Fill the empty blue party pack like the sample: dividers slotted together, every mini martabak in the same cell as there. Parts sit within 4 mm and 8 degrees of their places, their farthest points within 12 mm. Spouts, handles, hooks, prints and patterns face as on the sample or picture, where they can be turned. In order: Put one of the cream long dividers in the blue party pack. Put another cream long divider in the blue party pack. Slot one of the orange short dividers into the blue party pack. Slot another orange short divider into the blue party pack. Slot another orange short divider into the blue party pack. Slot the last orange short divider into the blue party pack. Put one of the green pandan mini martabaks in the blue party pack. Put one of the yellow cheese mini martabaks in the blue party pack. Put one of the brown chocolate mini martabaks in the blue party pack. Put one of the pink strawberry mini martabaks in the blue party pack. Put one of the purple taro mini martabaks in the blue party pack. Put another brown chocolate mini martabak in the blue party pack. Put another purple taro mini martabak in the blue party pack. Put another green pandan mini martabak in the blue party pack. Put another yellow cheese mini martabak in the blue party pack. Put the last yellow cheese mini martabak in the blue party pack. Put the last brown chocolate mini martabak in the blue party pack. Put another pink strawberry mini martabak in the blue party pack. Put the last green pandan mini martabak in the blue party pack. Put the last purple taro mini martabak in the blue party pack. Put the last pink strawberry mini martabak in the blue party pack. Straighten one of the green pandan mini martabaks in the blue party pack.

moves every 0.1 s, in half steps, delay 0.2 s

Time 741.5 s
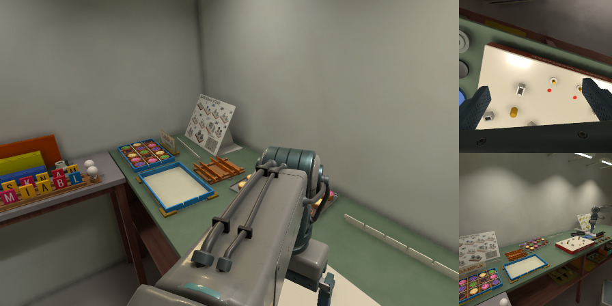C525 R518606327500600499417500555110e485547245

hold
R500498500
R500490500e500492500
R500482500e500480500
R500472500e500470500
R500466500e500464500
R500458500e500460500
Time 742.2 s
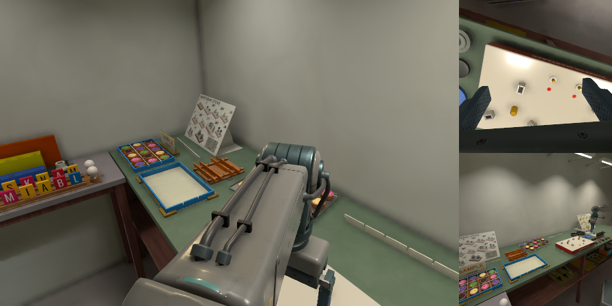C525 R518604327500600499417500555110e485543245

R500450500e500458500
R500448500e500458500
R500454500e500458500
R500458500e500458500
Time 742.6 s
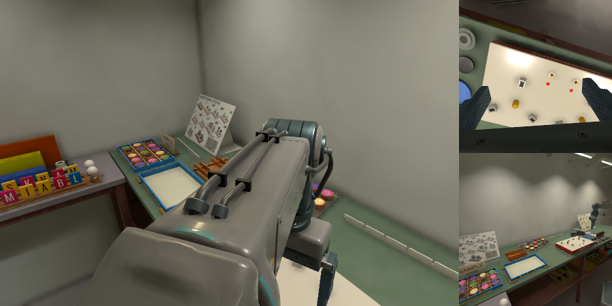C525 R518594327500600499417500555110e485535245

R500458500e500458500
R500456500e500458500
R500460500e500458500
R500458500e500458500
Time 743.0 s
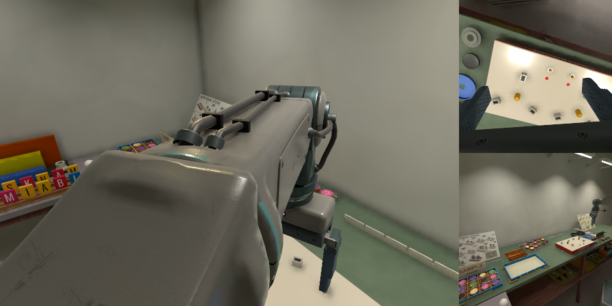C525 R518585327500600499417500555110e485526245

R500458500e500458500
R501460498e500458500
R501458498e500458500
R500458500e500458500
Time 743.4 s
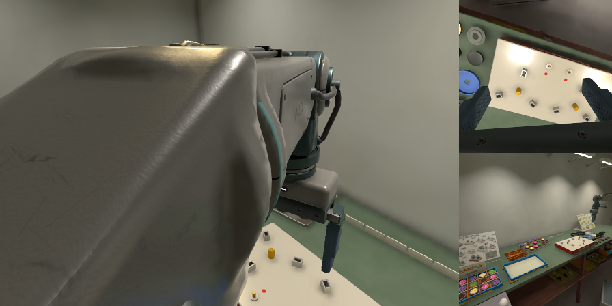C525 R518576327500600499417500555110e485517245

R500458500e500458500
R500460500e500458500
R500458500e500458500
R500458500e500458500
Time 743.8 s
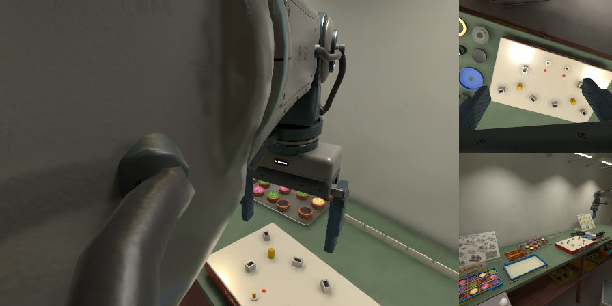C525 R518567326500600499417500555110e485509244

R500458500e500458500
R500456500e500458500
R500460500e500458500
R500458500e500458500
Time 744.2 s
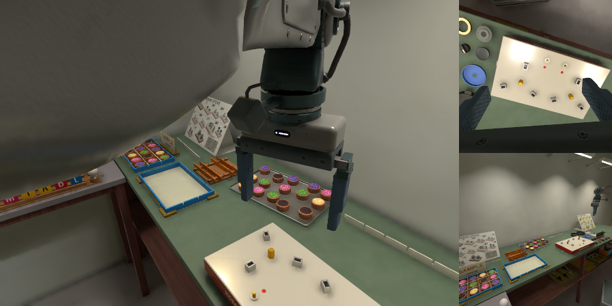C525 R518559326500600499417500555110e485500244

R500458500e500458500
R500458500e500458500
R500460500e500458500
R502460501e500458500
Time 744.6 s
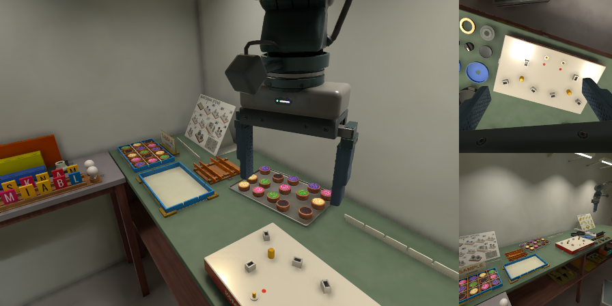C525 R518550327500600499417500555110e485491245

R502458501e500458500
R500460500e500458500
R500466500e500458500
R500476500e500462500
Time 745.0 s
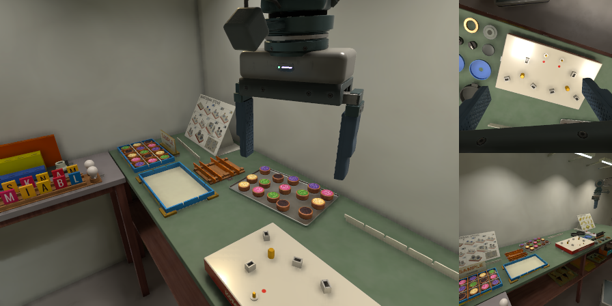C525 R518541327500600499417500555110e485482245

R501484498e500476500
hold
hold
hold
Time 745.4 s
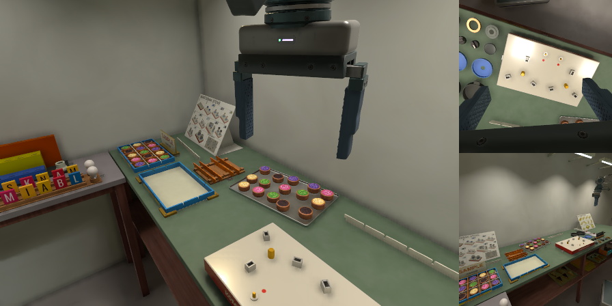C525 R518537326500600499417500555110e485477245

hold
hold
B500500504
B500500510
B500500518
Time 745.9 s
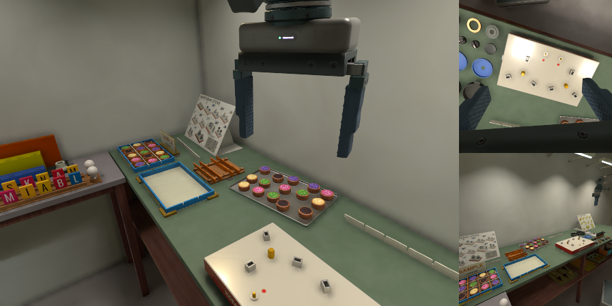C525 R518537327500600499416500555110e485477245

B500500526
R497500501 B500500533
B500500539
B500500545
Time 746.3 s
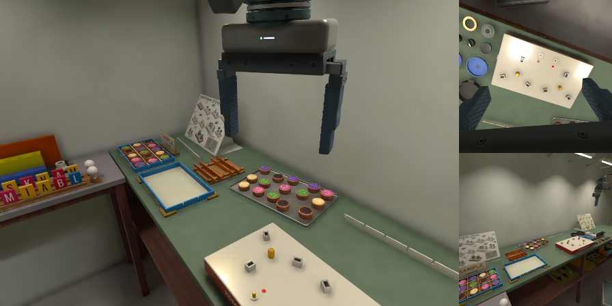C525 R509537330500600499412500548110e484477245

B500500551
B500500557
B500500561
B500500566
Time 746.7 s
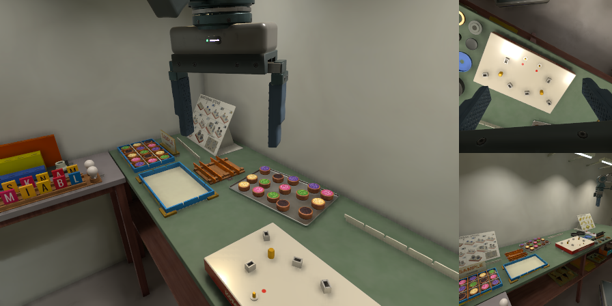C525 R495537334500600499407500537110e480477247

B500500571
R498498499 B500500576
B500500580
B500500583
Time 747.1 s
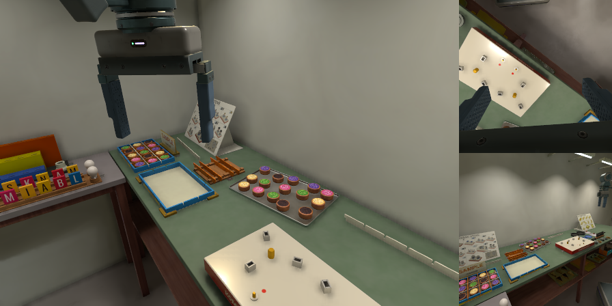C525 R472537336500600499402500517110e475477248

R500500500 B500500585
B500500587
B500500589
B500500590
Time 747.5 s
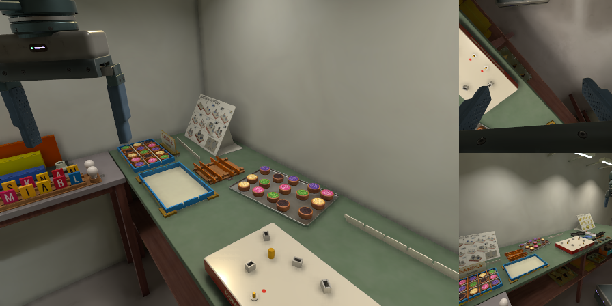C525 R444537332500600499400500493110e468477247

B500500590
B500500589
B500500589
B500500587
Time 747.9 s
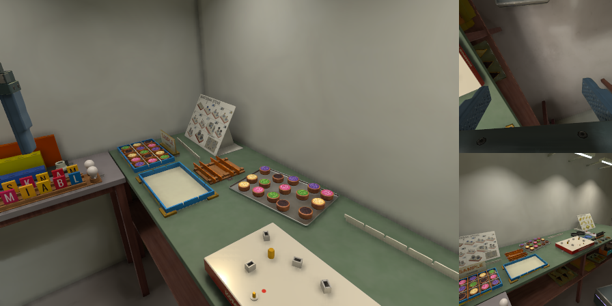C525 R416537321500600499405500468110e462477246

B500500585
B500500582
B500500579
B500500576
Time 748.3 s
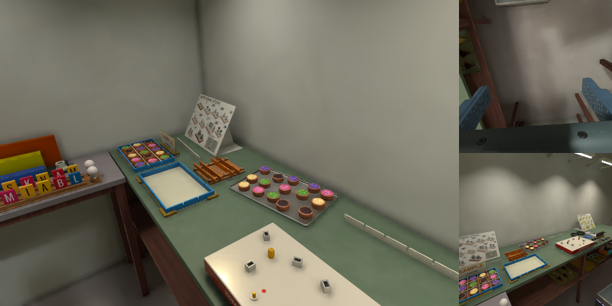C525 R394537305501600499416500446110e456477242

B500500571
B500500566
B500500561
B500500556
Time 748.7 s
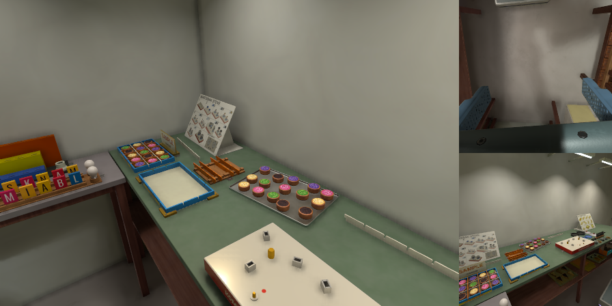C525 R378537287501600500429500430110e452477238

R501500503 B500500550
B500500543
B500500537
B500500530
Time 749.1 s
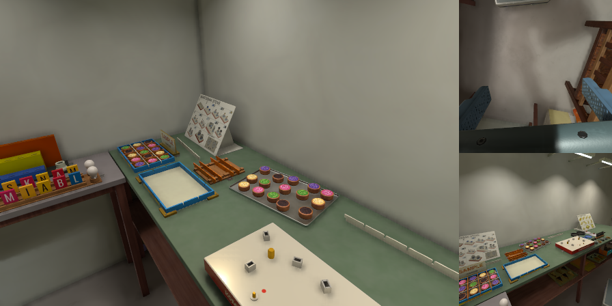C525 R370537272501600500440500420110e450477235

B500500524
B500500517
R501500503 B500500510
B501500502
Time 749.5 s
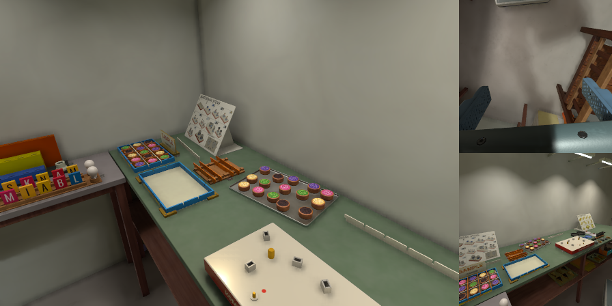C525 R366537264501600500446500416110e449477233

B504500494
B510500487
B517500478
B524499471
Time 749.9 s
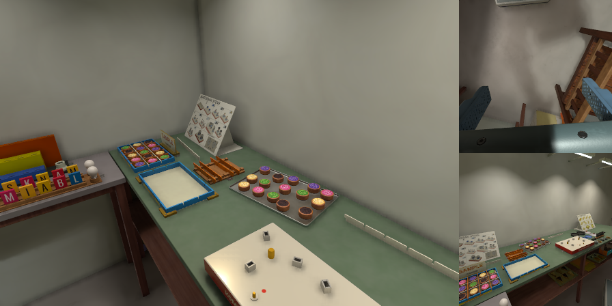C525 R365537266501600500446500416110e447477235

B530499463
B536499458
R501500503 B541498453
B546498445
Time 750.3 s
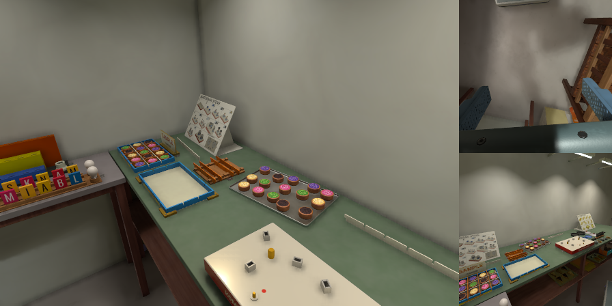C525 R360537283501600500438500422110e439477244

B551497439
B556497435
B560496430
B563496426
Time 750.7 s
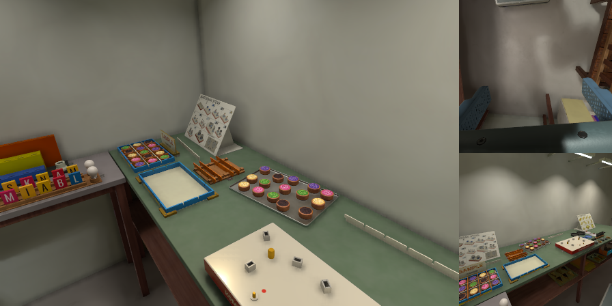C525 R356537314501600500425500433110e427477261

R501500503 B567495422
B570495419
B572494416
B573494415
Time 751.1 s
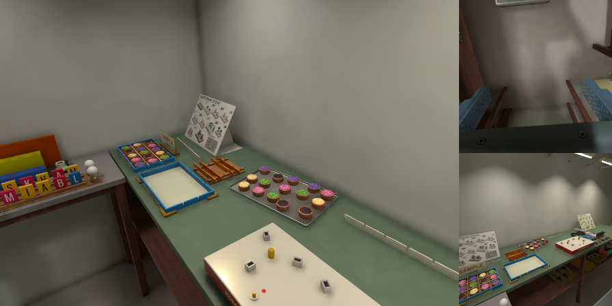C525 R358537355501600500412500452110e415477288

B574493414
B575493414
B575493414
B574494416
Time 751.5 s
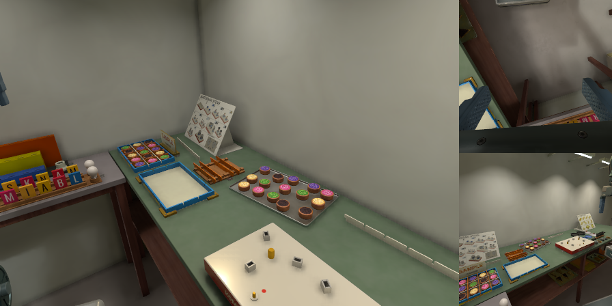C525 R372537399500600499403500476110e410477320

B573494417
B571494418
R502500501 B569494419
B566494423
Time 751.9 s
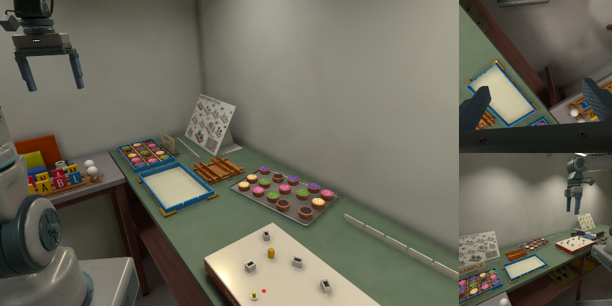C525 R395537438500600499400500500110e413477351

B563495428
B560495433
B556496438
B551496442
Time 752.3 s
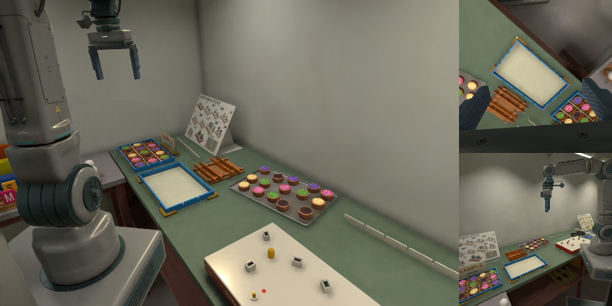C525 R423537466500600499402500522110e422477378

B545497449
B540497456
B535498464
R498500499 B529498471
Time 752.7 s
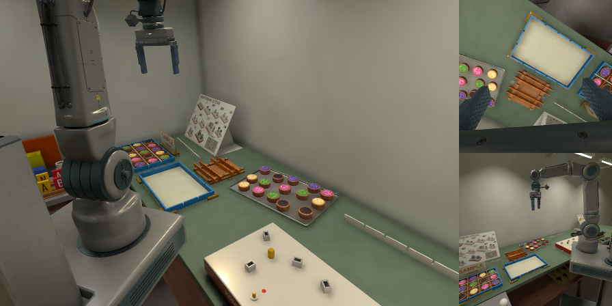C525 R448537483500600499408500538110e432477396

B523498478
R497498497 B516499485
B510499493
R496498499 B504499498
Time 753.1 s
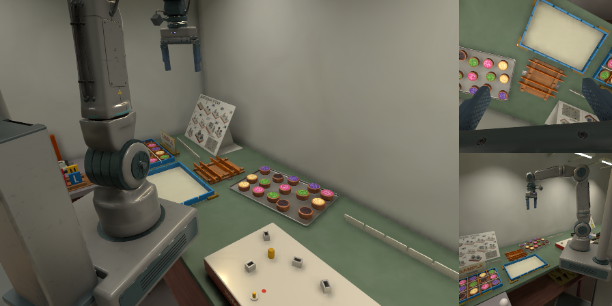C525 R462537490500600499411500545110e438477405

hold
hold
hold
hold
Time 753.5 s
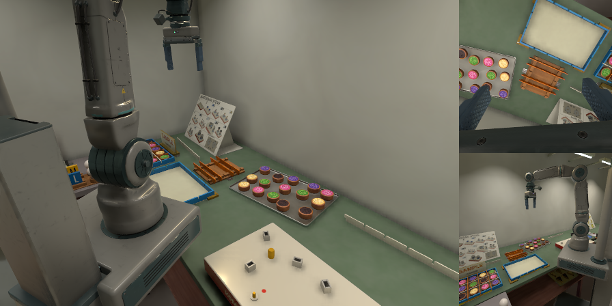C525 R461536491500600499411500545110e439477406

R513504494500498500460 B500500500
R528510487500494500460
R554520475500490500460
R574528465500488500460
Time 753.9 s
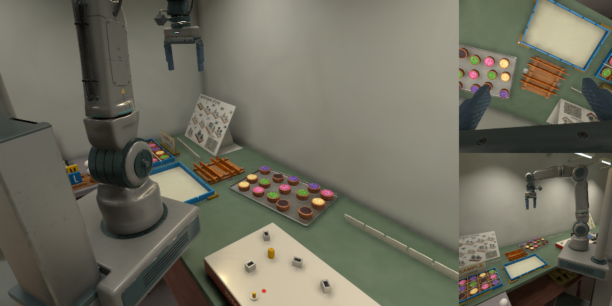C525 R464537490500600499410500544080e439477405

R590536456500486500460
R597538454500482500475
R600540453500480500500
R602542454500480500500
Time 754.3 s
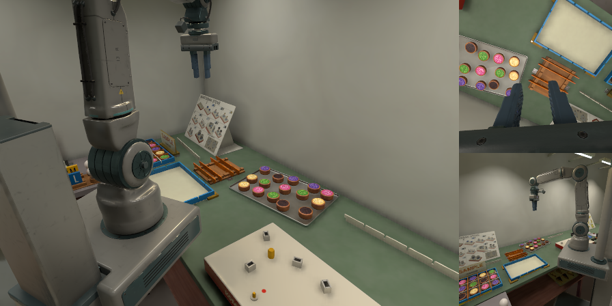C525 R481544481499600499406500534016e440477404

R600542451501482498500
R600542451499482497500
R600544453499480497500
R599546455500480500500
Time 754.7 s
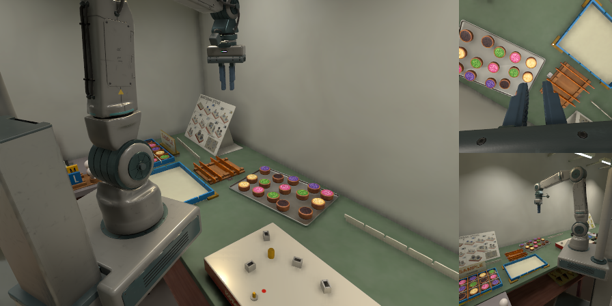C525 R502553471500600500402500521016e445478406

R600546453500480500500
R600546453501482498500
R599548455501482498500
R597548454501480498500
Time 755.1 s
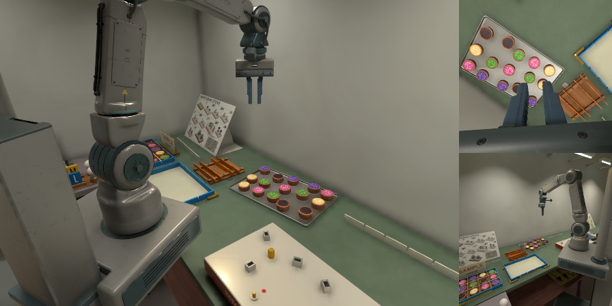C525 R523563461499600500400499507016e454480412

R597550454498480499500
R595552453498480499500
R595554455501482498500
R595554455501482498500
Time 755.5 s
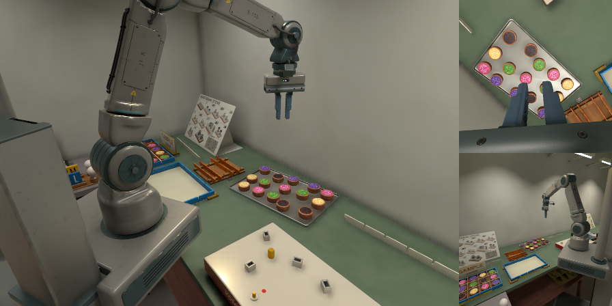C525 R543573451499600499400499492016e467485418

R595556455501480498500
R594560457500480500500
R591564458500482500500
R588564457501482498500
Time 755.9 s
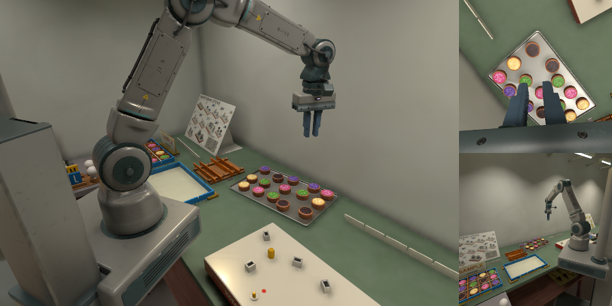C525 R563585442499600500402499479016e484494421

R587568459501480498500
R585570458501480498500
R584576460501482498500
R579578463501482498500
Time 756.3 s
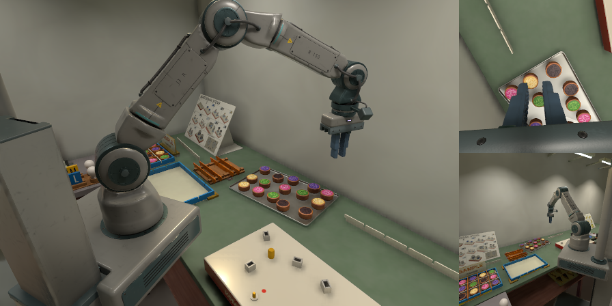C525 R581600433499600500406499465016e501507419

R574584465498480499500
R569588467498480499500
R563596472501482498500
R554600475501482498500
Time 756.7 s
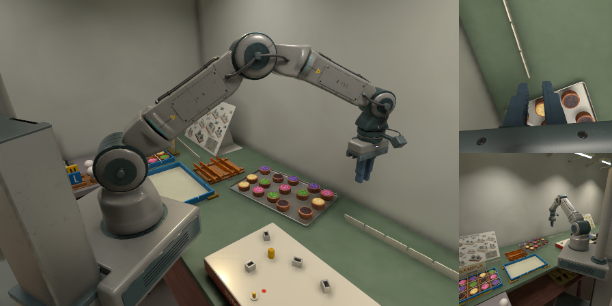C525 R597617426499600499412499452016e516525415

R541600481501484498500
R529594489501486498500
R517574495501490498500
R507552498500492500500
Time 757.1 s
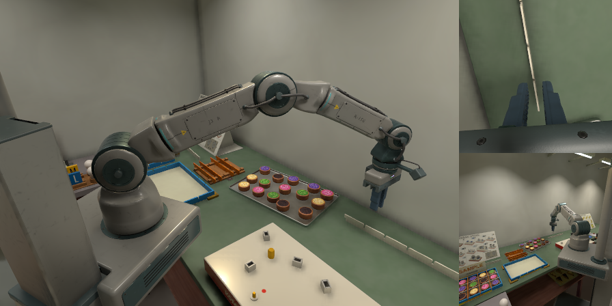C525 R606638421499600500418499442016e525544412

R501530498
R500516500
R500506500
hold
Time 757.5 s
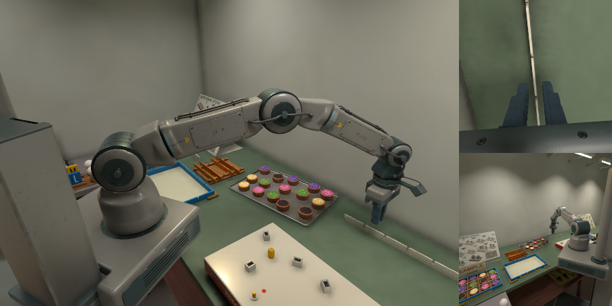C525 R607646421499600500420499439016e527551411

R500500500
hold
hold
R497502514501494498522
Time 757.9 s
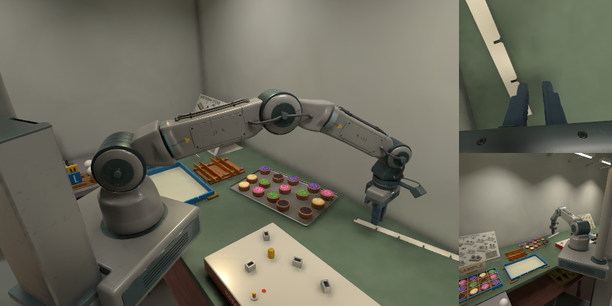C525 R607646421499600500420499439016e527551411

R494504528501486498500
R493504542498480499500
R492506546498476499500
R494506540500480500500
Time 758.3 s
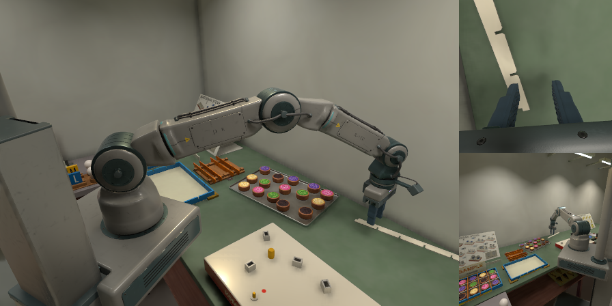C525 R606647426500600500426500433038e526551414

R496504528500486500500
R497502514500492500500
R499500508
R499500504500498500500
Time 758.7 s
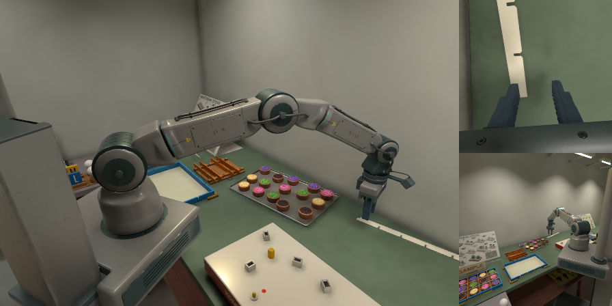C525 R605648432500600499434500425038e526552417

R499500502
hold
hold
R506510502500500500524
R511524504500502500500
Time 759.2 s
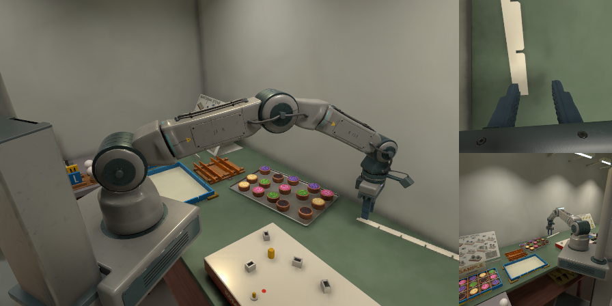C525 R605648433500600499434500424038e526552417

R513544507502502501500
R513552507
R508546503
R504530501
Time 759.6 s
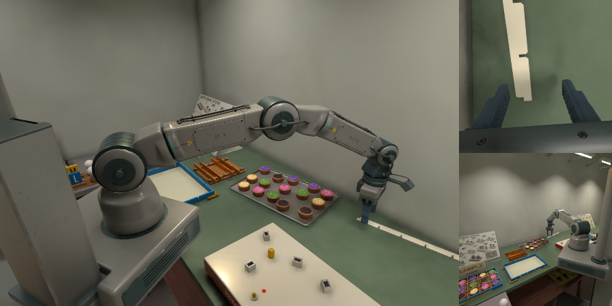C525 R607654433500600500434500425062e528562417

R500512500
hold
hold
R500500500
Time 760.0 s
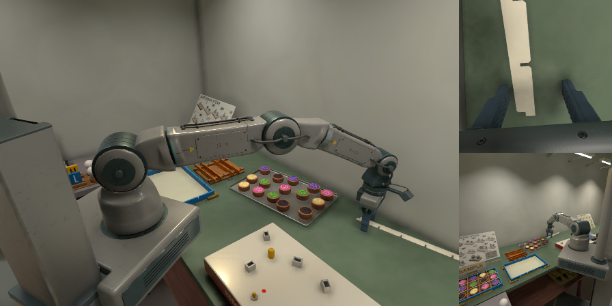C525 R608660434500600500434500425062e528566417

hold
hold
R500502500
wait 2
R500502500500502500494
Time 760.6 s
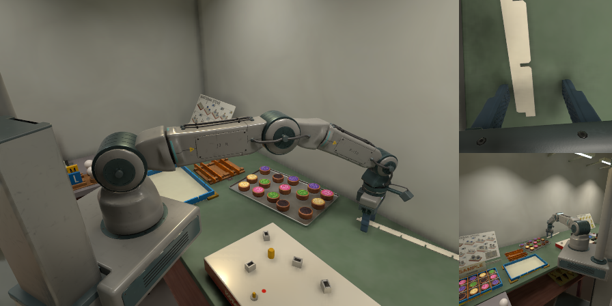C525 R608660434500600500434500425062e528566417

hold
R501502503501500498494
hold
R501502503500500500494
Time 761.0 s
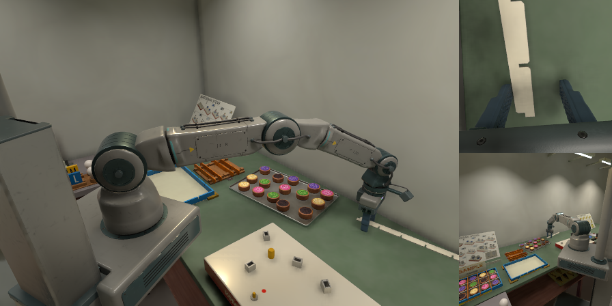C525 R607660433500600500433500425051e528566417

R499502502500500500500
R500502500500500500494
hold
R502502501500500500494
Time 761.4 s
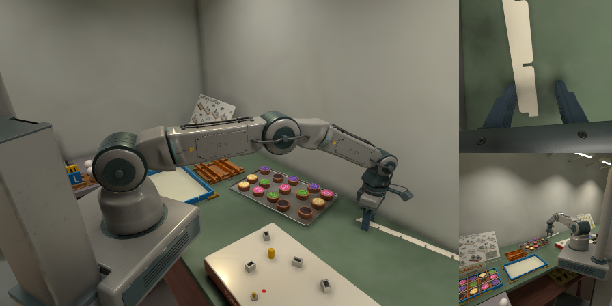C525 R607660434500600500434500425040e528566417

hold
R500500500501500498494
hold
R500502500500500500494
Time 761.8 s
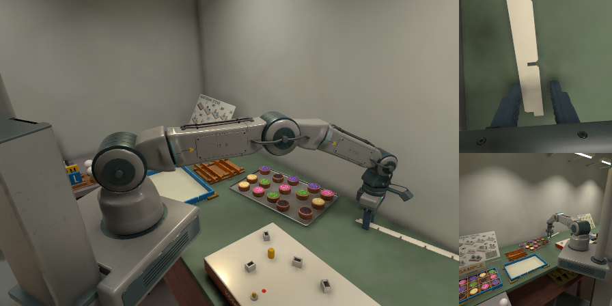C525 R607660434500600500434500425028e528566417

hold
R500502500500500500494
hold
R500500500500500500494
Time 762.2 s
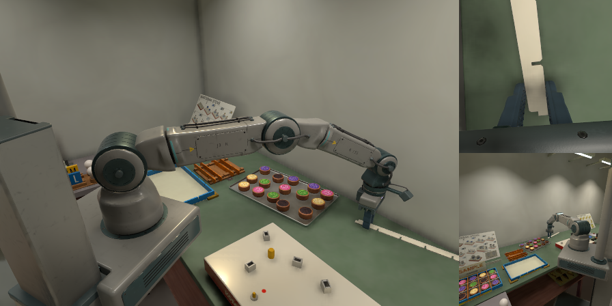C525 R607660434500600500434500425023e528566417

R498490499
R492478497
R476464491500504500500
R454456486500508500500e481396506
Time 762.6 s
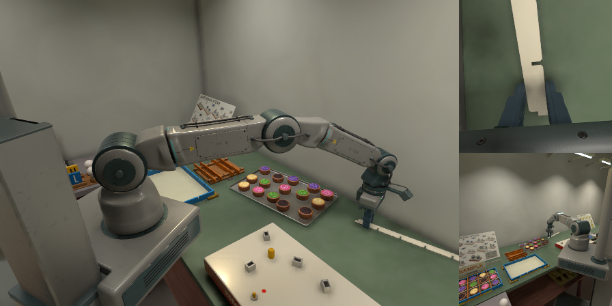C525 R607658433500600500434500425023e528563417

R429458479500512500500e468376506
R409468474500514500500e463380504
R408480473500516500500
R421488478499514502500
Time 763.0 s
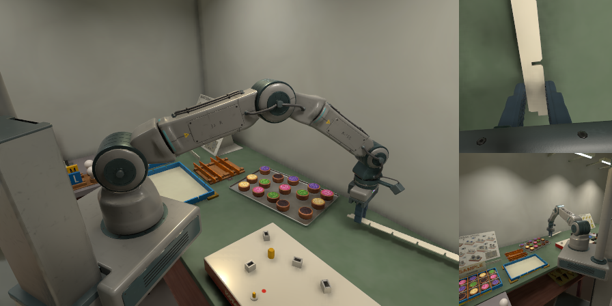C525 R591649429501600500427501432023e522539417

R441494485499512502500
R463498491499510502500
R482500496
R496500499
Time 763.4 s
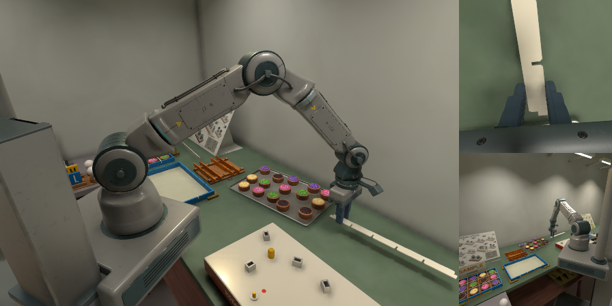C525 R581648426501600500422501438023e517528417

hold
hold
R488496509
R474490518
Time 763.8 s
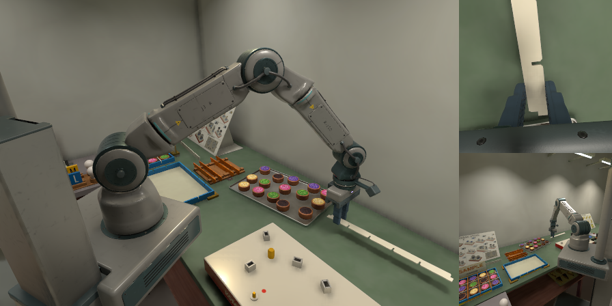C525 R580648426500600500421500438023e517528417

R453478536
R437470552
R422470563
R412472568
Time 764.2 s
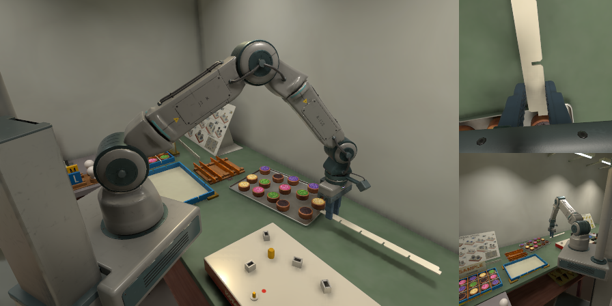C525 R572644433501600500421501438023e511521421

R406478573
R405484574e445462546
R407492575e446470549
R408496573e447476547
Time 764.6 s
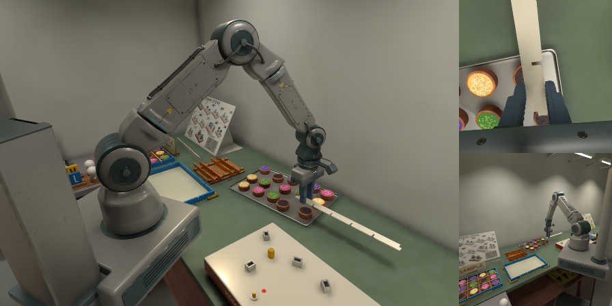C525 R553639447501600500421501438023e500511430

R406498573e446480544
R406498573e447484542
R405500574e444488544
R405500574e444490544
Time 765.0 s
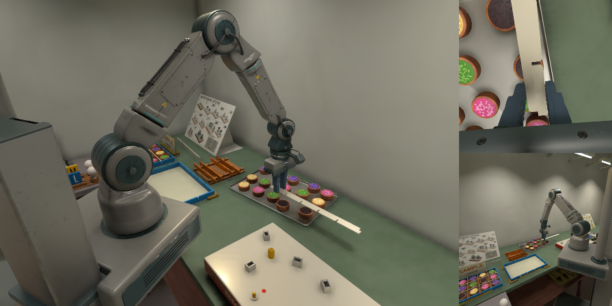C525 R534639463501600499421500438023e489507439

R407500575502500501500e442492543
R406500573e442494543
R406500573e441498540
R405500574e439500540
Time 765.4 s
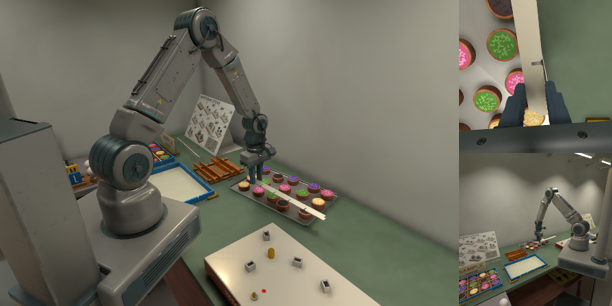C525 R514639478501600500421501438023e477505449

R405500574499504502500e437504539
R408498573499508502500e433506538
R408500573502514501500e431508537
R406500573502518501500
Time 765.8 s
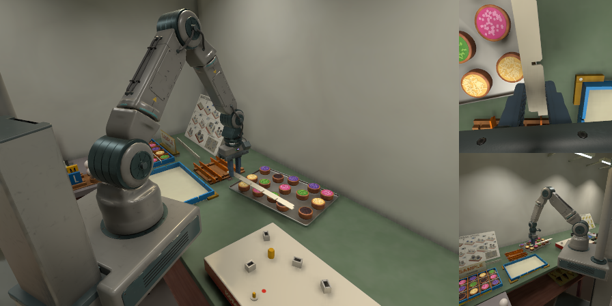C525 R495639494500600499420500440023e463506457

R405500574500522500500
R405500574499526502500
R406500573500530500500
R406502573500530500500
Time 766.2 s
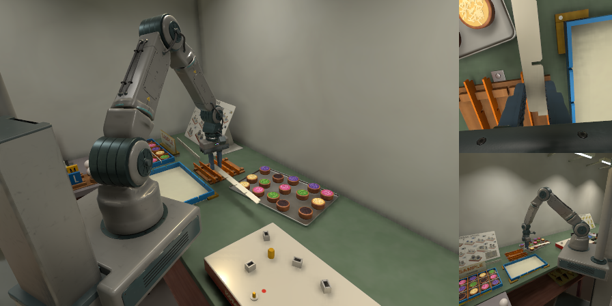C525 R475639509500600500411500454023e448508464

R406504573502530501500
R408510573502528501500e428538529
R414518567500526500500
R423526560500522500500
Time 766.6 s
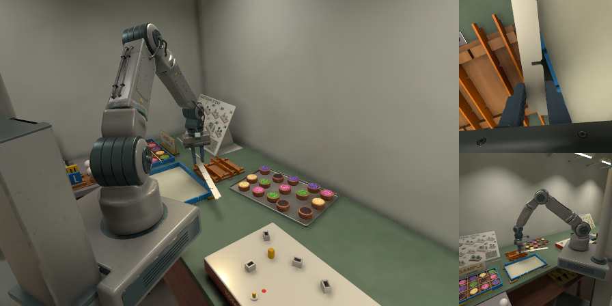C525 R456640524500600500403500474023e433514470

R449532541500516500500
R473532522501510503500
R491524507501506503500
R499514502
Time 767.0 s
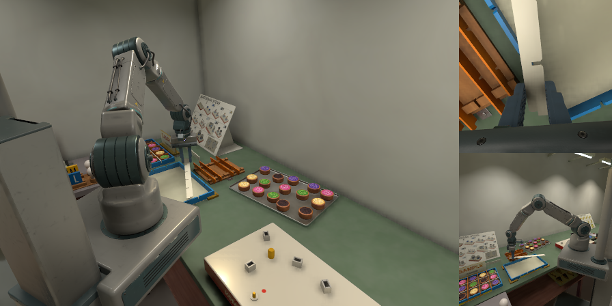C525 R444646534501600500401500486023e425523476

R500506500
hold
R501502498
hold
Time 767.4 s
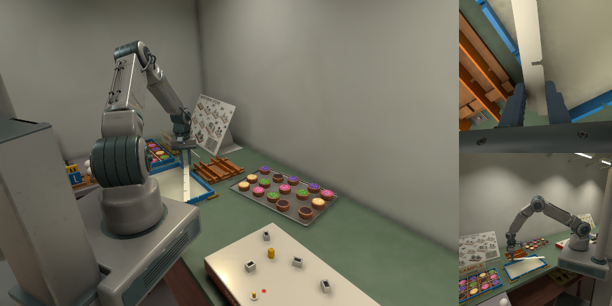C525 R444648534500600500401500487023e425524476

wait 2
R503506499
R505514498499500497500
R505518498
R500516500
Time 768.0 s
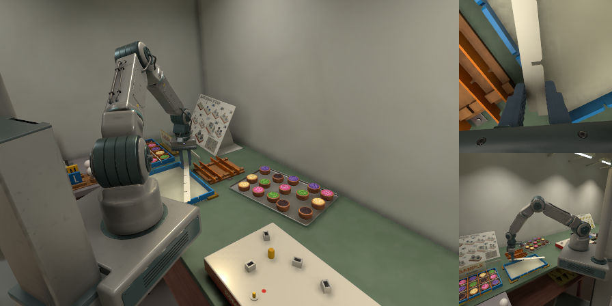C525 R445650533500600500401500487023e425525477

R500512500
R500508500
R500506500
R500504500
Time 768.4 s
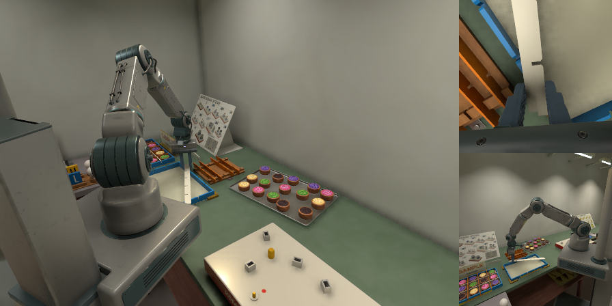C525 R445652533501600499401501487023e425527478

hold
hold
R500500500502500501529
hold
R500500500500500500500
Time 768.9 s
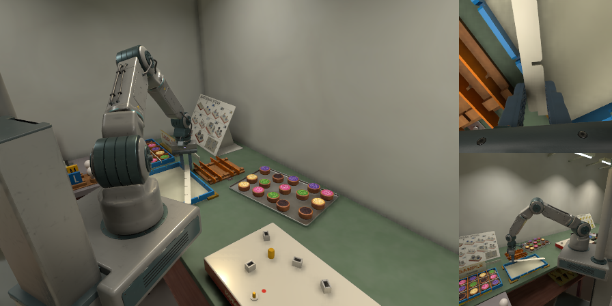C525 R445653533501600499401501487023e425528478

hold
R500498500
R500488500
R501476496501500498500
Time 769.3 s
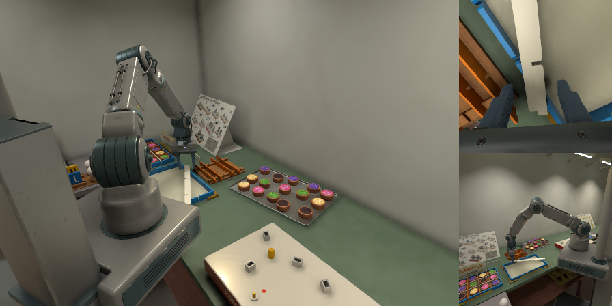C525 R445653533501600499401501487052e425528478

R504464484503500486500
R505458468505500474500
R503466450504498465500
R505478440505498463500
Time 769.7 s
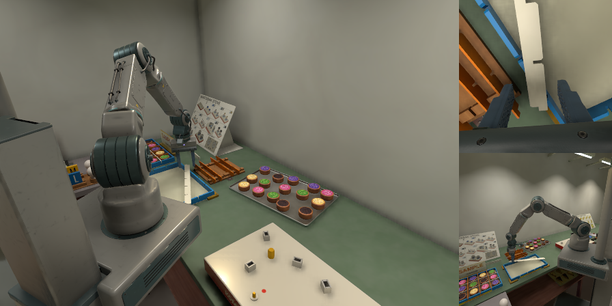C525 R445647532507600501401507487052e419522474

R506490436505500463500
R504496436505500463500e384514456
R505500434505498463500e378530454
R504502436505498463500
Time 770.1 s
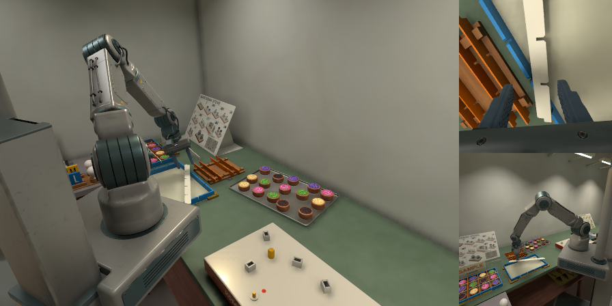C525 R446643519532595505406532487052e398520465

R504506436505500463500
R505512440505500463500
R504518455505500463500
R505522474504500465500
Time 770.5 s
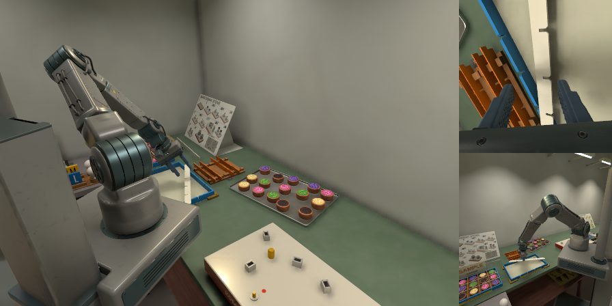C525 R447643506555583508418556488052e373531455

R504518489504500478500
R503510497
R503504499
hold
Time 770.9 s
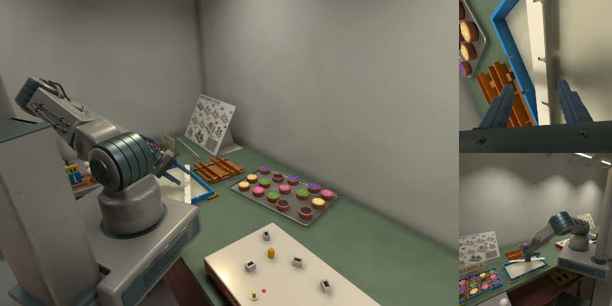C525 R448647501570570511430571490052e361546448

hold
hold
R509502503498498499500
R517506506
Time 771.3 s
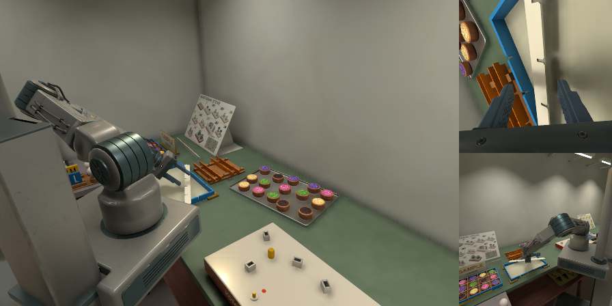C525 R448647501570570511430571490052e361546448

R521512507500498500500
R518514504
R512510502
R508506501
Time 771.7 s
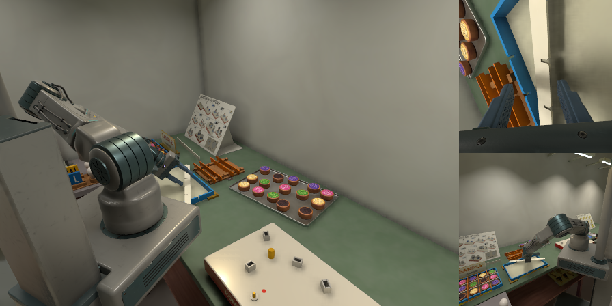C525 R451649502570570511431571488052e363548451

R504504501
hold
hold
R501500498
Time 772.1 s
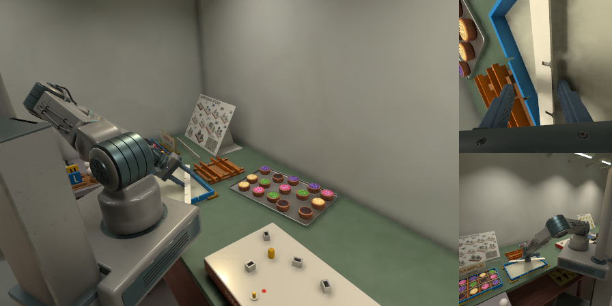C525 R453650503570570511431571488052e363549453

hold
hold
R500500500500500500460
R500500500500500500460
R500500500500500500460
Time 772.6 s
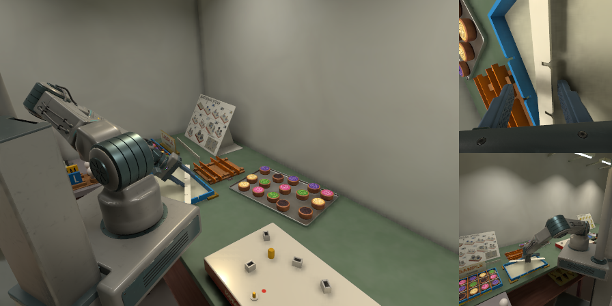C525 R453650503570570511431571488052e363549453

R500498500500500500486
hold
R500504500
R500502500
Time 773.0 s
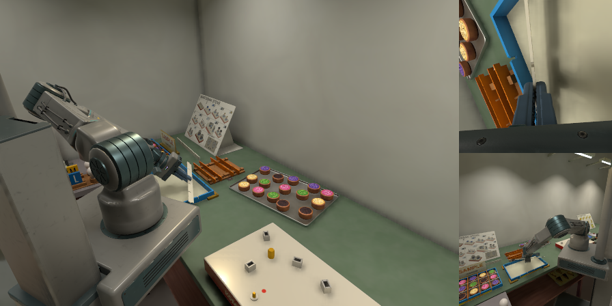C525 R453650503570570512431571488002e363549452

R500494500
R500488500
R500482500
R500482500495496507500
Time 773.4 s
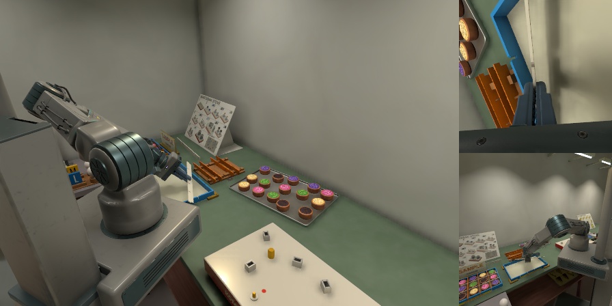C525 R453649503570570511431571488002e363547452

R497484501490490516500
R495486502485486524500
R492486504484484526500
R487486506486482527500
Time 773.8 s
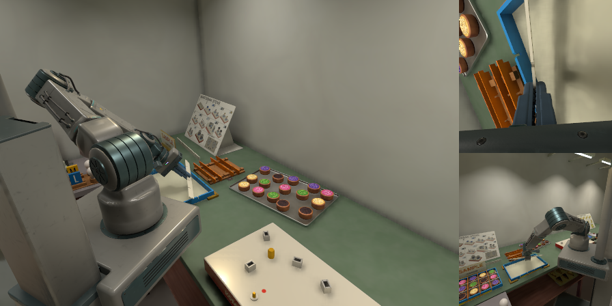C525 R452645503560579510424561478002e371535455

R485490507485484529500
R484494509487484529500
R485496514487484529500
R482498515489484530500
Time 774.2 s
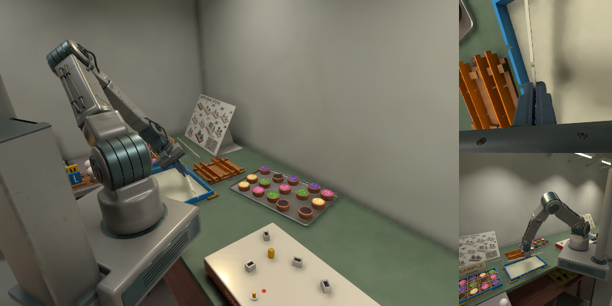C525 R449644504544589508418544465002e391519460

R480500514489484530500
R481502512489486530500
R481502512491486531500
R481504510490486533500
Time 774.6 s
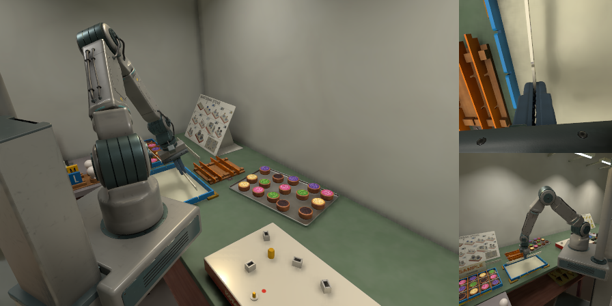C525 R445644507524597504415523453002e412510464

R484508509490486533500
R489508507493490525500
R495510502497496514500
R496508499
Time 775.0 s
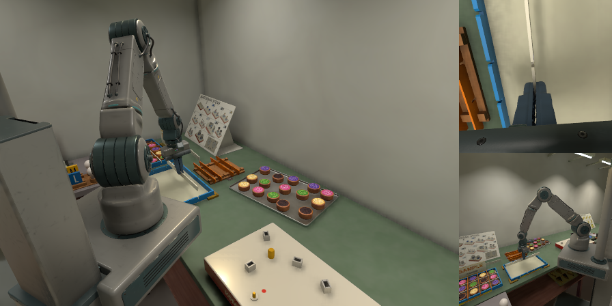C525 R442645509502600500417502444002e432509466

R498506499
hold
hold
hold
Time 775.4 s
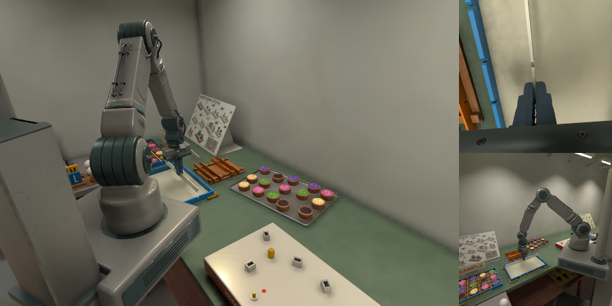C525 R441646509500600499417500444002e434510467

R500508500
R498516499
R498524499
R500526500503500499500
R500526500
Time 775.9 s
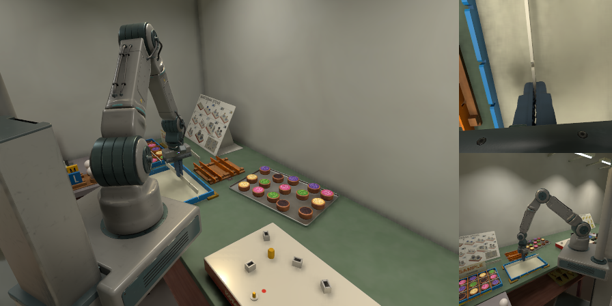C525 R441650509500600499417500444002e434512469

R500524500
R500522500
R500518500
R500510500
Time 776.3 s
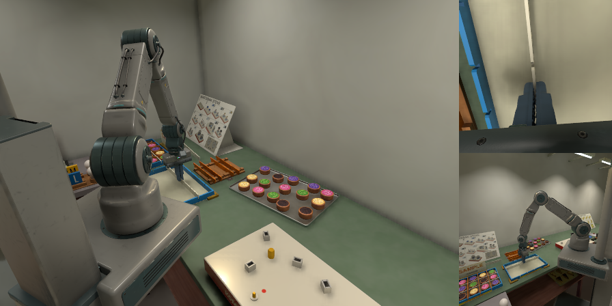C525 R441655509501600500417501444002e434516471

hold
hold
R500502500500500500514
hold
hold
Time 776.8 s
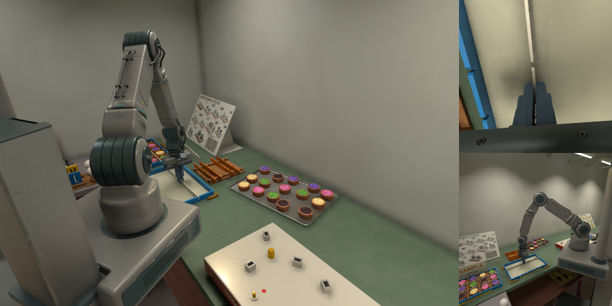C525 R441656509501600500417501444002e434516472

hold
R501492498
R501480498
R501462509
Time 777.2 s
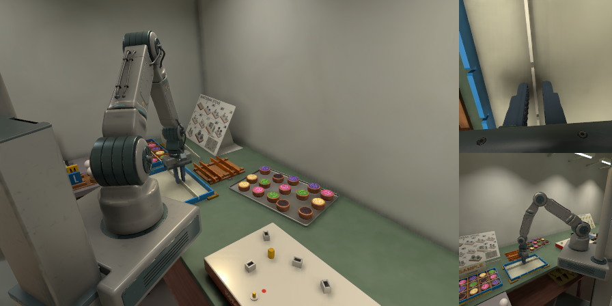C525 R441656509501600500417501444016e434516472

R503444527
R509442552500502500500
R515452582e494506504
R519470602497504501500
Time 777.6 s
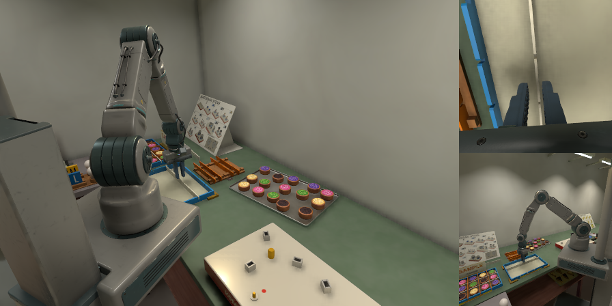C525 R441647512501600501417501444016e434511468

R518484610
R520492611500504500500
R520496611503504499500
R520500611502504501500
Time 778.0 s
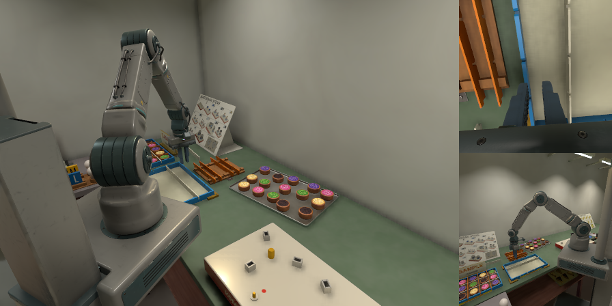C525 R445641533500600499416500446016e435520475

R519502613502504501500
R518504609502504501500
R516508603
R513514583502502501500
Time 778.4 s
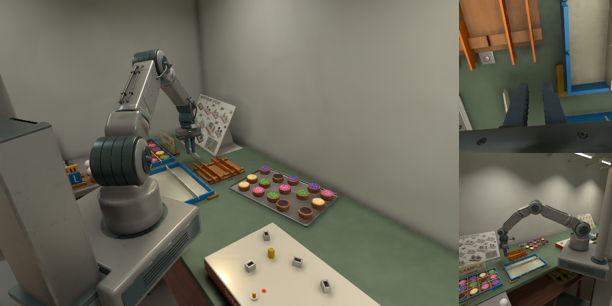C525 R449642557500600499414500449016e438539484

R509518557
R506514532503502499500
R502510513
R501508504
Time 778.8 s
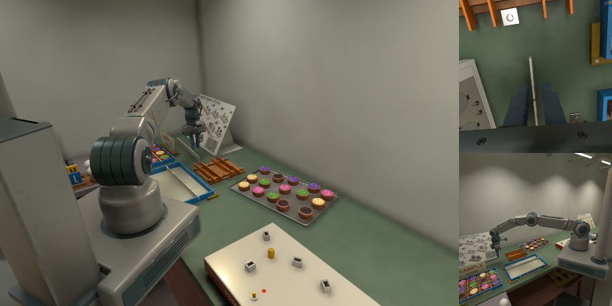C525 R451645571500600499414500450016e441559489

hold
R500502500
hold
R500500500
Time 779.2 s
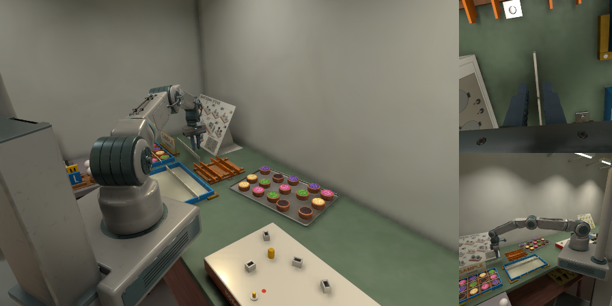C525 R452646572501600500413501450016e441560489

hold
hold
R500510500
R498522499
R497540501
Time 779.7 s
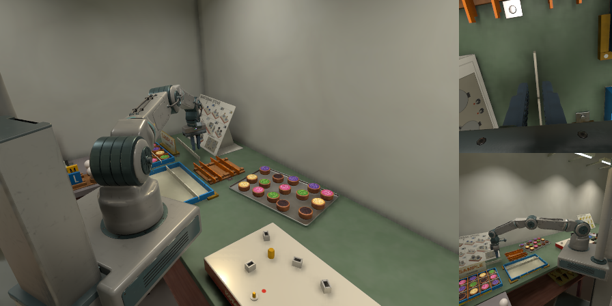C525 R451647572501600500413501450016e441561489

R499550502499500502500
R500546500
R500530500
R500514500
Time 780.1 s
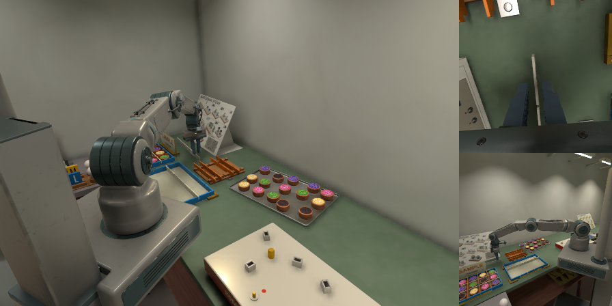C525 R451655573500600500413500450016e442569489

hold
hold
hold
R500498500500500500484
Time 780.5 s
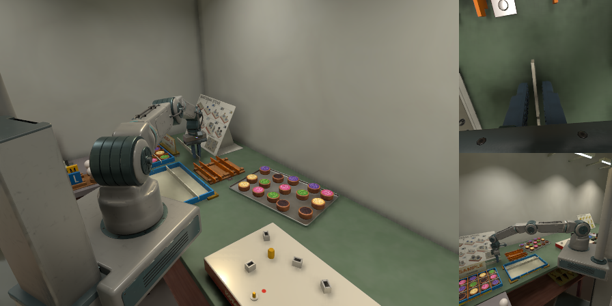C525 R451658573500600500413500450016e442571490

hold
hold
hold
R500498500
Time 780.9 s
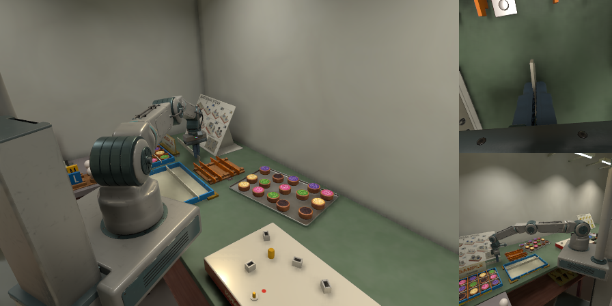C525 R451658573500600500413500450002e442571490

R500486500
R501470496
R508448488
R521436476
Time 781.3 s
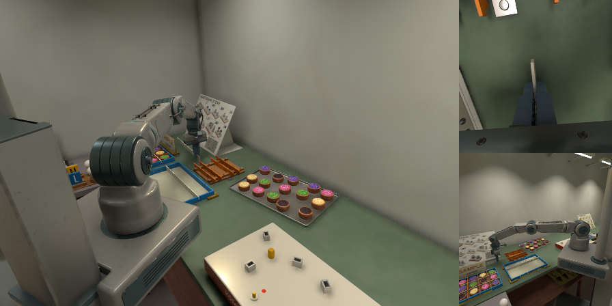C525 R451656573500600500413500450002e442568489

R544444450
R560464422e513378471
R564480404
R560488398498498499500
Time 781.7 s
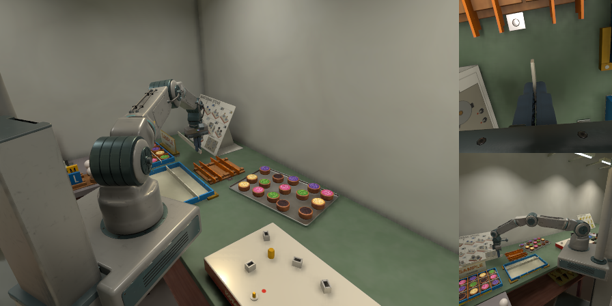C525 R457645565500600500413500450002e444545486

R553494394
R545496391498498499500
R534498389498498499500
R522500387498496499500
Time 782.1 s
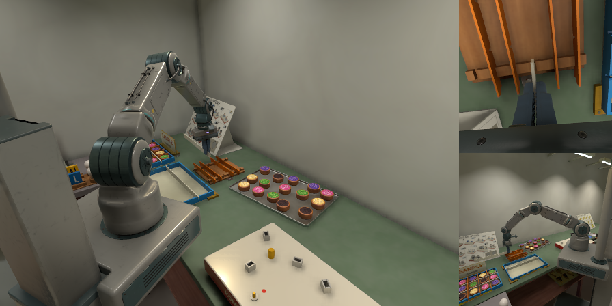C525 R469643544500600500414500449002e449526477

R508502384
R496500382500498500500
R482500383500498500500
R468502387
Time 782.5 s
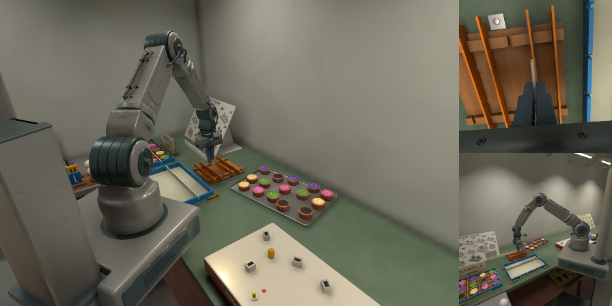C525 R473642517500600500415501447002e451513468

R456502393498496499500
R447502398
R437504403
R431508407499498502500
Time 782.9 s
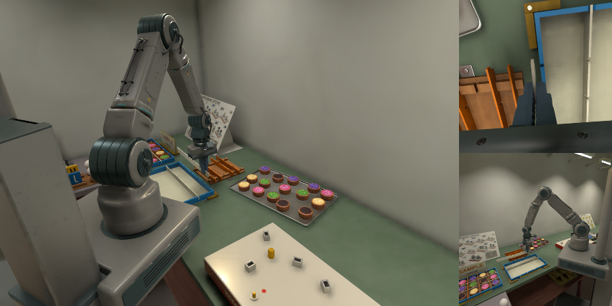C525 R466642497501600500416501446002e449504459

R428510417
R433512427
R449514448498498499500
R467518469
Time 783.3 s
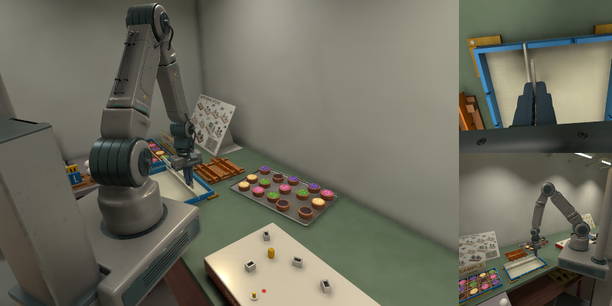C525 R451644479500600500417501445002e444500456

R486516486
R496512494
R502506501
R501504503
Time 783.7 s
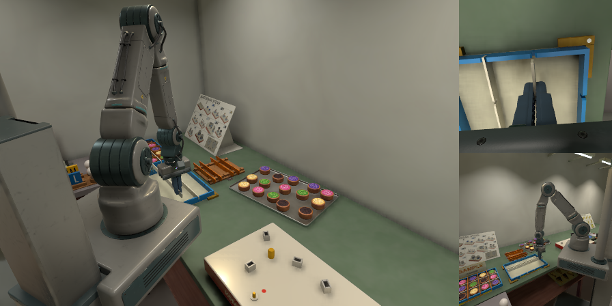C525 R445647473501600499417500444002e441501458

hold
hold
hold
R500510500499500502500
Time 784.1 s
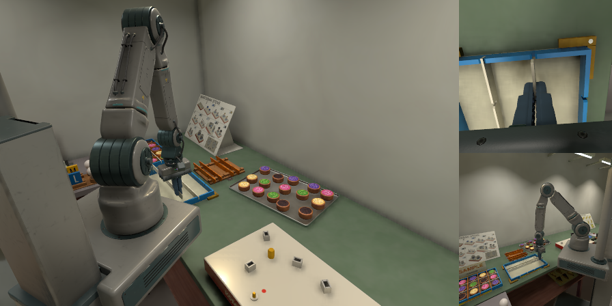C525 R445648473501600500417500444002e442502459

R498522499
R500530500
R500530500
R500528500
R500526500
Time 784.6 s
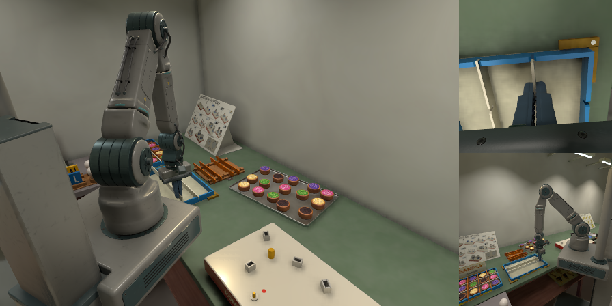C525 R445653473500600499417499444002e444507463

R500516500
hold
hold
hold
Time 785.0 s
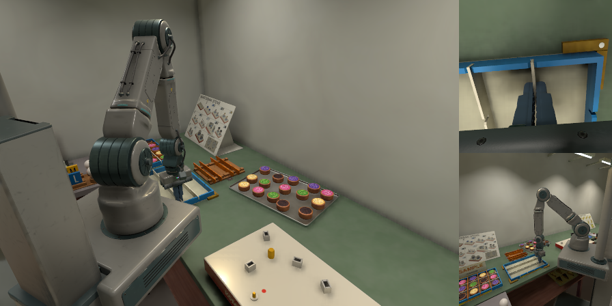C525 R445656473500600500417500444002e445509466

R500504500500500500514
hold
hold
R500500500
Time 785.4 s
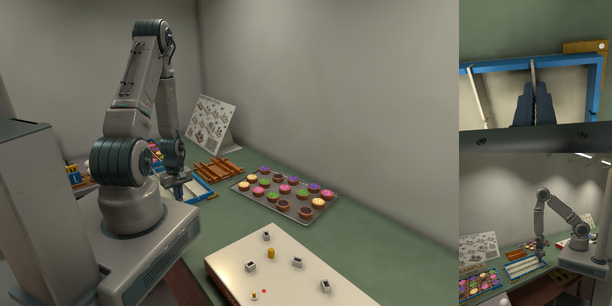C525 R445657473500600500417500444016e445510466

R500492500
R500480500
R501458503
R502434505
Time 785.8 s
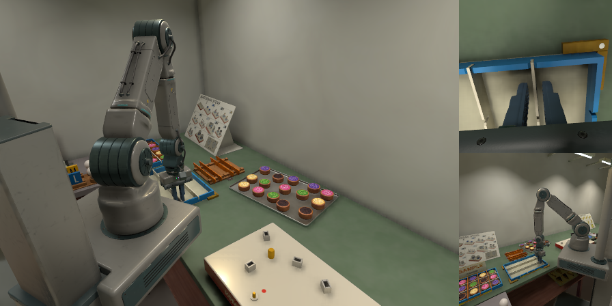C525 R445655473500600500417500444016e445508465

R507418517
R516414540e472444437
R526424564
R531444585
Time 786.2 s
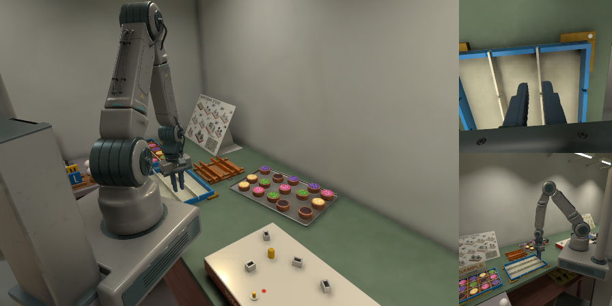C525 R447640477500600500417500444016e440496452

R537466598
R539484603
R541494606
R539500605
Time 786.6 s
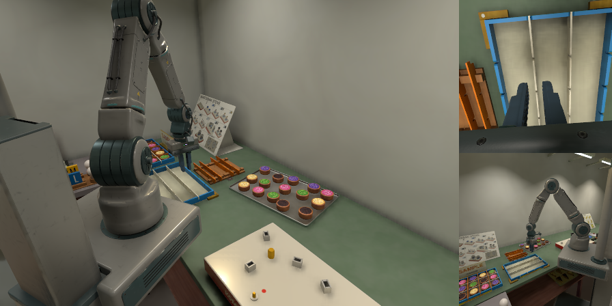C525 R454631497500600500417500444016e440497453

R538504601
R535510593
R528514576
R520518552
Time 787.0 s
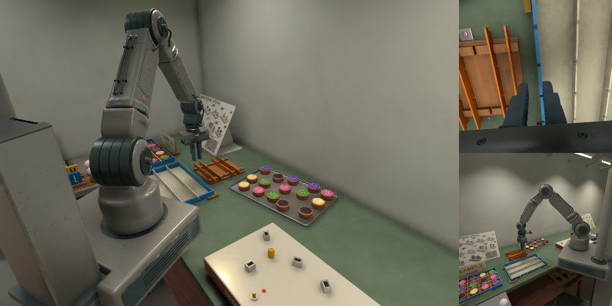C525 R462632517500600499417499444016e444506463

R511518527
R505514510
R499508502
R498504499
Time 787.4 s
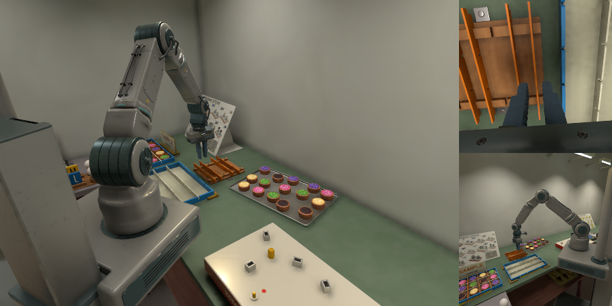C525 R465636525500600499417499444016e446512468

hold
hold
R501510498
R501522498
R500544500e497526520
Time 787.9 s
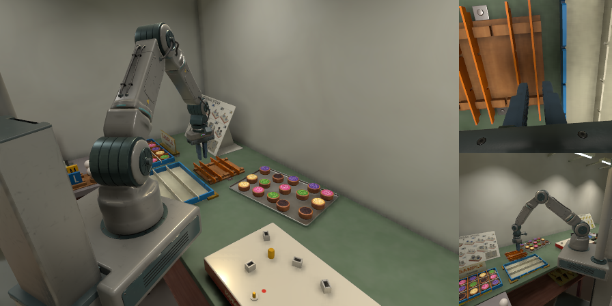C525 R465636525500600500417500444016e446512468

R499560502
R500568500
R500564500
R502550501
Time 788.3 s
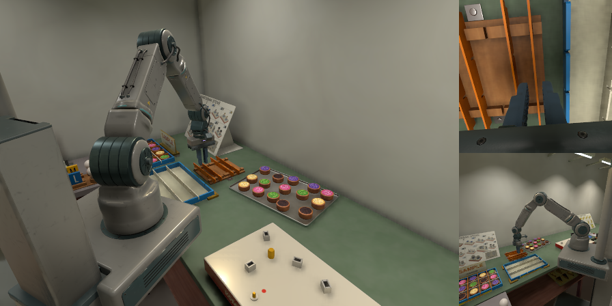C525 R464646525500600500417500444016e447520473

R500532500
R500514500
hold
hold
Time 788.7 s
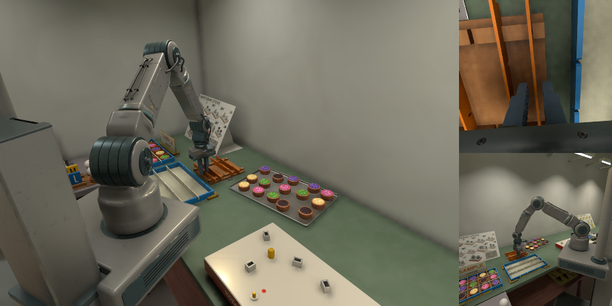C525 R465656525500600500417500444016e448525476

hold
R500500500500500500484
hold
hold
hold
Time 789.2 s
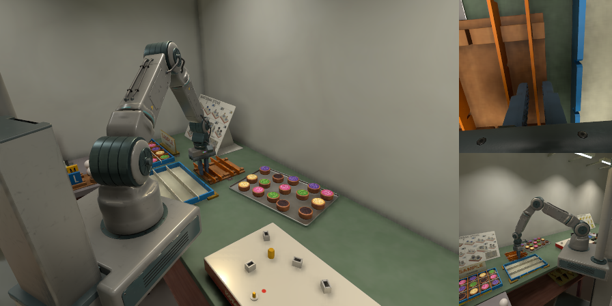C525 R465656525500600500417500444002e448525476

R500494500
R500484500
R501472498
R501466498
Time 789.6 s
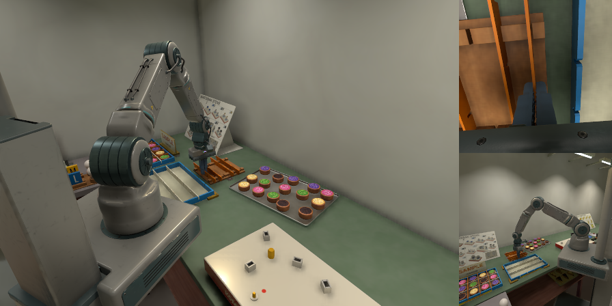C525 R465654525500600500417500444002e448524476

R498464499
R496464499
R494466494500508500500
R488472485500524500500
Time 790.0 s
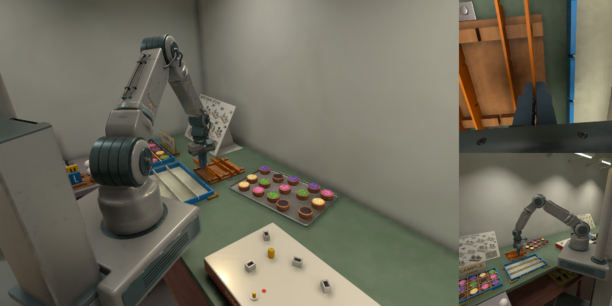C525 R464647525500600500417500444002e447519473

R481478481500536500500
R478484477498538499500
R477490475498538499500
R475492474500540500500
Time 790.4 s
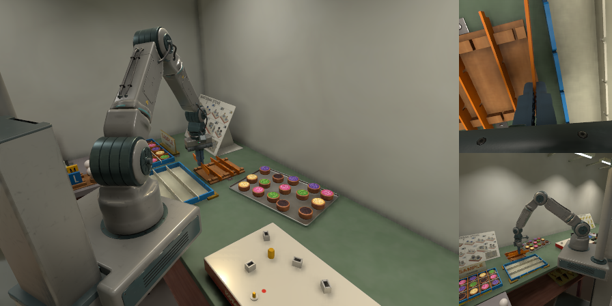C525 R461642521500600500407500463002e442514470

R475494474500540500500
R473496473499538502500
R475498474499538502500
R475498474500540500500
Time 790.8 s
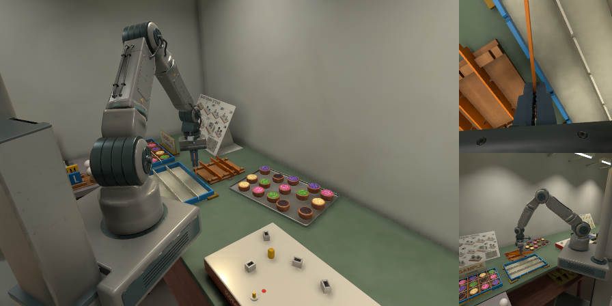C525 R456641516500600500400500490002e436511468

R475498474500540500500e463492491
R475500474500538500500e465492492
R475500474500538500500
R475502474500540500500
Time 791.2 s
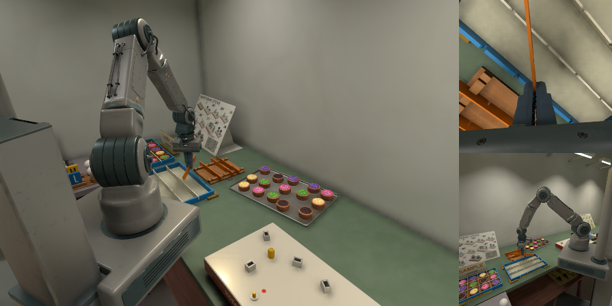C525 R451641510500600500402500519002e430509465

R475502474500540500500
R475504474500538500500
R476504472499538502500
R475506474499538502500
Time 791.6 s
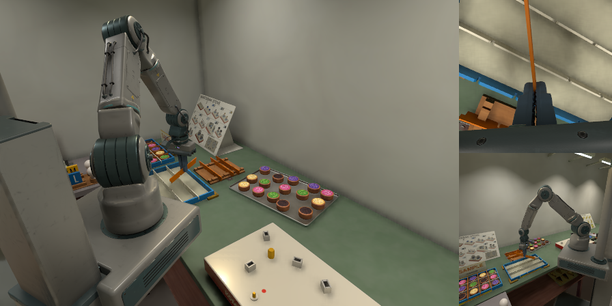C525 R446641505500600500411500546002e424507464

R475508474500540500500
R476512477498540499500
R480516480500538500500
R485522484500538500500
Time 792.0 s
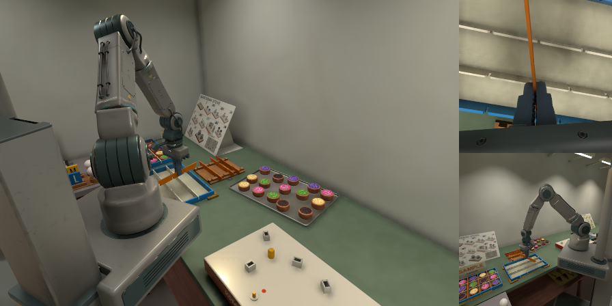C525 R440643500500600500428500569002e419507462

R493522491500530500500
R497518497500516500500
R500510500
R500504500
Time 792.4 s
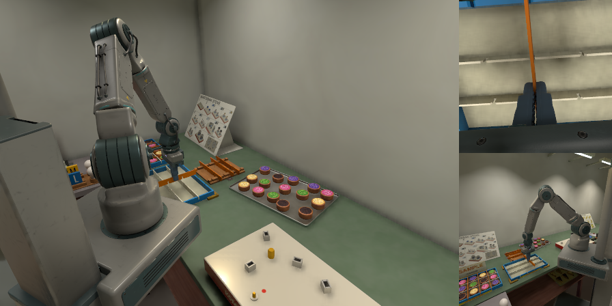C525 R438647498500600500444500583002e417509464

hold
hold
hold
R503508499
R504516499
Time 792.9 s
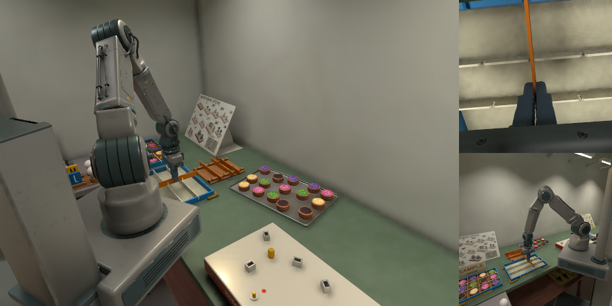C525 R438648498500600500444500583002e417509464

R504520499
R502520501
R500520500
R500520500
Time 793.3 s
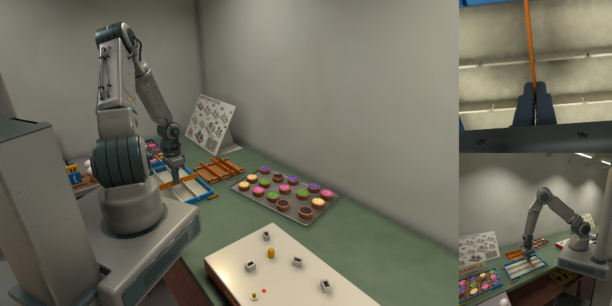C525 R439651497500600500444500583002e419512467

R500518500
R500518500
R500518500
R501518498
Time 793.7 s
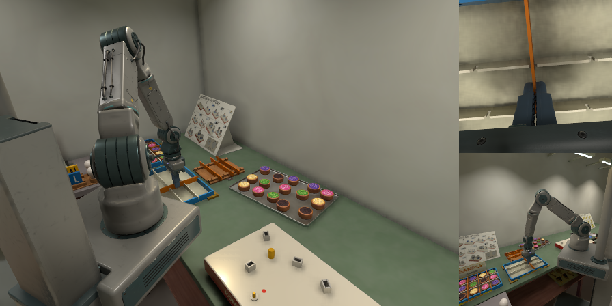C525 R439655498500600500444500583002e420514469

R501518498
R501520498
R501524498
hold
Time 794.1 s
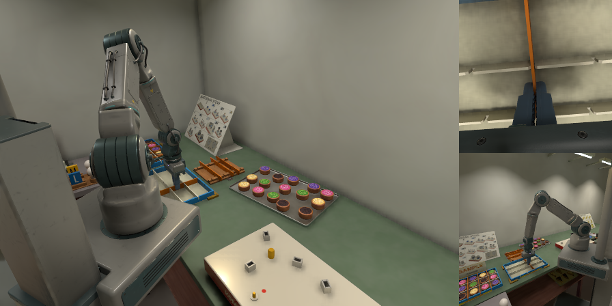C525 R439657498500600501444500583002e422516470

R501516498
R501506498
R501504498
hold
hold
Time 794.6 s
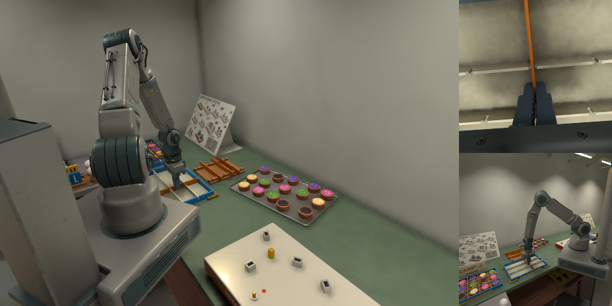C525 R439657498501600500444500583002e421515470

R501504498497500501514
hold
R500502500
R500498500500500500500
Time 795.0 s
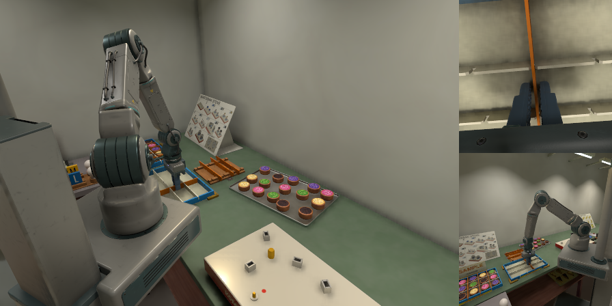C525 R439657497500600499444501583016e421516470

R500492500
R500482500
R500468500
R501456498e478472473
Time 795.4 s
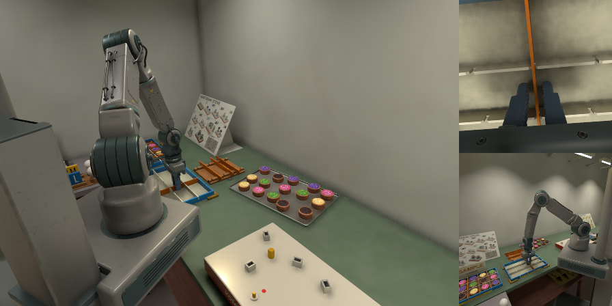C525 R439655498500600499444501583016e421515469

R502452501500492500500
R503452503500476500500
R510452508500464500500
R513454511500460500500
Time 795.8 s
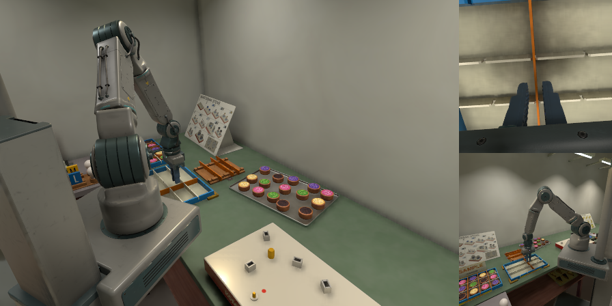C525 R439646498500600500438500578016e418508464

R517458517500460500500
R522462523500462500500
R527468525500462500500
R530472528500462500500
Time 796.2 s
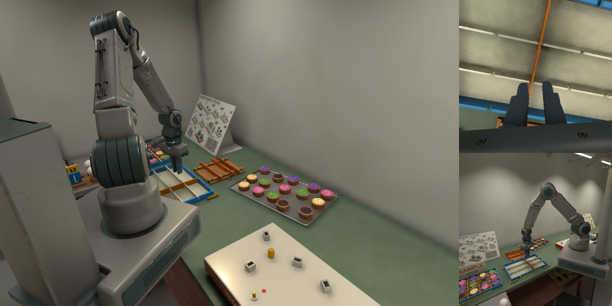C525 R443637501500600500418500558016e421503459

R532478530498460499500
R533484533500460500500
R535490534500460500500
R537494534500462500500
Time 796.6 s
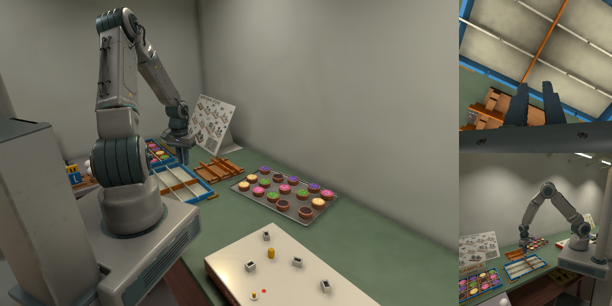C525 R449632507500600499405500532016e426503460

R537496534501462498500
R534500536500462500500
R534500536500460500500
R537502534500460500500
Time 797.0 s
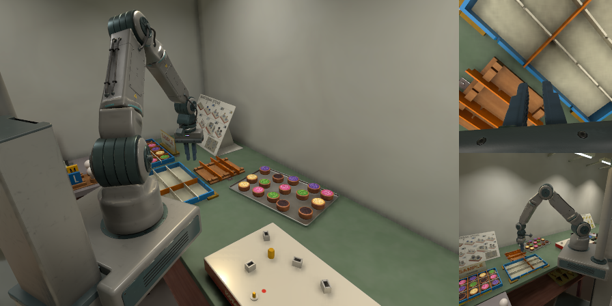C525 R456631515500600499400500504016e433505463

R535502534502462501500
R535502534502462501500
R535504534500460500500e526522518
R537506534500460500500
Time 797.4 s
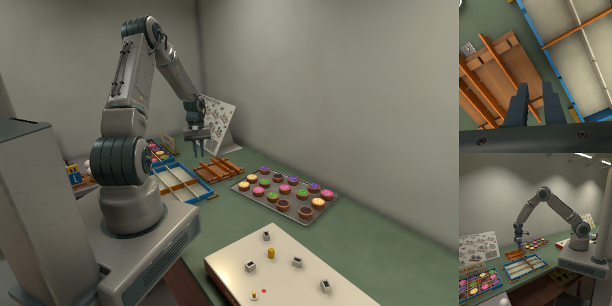C525 R465632523500600499404500473016e440509466

R531512532500462500500
R525518526500462500500
R515520516500470500500
R508514507503484499500
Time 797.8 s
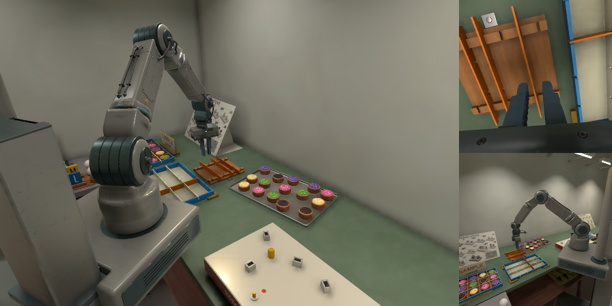C525 R470634528500600499414499450016e446514470

R502508501
hold
R500502500
hold
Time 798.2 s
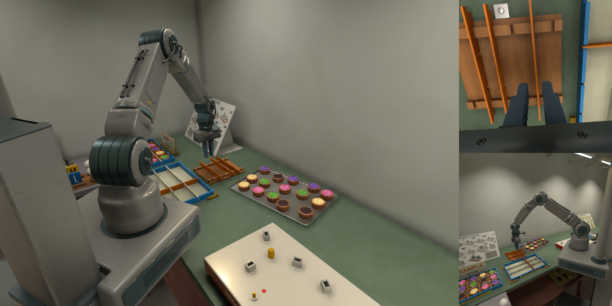C525 R471636529500600500418500443016e448516471

hold
hold
R500510500
R500522500
R498542499
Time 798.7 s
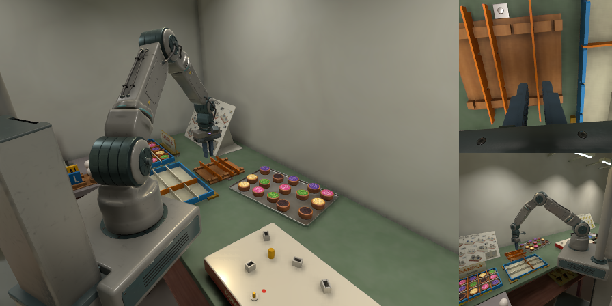C525 R471638529500600500417500444016e448516471

R500558500
R501568498
R501566498
R500550500
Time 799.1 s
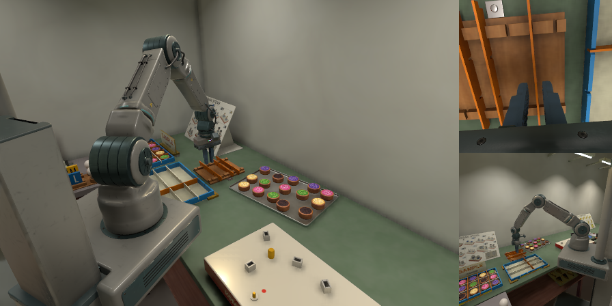C525 R471648529500600500417500444016e449523475

R499530502500500500500
R499514502
hold
hold
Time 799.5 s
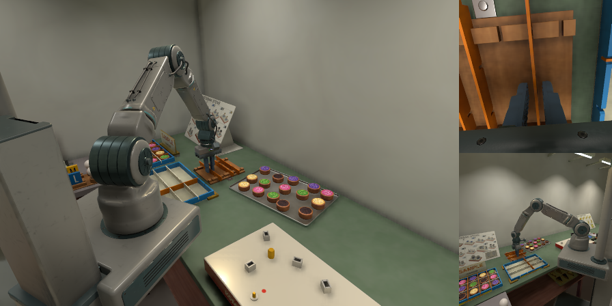C525 R471656529500600499417500444016e450528478

hold
R501498498500502500484
hold
R500500500500500500500
hold
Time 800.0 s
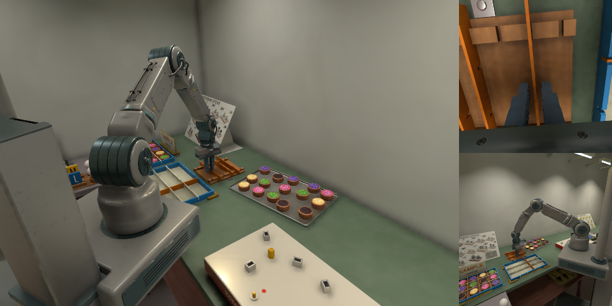C525 R471656529500600499417500444002e450528478

R500494500
R500482500
R500468500
R501460498
R497458497500508500500
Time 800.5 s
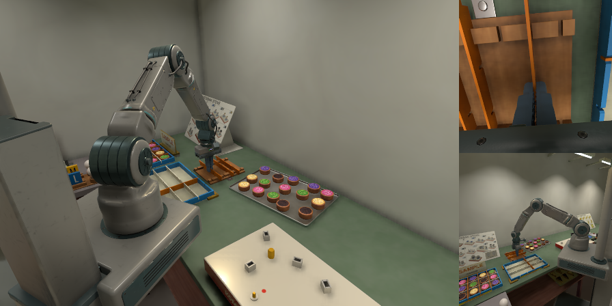C525 R471653529500600500417500444002e450526477

R489460494500524500500
R478466490497536501500
R469474487497540501500
R463484485500538500500e455480490
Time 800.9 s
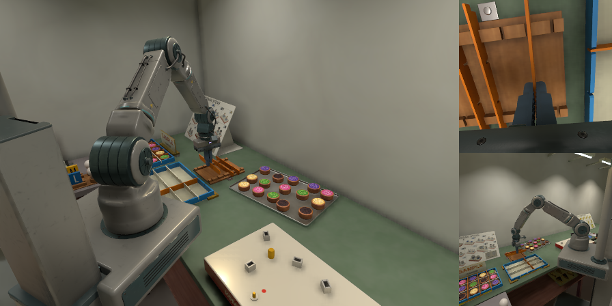C525 R470645528500600500411500454002e446520474

R460488481500538500500
R460492481500540500500
R460494481500540500500
R460496481500538500500
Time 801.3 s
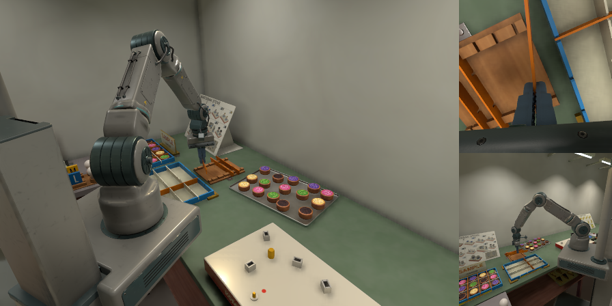C525 R462641525500600499402500480002e438516472

R458496481500538500500
R459500483500540500500
R459500483500540500500
R460500481497538501500
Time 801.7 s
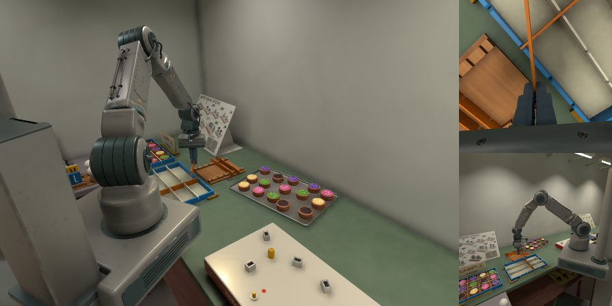C525 R453641521500600500400500509002e430513470

R458500481499538502500
R460502481500540500500
R458504481500540500500
R460504481500538500500
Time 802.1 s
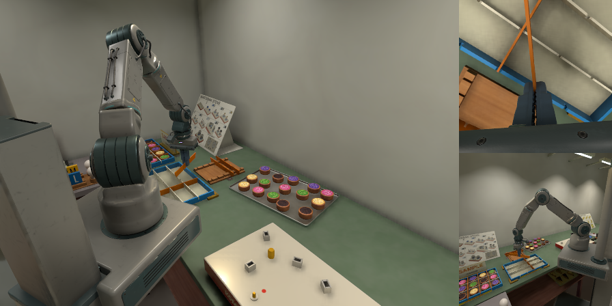C525 R445641518499600499407500537002e422512468

R459506483500538500500
R460508481500538500500
R460512481500540500500e456508493
R467518484500540500500
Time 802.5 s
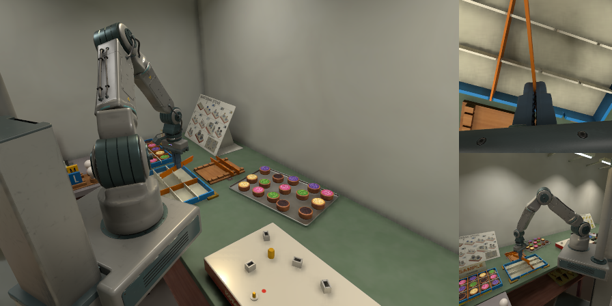C525 R437642514500600500421500561002e414512466

R476524489500538500500
R487524495500530500500
R494516498
R498508499
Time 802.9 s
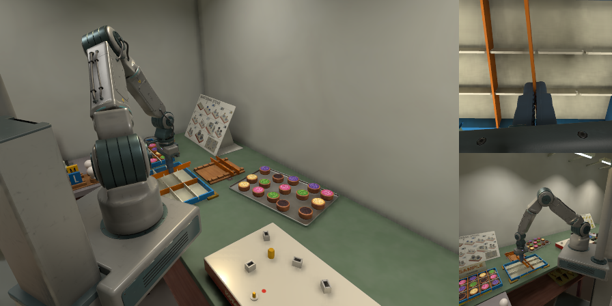C525 R430646511500600500441500581002e408515466

R500504500
hold
hold
R501500498
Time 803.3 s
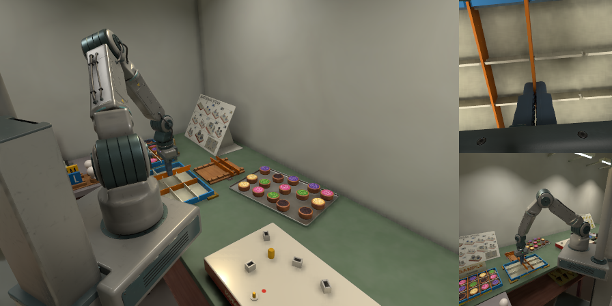C525 R430648511500600500444500583002e408516466

hold
hold
R500506500500502500500
R500514500
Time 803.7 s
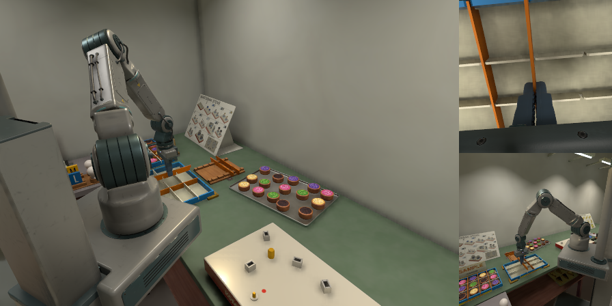C525 R430648511500600500444500583002e408516466

R500520500
R500522500
R500522500
R500520500
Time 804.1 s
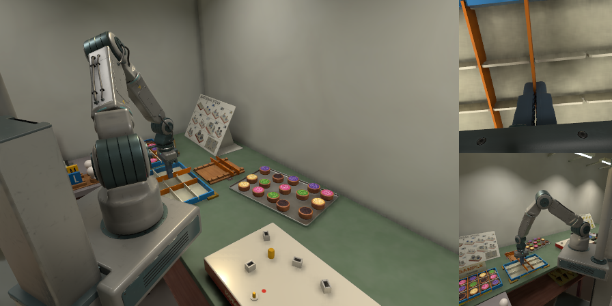C525 R430652511500600500444501583002e408518468

R500518500
R500518500
R500518500
R500518500
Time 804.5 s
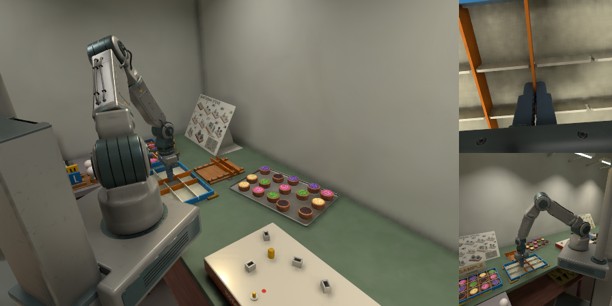C525 R430655511501600500444500583002e409521470

R501518498
R499520497
R499524497
R499526497
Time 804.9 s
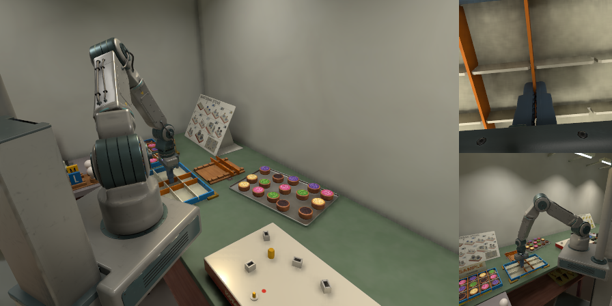C525 R430657511500600500444500583002e410522471

R499516497
R499506497
R499504497
hold
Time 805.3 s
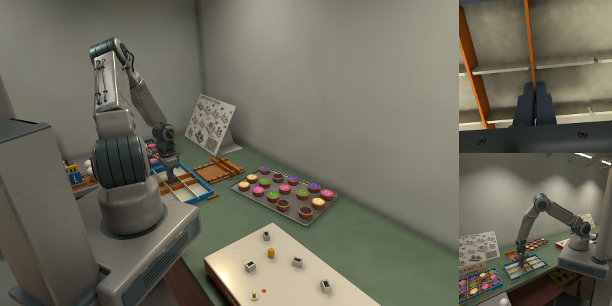C525 R430657511500600500445500583002e409522471

hold
R499504497498500499514
hold
hold
hold
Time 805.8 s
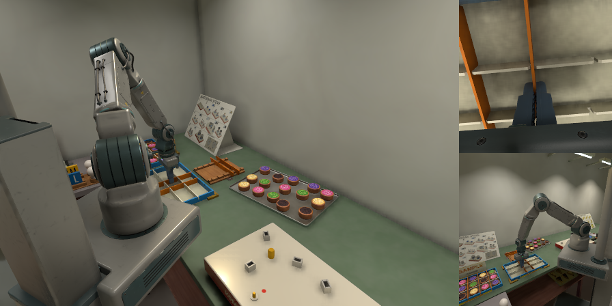C525 R430657511500600499444501583016e409522471

R502492501
R500480500
R500464500
R503450499
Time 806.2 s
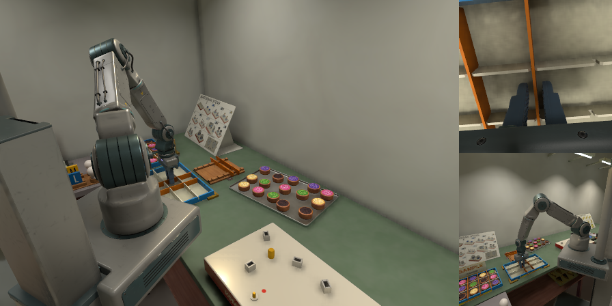C525 R430656511501600499444501583016e409521471

R508442503500492500500
R513440505500476500500
R522444510500464500500
R533450516500460500500e524474487
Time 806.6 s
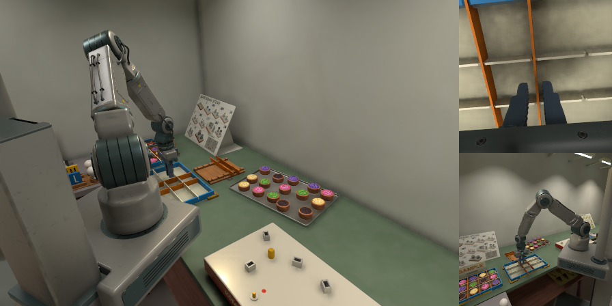C525 R431646511501600499441501581016e409513465

R539458521500460500500e528482493
R545466523500460500500e534488500
R549474524500462500500
R553478525500462500500
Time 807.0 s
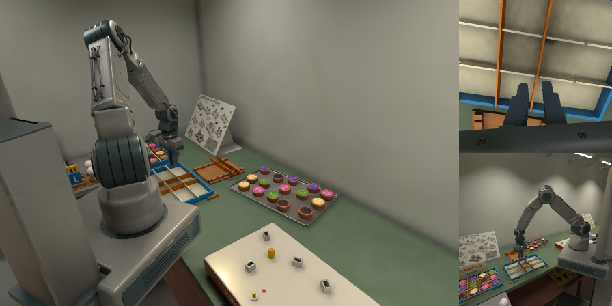C525 R439635515500600499418501558016e415509463

R554484526500460500500
R554490528500460500500
R556494528500462500500
R556496528500462500500
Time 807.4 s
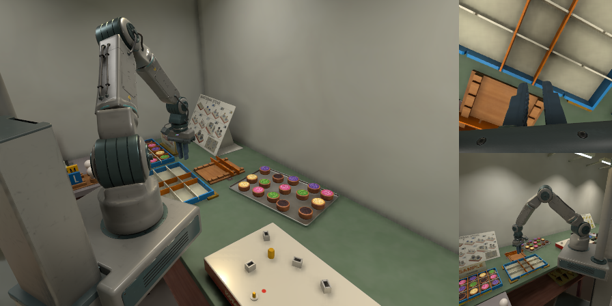C525 R448632520500600499407500536016e424509465

R556498527500460500500
R554500528500460500500
R556502528500462500500
R556502528500462500500
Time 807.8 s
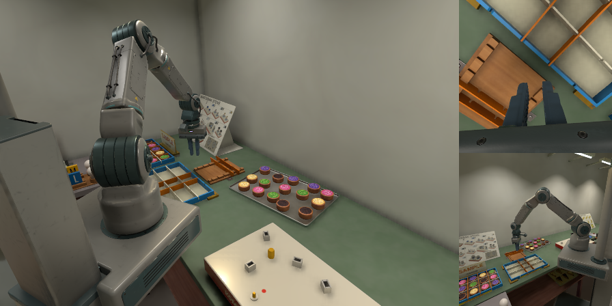C525 R460631526500600499400500508016e434512468

R556502527500462500500
R554502526501460498500
R554506528501460498500
R556508528502462501500
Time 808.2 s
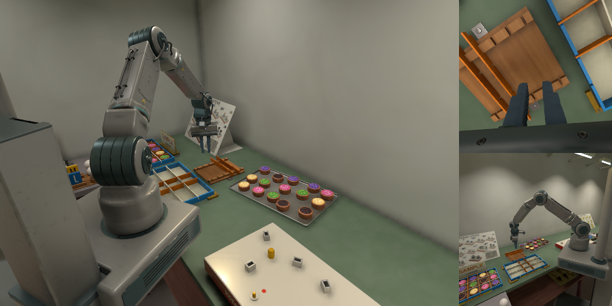C525 R473632532500600499403500476016e443516471

R551512525502462501500
R540516519500460500500
R521516512500470500500
R509514505500486500500
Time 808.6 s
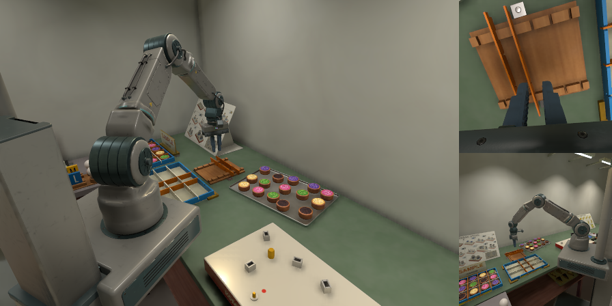C525 R482634537500600499412500453016e453522474

R502508501
R500504500
R500502500
hold
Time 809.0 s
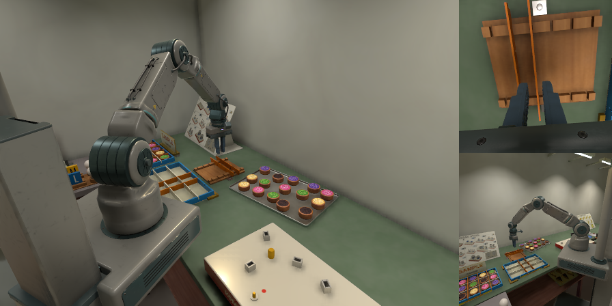C525 R484636538500600499417499444016e454524475

hold
hold
R500510500
R500522500e497514508
R501542498e499526515
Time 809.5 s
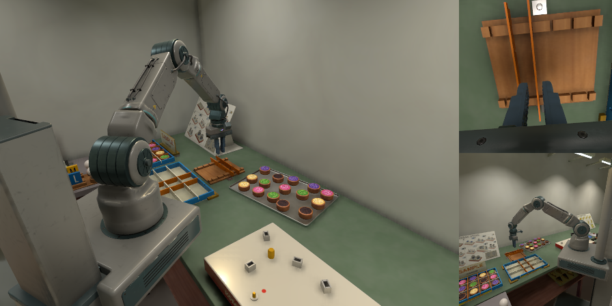C525 R484637538500600499417500444016e454524475

R500558500500498500500e504534518
R502568501e508540518
R502566501e508542518
R500550500e506532513
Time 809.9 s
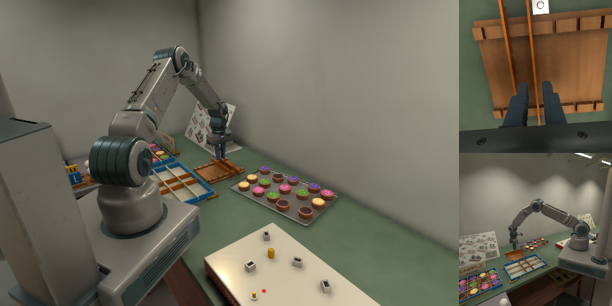C525 R484648538500600499417499444016e455531478

R500530500e504520508
R500514500e501508503
Re500502500
hold
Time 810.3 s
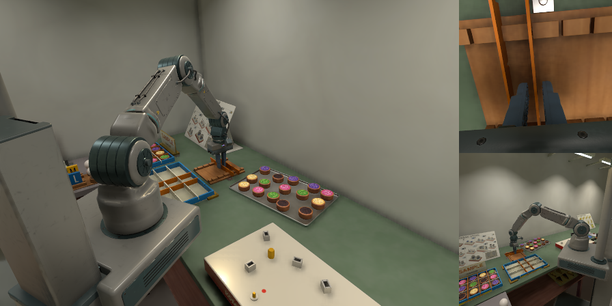C525 R484656538500600499417500444016e456536480

hold
R500500500500500500484
hold
hold
hold
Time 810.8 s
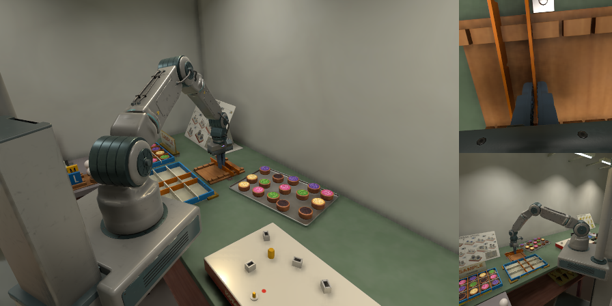C525 R484656538500600499417500444002e456536480

R500492500
R500480500
R499464497
R499450496
R494448487500508500500
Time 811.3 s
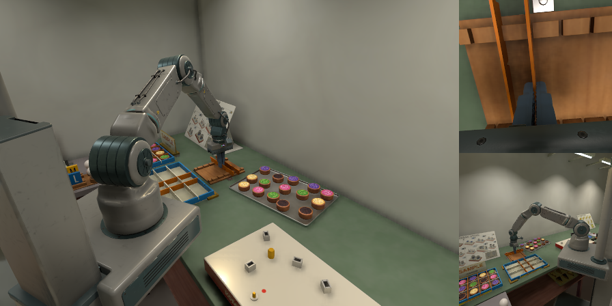C525 R484653538500600499417500444002e455533479

R482458472500524500500
R472472460500536500500
R468480454500540500500
R467488450499540502500
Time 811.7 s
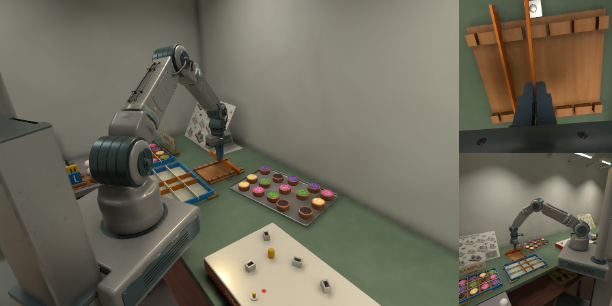C525 R482644534500600499412500453002e452524475

R467492450499538502500
R467496450500538500500e463470485
R465496449500540500500
R465498449500540500500
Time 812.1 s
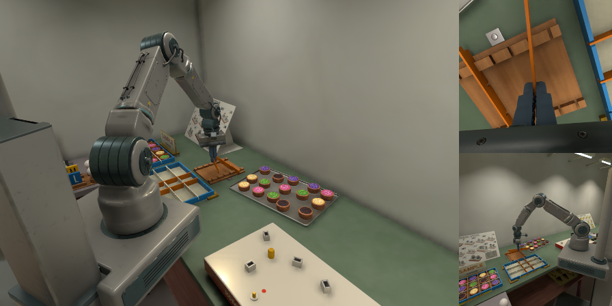C525 R475641524500600500402500480002e445516471

R467498450498538499500
R467500450497538501500
R465500449499540502500
R467500450500540500500
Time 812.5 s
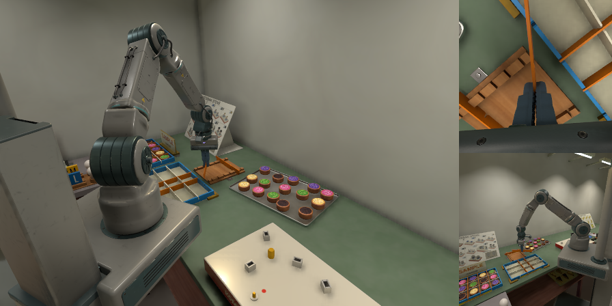C525 R468641513500600500400500509002e438511468

R467500450500538500500
R467502450500538500500
R467504450500538500500
R465504449497538501500
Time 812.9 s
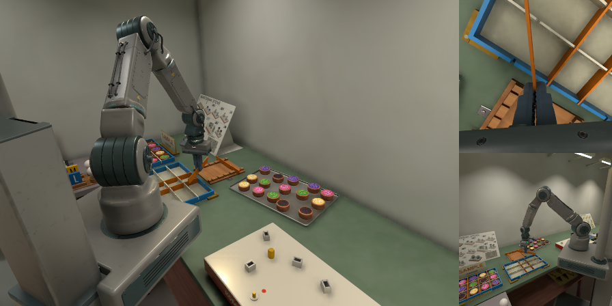C525 R460641503500600500407500536002e433506464

R465506449497538501500
R467508450500540500500
R469512451500540500500e481492489
R471516458500540500500e484500496
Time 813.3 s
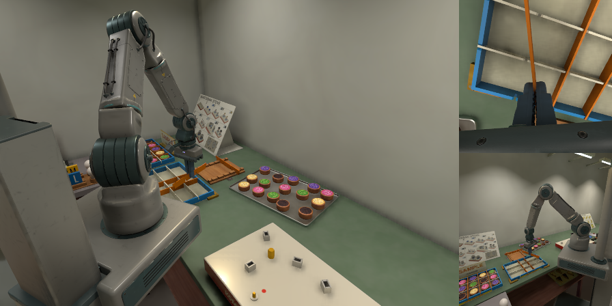C525 R453642492500600499421501561002e429504461

R477522468500538500500e492506506
R488522481500530500500
R496516492
R500510500
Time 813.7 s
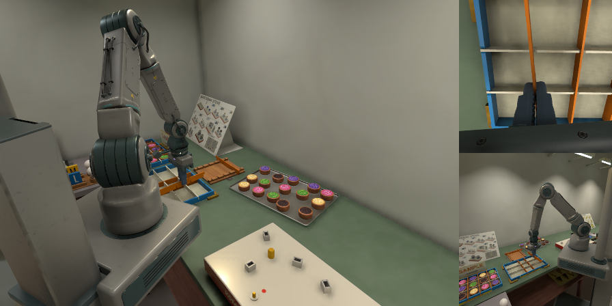C525 R448646484500600500441501581002e427504461

hold
R500502500
hold
hold
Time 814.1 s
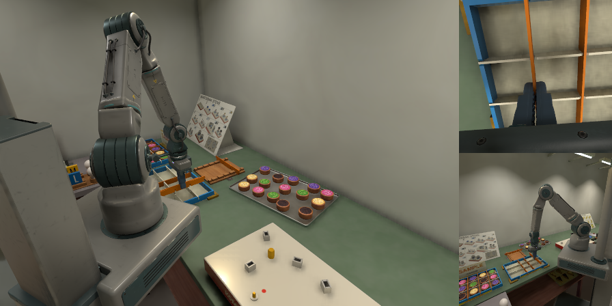C525 R448647484500600500444501583002e428505462

R500508500500502500500
R500516500
R500520500
R500520500
R500520500
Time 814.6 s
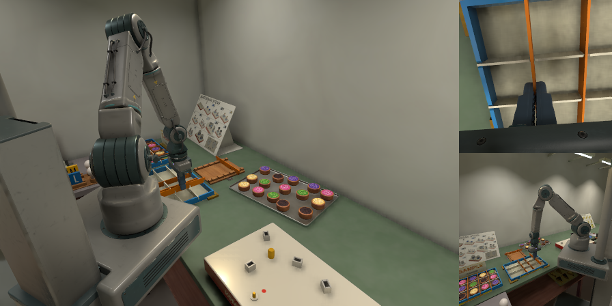C525 R448650484500600499444501583002e429507464

R500520500
R500518500
R500518500
R500518500
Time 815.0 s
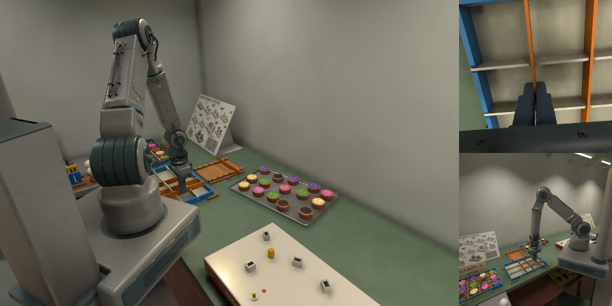C525 R448654484500600499444501583002e433510467

R500518500
R501518498
R501520498
R501524498
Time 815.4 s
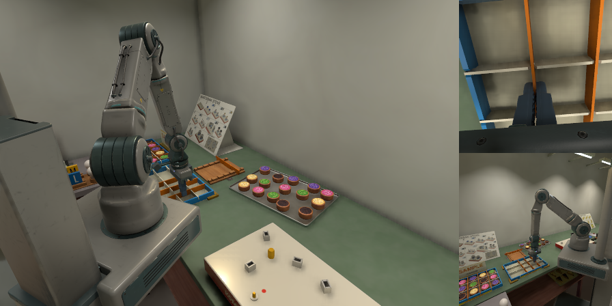C525 R448657484500600500444500583002e435512469

R501526498
R499516497
R499506497
R499504497
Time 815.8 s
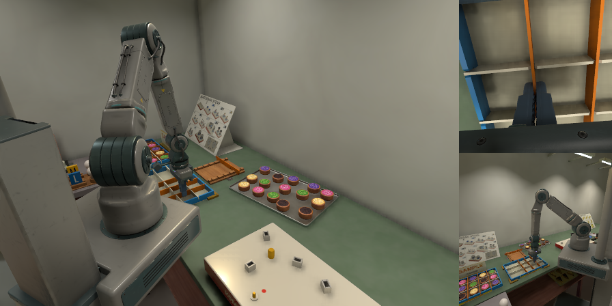C525 R448657484500600500444500583002e436512468

hold
hold
R499504497500500500514
hold
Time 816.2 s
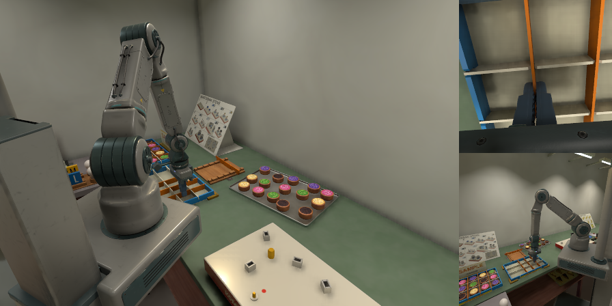C525 R448657484500600500444500583002e435512468

R500502500
hold
R500492500
R500480500
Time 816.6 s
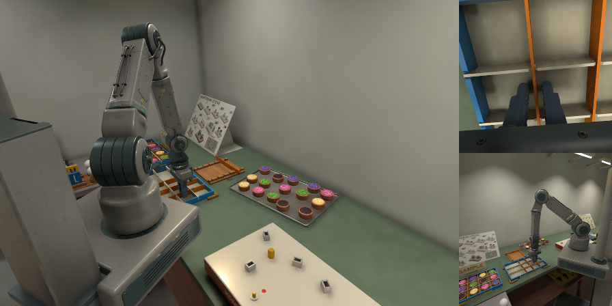C525 R448657484500600500444500583016e436512469

R500462500
R501446503
R507436509500492500500
R515436518500476500500
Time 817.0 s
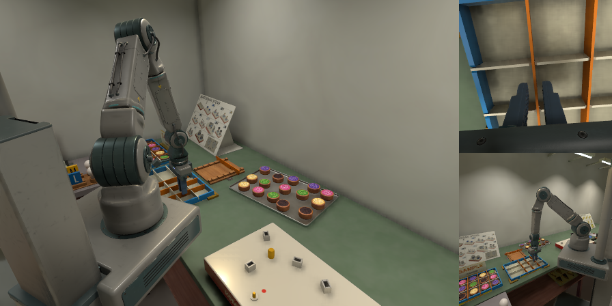C525 R448650484500600500444500583016e430507464

R523442530498464499500
R531452539499460497500
R534462546501460498500e500496494
R537470550500462500500
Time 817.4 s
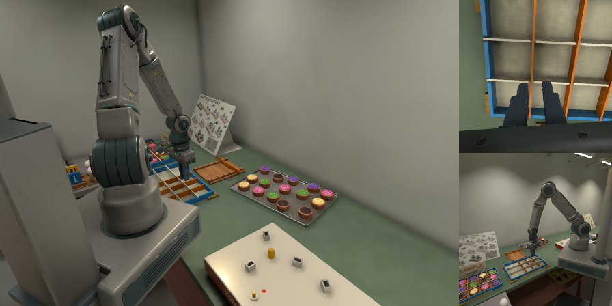C525 R452638490500600500428501569016e426501457

R541478553500462500500
R542484555500460500500
R541490557500460500500
R541492557500462500500
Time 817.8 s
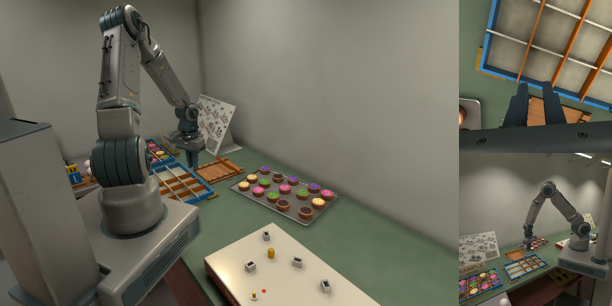C525 R460633501500600500411500546016e430502459

R541494557500462500500
R542496555500460500500
R541500557501460498500
R543500558503462499500
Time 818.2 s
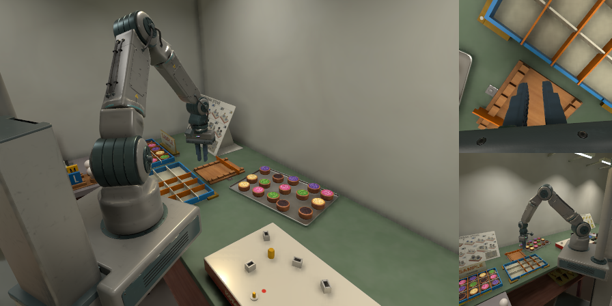C525 R469631513500600499402500519016e437506464

R541500557502462501500
R544500556500462500500
R541504557500460500500e531538526
R541504557500460500500e531542526
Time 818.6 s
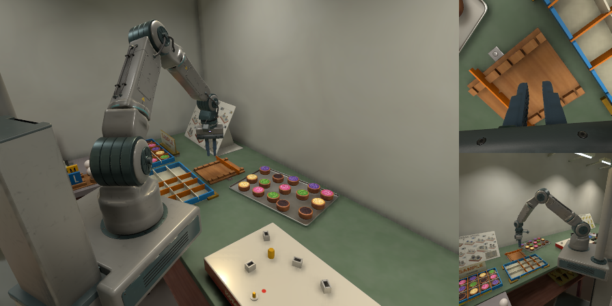C525 R478631525500600499400500491016e444513469

R541506557500462500500
R544508556502462501500
R537512550502460501500
R529514538503460499500
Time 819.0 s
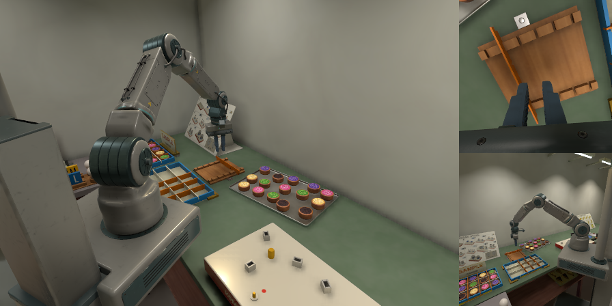C525 R486633537500600499407499463016e452522474

R515516522501470498500
R507512511
R501510503500496500500
hold
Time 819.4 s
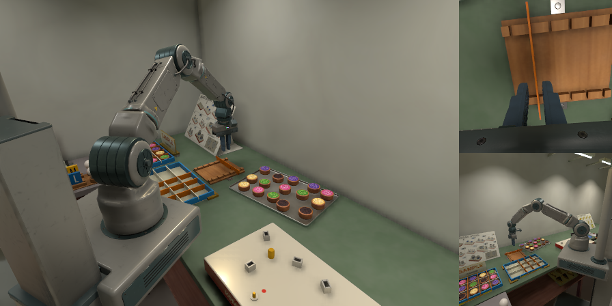C525 R490636542500600499417500445016e456529477

R500502500
hold
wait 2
R501510498
R501522498
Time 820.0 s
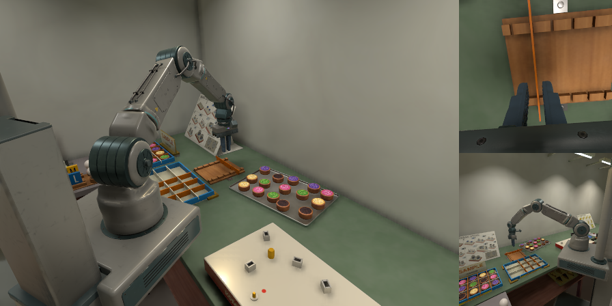C525 R490637542500600499417500444016e457529477

R500542500
R500558500
R500568500
R500566500
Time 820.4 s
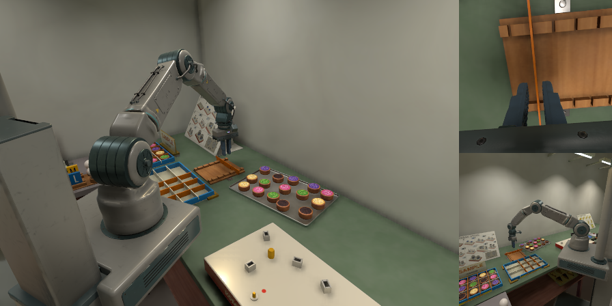C525 R490644542500600499417500444016e458534479

R500550500
R500530500
R500514500
hold
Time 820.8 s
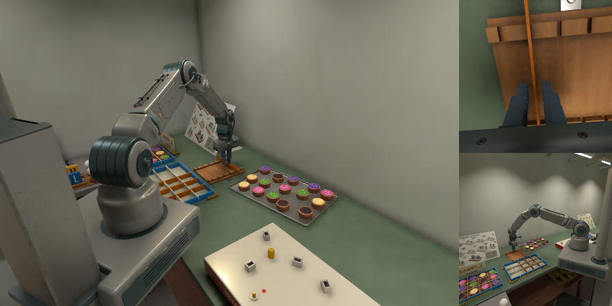C525 R490655542500600499417500444016e459541481

hold
hold
R501500498500500500484
hold
hold
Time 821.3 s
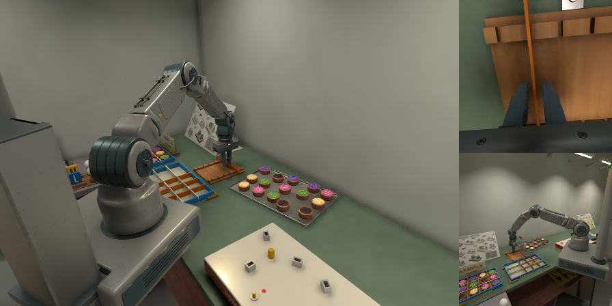C525 R490656542500600499417500444011e459541481

hold
R500492500
R500480500
R498462499
R496446499
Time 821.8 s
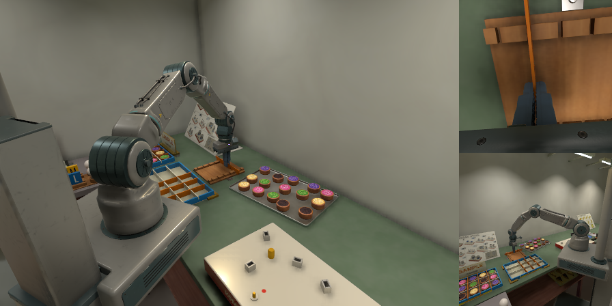C525 R490655542500600499417500444002e459540481

R482446496500508500500e474458489
R461458490500524500500
R443474486500536500500
R438484484500540500500
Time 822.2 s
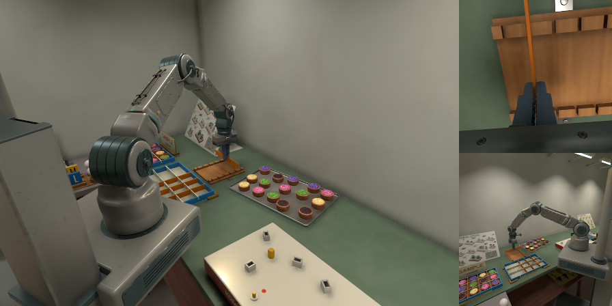C525 R488645541500600500415500448002e454531479

R438488482499538502500
R436492483499538502500
R434496483498540499500
R434496483498540499500
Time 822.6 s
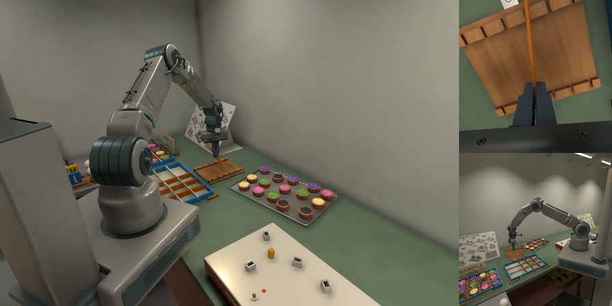C525 R475642538500600500404500473002e444525477

R436498483500538500500
R436498483499538502500
R436498483499540502500
R436500483500540500500
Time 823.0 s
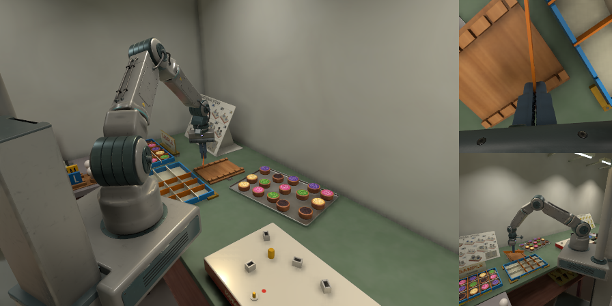C525 R462641535500600500400500502002e433522476

R436502483500538500500
R436500483500538500500e441494487
R436500483500538500500
R434502483500538500500
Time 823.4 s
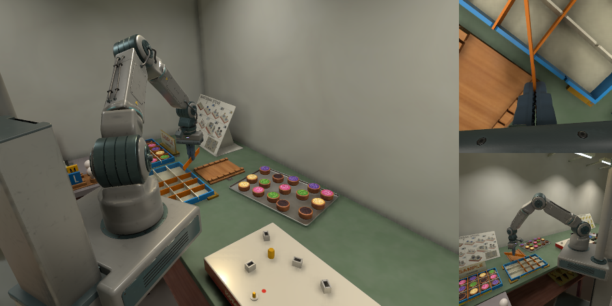C525 R448641531500600500405500530002e422520473

R436504483500540500500
R437506481500540500500
R437510481499538502500
R436514483499538502500
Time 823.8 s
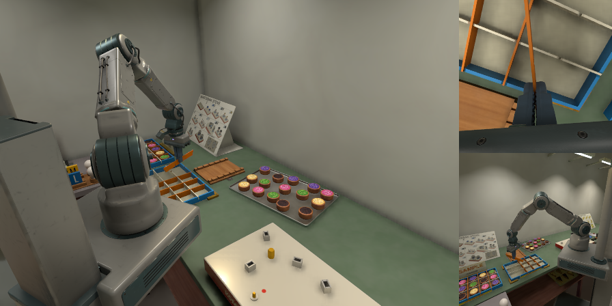C525 R435641528500600500417500556002e411519470

R446518485500538500500
R461522490500540500500
R479522494500530500500
R492516499500516500500
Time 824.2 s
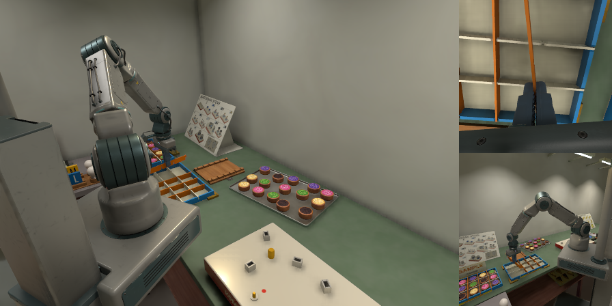C525 R423645525500600500436500576002e402521468

R498510499
hold
hold
R500500500
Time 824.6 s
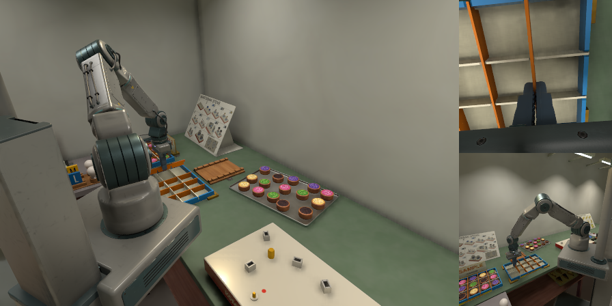C525 R421648524500600500444500583002e401523469

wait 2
R500506500
R498514499
R498520499
R500522500
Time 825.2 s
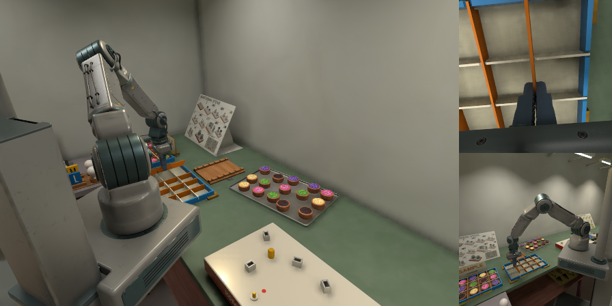C525 R421649524500600500444500583002e401524469

R502522501
R502520501
R500518500
R500518500
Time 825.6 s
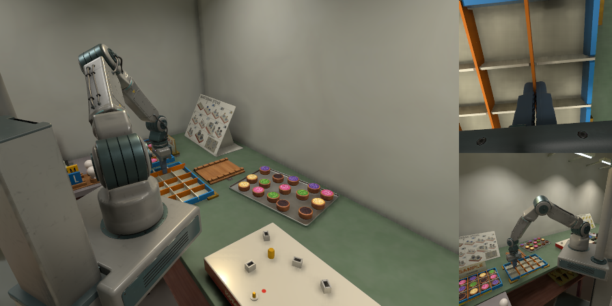C525 R421653524500600500444500583002e401527471

R500518500
R500516500
R498516499e494516506
R498518499
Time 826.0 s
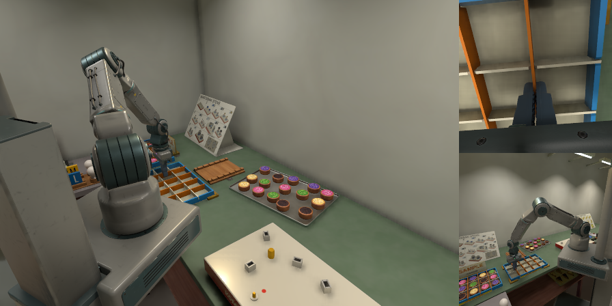C525 R421657524501600500444500583002e401529472

R498522499
R498524499
R498516499
R499504497
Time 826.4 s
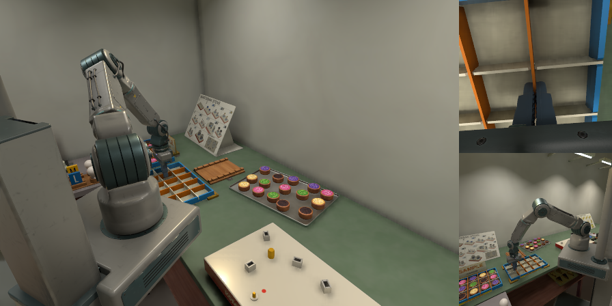C525 R421657524500600500444500583002e400530473

R499502497
hold
hold
R498502499498500499540
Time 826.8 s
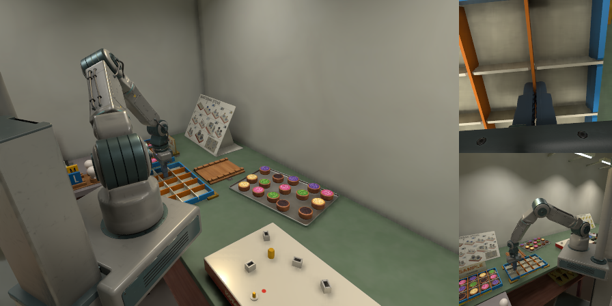C525 R421657524500600500444500583002e400529472

R498502499498500499540
R500500500500500500532
hold
hold
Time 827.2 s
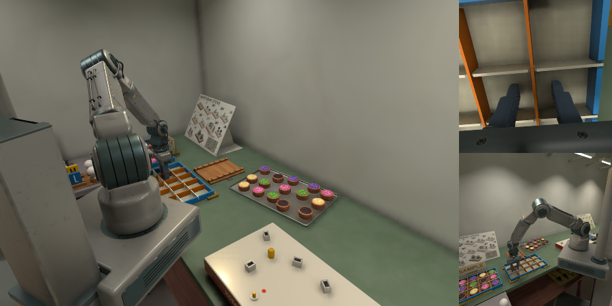C525 R420657524501600499444501583042e400530472

hold
R500494500
R500480500
R509460499
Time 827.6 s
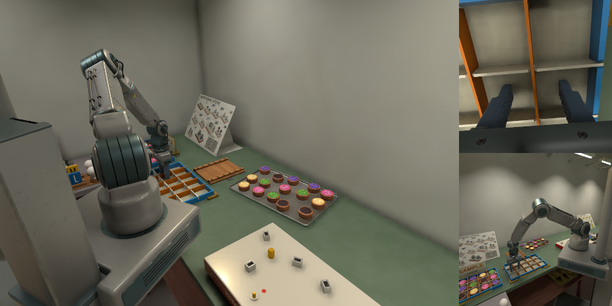C525 R421657524500600500444501583055e400529472

R525440496
R554438492
R585452488
R607472485500502500500
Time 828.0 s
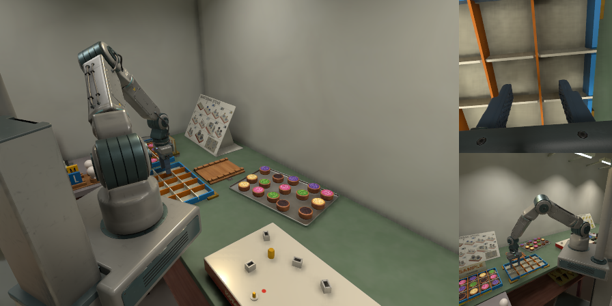C525 R426646523500600500444500583055e403522469

R615484486500504500500
R616492484500506500500e561496513
R615496486500506500500
R614498485498508499500
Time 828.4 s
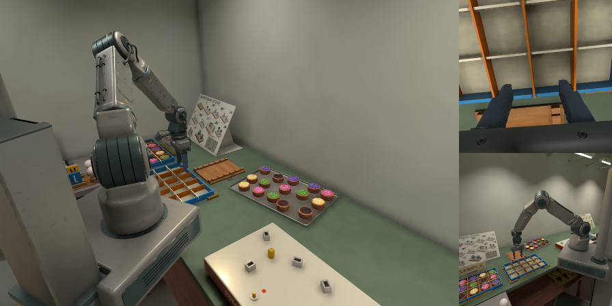C525 R449642520500600500446500584055e416517470

R616498484498508499500
R616500484501508498500
R616500484501506498500
R616500484500506500500
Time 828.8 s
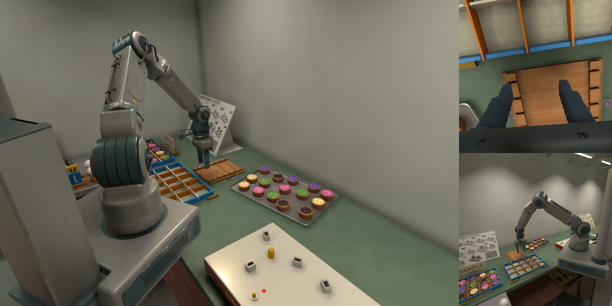C525 R473642517500600499451501587055e431519473

R616500484500508500500
R616500484500508500500e567522509
R615500486500508500500
R615502486501508498500
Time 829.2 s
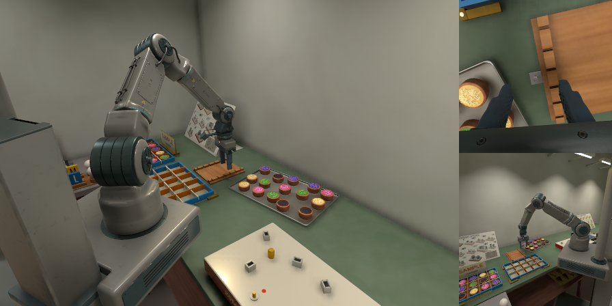C525 R497642514500600499455501590055e446522475

R616502484501508498500
R616500484500506500500
R616502484500508500500
R612506485
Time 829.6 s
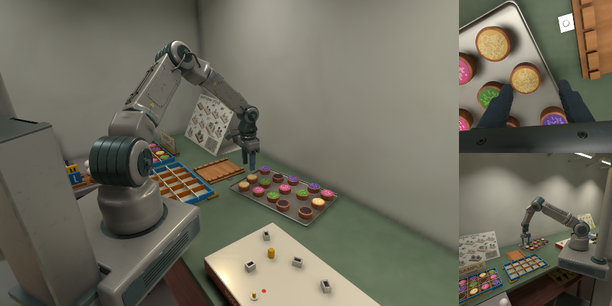C525 R521642511500600499460501592055e461528475

R603510486501506498500e565548496
R582514489
R555516494500504500500
R529516497
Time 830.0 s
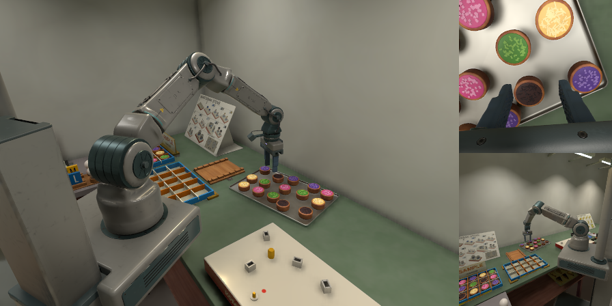C525 R542644508500600499464501593055e475538474

R511512500
hold
hold
R500500500
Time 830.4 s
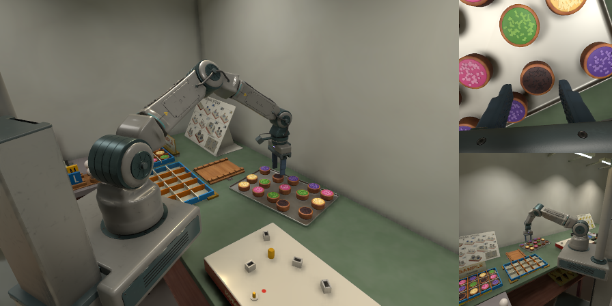C525 R546647507500600499465501594055e479541474

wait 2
R500510500
R499522502502502501500
R499534502
R500536500
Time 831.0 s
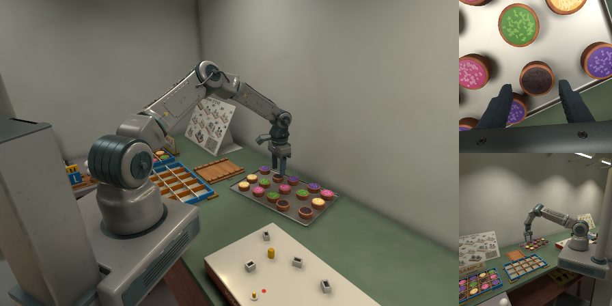C525 R546649507500600499466500594055e479542474

R500532500
R500522500
R500512500
R500504500
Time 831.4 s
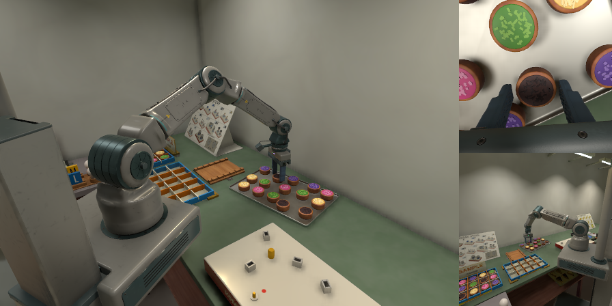C525 R546655508500600500466500594055e481546474

hold
hold
R500500500500500500497
hold
hold
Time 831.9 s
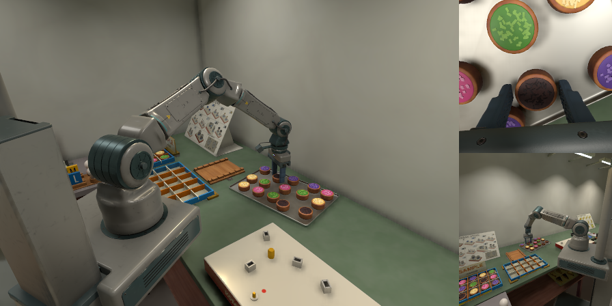C525 R546656508500600500466500594052e481547474

R500498500500500500497
hold
R500500500500500500497
hold
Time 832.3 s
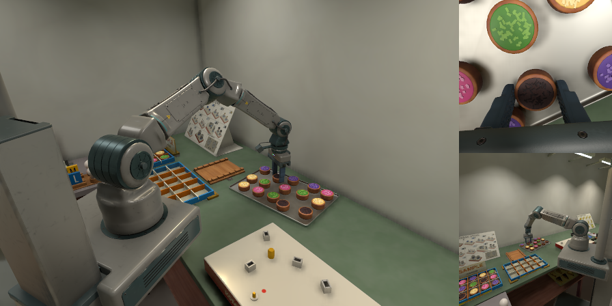C525 R546656508500600500466500594049e481547474

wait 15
R500500500500500500497
R500500500500500500496
R500500500500500500509
R500500500500500500497
R500500500500500500509
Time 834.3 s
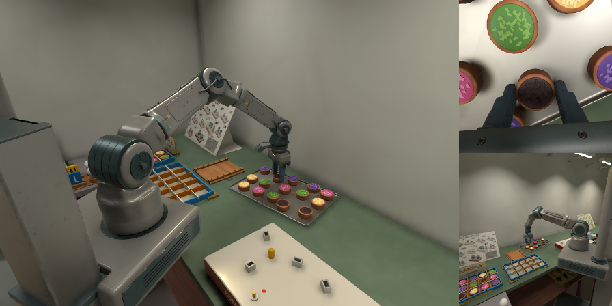C525 R546656508500600500466500594044e481547474

hold
R500500500500500500497
R500500500500500500509
hold
hold
hold
hold
hold
hold
hold
hold
R500500500500500500508
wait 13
R500500500500500500508
hold
hold
hold
hold
R500500500500500500490
hold
hold
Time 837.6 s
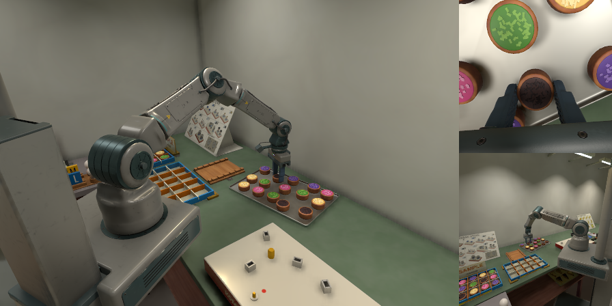C525 R546656508500600500466500594041e481547474

R500500500500500500504
hold
hold
hold
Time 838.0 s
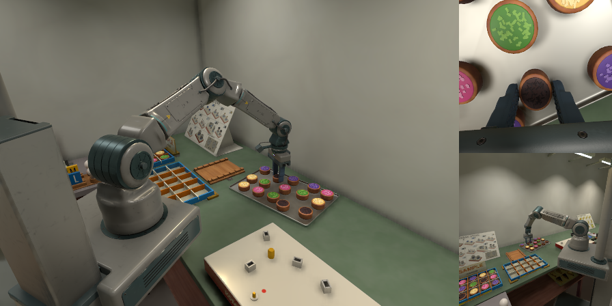C525 R546656508500600500466500594042e481547474

hold
R501486498500500500497
R498470499500500500509
R479452505500502500500
R455446512498504499490
R424454522498508499500e431452514
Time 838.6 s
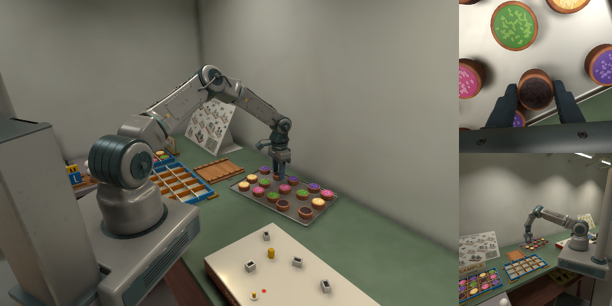C525 R544650508500600500467500594042e479542474

R399470527500510500500e417456517
R387486532500512500500
R387492532500514500504
R387496530500516500500
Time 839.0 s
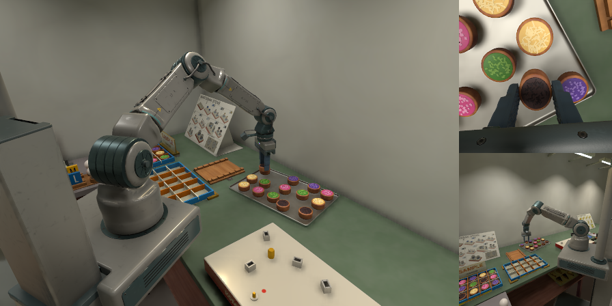C525 R525643513500600500473500596037e463533477

R387498532500518500500
R385500531499518502500
R387500532499516502500e417492506
R387500530500516500500
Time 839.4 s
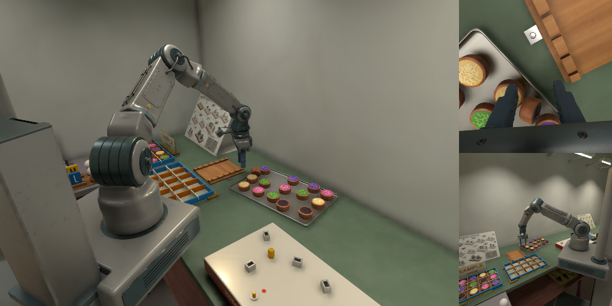C525 R502643520501600500485500599042e446528478

R385500531500516500500
R387500532500516500500
R387500532499516502500
R387500532499516502500
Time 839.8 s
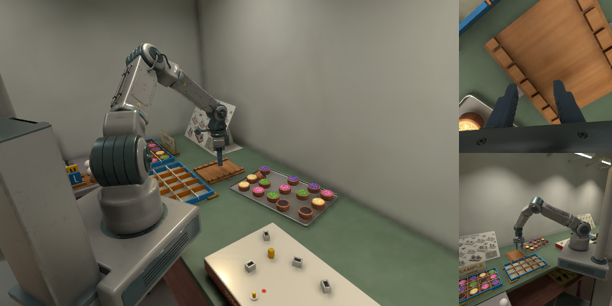C525 R478643526501600500497500600042e429527479

R387500532500516500500e422512491
R387502530500516500500e421516489
R385504529500516500500e428518489
R389508530500514500500e436520490
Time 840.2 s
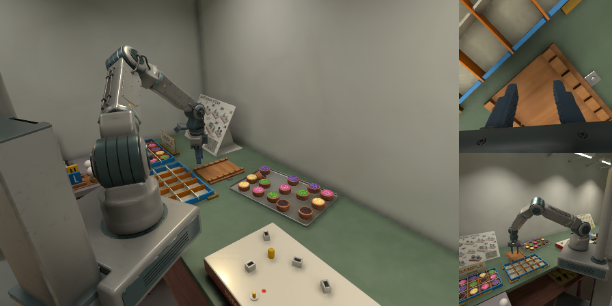C525 R455643533501600499509500600042e413529477

R394512530500512500500e441526492
R417522523500508500500e456530497
R443528516501506503500e472528501
R472532507e487524506
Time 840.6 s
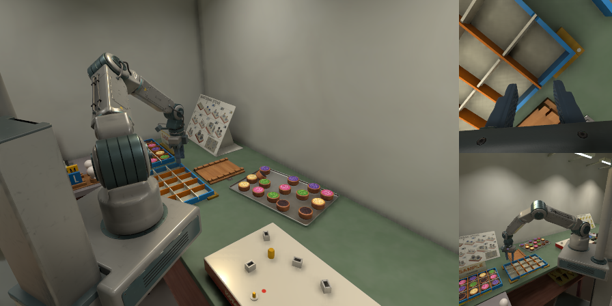C525 R433645539501600499517500598042e401535475

R490528503e497518508
R500520500500500500500e502514507
R503512499e503506503
R503506499
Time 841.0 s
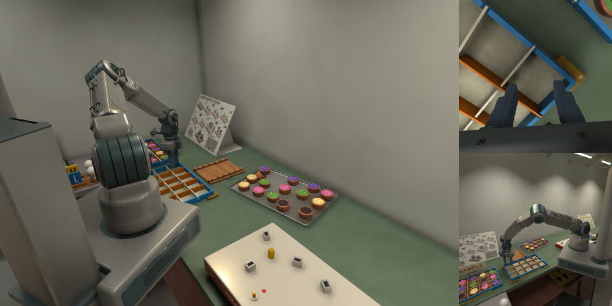C525 R430651540500600500519500598042e400539476

hold
hold
hold
R500488500500500500505
R500478500
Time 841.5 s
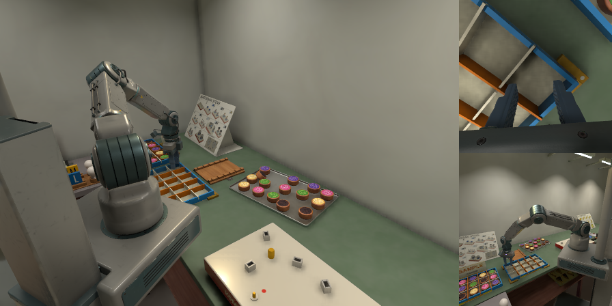C525 R430652540500600500519500598042e400539477

R503470499
R508466496
R534464487500504500500
R564464474500508500500
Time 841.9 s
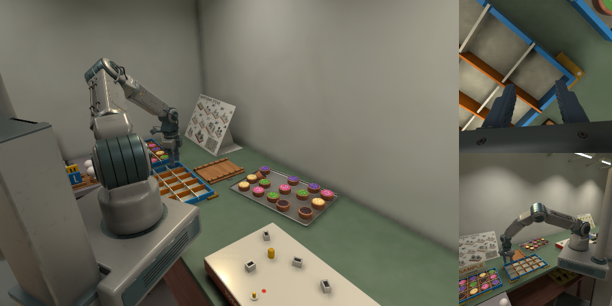C525 R431647540501600500519500598047e400535475

R592472463500514500500
R603482456500518500500e542474502
R610492454500522500500
R610496454500526500500
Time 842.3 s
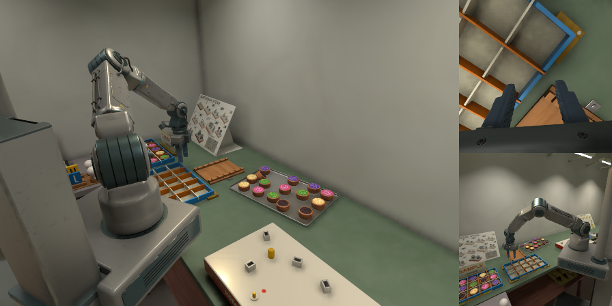C525 R447641533500600500528500596047e407528475

R612498455498528499500
R610498454498528499500
R610498454500528500500e556498509
R610500454500528500500e558504510
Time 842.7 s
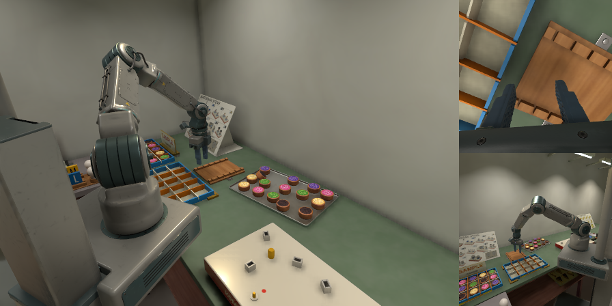C525 R470640523501600499546500589047e419526476

R610500454500528500500e562508512
R610500454500528500500
R610500454500528500500
R610502454501528498500
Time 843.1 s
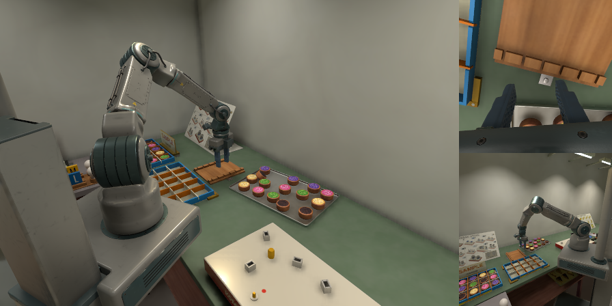C525 R493640514500600500563500578047e432527479

R610504454501528498500
R608508454500528500500
R602512458500524500500e571532504
R592516463500520500500
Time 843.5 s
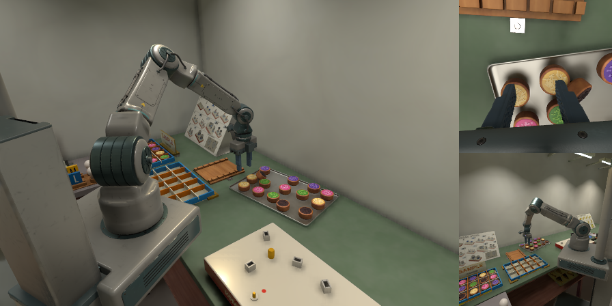C525 R515641504500600500577500563047e448530479

R564520474500514500500
R538522484501512498500
R515518495
R503512499
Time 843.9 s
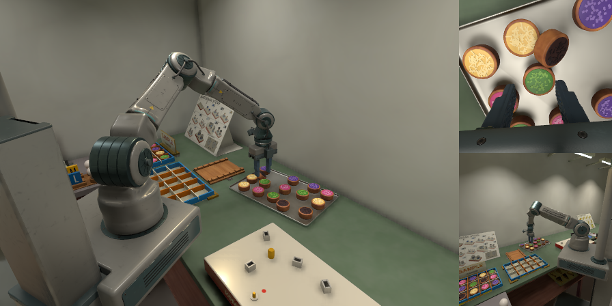C525 R530645498500600500584500554047e459536480

hold
hold
hold
hold
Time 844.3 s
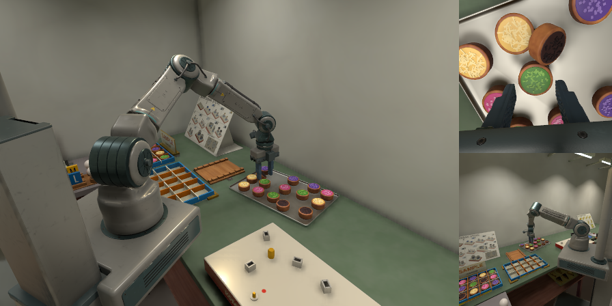C525 R530646498501600500585499553047e460537480

hold
R500510500499500502508
R501522498499498502500
R503532499
R503534499
R501530498
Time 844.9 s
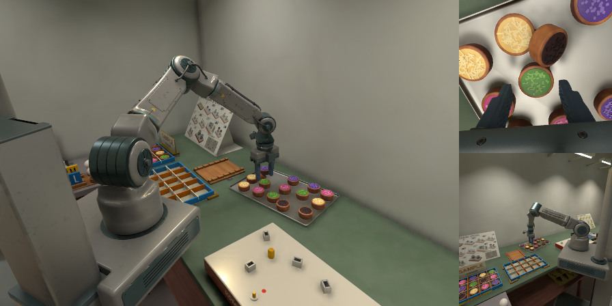C525 R530649498500600499584500554055e461539480

R500522500
R500512500
R500504500
hold
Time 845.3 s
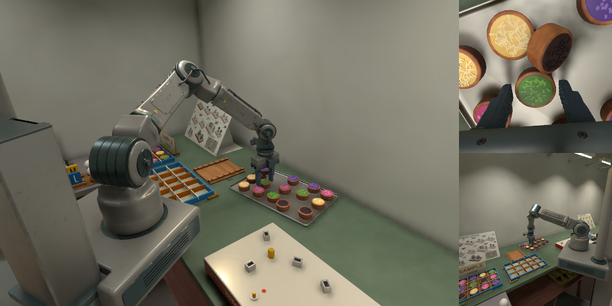C525 R530655498500600499584500554055e462542481

hold
R500500500500500500497
R500500500500500500496
R500500500500500500497
hold
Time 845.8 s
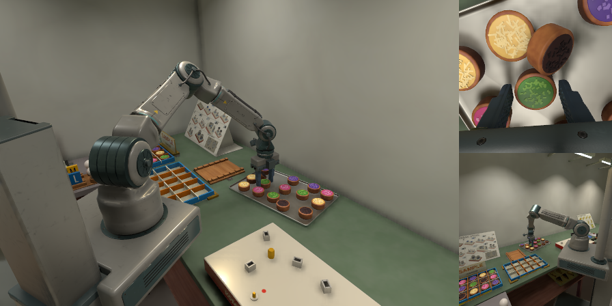C525 R530655498500600499584500554051e462542481

R500500500500500500497
hold
hold
R500500500500500500497
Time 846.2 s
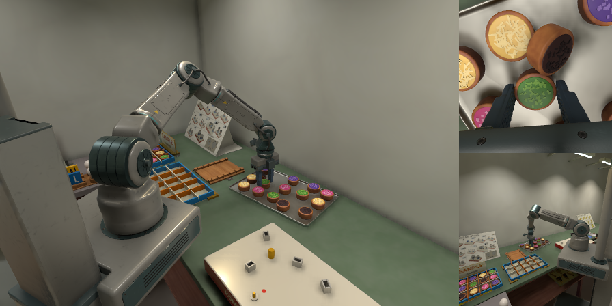C525 R530655498500600499584500554047e462542481

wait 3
R500500500500500500497
R500500500500500500496
R500500500500500500508
R500500500500500500508
hold
hold
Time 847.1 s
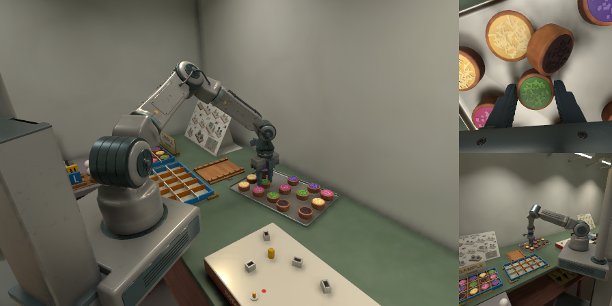C525 R530655498500600499584500554042e462542481

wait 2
R500486500500500500508
R497470501
R480452503500498500500
R457446506500494500500e455458496
R428454512500490500500e433454497
R402470518500486500500e420458497
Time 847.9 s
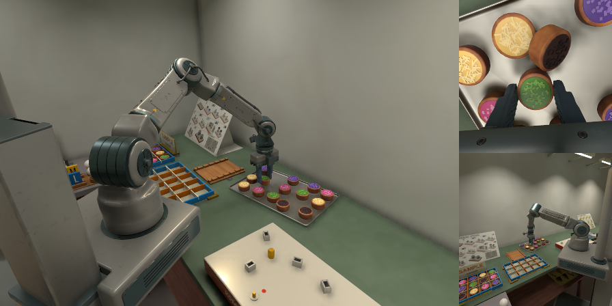C525 R526647498500600500583500555042e457536480

R388484522500482500500
R384492522497480501500
R386496521497478501500
R386498521500476500500
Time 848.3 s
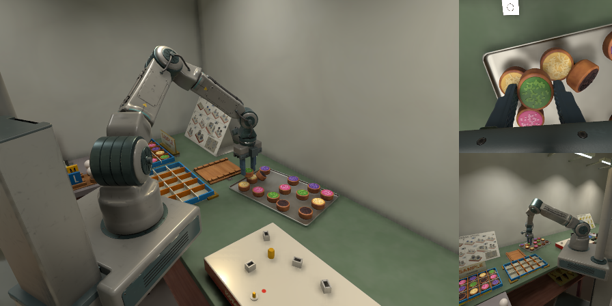C525 R505642503500600499576500565042e440527479

R386498521500478500500
R386500521500478500500e425484484
R388500522499478502500e426488482
R386500521499478502500
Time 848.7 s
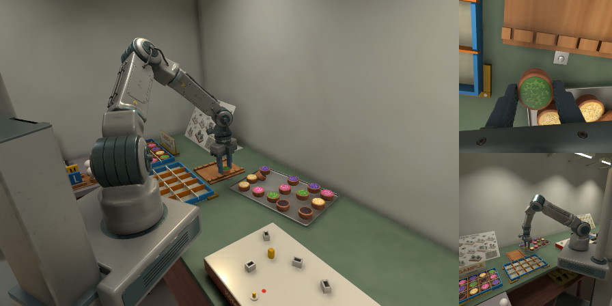C525 R484642507501600499566500575042e425522475

R386500521499478502500
R386500521500478500500
R386500521500478500500
R386500521500478500500e435500474
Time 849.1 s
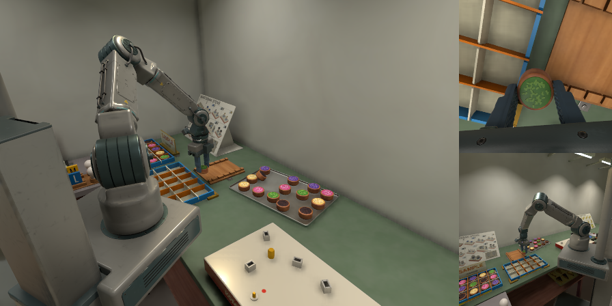C525 R457642512500600499551501586042e411520471

R386500521502476501500e435504474
R386500521502476501500
R386502521500478500500
R389504520499478502500
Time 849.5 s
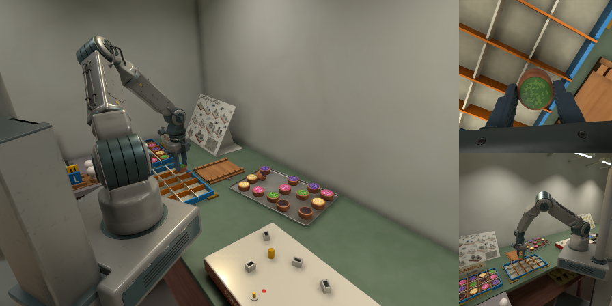C525 R437642516501600500538500593042e397521465

R391508520499482502500
R395512520500484500500
R416522515500488500500
R443528509502492501500
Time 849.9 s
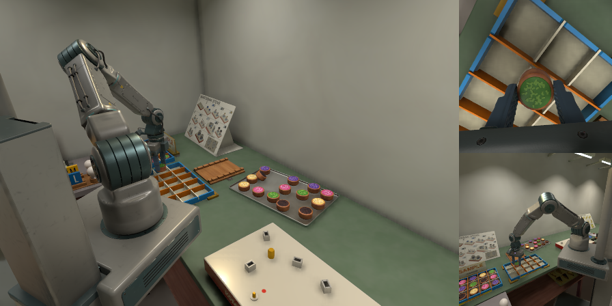C525 R414643520500600499524501597042e387524461

R475530506502496501500
R491528501e491522507
R499522502
R502514501
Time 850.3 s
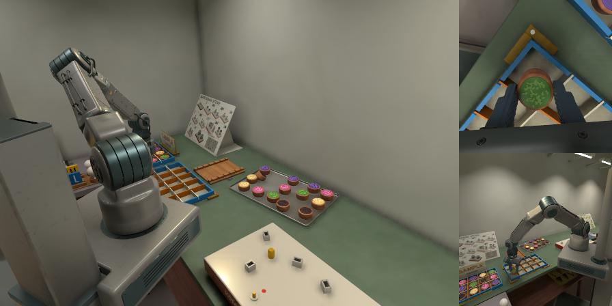C525 R403649522500600500519500598042e383529462

hold
hold
hold
R499510502
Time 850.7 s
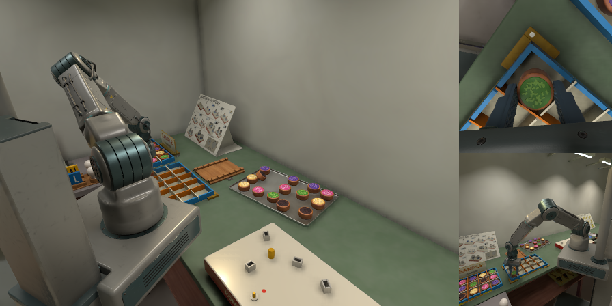C525 R403652522500600500519500598042e383530463

R497520501498500499500
R497520501
R498512499
hold
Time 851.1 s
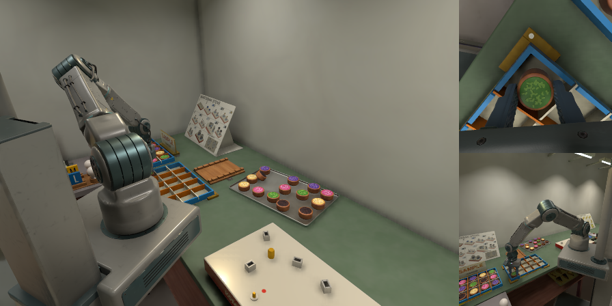C525 R403655522501600499519501598042e383533464

hold
hold
R500490500500500500510
R503478499500500500505
R503470499
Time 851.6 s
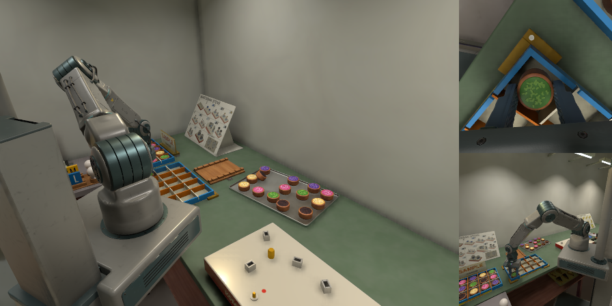C525 R403655522501600499519501598042e383533464

R506466500
R529462496500496500500
R560456494500494500500
R589464489500490500500
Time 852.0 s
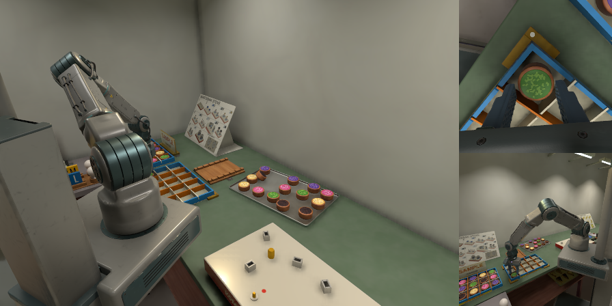C525 R404649522501600499519501598047e385528462

R606476489500486500500e556470516
R613486487500482500500e562478522
R615492488500478500500e568480524
R614496485500476500500e572484524
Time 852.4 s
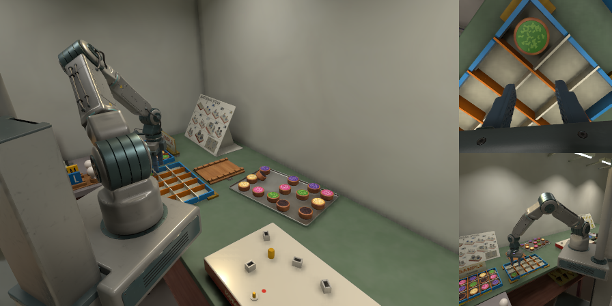C525 R423642520501600499510501599047e396521465

R614498485500476500500
R615498488500478500500
R615500486500478500500
R615500486500478500500
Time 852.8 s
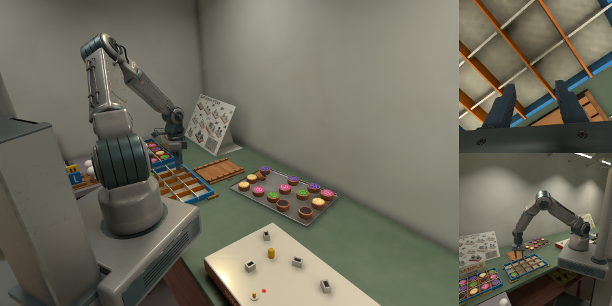C525 R446641517500600499493501600047e412518469

R615500486501476498500
R613500487501476498500
R613500487500478500500e574510514
R615498488500478500500
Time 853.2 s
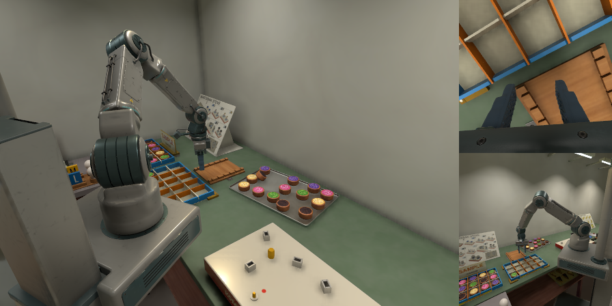C525 R470642514500600499477501597047e429518473

R615500486500478500500
R615502486500478500500
R613504487500478500500
R604508488501480498500
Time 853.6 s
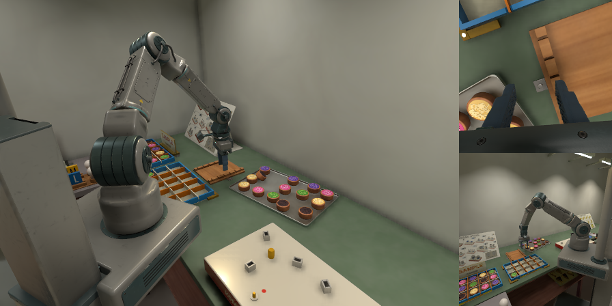C525 R494642511500600499462501592047e446521474

R593512489501482498500
R567516492500488500500
R543518494500492500500
R518512498
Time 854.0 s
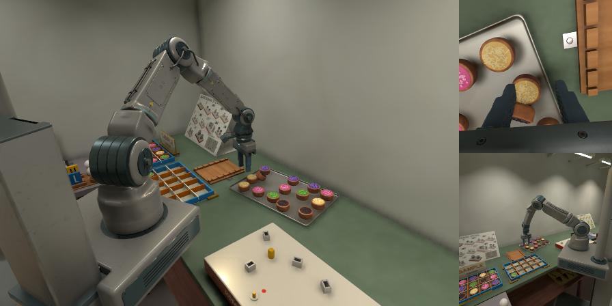C525 R514644509500600499449501586047e460526474

R504508499
hold
hold
hold
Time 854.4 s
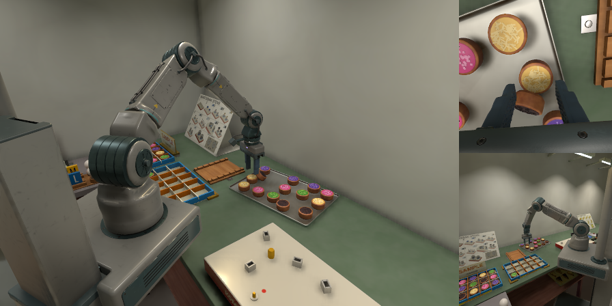C525 R518646508500600499447501585047e463527474

R500510500500500500513
R500522500
R500532500
R500534500
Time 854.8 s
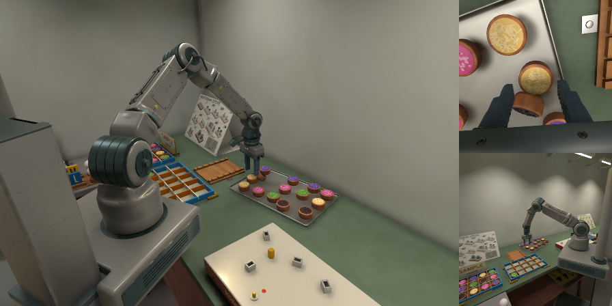C525 R518649508500600499447501585060e463529475

R500530500
R500524500
hold
hold
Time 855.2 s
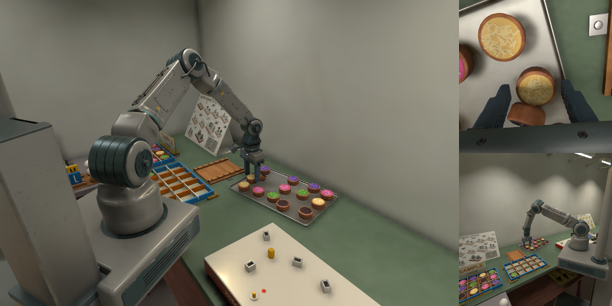C525 R518655508500600499447501585060e465533476

hold
R500500500
R500500500500500500497
R500500500500500500496
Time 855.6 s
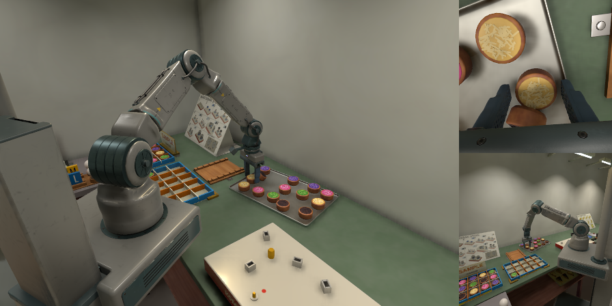C525 R518655508500600499447501585060e465533476

R500500500500500500497
hold
R500500500500500500497
hold
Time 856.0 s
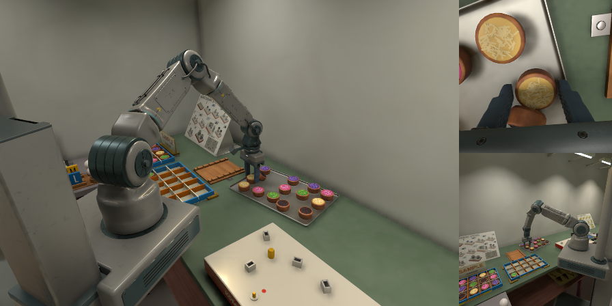C525 R518655508500600499447501585054e465533476

R500500500500500500497
hold
R500500500500500500497
hold
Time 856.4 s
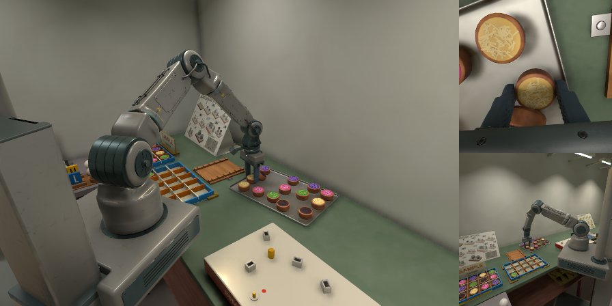C525 R518655508500600499447501585047e465533476

hold
hold
R500500500500500500497
R500500500500500500496
R500500500500500500508
R500500500500500500508
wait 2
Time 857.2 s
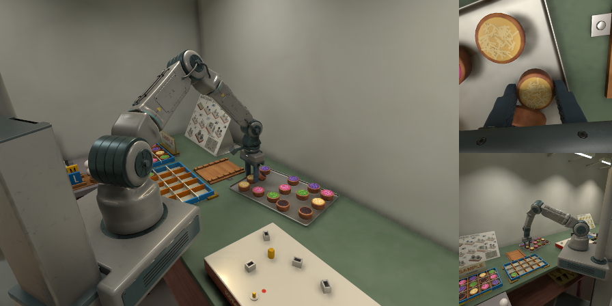C525 R518655508500600499447501585043e465533476

hold
R500500500500500500508
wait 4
R500500500500500500508
hold
hold
R496498499
R491498495e489498502
R486498493
R483498489
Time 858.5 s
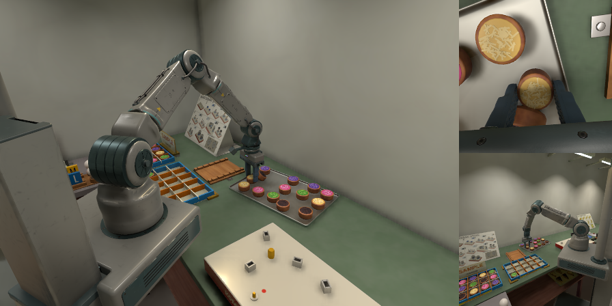C525 R517655508500600499447501585042e464533477

R484496490
R486494491
R491484495
R494472498500498500500
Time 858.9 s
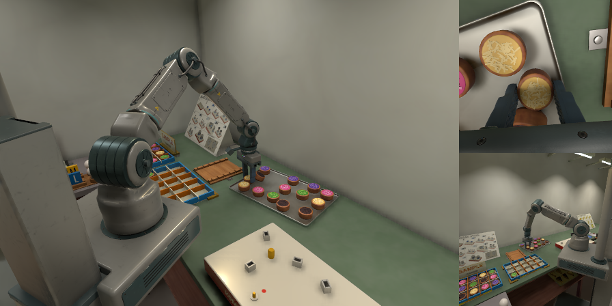C525 R514654506500600499447501585041e462531476

R489460500500488500500
R479456505500478500500
R463462508498470499500
R451474512498464499500
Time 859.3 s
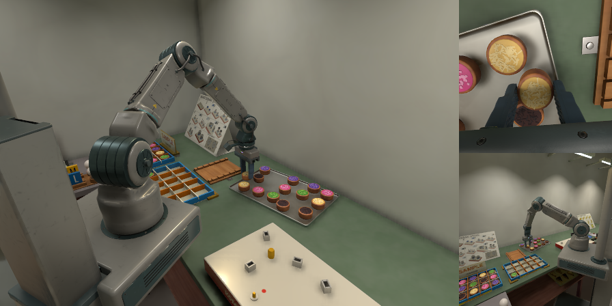C525 R511647506500600500440501580041e459525474

R443484516500460500500
R441490515500458500500
R442492513500460500500
R441494515499460502500
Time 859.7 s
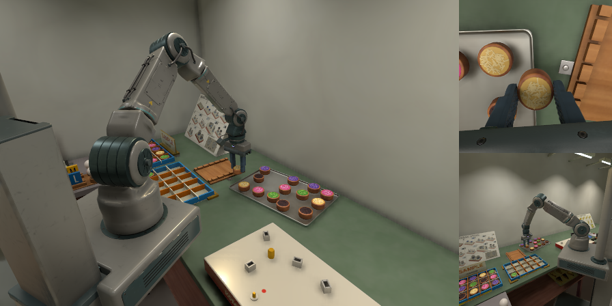C525 R500643509501600499421501561041e453519472

R441496515500460500500
R441498515500460500500
R442498513500460500500
R441498515500460500500
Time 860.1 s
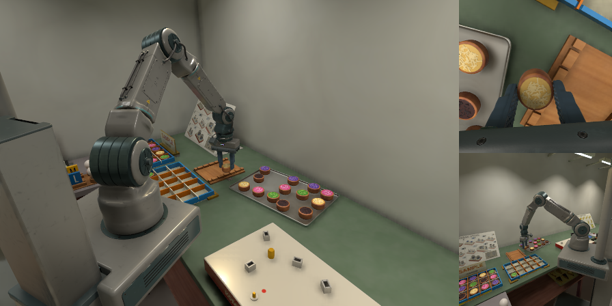C525 R488642512501600499406501535041e449516470

R443498516500460500500e470494500
R441500515498460499500
R441500515498460499500
R441500515500460500500
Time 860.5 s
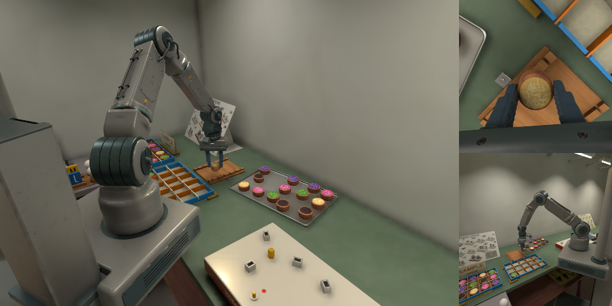C525 R476642516501600499400501507041e443515470

R441498515499460502500
R441500515499460502500
R441500515500460500500
R441500515500460500500
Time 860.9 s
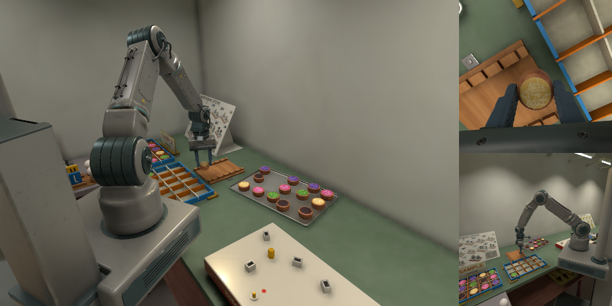C525 R464642519501600499403500477041e439514470

R440498514500460500500
R441498515500460500500
R441498515502460501500
R441500515502460501500
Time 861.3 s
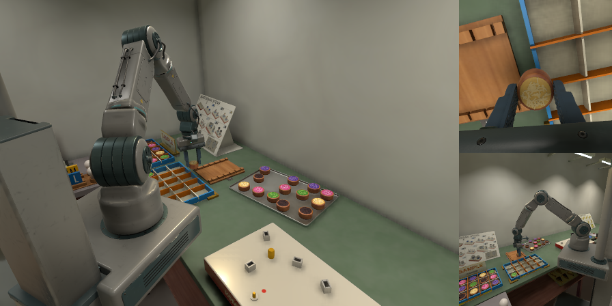C525 R451642522501600499413500450041e434514470

R441502515499460502500
R441502515499460502500
R443502516500460500500
R442502513500460500500
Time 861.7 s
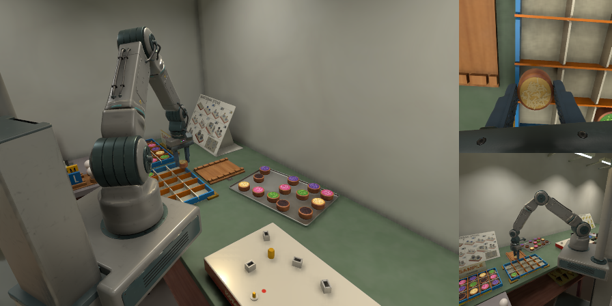C525 R438642526500600499434500425041e431514470

R442504513500460500500e473510505
R441506515500460500500
R441508515500462500500
R444512514500462500500
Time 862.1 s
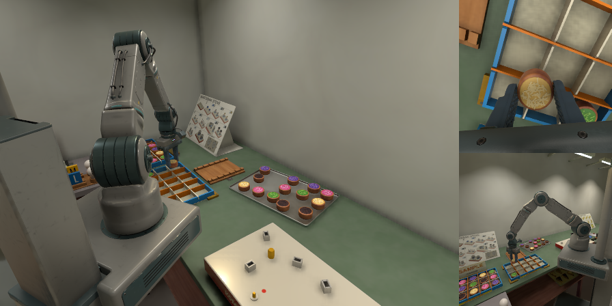C525 R427643528501600499455500410041e426517472

R451520512499466502500
R462528510499472502500
R479530505500484500500
R493528502502494501500
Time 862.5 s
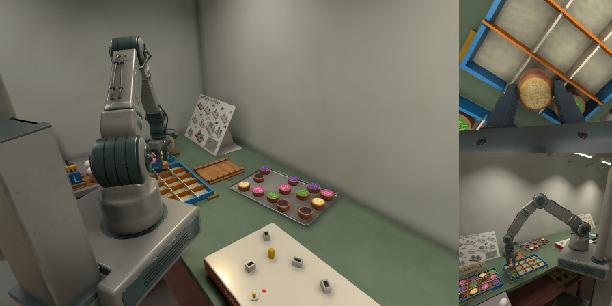C525 R417647531500600499478499402041e423521474

R500520500
R503512499
R500504500
hold
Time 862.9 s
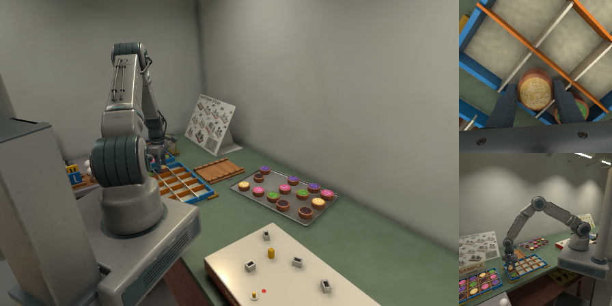C525 R416652531500600499481499402041e423524476

R500500500
hold
R500502500
R500510500
R501520498
R501520498
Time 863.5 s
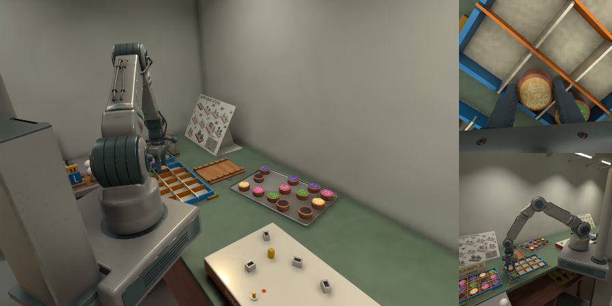C525 R416652531500600499481499402041e423525476

R500512500501500498500
R500504500
hold
hold
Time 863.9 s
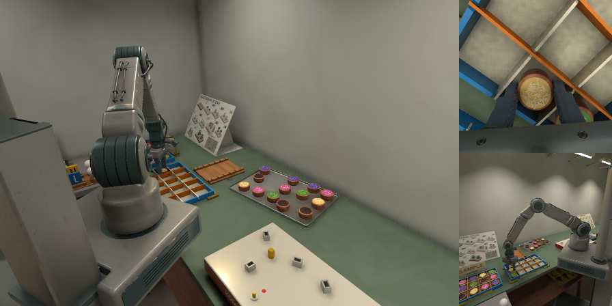C525 R416656531501600500481500402041e422527477

R500490500500500500510
R500478500500500500504
R500470500
R505466498
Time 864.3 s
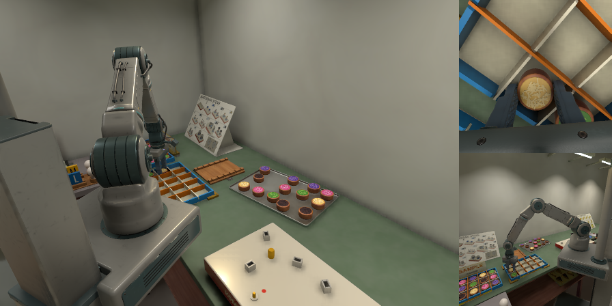C525 R416655531501600500481500402049e422525477

R528462493498498499500
R555456490500496500500
R582464485500494500500
R599474480500494500500
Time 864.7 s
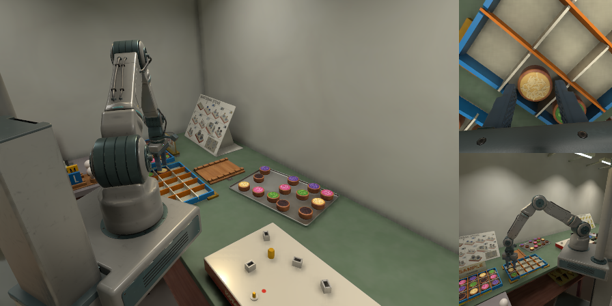C525 R421646530501600500482500402046e426519473

R607484479498492499500
R609490480500490500500e564486489
R610496478500490500500
R610498478500490500500
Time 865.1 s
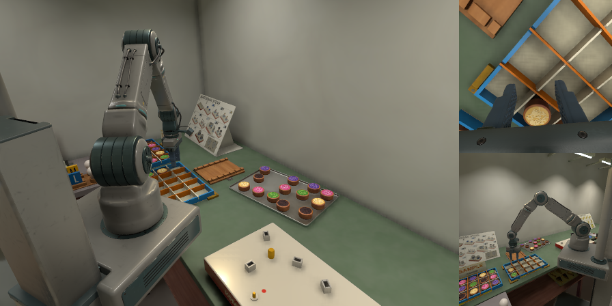C525 R440642526501600499487499401046e439514470

R609498480500490500500
R609500480500488500500
R610500478498490499500
R610500478498490499500
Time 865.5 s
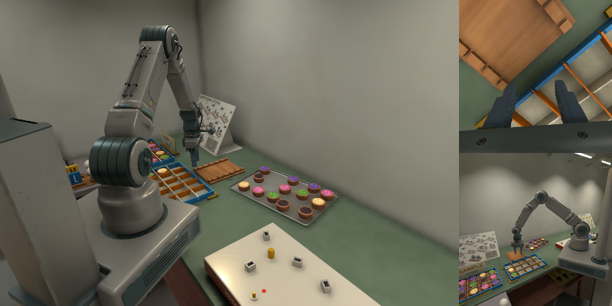C525 R462642522500600500495500400046e454513467

R609500480500490500500
R610500478500490500500e562510482
R608500477500490500500
R607502479500488500500
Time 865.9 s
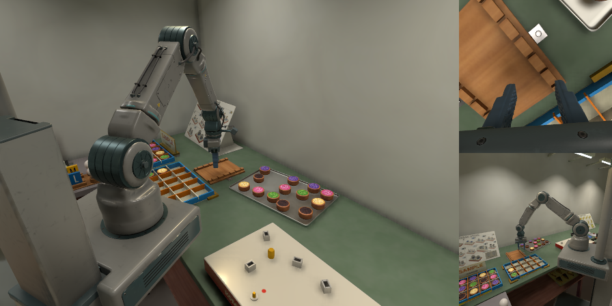C525 R485642517500600499502499400046e468515464

R609504480500488500500
R607506479501490498500
R599508480501492498500
R587510482500492500500
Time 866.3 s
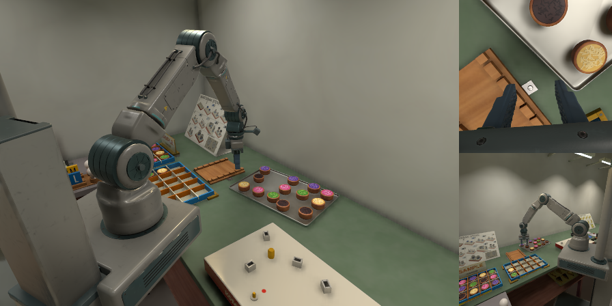C525 R508642513500600499511499401046e482519459

R564514487500494500500
R539516493
R516514497
R504508499
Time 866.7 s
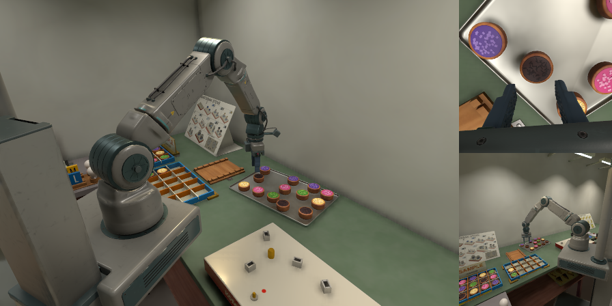C525 R524645509500600499515499401046e490524457

hold
R500502500
hold
R500500500500498500500
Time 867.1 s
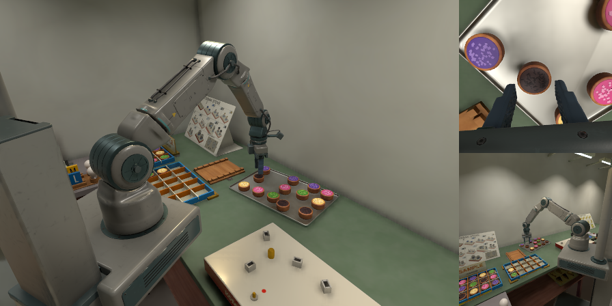C525 R525646509500600499515499401046e491525457

hold
hold
R500512500500502500509
R499524502
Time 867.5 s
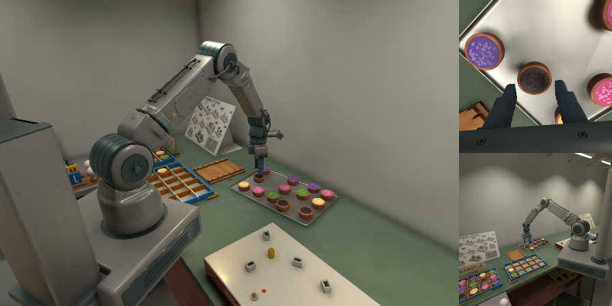C525 R525646509500600499516499401046e491525457

R497532501
R498534499
R500532500
R502524501
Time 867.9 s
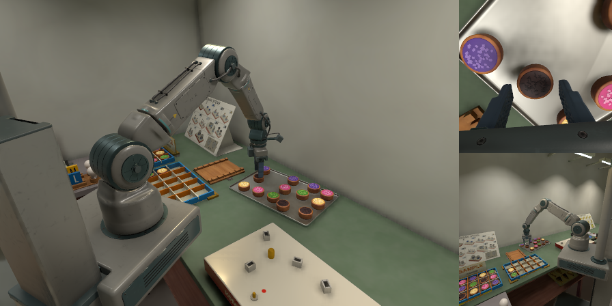C525 R525651510500600499515499401055e492529459

R500512500
hold
hold
hold
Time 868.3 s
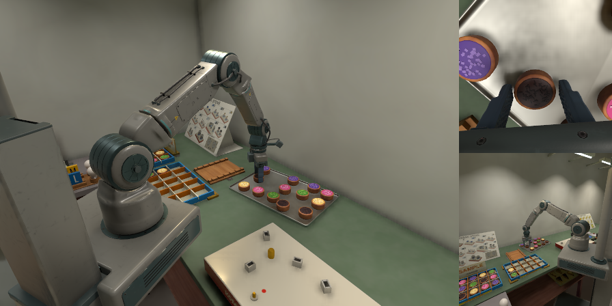C525 R525656509500600499515499401055e492532459

R500500500500500500497
R500500500500500500496
hold
R500500500500500500497
hold
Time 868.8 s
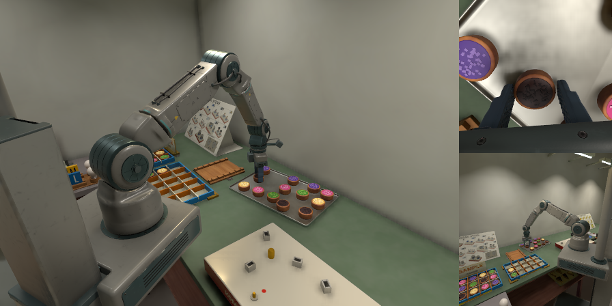C525 R525656509500600499515499401051e492532459

R500498500500500500497
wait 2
R500500500
R500500500500500500497
hold
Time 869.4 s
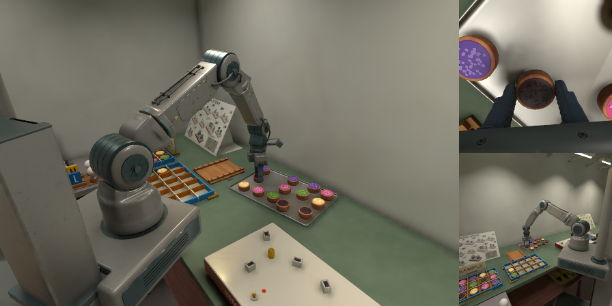C525 R525655510500600499515499401045e492531459

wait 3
R500500500500500500497
R500500500500500500496
R500500500500500500508
hold
R500500500500500500508
hold
hold
R500486500
R498470499500502500500e488480498
R486454503500516500500
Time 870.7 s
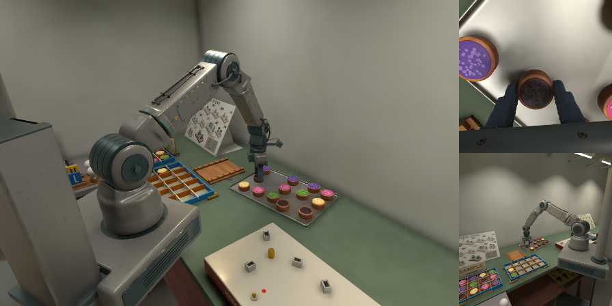C525 R525655510500600499515499401041e492531459

R469448508500532500500
R450458516500540500500
R433472521499540502500
R424486524497540501500
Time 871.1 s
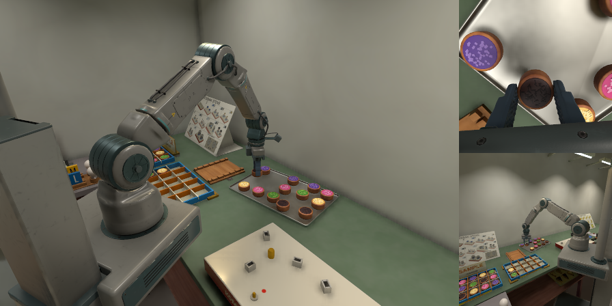C525 R521646511501600499500499400041e485523460

R424490524498540499500
R423494525500540500500
R424494524500540500500
R424498524500540500500
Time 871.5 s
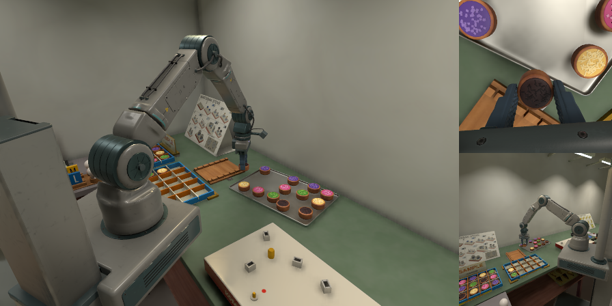C525 R505643516500600498472498404041e474519464

R423498525500540500500
R424500524500542500500e437496522
R424498524500540500500e435498521
R424500524500540500500e436500518
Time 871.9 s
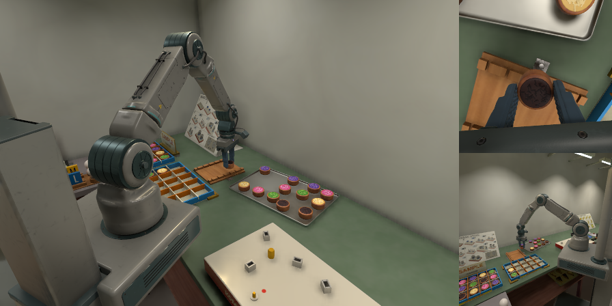C525 R490643521500600498445499416041e461518469

R423500525500540500500
R424500524500540500500
R422500523500540500500
R424500524500540500500
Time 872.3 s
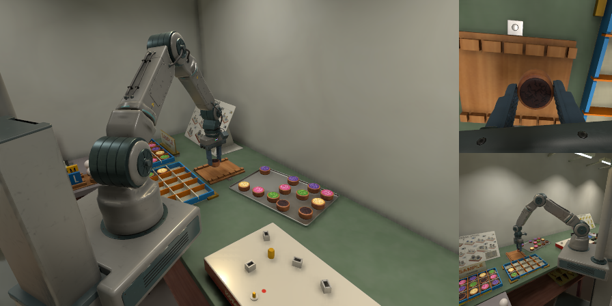C525 R474643526500600498423499436041e448518472

R423500525502540501500
R423500525502540501500
R424502524500540500500
R424504524500542500500
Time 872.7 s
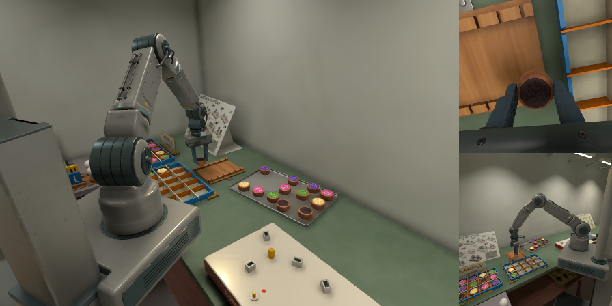C525 R458643531500600499408500461041e436520474

R424506524500542500500
R424506524500540500500e436522507
R426512522500540500500e436526507
R438520520502540501500
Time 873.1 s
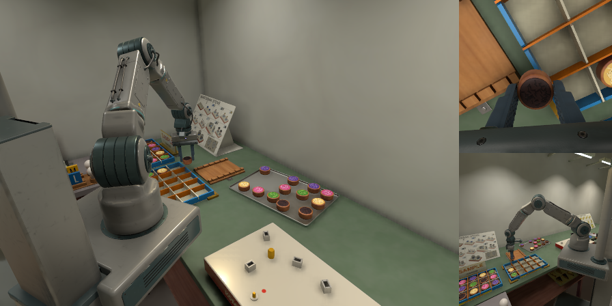C525 R442643536500600499400500490041e423524476

R454530515502538501500
R476532508500524500500
R490528503
R498520499
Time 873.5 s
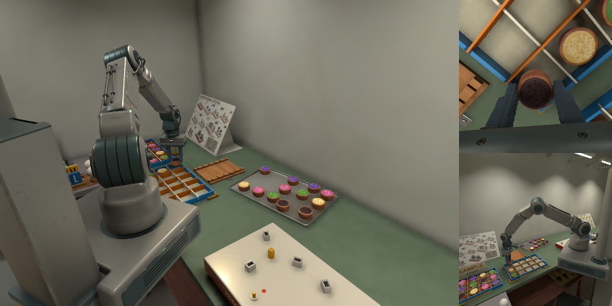C525 R430648540500600499402500518041e415530478

R500512500
hold
hold
hold
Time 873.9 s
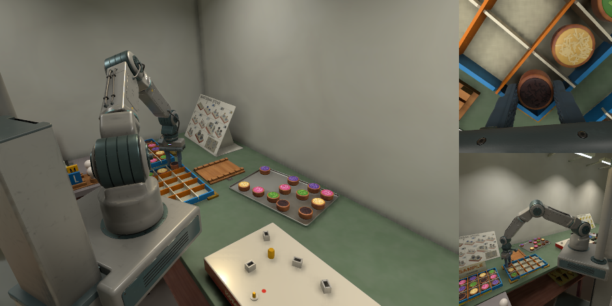C525 R429652540500600499402501519041e415532479

R503510499
R504522501502502501500
R504522501
R502512501
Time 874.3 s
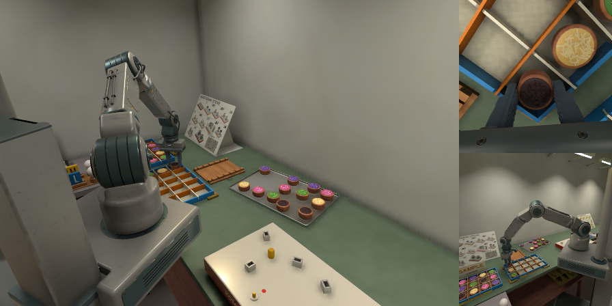C525 R430654540500600499402500519041e415533479

R500504500
hold
hold
R500492500500500500510
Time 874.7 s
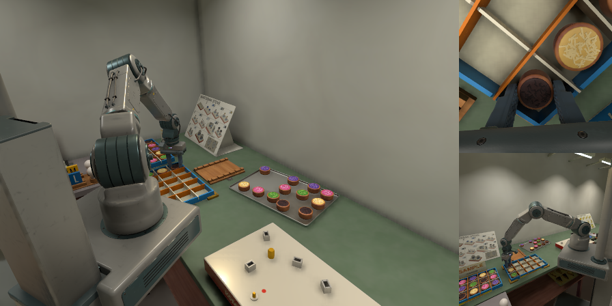C525 R430656540500600500402500519041e416534480

R501480498500500500505
R501470498
R505466498
R522462487498498499500
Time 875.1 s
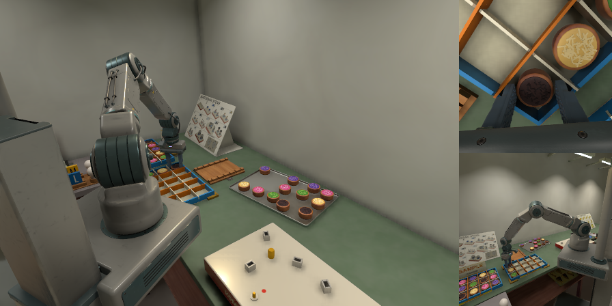C525 R430652540500600500402500519046e416532479

R544456473498496499500
R566460458500494500500
R582472449500492500500
R592484444500490500500e553460483
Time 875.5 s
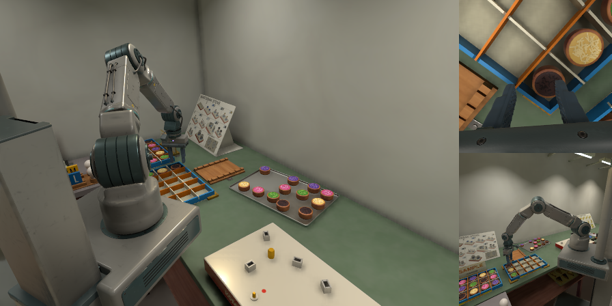C525 R438644535500600500401500517046e420523475

R595490443500488500500e555468484
R595494443500488500500
R593496442500488500500
R593498442498486499500
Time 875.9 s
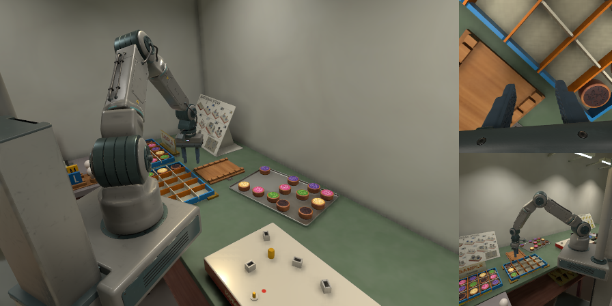C525 R457642523500600500400500509046e432516471

R593500442498486499500
R594500445500488500500
R593500442500488500500
R593500442500488500500
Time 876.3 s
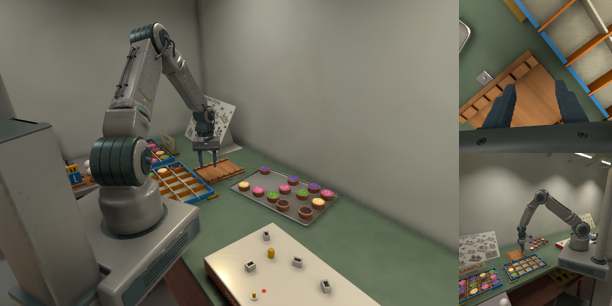C525 R476641511500600500400500499046e447512467

R593500442500486500500
R595502443500488500500
R595502443499488497500e561500479
R592504444499488497500e559502479
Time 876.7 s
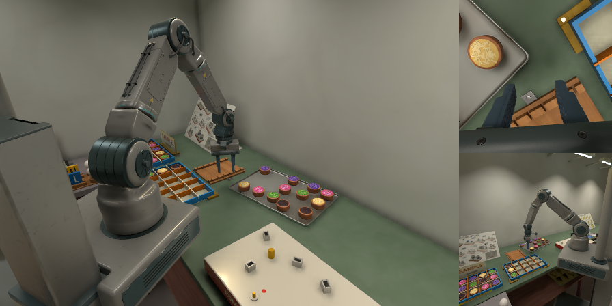C525 R496642499500600500400500490046e462510462

R590504443500488500500e563506474
R585508446500488500500
R576510453500490500500
R554514468500494500500
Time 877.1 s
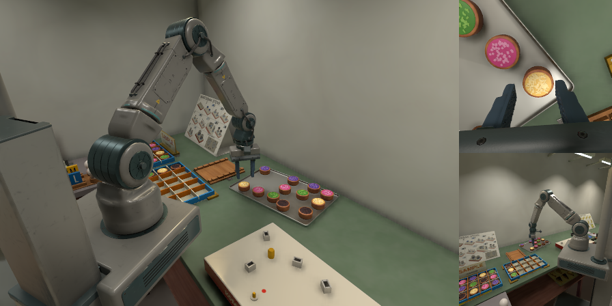C525 R514643487500600500402500481046e474511457

R532516482500496500500
R513514492
R505508498
R500504500
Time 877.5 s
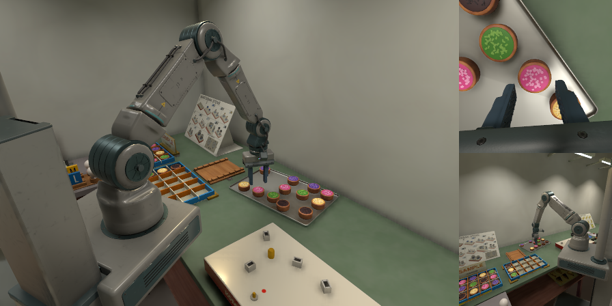C525 R522646483500600500402500478046e481514455

hold
hold
hold
R500510500500498500508
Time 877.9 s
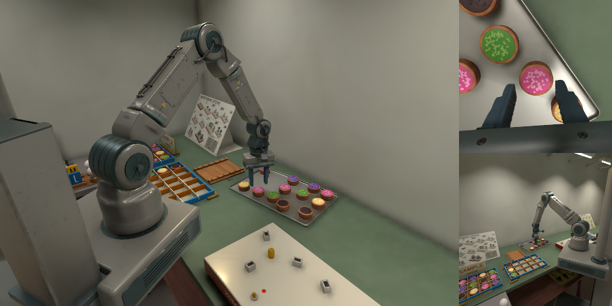C525 R522646483500600500402500478046e481514455

R500522500
R500532500
R499536502
R499530502
R498524499
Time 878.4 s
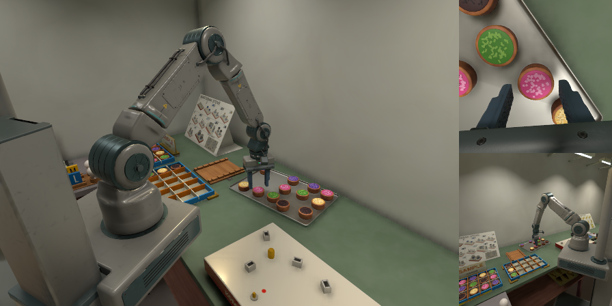C525 R522651483500600499403500477054e484518456

R501512498
hold
hold
hold
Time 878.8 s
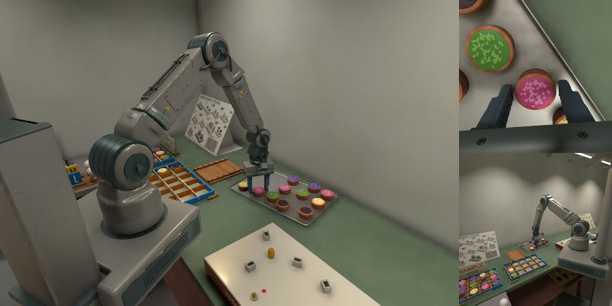C525 R522655483500600500403500477054e485520457

R500500500500500500497
R500500500500500500496
hold
R500500500500500500497
hold
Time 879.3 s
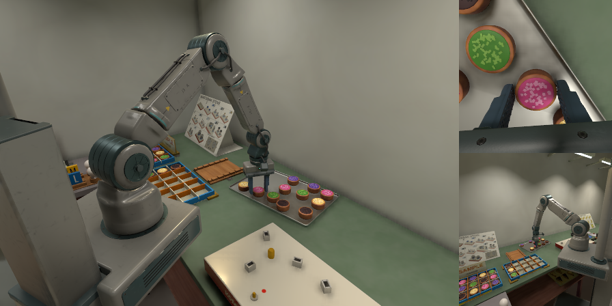C525 R522655483500600500403500477050e485520457

R500500500500500500497
hold
hold
hold
R500500500500500500497
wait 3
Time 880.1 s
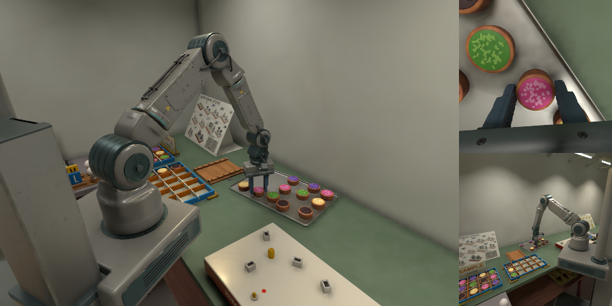C525 R522655483500600500403500477044e485520457

hold
R500500500500500500497
R500500500500500500496
R500500500500500500508
hold
R500500500500500500508
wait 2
R500486500
R497470501500502500500
R488456504500516500500
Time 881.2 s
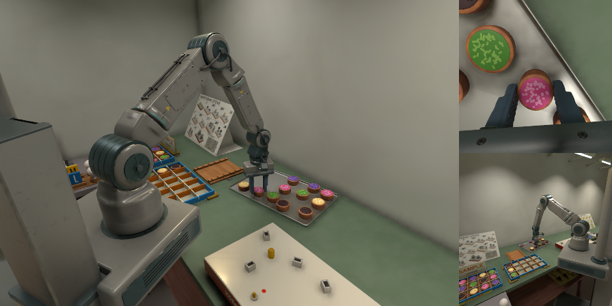C525 R522654483500600500403500477041e485520457

R477450511500530500500
R460460522500538500500
R447474528500538500500
R440484532500538500500
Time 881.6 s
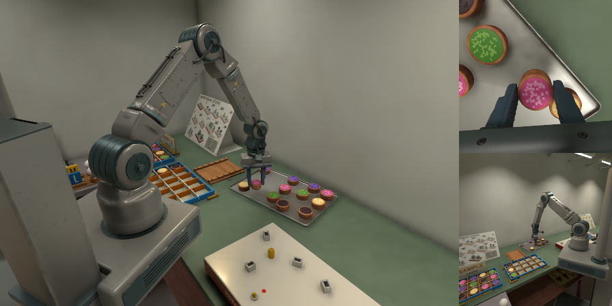C525 R518645485500600500400500495041e477513457

R438488531499540502500
R438492531499540502500e437496526
R437496533500538500500e437500526
R437498533500538500500
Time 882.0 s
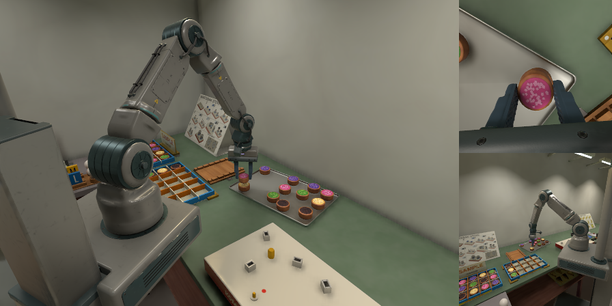C525 R504643492500600500404500527041e465511462

R438498531500540500500
R440498532500540500500
R437500533500538500500
R437500533500538500500
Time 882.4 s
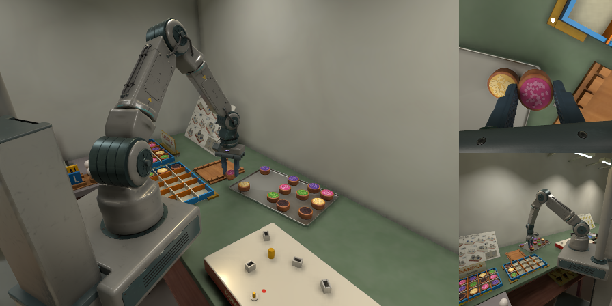C525 R492642498500600499413501550041e453511466

R437500533500538500500
R437500533500540500500
R438500531500540500500
R438500531499538502500
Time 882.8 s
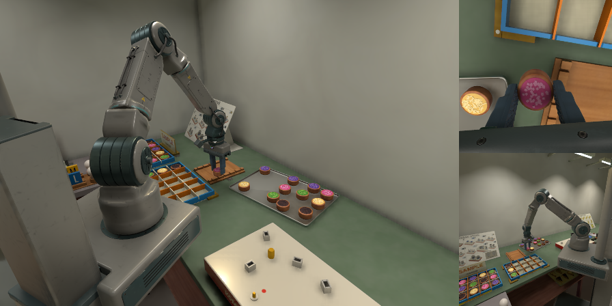C525 R478642506501600499433501574041e440513469

R440500532502538501500
R439500533502538501500e436516507
R437500533500540500500e434518506
R437502533500540500500e439520506
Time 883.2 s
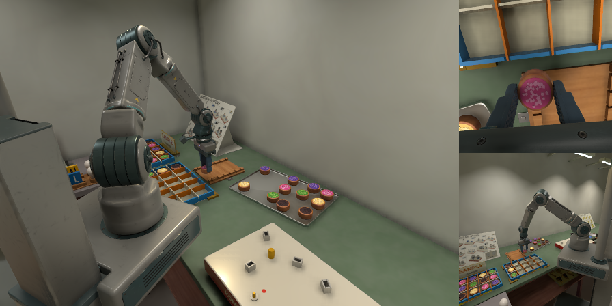C525 R465642513500600500456500590041e428515471

R438504531500540500500
R438504531500538500500
R440504532500538500500
R440508532500538500500
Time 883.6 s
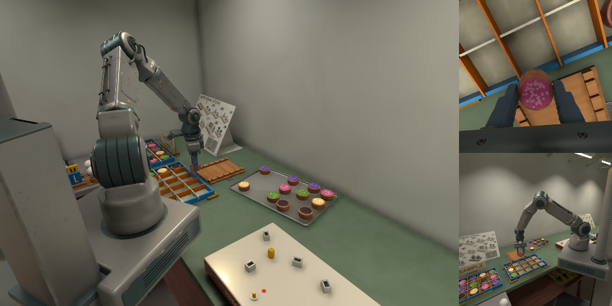C525 R454643519501600499480501598041e416519472

R442512532502540501500
R448520526500540500500
R459528519500536500500
R479530512500522500500
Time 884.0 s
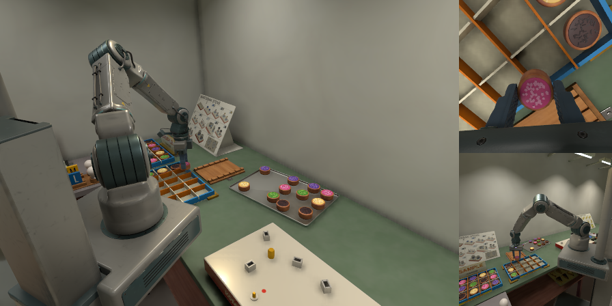C525 R441646526501600499512501599041e406525472

R492528504
R500520500502502501500
R502514501
R500506500
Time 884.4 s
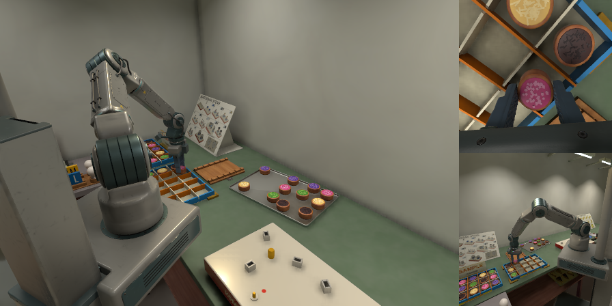C525 R439651527501600500519500598041e404530474

hold
hold
R500508500498500499500
R502518501
R502518501
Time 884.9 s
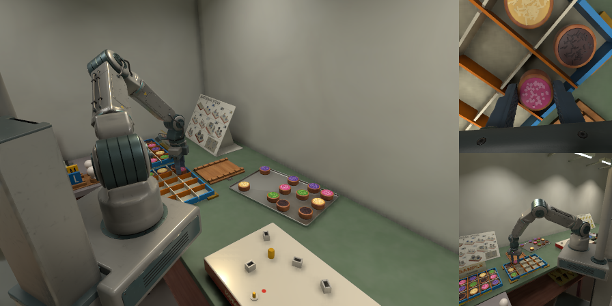C525 R439652527501600500519500598041e404531475

R502512501
hold
hold
hold
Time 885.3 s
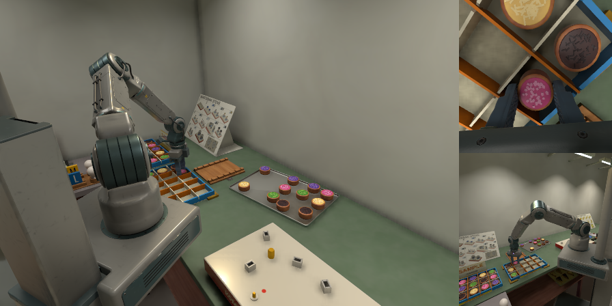C525 R439655527501600499519501598041e405533476

R500490500500500500510
R500478500500500500505
R500470500
R505466498e495482490
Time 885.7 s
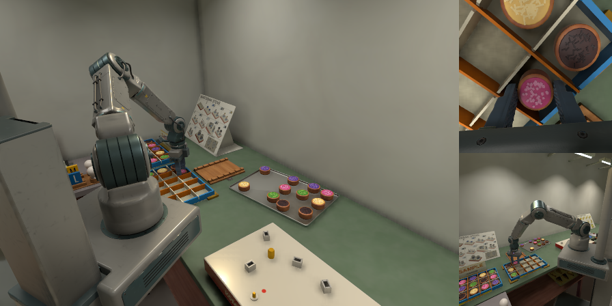C525 R439654527501600499519501598047e404532475

R528462493499498502500e509478493
R555458490500496500500e527472495
R585464484500494500500e549472500
R601474479500492500500
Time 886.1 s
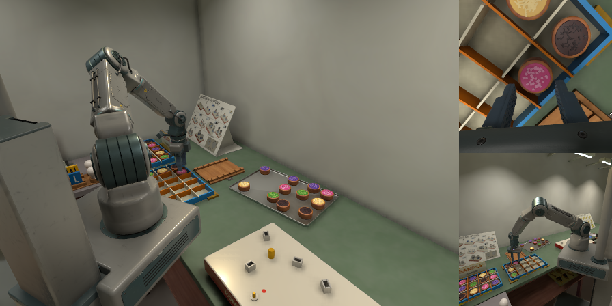C525 R444646526501600499518501598046e406527473

R608486477500490500500
R610490478500488500500
R610496478500488500500
R610498478500488500500
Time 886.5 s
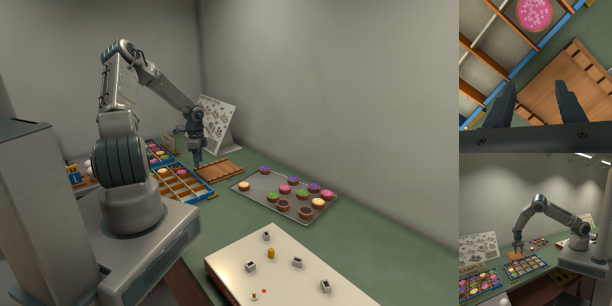C525 R466642521500600499511501599046e421523475

R610500478500486500500e571508510
R611500476500486500500
R611500476500488500500
R610498478500488500500
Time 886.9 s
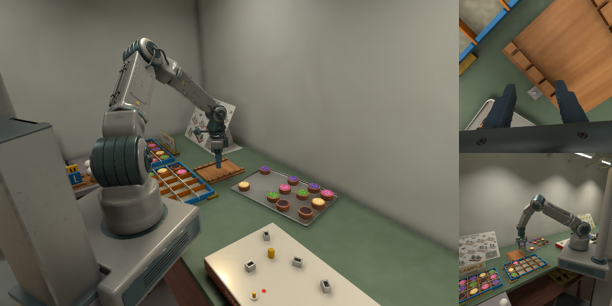C525 R489642516500600499501501600046e436524477

R610498478501488498500
R610500478501486498500
R609500475500486500500
R609500475500488500500e573528497
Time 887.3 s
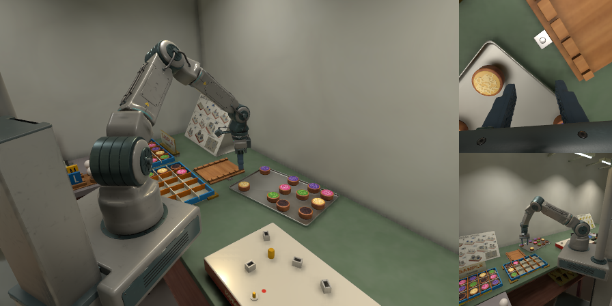C525 R512641512500600499492501600046e453527477

R610500478500488500500
R609502480501488498500
R611502476501488498500
R608504477500488500500
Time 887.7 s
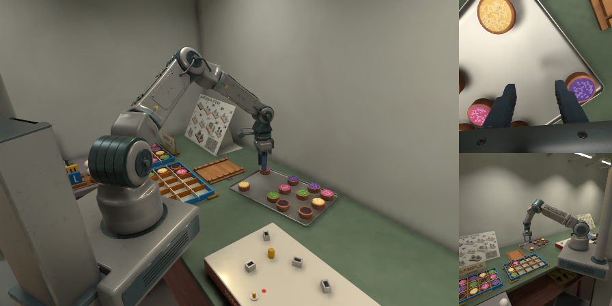C525 R534642507500600499483501598046e469533475

R599508478500488500500
R587512482500490500500
R564514487501492498500
R539516493
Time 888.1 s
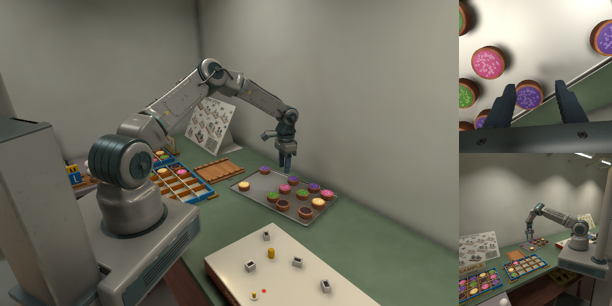C525 R555643502500600499475501597046e485542470

R516514497
R504508499500500500500
R500504500
hold
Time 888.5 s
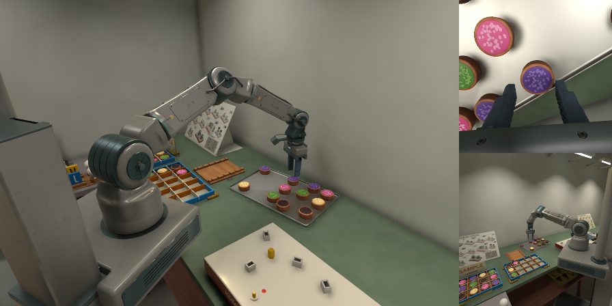C525 R560646501500600499473501596046e489546469

R500500500
hold
R500500500500500500509
R499510502500498500500
R501522503
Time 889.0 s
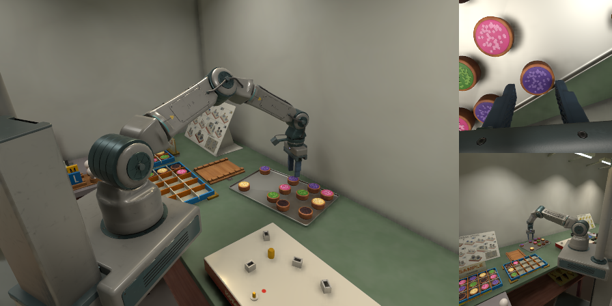C525 R560646501500600499473501596054e489547469

R501534503
R502536501
R500532500
R500522500
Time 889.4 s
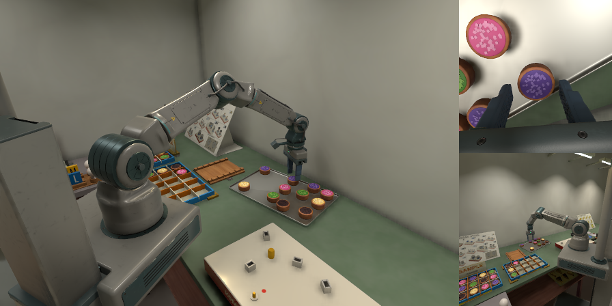C525 R561653502500600499472501596055e491551469

R500512500
R500504500
hold
hold
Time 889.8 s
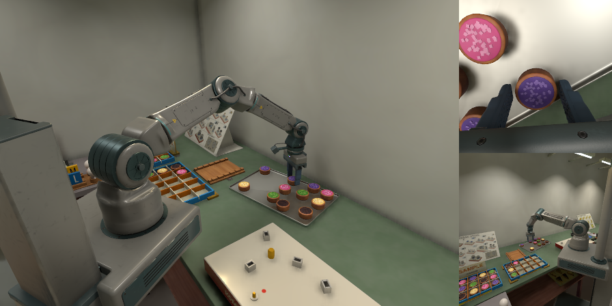C525 R561656502500600499472501596055e491553469

R500500500500500500497
R500498500500500500496
hold
R500500500500500500497
hold
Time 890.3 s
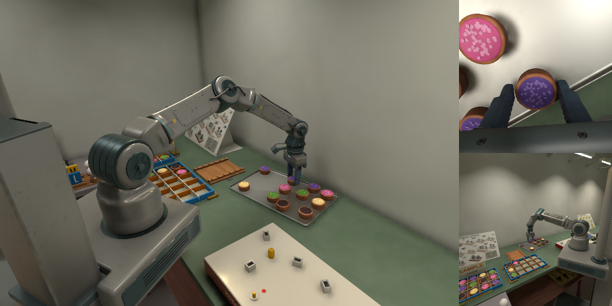C525 R561655502500600499472501596051e491553469

R500500500500500500497
hold
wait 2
R500500500501500498497
Re496502505
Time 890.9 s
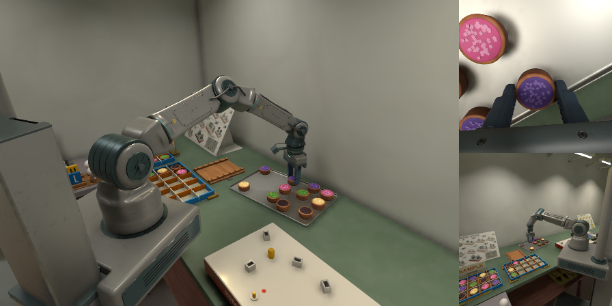C525 R560656502500600499472501596046e491553469

R500500500500500500500
hold
R500500500500500500497
R500498500500500500496
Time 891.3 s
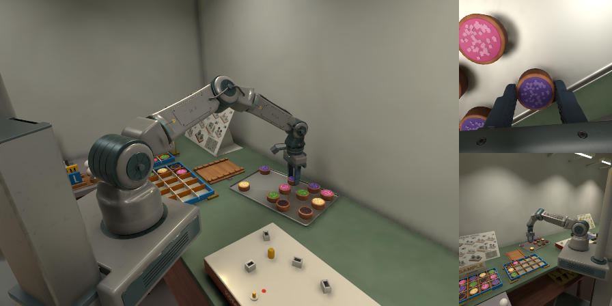C525 R561656502500600499472501596044e491553470

R500500500500500500508
R500500500
R500500500500500500508
hold
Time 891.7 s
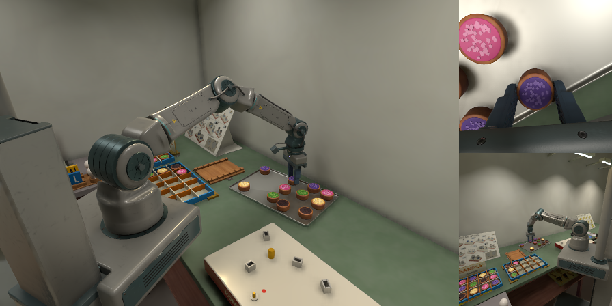C525 R561656502500600499472501596042e491553470

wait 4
R500486500
R496472499
R483454500
R463446504500502500500
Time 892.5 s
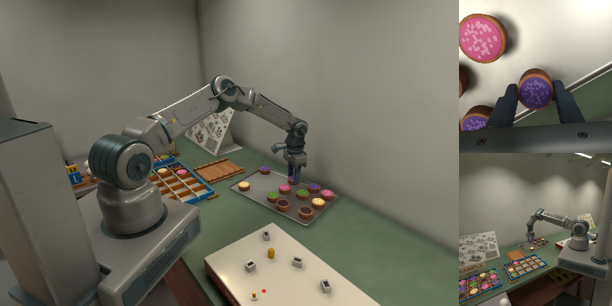C525 R560653502500600499472501596041e490551470

R431452509500506500500
R405470511500508500500e424438522
R391484514499510502500
R389492513499512502500
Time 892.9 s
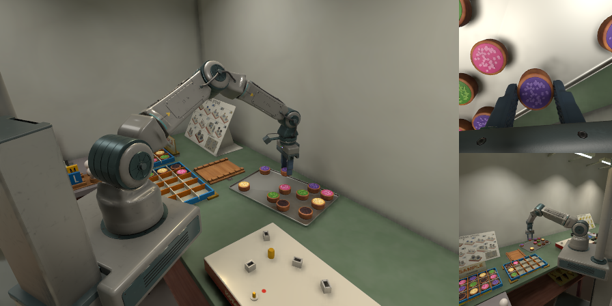C525 R548644503501600500475501597041e479538472

R390496511499512502500
R390498511500512500500
R389498513500512500500
R389500513500512500500e417472506
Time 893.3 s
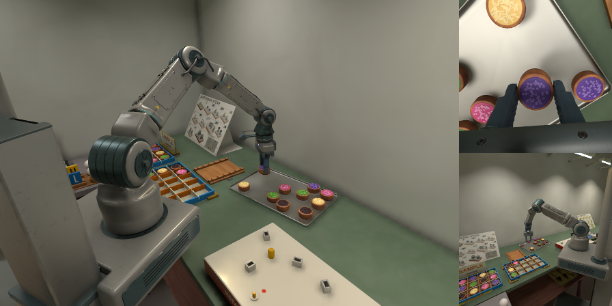C525 R525643506501600500483500599041e463528475

R389500513499512502500
R389500513499512502500
R389500513500512500500
R389500513500512500500
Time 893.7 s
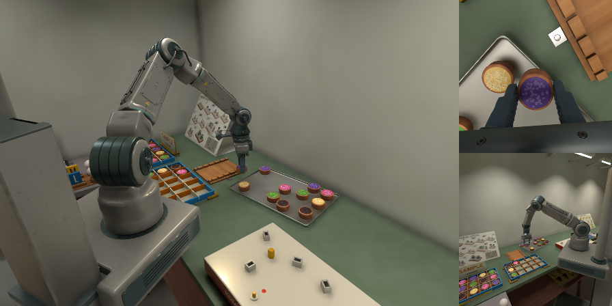C525 R499642509500600500493500600041e446523476

R389500513500510500500
R389500513499510502500e420492492
R389500513499512502500
R387500513500512500500
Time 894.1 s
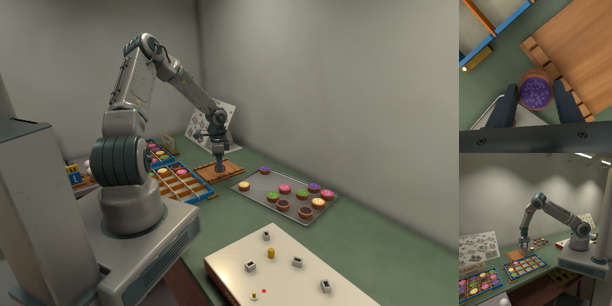C525 R479643512501600500500500600041e430520474

R390500511500512500500
R390500511500512500500
R391502514499512502500
R389504513499512502500
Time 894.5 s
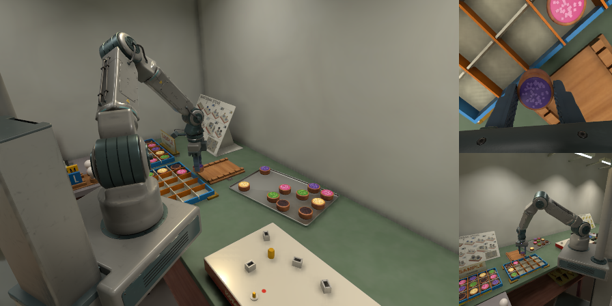C525 R455643514501600500509500600041e414519471

R392508512500510500500e426514480
R399512510500508500500e430518481
R420520510500506500500
R447528506
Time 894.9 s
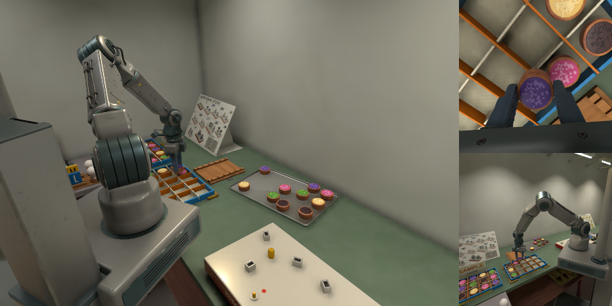C525 R433644517501600499517501599041e399521467

R473530503
R491528501
R500520500
R502512501
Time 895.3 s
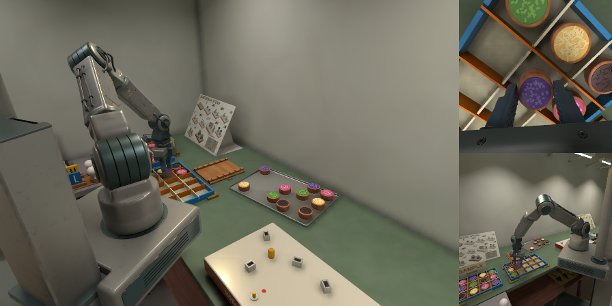C525 R426650518501600499518501598041e395525467

R500506500500502500500
hold
hold
hold
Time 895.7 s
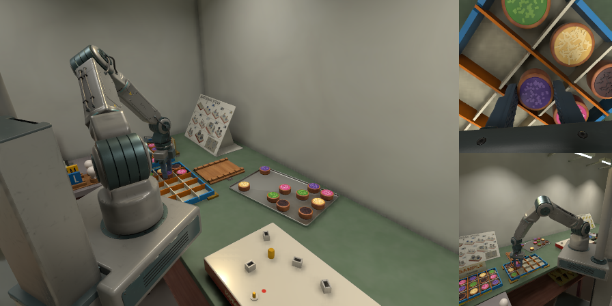C525 R426652518501600499519501598041e395527468

R503508499
R503516497
R501518498502498501500
R500512500
R500504500500500500500
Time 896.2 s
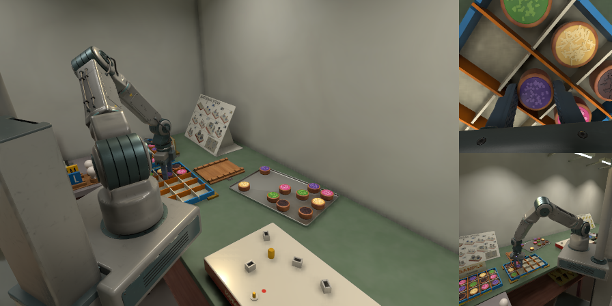C525 R426654518501600500518500598041e396528469

hold
R500500500
hold
R500498500500500500510
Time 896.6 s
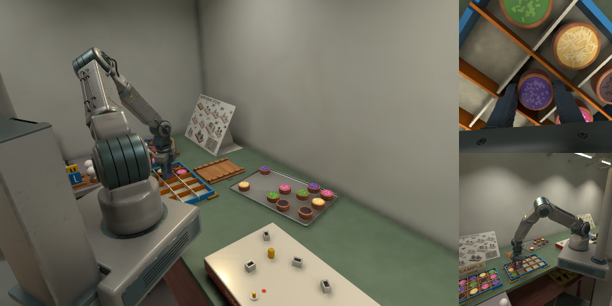C525 R426655518501600500518500598041e396528470

R501488498500500500505
R501478498
R503470499
R505466498
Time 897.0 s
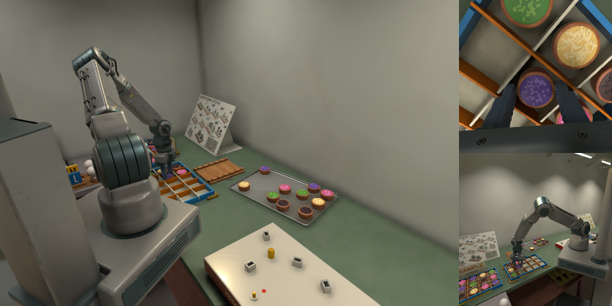C525 R426652518501600500518500598046e396527469

R526462486
R553458472
R581464459e543458492
R596474452500498500500e554464498
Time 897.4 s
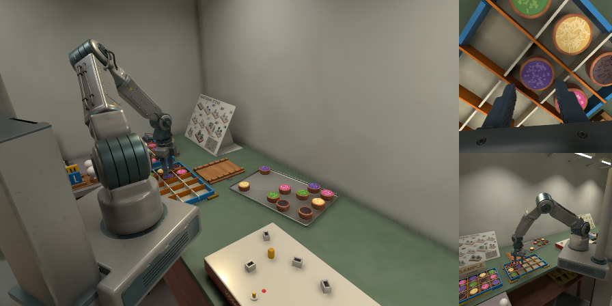C525 R431645515501600500518500598046e399520466

R600486447e563470503
R602492447500498500500e568474505
R602496447500498500500
R602500447
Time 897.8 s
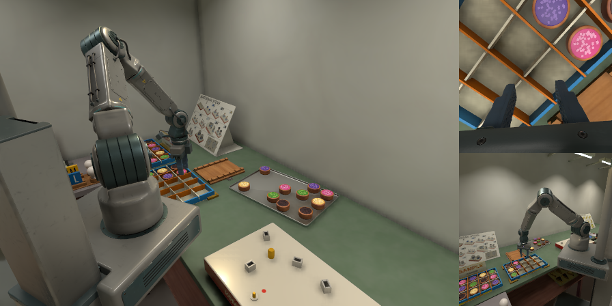C525 R454641503500600500517500599046e412513466

R602500447500498500500
R602500445
R602500445498498499500
R602500447e572500500
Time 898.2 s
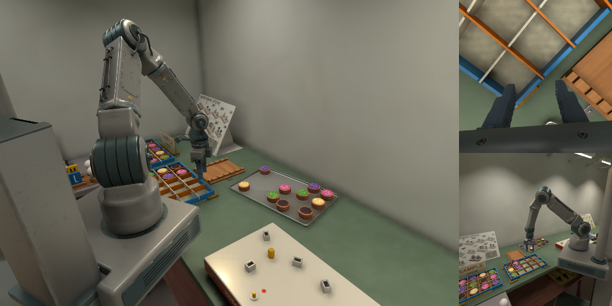C525 R472641493500600500516500599046e429510467

R602500447501498498500e573502498
R602500447
R604498446500498500500
R604500448
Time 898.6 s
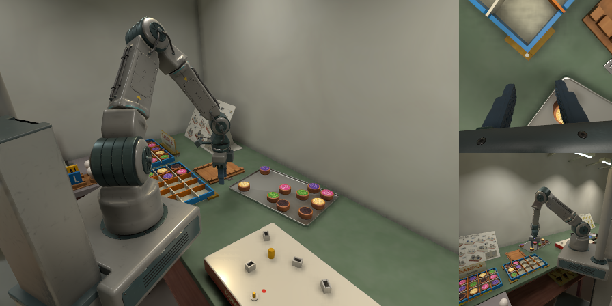C525 R493641482500600500515500599046e445510466

R602500447500498500500
R600500447
R601500445499498497500
R602500445499498497500e568522488
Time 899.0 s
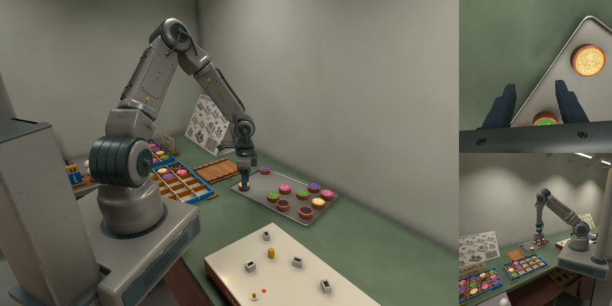C525 R514641471500600500513500599046e462512464

R602500447500498500500e569526486
R602500447500498500500e572528483
R602502445e571528479
R600504447500498500500e572532477
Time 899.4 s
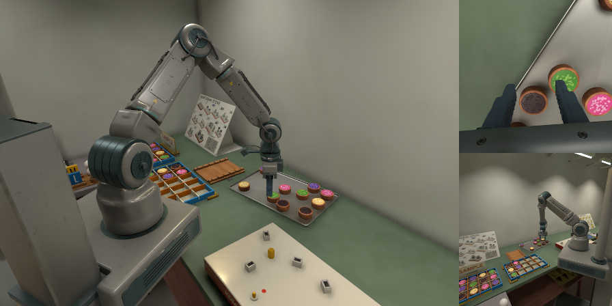C525 R536641459500600500512500599046e476517461

R594508451500498500500e568536477
R583510458
R560516468
R536516481
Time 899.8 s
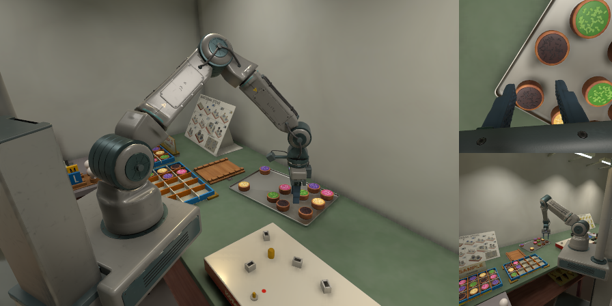C525 R555643449500600500510500599046e491524456

R518514492501498498500
R505508498
R500504500
hold
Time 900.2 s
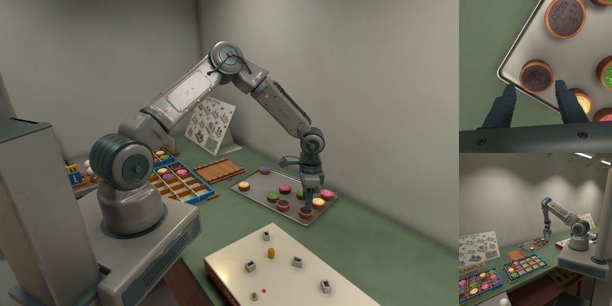C525 R560646446500600500510500600046e495527454

hold
hold
R500510500500500500508
R500522500
R499534502
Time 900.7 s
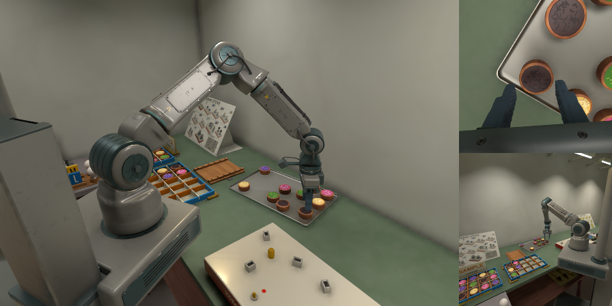C525 R560646446500600500510500600047e495528454

R499536502
R500532500
R500524500
hold
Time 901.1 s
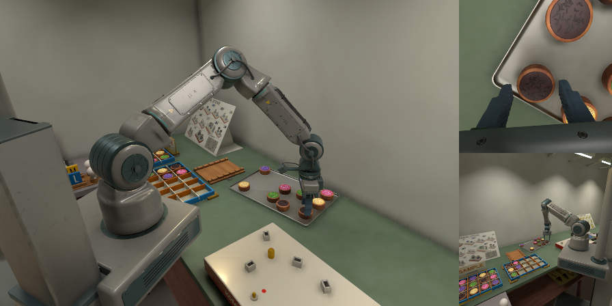C525 R560654447500600500510500600054e498532455

R500502500
hold
hold
R500500500500500500497
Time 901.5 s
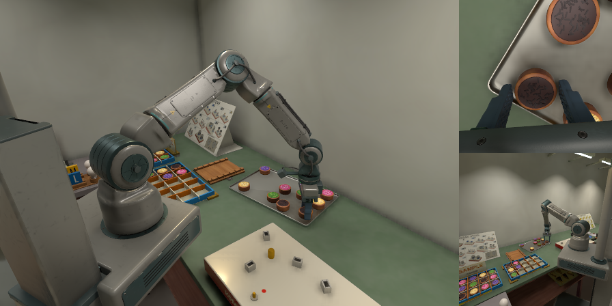C525 R560655447500600500510500600054e498533455

R500500500500500500496
hold
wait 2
R500500500500500500497
hold
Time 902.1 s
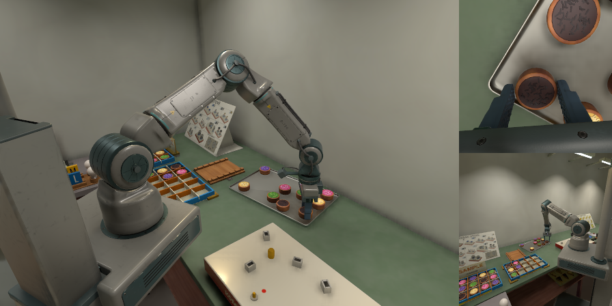C525 R560655447500600500510500600048e499533455

R500500500500500500497
hold
hold
hold
R500500500500500500497
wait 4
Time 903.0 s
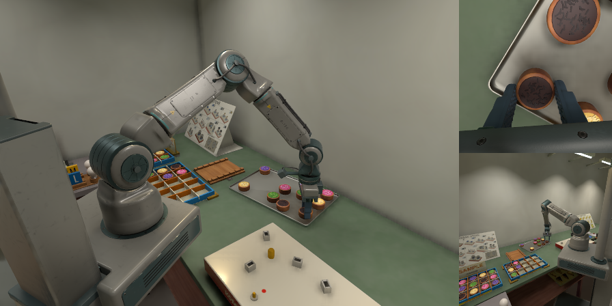C525 R560655447500600500510500600043e499533454

R500500500500500500497
R500500500500500500496
R500500500500500500508
hold
R500500500498500499508
hold
R500500500500500500500
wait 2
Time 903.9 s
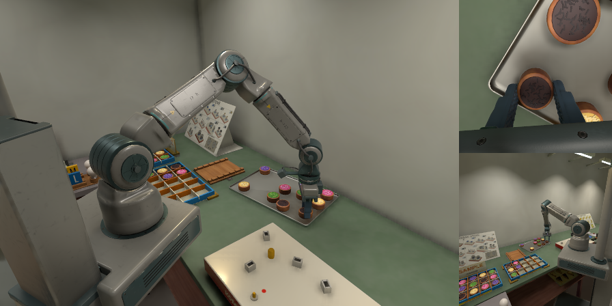C525 R560655447500600499510501600041e498533455

R500486500500484500500
R497470501500468500500
R485454505500460500500
R468448512498460499500
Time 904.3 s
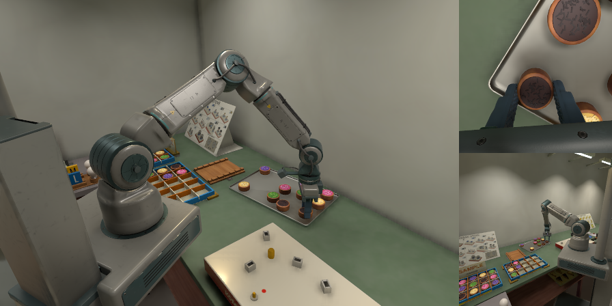C525 R560653447500600500502500600041e498530453

R448458522498460499500e456450503
R433474527500460500500e453456507
R428486529499460502500e456460503
R427490531499460502500e459462502
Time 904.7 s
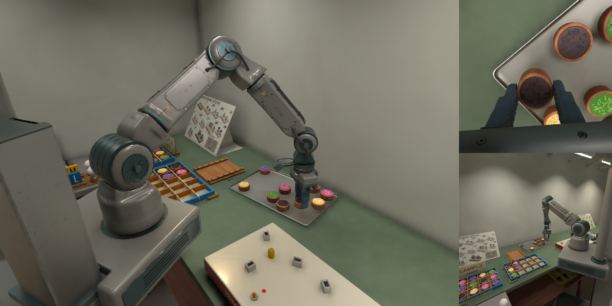C525 R552645450501600499473501596041e490520453

R425494531500460500500
R423496532500460500500
R425496531500460500500
R425498531499462502500
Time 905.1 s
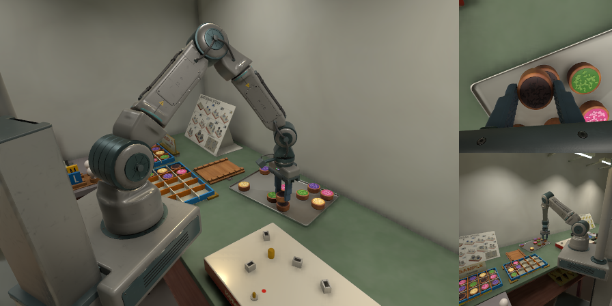C525 R537643456501600500447501585041e482513453

R425500531499462502500
R425500532500460500500
R425500531500460500500
R425500531500460500500
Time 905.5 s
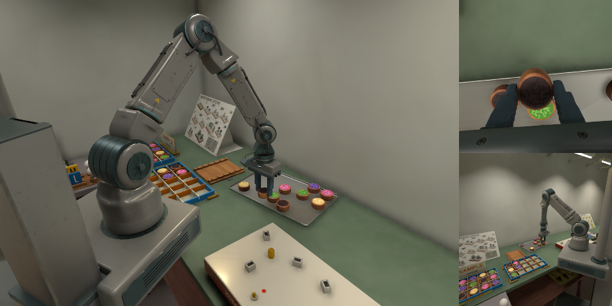C525 R521642463500600500425501566041e475508453

R425500531500460500500
R425500532500460500500
R425500531500460500500
R425498531500460500500e455492512
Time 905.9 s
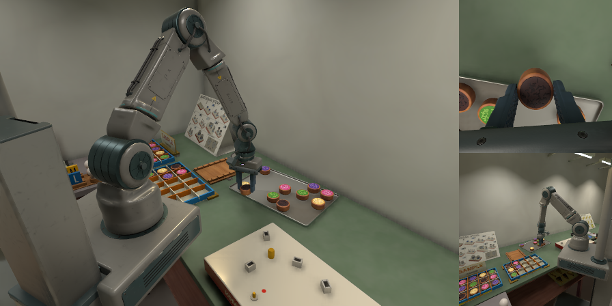C525 R506642469501600500409501542041e467504454

R425498531500460500500e453494513
R425500532500460500500e458494510
R425500531499462502500e461494507
R427500531499462502500e461496507
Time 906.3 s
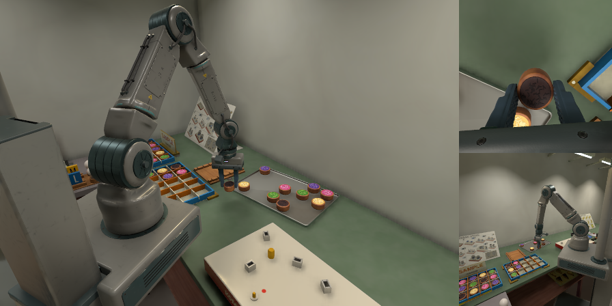C525 R490642476501600500401501513041e458503456

R425500532500460500500e459496509
R425500532500460500500
R425498531500460500500
R425500531500460500500
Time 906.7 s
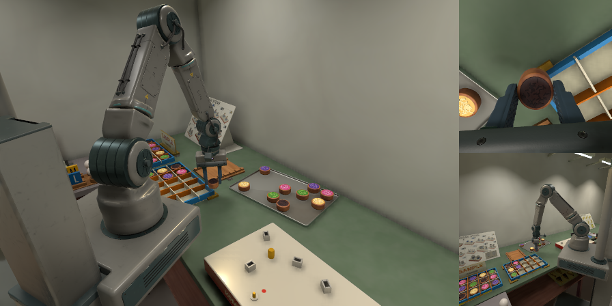C525 R475642483501600500401501485041e450502458

R425500531500460500500
R425500531500460500500
R425498531500460500500
R425498531500460500500
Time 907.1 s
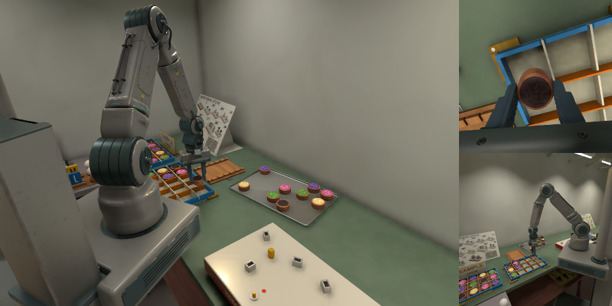C525 R459642489501600500410500457041e441502459

R423500530499460502500
R425500531499462502500
R425502531500462500500
R425502531500460500500
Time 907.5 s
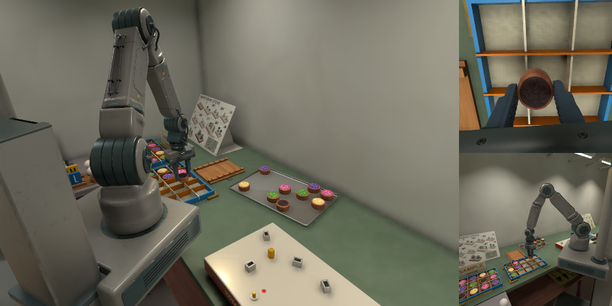C525 R443642496500600499426500433041e432503460

R423504530500460500500
R425504531502460501500e459514507
R425506531502460501500
R428510529500460500500
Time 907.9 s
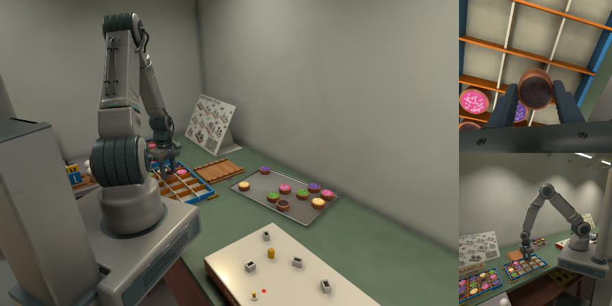C525 R428643502500600499448500415041e424506462

R439520527499460502500
R455528520499464502500
R475530510500476500500
R490528503
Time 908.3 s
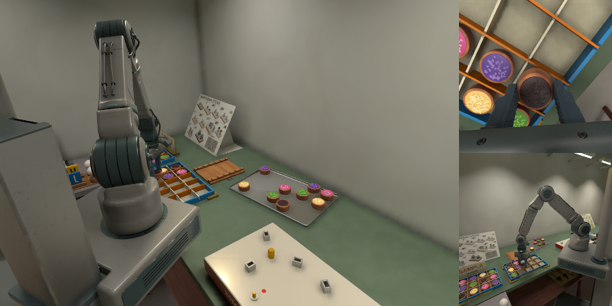C525 R414646508500600499475499403041e418511466

R498520499
R502512501
R502504501
R500502500
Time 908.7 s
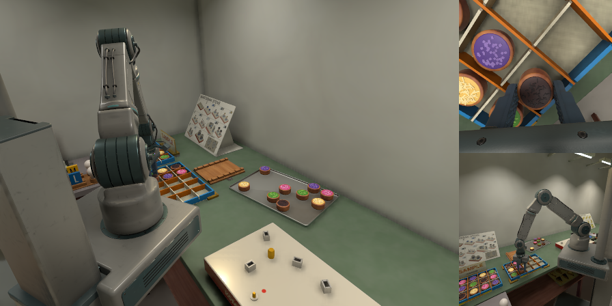C525 R412651509500600499482499402041e417514468

hold
hold
R501510498
R501520498
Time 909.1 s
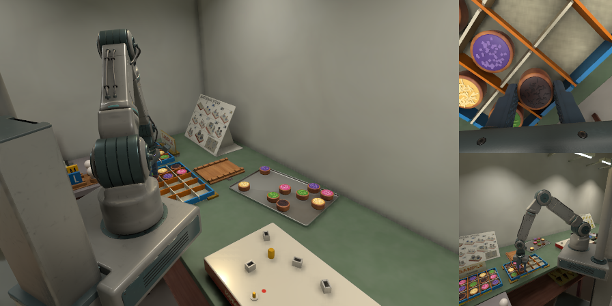C525 R412652509500600499481499402041e417514468

R501520498
R500512500
hold
hold
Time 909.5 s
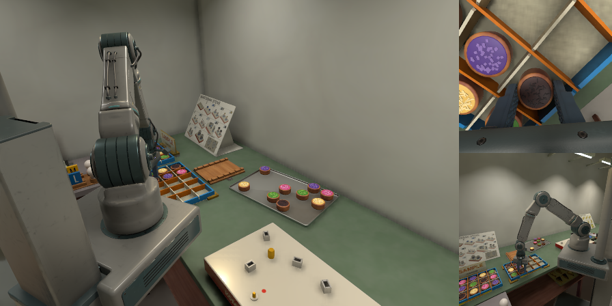C525 R412655509500600499481499402041e417517470

hold
R501490498500500500510
R501478498500500500505
R502470501
R506468502
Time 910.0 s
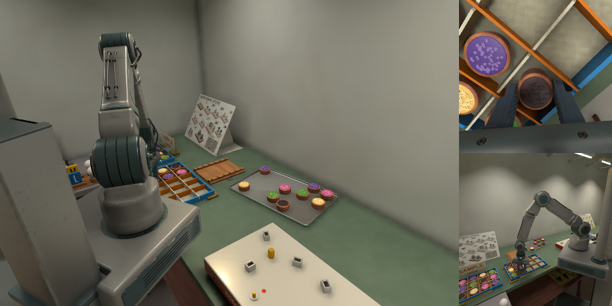C525 R412653508500600499481499402041e417515469

R528462504500504500500
R555458507500506500500
R583464511499508502500
R601476515499512502500e556486497
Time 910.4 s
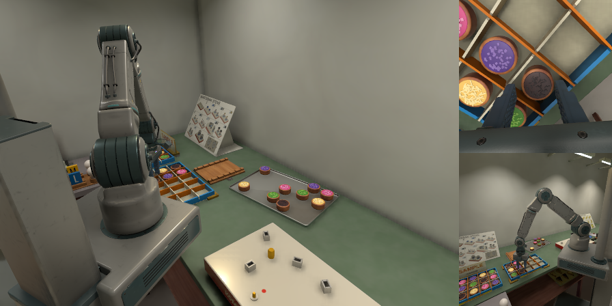C525 R419645510500600499479499402046e422510466

R608486518500516500500e557496501
R609492516501516498500e558500504
R611496516500518500500e562506505
R611498516500520500500
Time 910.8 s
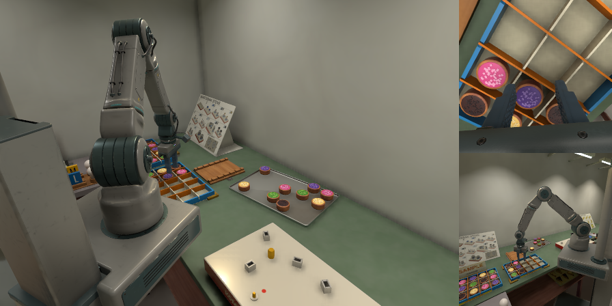C525 R439642512500600499470499405046e434508466

R609500516500520500500
R609498516500518500500
R611500516500518500500
R611500516501518498500
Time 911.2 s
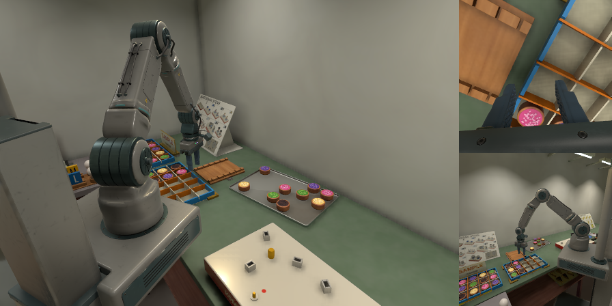C525 R462642516499600499457499410046e447511467

R610500518501518498500
R609500516500518500500
R611500516500520500500
R609500516500520500500
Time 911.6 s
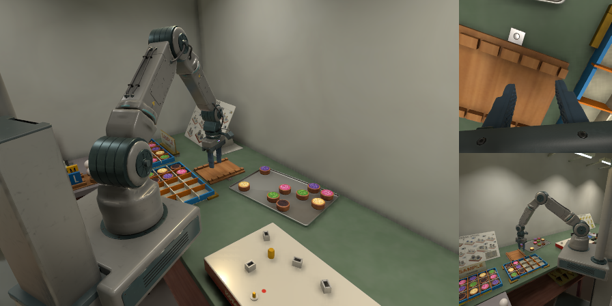C525 R485642519499600499445499416046e459516468

R608500518501518498500
R609500516501518498500e546542508
R609502516500520500500e548548509
R607504515500518500500e552554508
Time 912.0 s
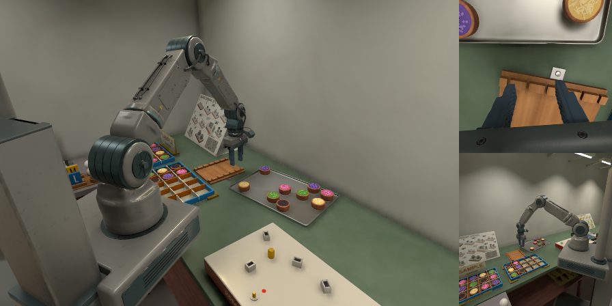C525 R507642523500600499434499425046e470524469

R601508515500516500500
R589512513501514498500
R562516510503510499500
R538516507503506499500
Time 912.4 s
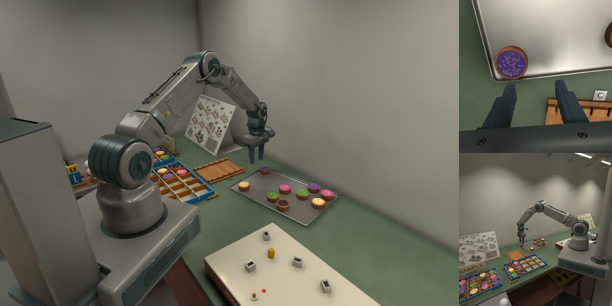C525 R530644526500600499425499434046e481536470

R518512502500504500500
R506508502
hold
hold
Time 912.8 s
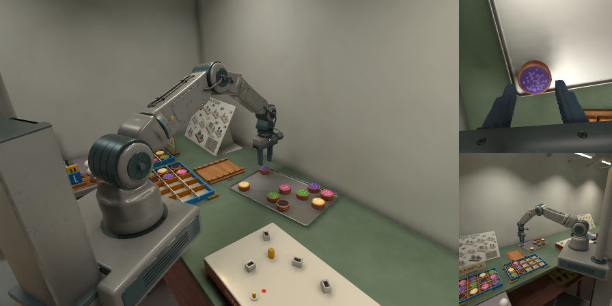C525 R534646526499600499423499436046e484541471

hold
R500512500501500498509
R499524502
R499534502
R499534502
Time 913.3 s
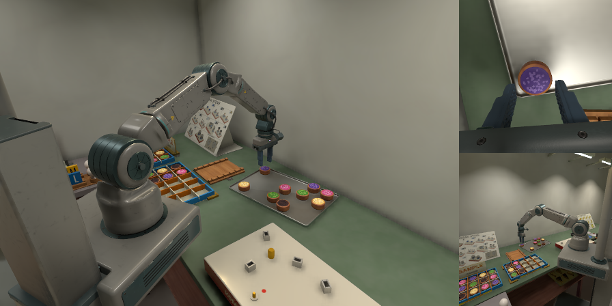C525 R533648526500600499423500436055e484542471

R500530500
R500524500
R500512500
hold
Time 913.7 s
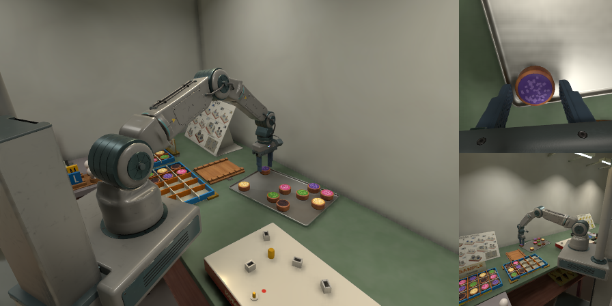C525 R533655527500600499423500436055e485547472

hold
R500500500500500500497
R500500500500500500496
hold
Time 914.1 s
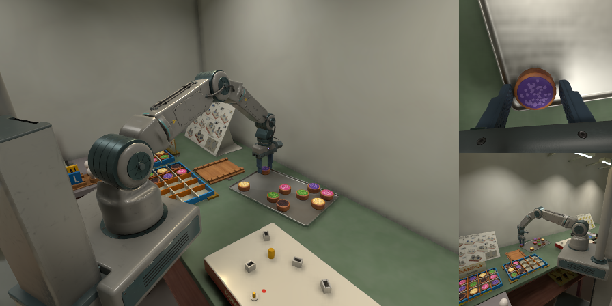C525 R533656527500600499423500436051e485547472

R501500498500500500497
hold
R500500500500500500497
hold
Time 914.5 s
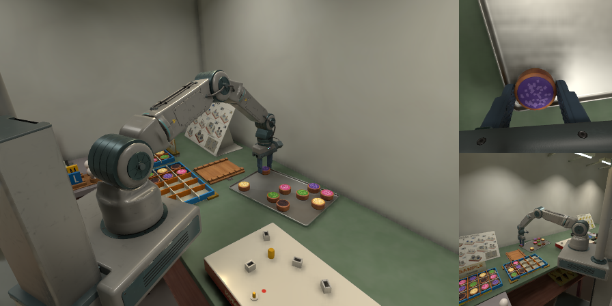C525 R533656527500600499423500436048e485547472

hold
hold
R500500500500500500497
hold
hold
hold
R500500500500500500497
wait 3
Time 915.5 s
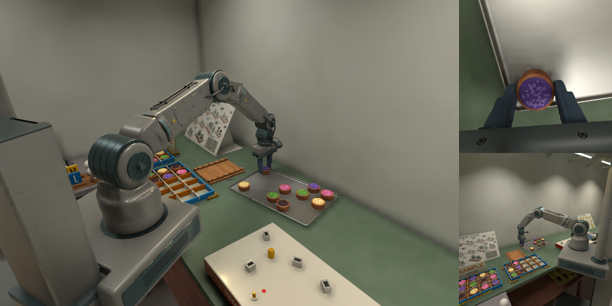C525 R533656527500600499423500436043e485547472

hold
R500500500500500500497
R500500500500500500496
R500500500500500500508
hold
R500500500500500500508
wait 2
R500488500
R498474499
R486454497500496500500
R467446492500492500500
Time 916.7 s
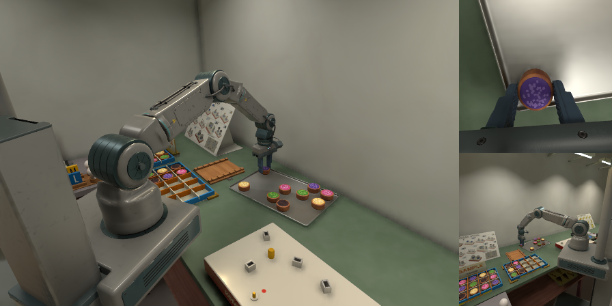C525 R533654527500600499423500436041e485545472

R436452490500488500500
R407468486499484502500
R395482484499478502500e442436496
R392490482500474500500e442444496
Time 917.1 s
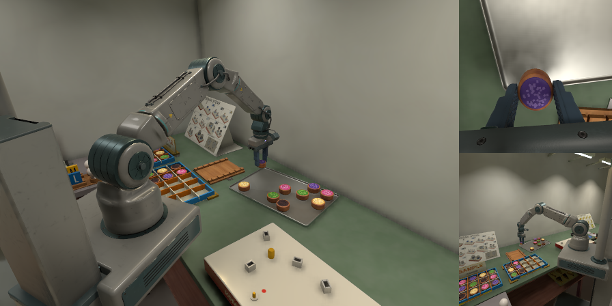C525 R521644525500600500429500430041e477531470

R392496482500474500500
R392496482500474500500
R392498482499474502500
R392500482497474501500
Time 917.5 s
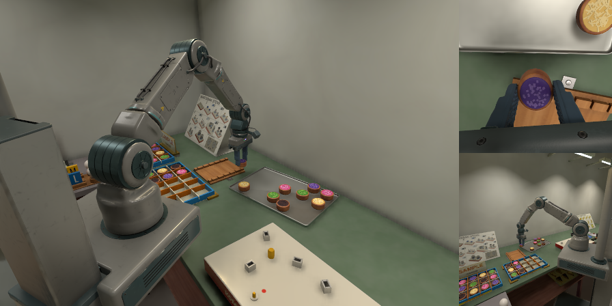C525 R502643522500600500441500419041e466520469

R393502483498472499500
R393502483500472500500
R392502482500474500500
R392504482499474502500
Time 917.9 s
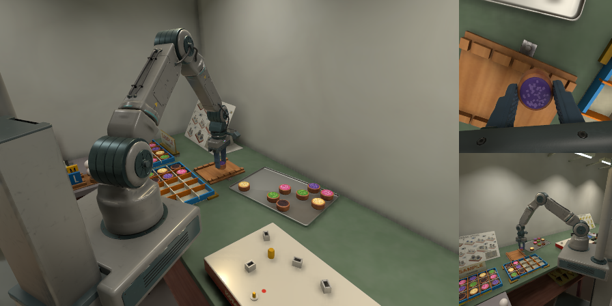C525 R479643518500600499458500409041e456514467

R395508484499476502500e444488501
R402512484500480500500
R424520488500486500500
R448526492500490500500
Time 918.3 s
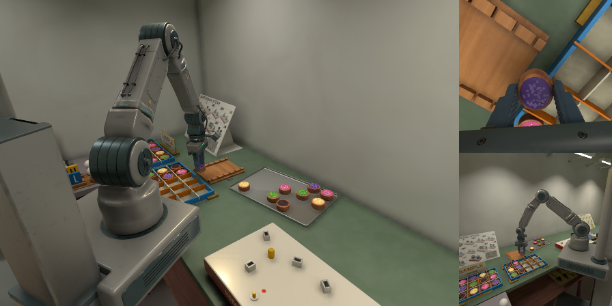C525 R457644515500600499475499403041e444511467

R475530498
R492528499
R498520499
R502512501
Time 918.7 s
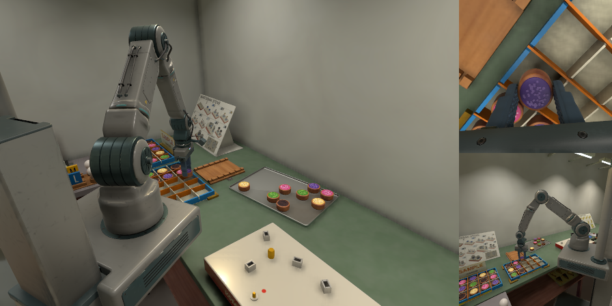C525 R447650513500600499481499402041e441514470

hold
R500502500
hold
hold
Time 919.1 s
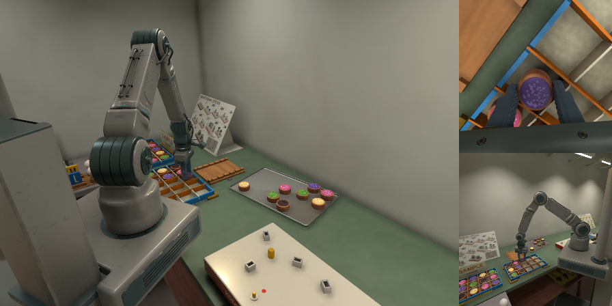C525 R447652513500600499481499402041e441515471

R502510501
R502520501
R502520501
R502512501
hold
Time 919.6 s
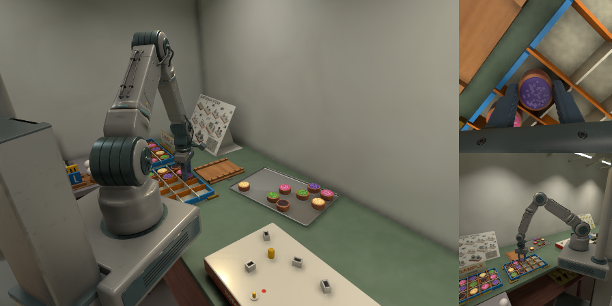C525 R448655513500600499481499402041e441518473

R500502500
hold
hold
R500490500500500500510
R501478498500500500506
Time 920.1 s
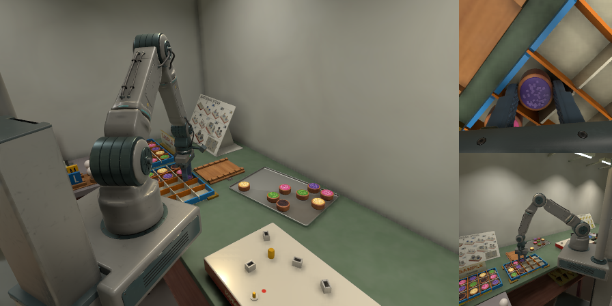C525 R448656513500600499481499402041e441518473

R501468498
R506464496
R531460486500504500500
R561456473500508500500
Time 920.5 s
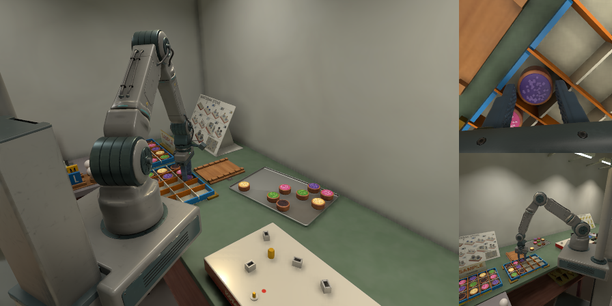C525 R448651513500600500481500402047e441514470

R586462461500514500500
R600476453499520502500
R607488449499526502500
R609494450500530500500e555490477
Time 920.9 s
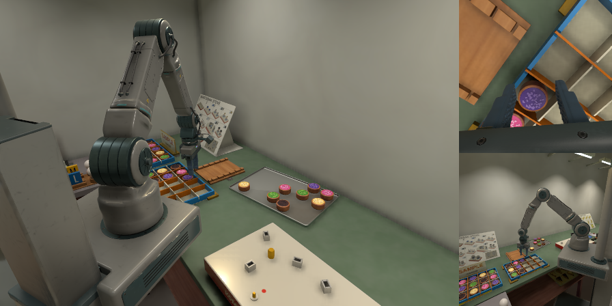C525 R461643507500600500474500403047e451507463

R609496450498530499500e550496480
R607498451498532499500
R609500450500532500500
R609500450501532498500
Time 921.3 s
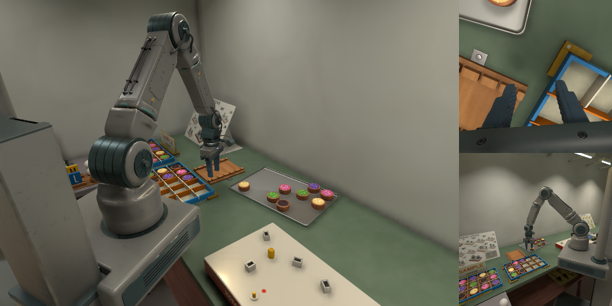C525 R483642497499600499454499411047e463506458

R607500449501532498500
R607500449500532500500
R608502447500530500500
R607504449500530500500
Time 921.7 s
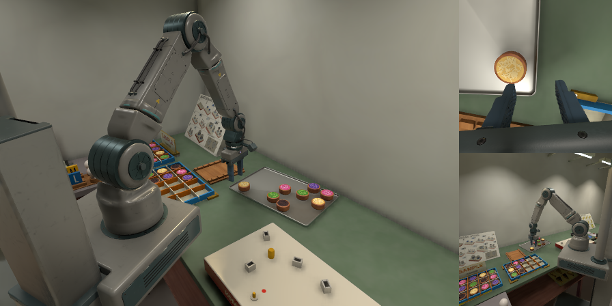C525 R506642486500600500435500424047e476507452

R600508453500528500500e548524485
R591512458500522500500e544526490
R567516469498516499500e536524494
R541516481499512497500
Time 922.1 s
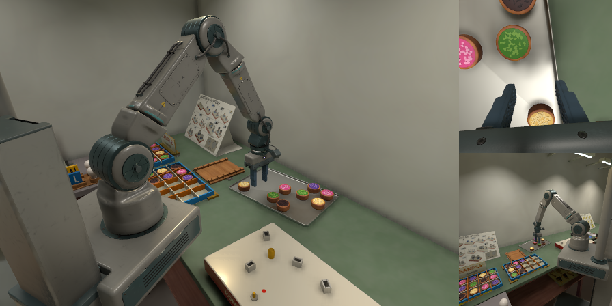C525 R527643476499600500420499440047e487512448

R516514491
R505510498
R502504501500500500500
hold
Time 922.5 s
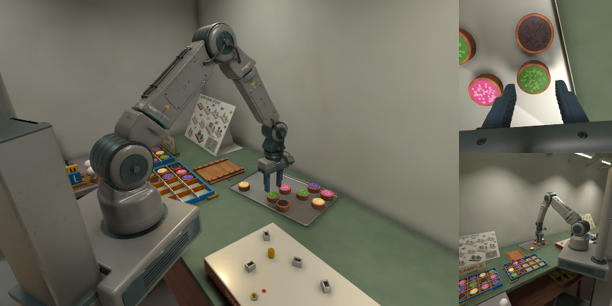C525 R535646472500600499416499445047e490515448

hold
R498500499
R498502499500500500508
R499512502
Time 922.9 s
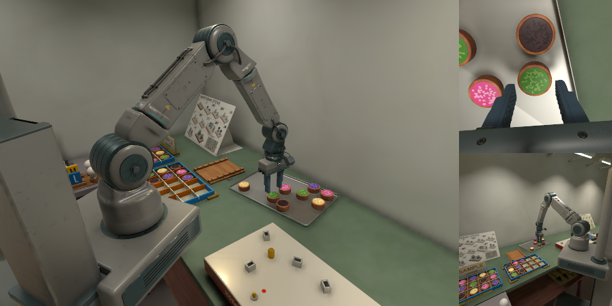C525 R535646472500600499416499445047e491515448

R499522502502502501500
R501532503
R500534500
R499532502
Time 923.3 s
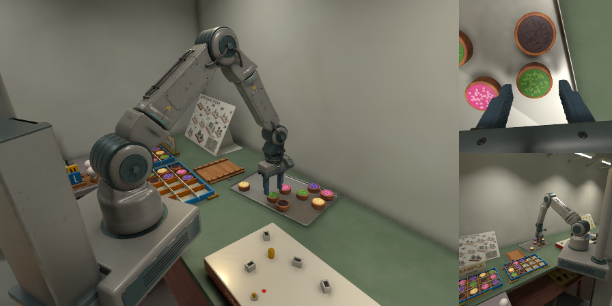C525 R535650472500600500416500446055e493518448

R499522502
R500512500
hold
hold
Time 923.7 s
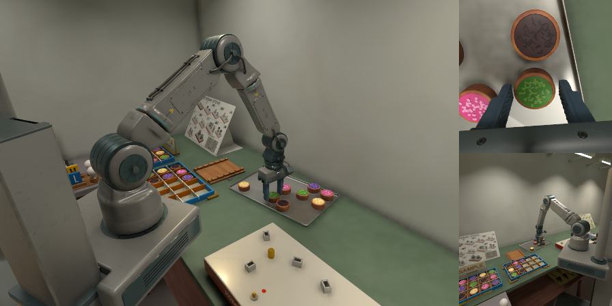C525 R535655473499600500416499446055e495521450

hold
R500500500500500500497
R500500500500500500496
R500500500500500500497
hold
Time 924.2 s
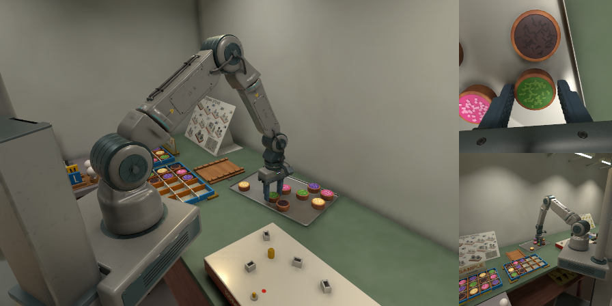C525 R535655473499600500416499446051e495521450

R500500500500500500497
hold
hold
hold
R500500500500500500497
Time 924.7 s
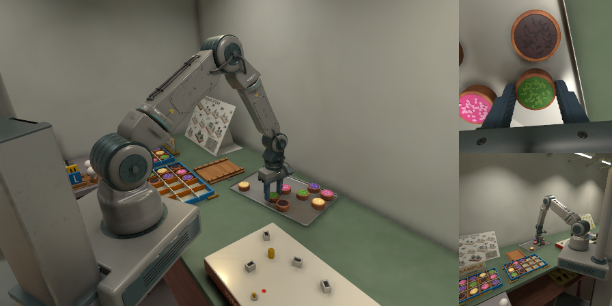C525 R535655473499600500416499446046e495521450

R500500500500500500496
R500500500500500500508
R500500500500500500508
hold
hold
R500500500500500500508
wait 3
R500500500500500500508
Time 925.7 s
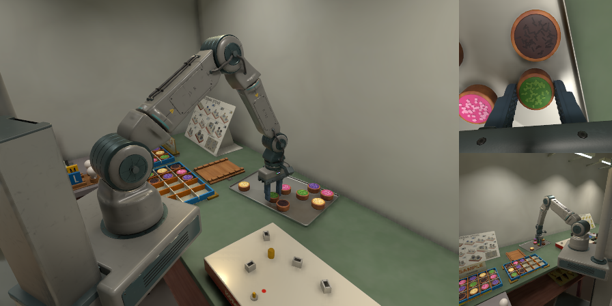C525 R535655473499600500416499446042e495521450

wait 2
R500486500
R498470499500502500500
R489456502500516500500
R476452506500532500508
R459460513500538500500
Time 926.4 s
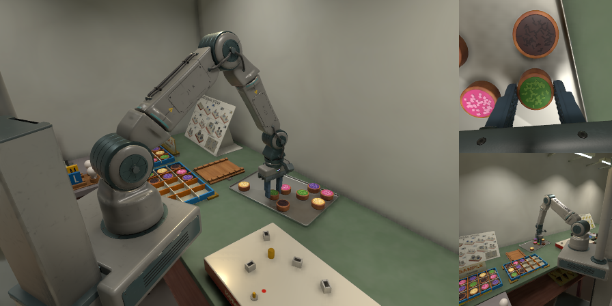C525 R534650473500600500414500450042e492517449

R445474516498540499500
R438486520498540499500
R435490521499540502500
R436492519499540502500e447486523
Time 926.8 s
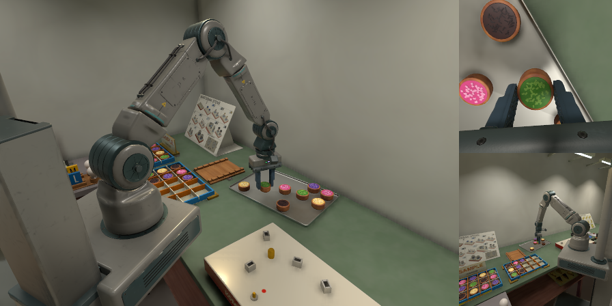C525 R524644476500600499403500476041e481511452

R436494519500540500500e444488525
R435496521500540500500e445490523
R436498519500540500500e448492520
R436498519499540502500e446494519
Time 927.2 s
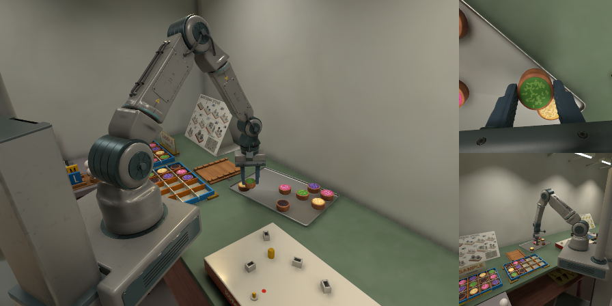C525 R511643480500600499400500505041e470509457

R436498519500540500500e447494517
R435500521500540500500e445496516
R436500519500540500500e445498516
R436500519499538502500e443498516
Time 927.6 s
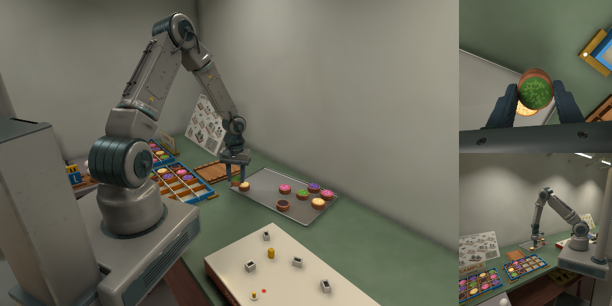C525 R497642484500600499406500534041e459507461

R436500519500538500500
R434502519500540500500
R435500521500540500500
R435500521502540501500
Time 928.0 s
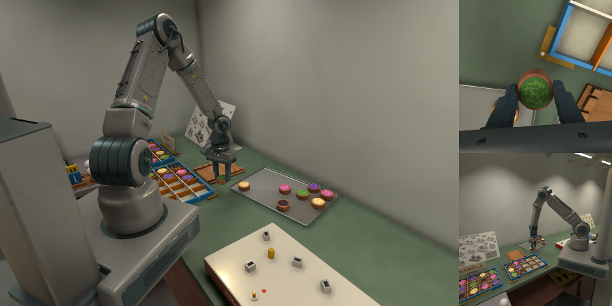C525 R482642489500600499422501562041e447507464

R436500519500540500500
R436500519500540500500
R436500519500540500500
R434500519499540502500
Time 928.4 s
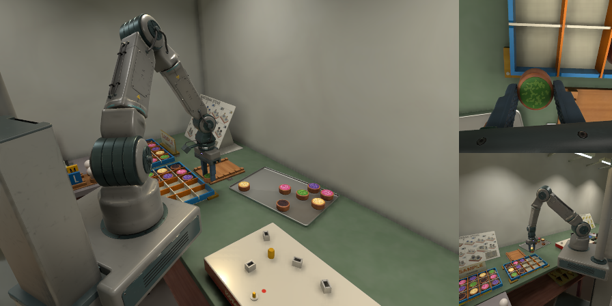C525 R471642493500600499440501580041e434508465

R436500519499540502500
R435502521500540500500e432512499
R436502519500540500500e431514497
R436504519500540500500
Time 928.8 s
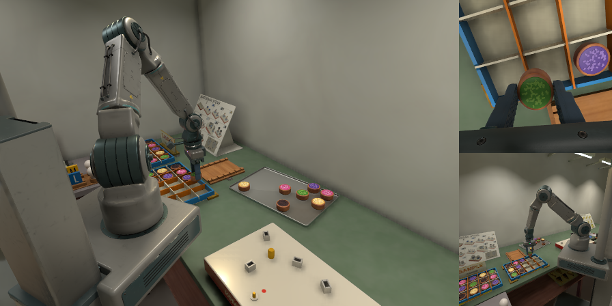C525 R457643497500600499465501594041e421510465

R436504519500540500500
R438508520500540500500
R438510520502540501500
R445518516500540500500
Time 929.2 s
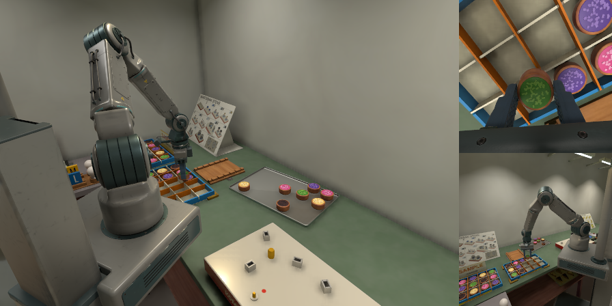C525 R444644501500600499494501600041e408513464

R457526512500536500500
R476530508500524500500
R491528501
R500520500
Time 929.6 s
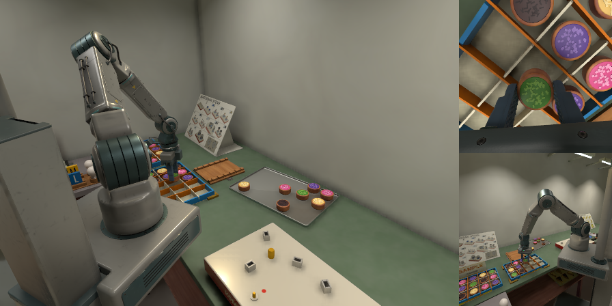C525 R435649504501600499518501598041e400518465

R502512501
R500506500
hold
hold
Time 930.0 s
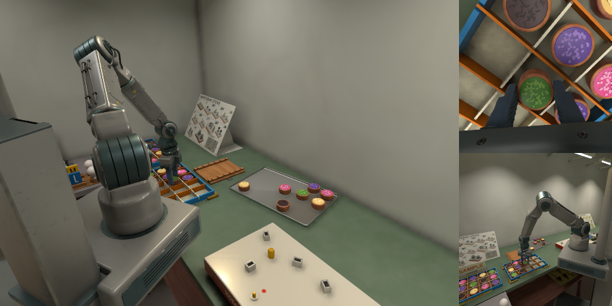C525 R435652504500600499519501598041e401520467

hold
R500508500
R499516502
R501518503e495516509
R502512501e494512506
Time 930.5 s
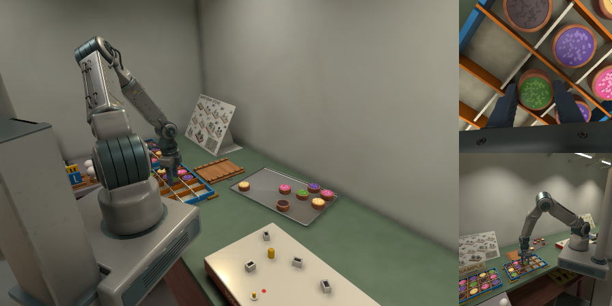C525 R435653504500600499519501598041e401521468

Re497504503
hold
hold
hold
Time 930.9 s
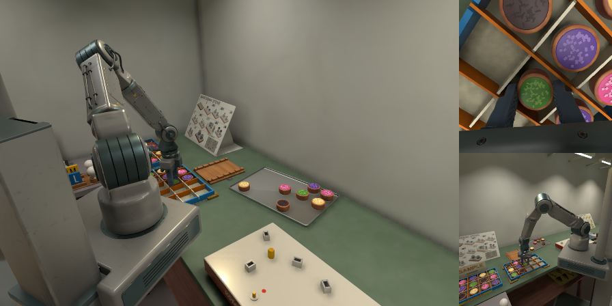C525 R435655504500600499519501598041e400523469

R500490500500500500510
R501478498500500500505
R501470498
R507466498
R535460491500496500500
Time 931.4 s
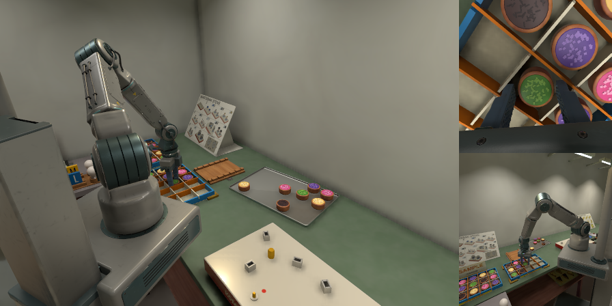C525 R435652504500600499519501598046e400520467

R564458481500492500500
R592468469500486500500
R608478466500482500500
R615488465500476500500
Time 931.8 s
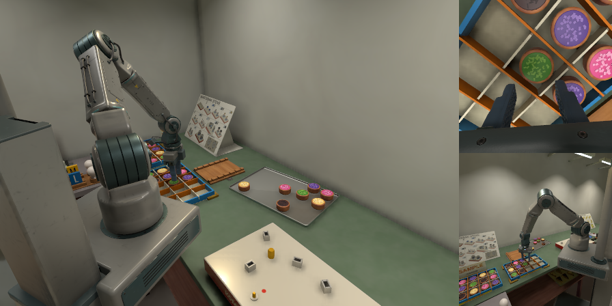C525 R446644501500600500513500599046e408514465

R615494465500472500500e583490511
R613498464499470497500e583496511
R613498464499468497500e586498508
R615498465500468500500e592498503
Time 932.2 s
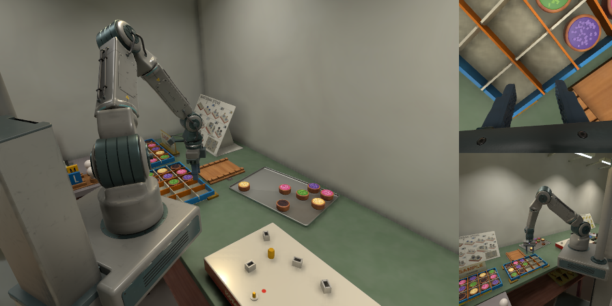C525 R467642494500600500497500600046e426511467

R617500463500470500500
R615500465500470500500
R613500464501470498500
R613500464501470498500
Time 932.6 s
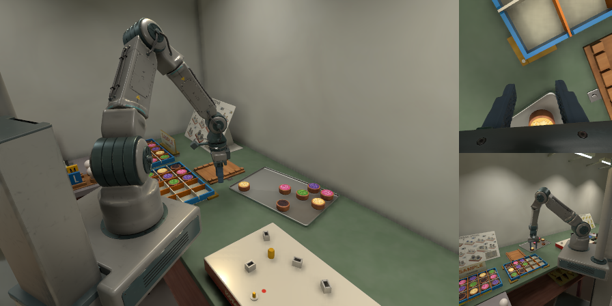C525 R491642486500600499475501597046e446511467

R615500465500470500500
R615500465500470500500e581520489
R615498465500470500500
R613498464499468497500
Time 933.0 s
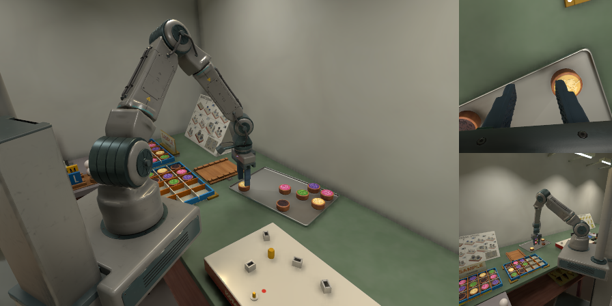C525 R514642479500600500454500589046e464514464

R613500464499468497500
R613500464500470500500
R615500465500470500500
R615502463500470500500
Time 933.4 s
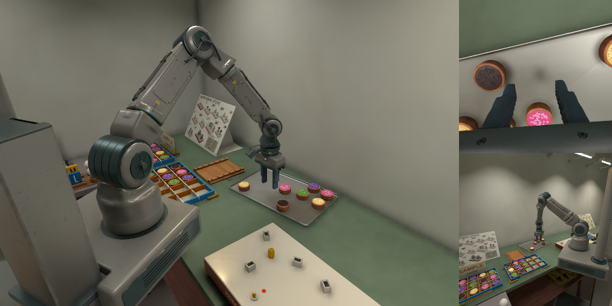C525 R538642471501600499435501576046e481519460

R613504464501470498500e571544473
R605508468501474498500
R594510470501478498500
R569514478500484500500
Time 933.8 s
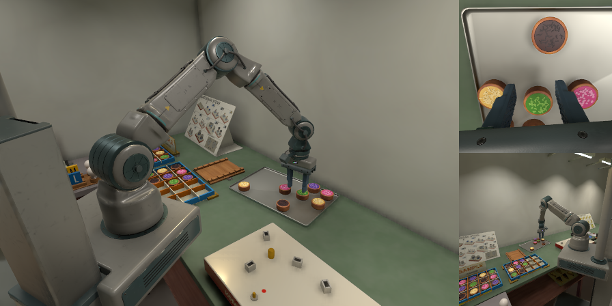C525 R561643464500600499420501560046e496528453

R543516486500490500500
R518514496500494500500
R504510499501498498500
hold
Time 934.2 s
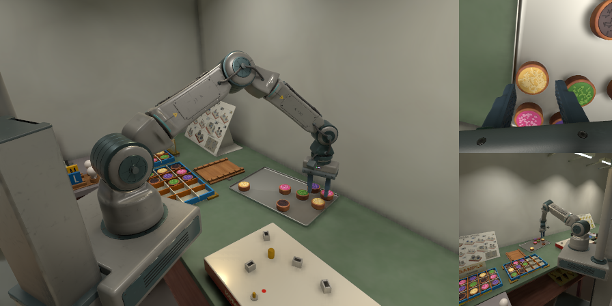C525 R574646460500600499414500552046e504535450

hold
hold
R500500500
R500502500500500500508
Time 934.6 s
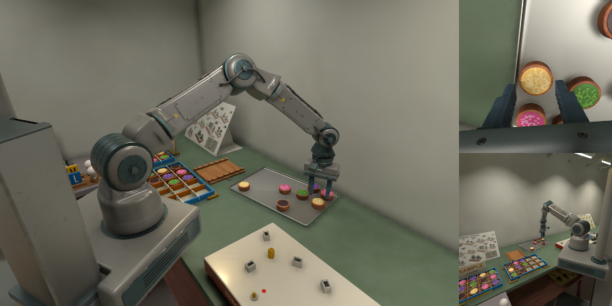C525 R574647460500600500414501551046e504535450

R500510500
R500522500
R502530501
R502534501
R500530500
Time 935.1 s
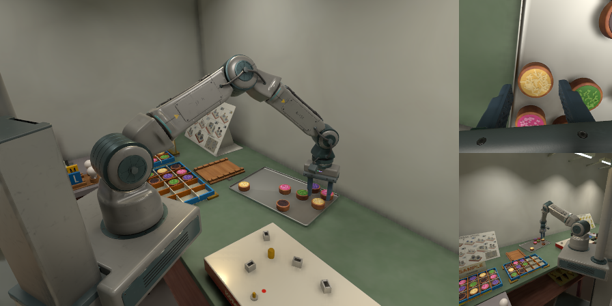C525 R574650460500600499414500551054e505538450

R500522500
R500510500
hold
hold
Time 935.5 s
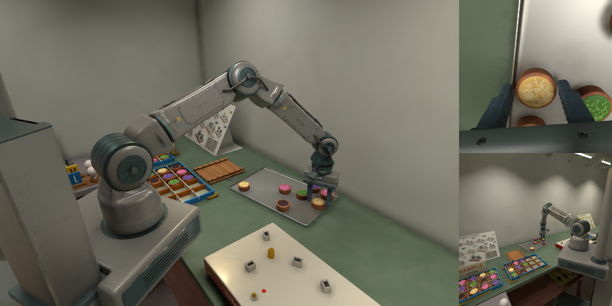C525 R575655460500600500414501551054e506541450

hold
R500500500500500500497
R500500500500500500496
hold
R500500500500500500497
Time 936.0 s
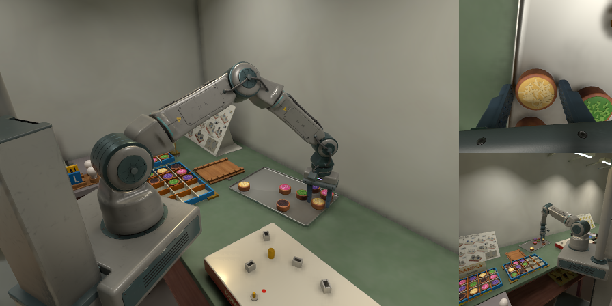C525 R574655460500600500414501551050e506541450

hold
R500500500500500500497
hold
hold
hold
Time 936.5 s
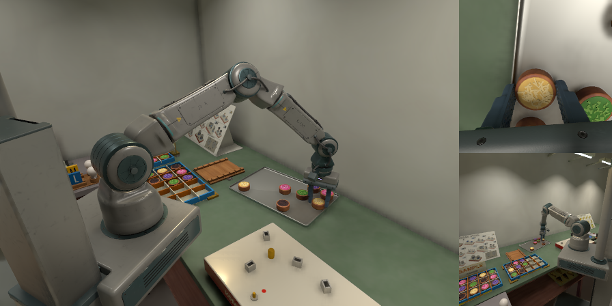C525 R574655460500600500414501551046e506541450

R500500500500500500497
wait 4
R500500500500500500497
R500500500500500500496
R500500500500500500508
hold
R500500500500500500508
hold
hold
R500486500
R496470501
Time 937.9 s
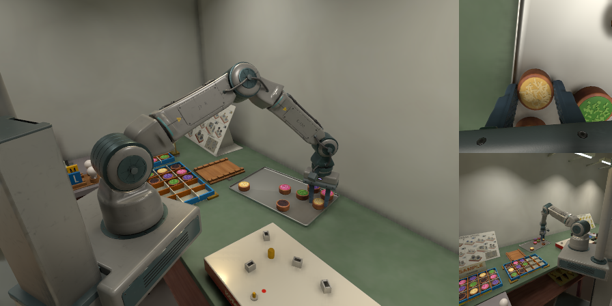C525 R574655460500600500414501551042e506541450

R477452505
R454444511500498500500
R423454519499496502500e442434520
R400472524499494502500
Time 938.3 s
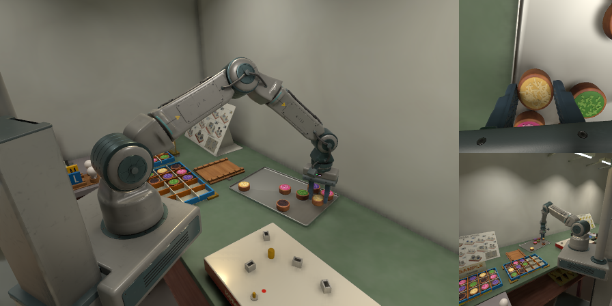C525 R572649460501600500414501551041e502532450

R387486525499494502500
R384492526500492500500
R384496526500492500500
R384498526499492502500
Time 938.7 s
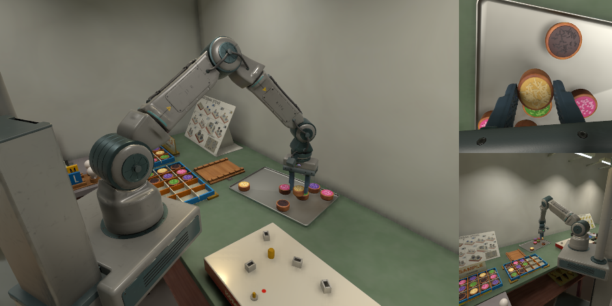C525 R551643465500600500412500548041e488519454

R384500526499492502500e435466515
R387500525500492500500
R384500526500492500500
R384500526499492502500
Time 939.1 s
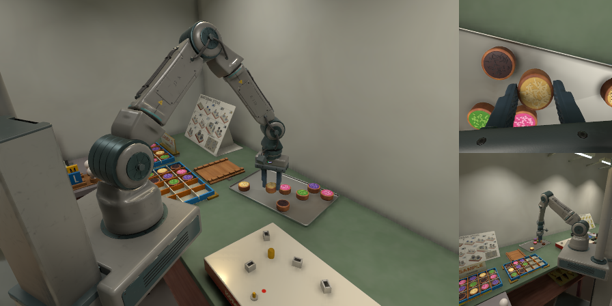C525 R527643471500600500409500542041e475511457

R384500526499492502500
R386500527500492500500
R384500526500492500500
R385500525499492502500e426486510
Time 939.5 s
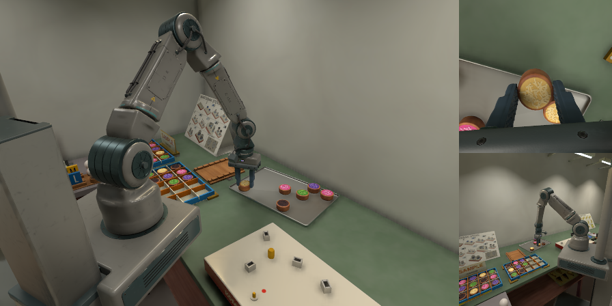C525 R503642476500600500407500537041e462506458

R385500525499492502500
R384500526499492502500
R386498527500492500500
R386500527500492500500
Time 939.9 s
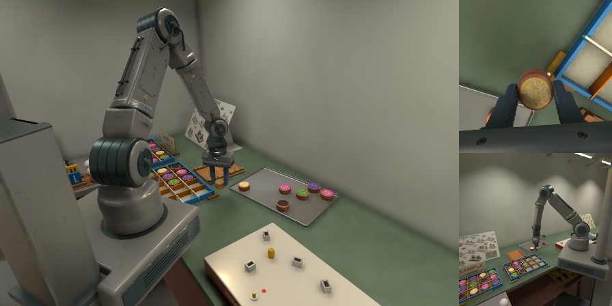C525 R479642482500600499405500532041e446503460

R384500526500492500500
R385500525499492502500
R385500525501492503500
R384504526501492503500e415508495
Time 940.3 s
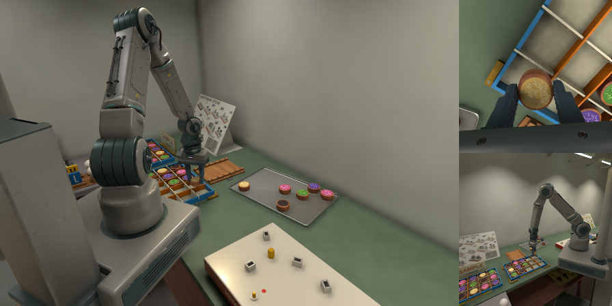C525 R452642488500600499403501526041e430503460

R387508525500492500500e412514496
R393514525500494500500e420520497
R417520519500496500500e444522503
R443528511
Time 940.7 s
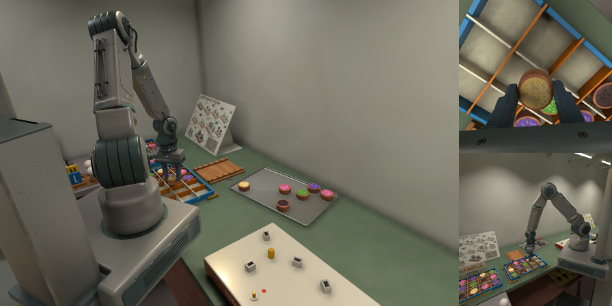C525 R429644494500600499402500521041e413506459

R470530506
R490528503501498503500
R501520503
R502512501500500500500
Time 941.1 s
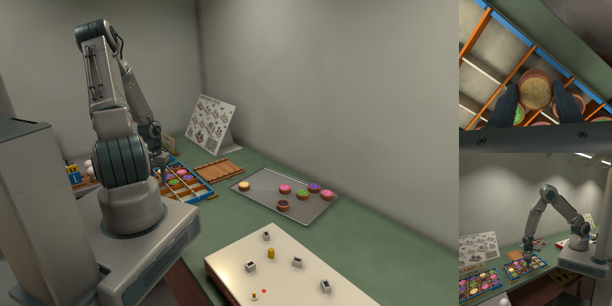C525 R421649495500600499402500520041e408510462

R500506500
hold
hold
hold
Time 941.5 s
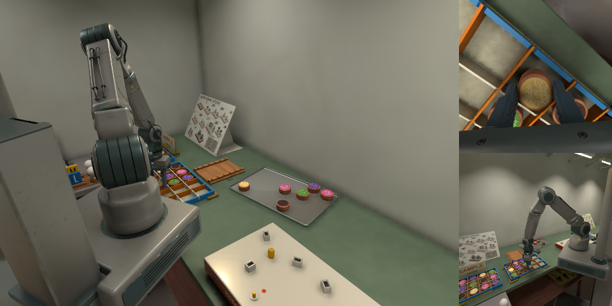C525 R421652495500600499402500519041e409511463

R500508500
R500518500
R500518500
R500512500
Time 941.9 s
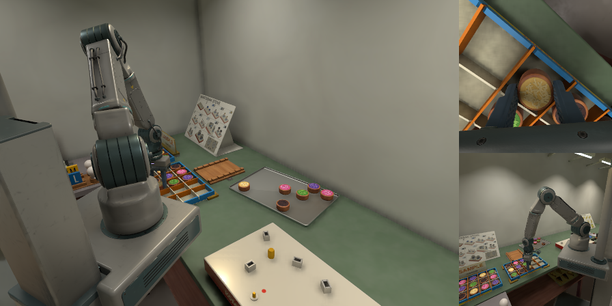C525 R421653495500600500402500519041e409513465

hold
hold
hold
R500490500500500500510
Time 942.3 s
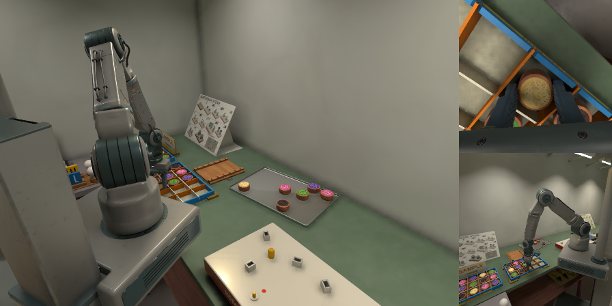C525 R421655495500600499402500519041e410514466

R500478500500500500505
R501470498
R507468498500496500500
R528464499500482500500
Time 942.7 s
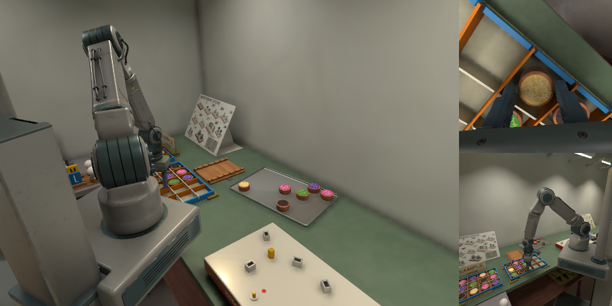C525 R421651495500600500402500519046e409511463

R553458500501470498500
R582464497500462500500
R601476498498460499500
R611486499498460499500
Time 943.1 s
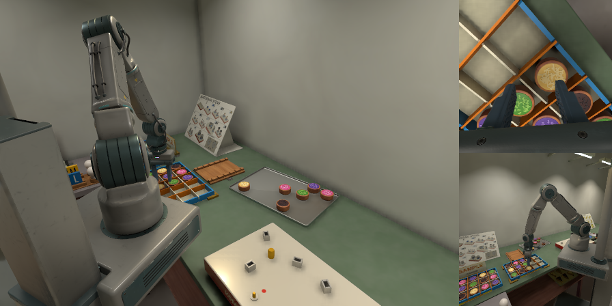C525 R431644495500600500400500501046e417505460

R611490499500462500500e579494505
R611494497500462500500
R611498497501460498500
R611500499501460498500
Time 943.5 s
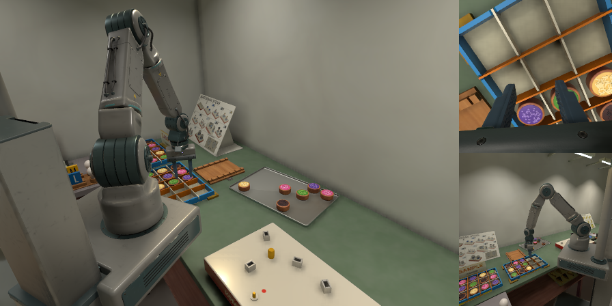C525 R454641495500600499404500473046e434503461

R611500499500460500500
R611500497500460500500
R611502497500460500500
R610502497500462500500
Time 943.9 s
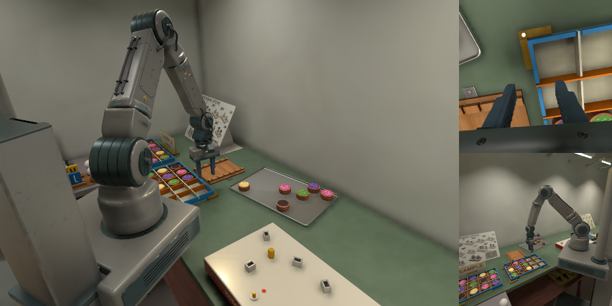C525 R477642494500600499416500446046e452505460

R609504499501462498500
R601508498501460498500e567524492
R588512498500460500500e560526494
R562514499500462500500
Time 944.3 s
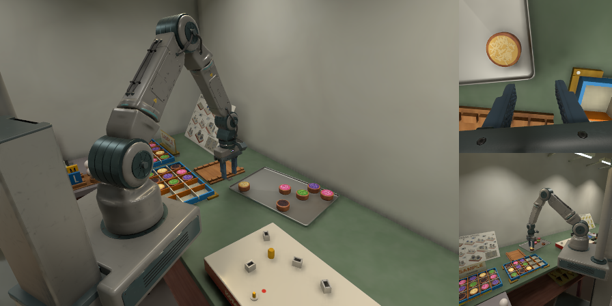C525 R499643494500600499435500424046e468509458

R540516502500464500500
R516512502500476500500
R504510499
hold
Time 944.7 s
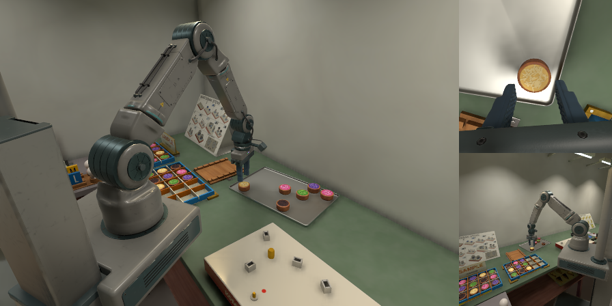C525 R509646494499600499455499411046e476513457

hold
hold
R499510502501500498509
R499522502
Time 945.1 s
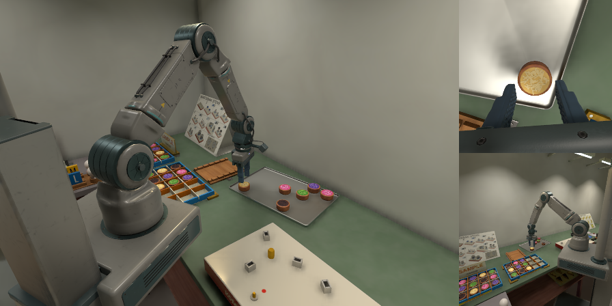C525 R509646494500600499455499411046e477514458

R499532502
R500534500
R500530500
R500522500
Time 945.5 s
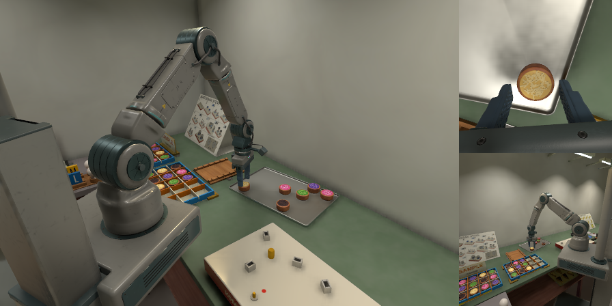C525 R508652494500600499455499411055e478517460

R500512500
hold
hold
hold
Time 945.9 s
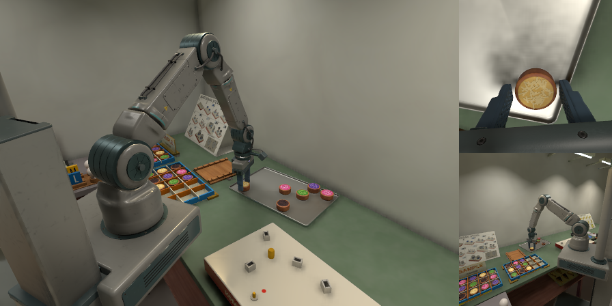C525 R508655494500600499455500411055e479520461

R500500500500502500497
R500500500500502500496
hold
R498500499500500500497
hold
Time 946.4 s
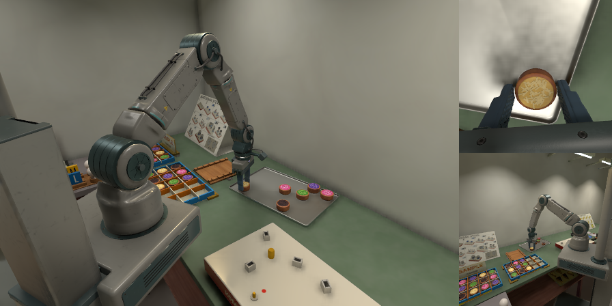C525 R508655494500600499454500411051e479520461

R500500500500500500497
hold
hold
hold
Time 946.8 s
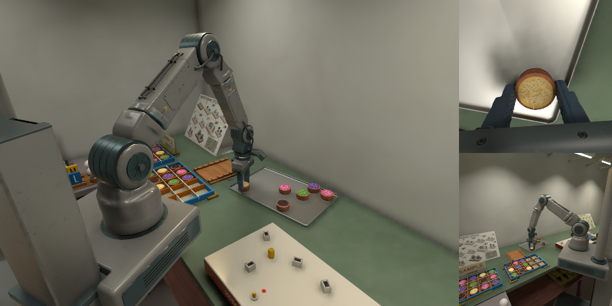C525 R508655494500600499454500411046e479520461

R500500500500500500497
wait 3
R500500500500500500497
R500500500500500500496
R500500500500500500508
hold
R500500500500500500508
hold
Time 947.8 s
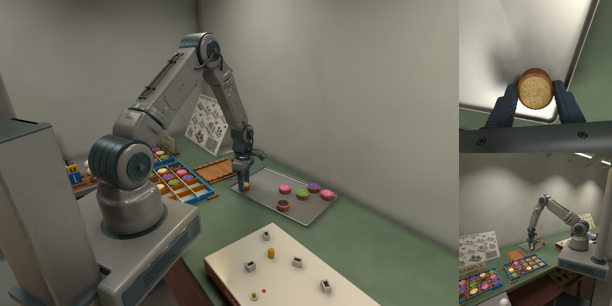C525 R508655494500600499454500411042e479520461

hold
R500490500500510500500
R500480500500522500500
R500472500500532500500
R498470499500538500500
R496470499500540500500
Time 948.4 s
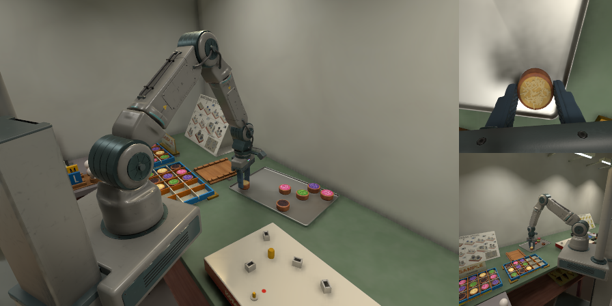C525 R508652494500600499443500418042e477517461

R491472501500540500500
R485478501499540502500
R476482502499540502500
R473486503500540500500
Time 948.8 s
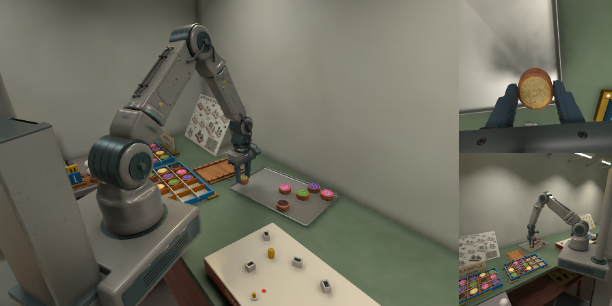C525 R507646494500600499421500438041e472513460

R471488503500540500500
R471492503500540500500e462492512
R471494503500542500500
R469494504500542500500
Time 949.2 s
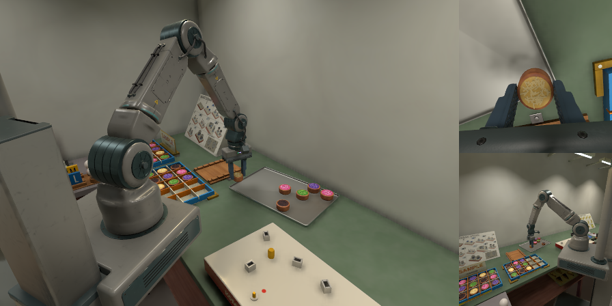C525 R501644495500600499407500464041e465511462

R469496504500540500500
R469496504500540500500
R471496504500540500500
R470498502500540500500
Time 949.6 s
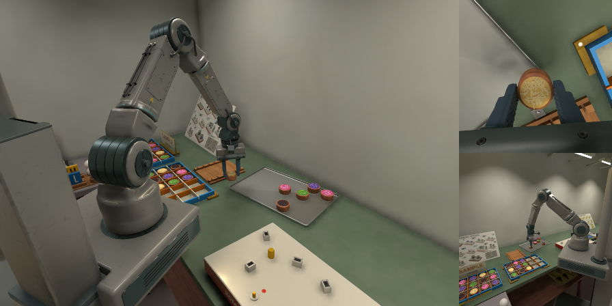C525 R494643496500600499400500497041e457510464

R470498502499540502500
R469498504499540502500
R471498504500540500500
R471500503500540500500
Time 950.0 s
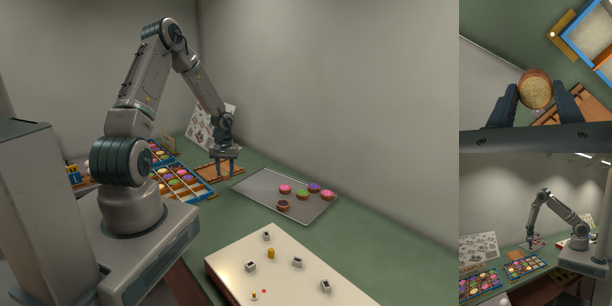C525 R488642496500600499402500522041e451510465

R470500502500540500500
R470500502500540500500e461502507
R469500504500540500500e459504507
R469500504500540500500e462504505
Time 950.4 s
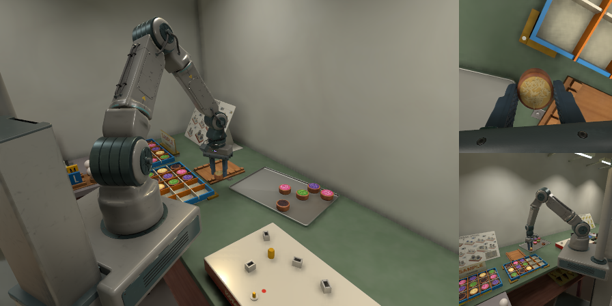C525 R482642497500600499413500549041e444510466

R471500504500540500500
R469500504500540500500
R470502502500542500500
R470502502500542500500
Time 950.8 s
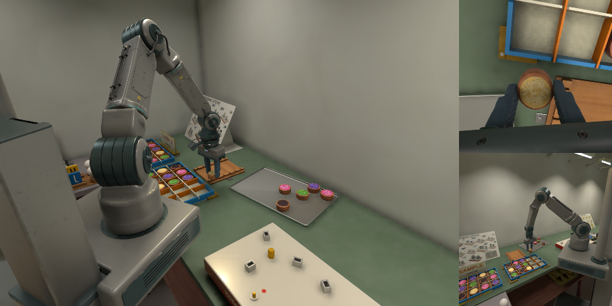C525 R476642498500600499431501573041e436510467

R471502503500540500500
R469502504500540500500
R469502504500540500500
R471502503500540500500
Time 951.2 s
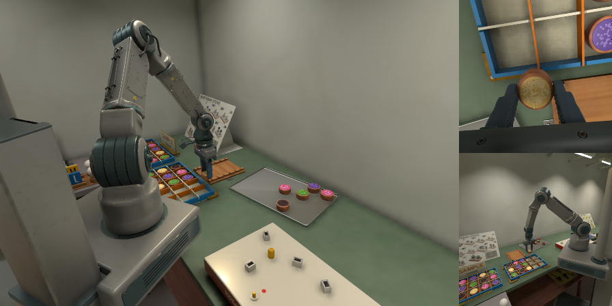C525 R470643498500600499456501590041e429511468

R471504503500540500500
R471506503500540500500e463510502
R469506504500540500500e461512501
R469508504502540501500e463512502
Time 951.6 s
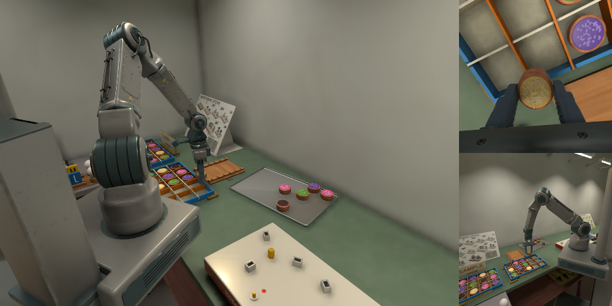C525 R464643499500600499484501599041e422513468

R473510503502540501500e469514504
R478516501500536500500e476516506
R485522501500528500500
R491526501500516500500
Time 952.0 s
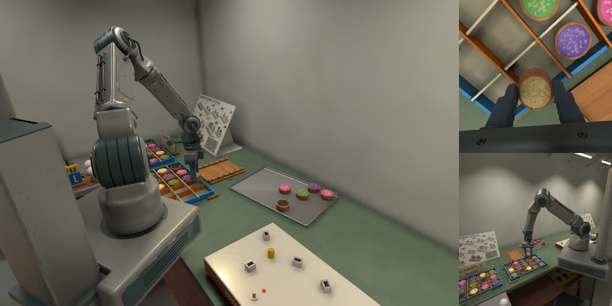C525 R458646500500600500512500599041e415516469

R497526501
R500520500
R500514500
hold
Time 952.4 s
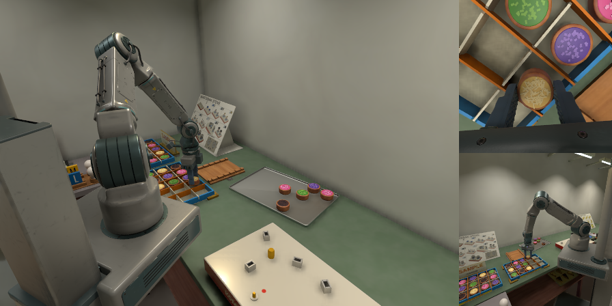C525 R457651500500600500519500598041e415519471

hold
hold
R502510501
R502518501
R502520501
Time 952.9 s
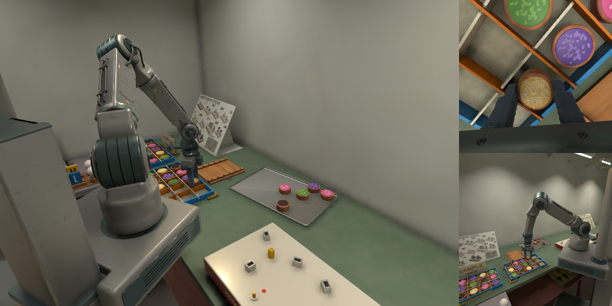C525 R457652500500600500519500598041e416520472

R500512500
R500506500
hold
hold
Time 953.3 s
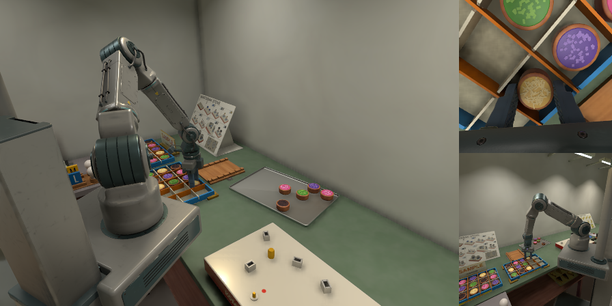C525 R457655500500600500519500598041e417522474

R500490500500500500510
R500478500500500500505
R501470498
R506466496
R530460487500496500500
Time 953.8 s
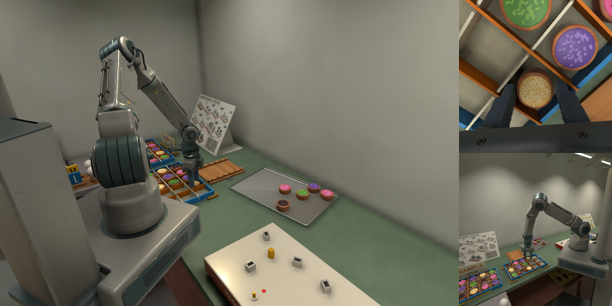C525 R457652500500600500519500598047e416520472

R558458474500490500500
R584466460500484500500e555472490
R600476453500478500500e568480495
R605486450498470499500e582484497
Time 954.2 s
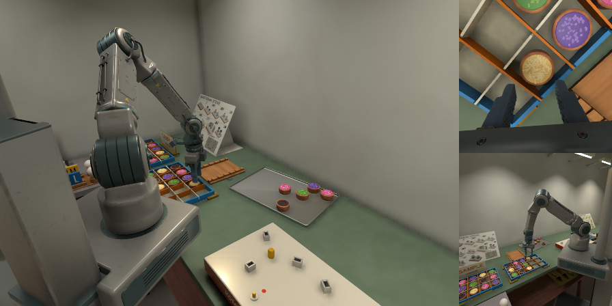C525 R465644496500600500514500599047e422513469

R606492449498466499500e591488494
R607496449500464500500e594492493
R607500449500464500500e593498491
R607500449501462498500e591500488
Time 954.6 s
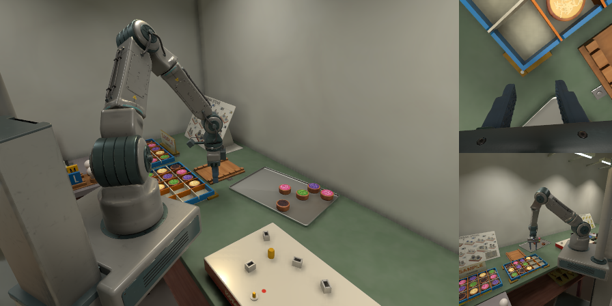C525 R487642486500600499493501600047e441511467

R606500449501462498500
R606500449500464500500
R606502449498464499500
R605502450498464499500
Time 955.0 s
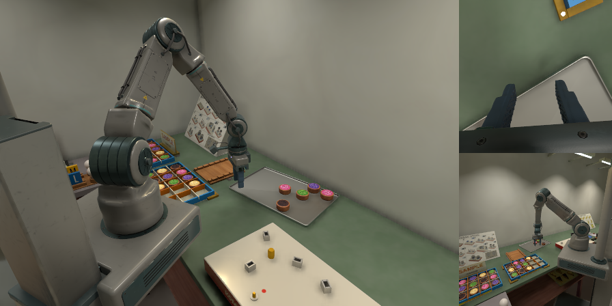C525 R509641475500600500466500594047e460511464

R605502450500464500500
R600506453500468500500e575524476
R590512458501474498500e564526481
R563516472501480498500
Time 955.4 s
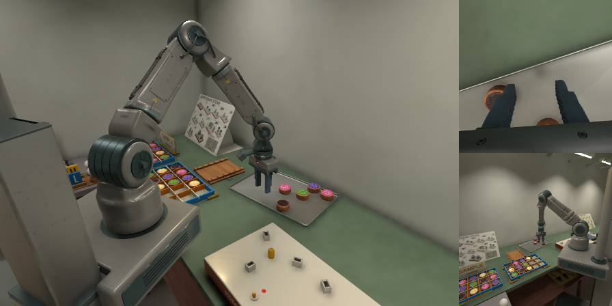C525 R530642465500600499443500582047e477515459

R538516482500486500500
R518514492
R505508498
R500504500
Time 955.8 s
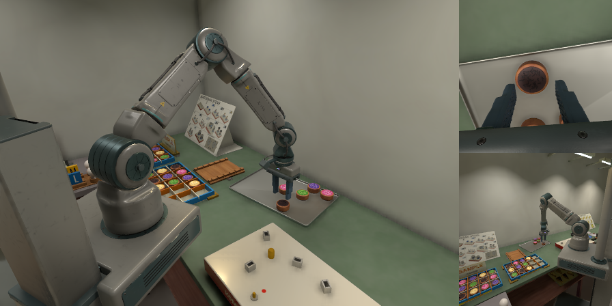C525 R542645459500600499433500574047e486519456

hold
hold
hold
R498510499500500500508
R498522499
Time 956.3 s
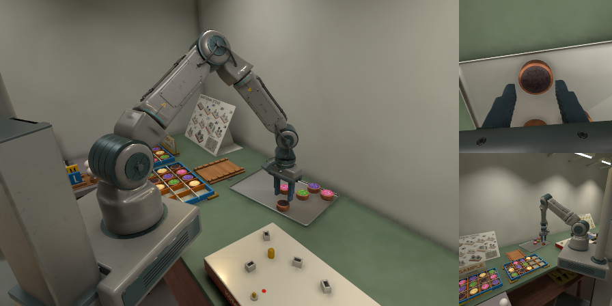C525 R542646459500600499433500574047e486520457

R500532500
R502536501
R500532500
R500522500
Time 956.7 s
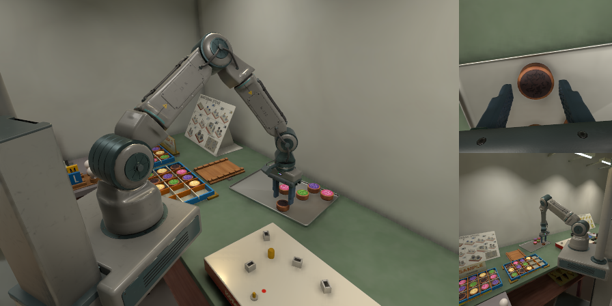C525 R542651459500600499433500574055e488523457

R500512500501500498500
hold
hold
hold
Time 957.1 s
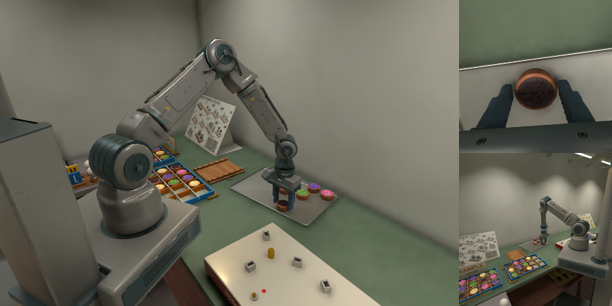C525 R542656459500600500433501574055e490525457

R500500500500500500497
R500500500500500500496
R500500500500500500497
hold
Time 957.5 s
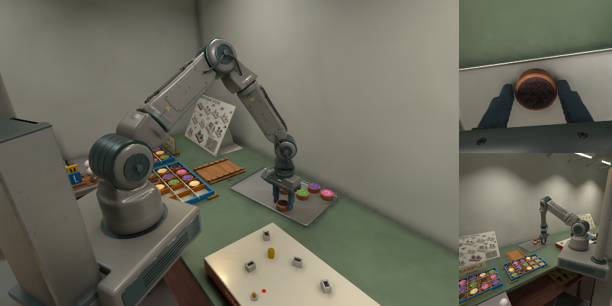C525 R542655459500600500433501574051e490525457

R500498500500500500497
hold
hold
hold
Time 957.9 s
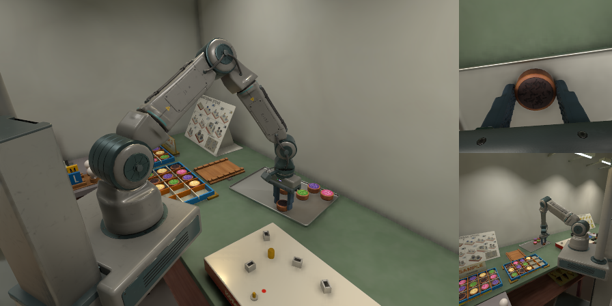C525 R542655459500600500433501574046e490525457

R500500500500500500497
hold
hold
hold
R500500500500500500497
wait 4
R500500500500500500497
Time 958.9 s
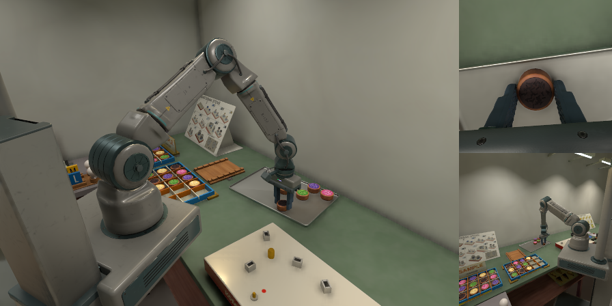C525 R542655459500600500433501574042e490525457

R500500500500500500496
R500500500500500500508
hold
R500500500500500500508
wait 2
R500486500
R497472501
R481454506500504500500
R460446511500510500500
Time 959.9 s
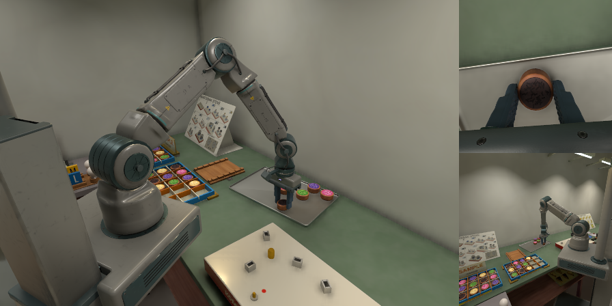C525 R542653459501600500433501574041e489523457

R431452522500516500500
R406470530499520502500e423462519
R394486534499524502500e417470523
R392492536500528500500
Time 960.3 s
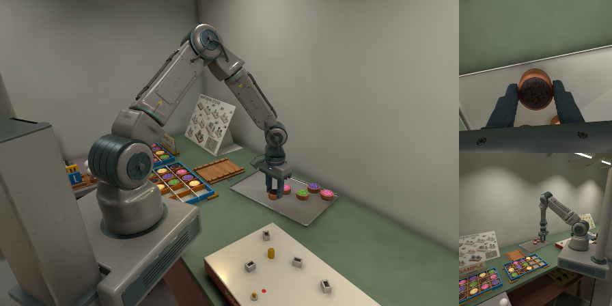C525 R529643463501600500441500581040e476514458

R390496533500532500500
R390498533499532502500
R392500536499532502500
R392500536499532502500
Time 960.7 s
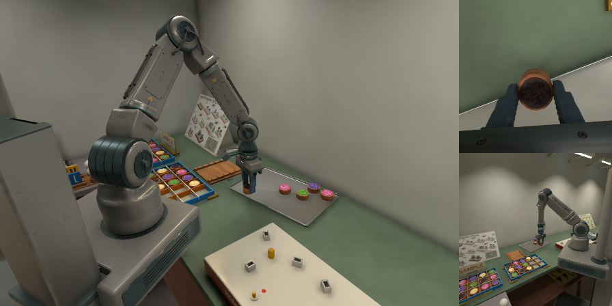C525 R507642470501600499460501592040e459509462

R392500536500532500500e413492511
R392500536502530501500e410494508
R390500535502530501500
R392500534499532502500
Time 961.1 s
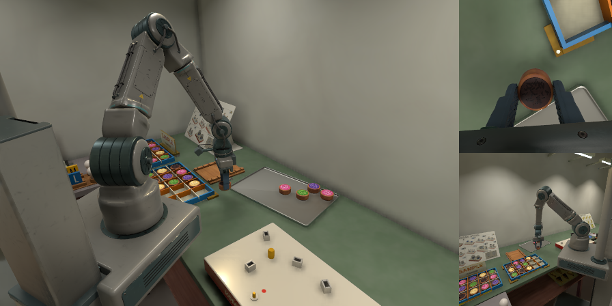C525 R484642478501600499482501598040e441507464

R392502534499532502500
R392506536500530500500
R392508534500528500500
R399512532500524500500e416516491
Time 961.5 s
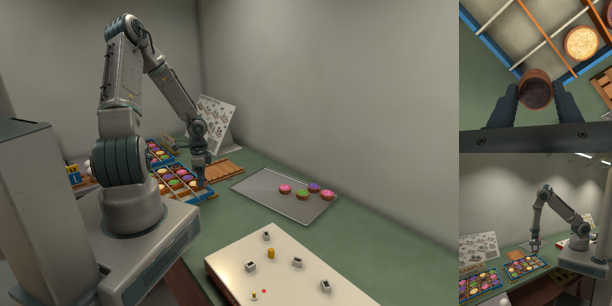C525 R459643486501600499507501600040e422508464

R421520525501518503500e437522499
R445526516501512503500e461524507
R473528510e489520513
R492528504500502500500e503518516
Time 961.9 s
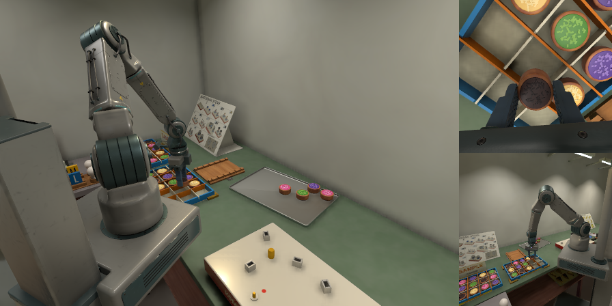C525 R444647491500600499519500598040e409512464

R500522500e508512513
R503512499e506506508
R500504500e505502504
hold
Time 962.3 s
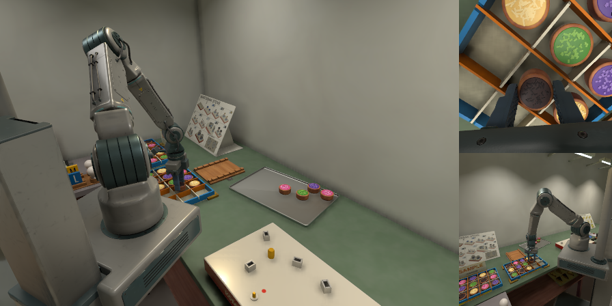C525 R444651491500600499519500598040e409515466

hold
hold
R501510498
R501520498
R501520498
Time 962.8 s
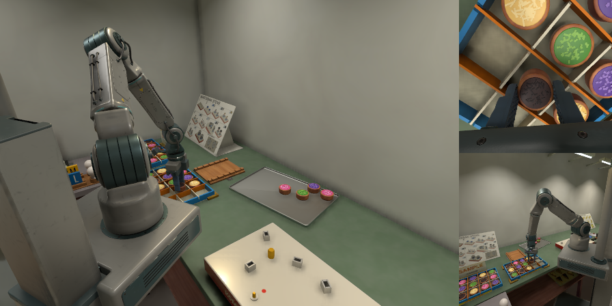C525 R444652491500600500519500598040e410515467

R501512498
R501506498501498498500
R500502500
hold
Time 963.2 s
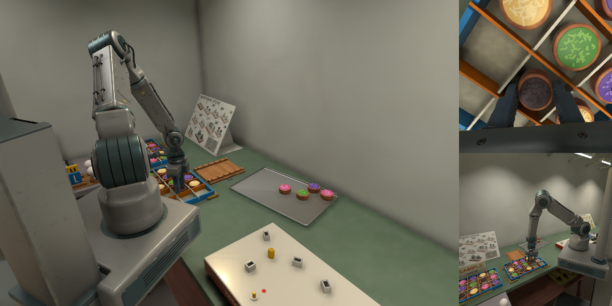C525 R444655491501600500519500598040e411517469

hold
R500488500500500500510
R500478500500500500506
R501470498
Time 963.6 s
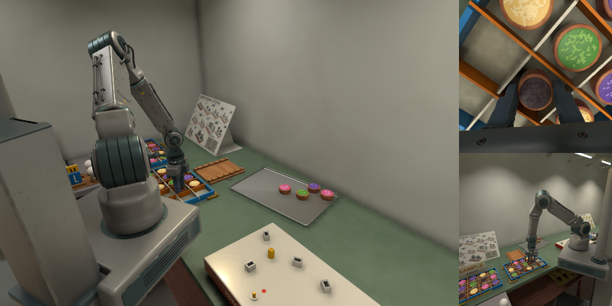C525 R444654491501600500518500598048e411517468

R507468498
R532462499
R563458497498496499500
R591464496500492500500
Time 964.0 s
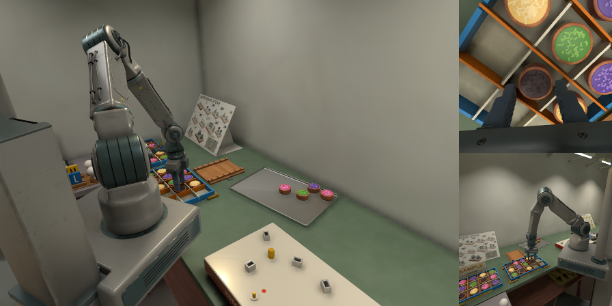C525 R446648491501600500518500598046e410512464

R608476496500490500500e564494512
R617488495500488500500e572504519
R617494493500486500500e575510521
R617496495500484500500
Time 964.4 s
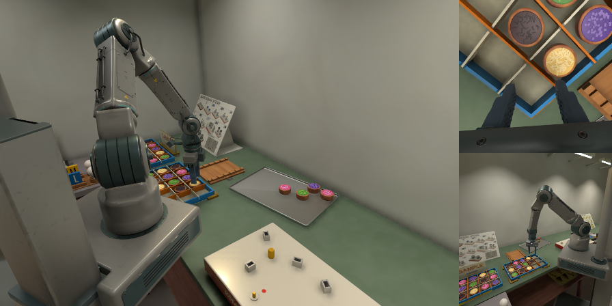C525 R467642490501600500511500599046e423510466

R617498495500484500500
R617500495500486500500
R617500495500486500500
R617500495501484498500
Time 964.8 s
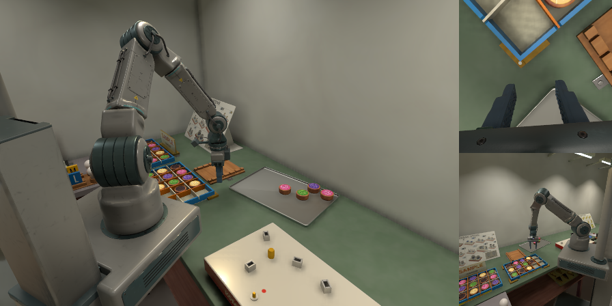C525 R491642488500600500500500600046e440513470

R615500494501484498500
R615500494500484500500e572532507
R617500495500486500500
R617502495500486500500
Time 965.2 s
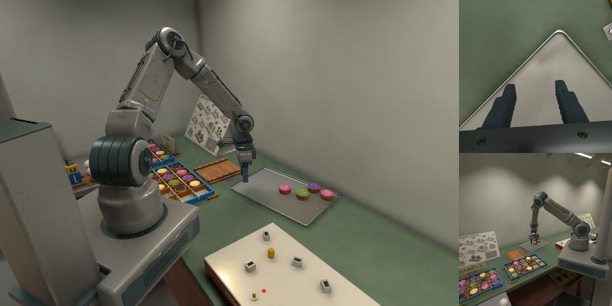C525 R518642487500600499487501599046e456519471

R615504494501486498500
R606506494501486498500
R595510496501488498500
R569514497500492500500
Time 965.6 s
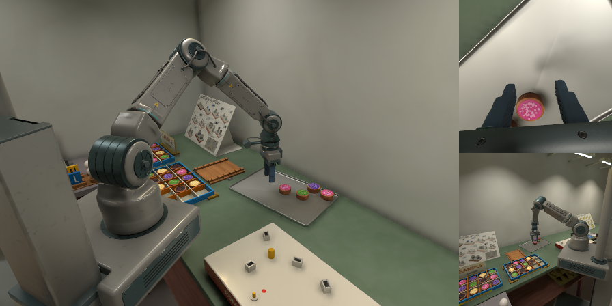C525 R539643486500600499479501598046e472527470

R543518498500494500500
R519514500
R506508500
R500504500
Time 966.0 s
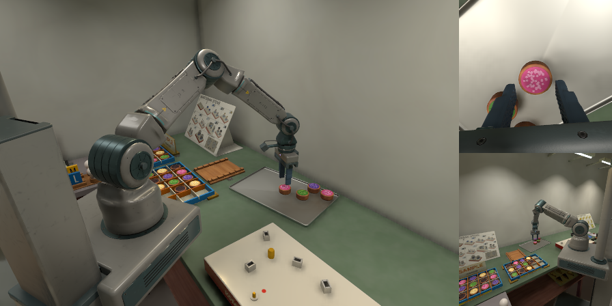C525 R549646486500600499474501597046e481534469

R498502499
hold
hold
R498510499500500500508e497510508
R498522499
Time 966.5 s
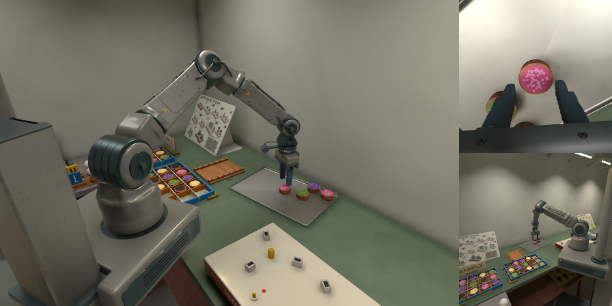C525 R549646486500600499474501597046e481534469

R499532502
R502534501
R501530498
R500522500
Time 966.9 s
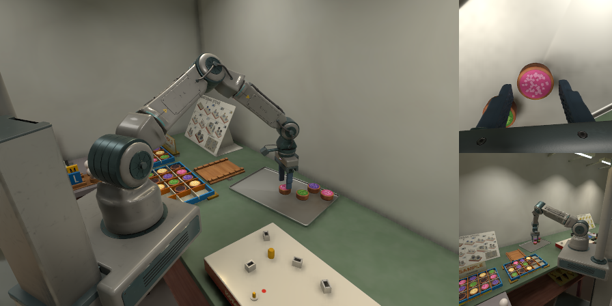C525 R549651486500600499474501597054e482538471

R500512500
hold
R500500500
hold
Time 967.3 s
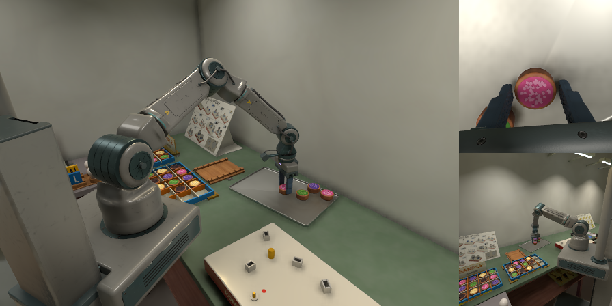C525 R549655485500600499474501597054e483540471

R500498500500500500497
R500500500500500500496
hold
R500500500500500500497
hold
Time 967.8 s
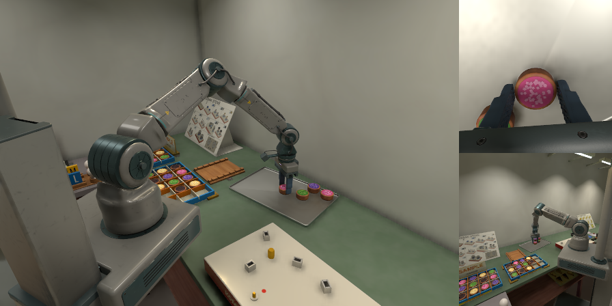C525 R549655486500600499474501597050e483540471

R500498500500500500497
hold
hold
hold
R500500500500500500497
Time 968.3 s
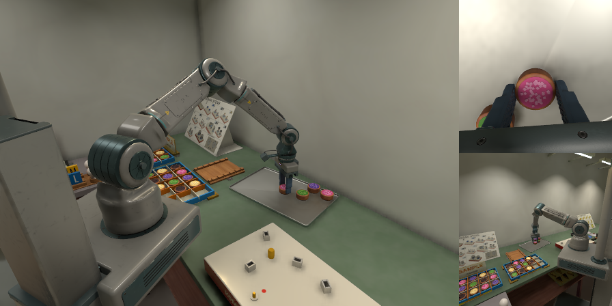C525 R549655486500600499474501597045e483540471

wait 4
R500500500500500500497
R500500500500500500496
R501500498500500500508
hold
R500500500500500500508
hold
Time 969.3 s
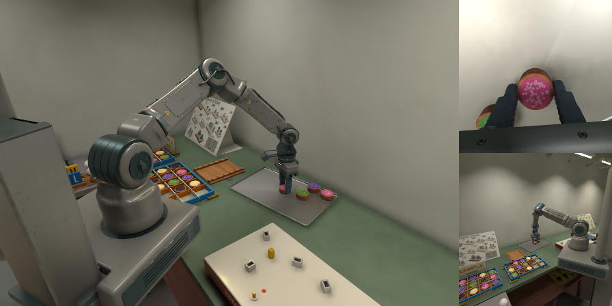C525 R549655485500600499474501597042e483540471

hold
hold
R500486500
R496470499
R479452499500502500500
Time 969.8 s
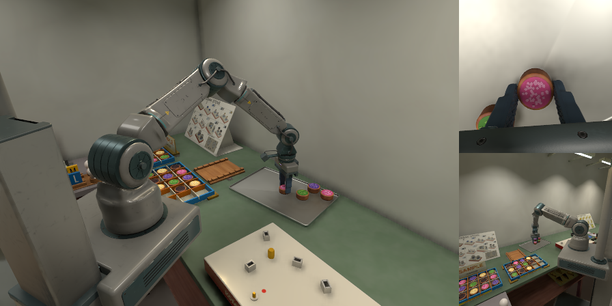C525 R549655486500600499474501597041e482539471

R456444497500504500500
R424454498500506500500
R398472495500510500500e424442505
R384486497500512500500e418450504
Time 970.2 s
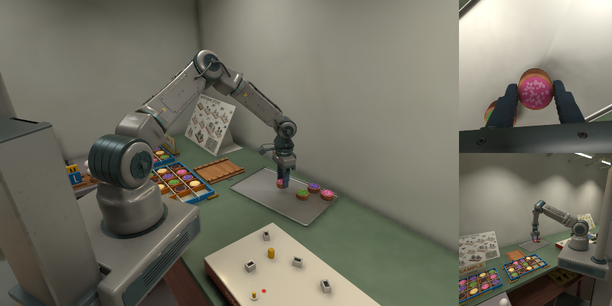C525 R543645485501600500476500597041e475528470

R382490496500512500500
R384496497499512502500
R384498497499514502500
R384500497499514502500
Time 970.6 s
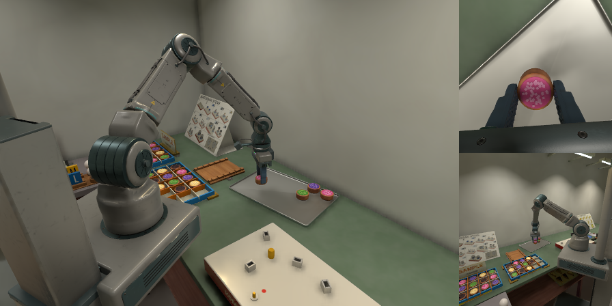C525 R519642485501600500484500599041e458518470

R382500496500514500500e422470493
R383500494500514500500
R382500496500514500500
R384500497499514502500
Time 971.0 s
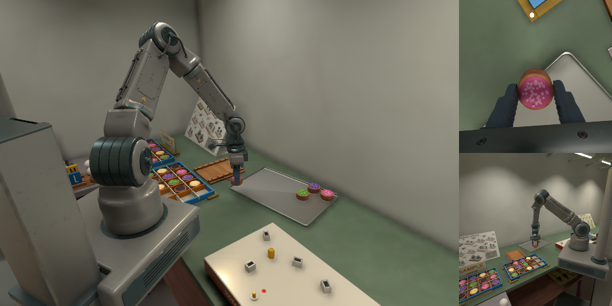C525 R495642484501600500494500600041e442511468

R385500495499514502500
R384500497499514502500
R384500497500514500500e419488477
R382502496500512500500e418492475
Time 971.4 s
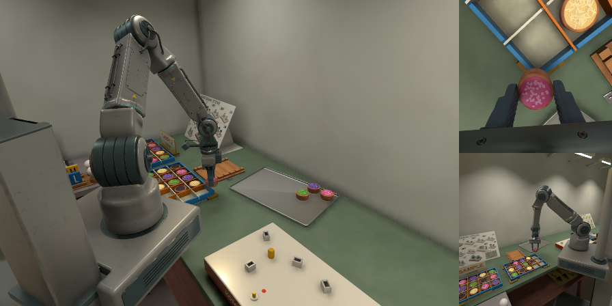C525 R471642483501600500505500600041e428507464

R383506494499512502500e420496474
R387508496499512502500e427500474
R393512496499510502500
R414520497500508500500
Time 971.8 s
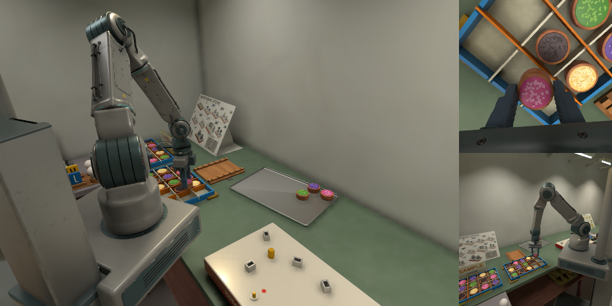C525 R447643482501600500514500599041e411506459

R441528498
R470530500
R492528499
R500520500
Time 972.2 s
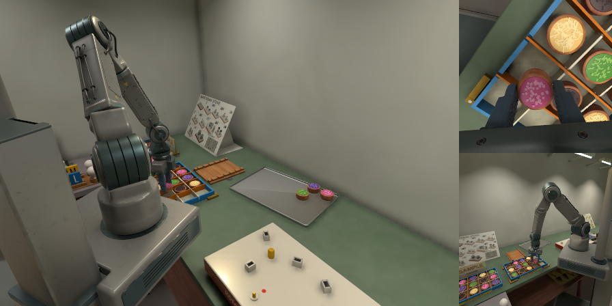C525 R431648482501600500518500598041e403509458

R502512501
hold
R500502500500502500500
hold
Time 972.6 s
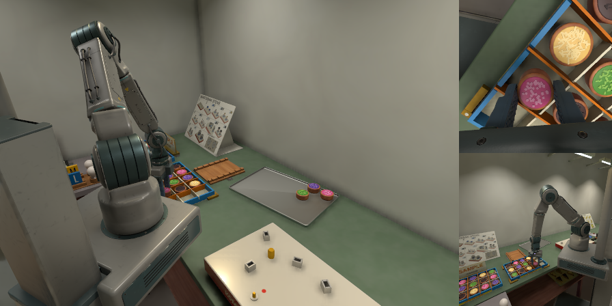C525 R431651482501600500518500598041e405511461

hold
R500510500
R501518498
R501520498499498502500
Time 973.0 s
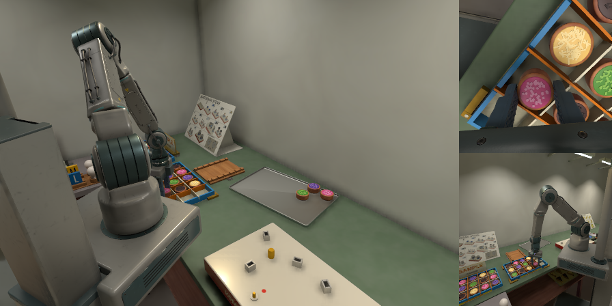C525 R431652482501600500519500598041e405511461

R500512500
R500506500
hold
hold
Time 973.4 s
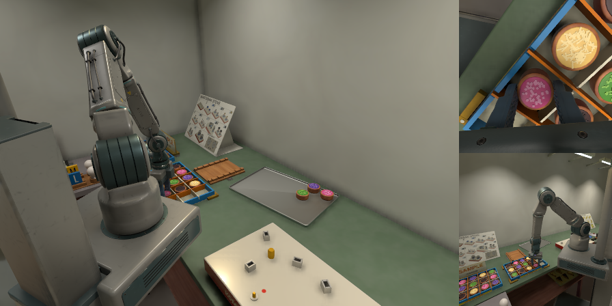C525 R431655482500600499519501598041e407513464

R500490500500500500510
R501478498500500500505
R501468498
R509464499
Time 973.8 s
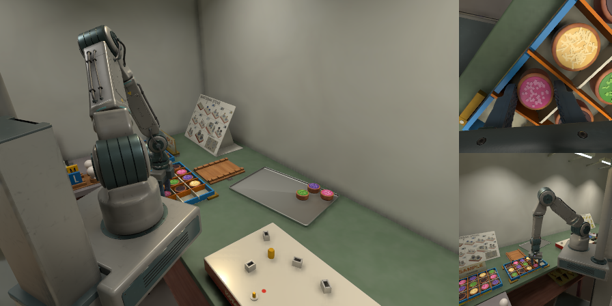C525 R430654482500600499518501598048e406512462

R534460500
R567458496500498500500
R596466494500494500500e551480501
R612478496500492500500e563490514
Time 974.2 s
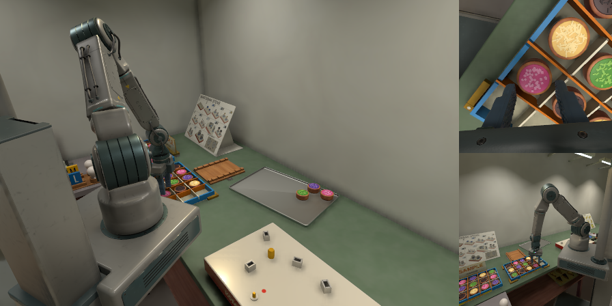C525 R435646482500600499518500598046e409506458

R618488496500490500500e573500522
R621494495501490498500
R620498492501488498500
R619498494500488500500
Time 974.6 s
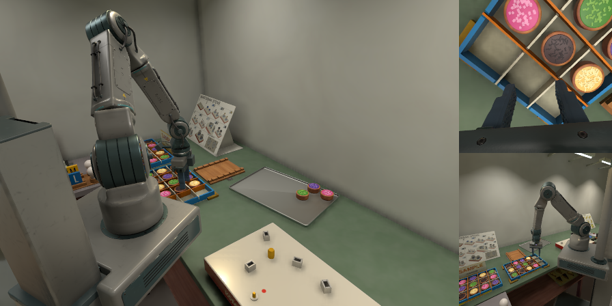C525 R458642480500600500512500599046e423505461

R618498496500488500500
R618500496501488498500
R619500494501488498500
R619500494500488500500e569528516
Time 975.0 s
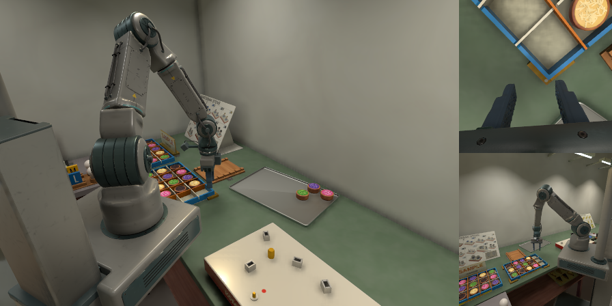C525 R486642479500600500502500600046e440508465

R619500494500488500500
R618500496501488498500
R618498496501488498500
R619500494500488500500
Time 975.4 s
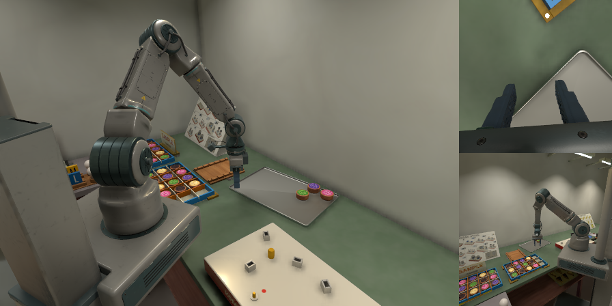C525 R510642478500600500494500600046e456514468

R619500494500488500500
R619500494501488498500
R618500496501488498500e571548498
R617504495500490500500
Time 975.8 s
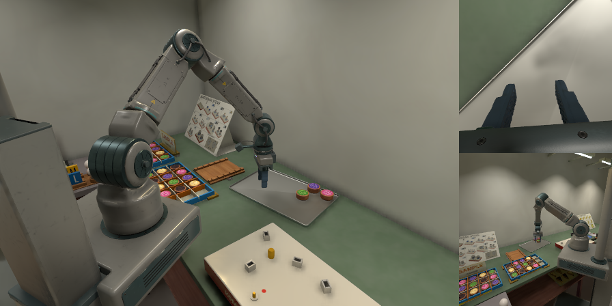C525 R532642476500600500486500599046e472522467

R610508495500490500500
R600512493501492498500
R572514496501494498500
R543516498501496498500
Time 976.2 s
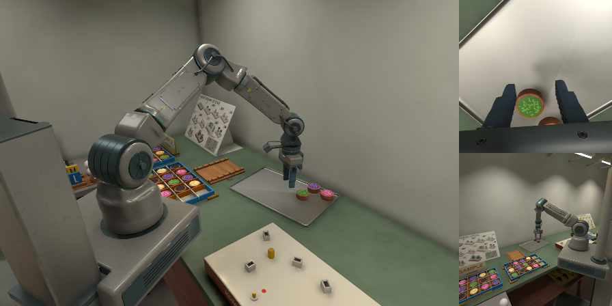C525 R556643475499600499478501598046e487533465

R519514500
R506510500
hold
hold
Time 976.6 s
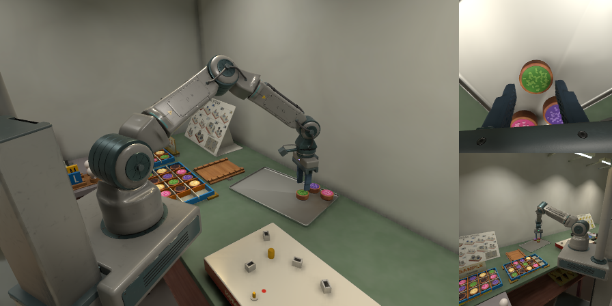C525 R564646475500600500476500597046e492538464

hold
R500510500500498500508
R500522500
R500534500
R500536500
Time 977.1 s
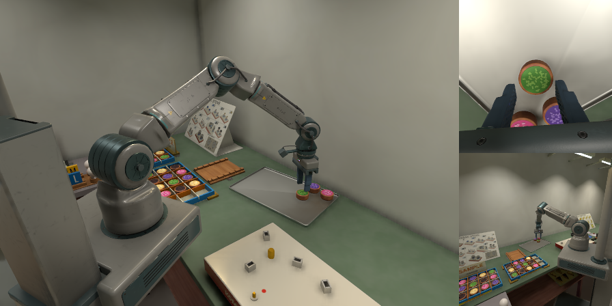C525 R564648475500600500475500597054e492539464

R500530500
R499522502
R500512500
R500504500
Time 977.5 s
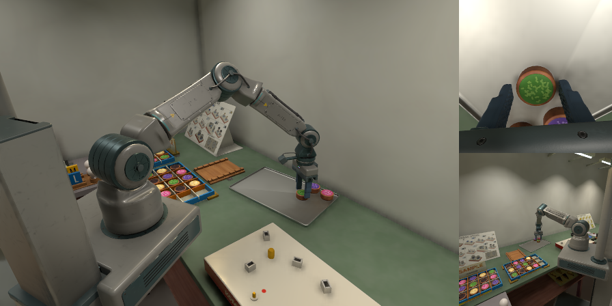C525 R564654475500600500475500597054e494543464

hold
hold
R500500500500500500497
R500500500500500500496
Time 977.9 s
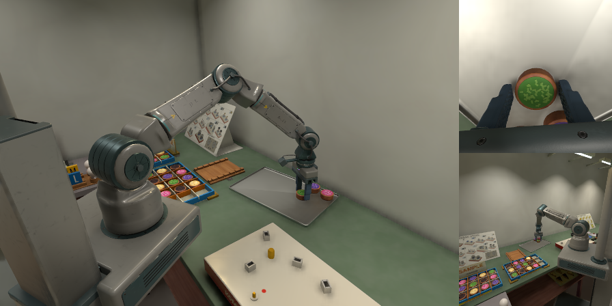C525 R564655475500600500475500597054e494543464

hold
R500500500500500500497
hold
R500500500500500500497
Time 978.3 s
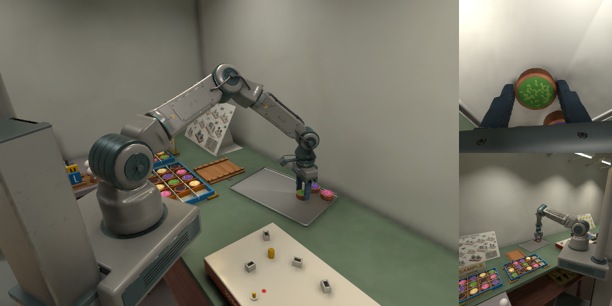C525 R564655475500600500475500597048e494543464

hold
hold
hold
R500500500500500500497
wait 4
R500500500500500500497
R500500500500500500496
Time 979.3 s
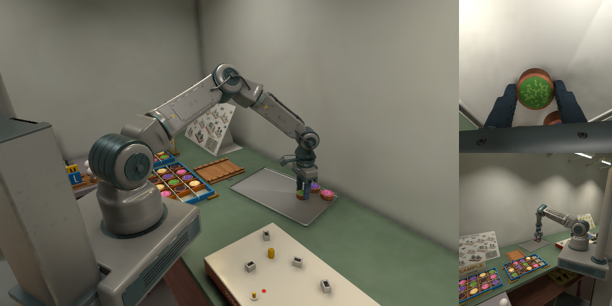C525 R564655475500600500475500597043e494543464

R500500500500500500508
hold
R500500500500500500508
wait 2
R500488500
R498474499
R485454501500494500500e475466504
R464446504500488500500
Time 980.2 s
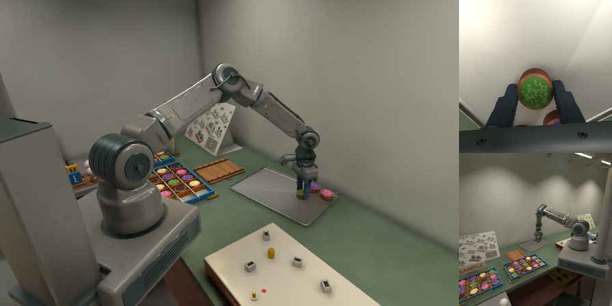C525 R564653475500600500475500597041e493542464

R433452508500482500500
R407470509500476500500
R393484513498470499500
R391490514497464501500
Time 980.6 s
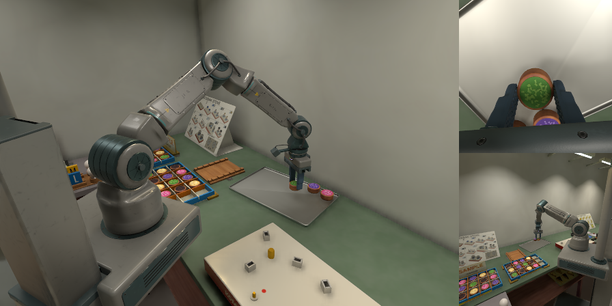C525 R549644477501600500461500592041e483529465

R392494512499462502500
R392498512499460502500e441454498
R390500511500460500500e441460498
R389500513500462500500
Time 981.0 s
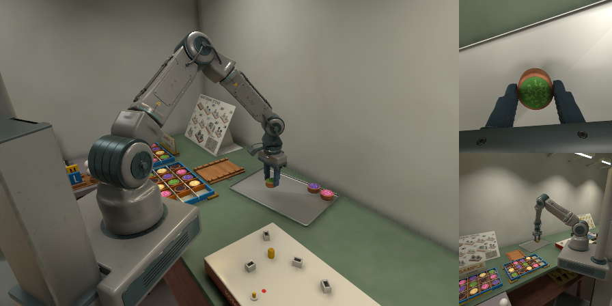C525 R529642479500600500440500580041e471518465

R392500512500462500500
R392500512499462502500
R391500514499462502500
R391500514500462500500
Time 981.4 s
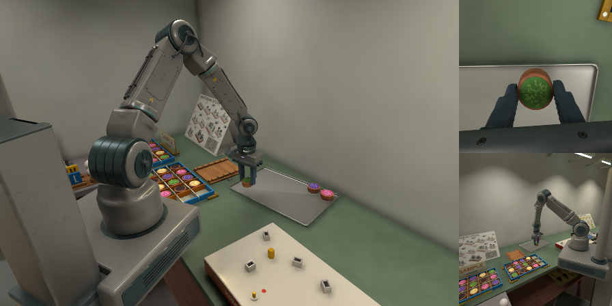C525 R506643482500600500420500560041e460510463

R392502512500460500500
R392504512500462500500
R393508513499468502500
R400514511499472502500e447498506
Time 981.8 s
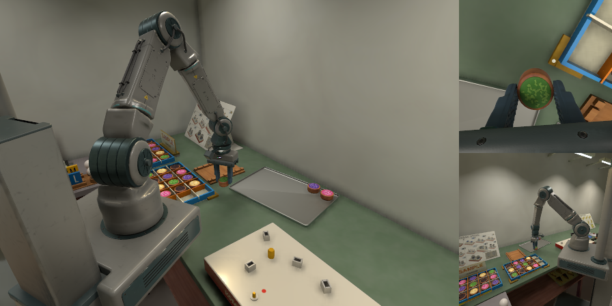C525 R483643484500600500406500535041e450505461

R423520508500478500500e462506512
R447526506500486500500
R473530503499494502500
R493528502
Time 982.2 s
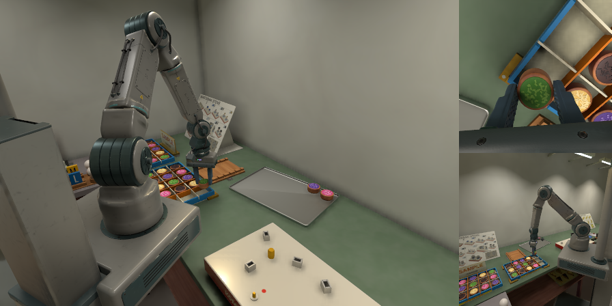C525 R467647486500600500402500520041e442506463

R500520500
R501512498
hold
R502502501501500498500
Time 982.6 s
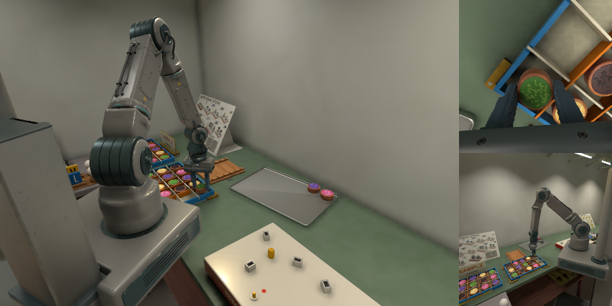C525 R466651486500600499402500519041e444509466

hold
hold
R501510498
R503518499
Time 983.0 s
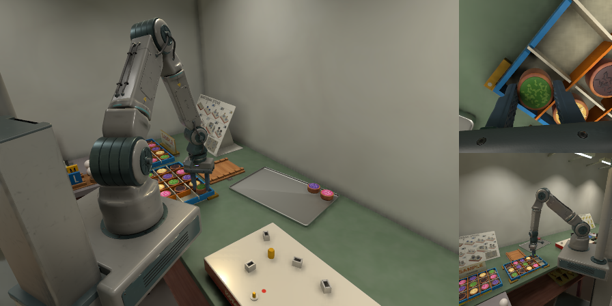C525 R466652487500600500402501519041e444509466

R502520501499498502500
R499512502
R500504500500500500500
hold
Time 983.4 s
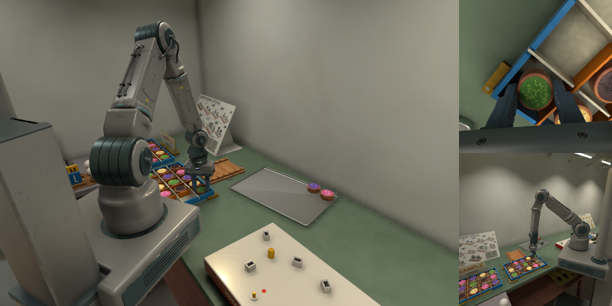C525 R466655486500600499402500518041e447512468

hold
R500490500500500500510
R500478500500500500505
R500472500
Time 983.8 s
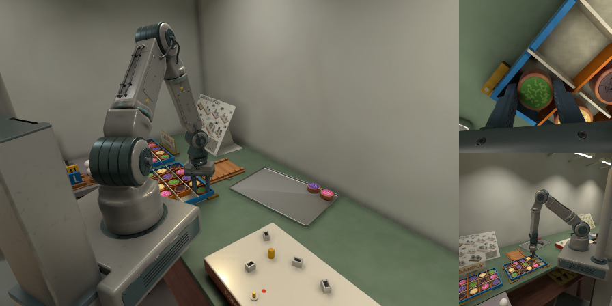C525 R466655486500600499402500519051e446512467

R504468499
R529464497500502500500
R556458499500506500500
R585466499500512500500
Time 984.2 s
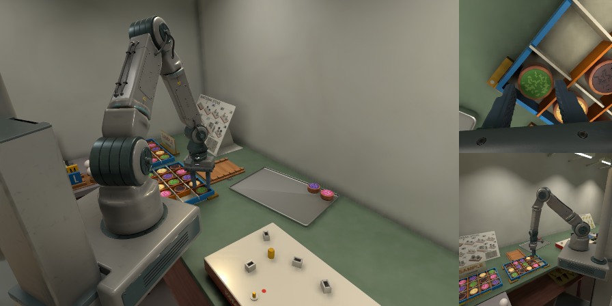C525 R468648487500600499402500519046e444507464

R602476500500514500500
R611488499500518500500
R613492500500522500500e543520509
R613496500500524500500e544526514
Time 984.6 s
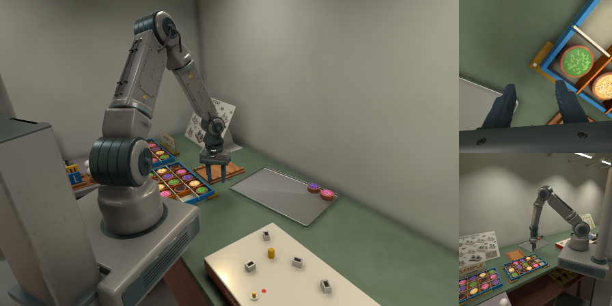C525 R487643486500600500404500529046e452506462

R610498501500522500500e549530511
R611498499501522498500
R611500499501522498500
R611500499500524500500
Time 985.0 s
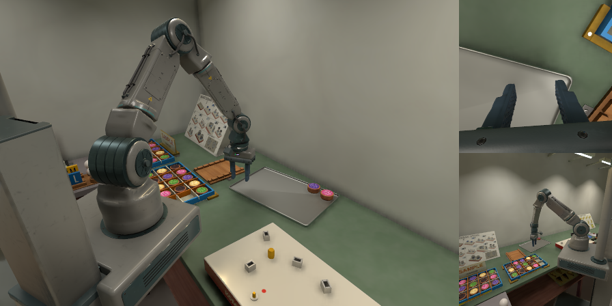C525 R511642486500600500410500544046e462513464

R611500499500524500500
R613498498501524498500
R611498499501522498500
R611500499500522500500
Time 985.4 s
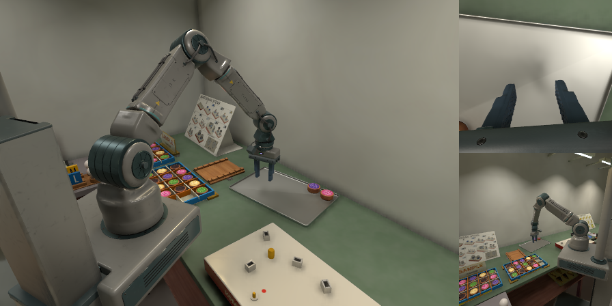C525 R534642486500600499419500559046e474521465

R611502499500522500500e559562502
R611504499501524498500
R608506501501522498500
R602508500501520498500
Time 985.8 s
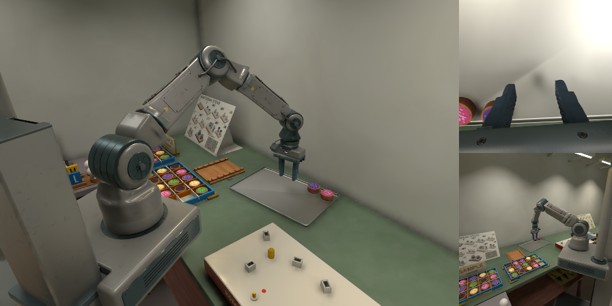C525 R557642486500600499430501571046e487534465

R592510499500516500500
R564514500500512500500
R538516501501508498500
R516512502503506499500
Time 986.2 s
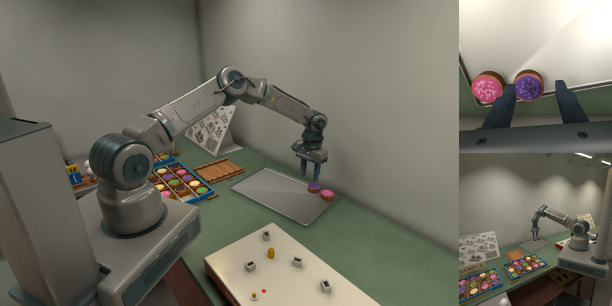C525 R575645486499600499439501579046e500548461

R506508502
hold
hold
hold
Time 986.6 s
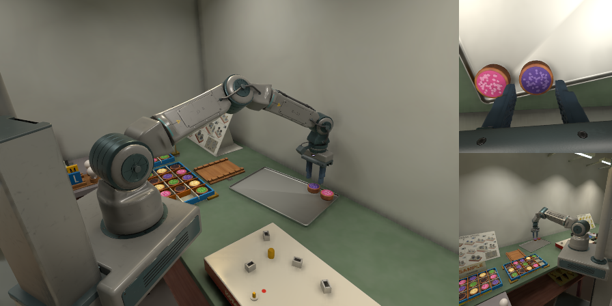C525 R578647486500600500441500581046e502551460

hold
R500510500500500500507
R500522500
R500534500
R501536503
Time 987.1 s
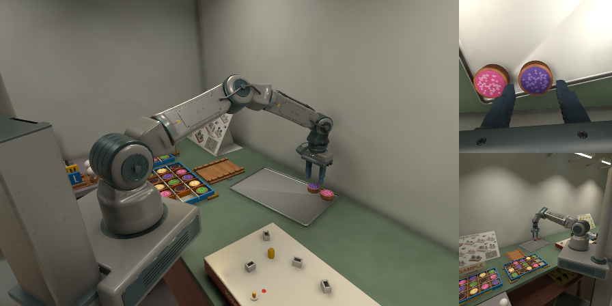C525 R577648486500600500441500581053e502552460

R502530501
R500522500
R500512500
hold
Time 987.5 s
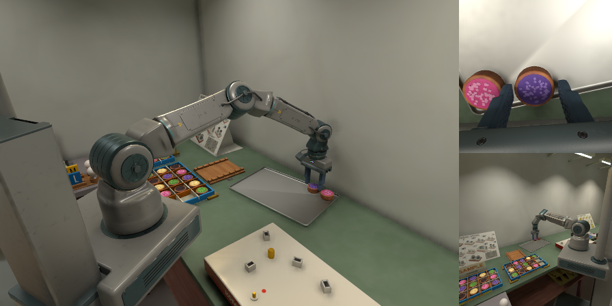C525 R578655486500600500441500581053e503557460

hold
hold
R500498500500500500497
R500500500500500500496
hold
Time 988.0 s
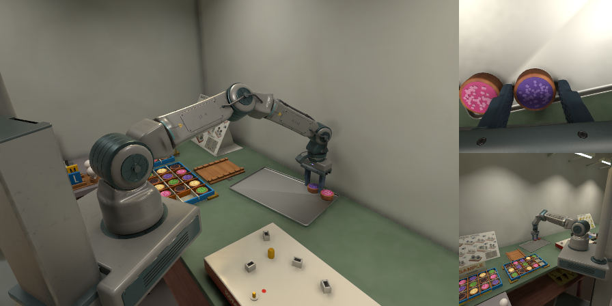C525 R577656486500600500441500581051e503557460

R501500498500500500497
hold
hold
R500500500500500500497
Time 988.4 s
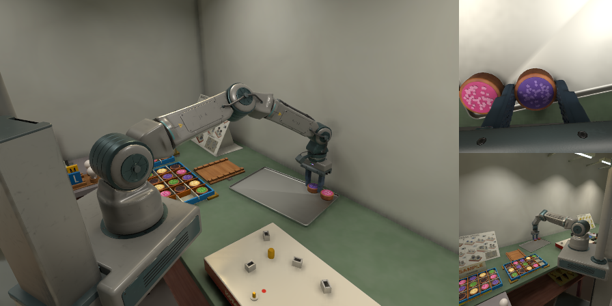C525 R578656486500600500441500581047e503557460

hold
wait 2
R498498499500500500497
R498498499500500500496
R499500502500500500508
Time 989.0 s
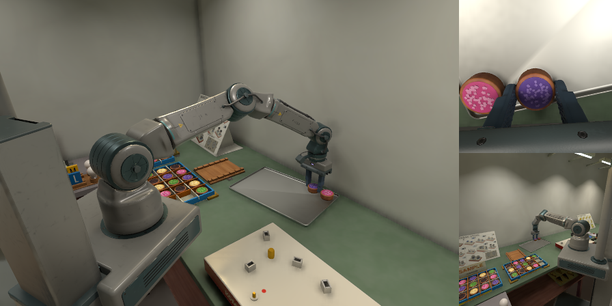C525 R578656486500600500441500581045e503557460

R500500500500500500508
R500500500
hold
R500500500500500500508
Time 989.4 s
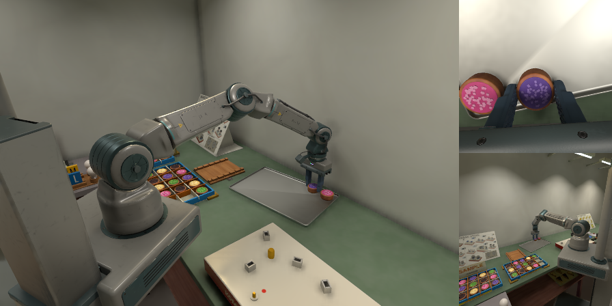C525 R577656486500600500441500581043e503557460

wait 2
R500486500
R496472499
R480452497500496500500
R460444494498494499508e460432517
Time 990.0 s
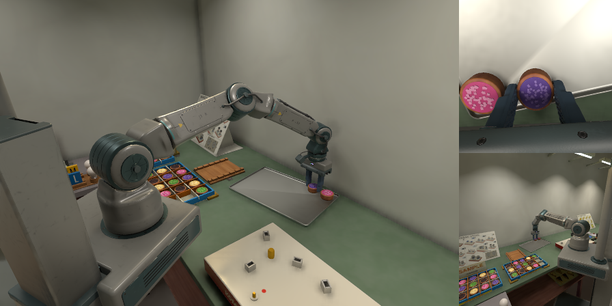C525 R578654486500600500441500581042e503555460

R428452493498492499500e440418525
R402472488500488500500e428412523
R388484485500484500500
R386490485499482502500
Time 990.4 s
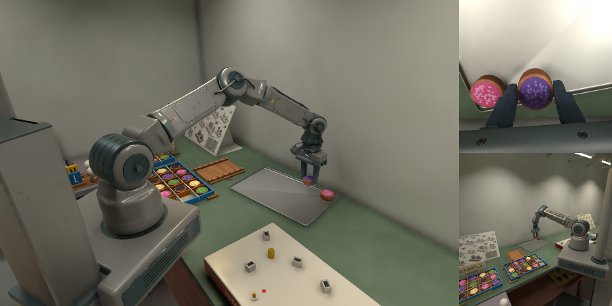C525 R567645485501600499438501578041e492538464

R386496485497482501500
R386500485497482501500
R386500485500480500500
R388500485500480500500
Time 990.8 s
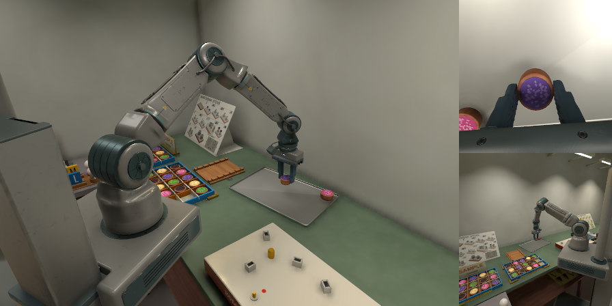C525 R543643482501600499428501570041e478523465

R388500485499482502500
R386500485499482502500e446458491
R386500485499482502500
R386500485500482500500
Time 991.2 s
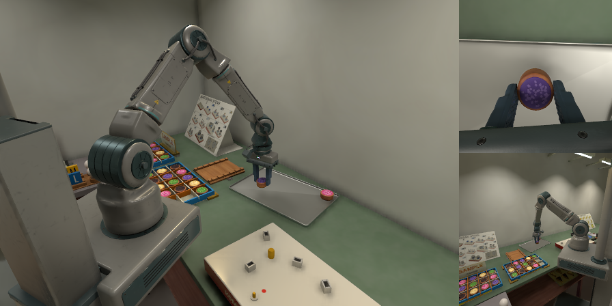C525 R520643479500600500419501559041e467512462

R388500485500480500500
R388500485499480502500
R388500485497482501500
R386500485498482499500
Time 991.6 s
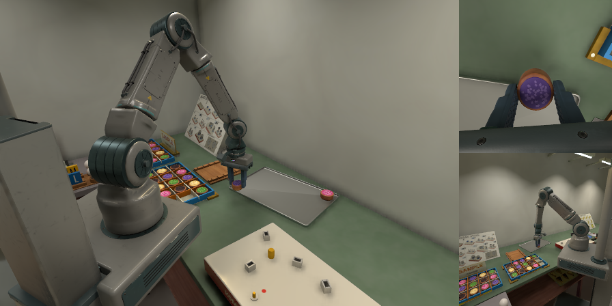C525 R496643476501600500412501547041e457505459

R386500485500482500500
R386500485499482502500
R388502485499480502500
R388504487500480500500
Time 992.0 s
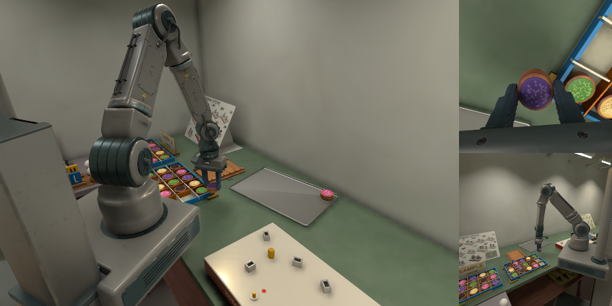C525 R473643473501600499406501535041e447500456

R388508485500484500500
R395512486499488502500
R417518487499490502500
R443524492501492503500
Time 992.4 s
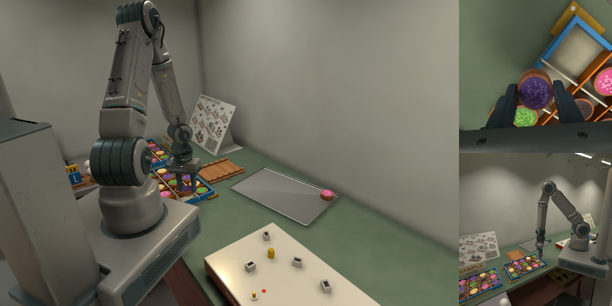C525 R450644470501600499403501523041e437499456

R472528496
R492528499500500500500
R500522500
R500512500500500500500
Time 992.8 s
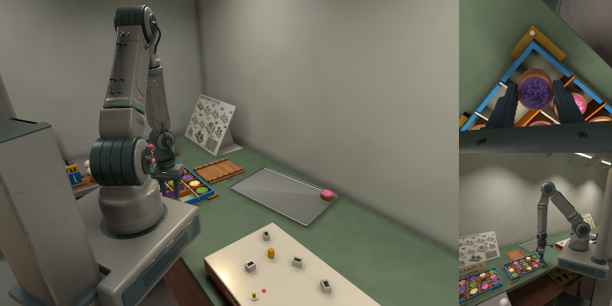C525 R439649468500600499402500518041e439503460

R502504501
hold
hold
R500500500
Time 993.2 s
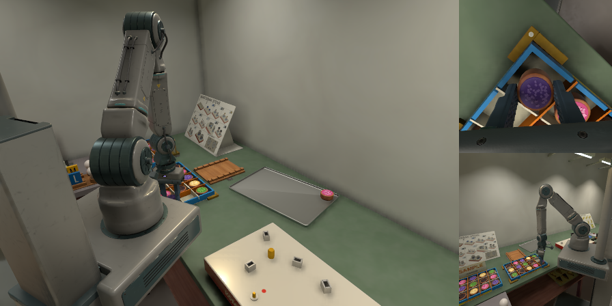C525 R439651468500600499402501519041e441504462

R500502500
R498510499
R498518499
R499518497
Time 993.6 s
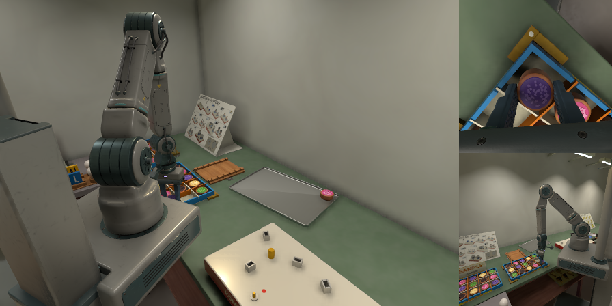C525 R439652468500600499402501519041e442505462

R501512498
R500504500
hold
hold
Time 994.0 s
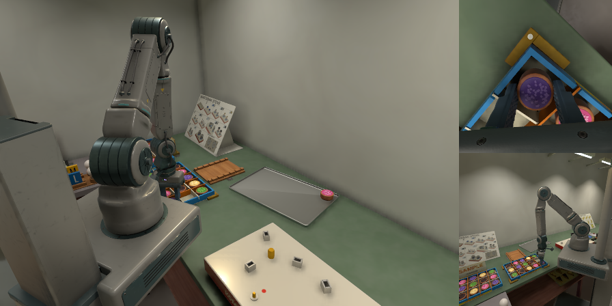C525 R439655468500600499402501519041e444508465

hold
R501490498500500500510
R500480500500500500505
R500470500
R506466500
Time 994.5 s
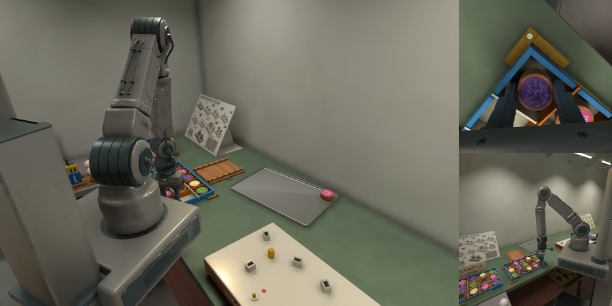C525 R439654468500600499402501519051e443506463

R534462500500498500500
R565460502
R594468504e525478473
R609480503500498500500e542490483
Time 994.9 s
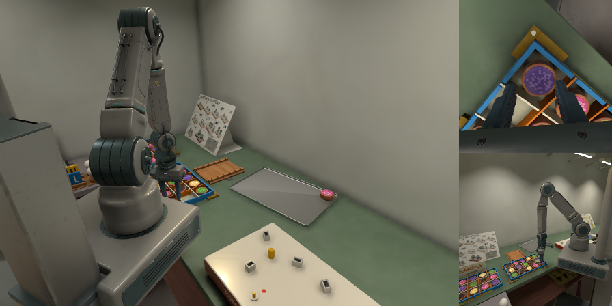C525 R443646468500600499402501518046e440499456

R618488504e554500492
R619492505500496500500e556506497
R618498504501496498500
R617500506501496498500
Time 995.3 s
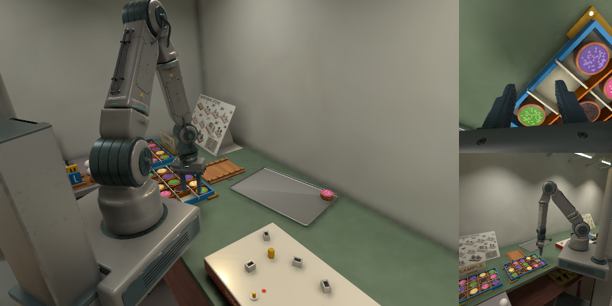C525 R466642469500600499401500517046e450498454

R618500504
R618500504500496500500
R618500504
R617500506500496500500
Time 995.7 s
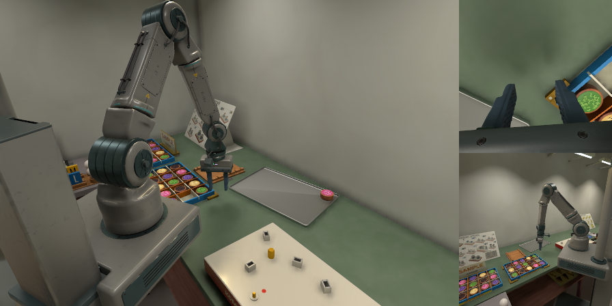C525 R490642470500600500401500514046e463502453

R615498505499496497500
R616498503499496497500e549534507
R615500505501496498500e551538506
R618500504500496500500e557540501
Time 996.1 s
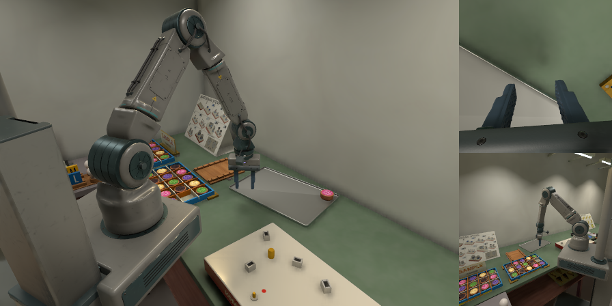C525 R515642471500600499401500511046e474508454

R618500504500496500500e558544499
R618498504e558546498
R615500505501496498500e559550496
R617500506e560556494
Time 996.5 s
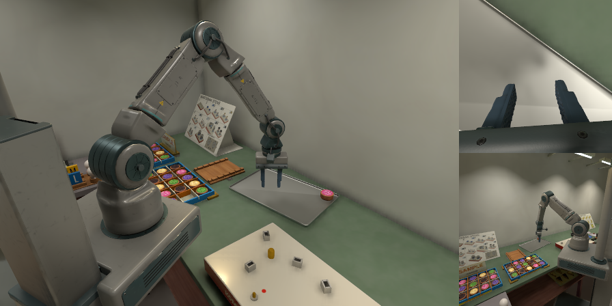C525 R539642472500600499400500508046e486517454

R615502505500496500500e562564493
R615504505500496500500e562570488
R609508505e560574486
R597512503503498499500e555576484
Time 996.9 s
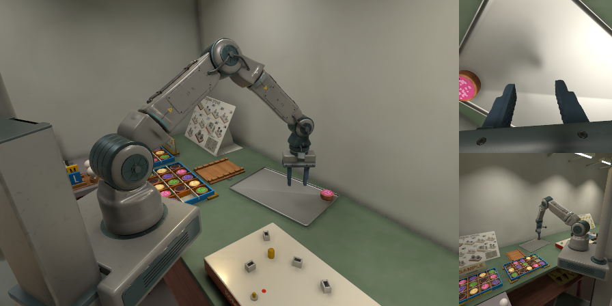C525 R563642473499600499400500505046e499531453

R571514502e541562485
R544516501501498498500
R520512503
R506510502
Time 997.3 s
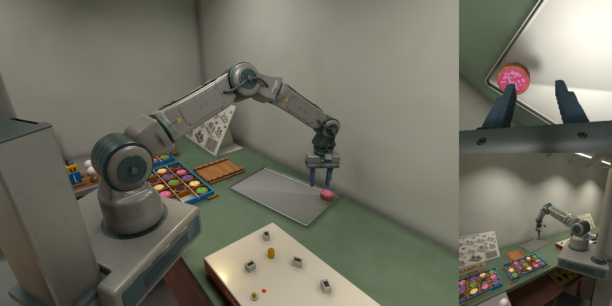C525 R581645473499600499400499504046e508544450

hold
hold
hold
R500500500500500500540
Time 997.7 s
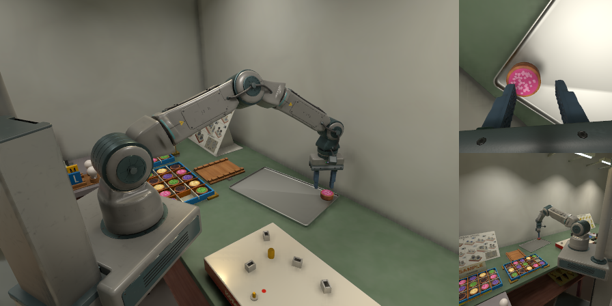C525 R582647473500600499400500503046e509545450

R500500500500500500540
R500500500500500500525
hold
R500502500
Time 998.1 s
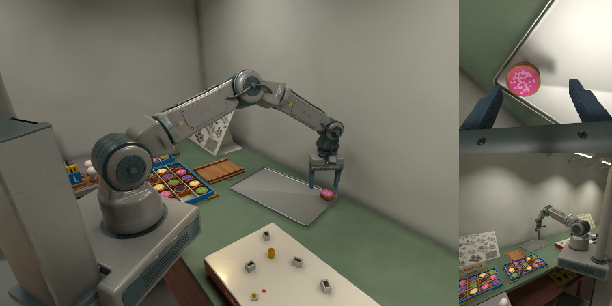C525 R582647473500600499400500503086e509546450

R500510500
R500520500
R500530500
R500534500
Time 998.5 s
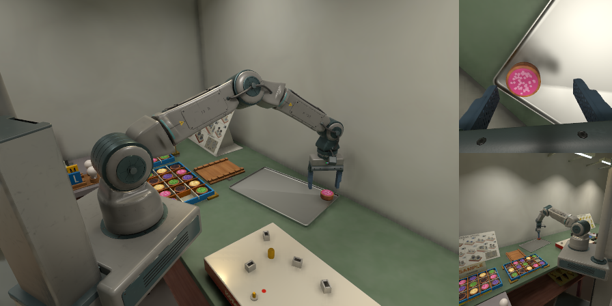C525 R582648473500600499400500503089e509547450

R500530500
R500522500
R500512500
hold
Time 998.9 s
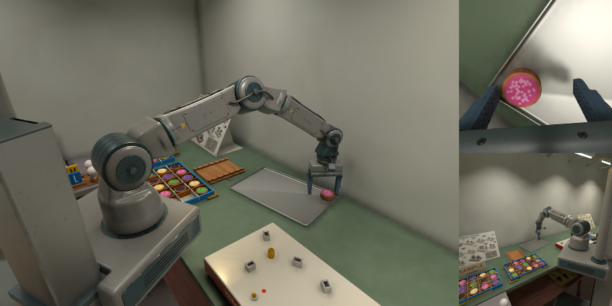C525 R582655473500600499400500503089e510551450

hold
hold
R500500500500500500497
R500500500500500500496
hold
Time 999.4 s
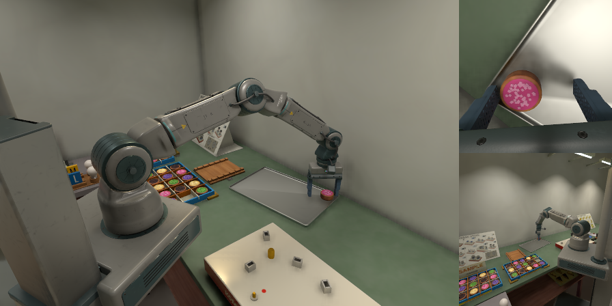C525 R582656473500600499400500503088e510551450

R500500500500500500497
hold
R500498500500500500497
hold
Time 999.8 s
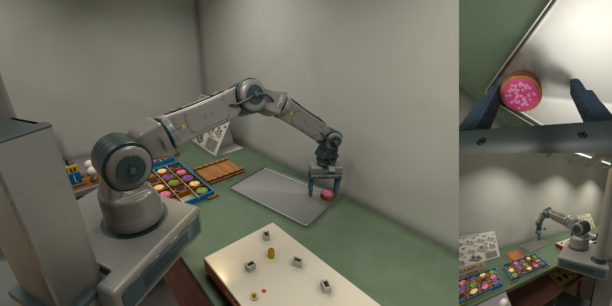C525 R582656473500600499400500503082e510551450

R498500499500500500497
hold
R500500500500500500497
hold
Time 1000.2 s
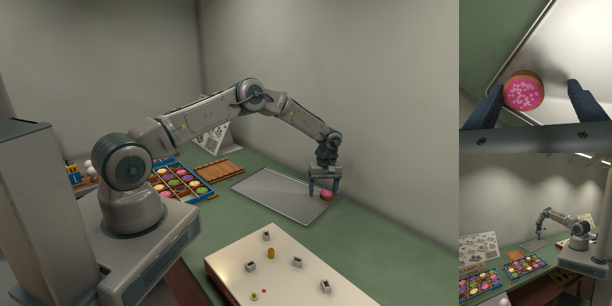C525 R582656473500600499400500503076e510551450

R500500500500500500497
hold
R500500500500500500497
hold
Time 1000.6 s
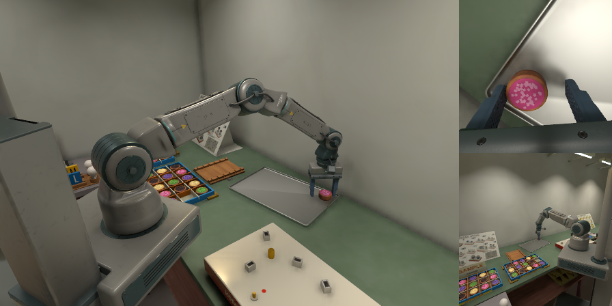C525 R582656473500600499400500503070e510551450

R500500500500500500497
hold
R500500500500500500497
hold
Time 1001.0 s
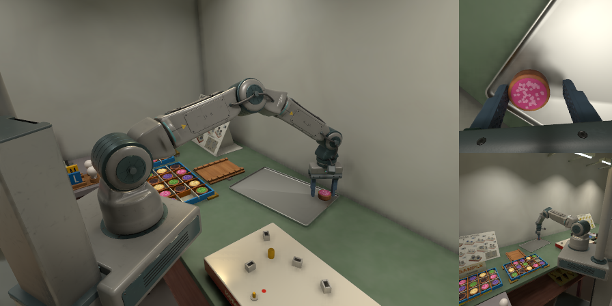C525 R582656473500600499400500503064e510551450

R500500500500500500497
hold
R500498500500500500497
hold
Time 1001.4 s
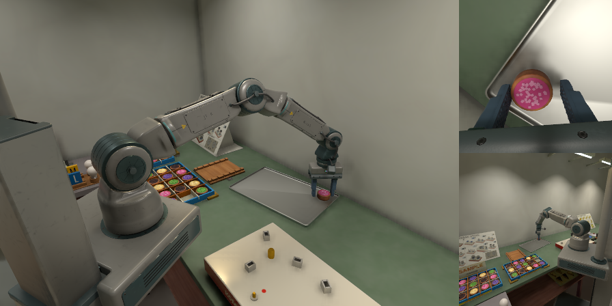C525 R582656473500600499400500503058e510551450

hold
hold
R500500500500500500497
R498500499500500500496
R498500499500500500497
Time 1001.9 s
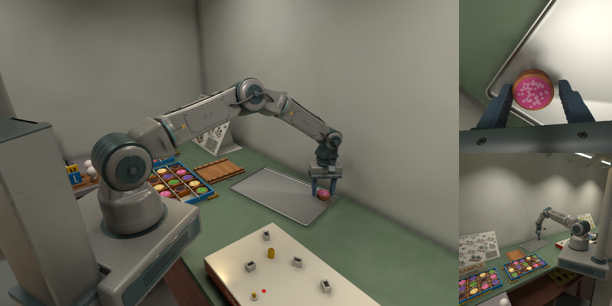C525 R582656473500600499400500503052e510551450

hold
R500500500500500500497
hold
hold
hold
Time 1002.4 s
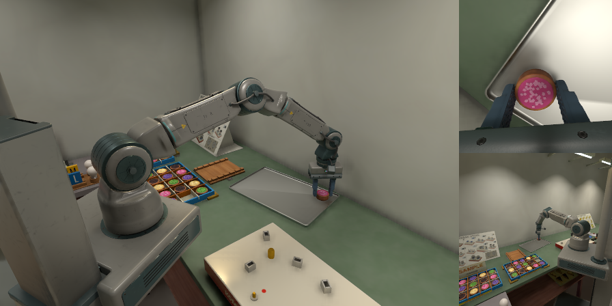C525 R582656473500600499400500503046e510551450

R500500500500500500497
R500500500500500500496
R500500500500500500508
R500500500500500500508
hold
hold
R500500500500500500508
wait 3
R500500500500500500508
hold
hold
R500488500
R497472501500504500500
R480452501500516500500
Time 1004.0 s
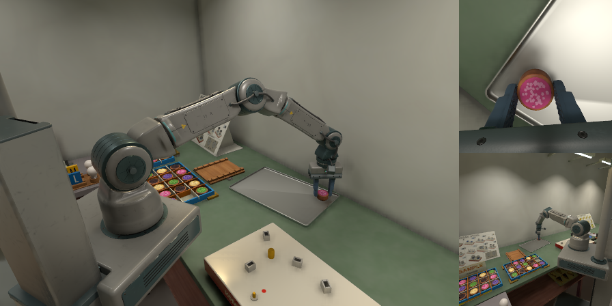C525 R582655473500600499400500503042e510551450

R457444502500530500508
R425452503500538500500
R399470502500540500500
R386486504500540500500e423426530
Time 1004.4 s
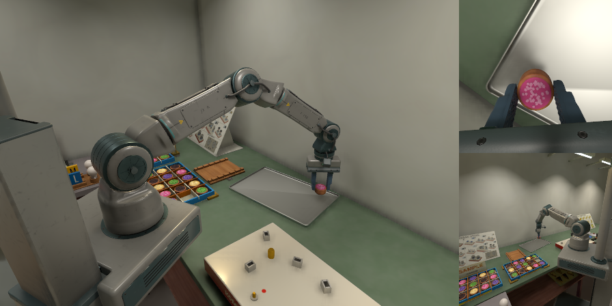C525 R576646474500600500402501518042e503537452

R383492505499540502500e423438530
R384496503499540502500e427446525
R384498503499540502500e427450520
R385500501500538500500e427458519
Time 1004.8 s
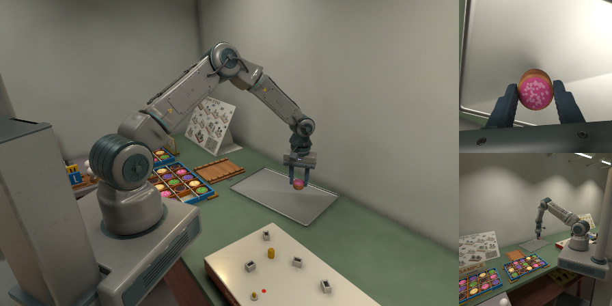C525 R553643475501600500411501545041e487523458

R384500503500538500500e426462516
R384500503499540502500e428464512
R384500503499540502500e428468510
R384500503499538502500e429470509
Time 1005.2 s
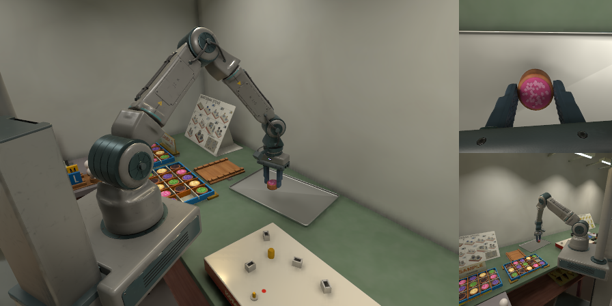C525 R529643475501600499427501569041e472515461

R384502503502538501500e427474508
R384502503502540501500e426476505
R386500504499540502500
R384500503499538502500
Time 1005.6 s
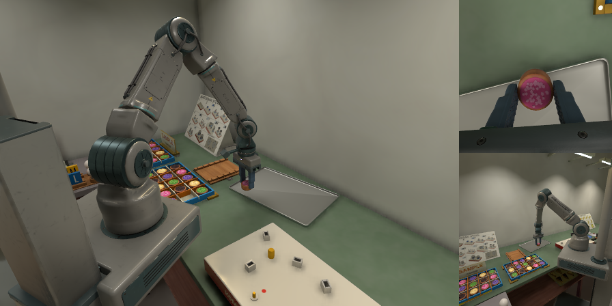C525 R505643476501600500450501586041e457509463

R384500503500538500500
R385502501500540500500
R386504504499540502500
R386508504499540502500
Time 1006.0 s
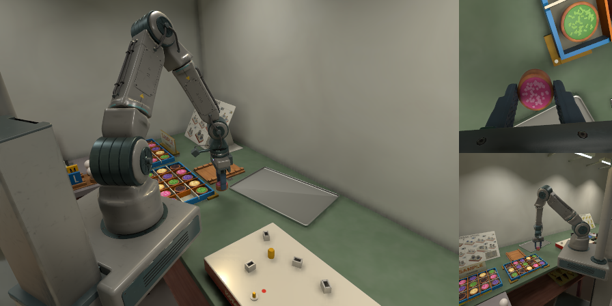C525 R481643476501600500476501597041e440505462

R393512502500538500500
R415518501502538501500e442508501
R442526502502536501500e462516510
R470530502499524502500e489520517
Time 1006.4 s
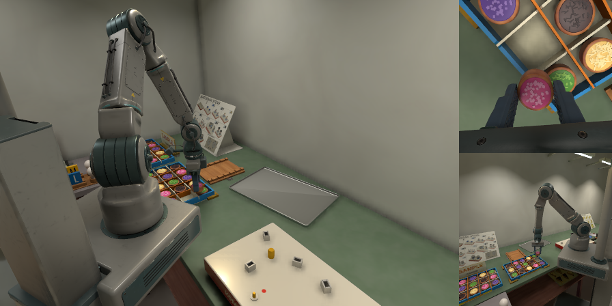C525 R458645477501600499504501600041e426505462

R489528500e510518519
R500520500
R502512501
hold
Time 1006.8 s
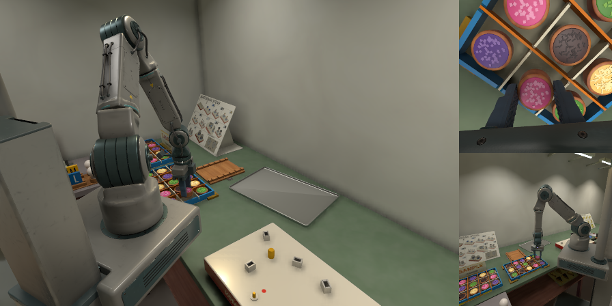C525 R453650477501600499519501598041e426509465

R500502500
hold
hold
R501510498
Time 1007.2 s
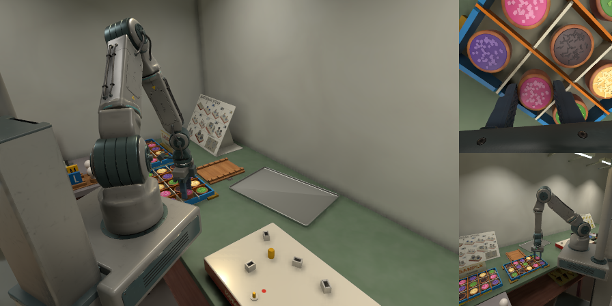C525 R453652477500600499519501598041e426509466

R501520498
R502520501
R502512501
R500504500
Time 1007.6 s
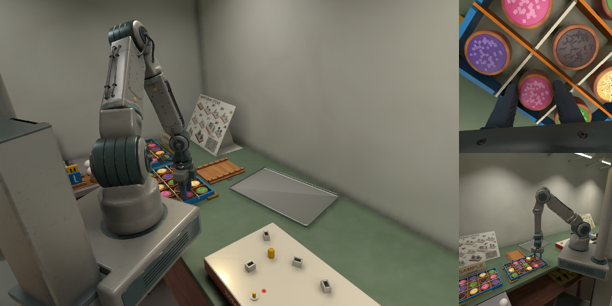C525 R453655477500600499518501598041e429511468

hold
hold
R500490500500500500510
R500480500500500500505
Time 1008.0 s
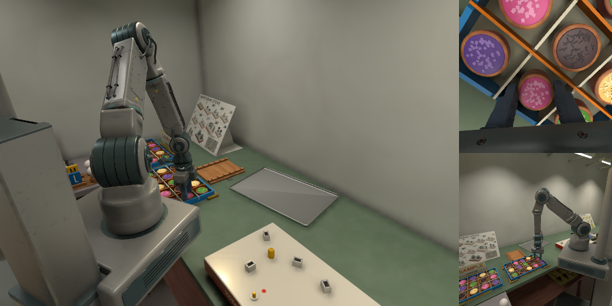C525 R453655477500600499519501598041e429511468

R500472500
R497466503
R482456515
R464446530
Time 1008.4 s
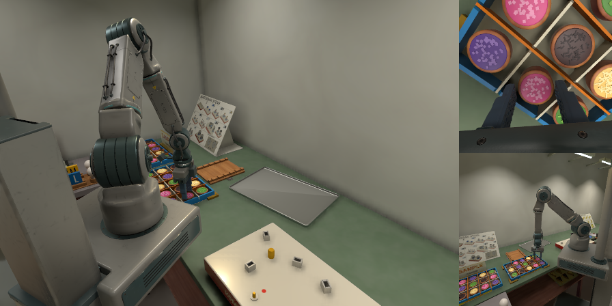C525 R453650478500600499519500598046e426508464

R442452549
R425464567
R416480574
R415490576e419530490
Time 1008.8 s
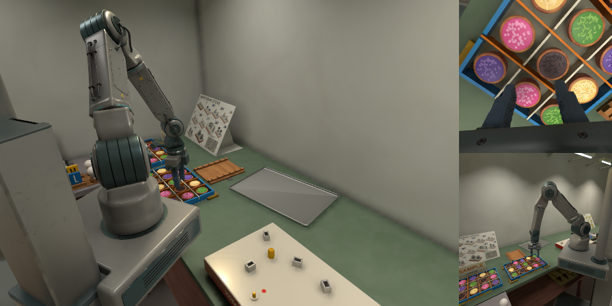C525 R442640487500600500518500598046e409505457

R415496576500502500500
R415498576
R415500576
R416504574
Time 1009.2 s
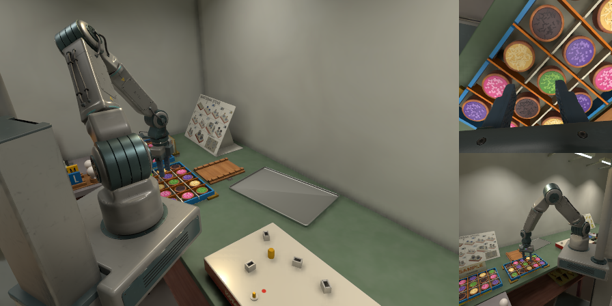C525 R422639505501600499519501598046e394512456

R421508572
R428512564
R449516548e473540511
R468518529
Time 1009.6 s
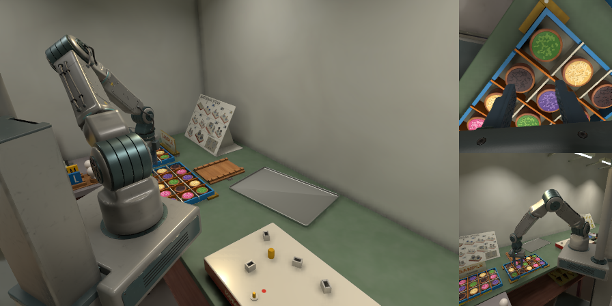C525 R408640518501600499519501598046e385521458

R486516514
R496510505
R501506498
R501502498
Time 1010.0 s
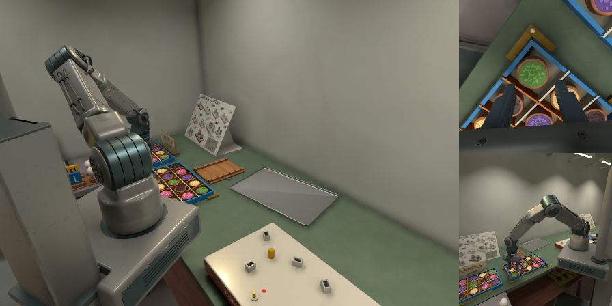C525 R404644522501600499519500598046e383526460

hold
hold
R499510497500500500468
R497522497
R497536497
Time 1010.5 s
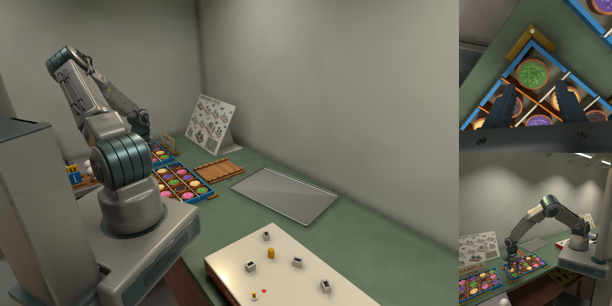C525 R404644522501600500519500598045e383526460

R496540499
R499534497
R500522500
R504508501
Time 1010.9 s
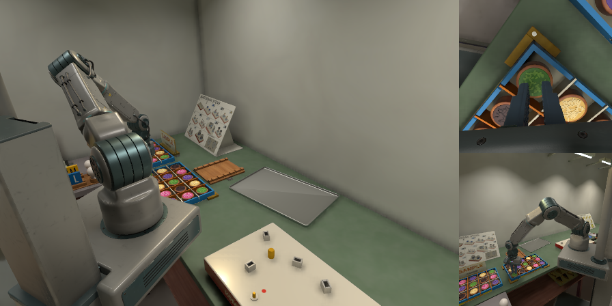C525 R403652521501600499519500598014e382531462

R506504502
R507502505
R507502505
R506498502
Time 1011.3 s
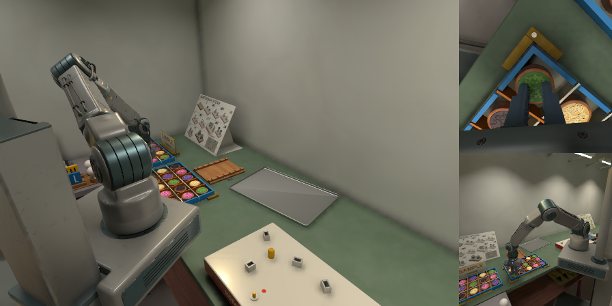C525 R403653522501600500519500598014e383531463

R502492501
R500476500
R500464500
R500460500
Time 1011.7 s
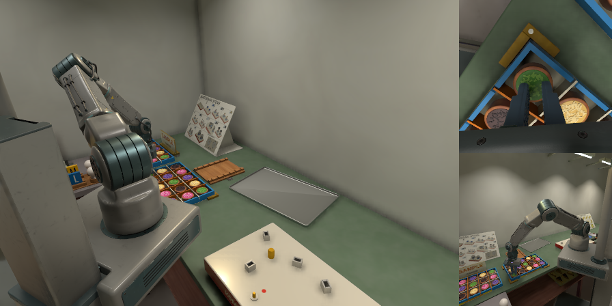C525 R404652522501600499519500598014e383530463

R500466500
R501480498
hold
R502498501
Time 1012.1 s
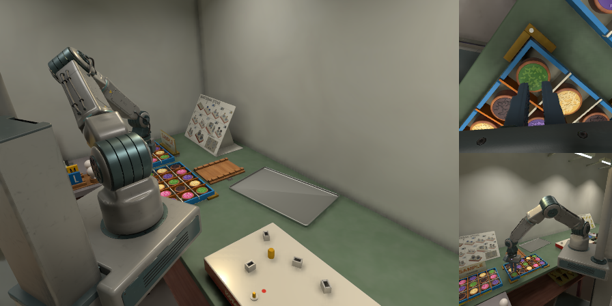C525 R404645522501600500519500598014e384526460

hold
R500500500
hold
R500498500500500500532
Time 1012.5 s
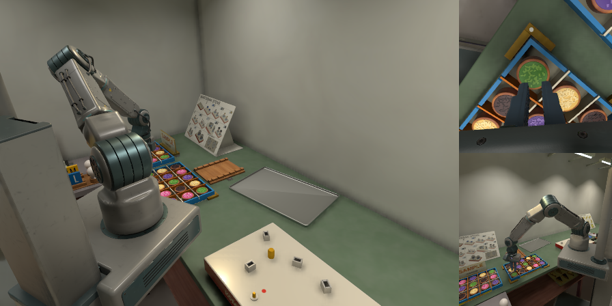C525 R404644522501600500519500598014e384526460

R500490500
R500478500
R501472498e498486487
R505466498e499482485
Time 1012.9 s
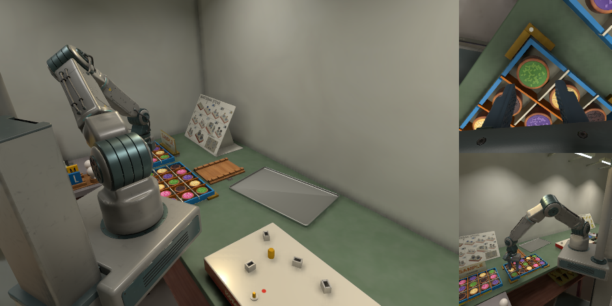C525 R404642522501600500519500598046e384525459

R519454494e508470484
R540440489e521456482
R568440482e535452485
R591450477e543454492
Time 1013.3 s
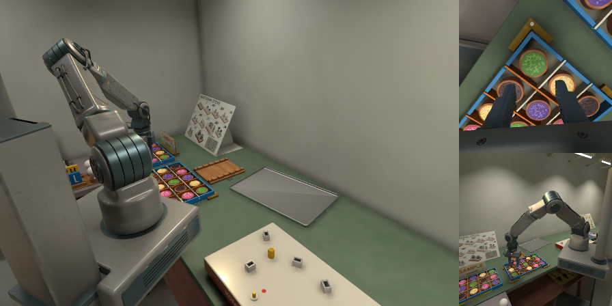C525 R408633521501600500519500598046e386518456

R602462475e549460499
R608470473e552466502
R608478471e555474507
R610484471e556478509
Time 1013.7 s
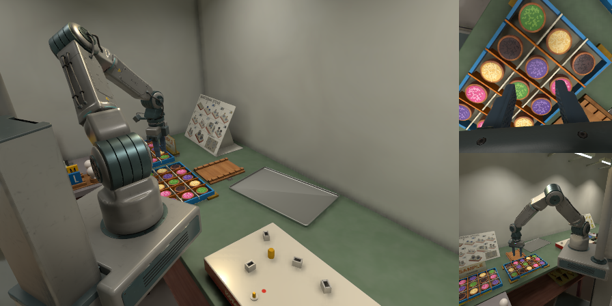C525 R428624516501600500519500598046e396510455

R609488473e557482512
R610490471500500500500e557486514
R610490471
R608492471
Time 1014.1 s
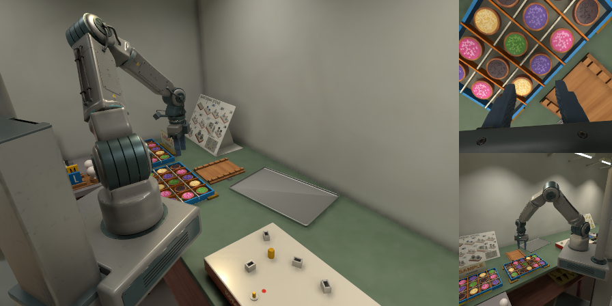C525 R451621510500600500519500598046e408506457

R601494474
R587494478
R563496484
R539496491
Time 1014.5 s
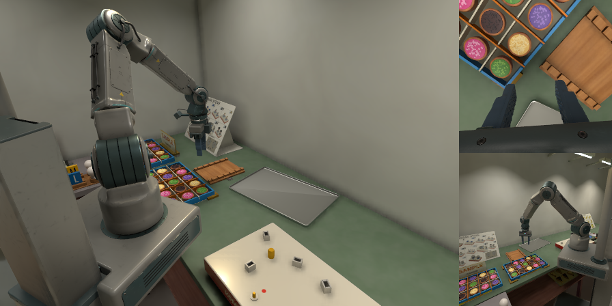C525 R472620504500600500519500598046e420504460

R518498496
hold
hold
hold
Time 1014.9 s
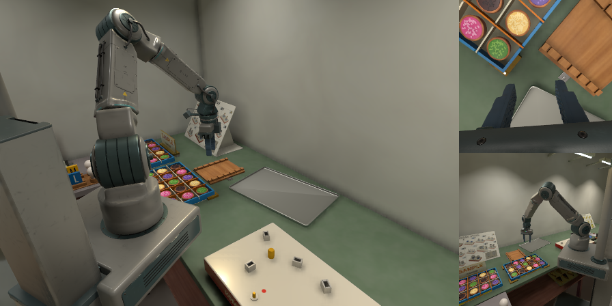C525 R477619503500600500519500598046e424504461

hold
hold
hold
hold
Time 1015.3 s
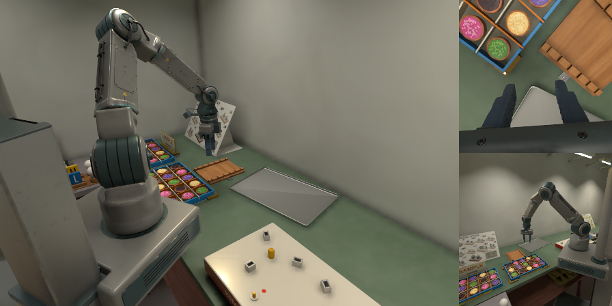C525 R477619503500600499519500598046e423504461

hold
hold
hold
hold
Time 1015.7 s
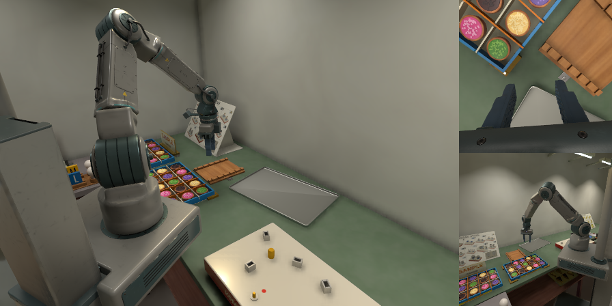C525 R477619503500600499519500598046e423504461

done
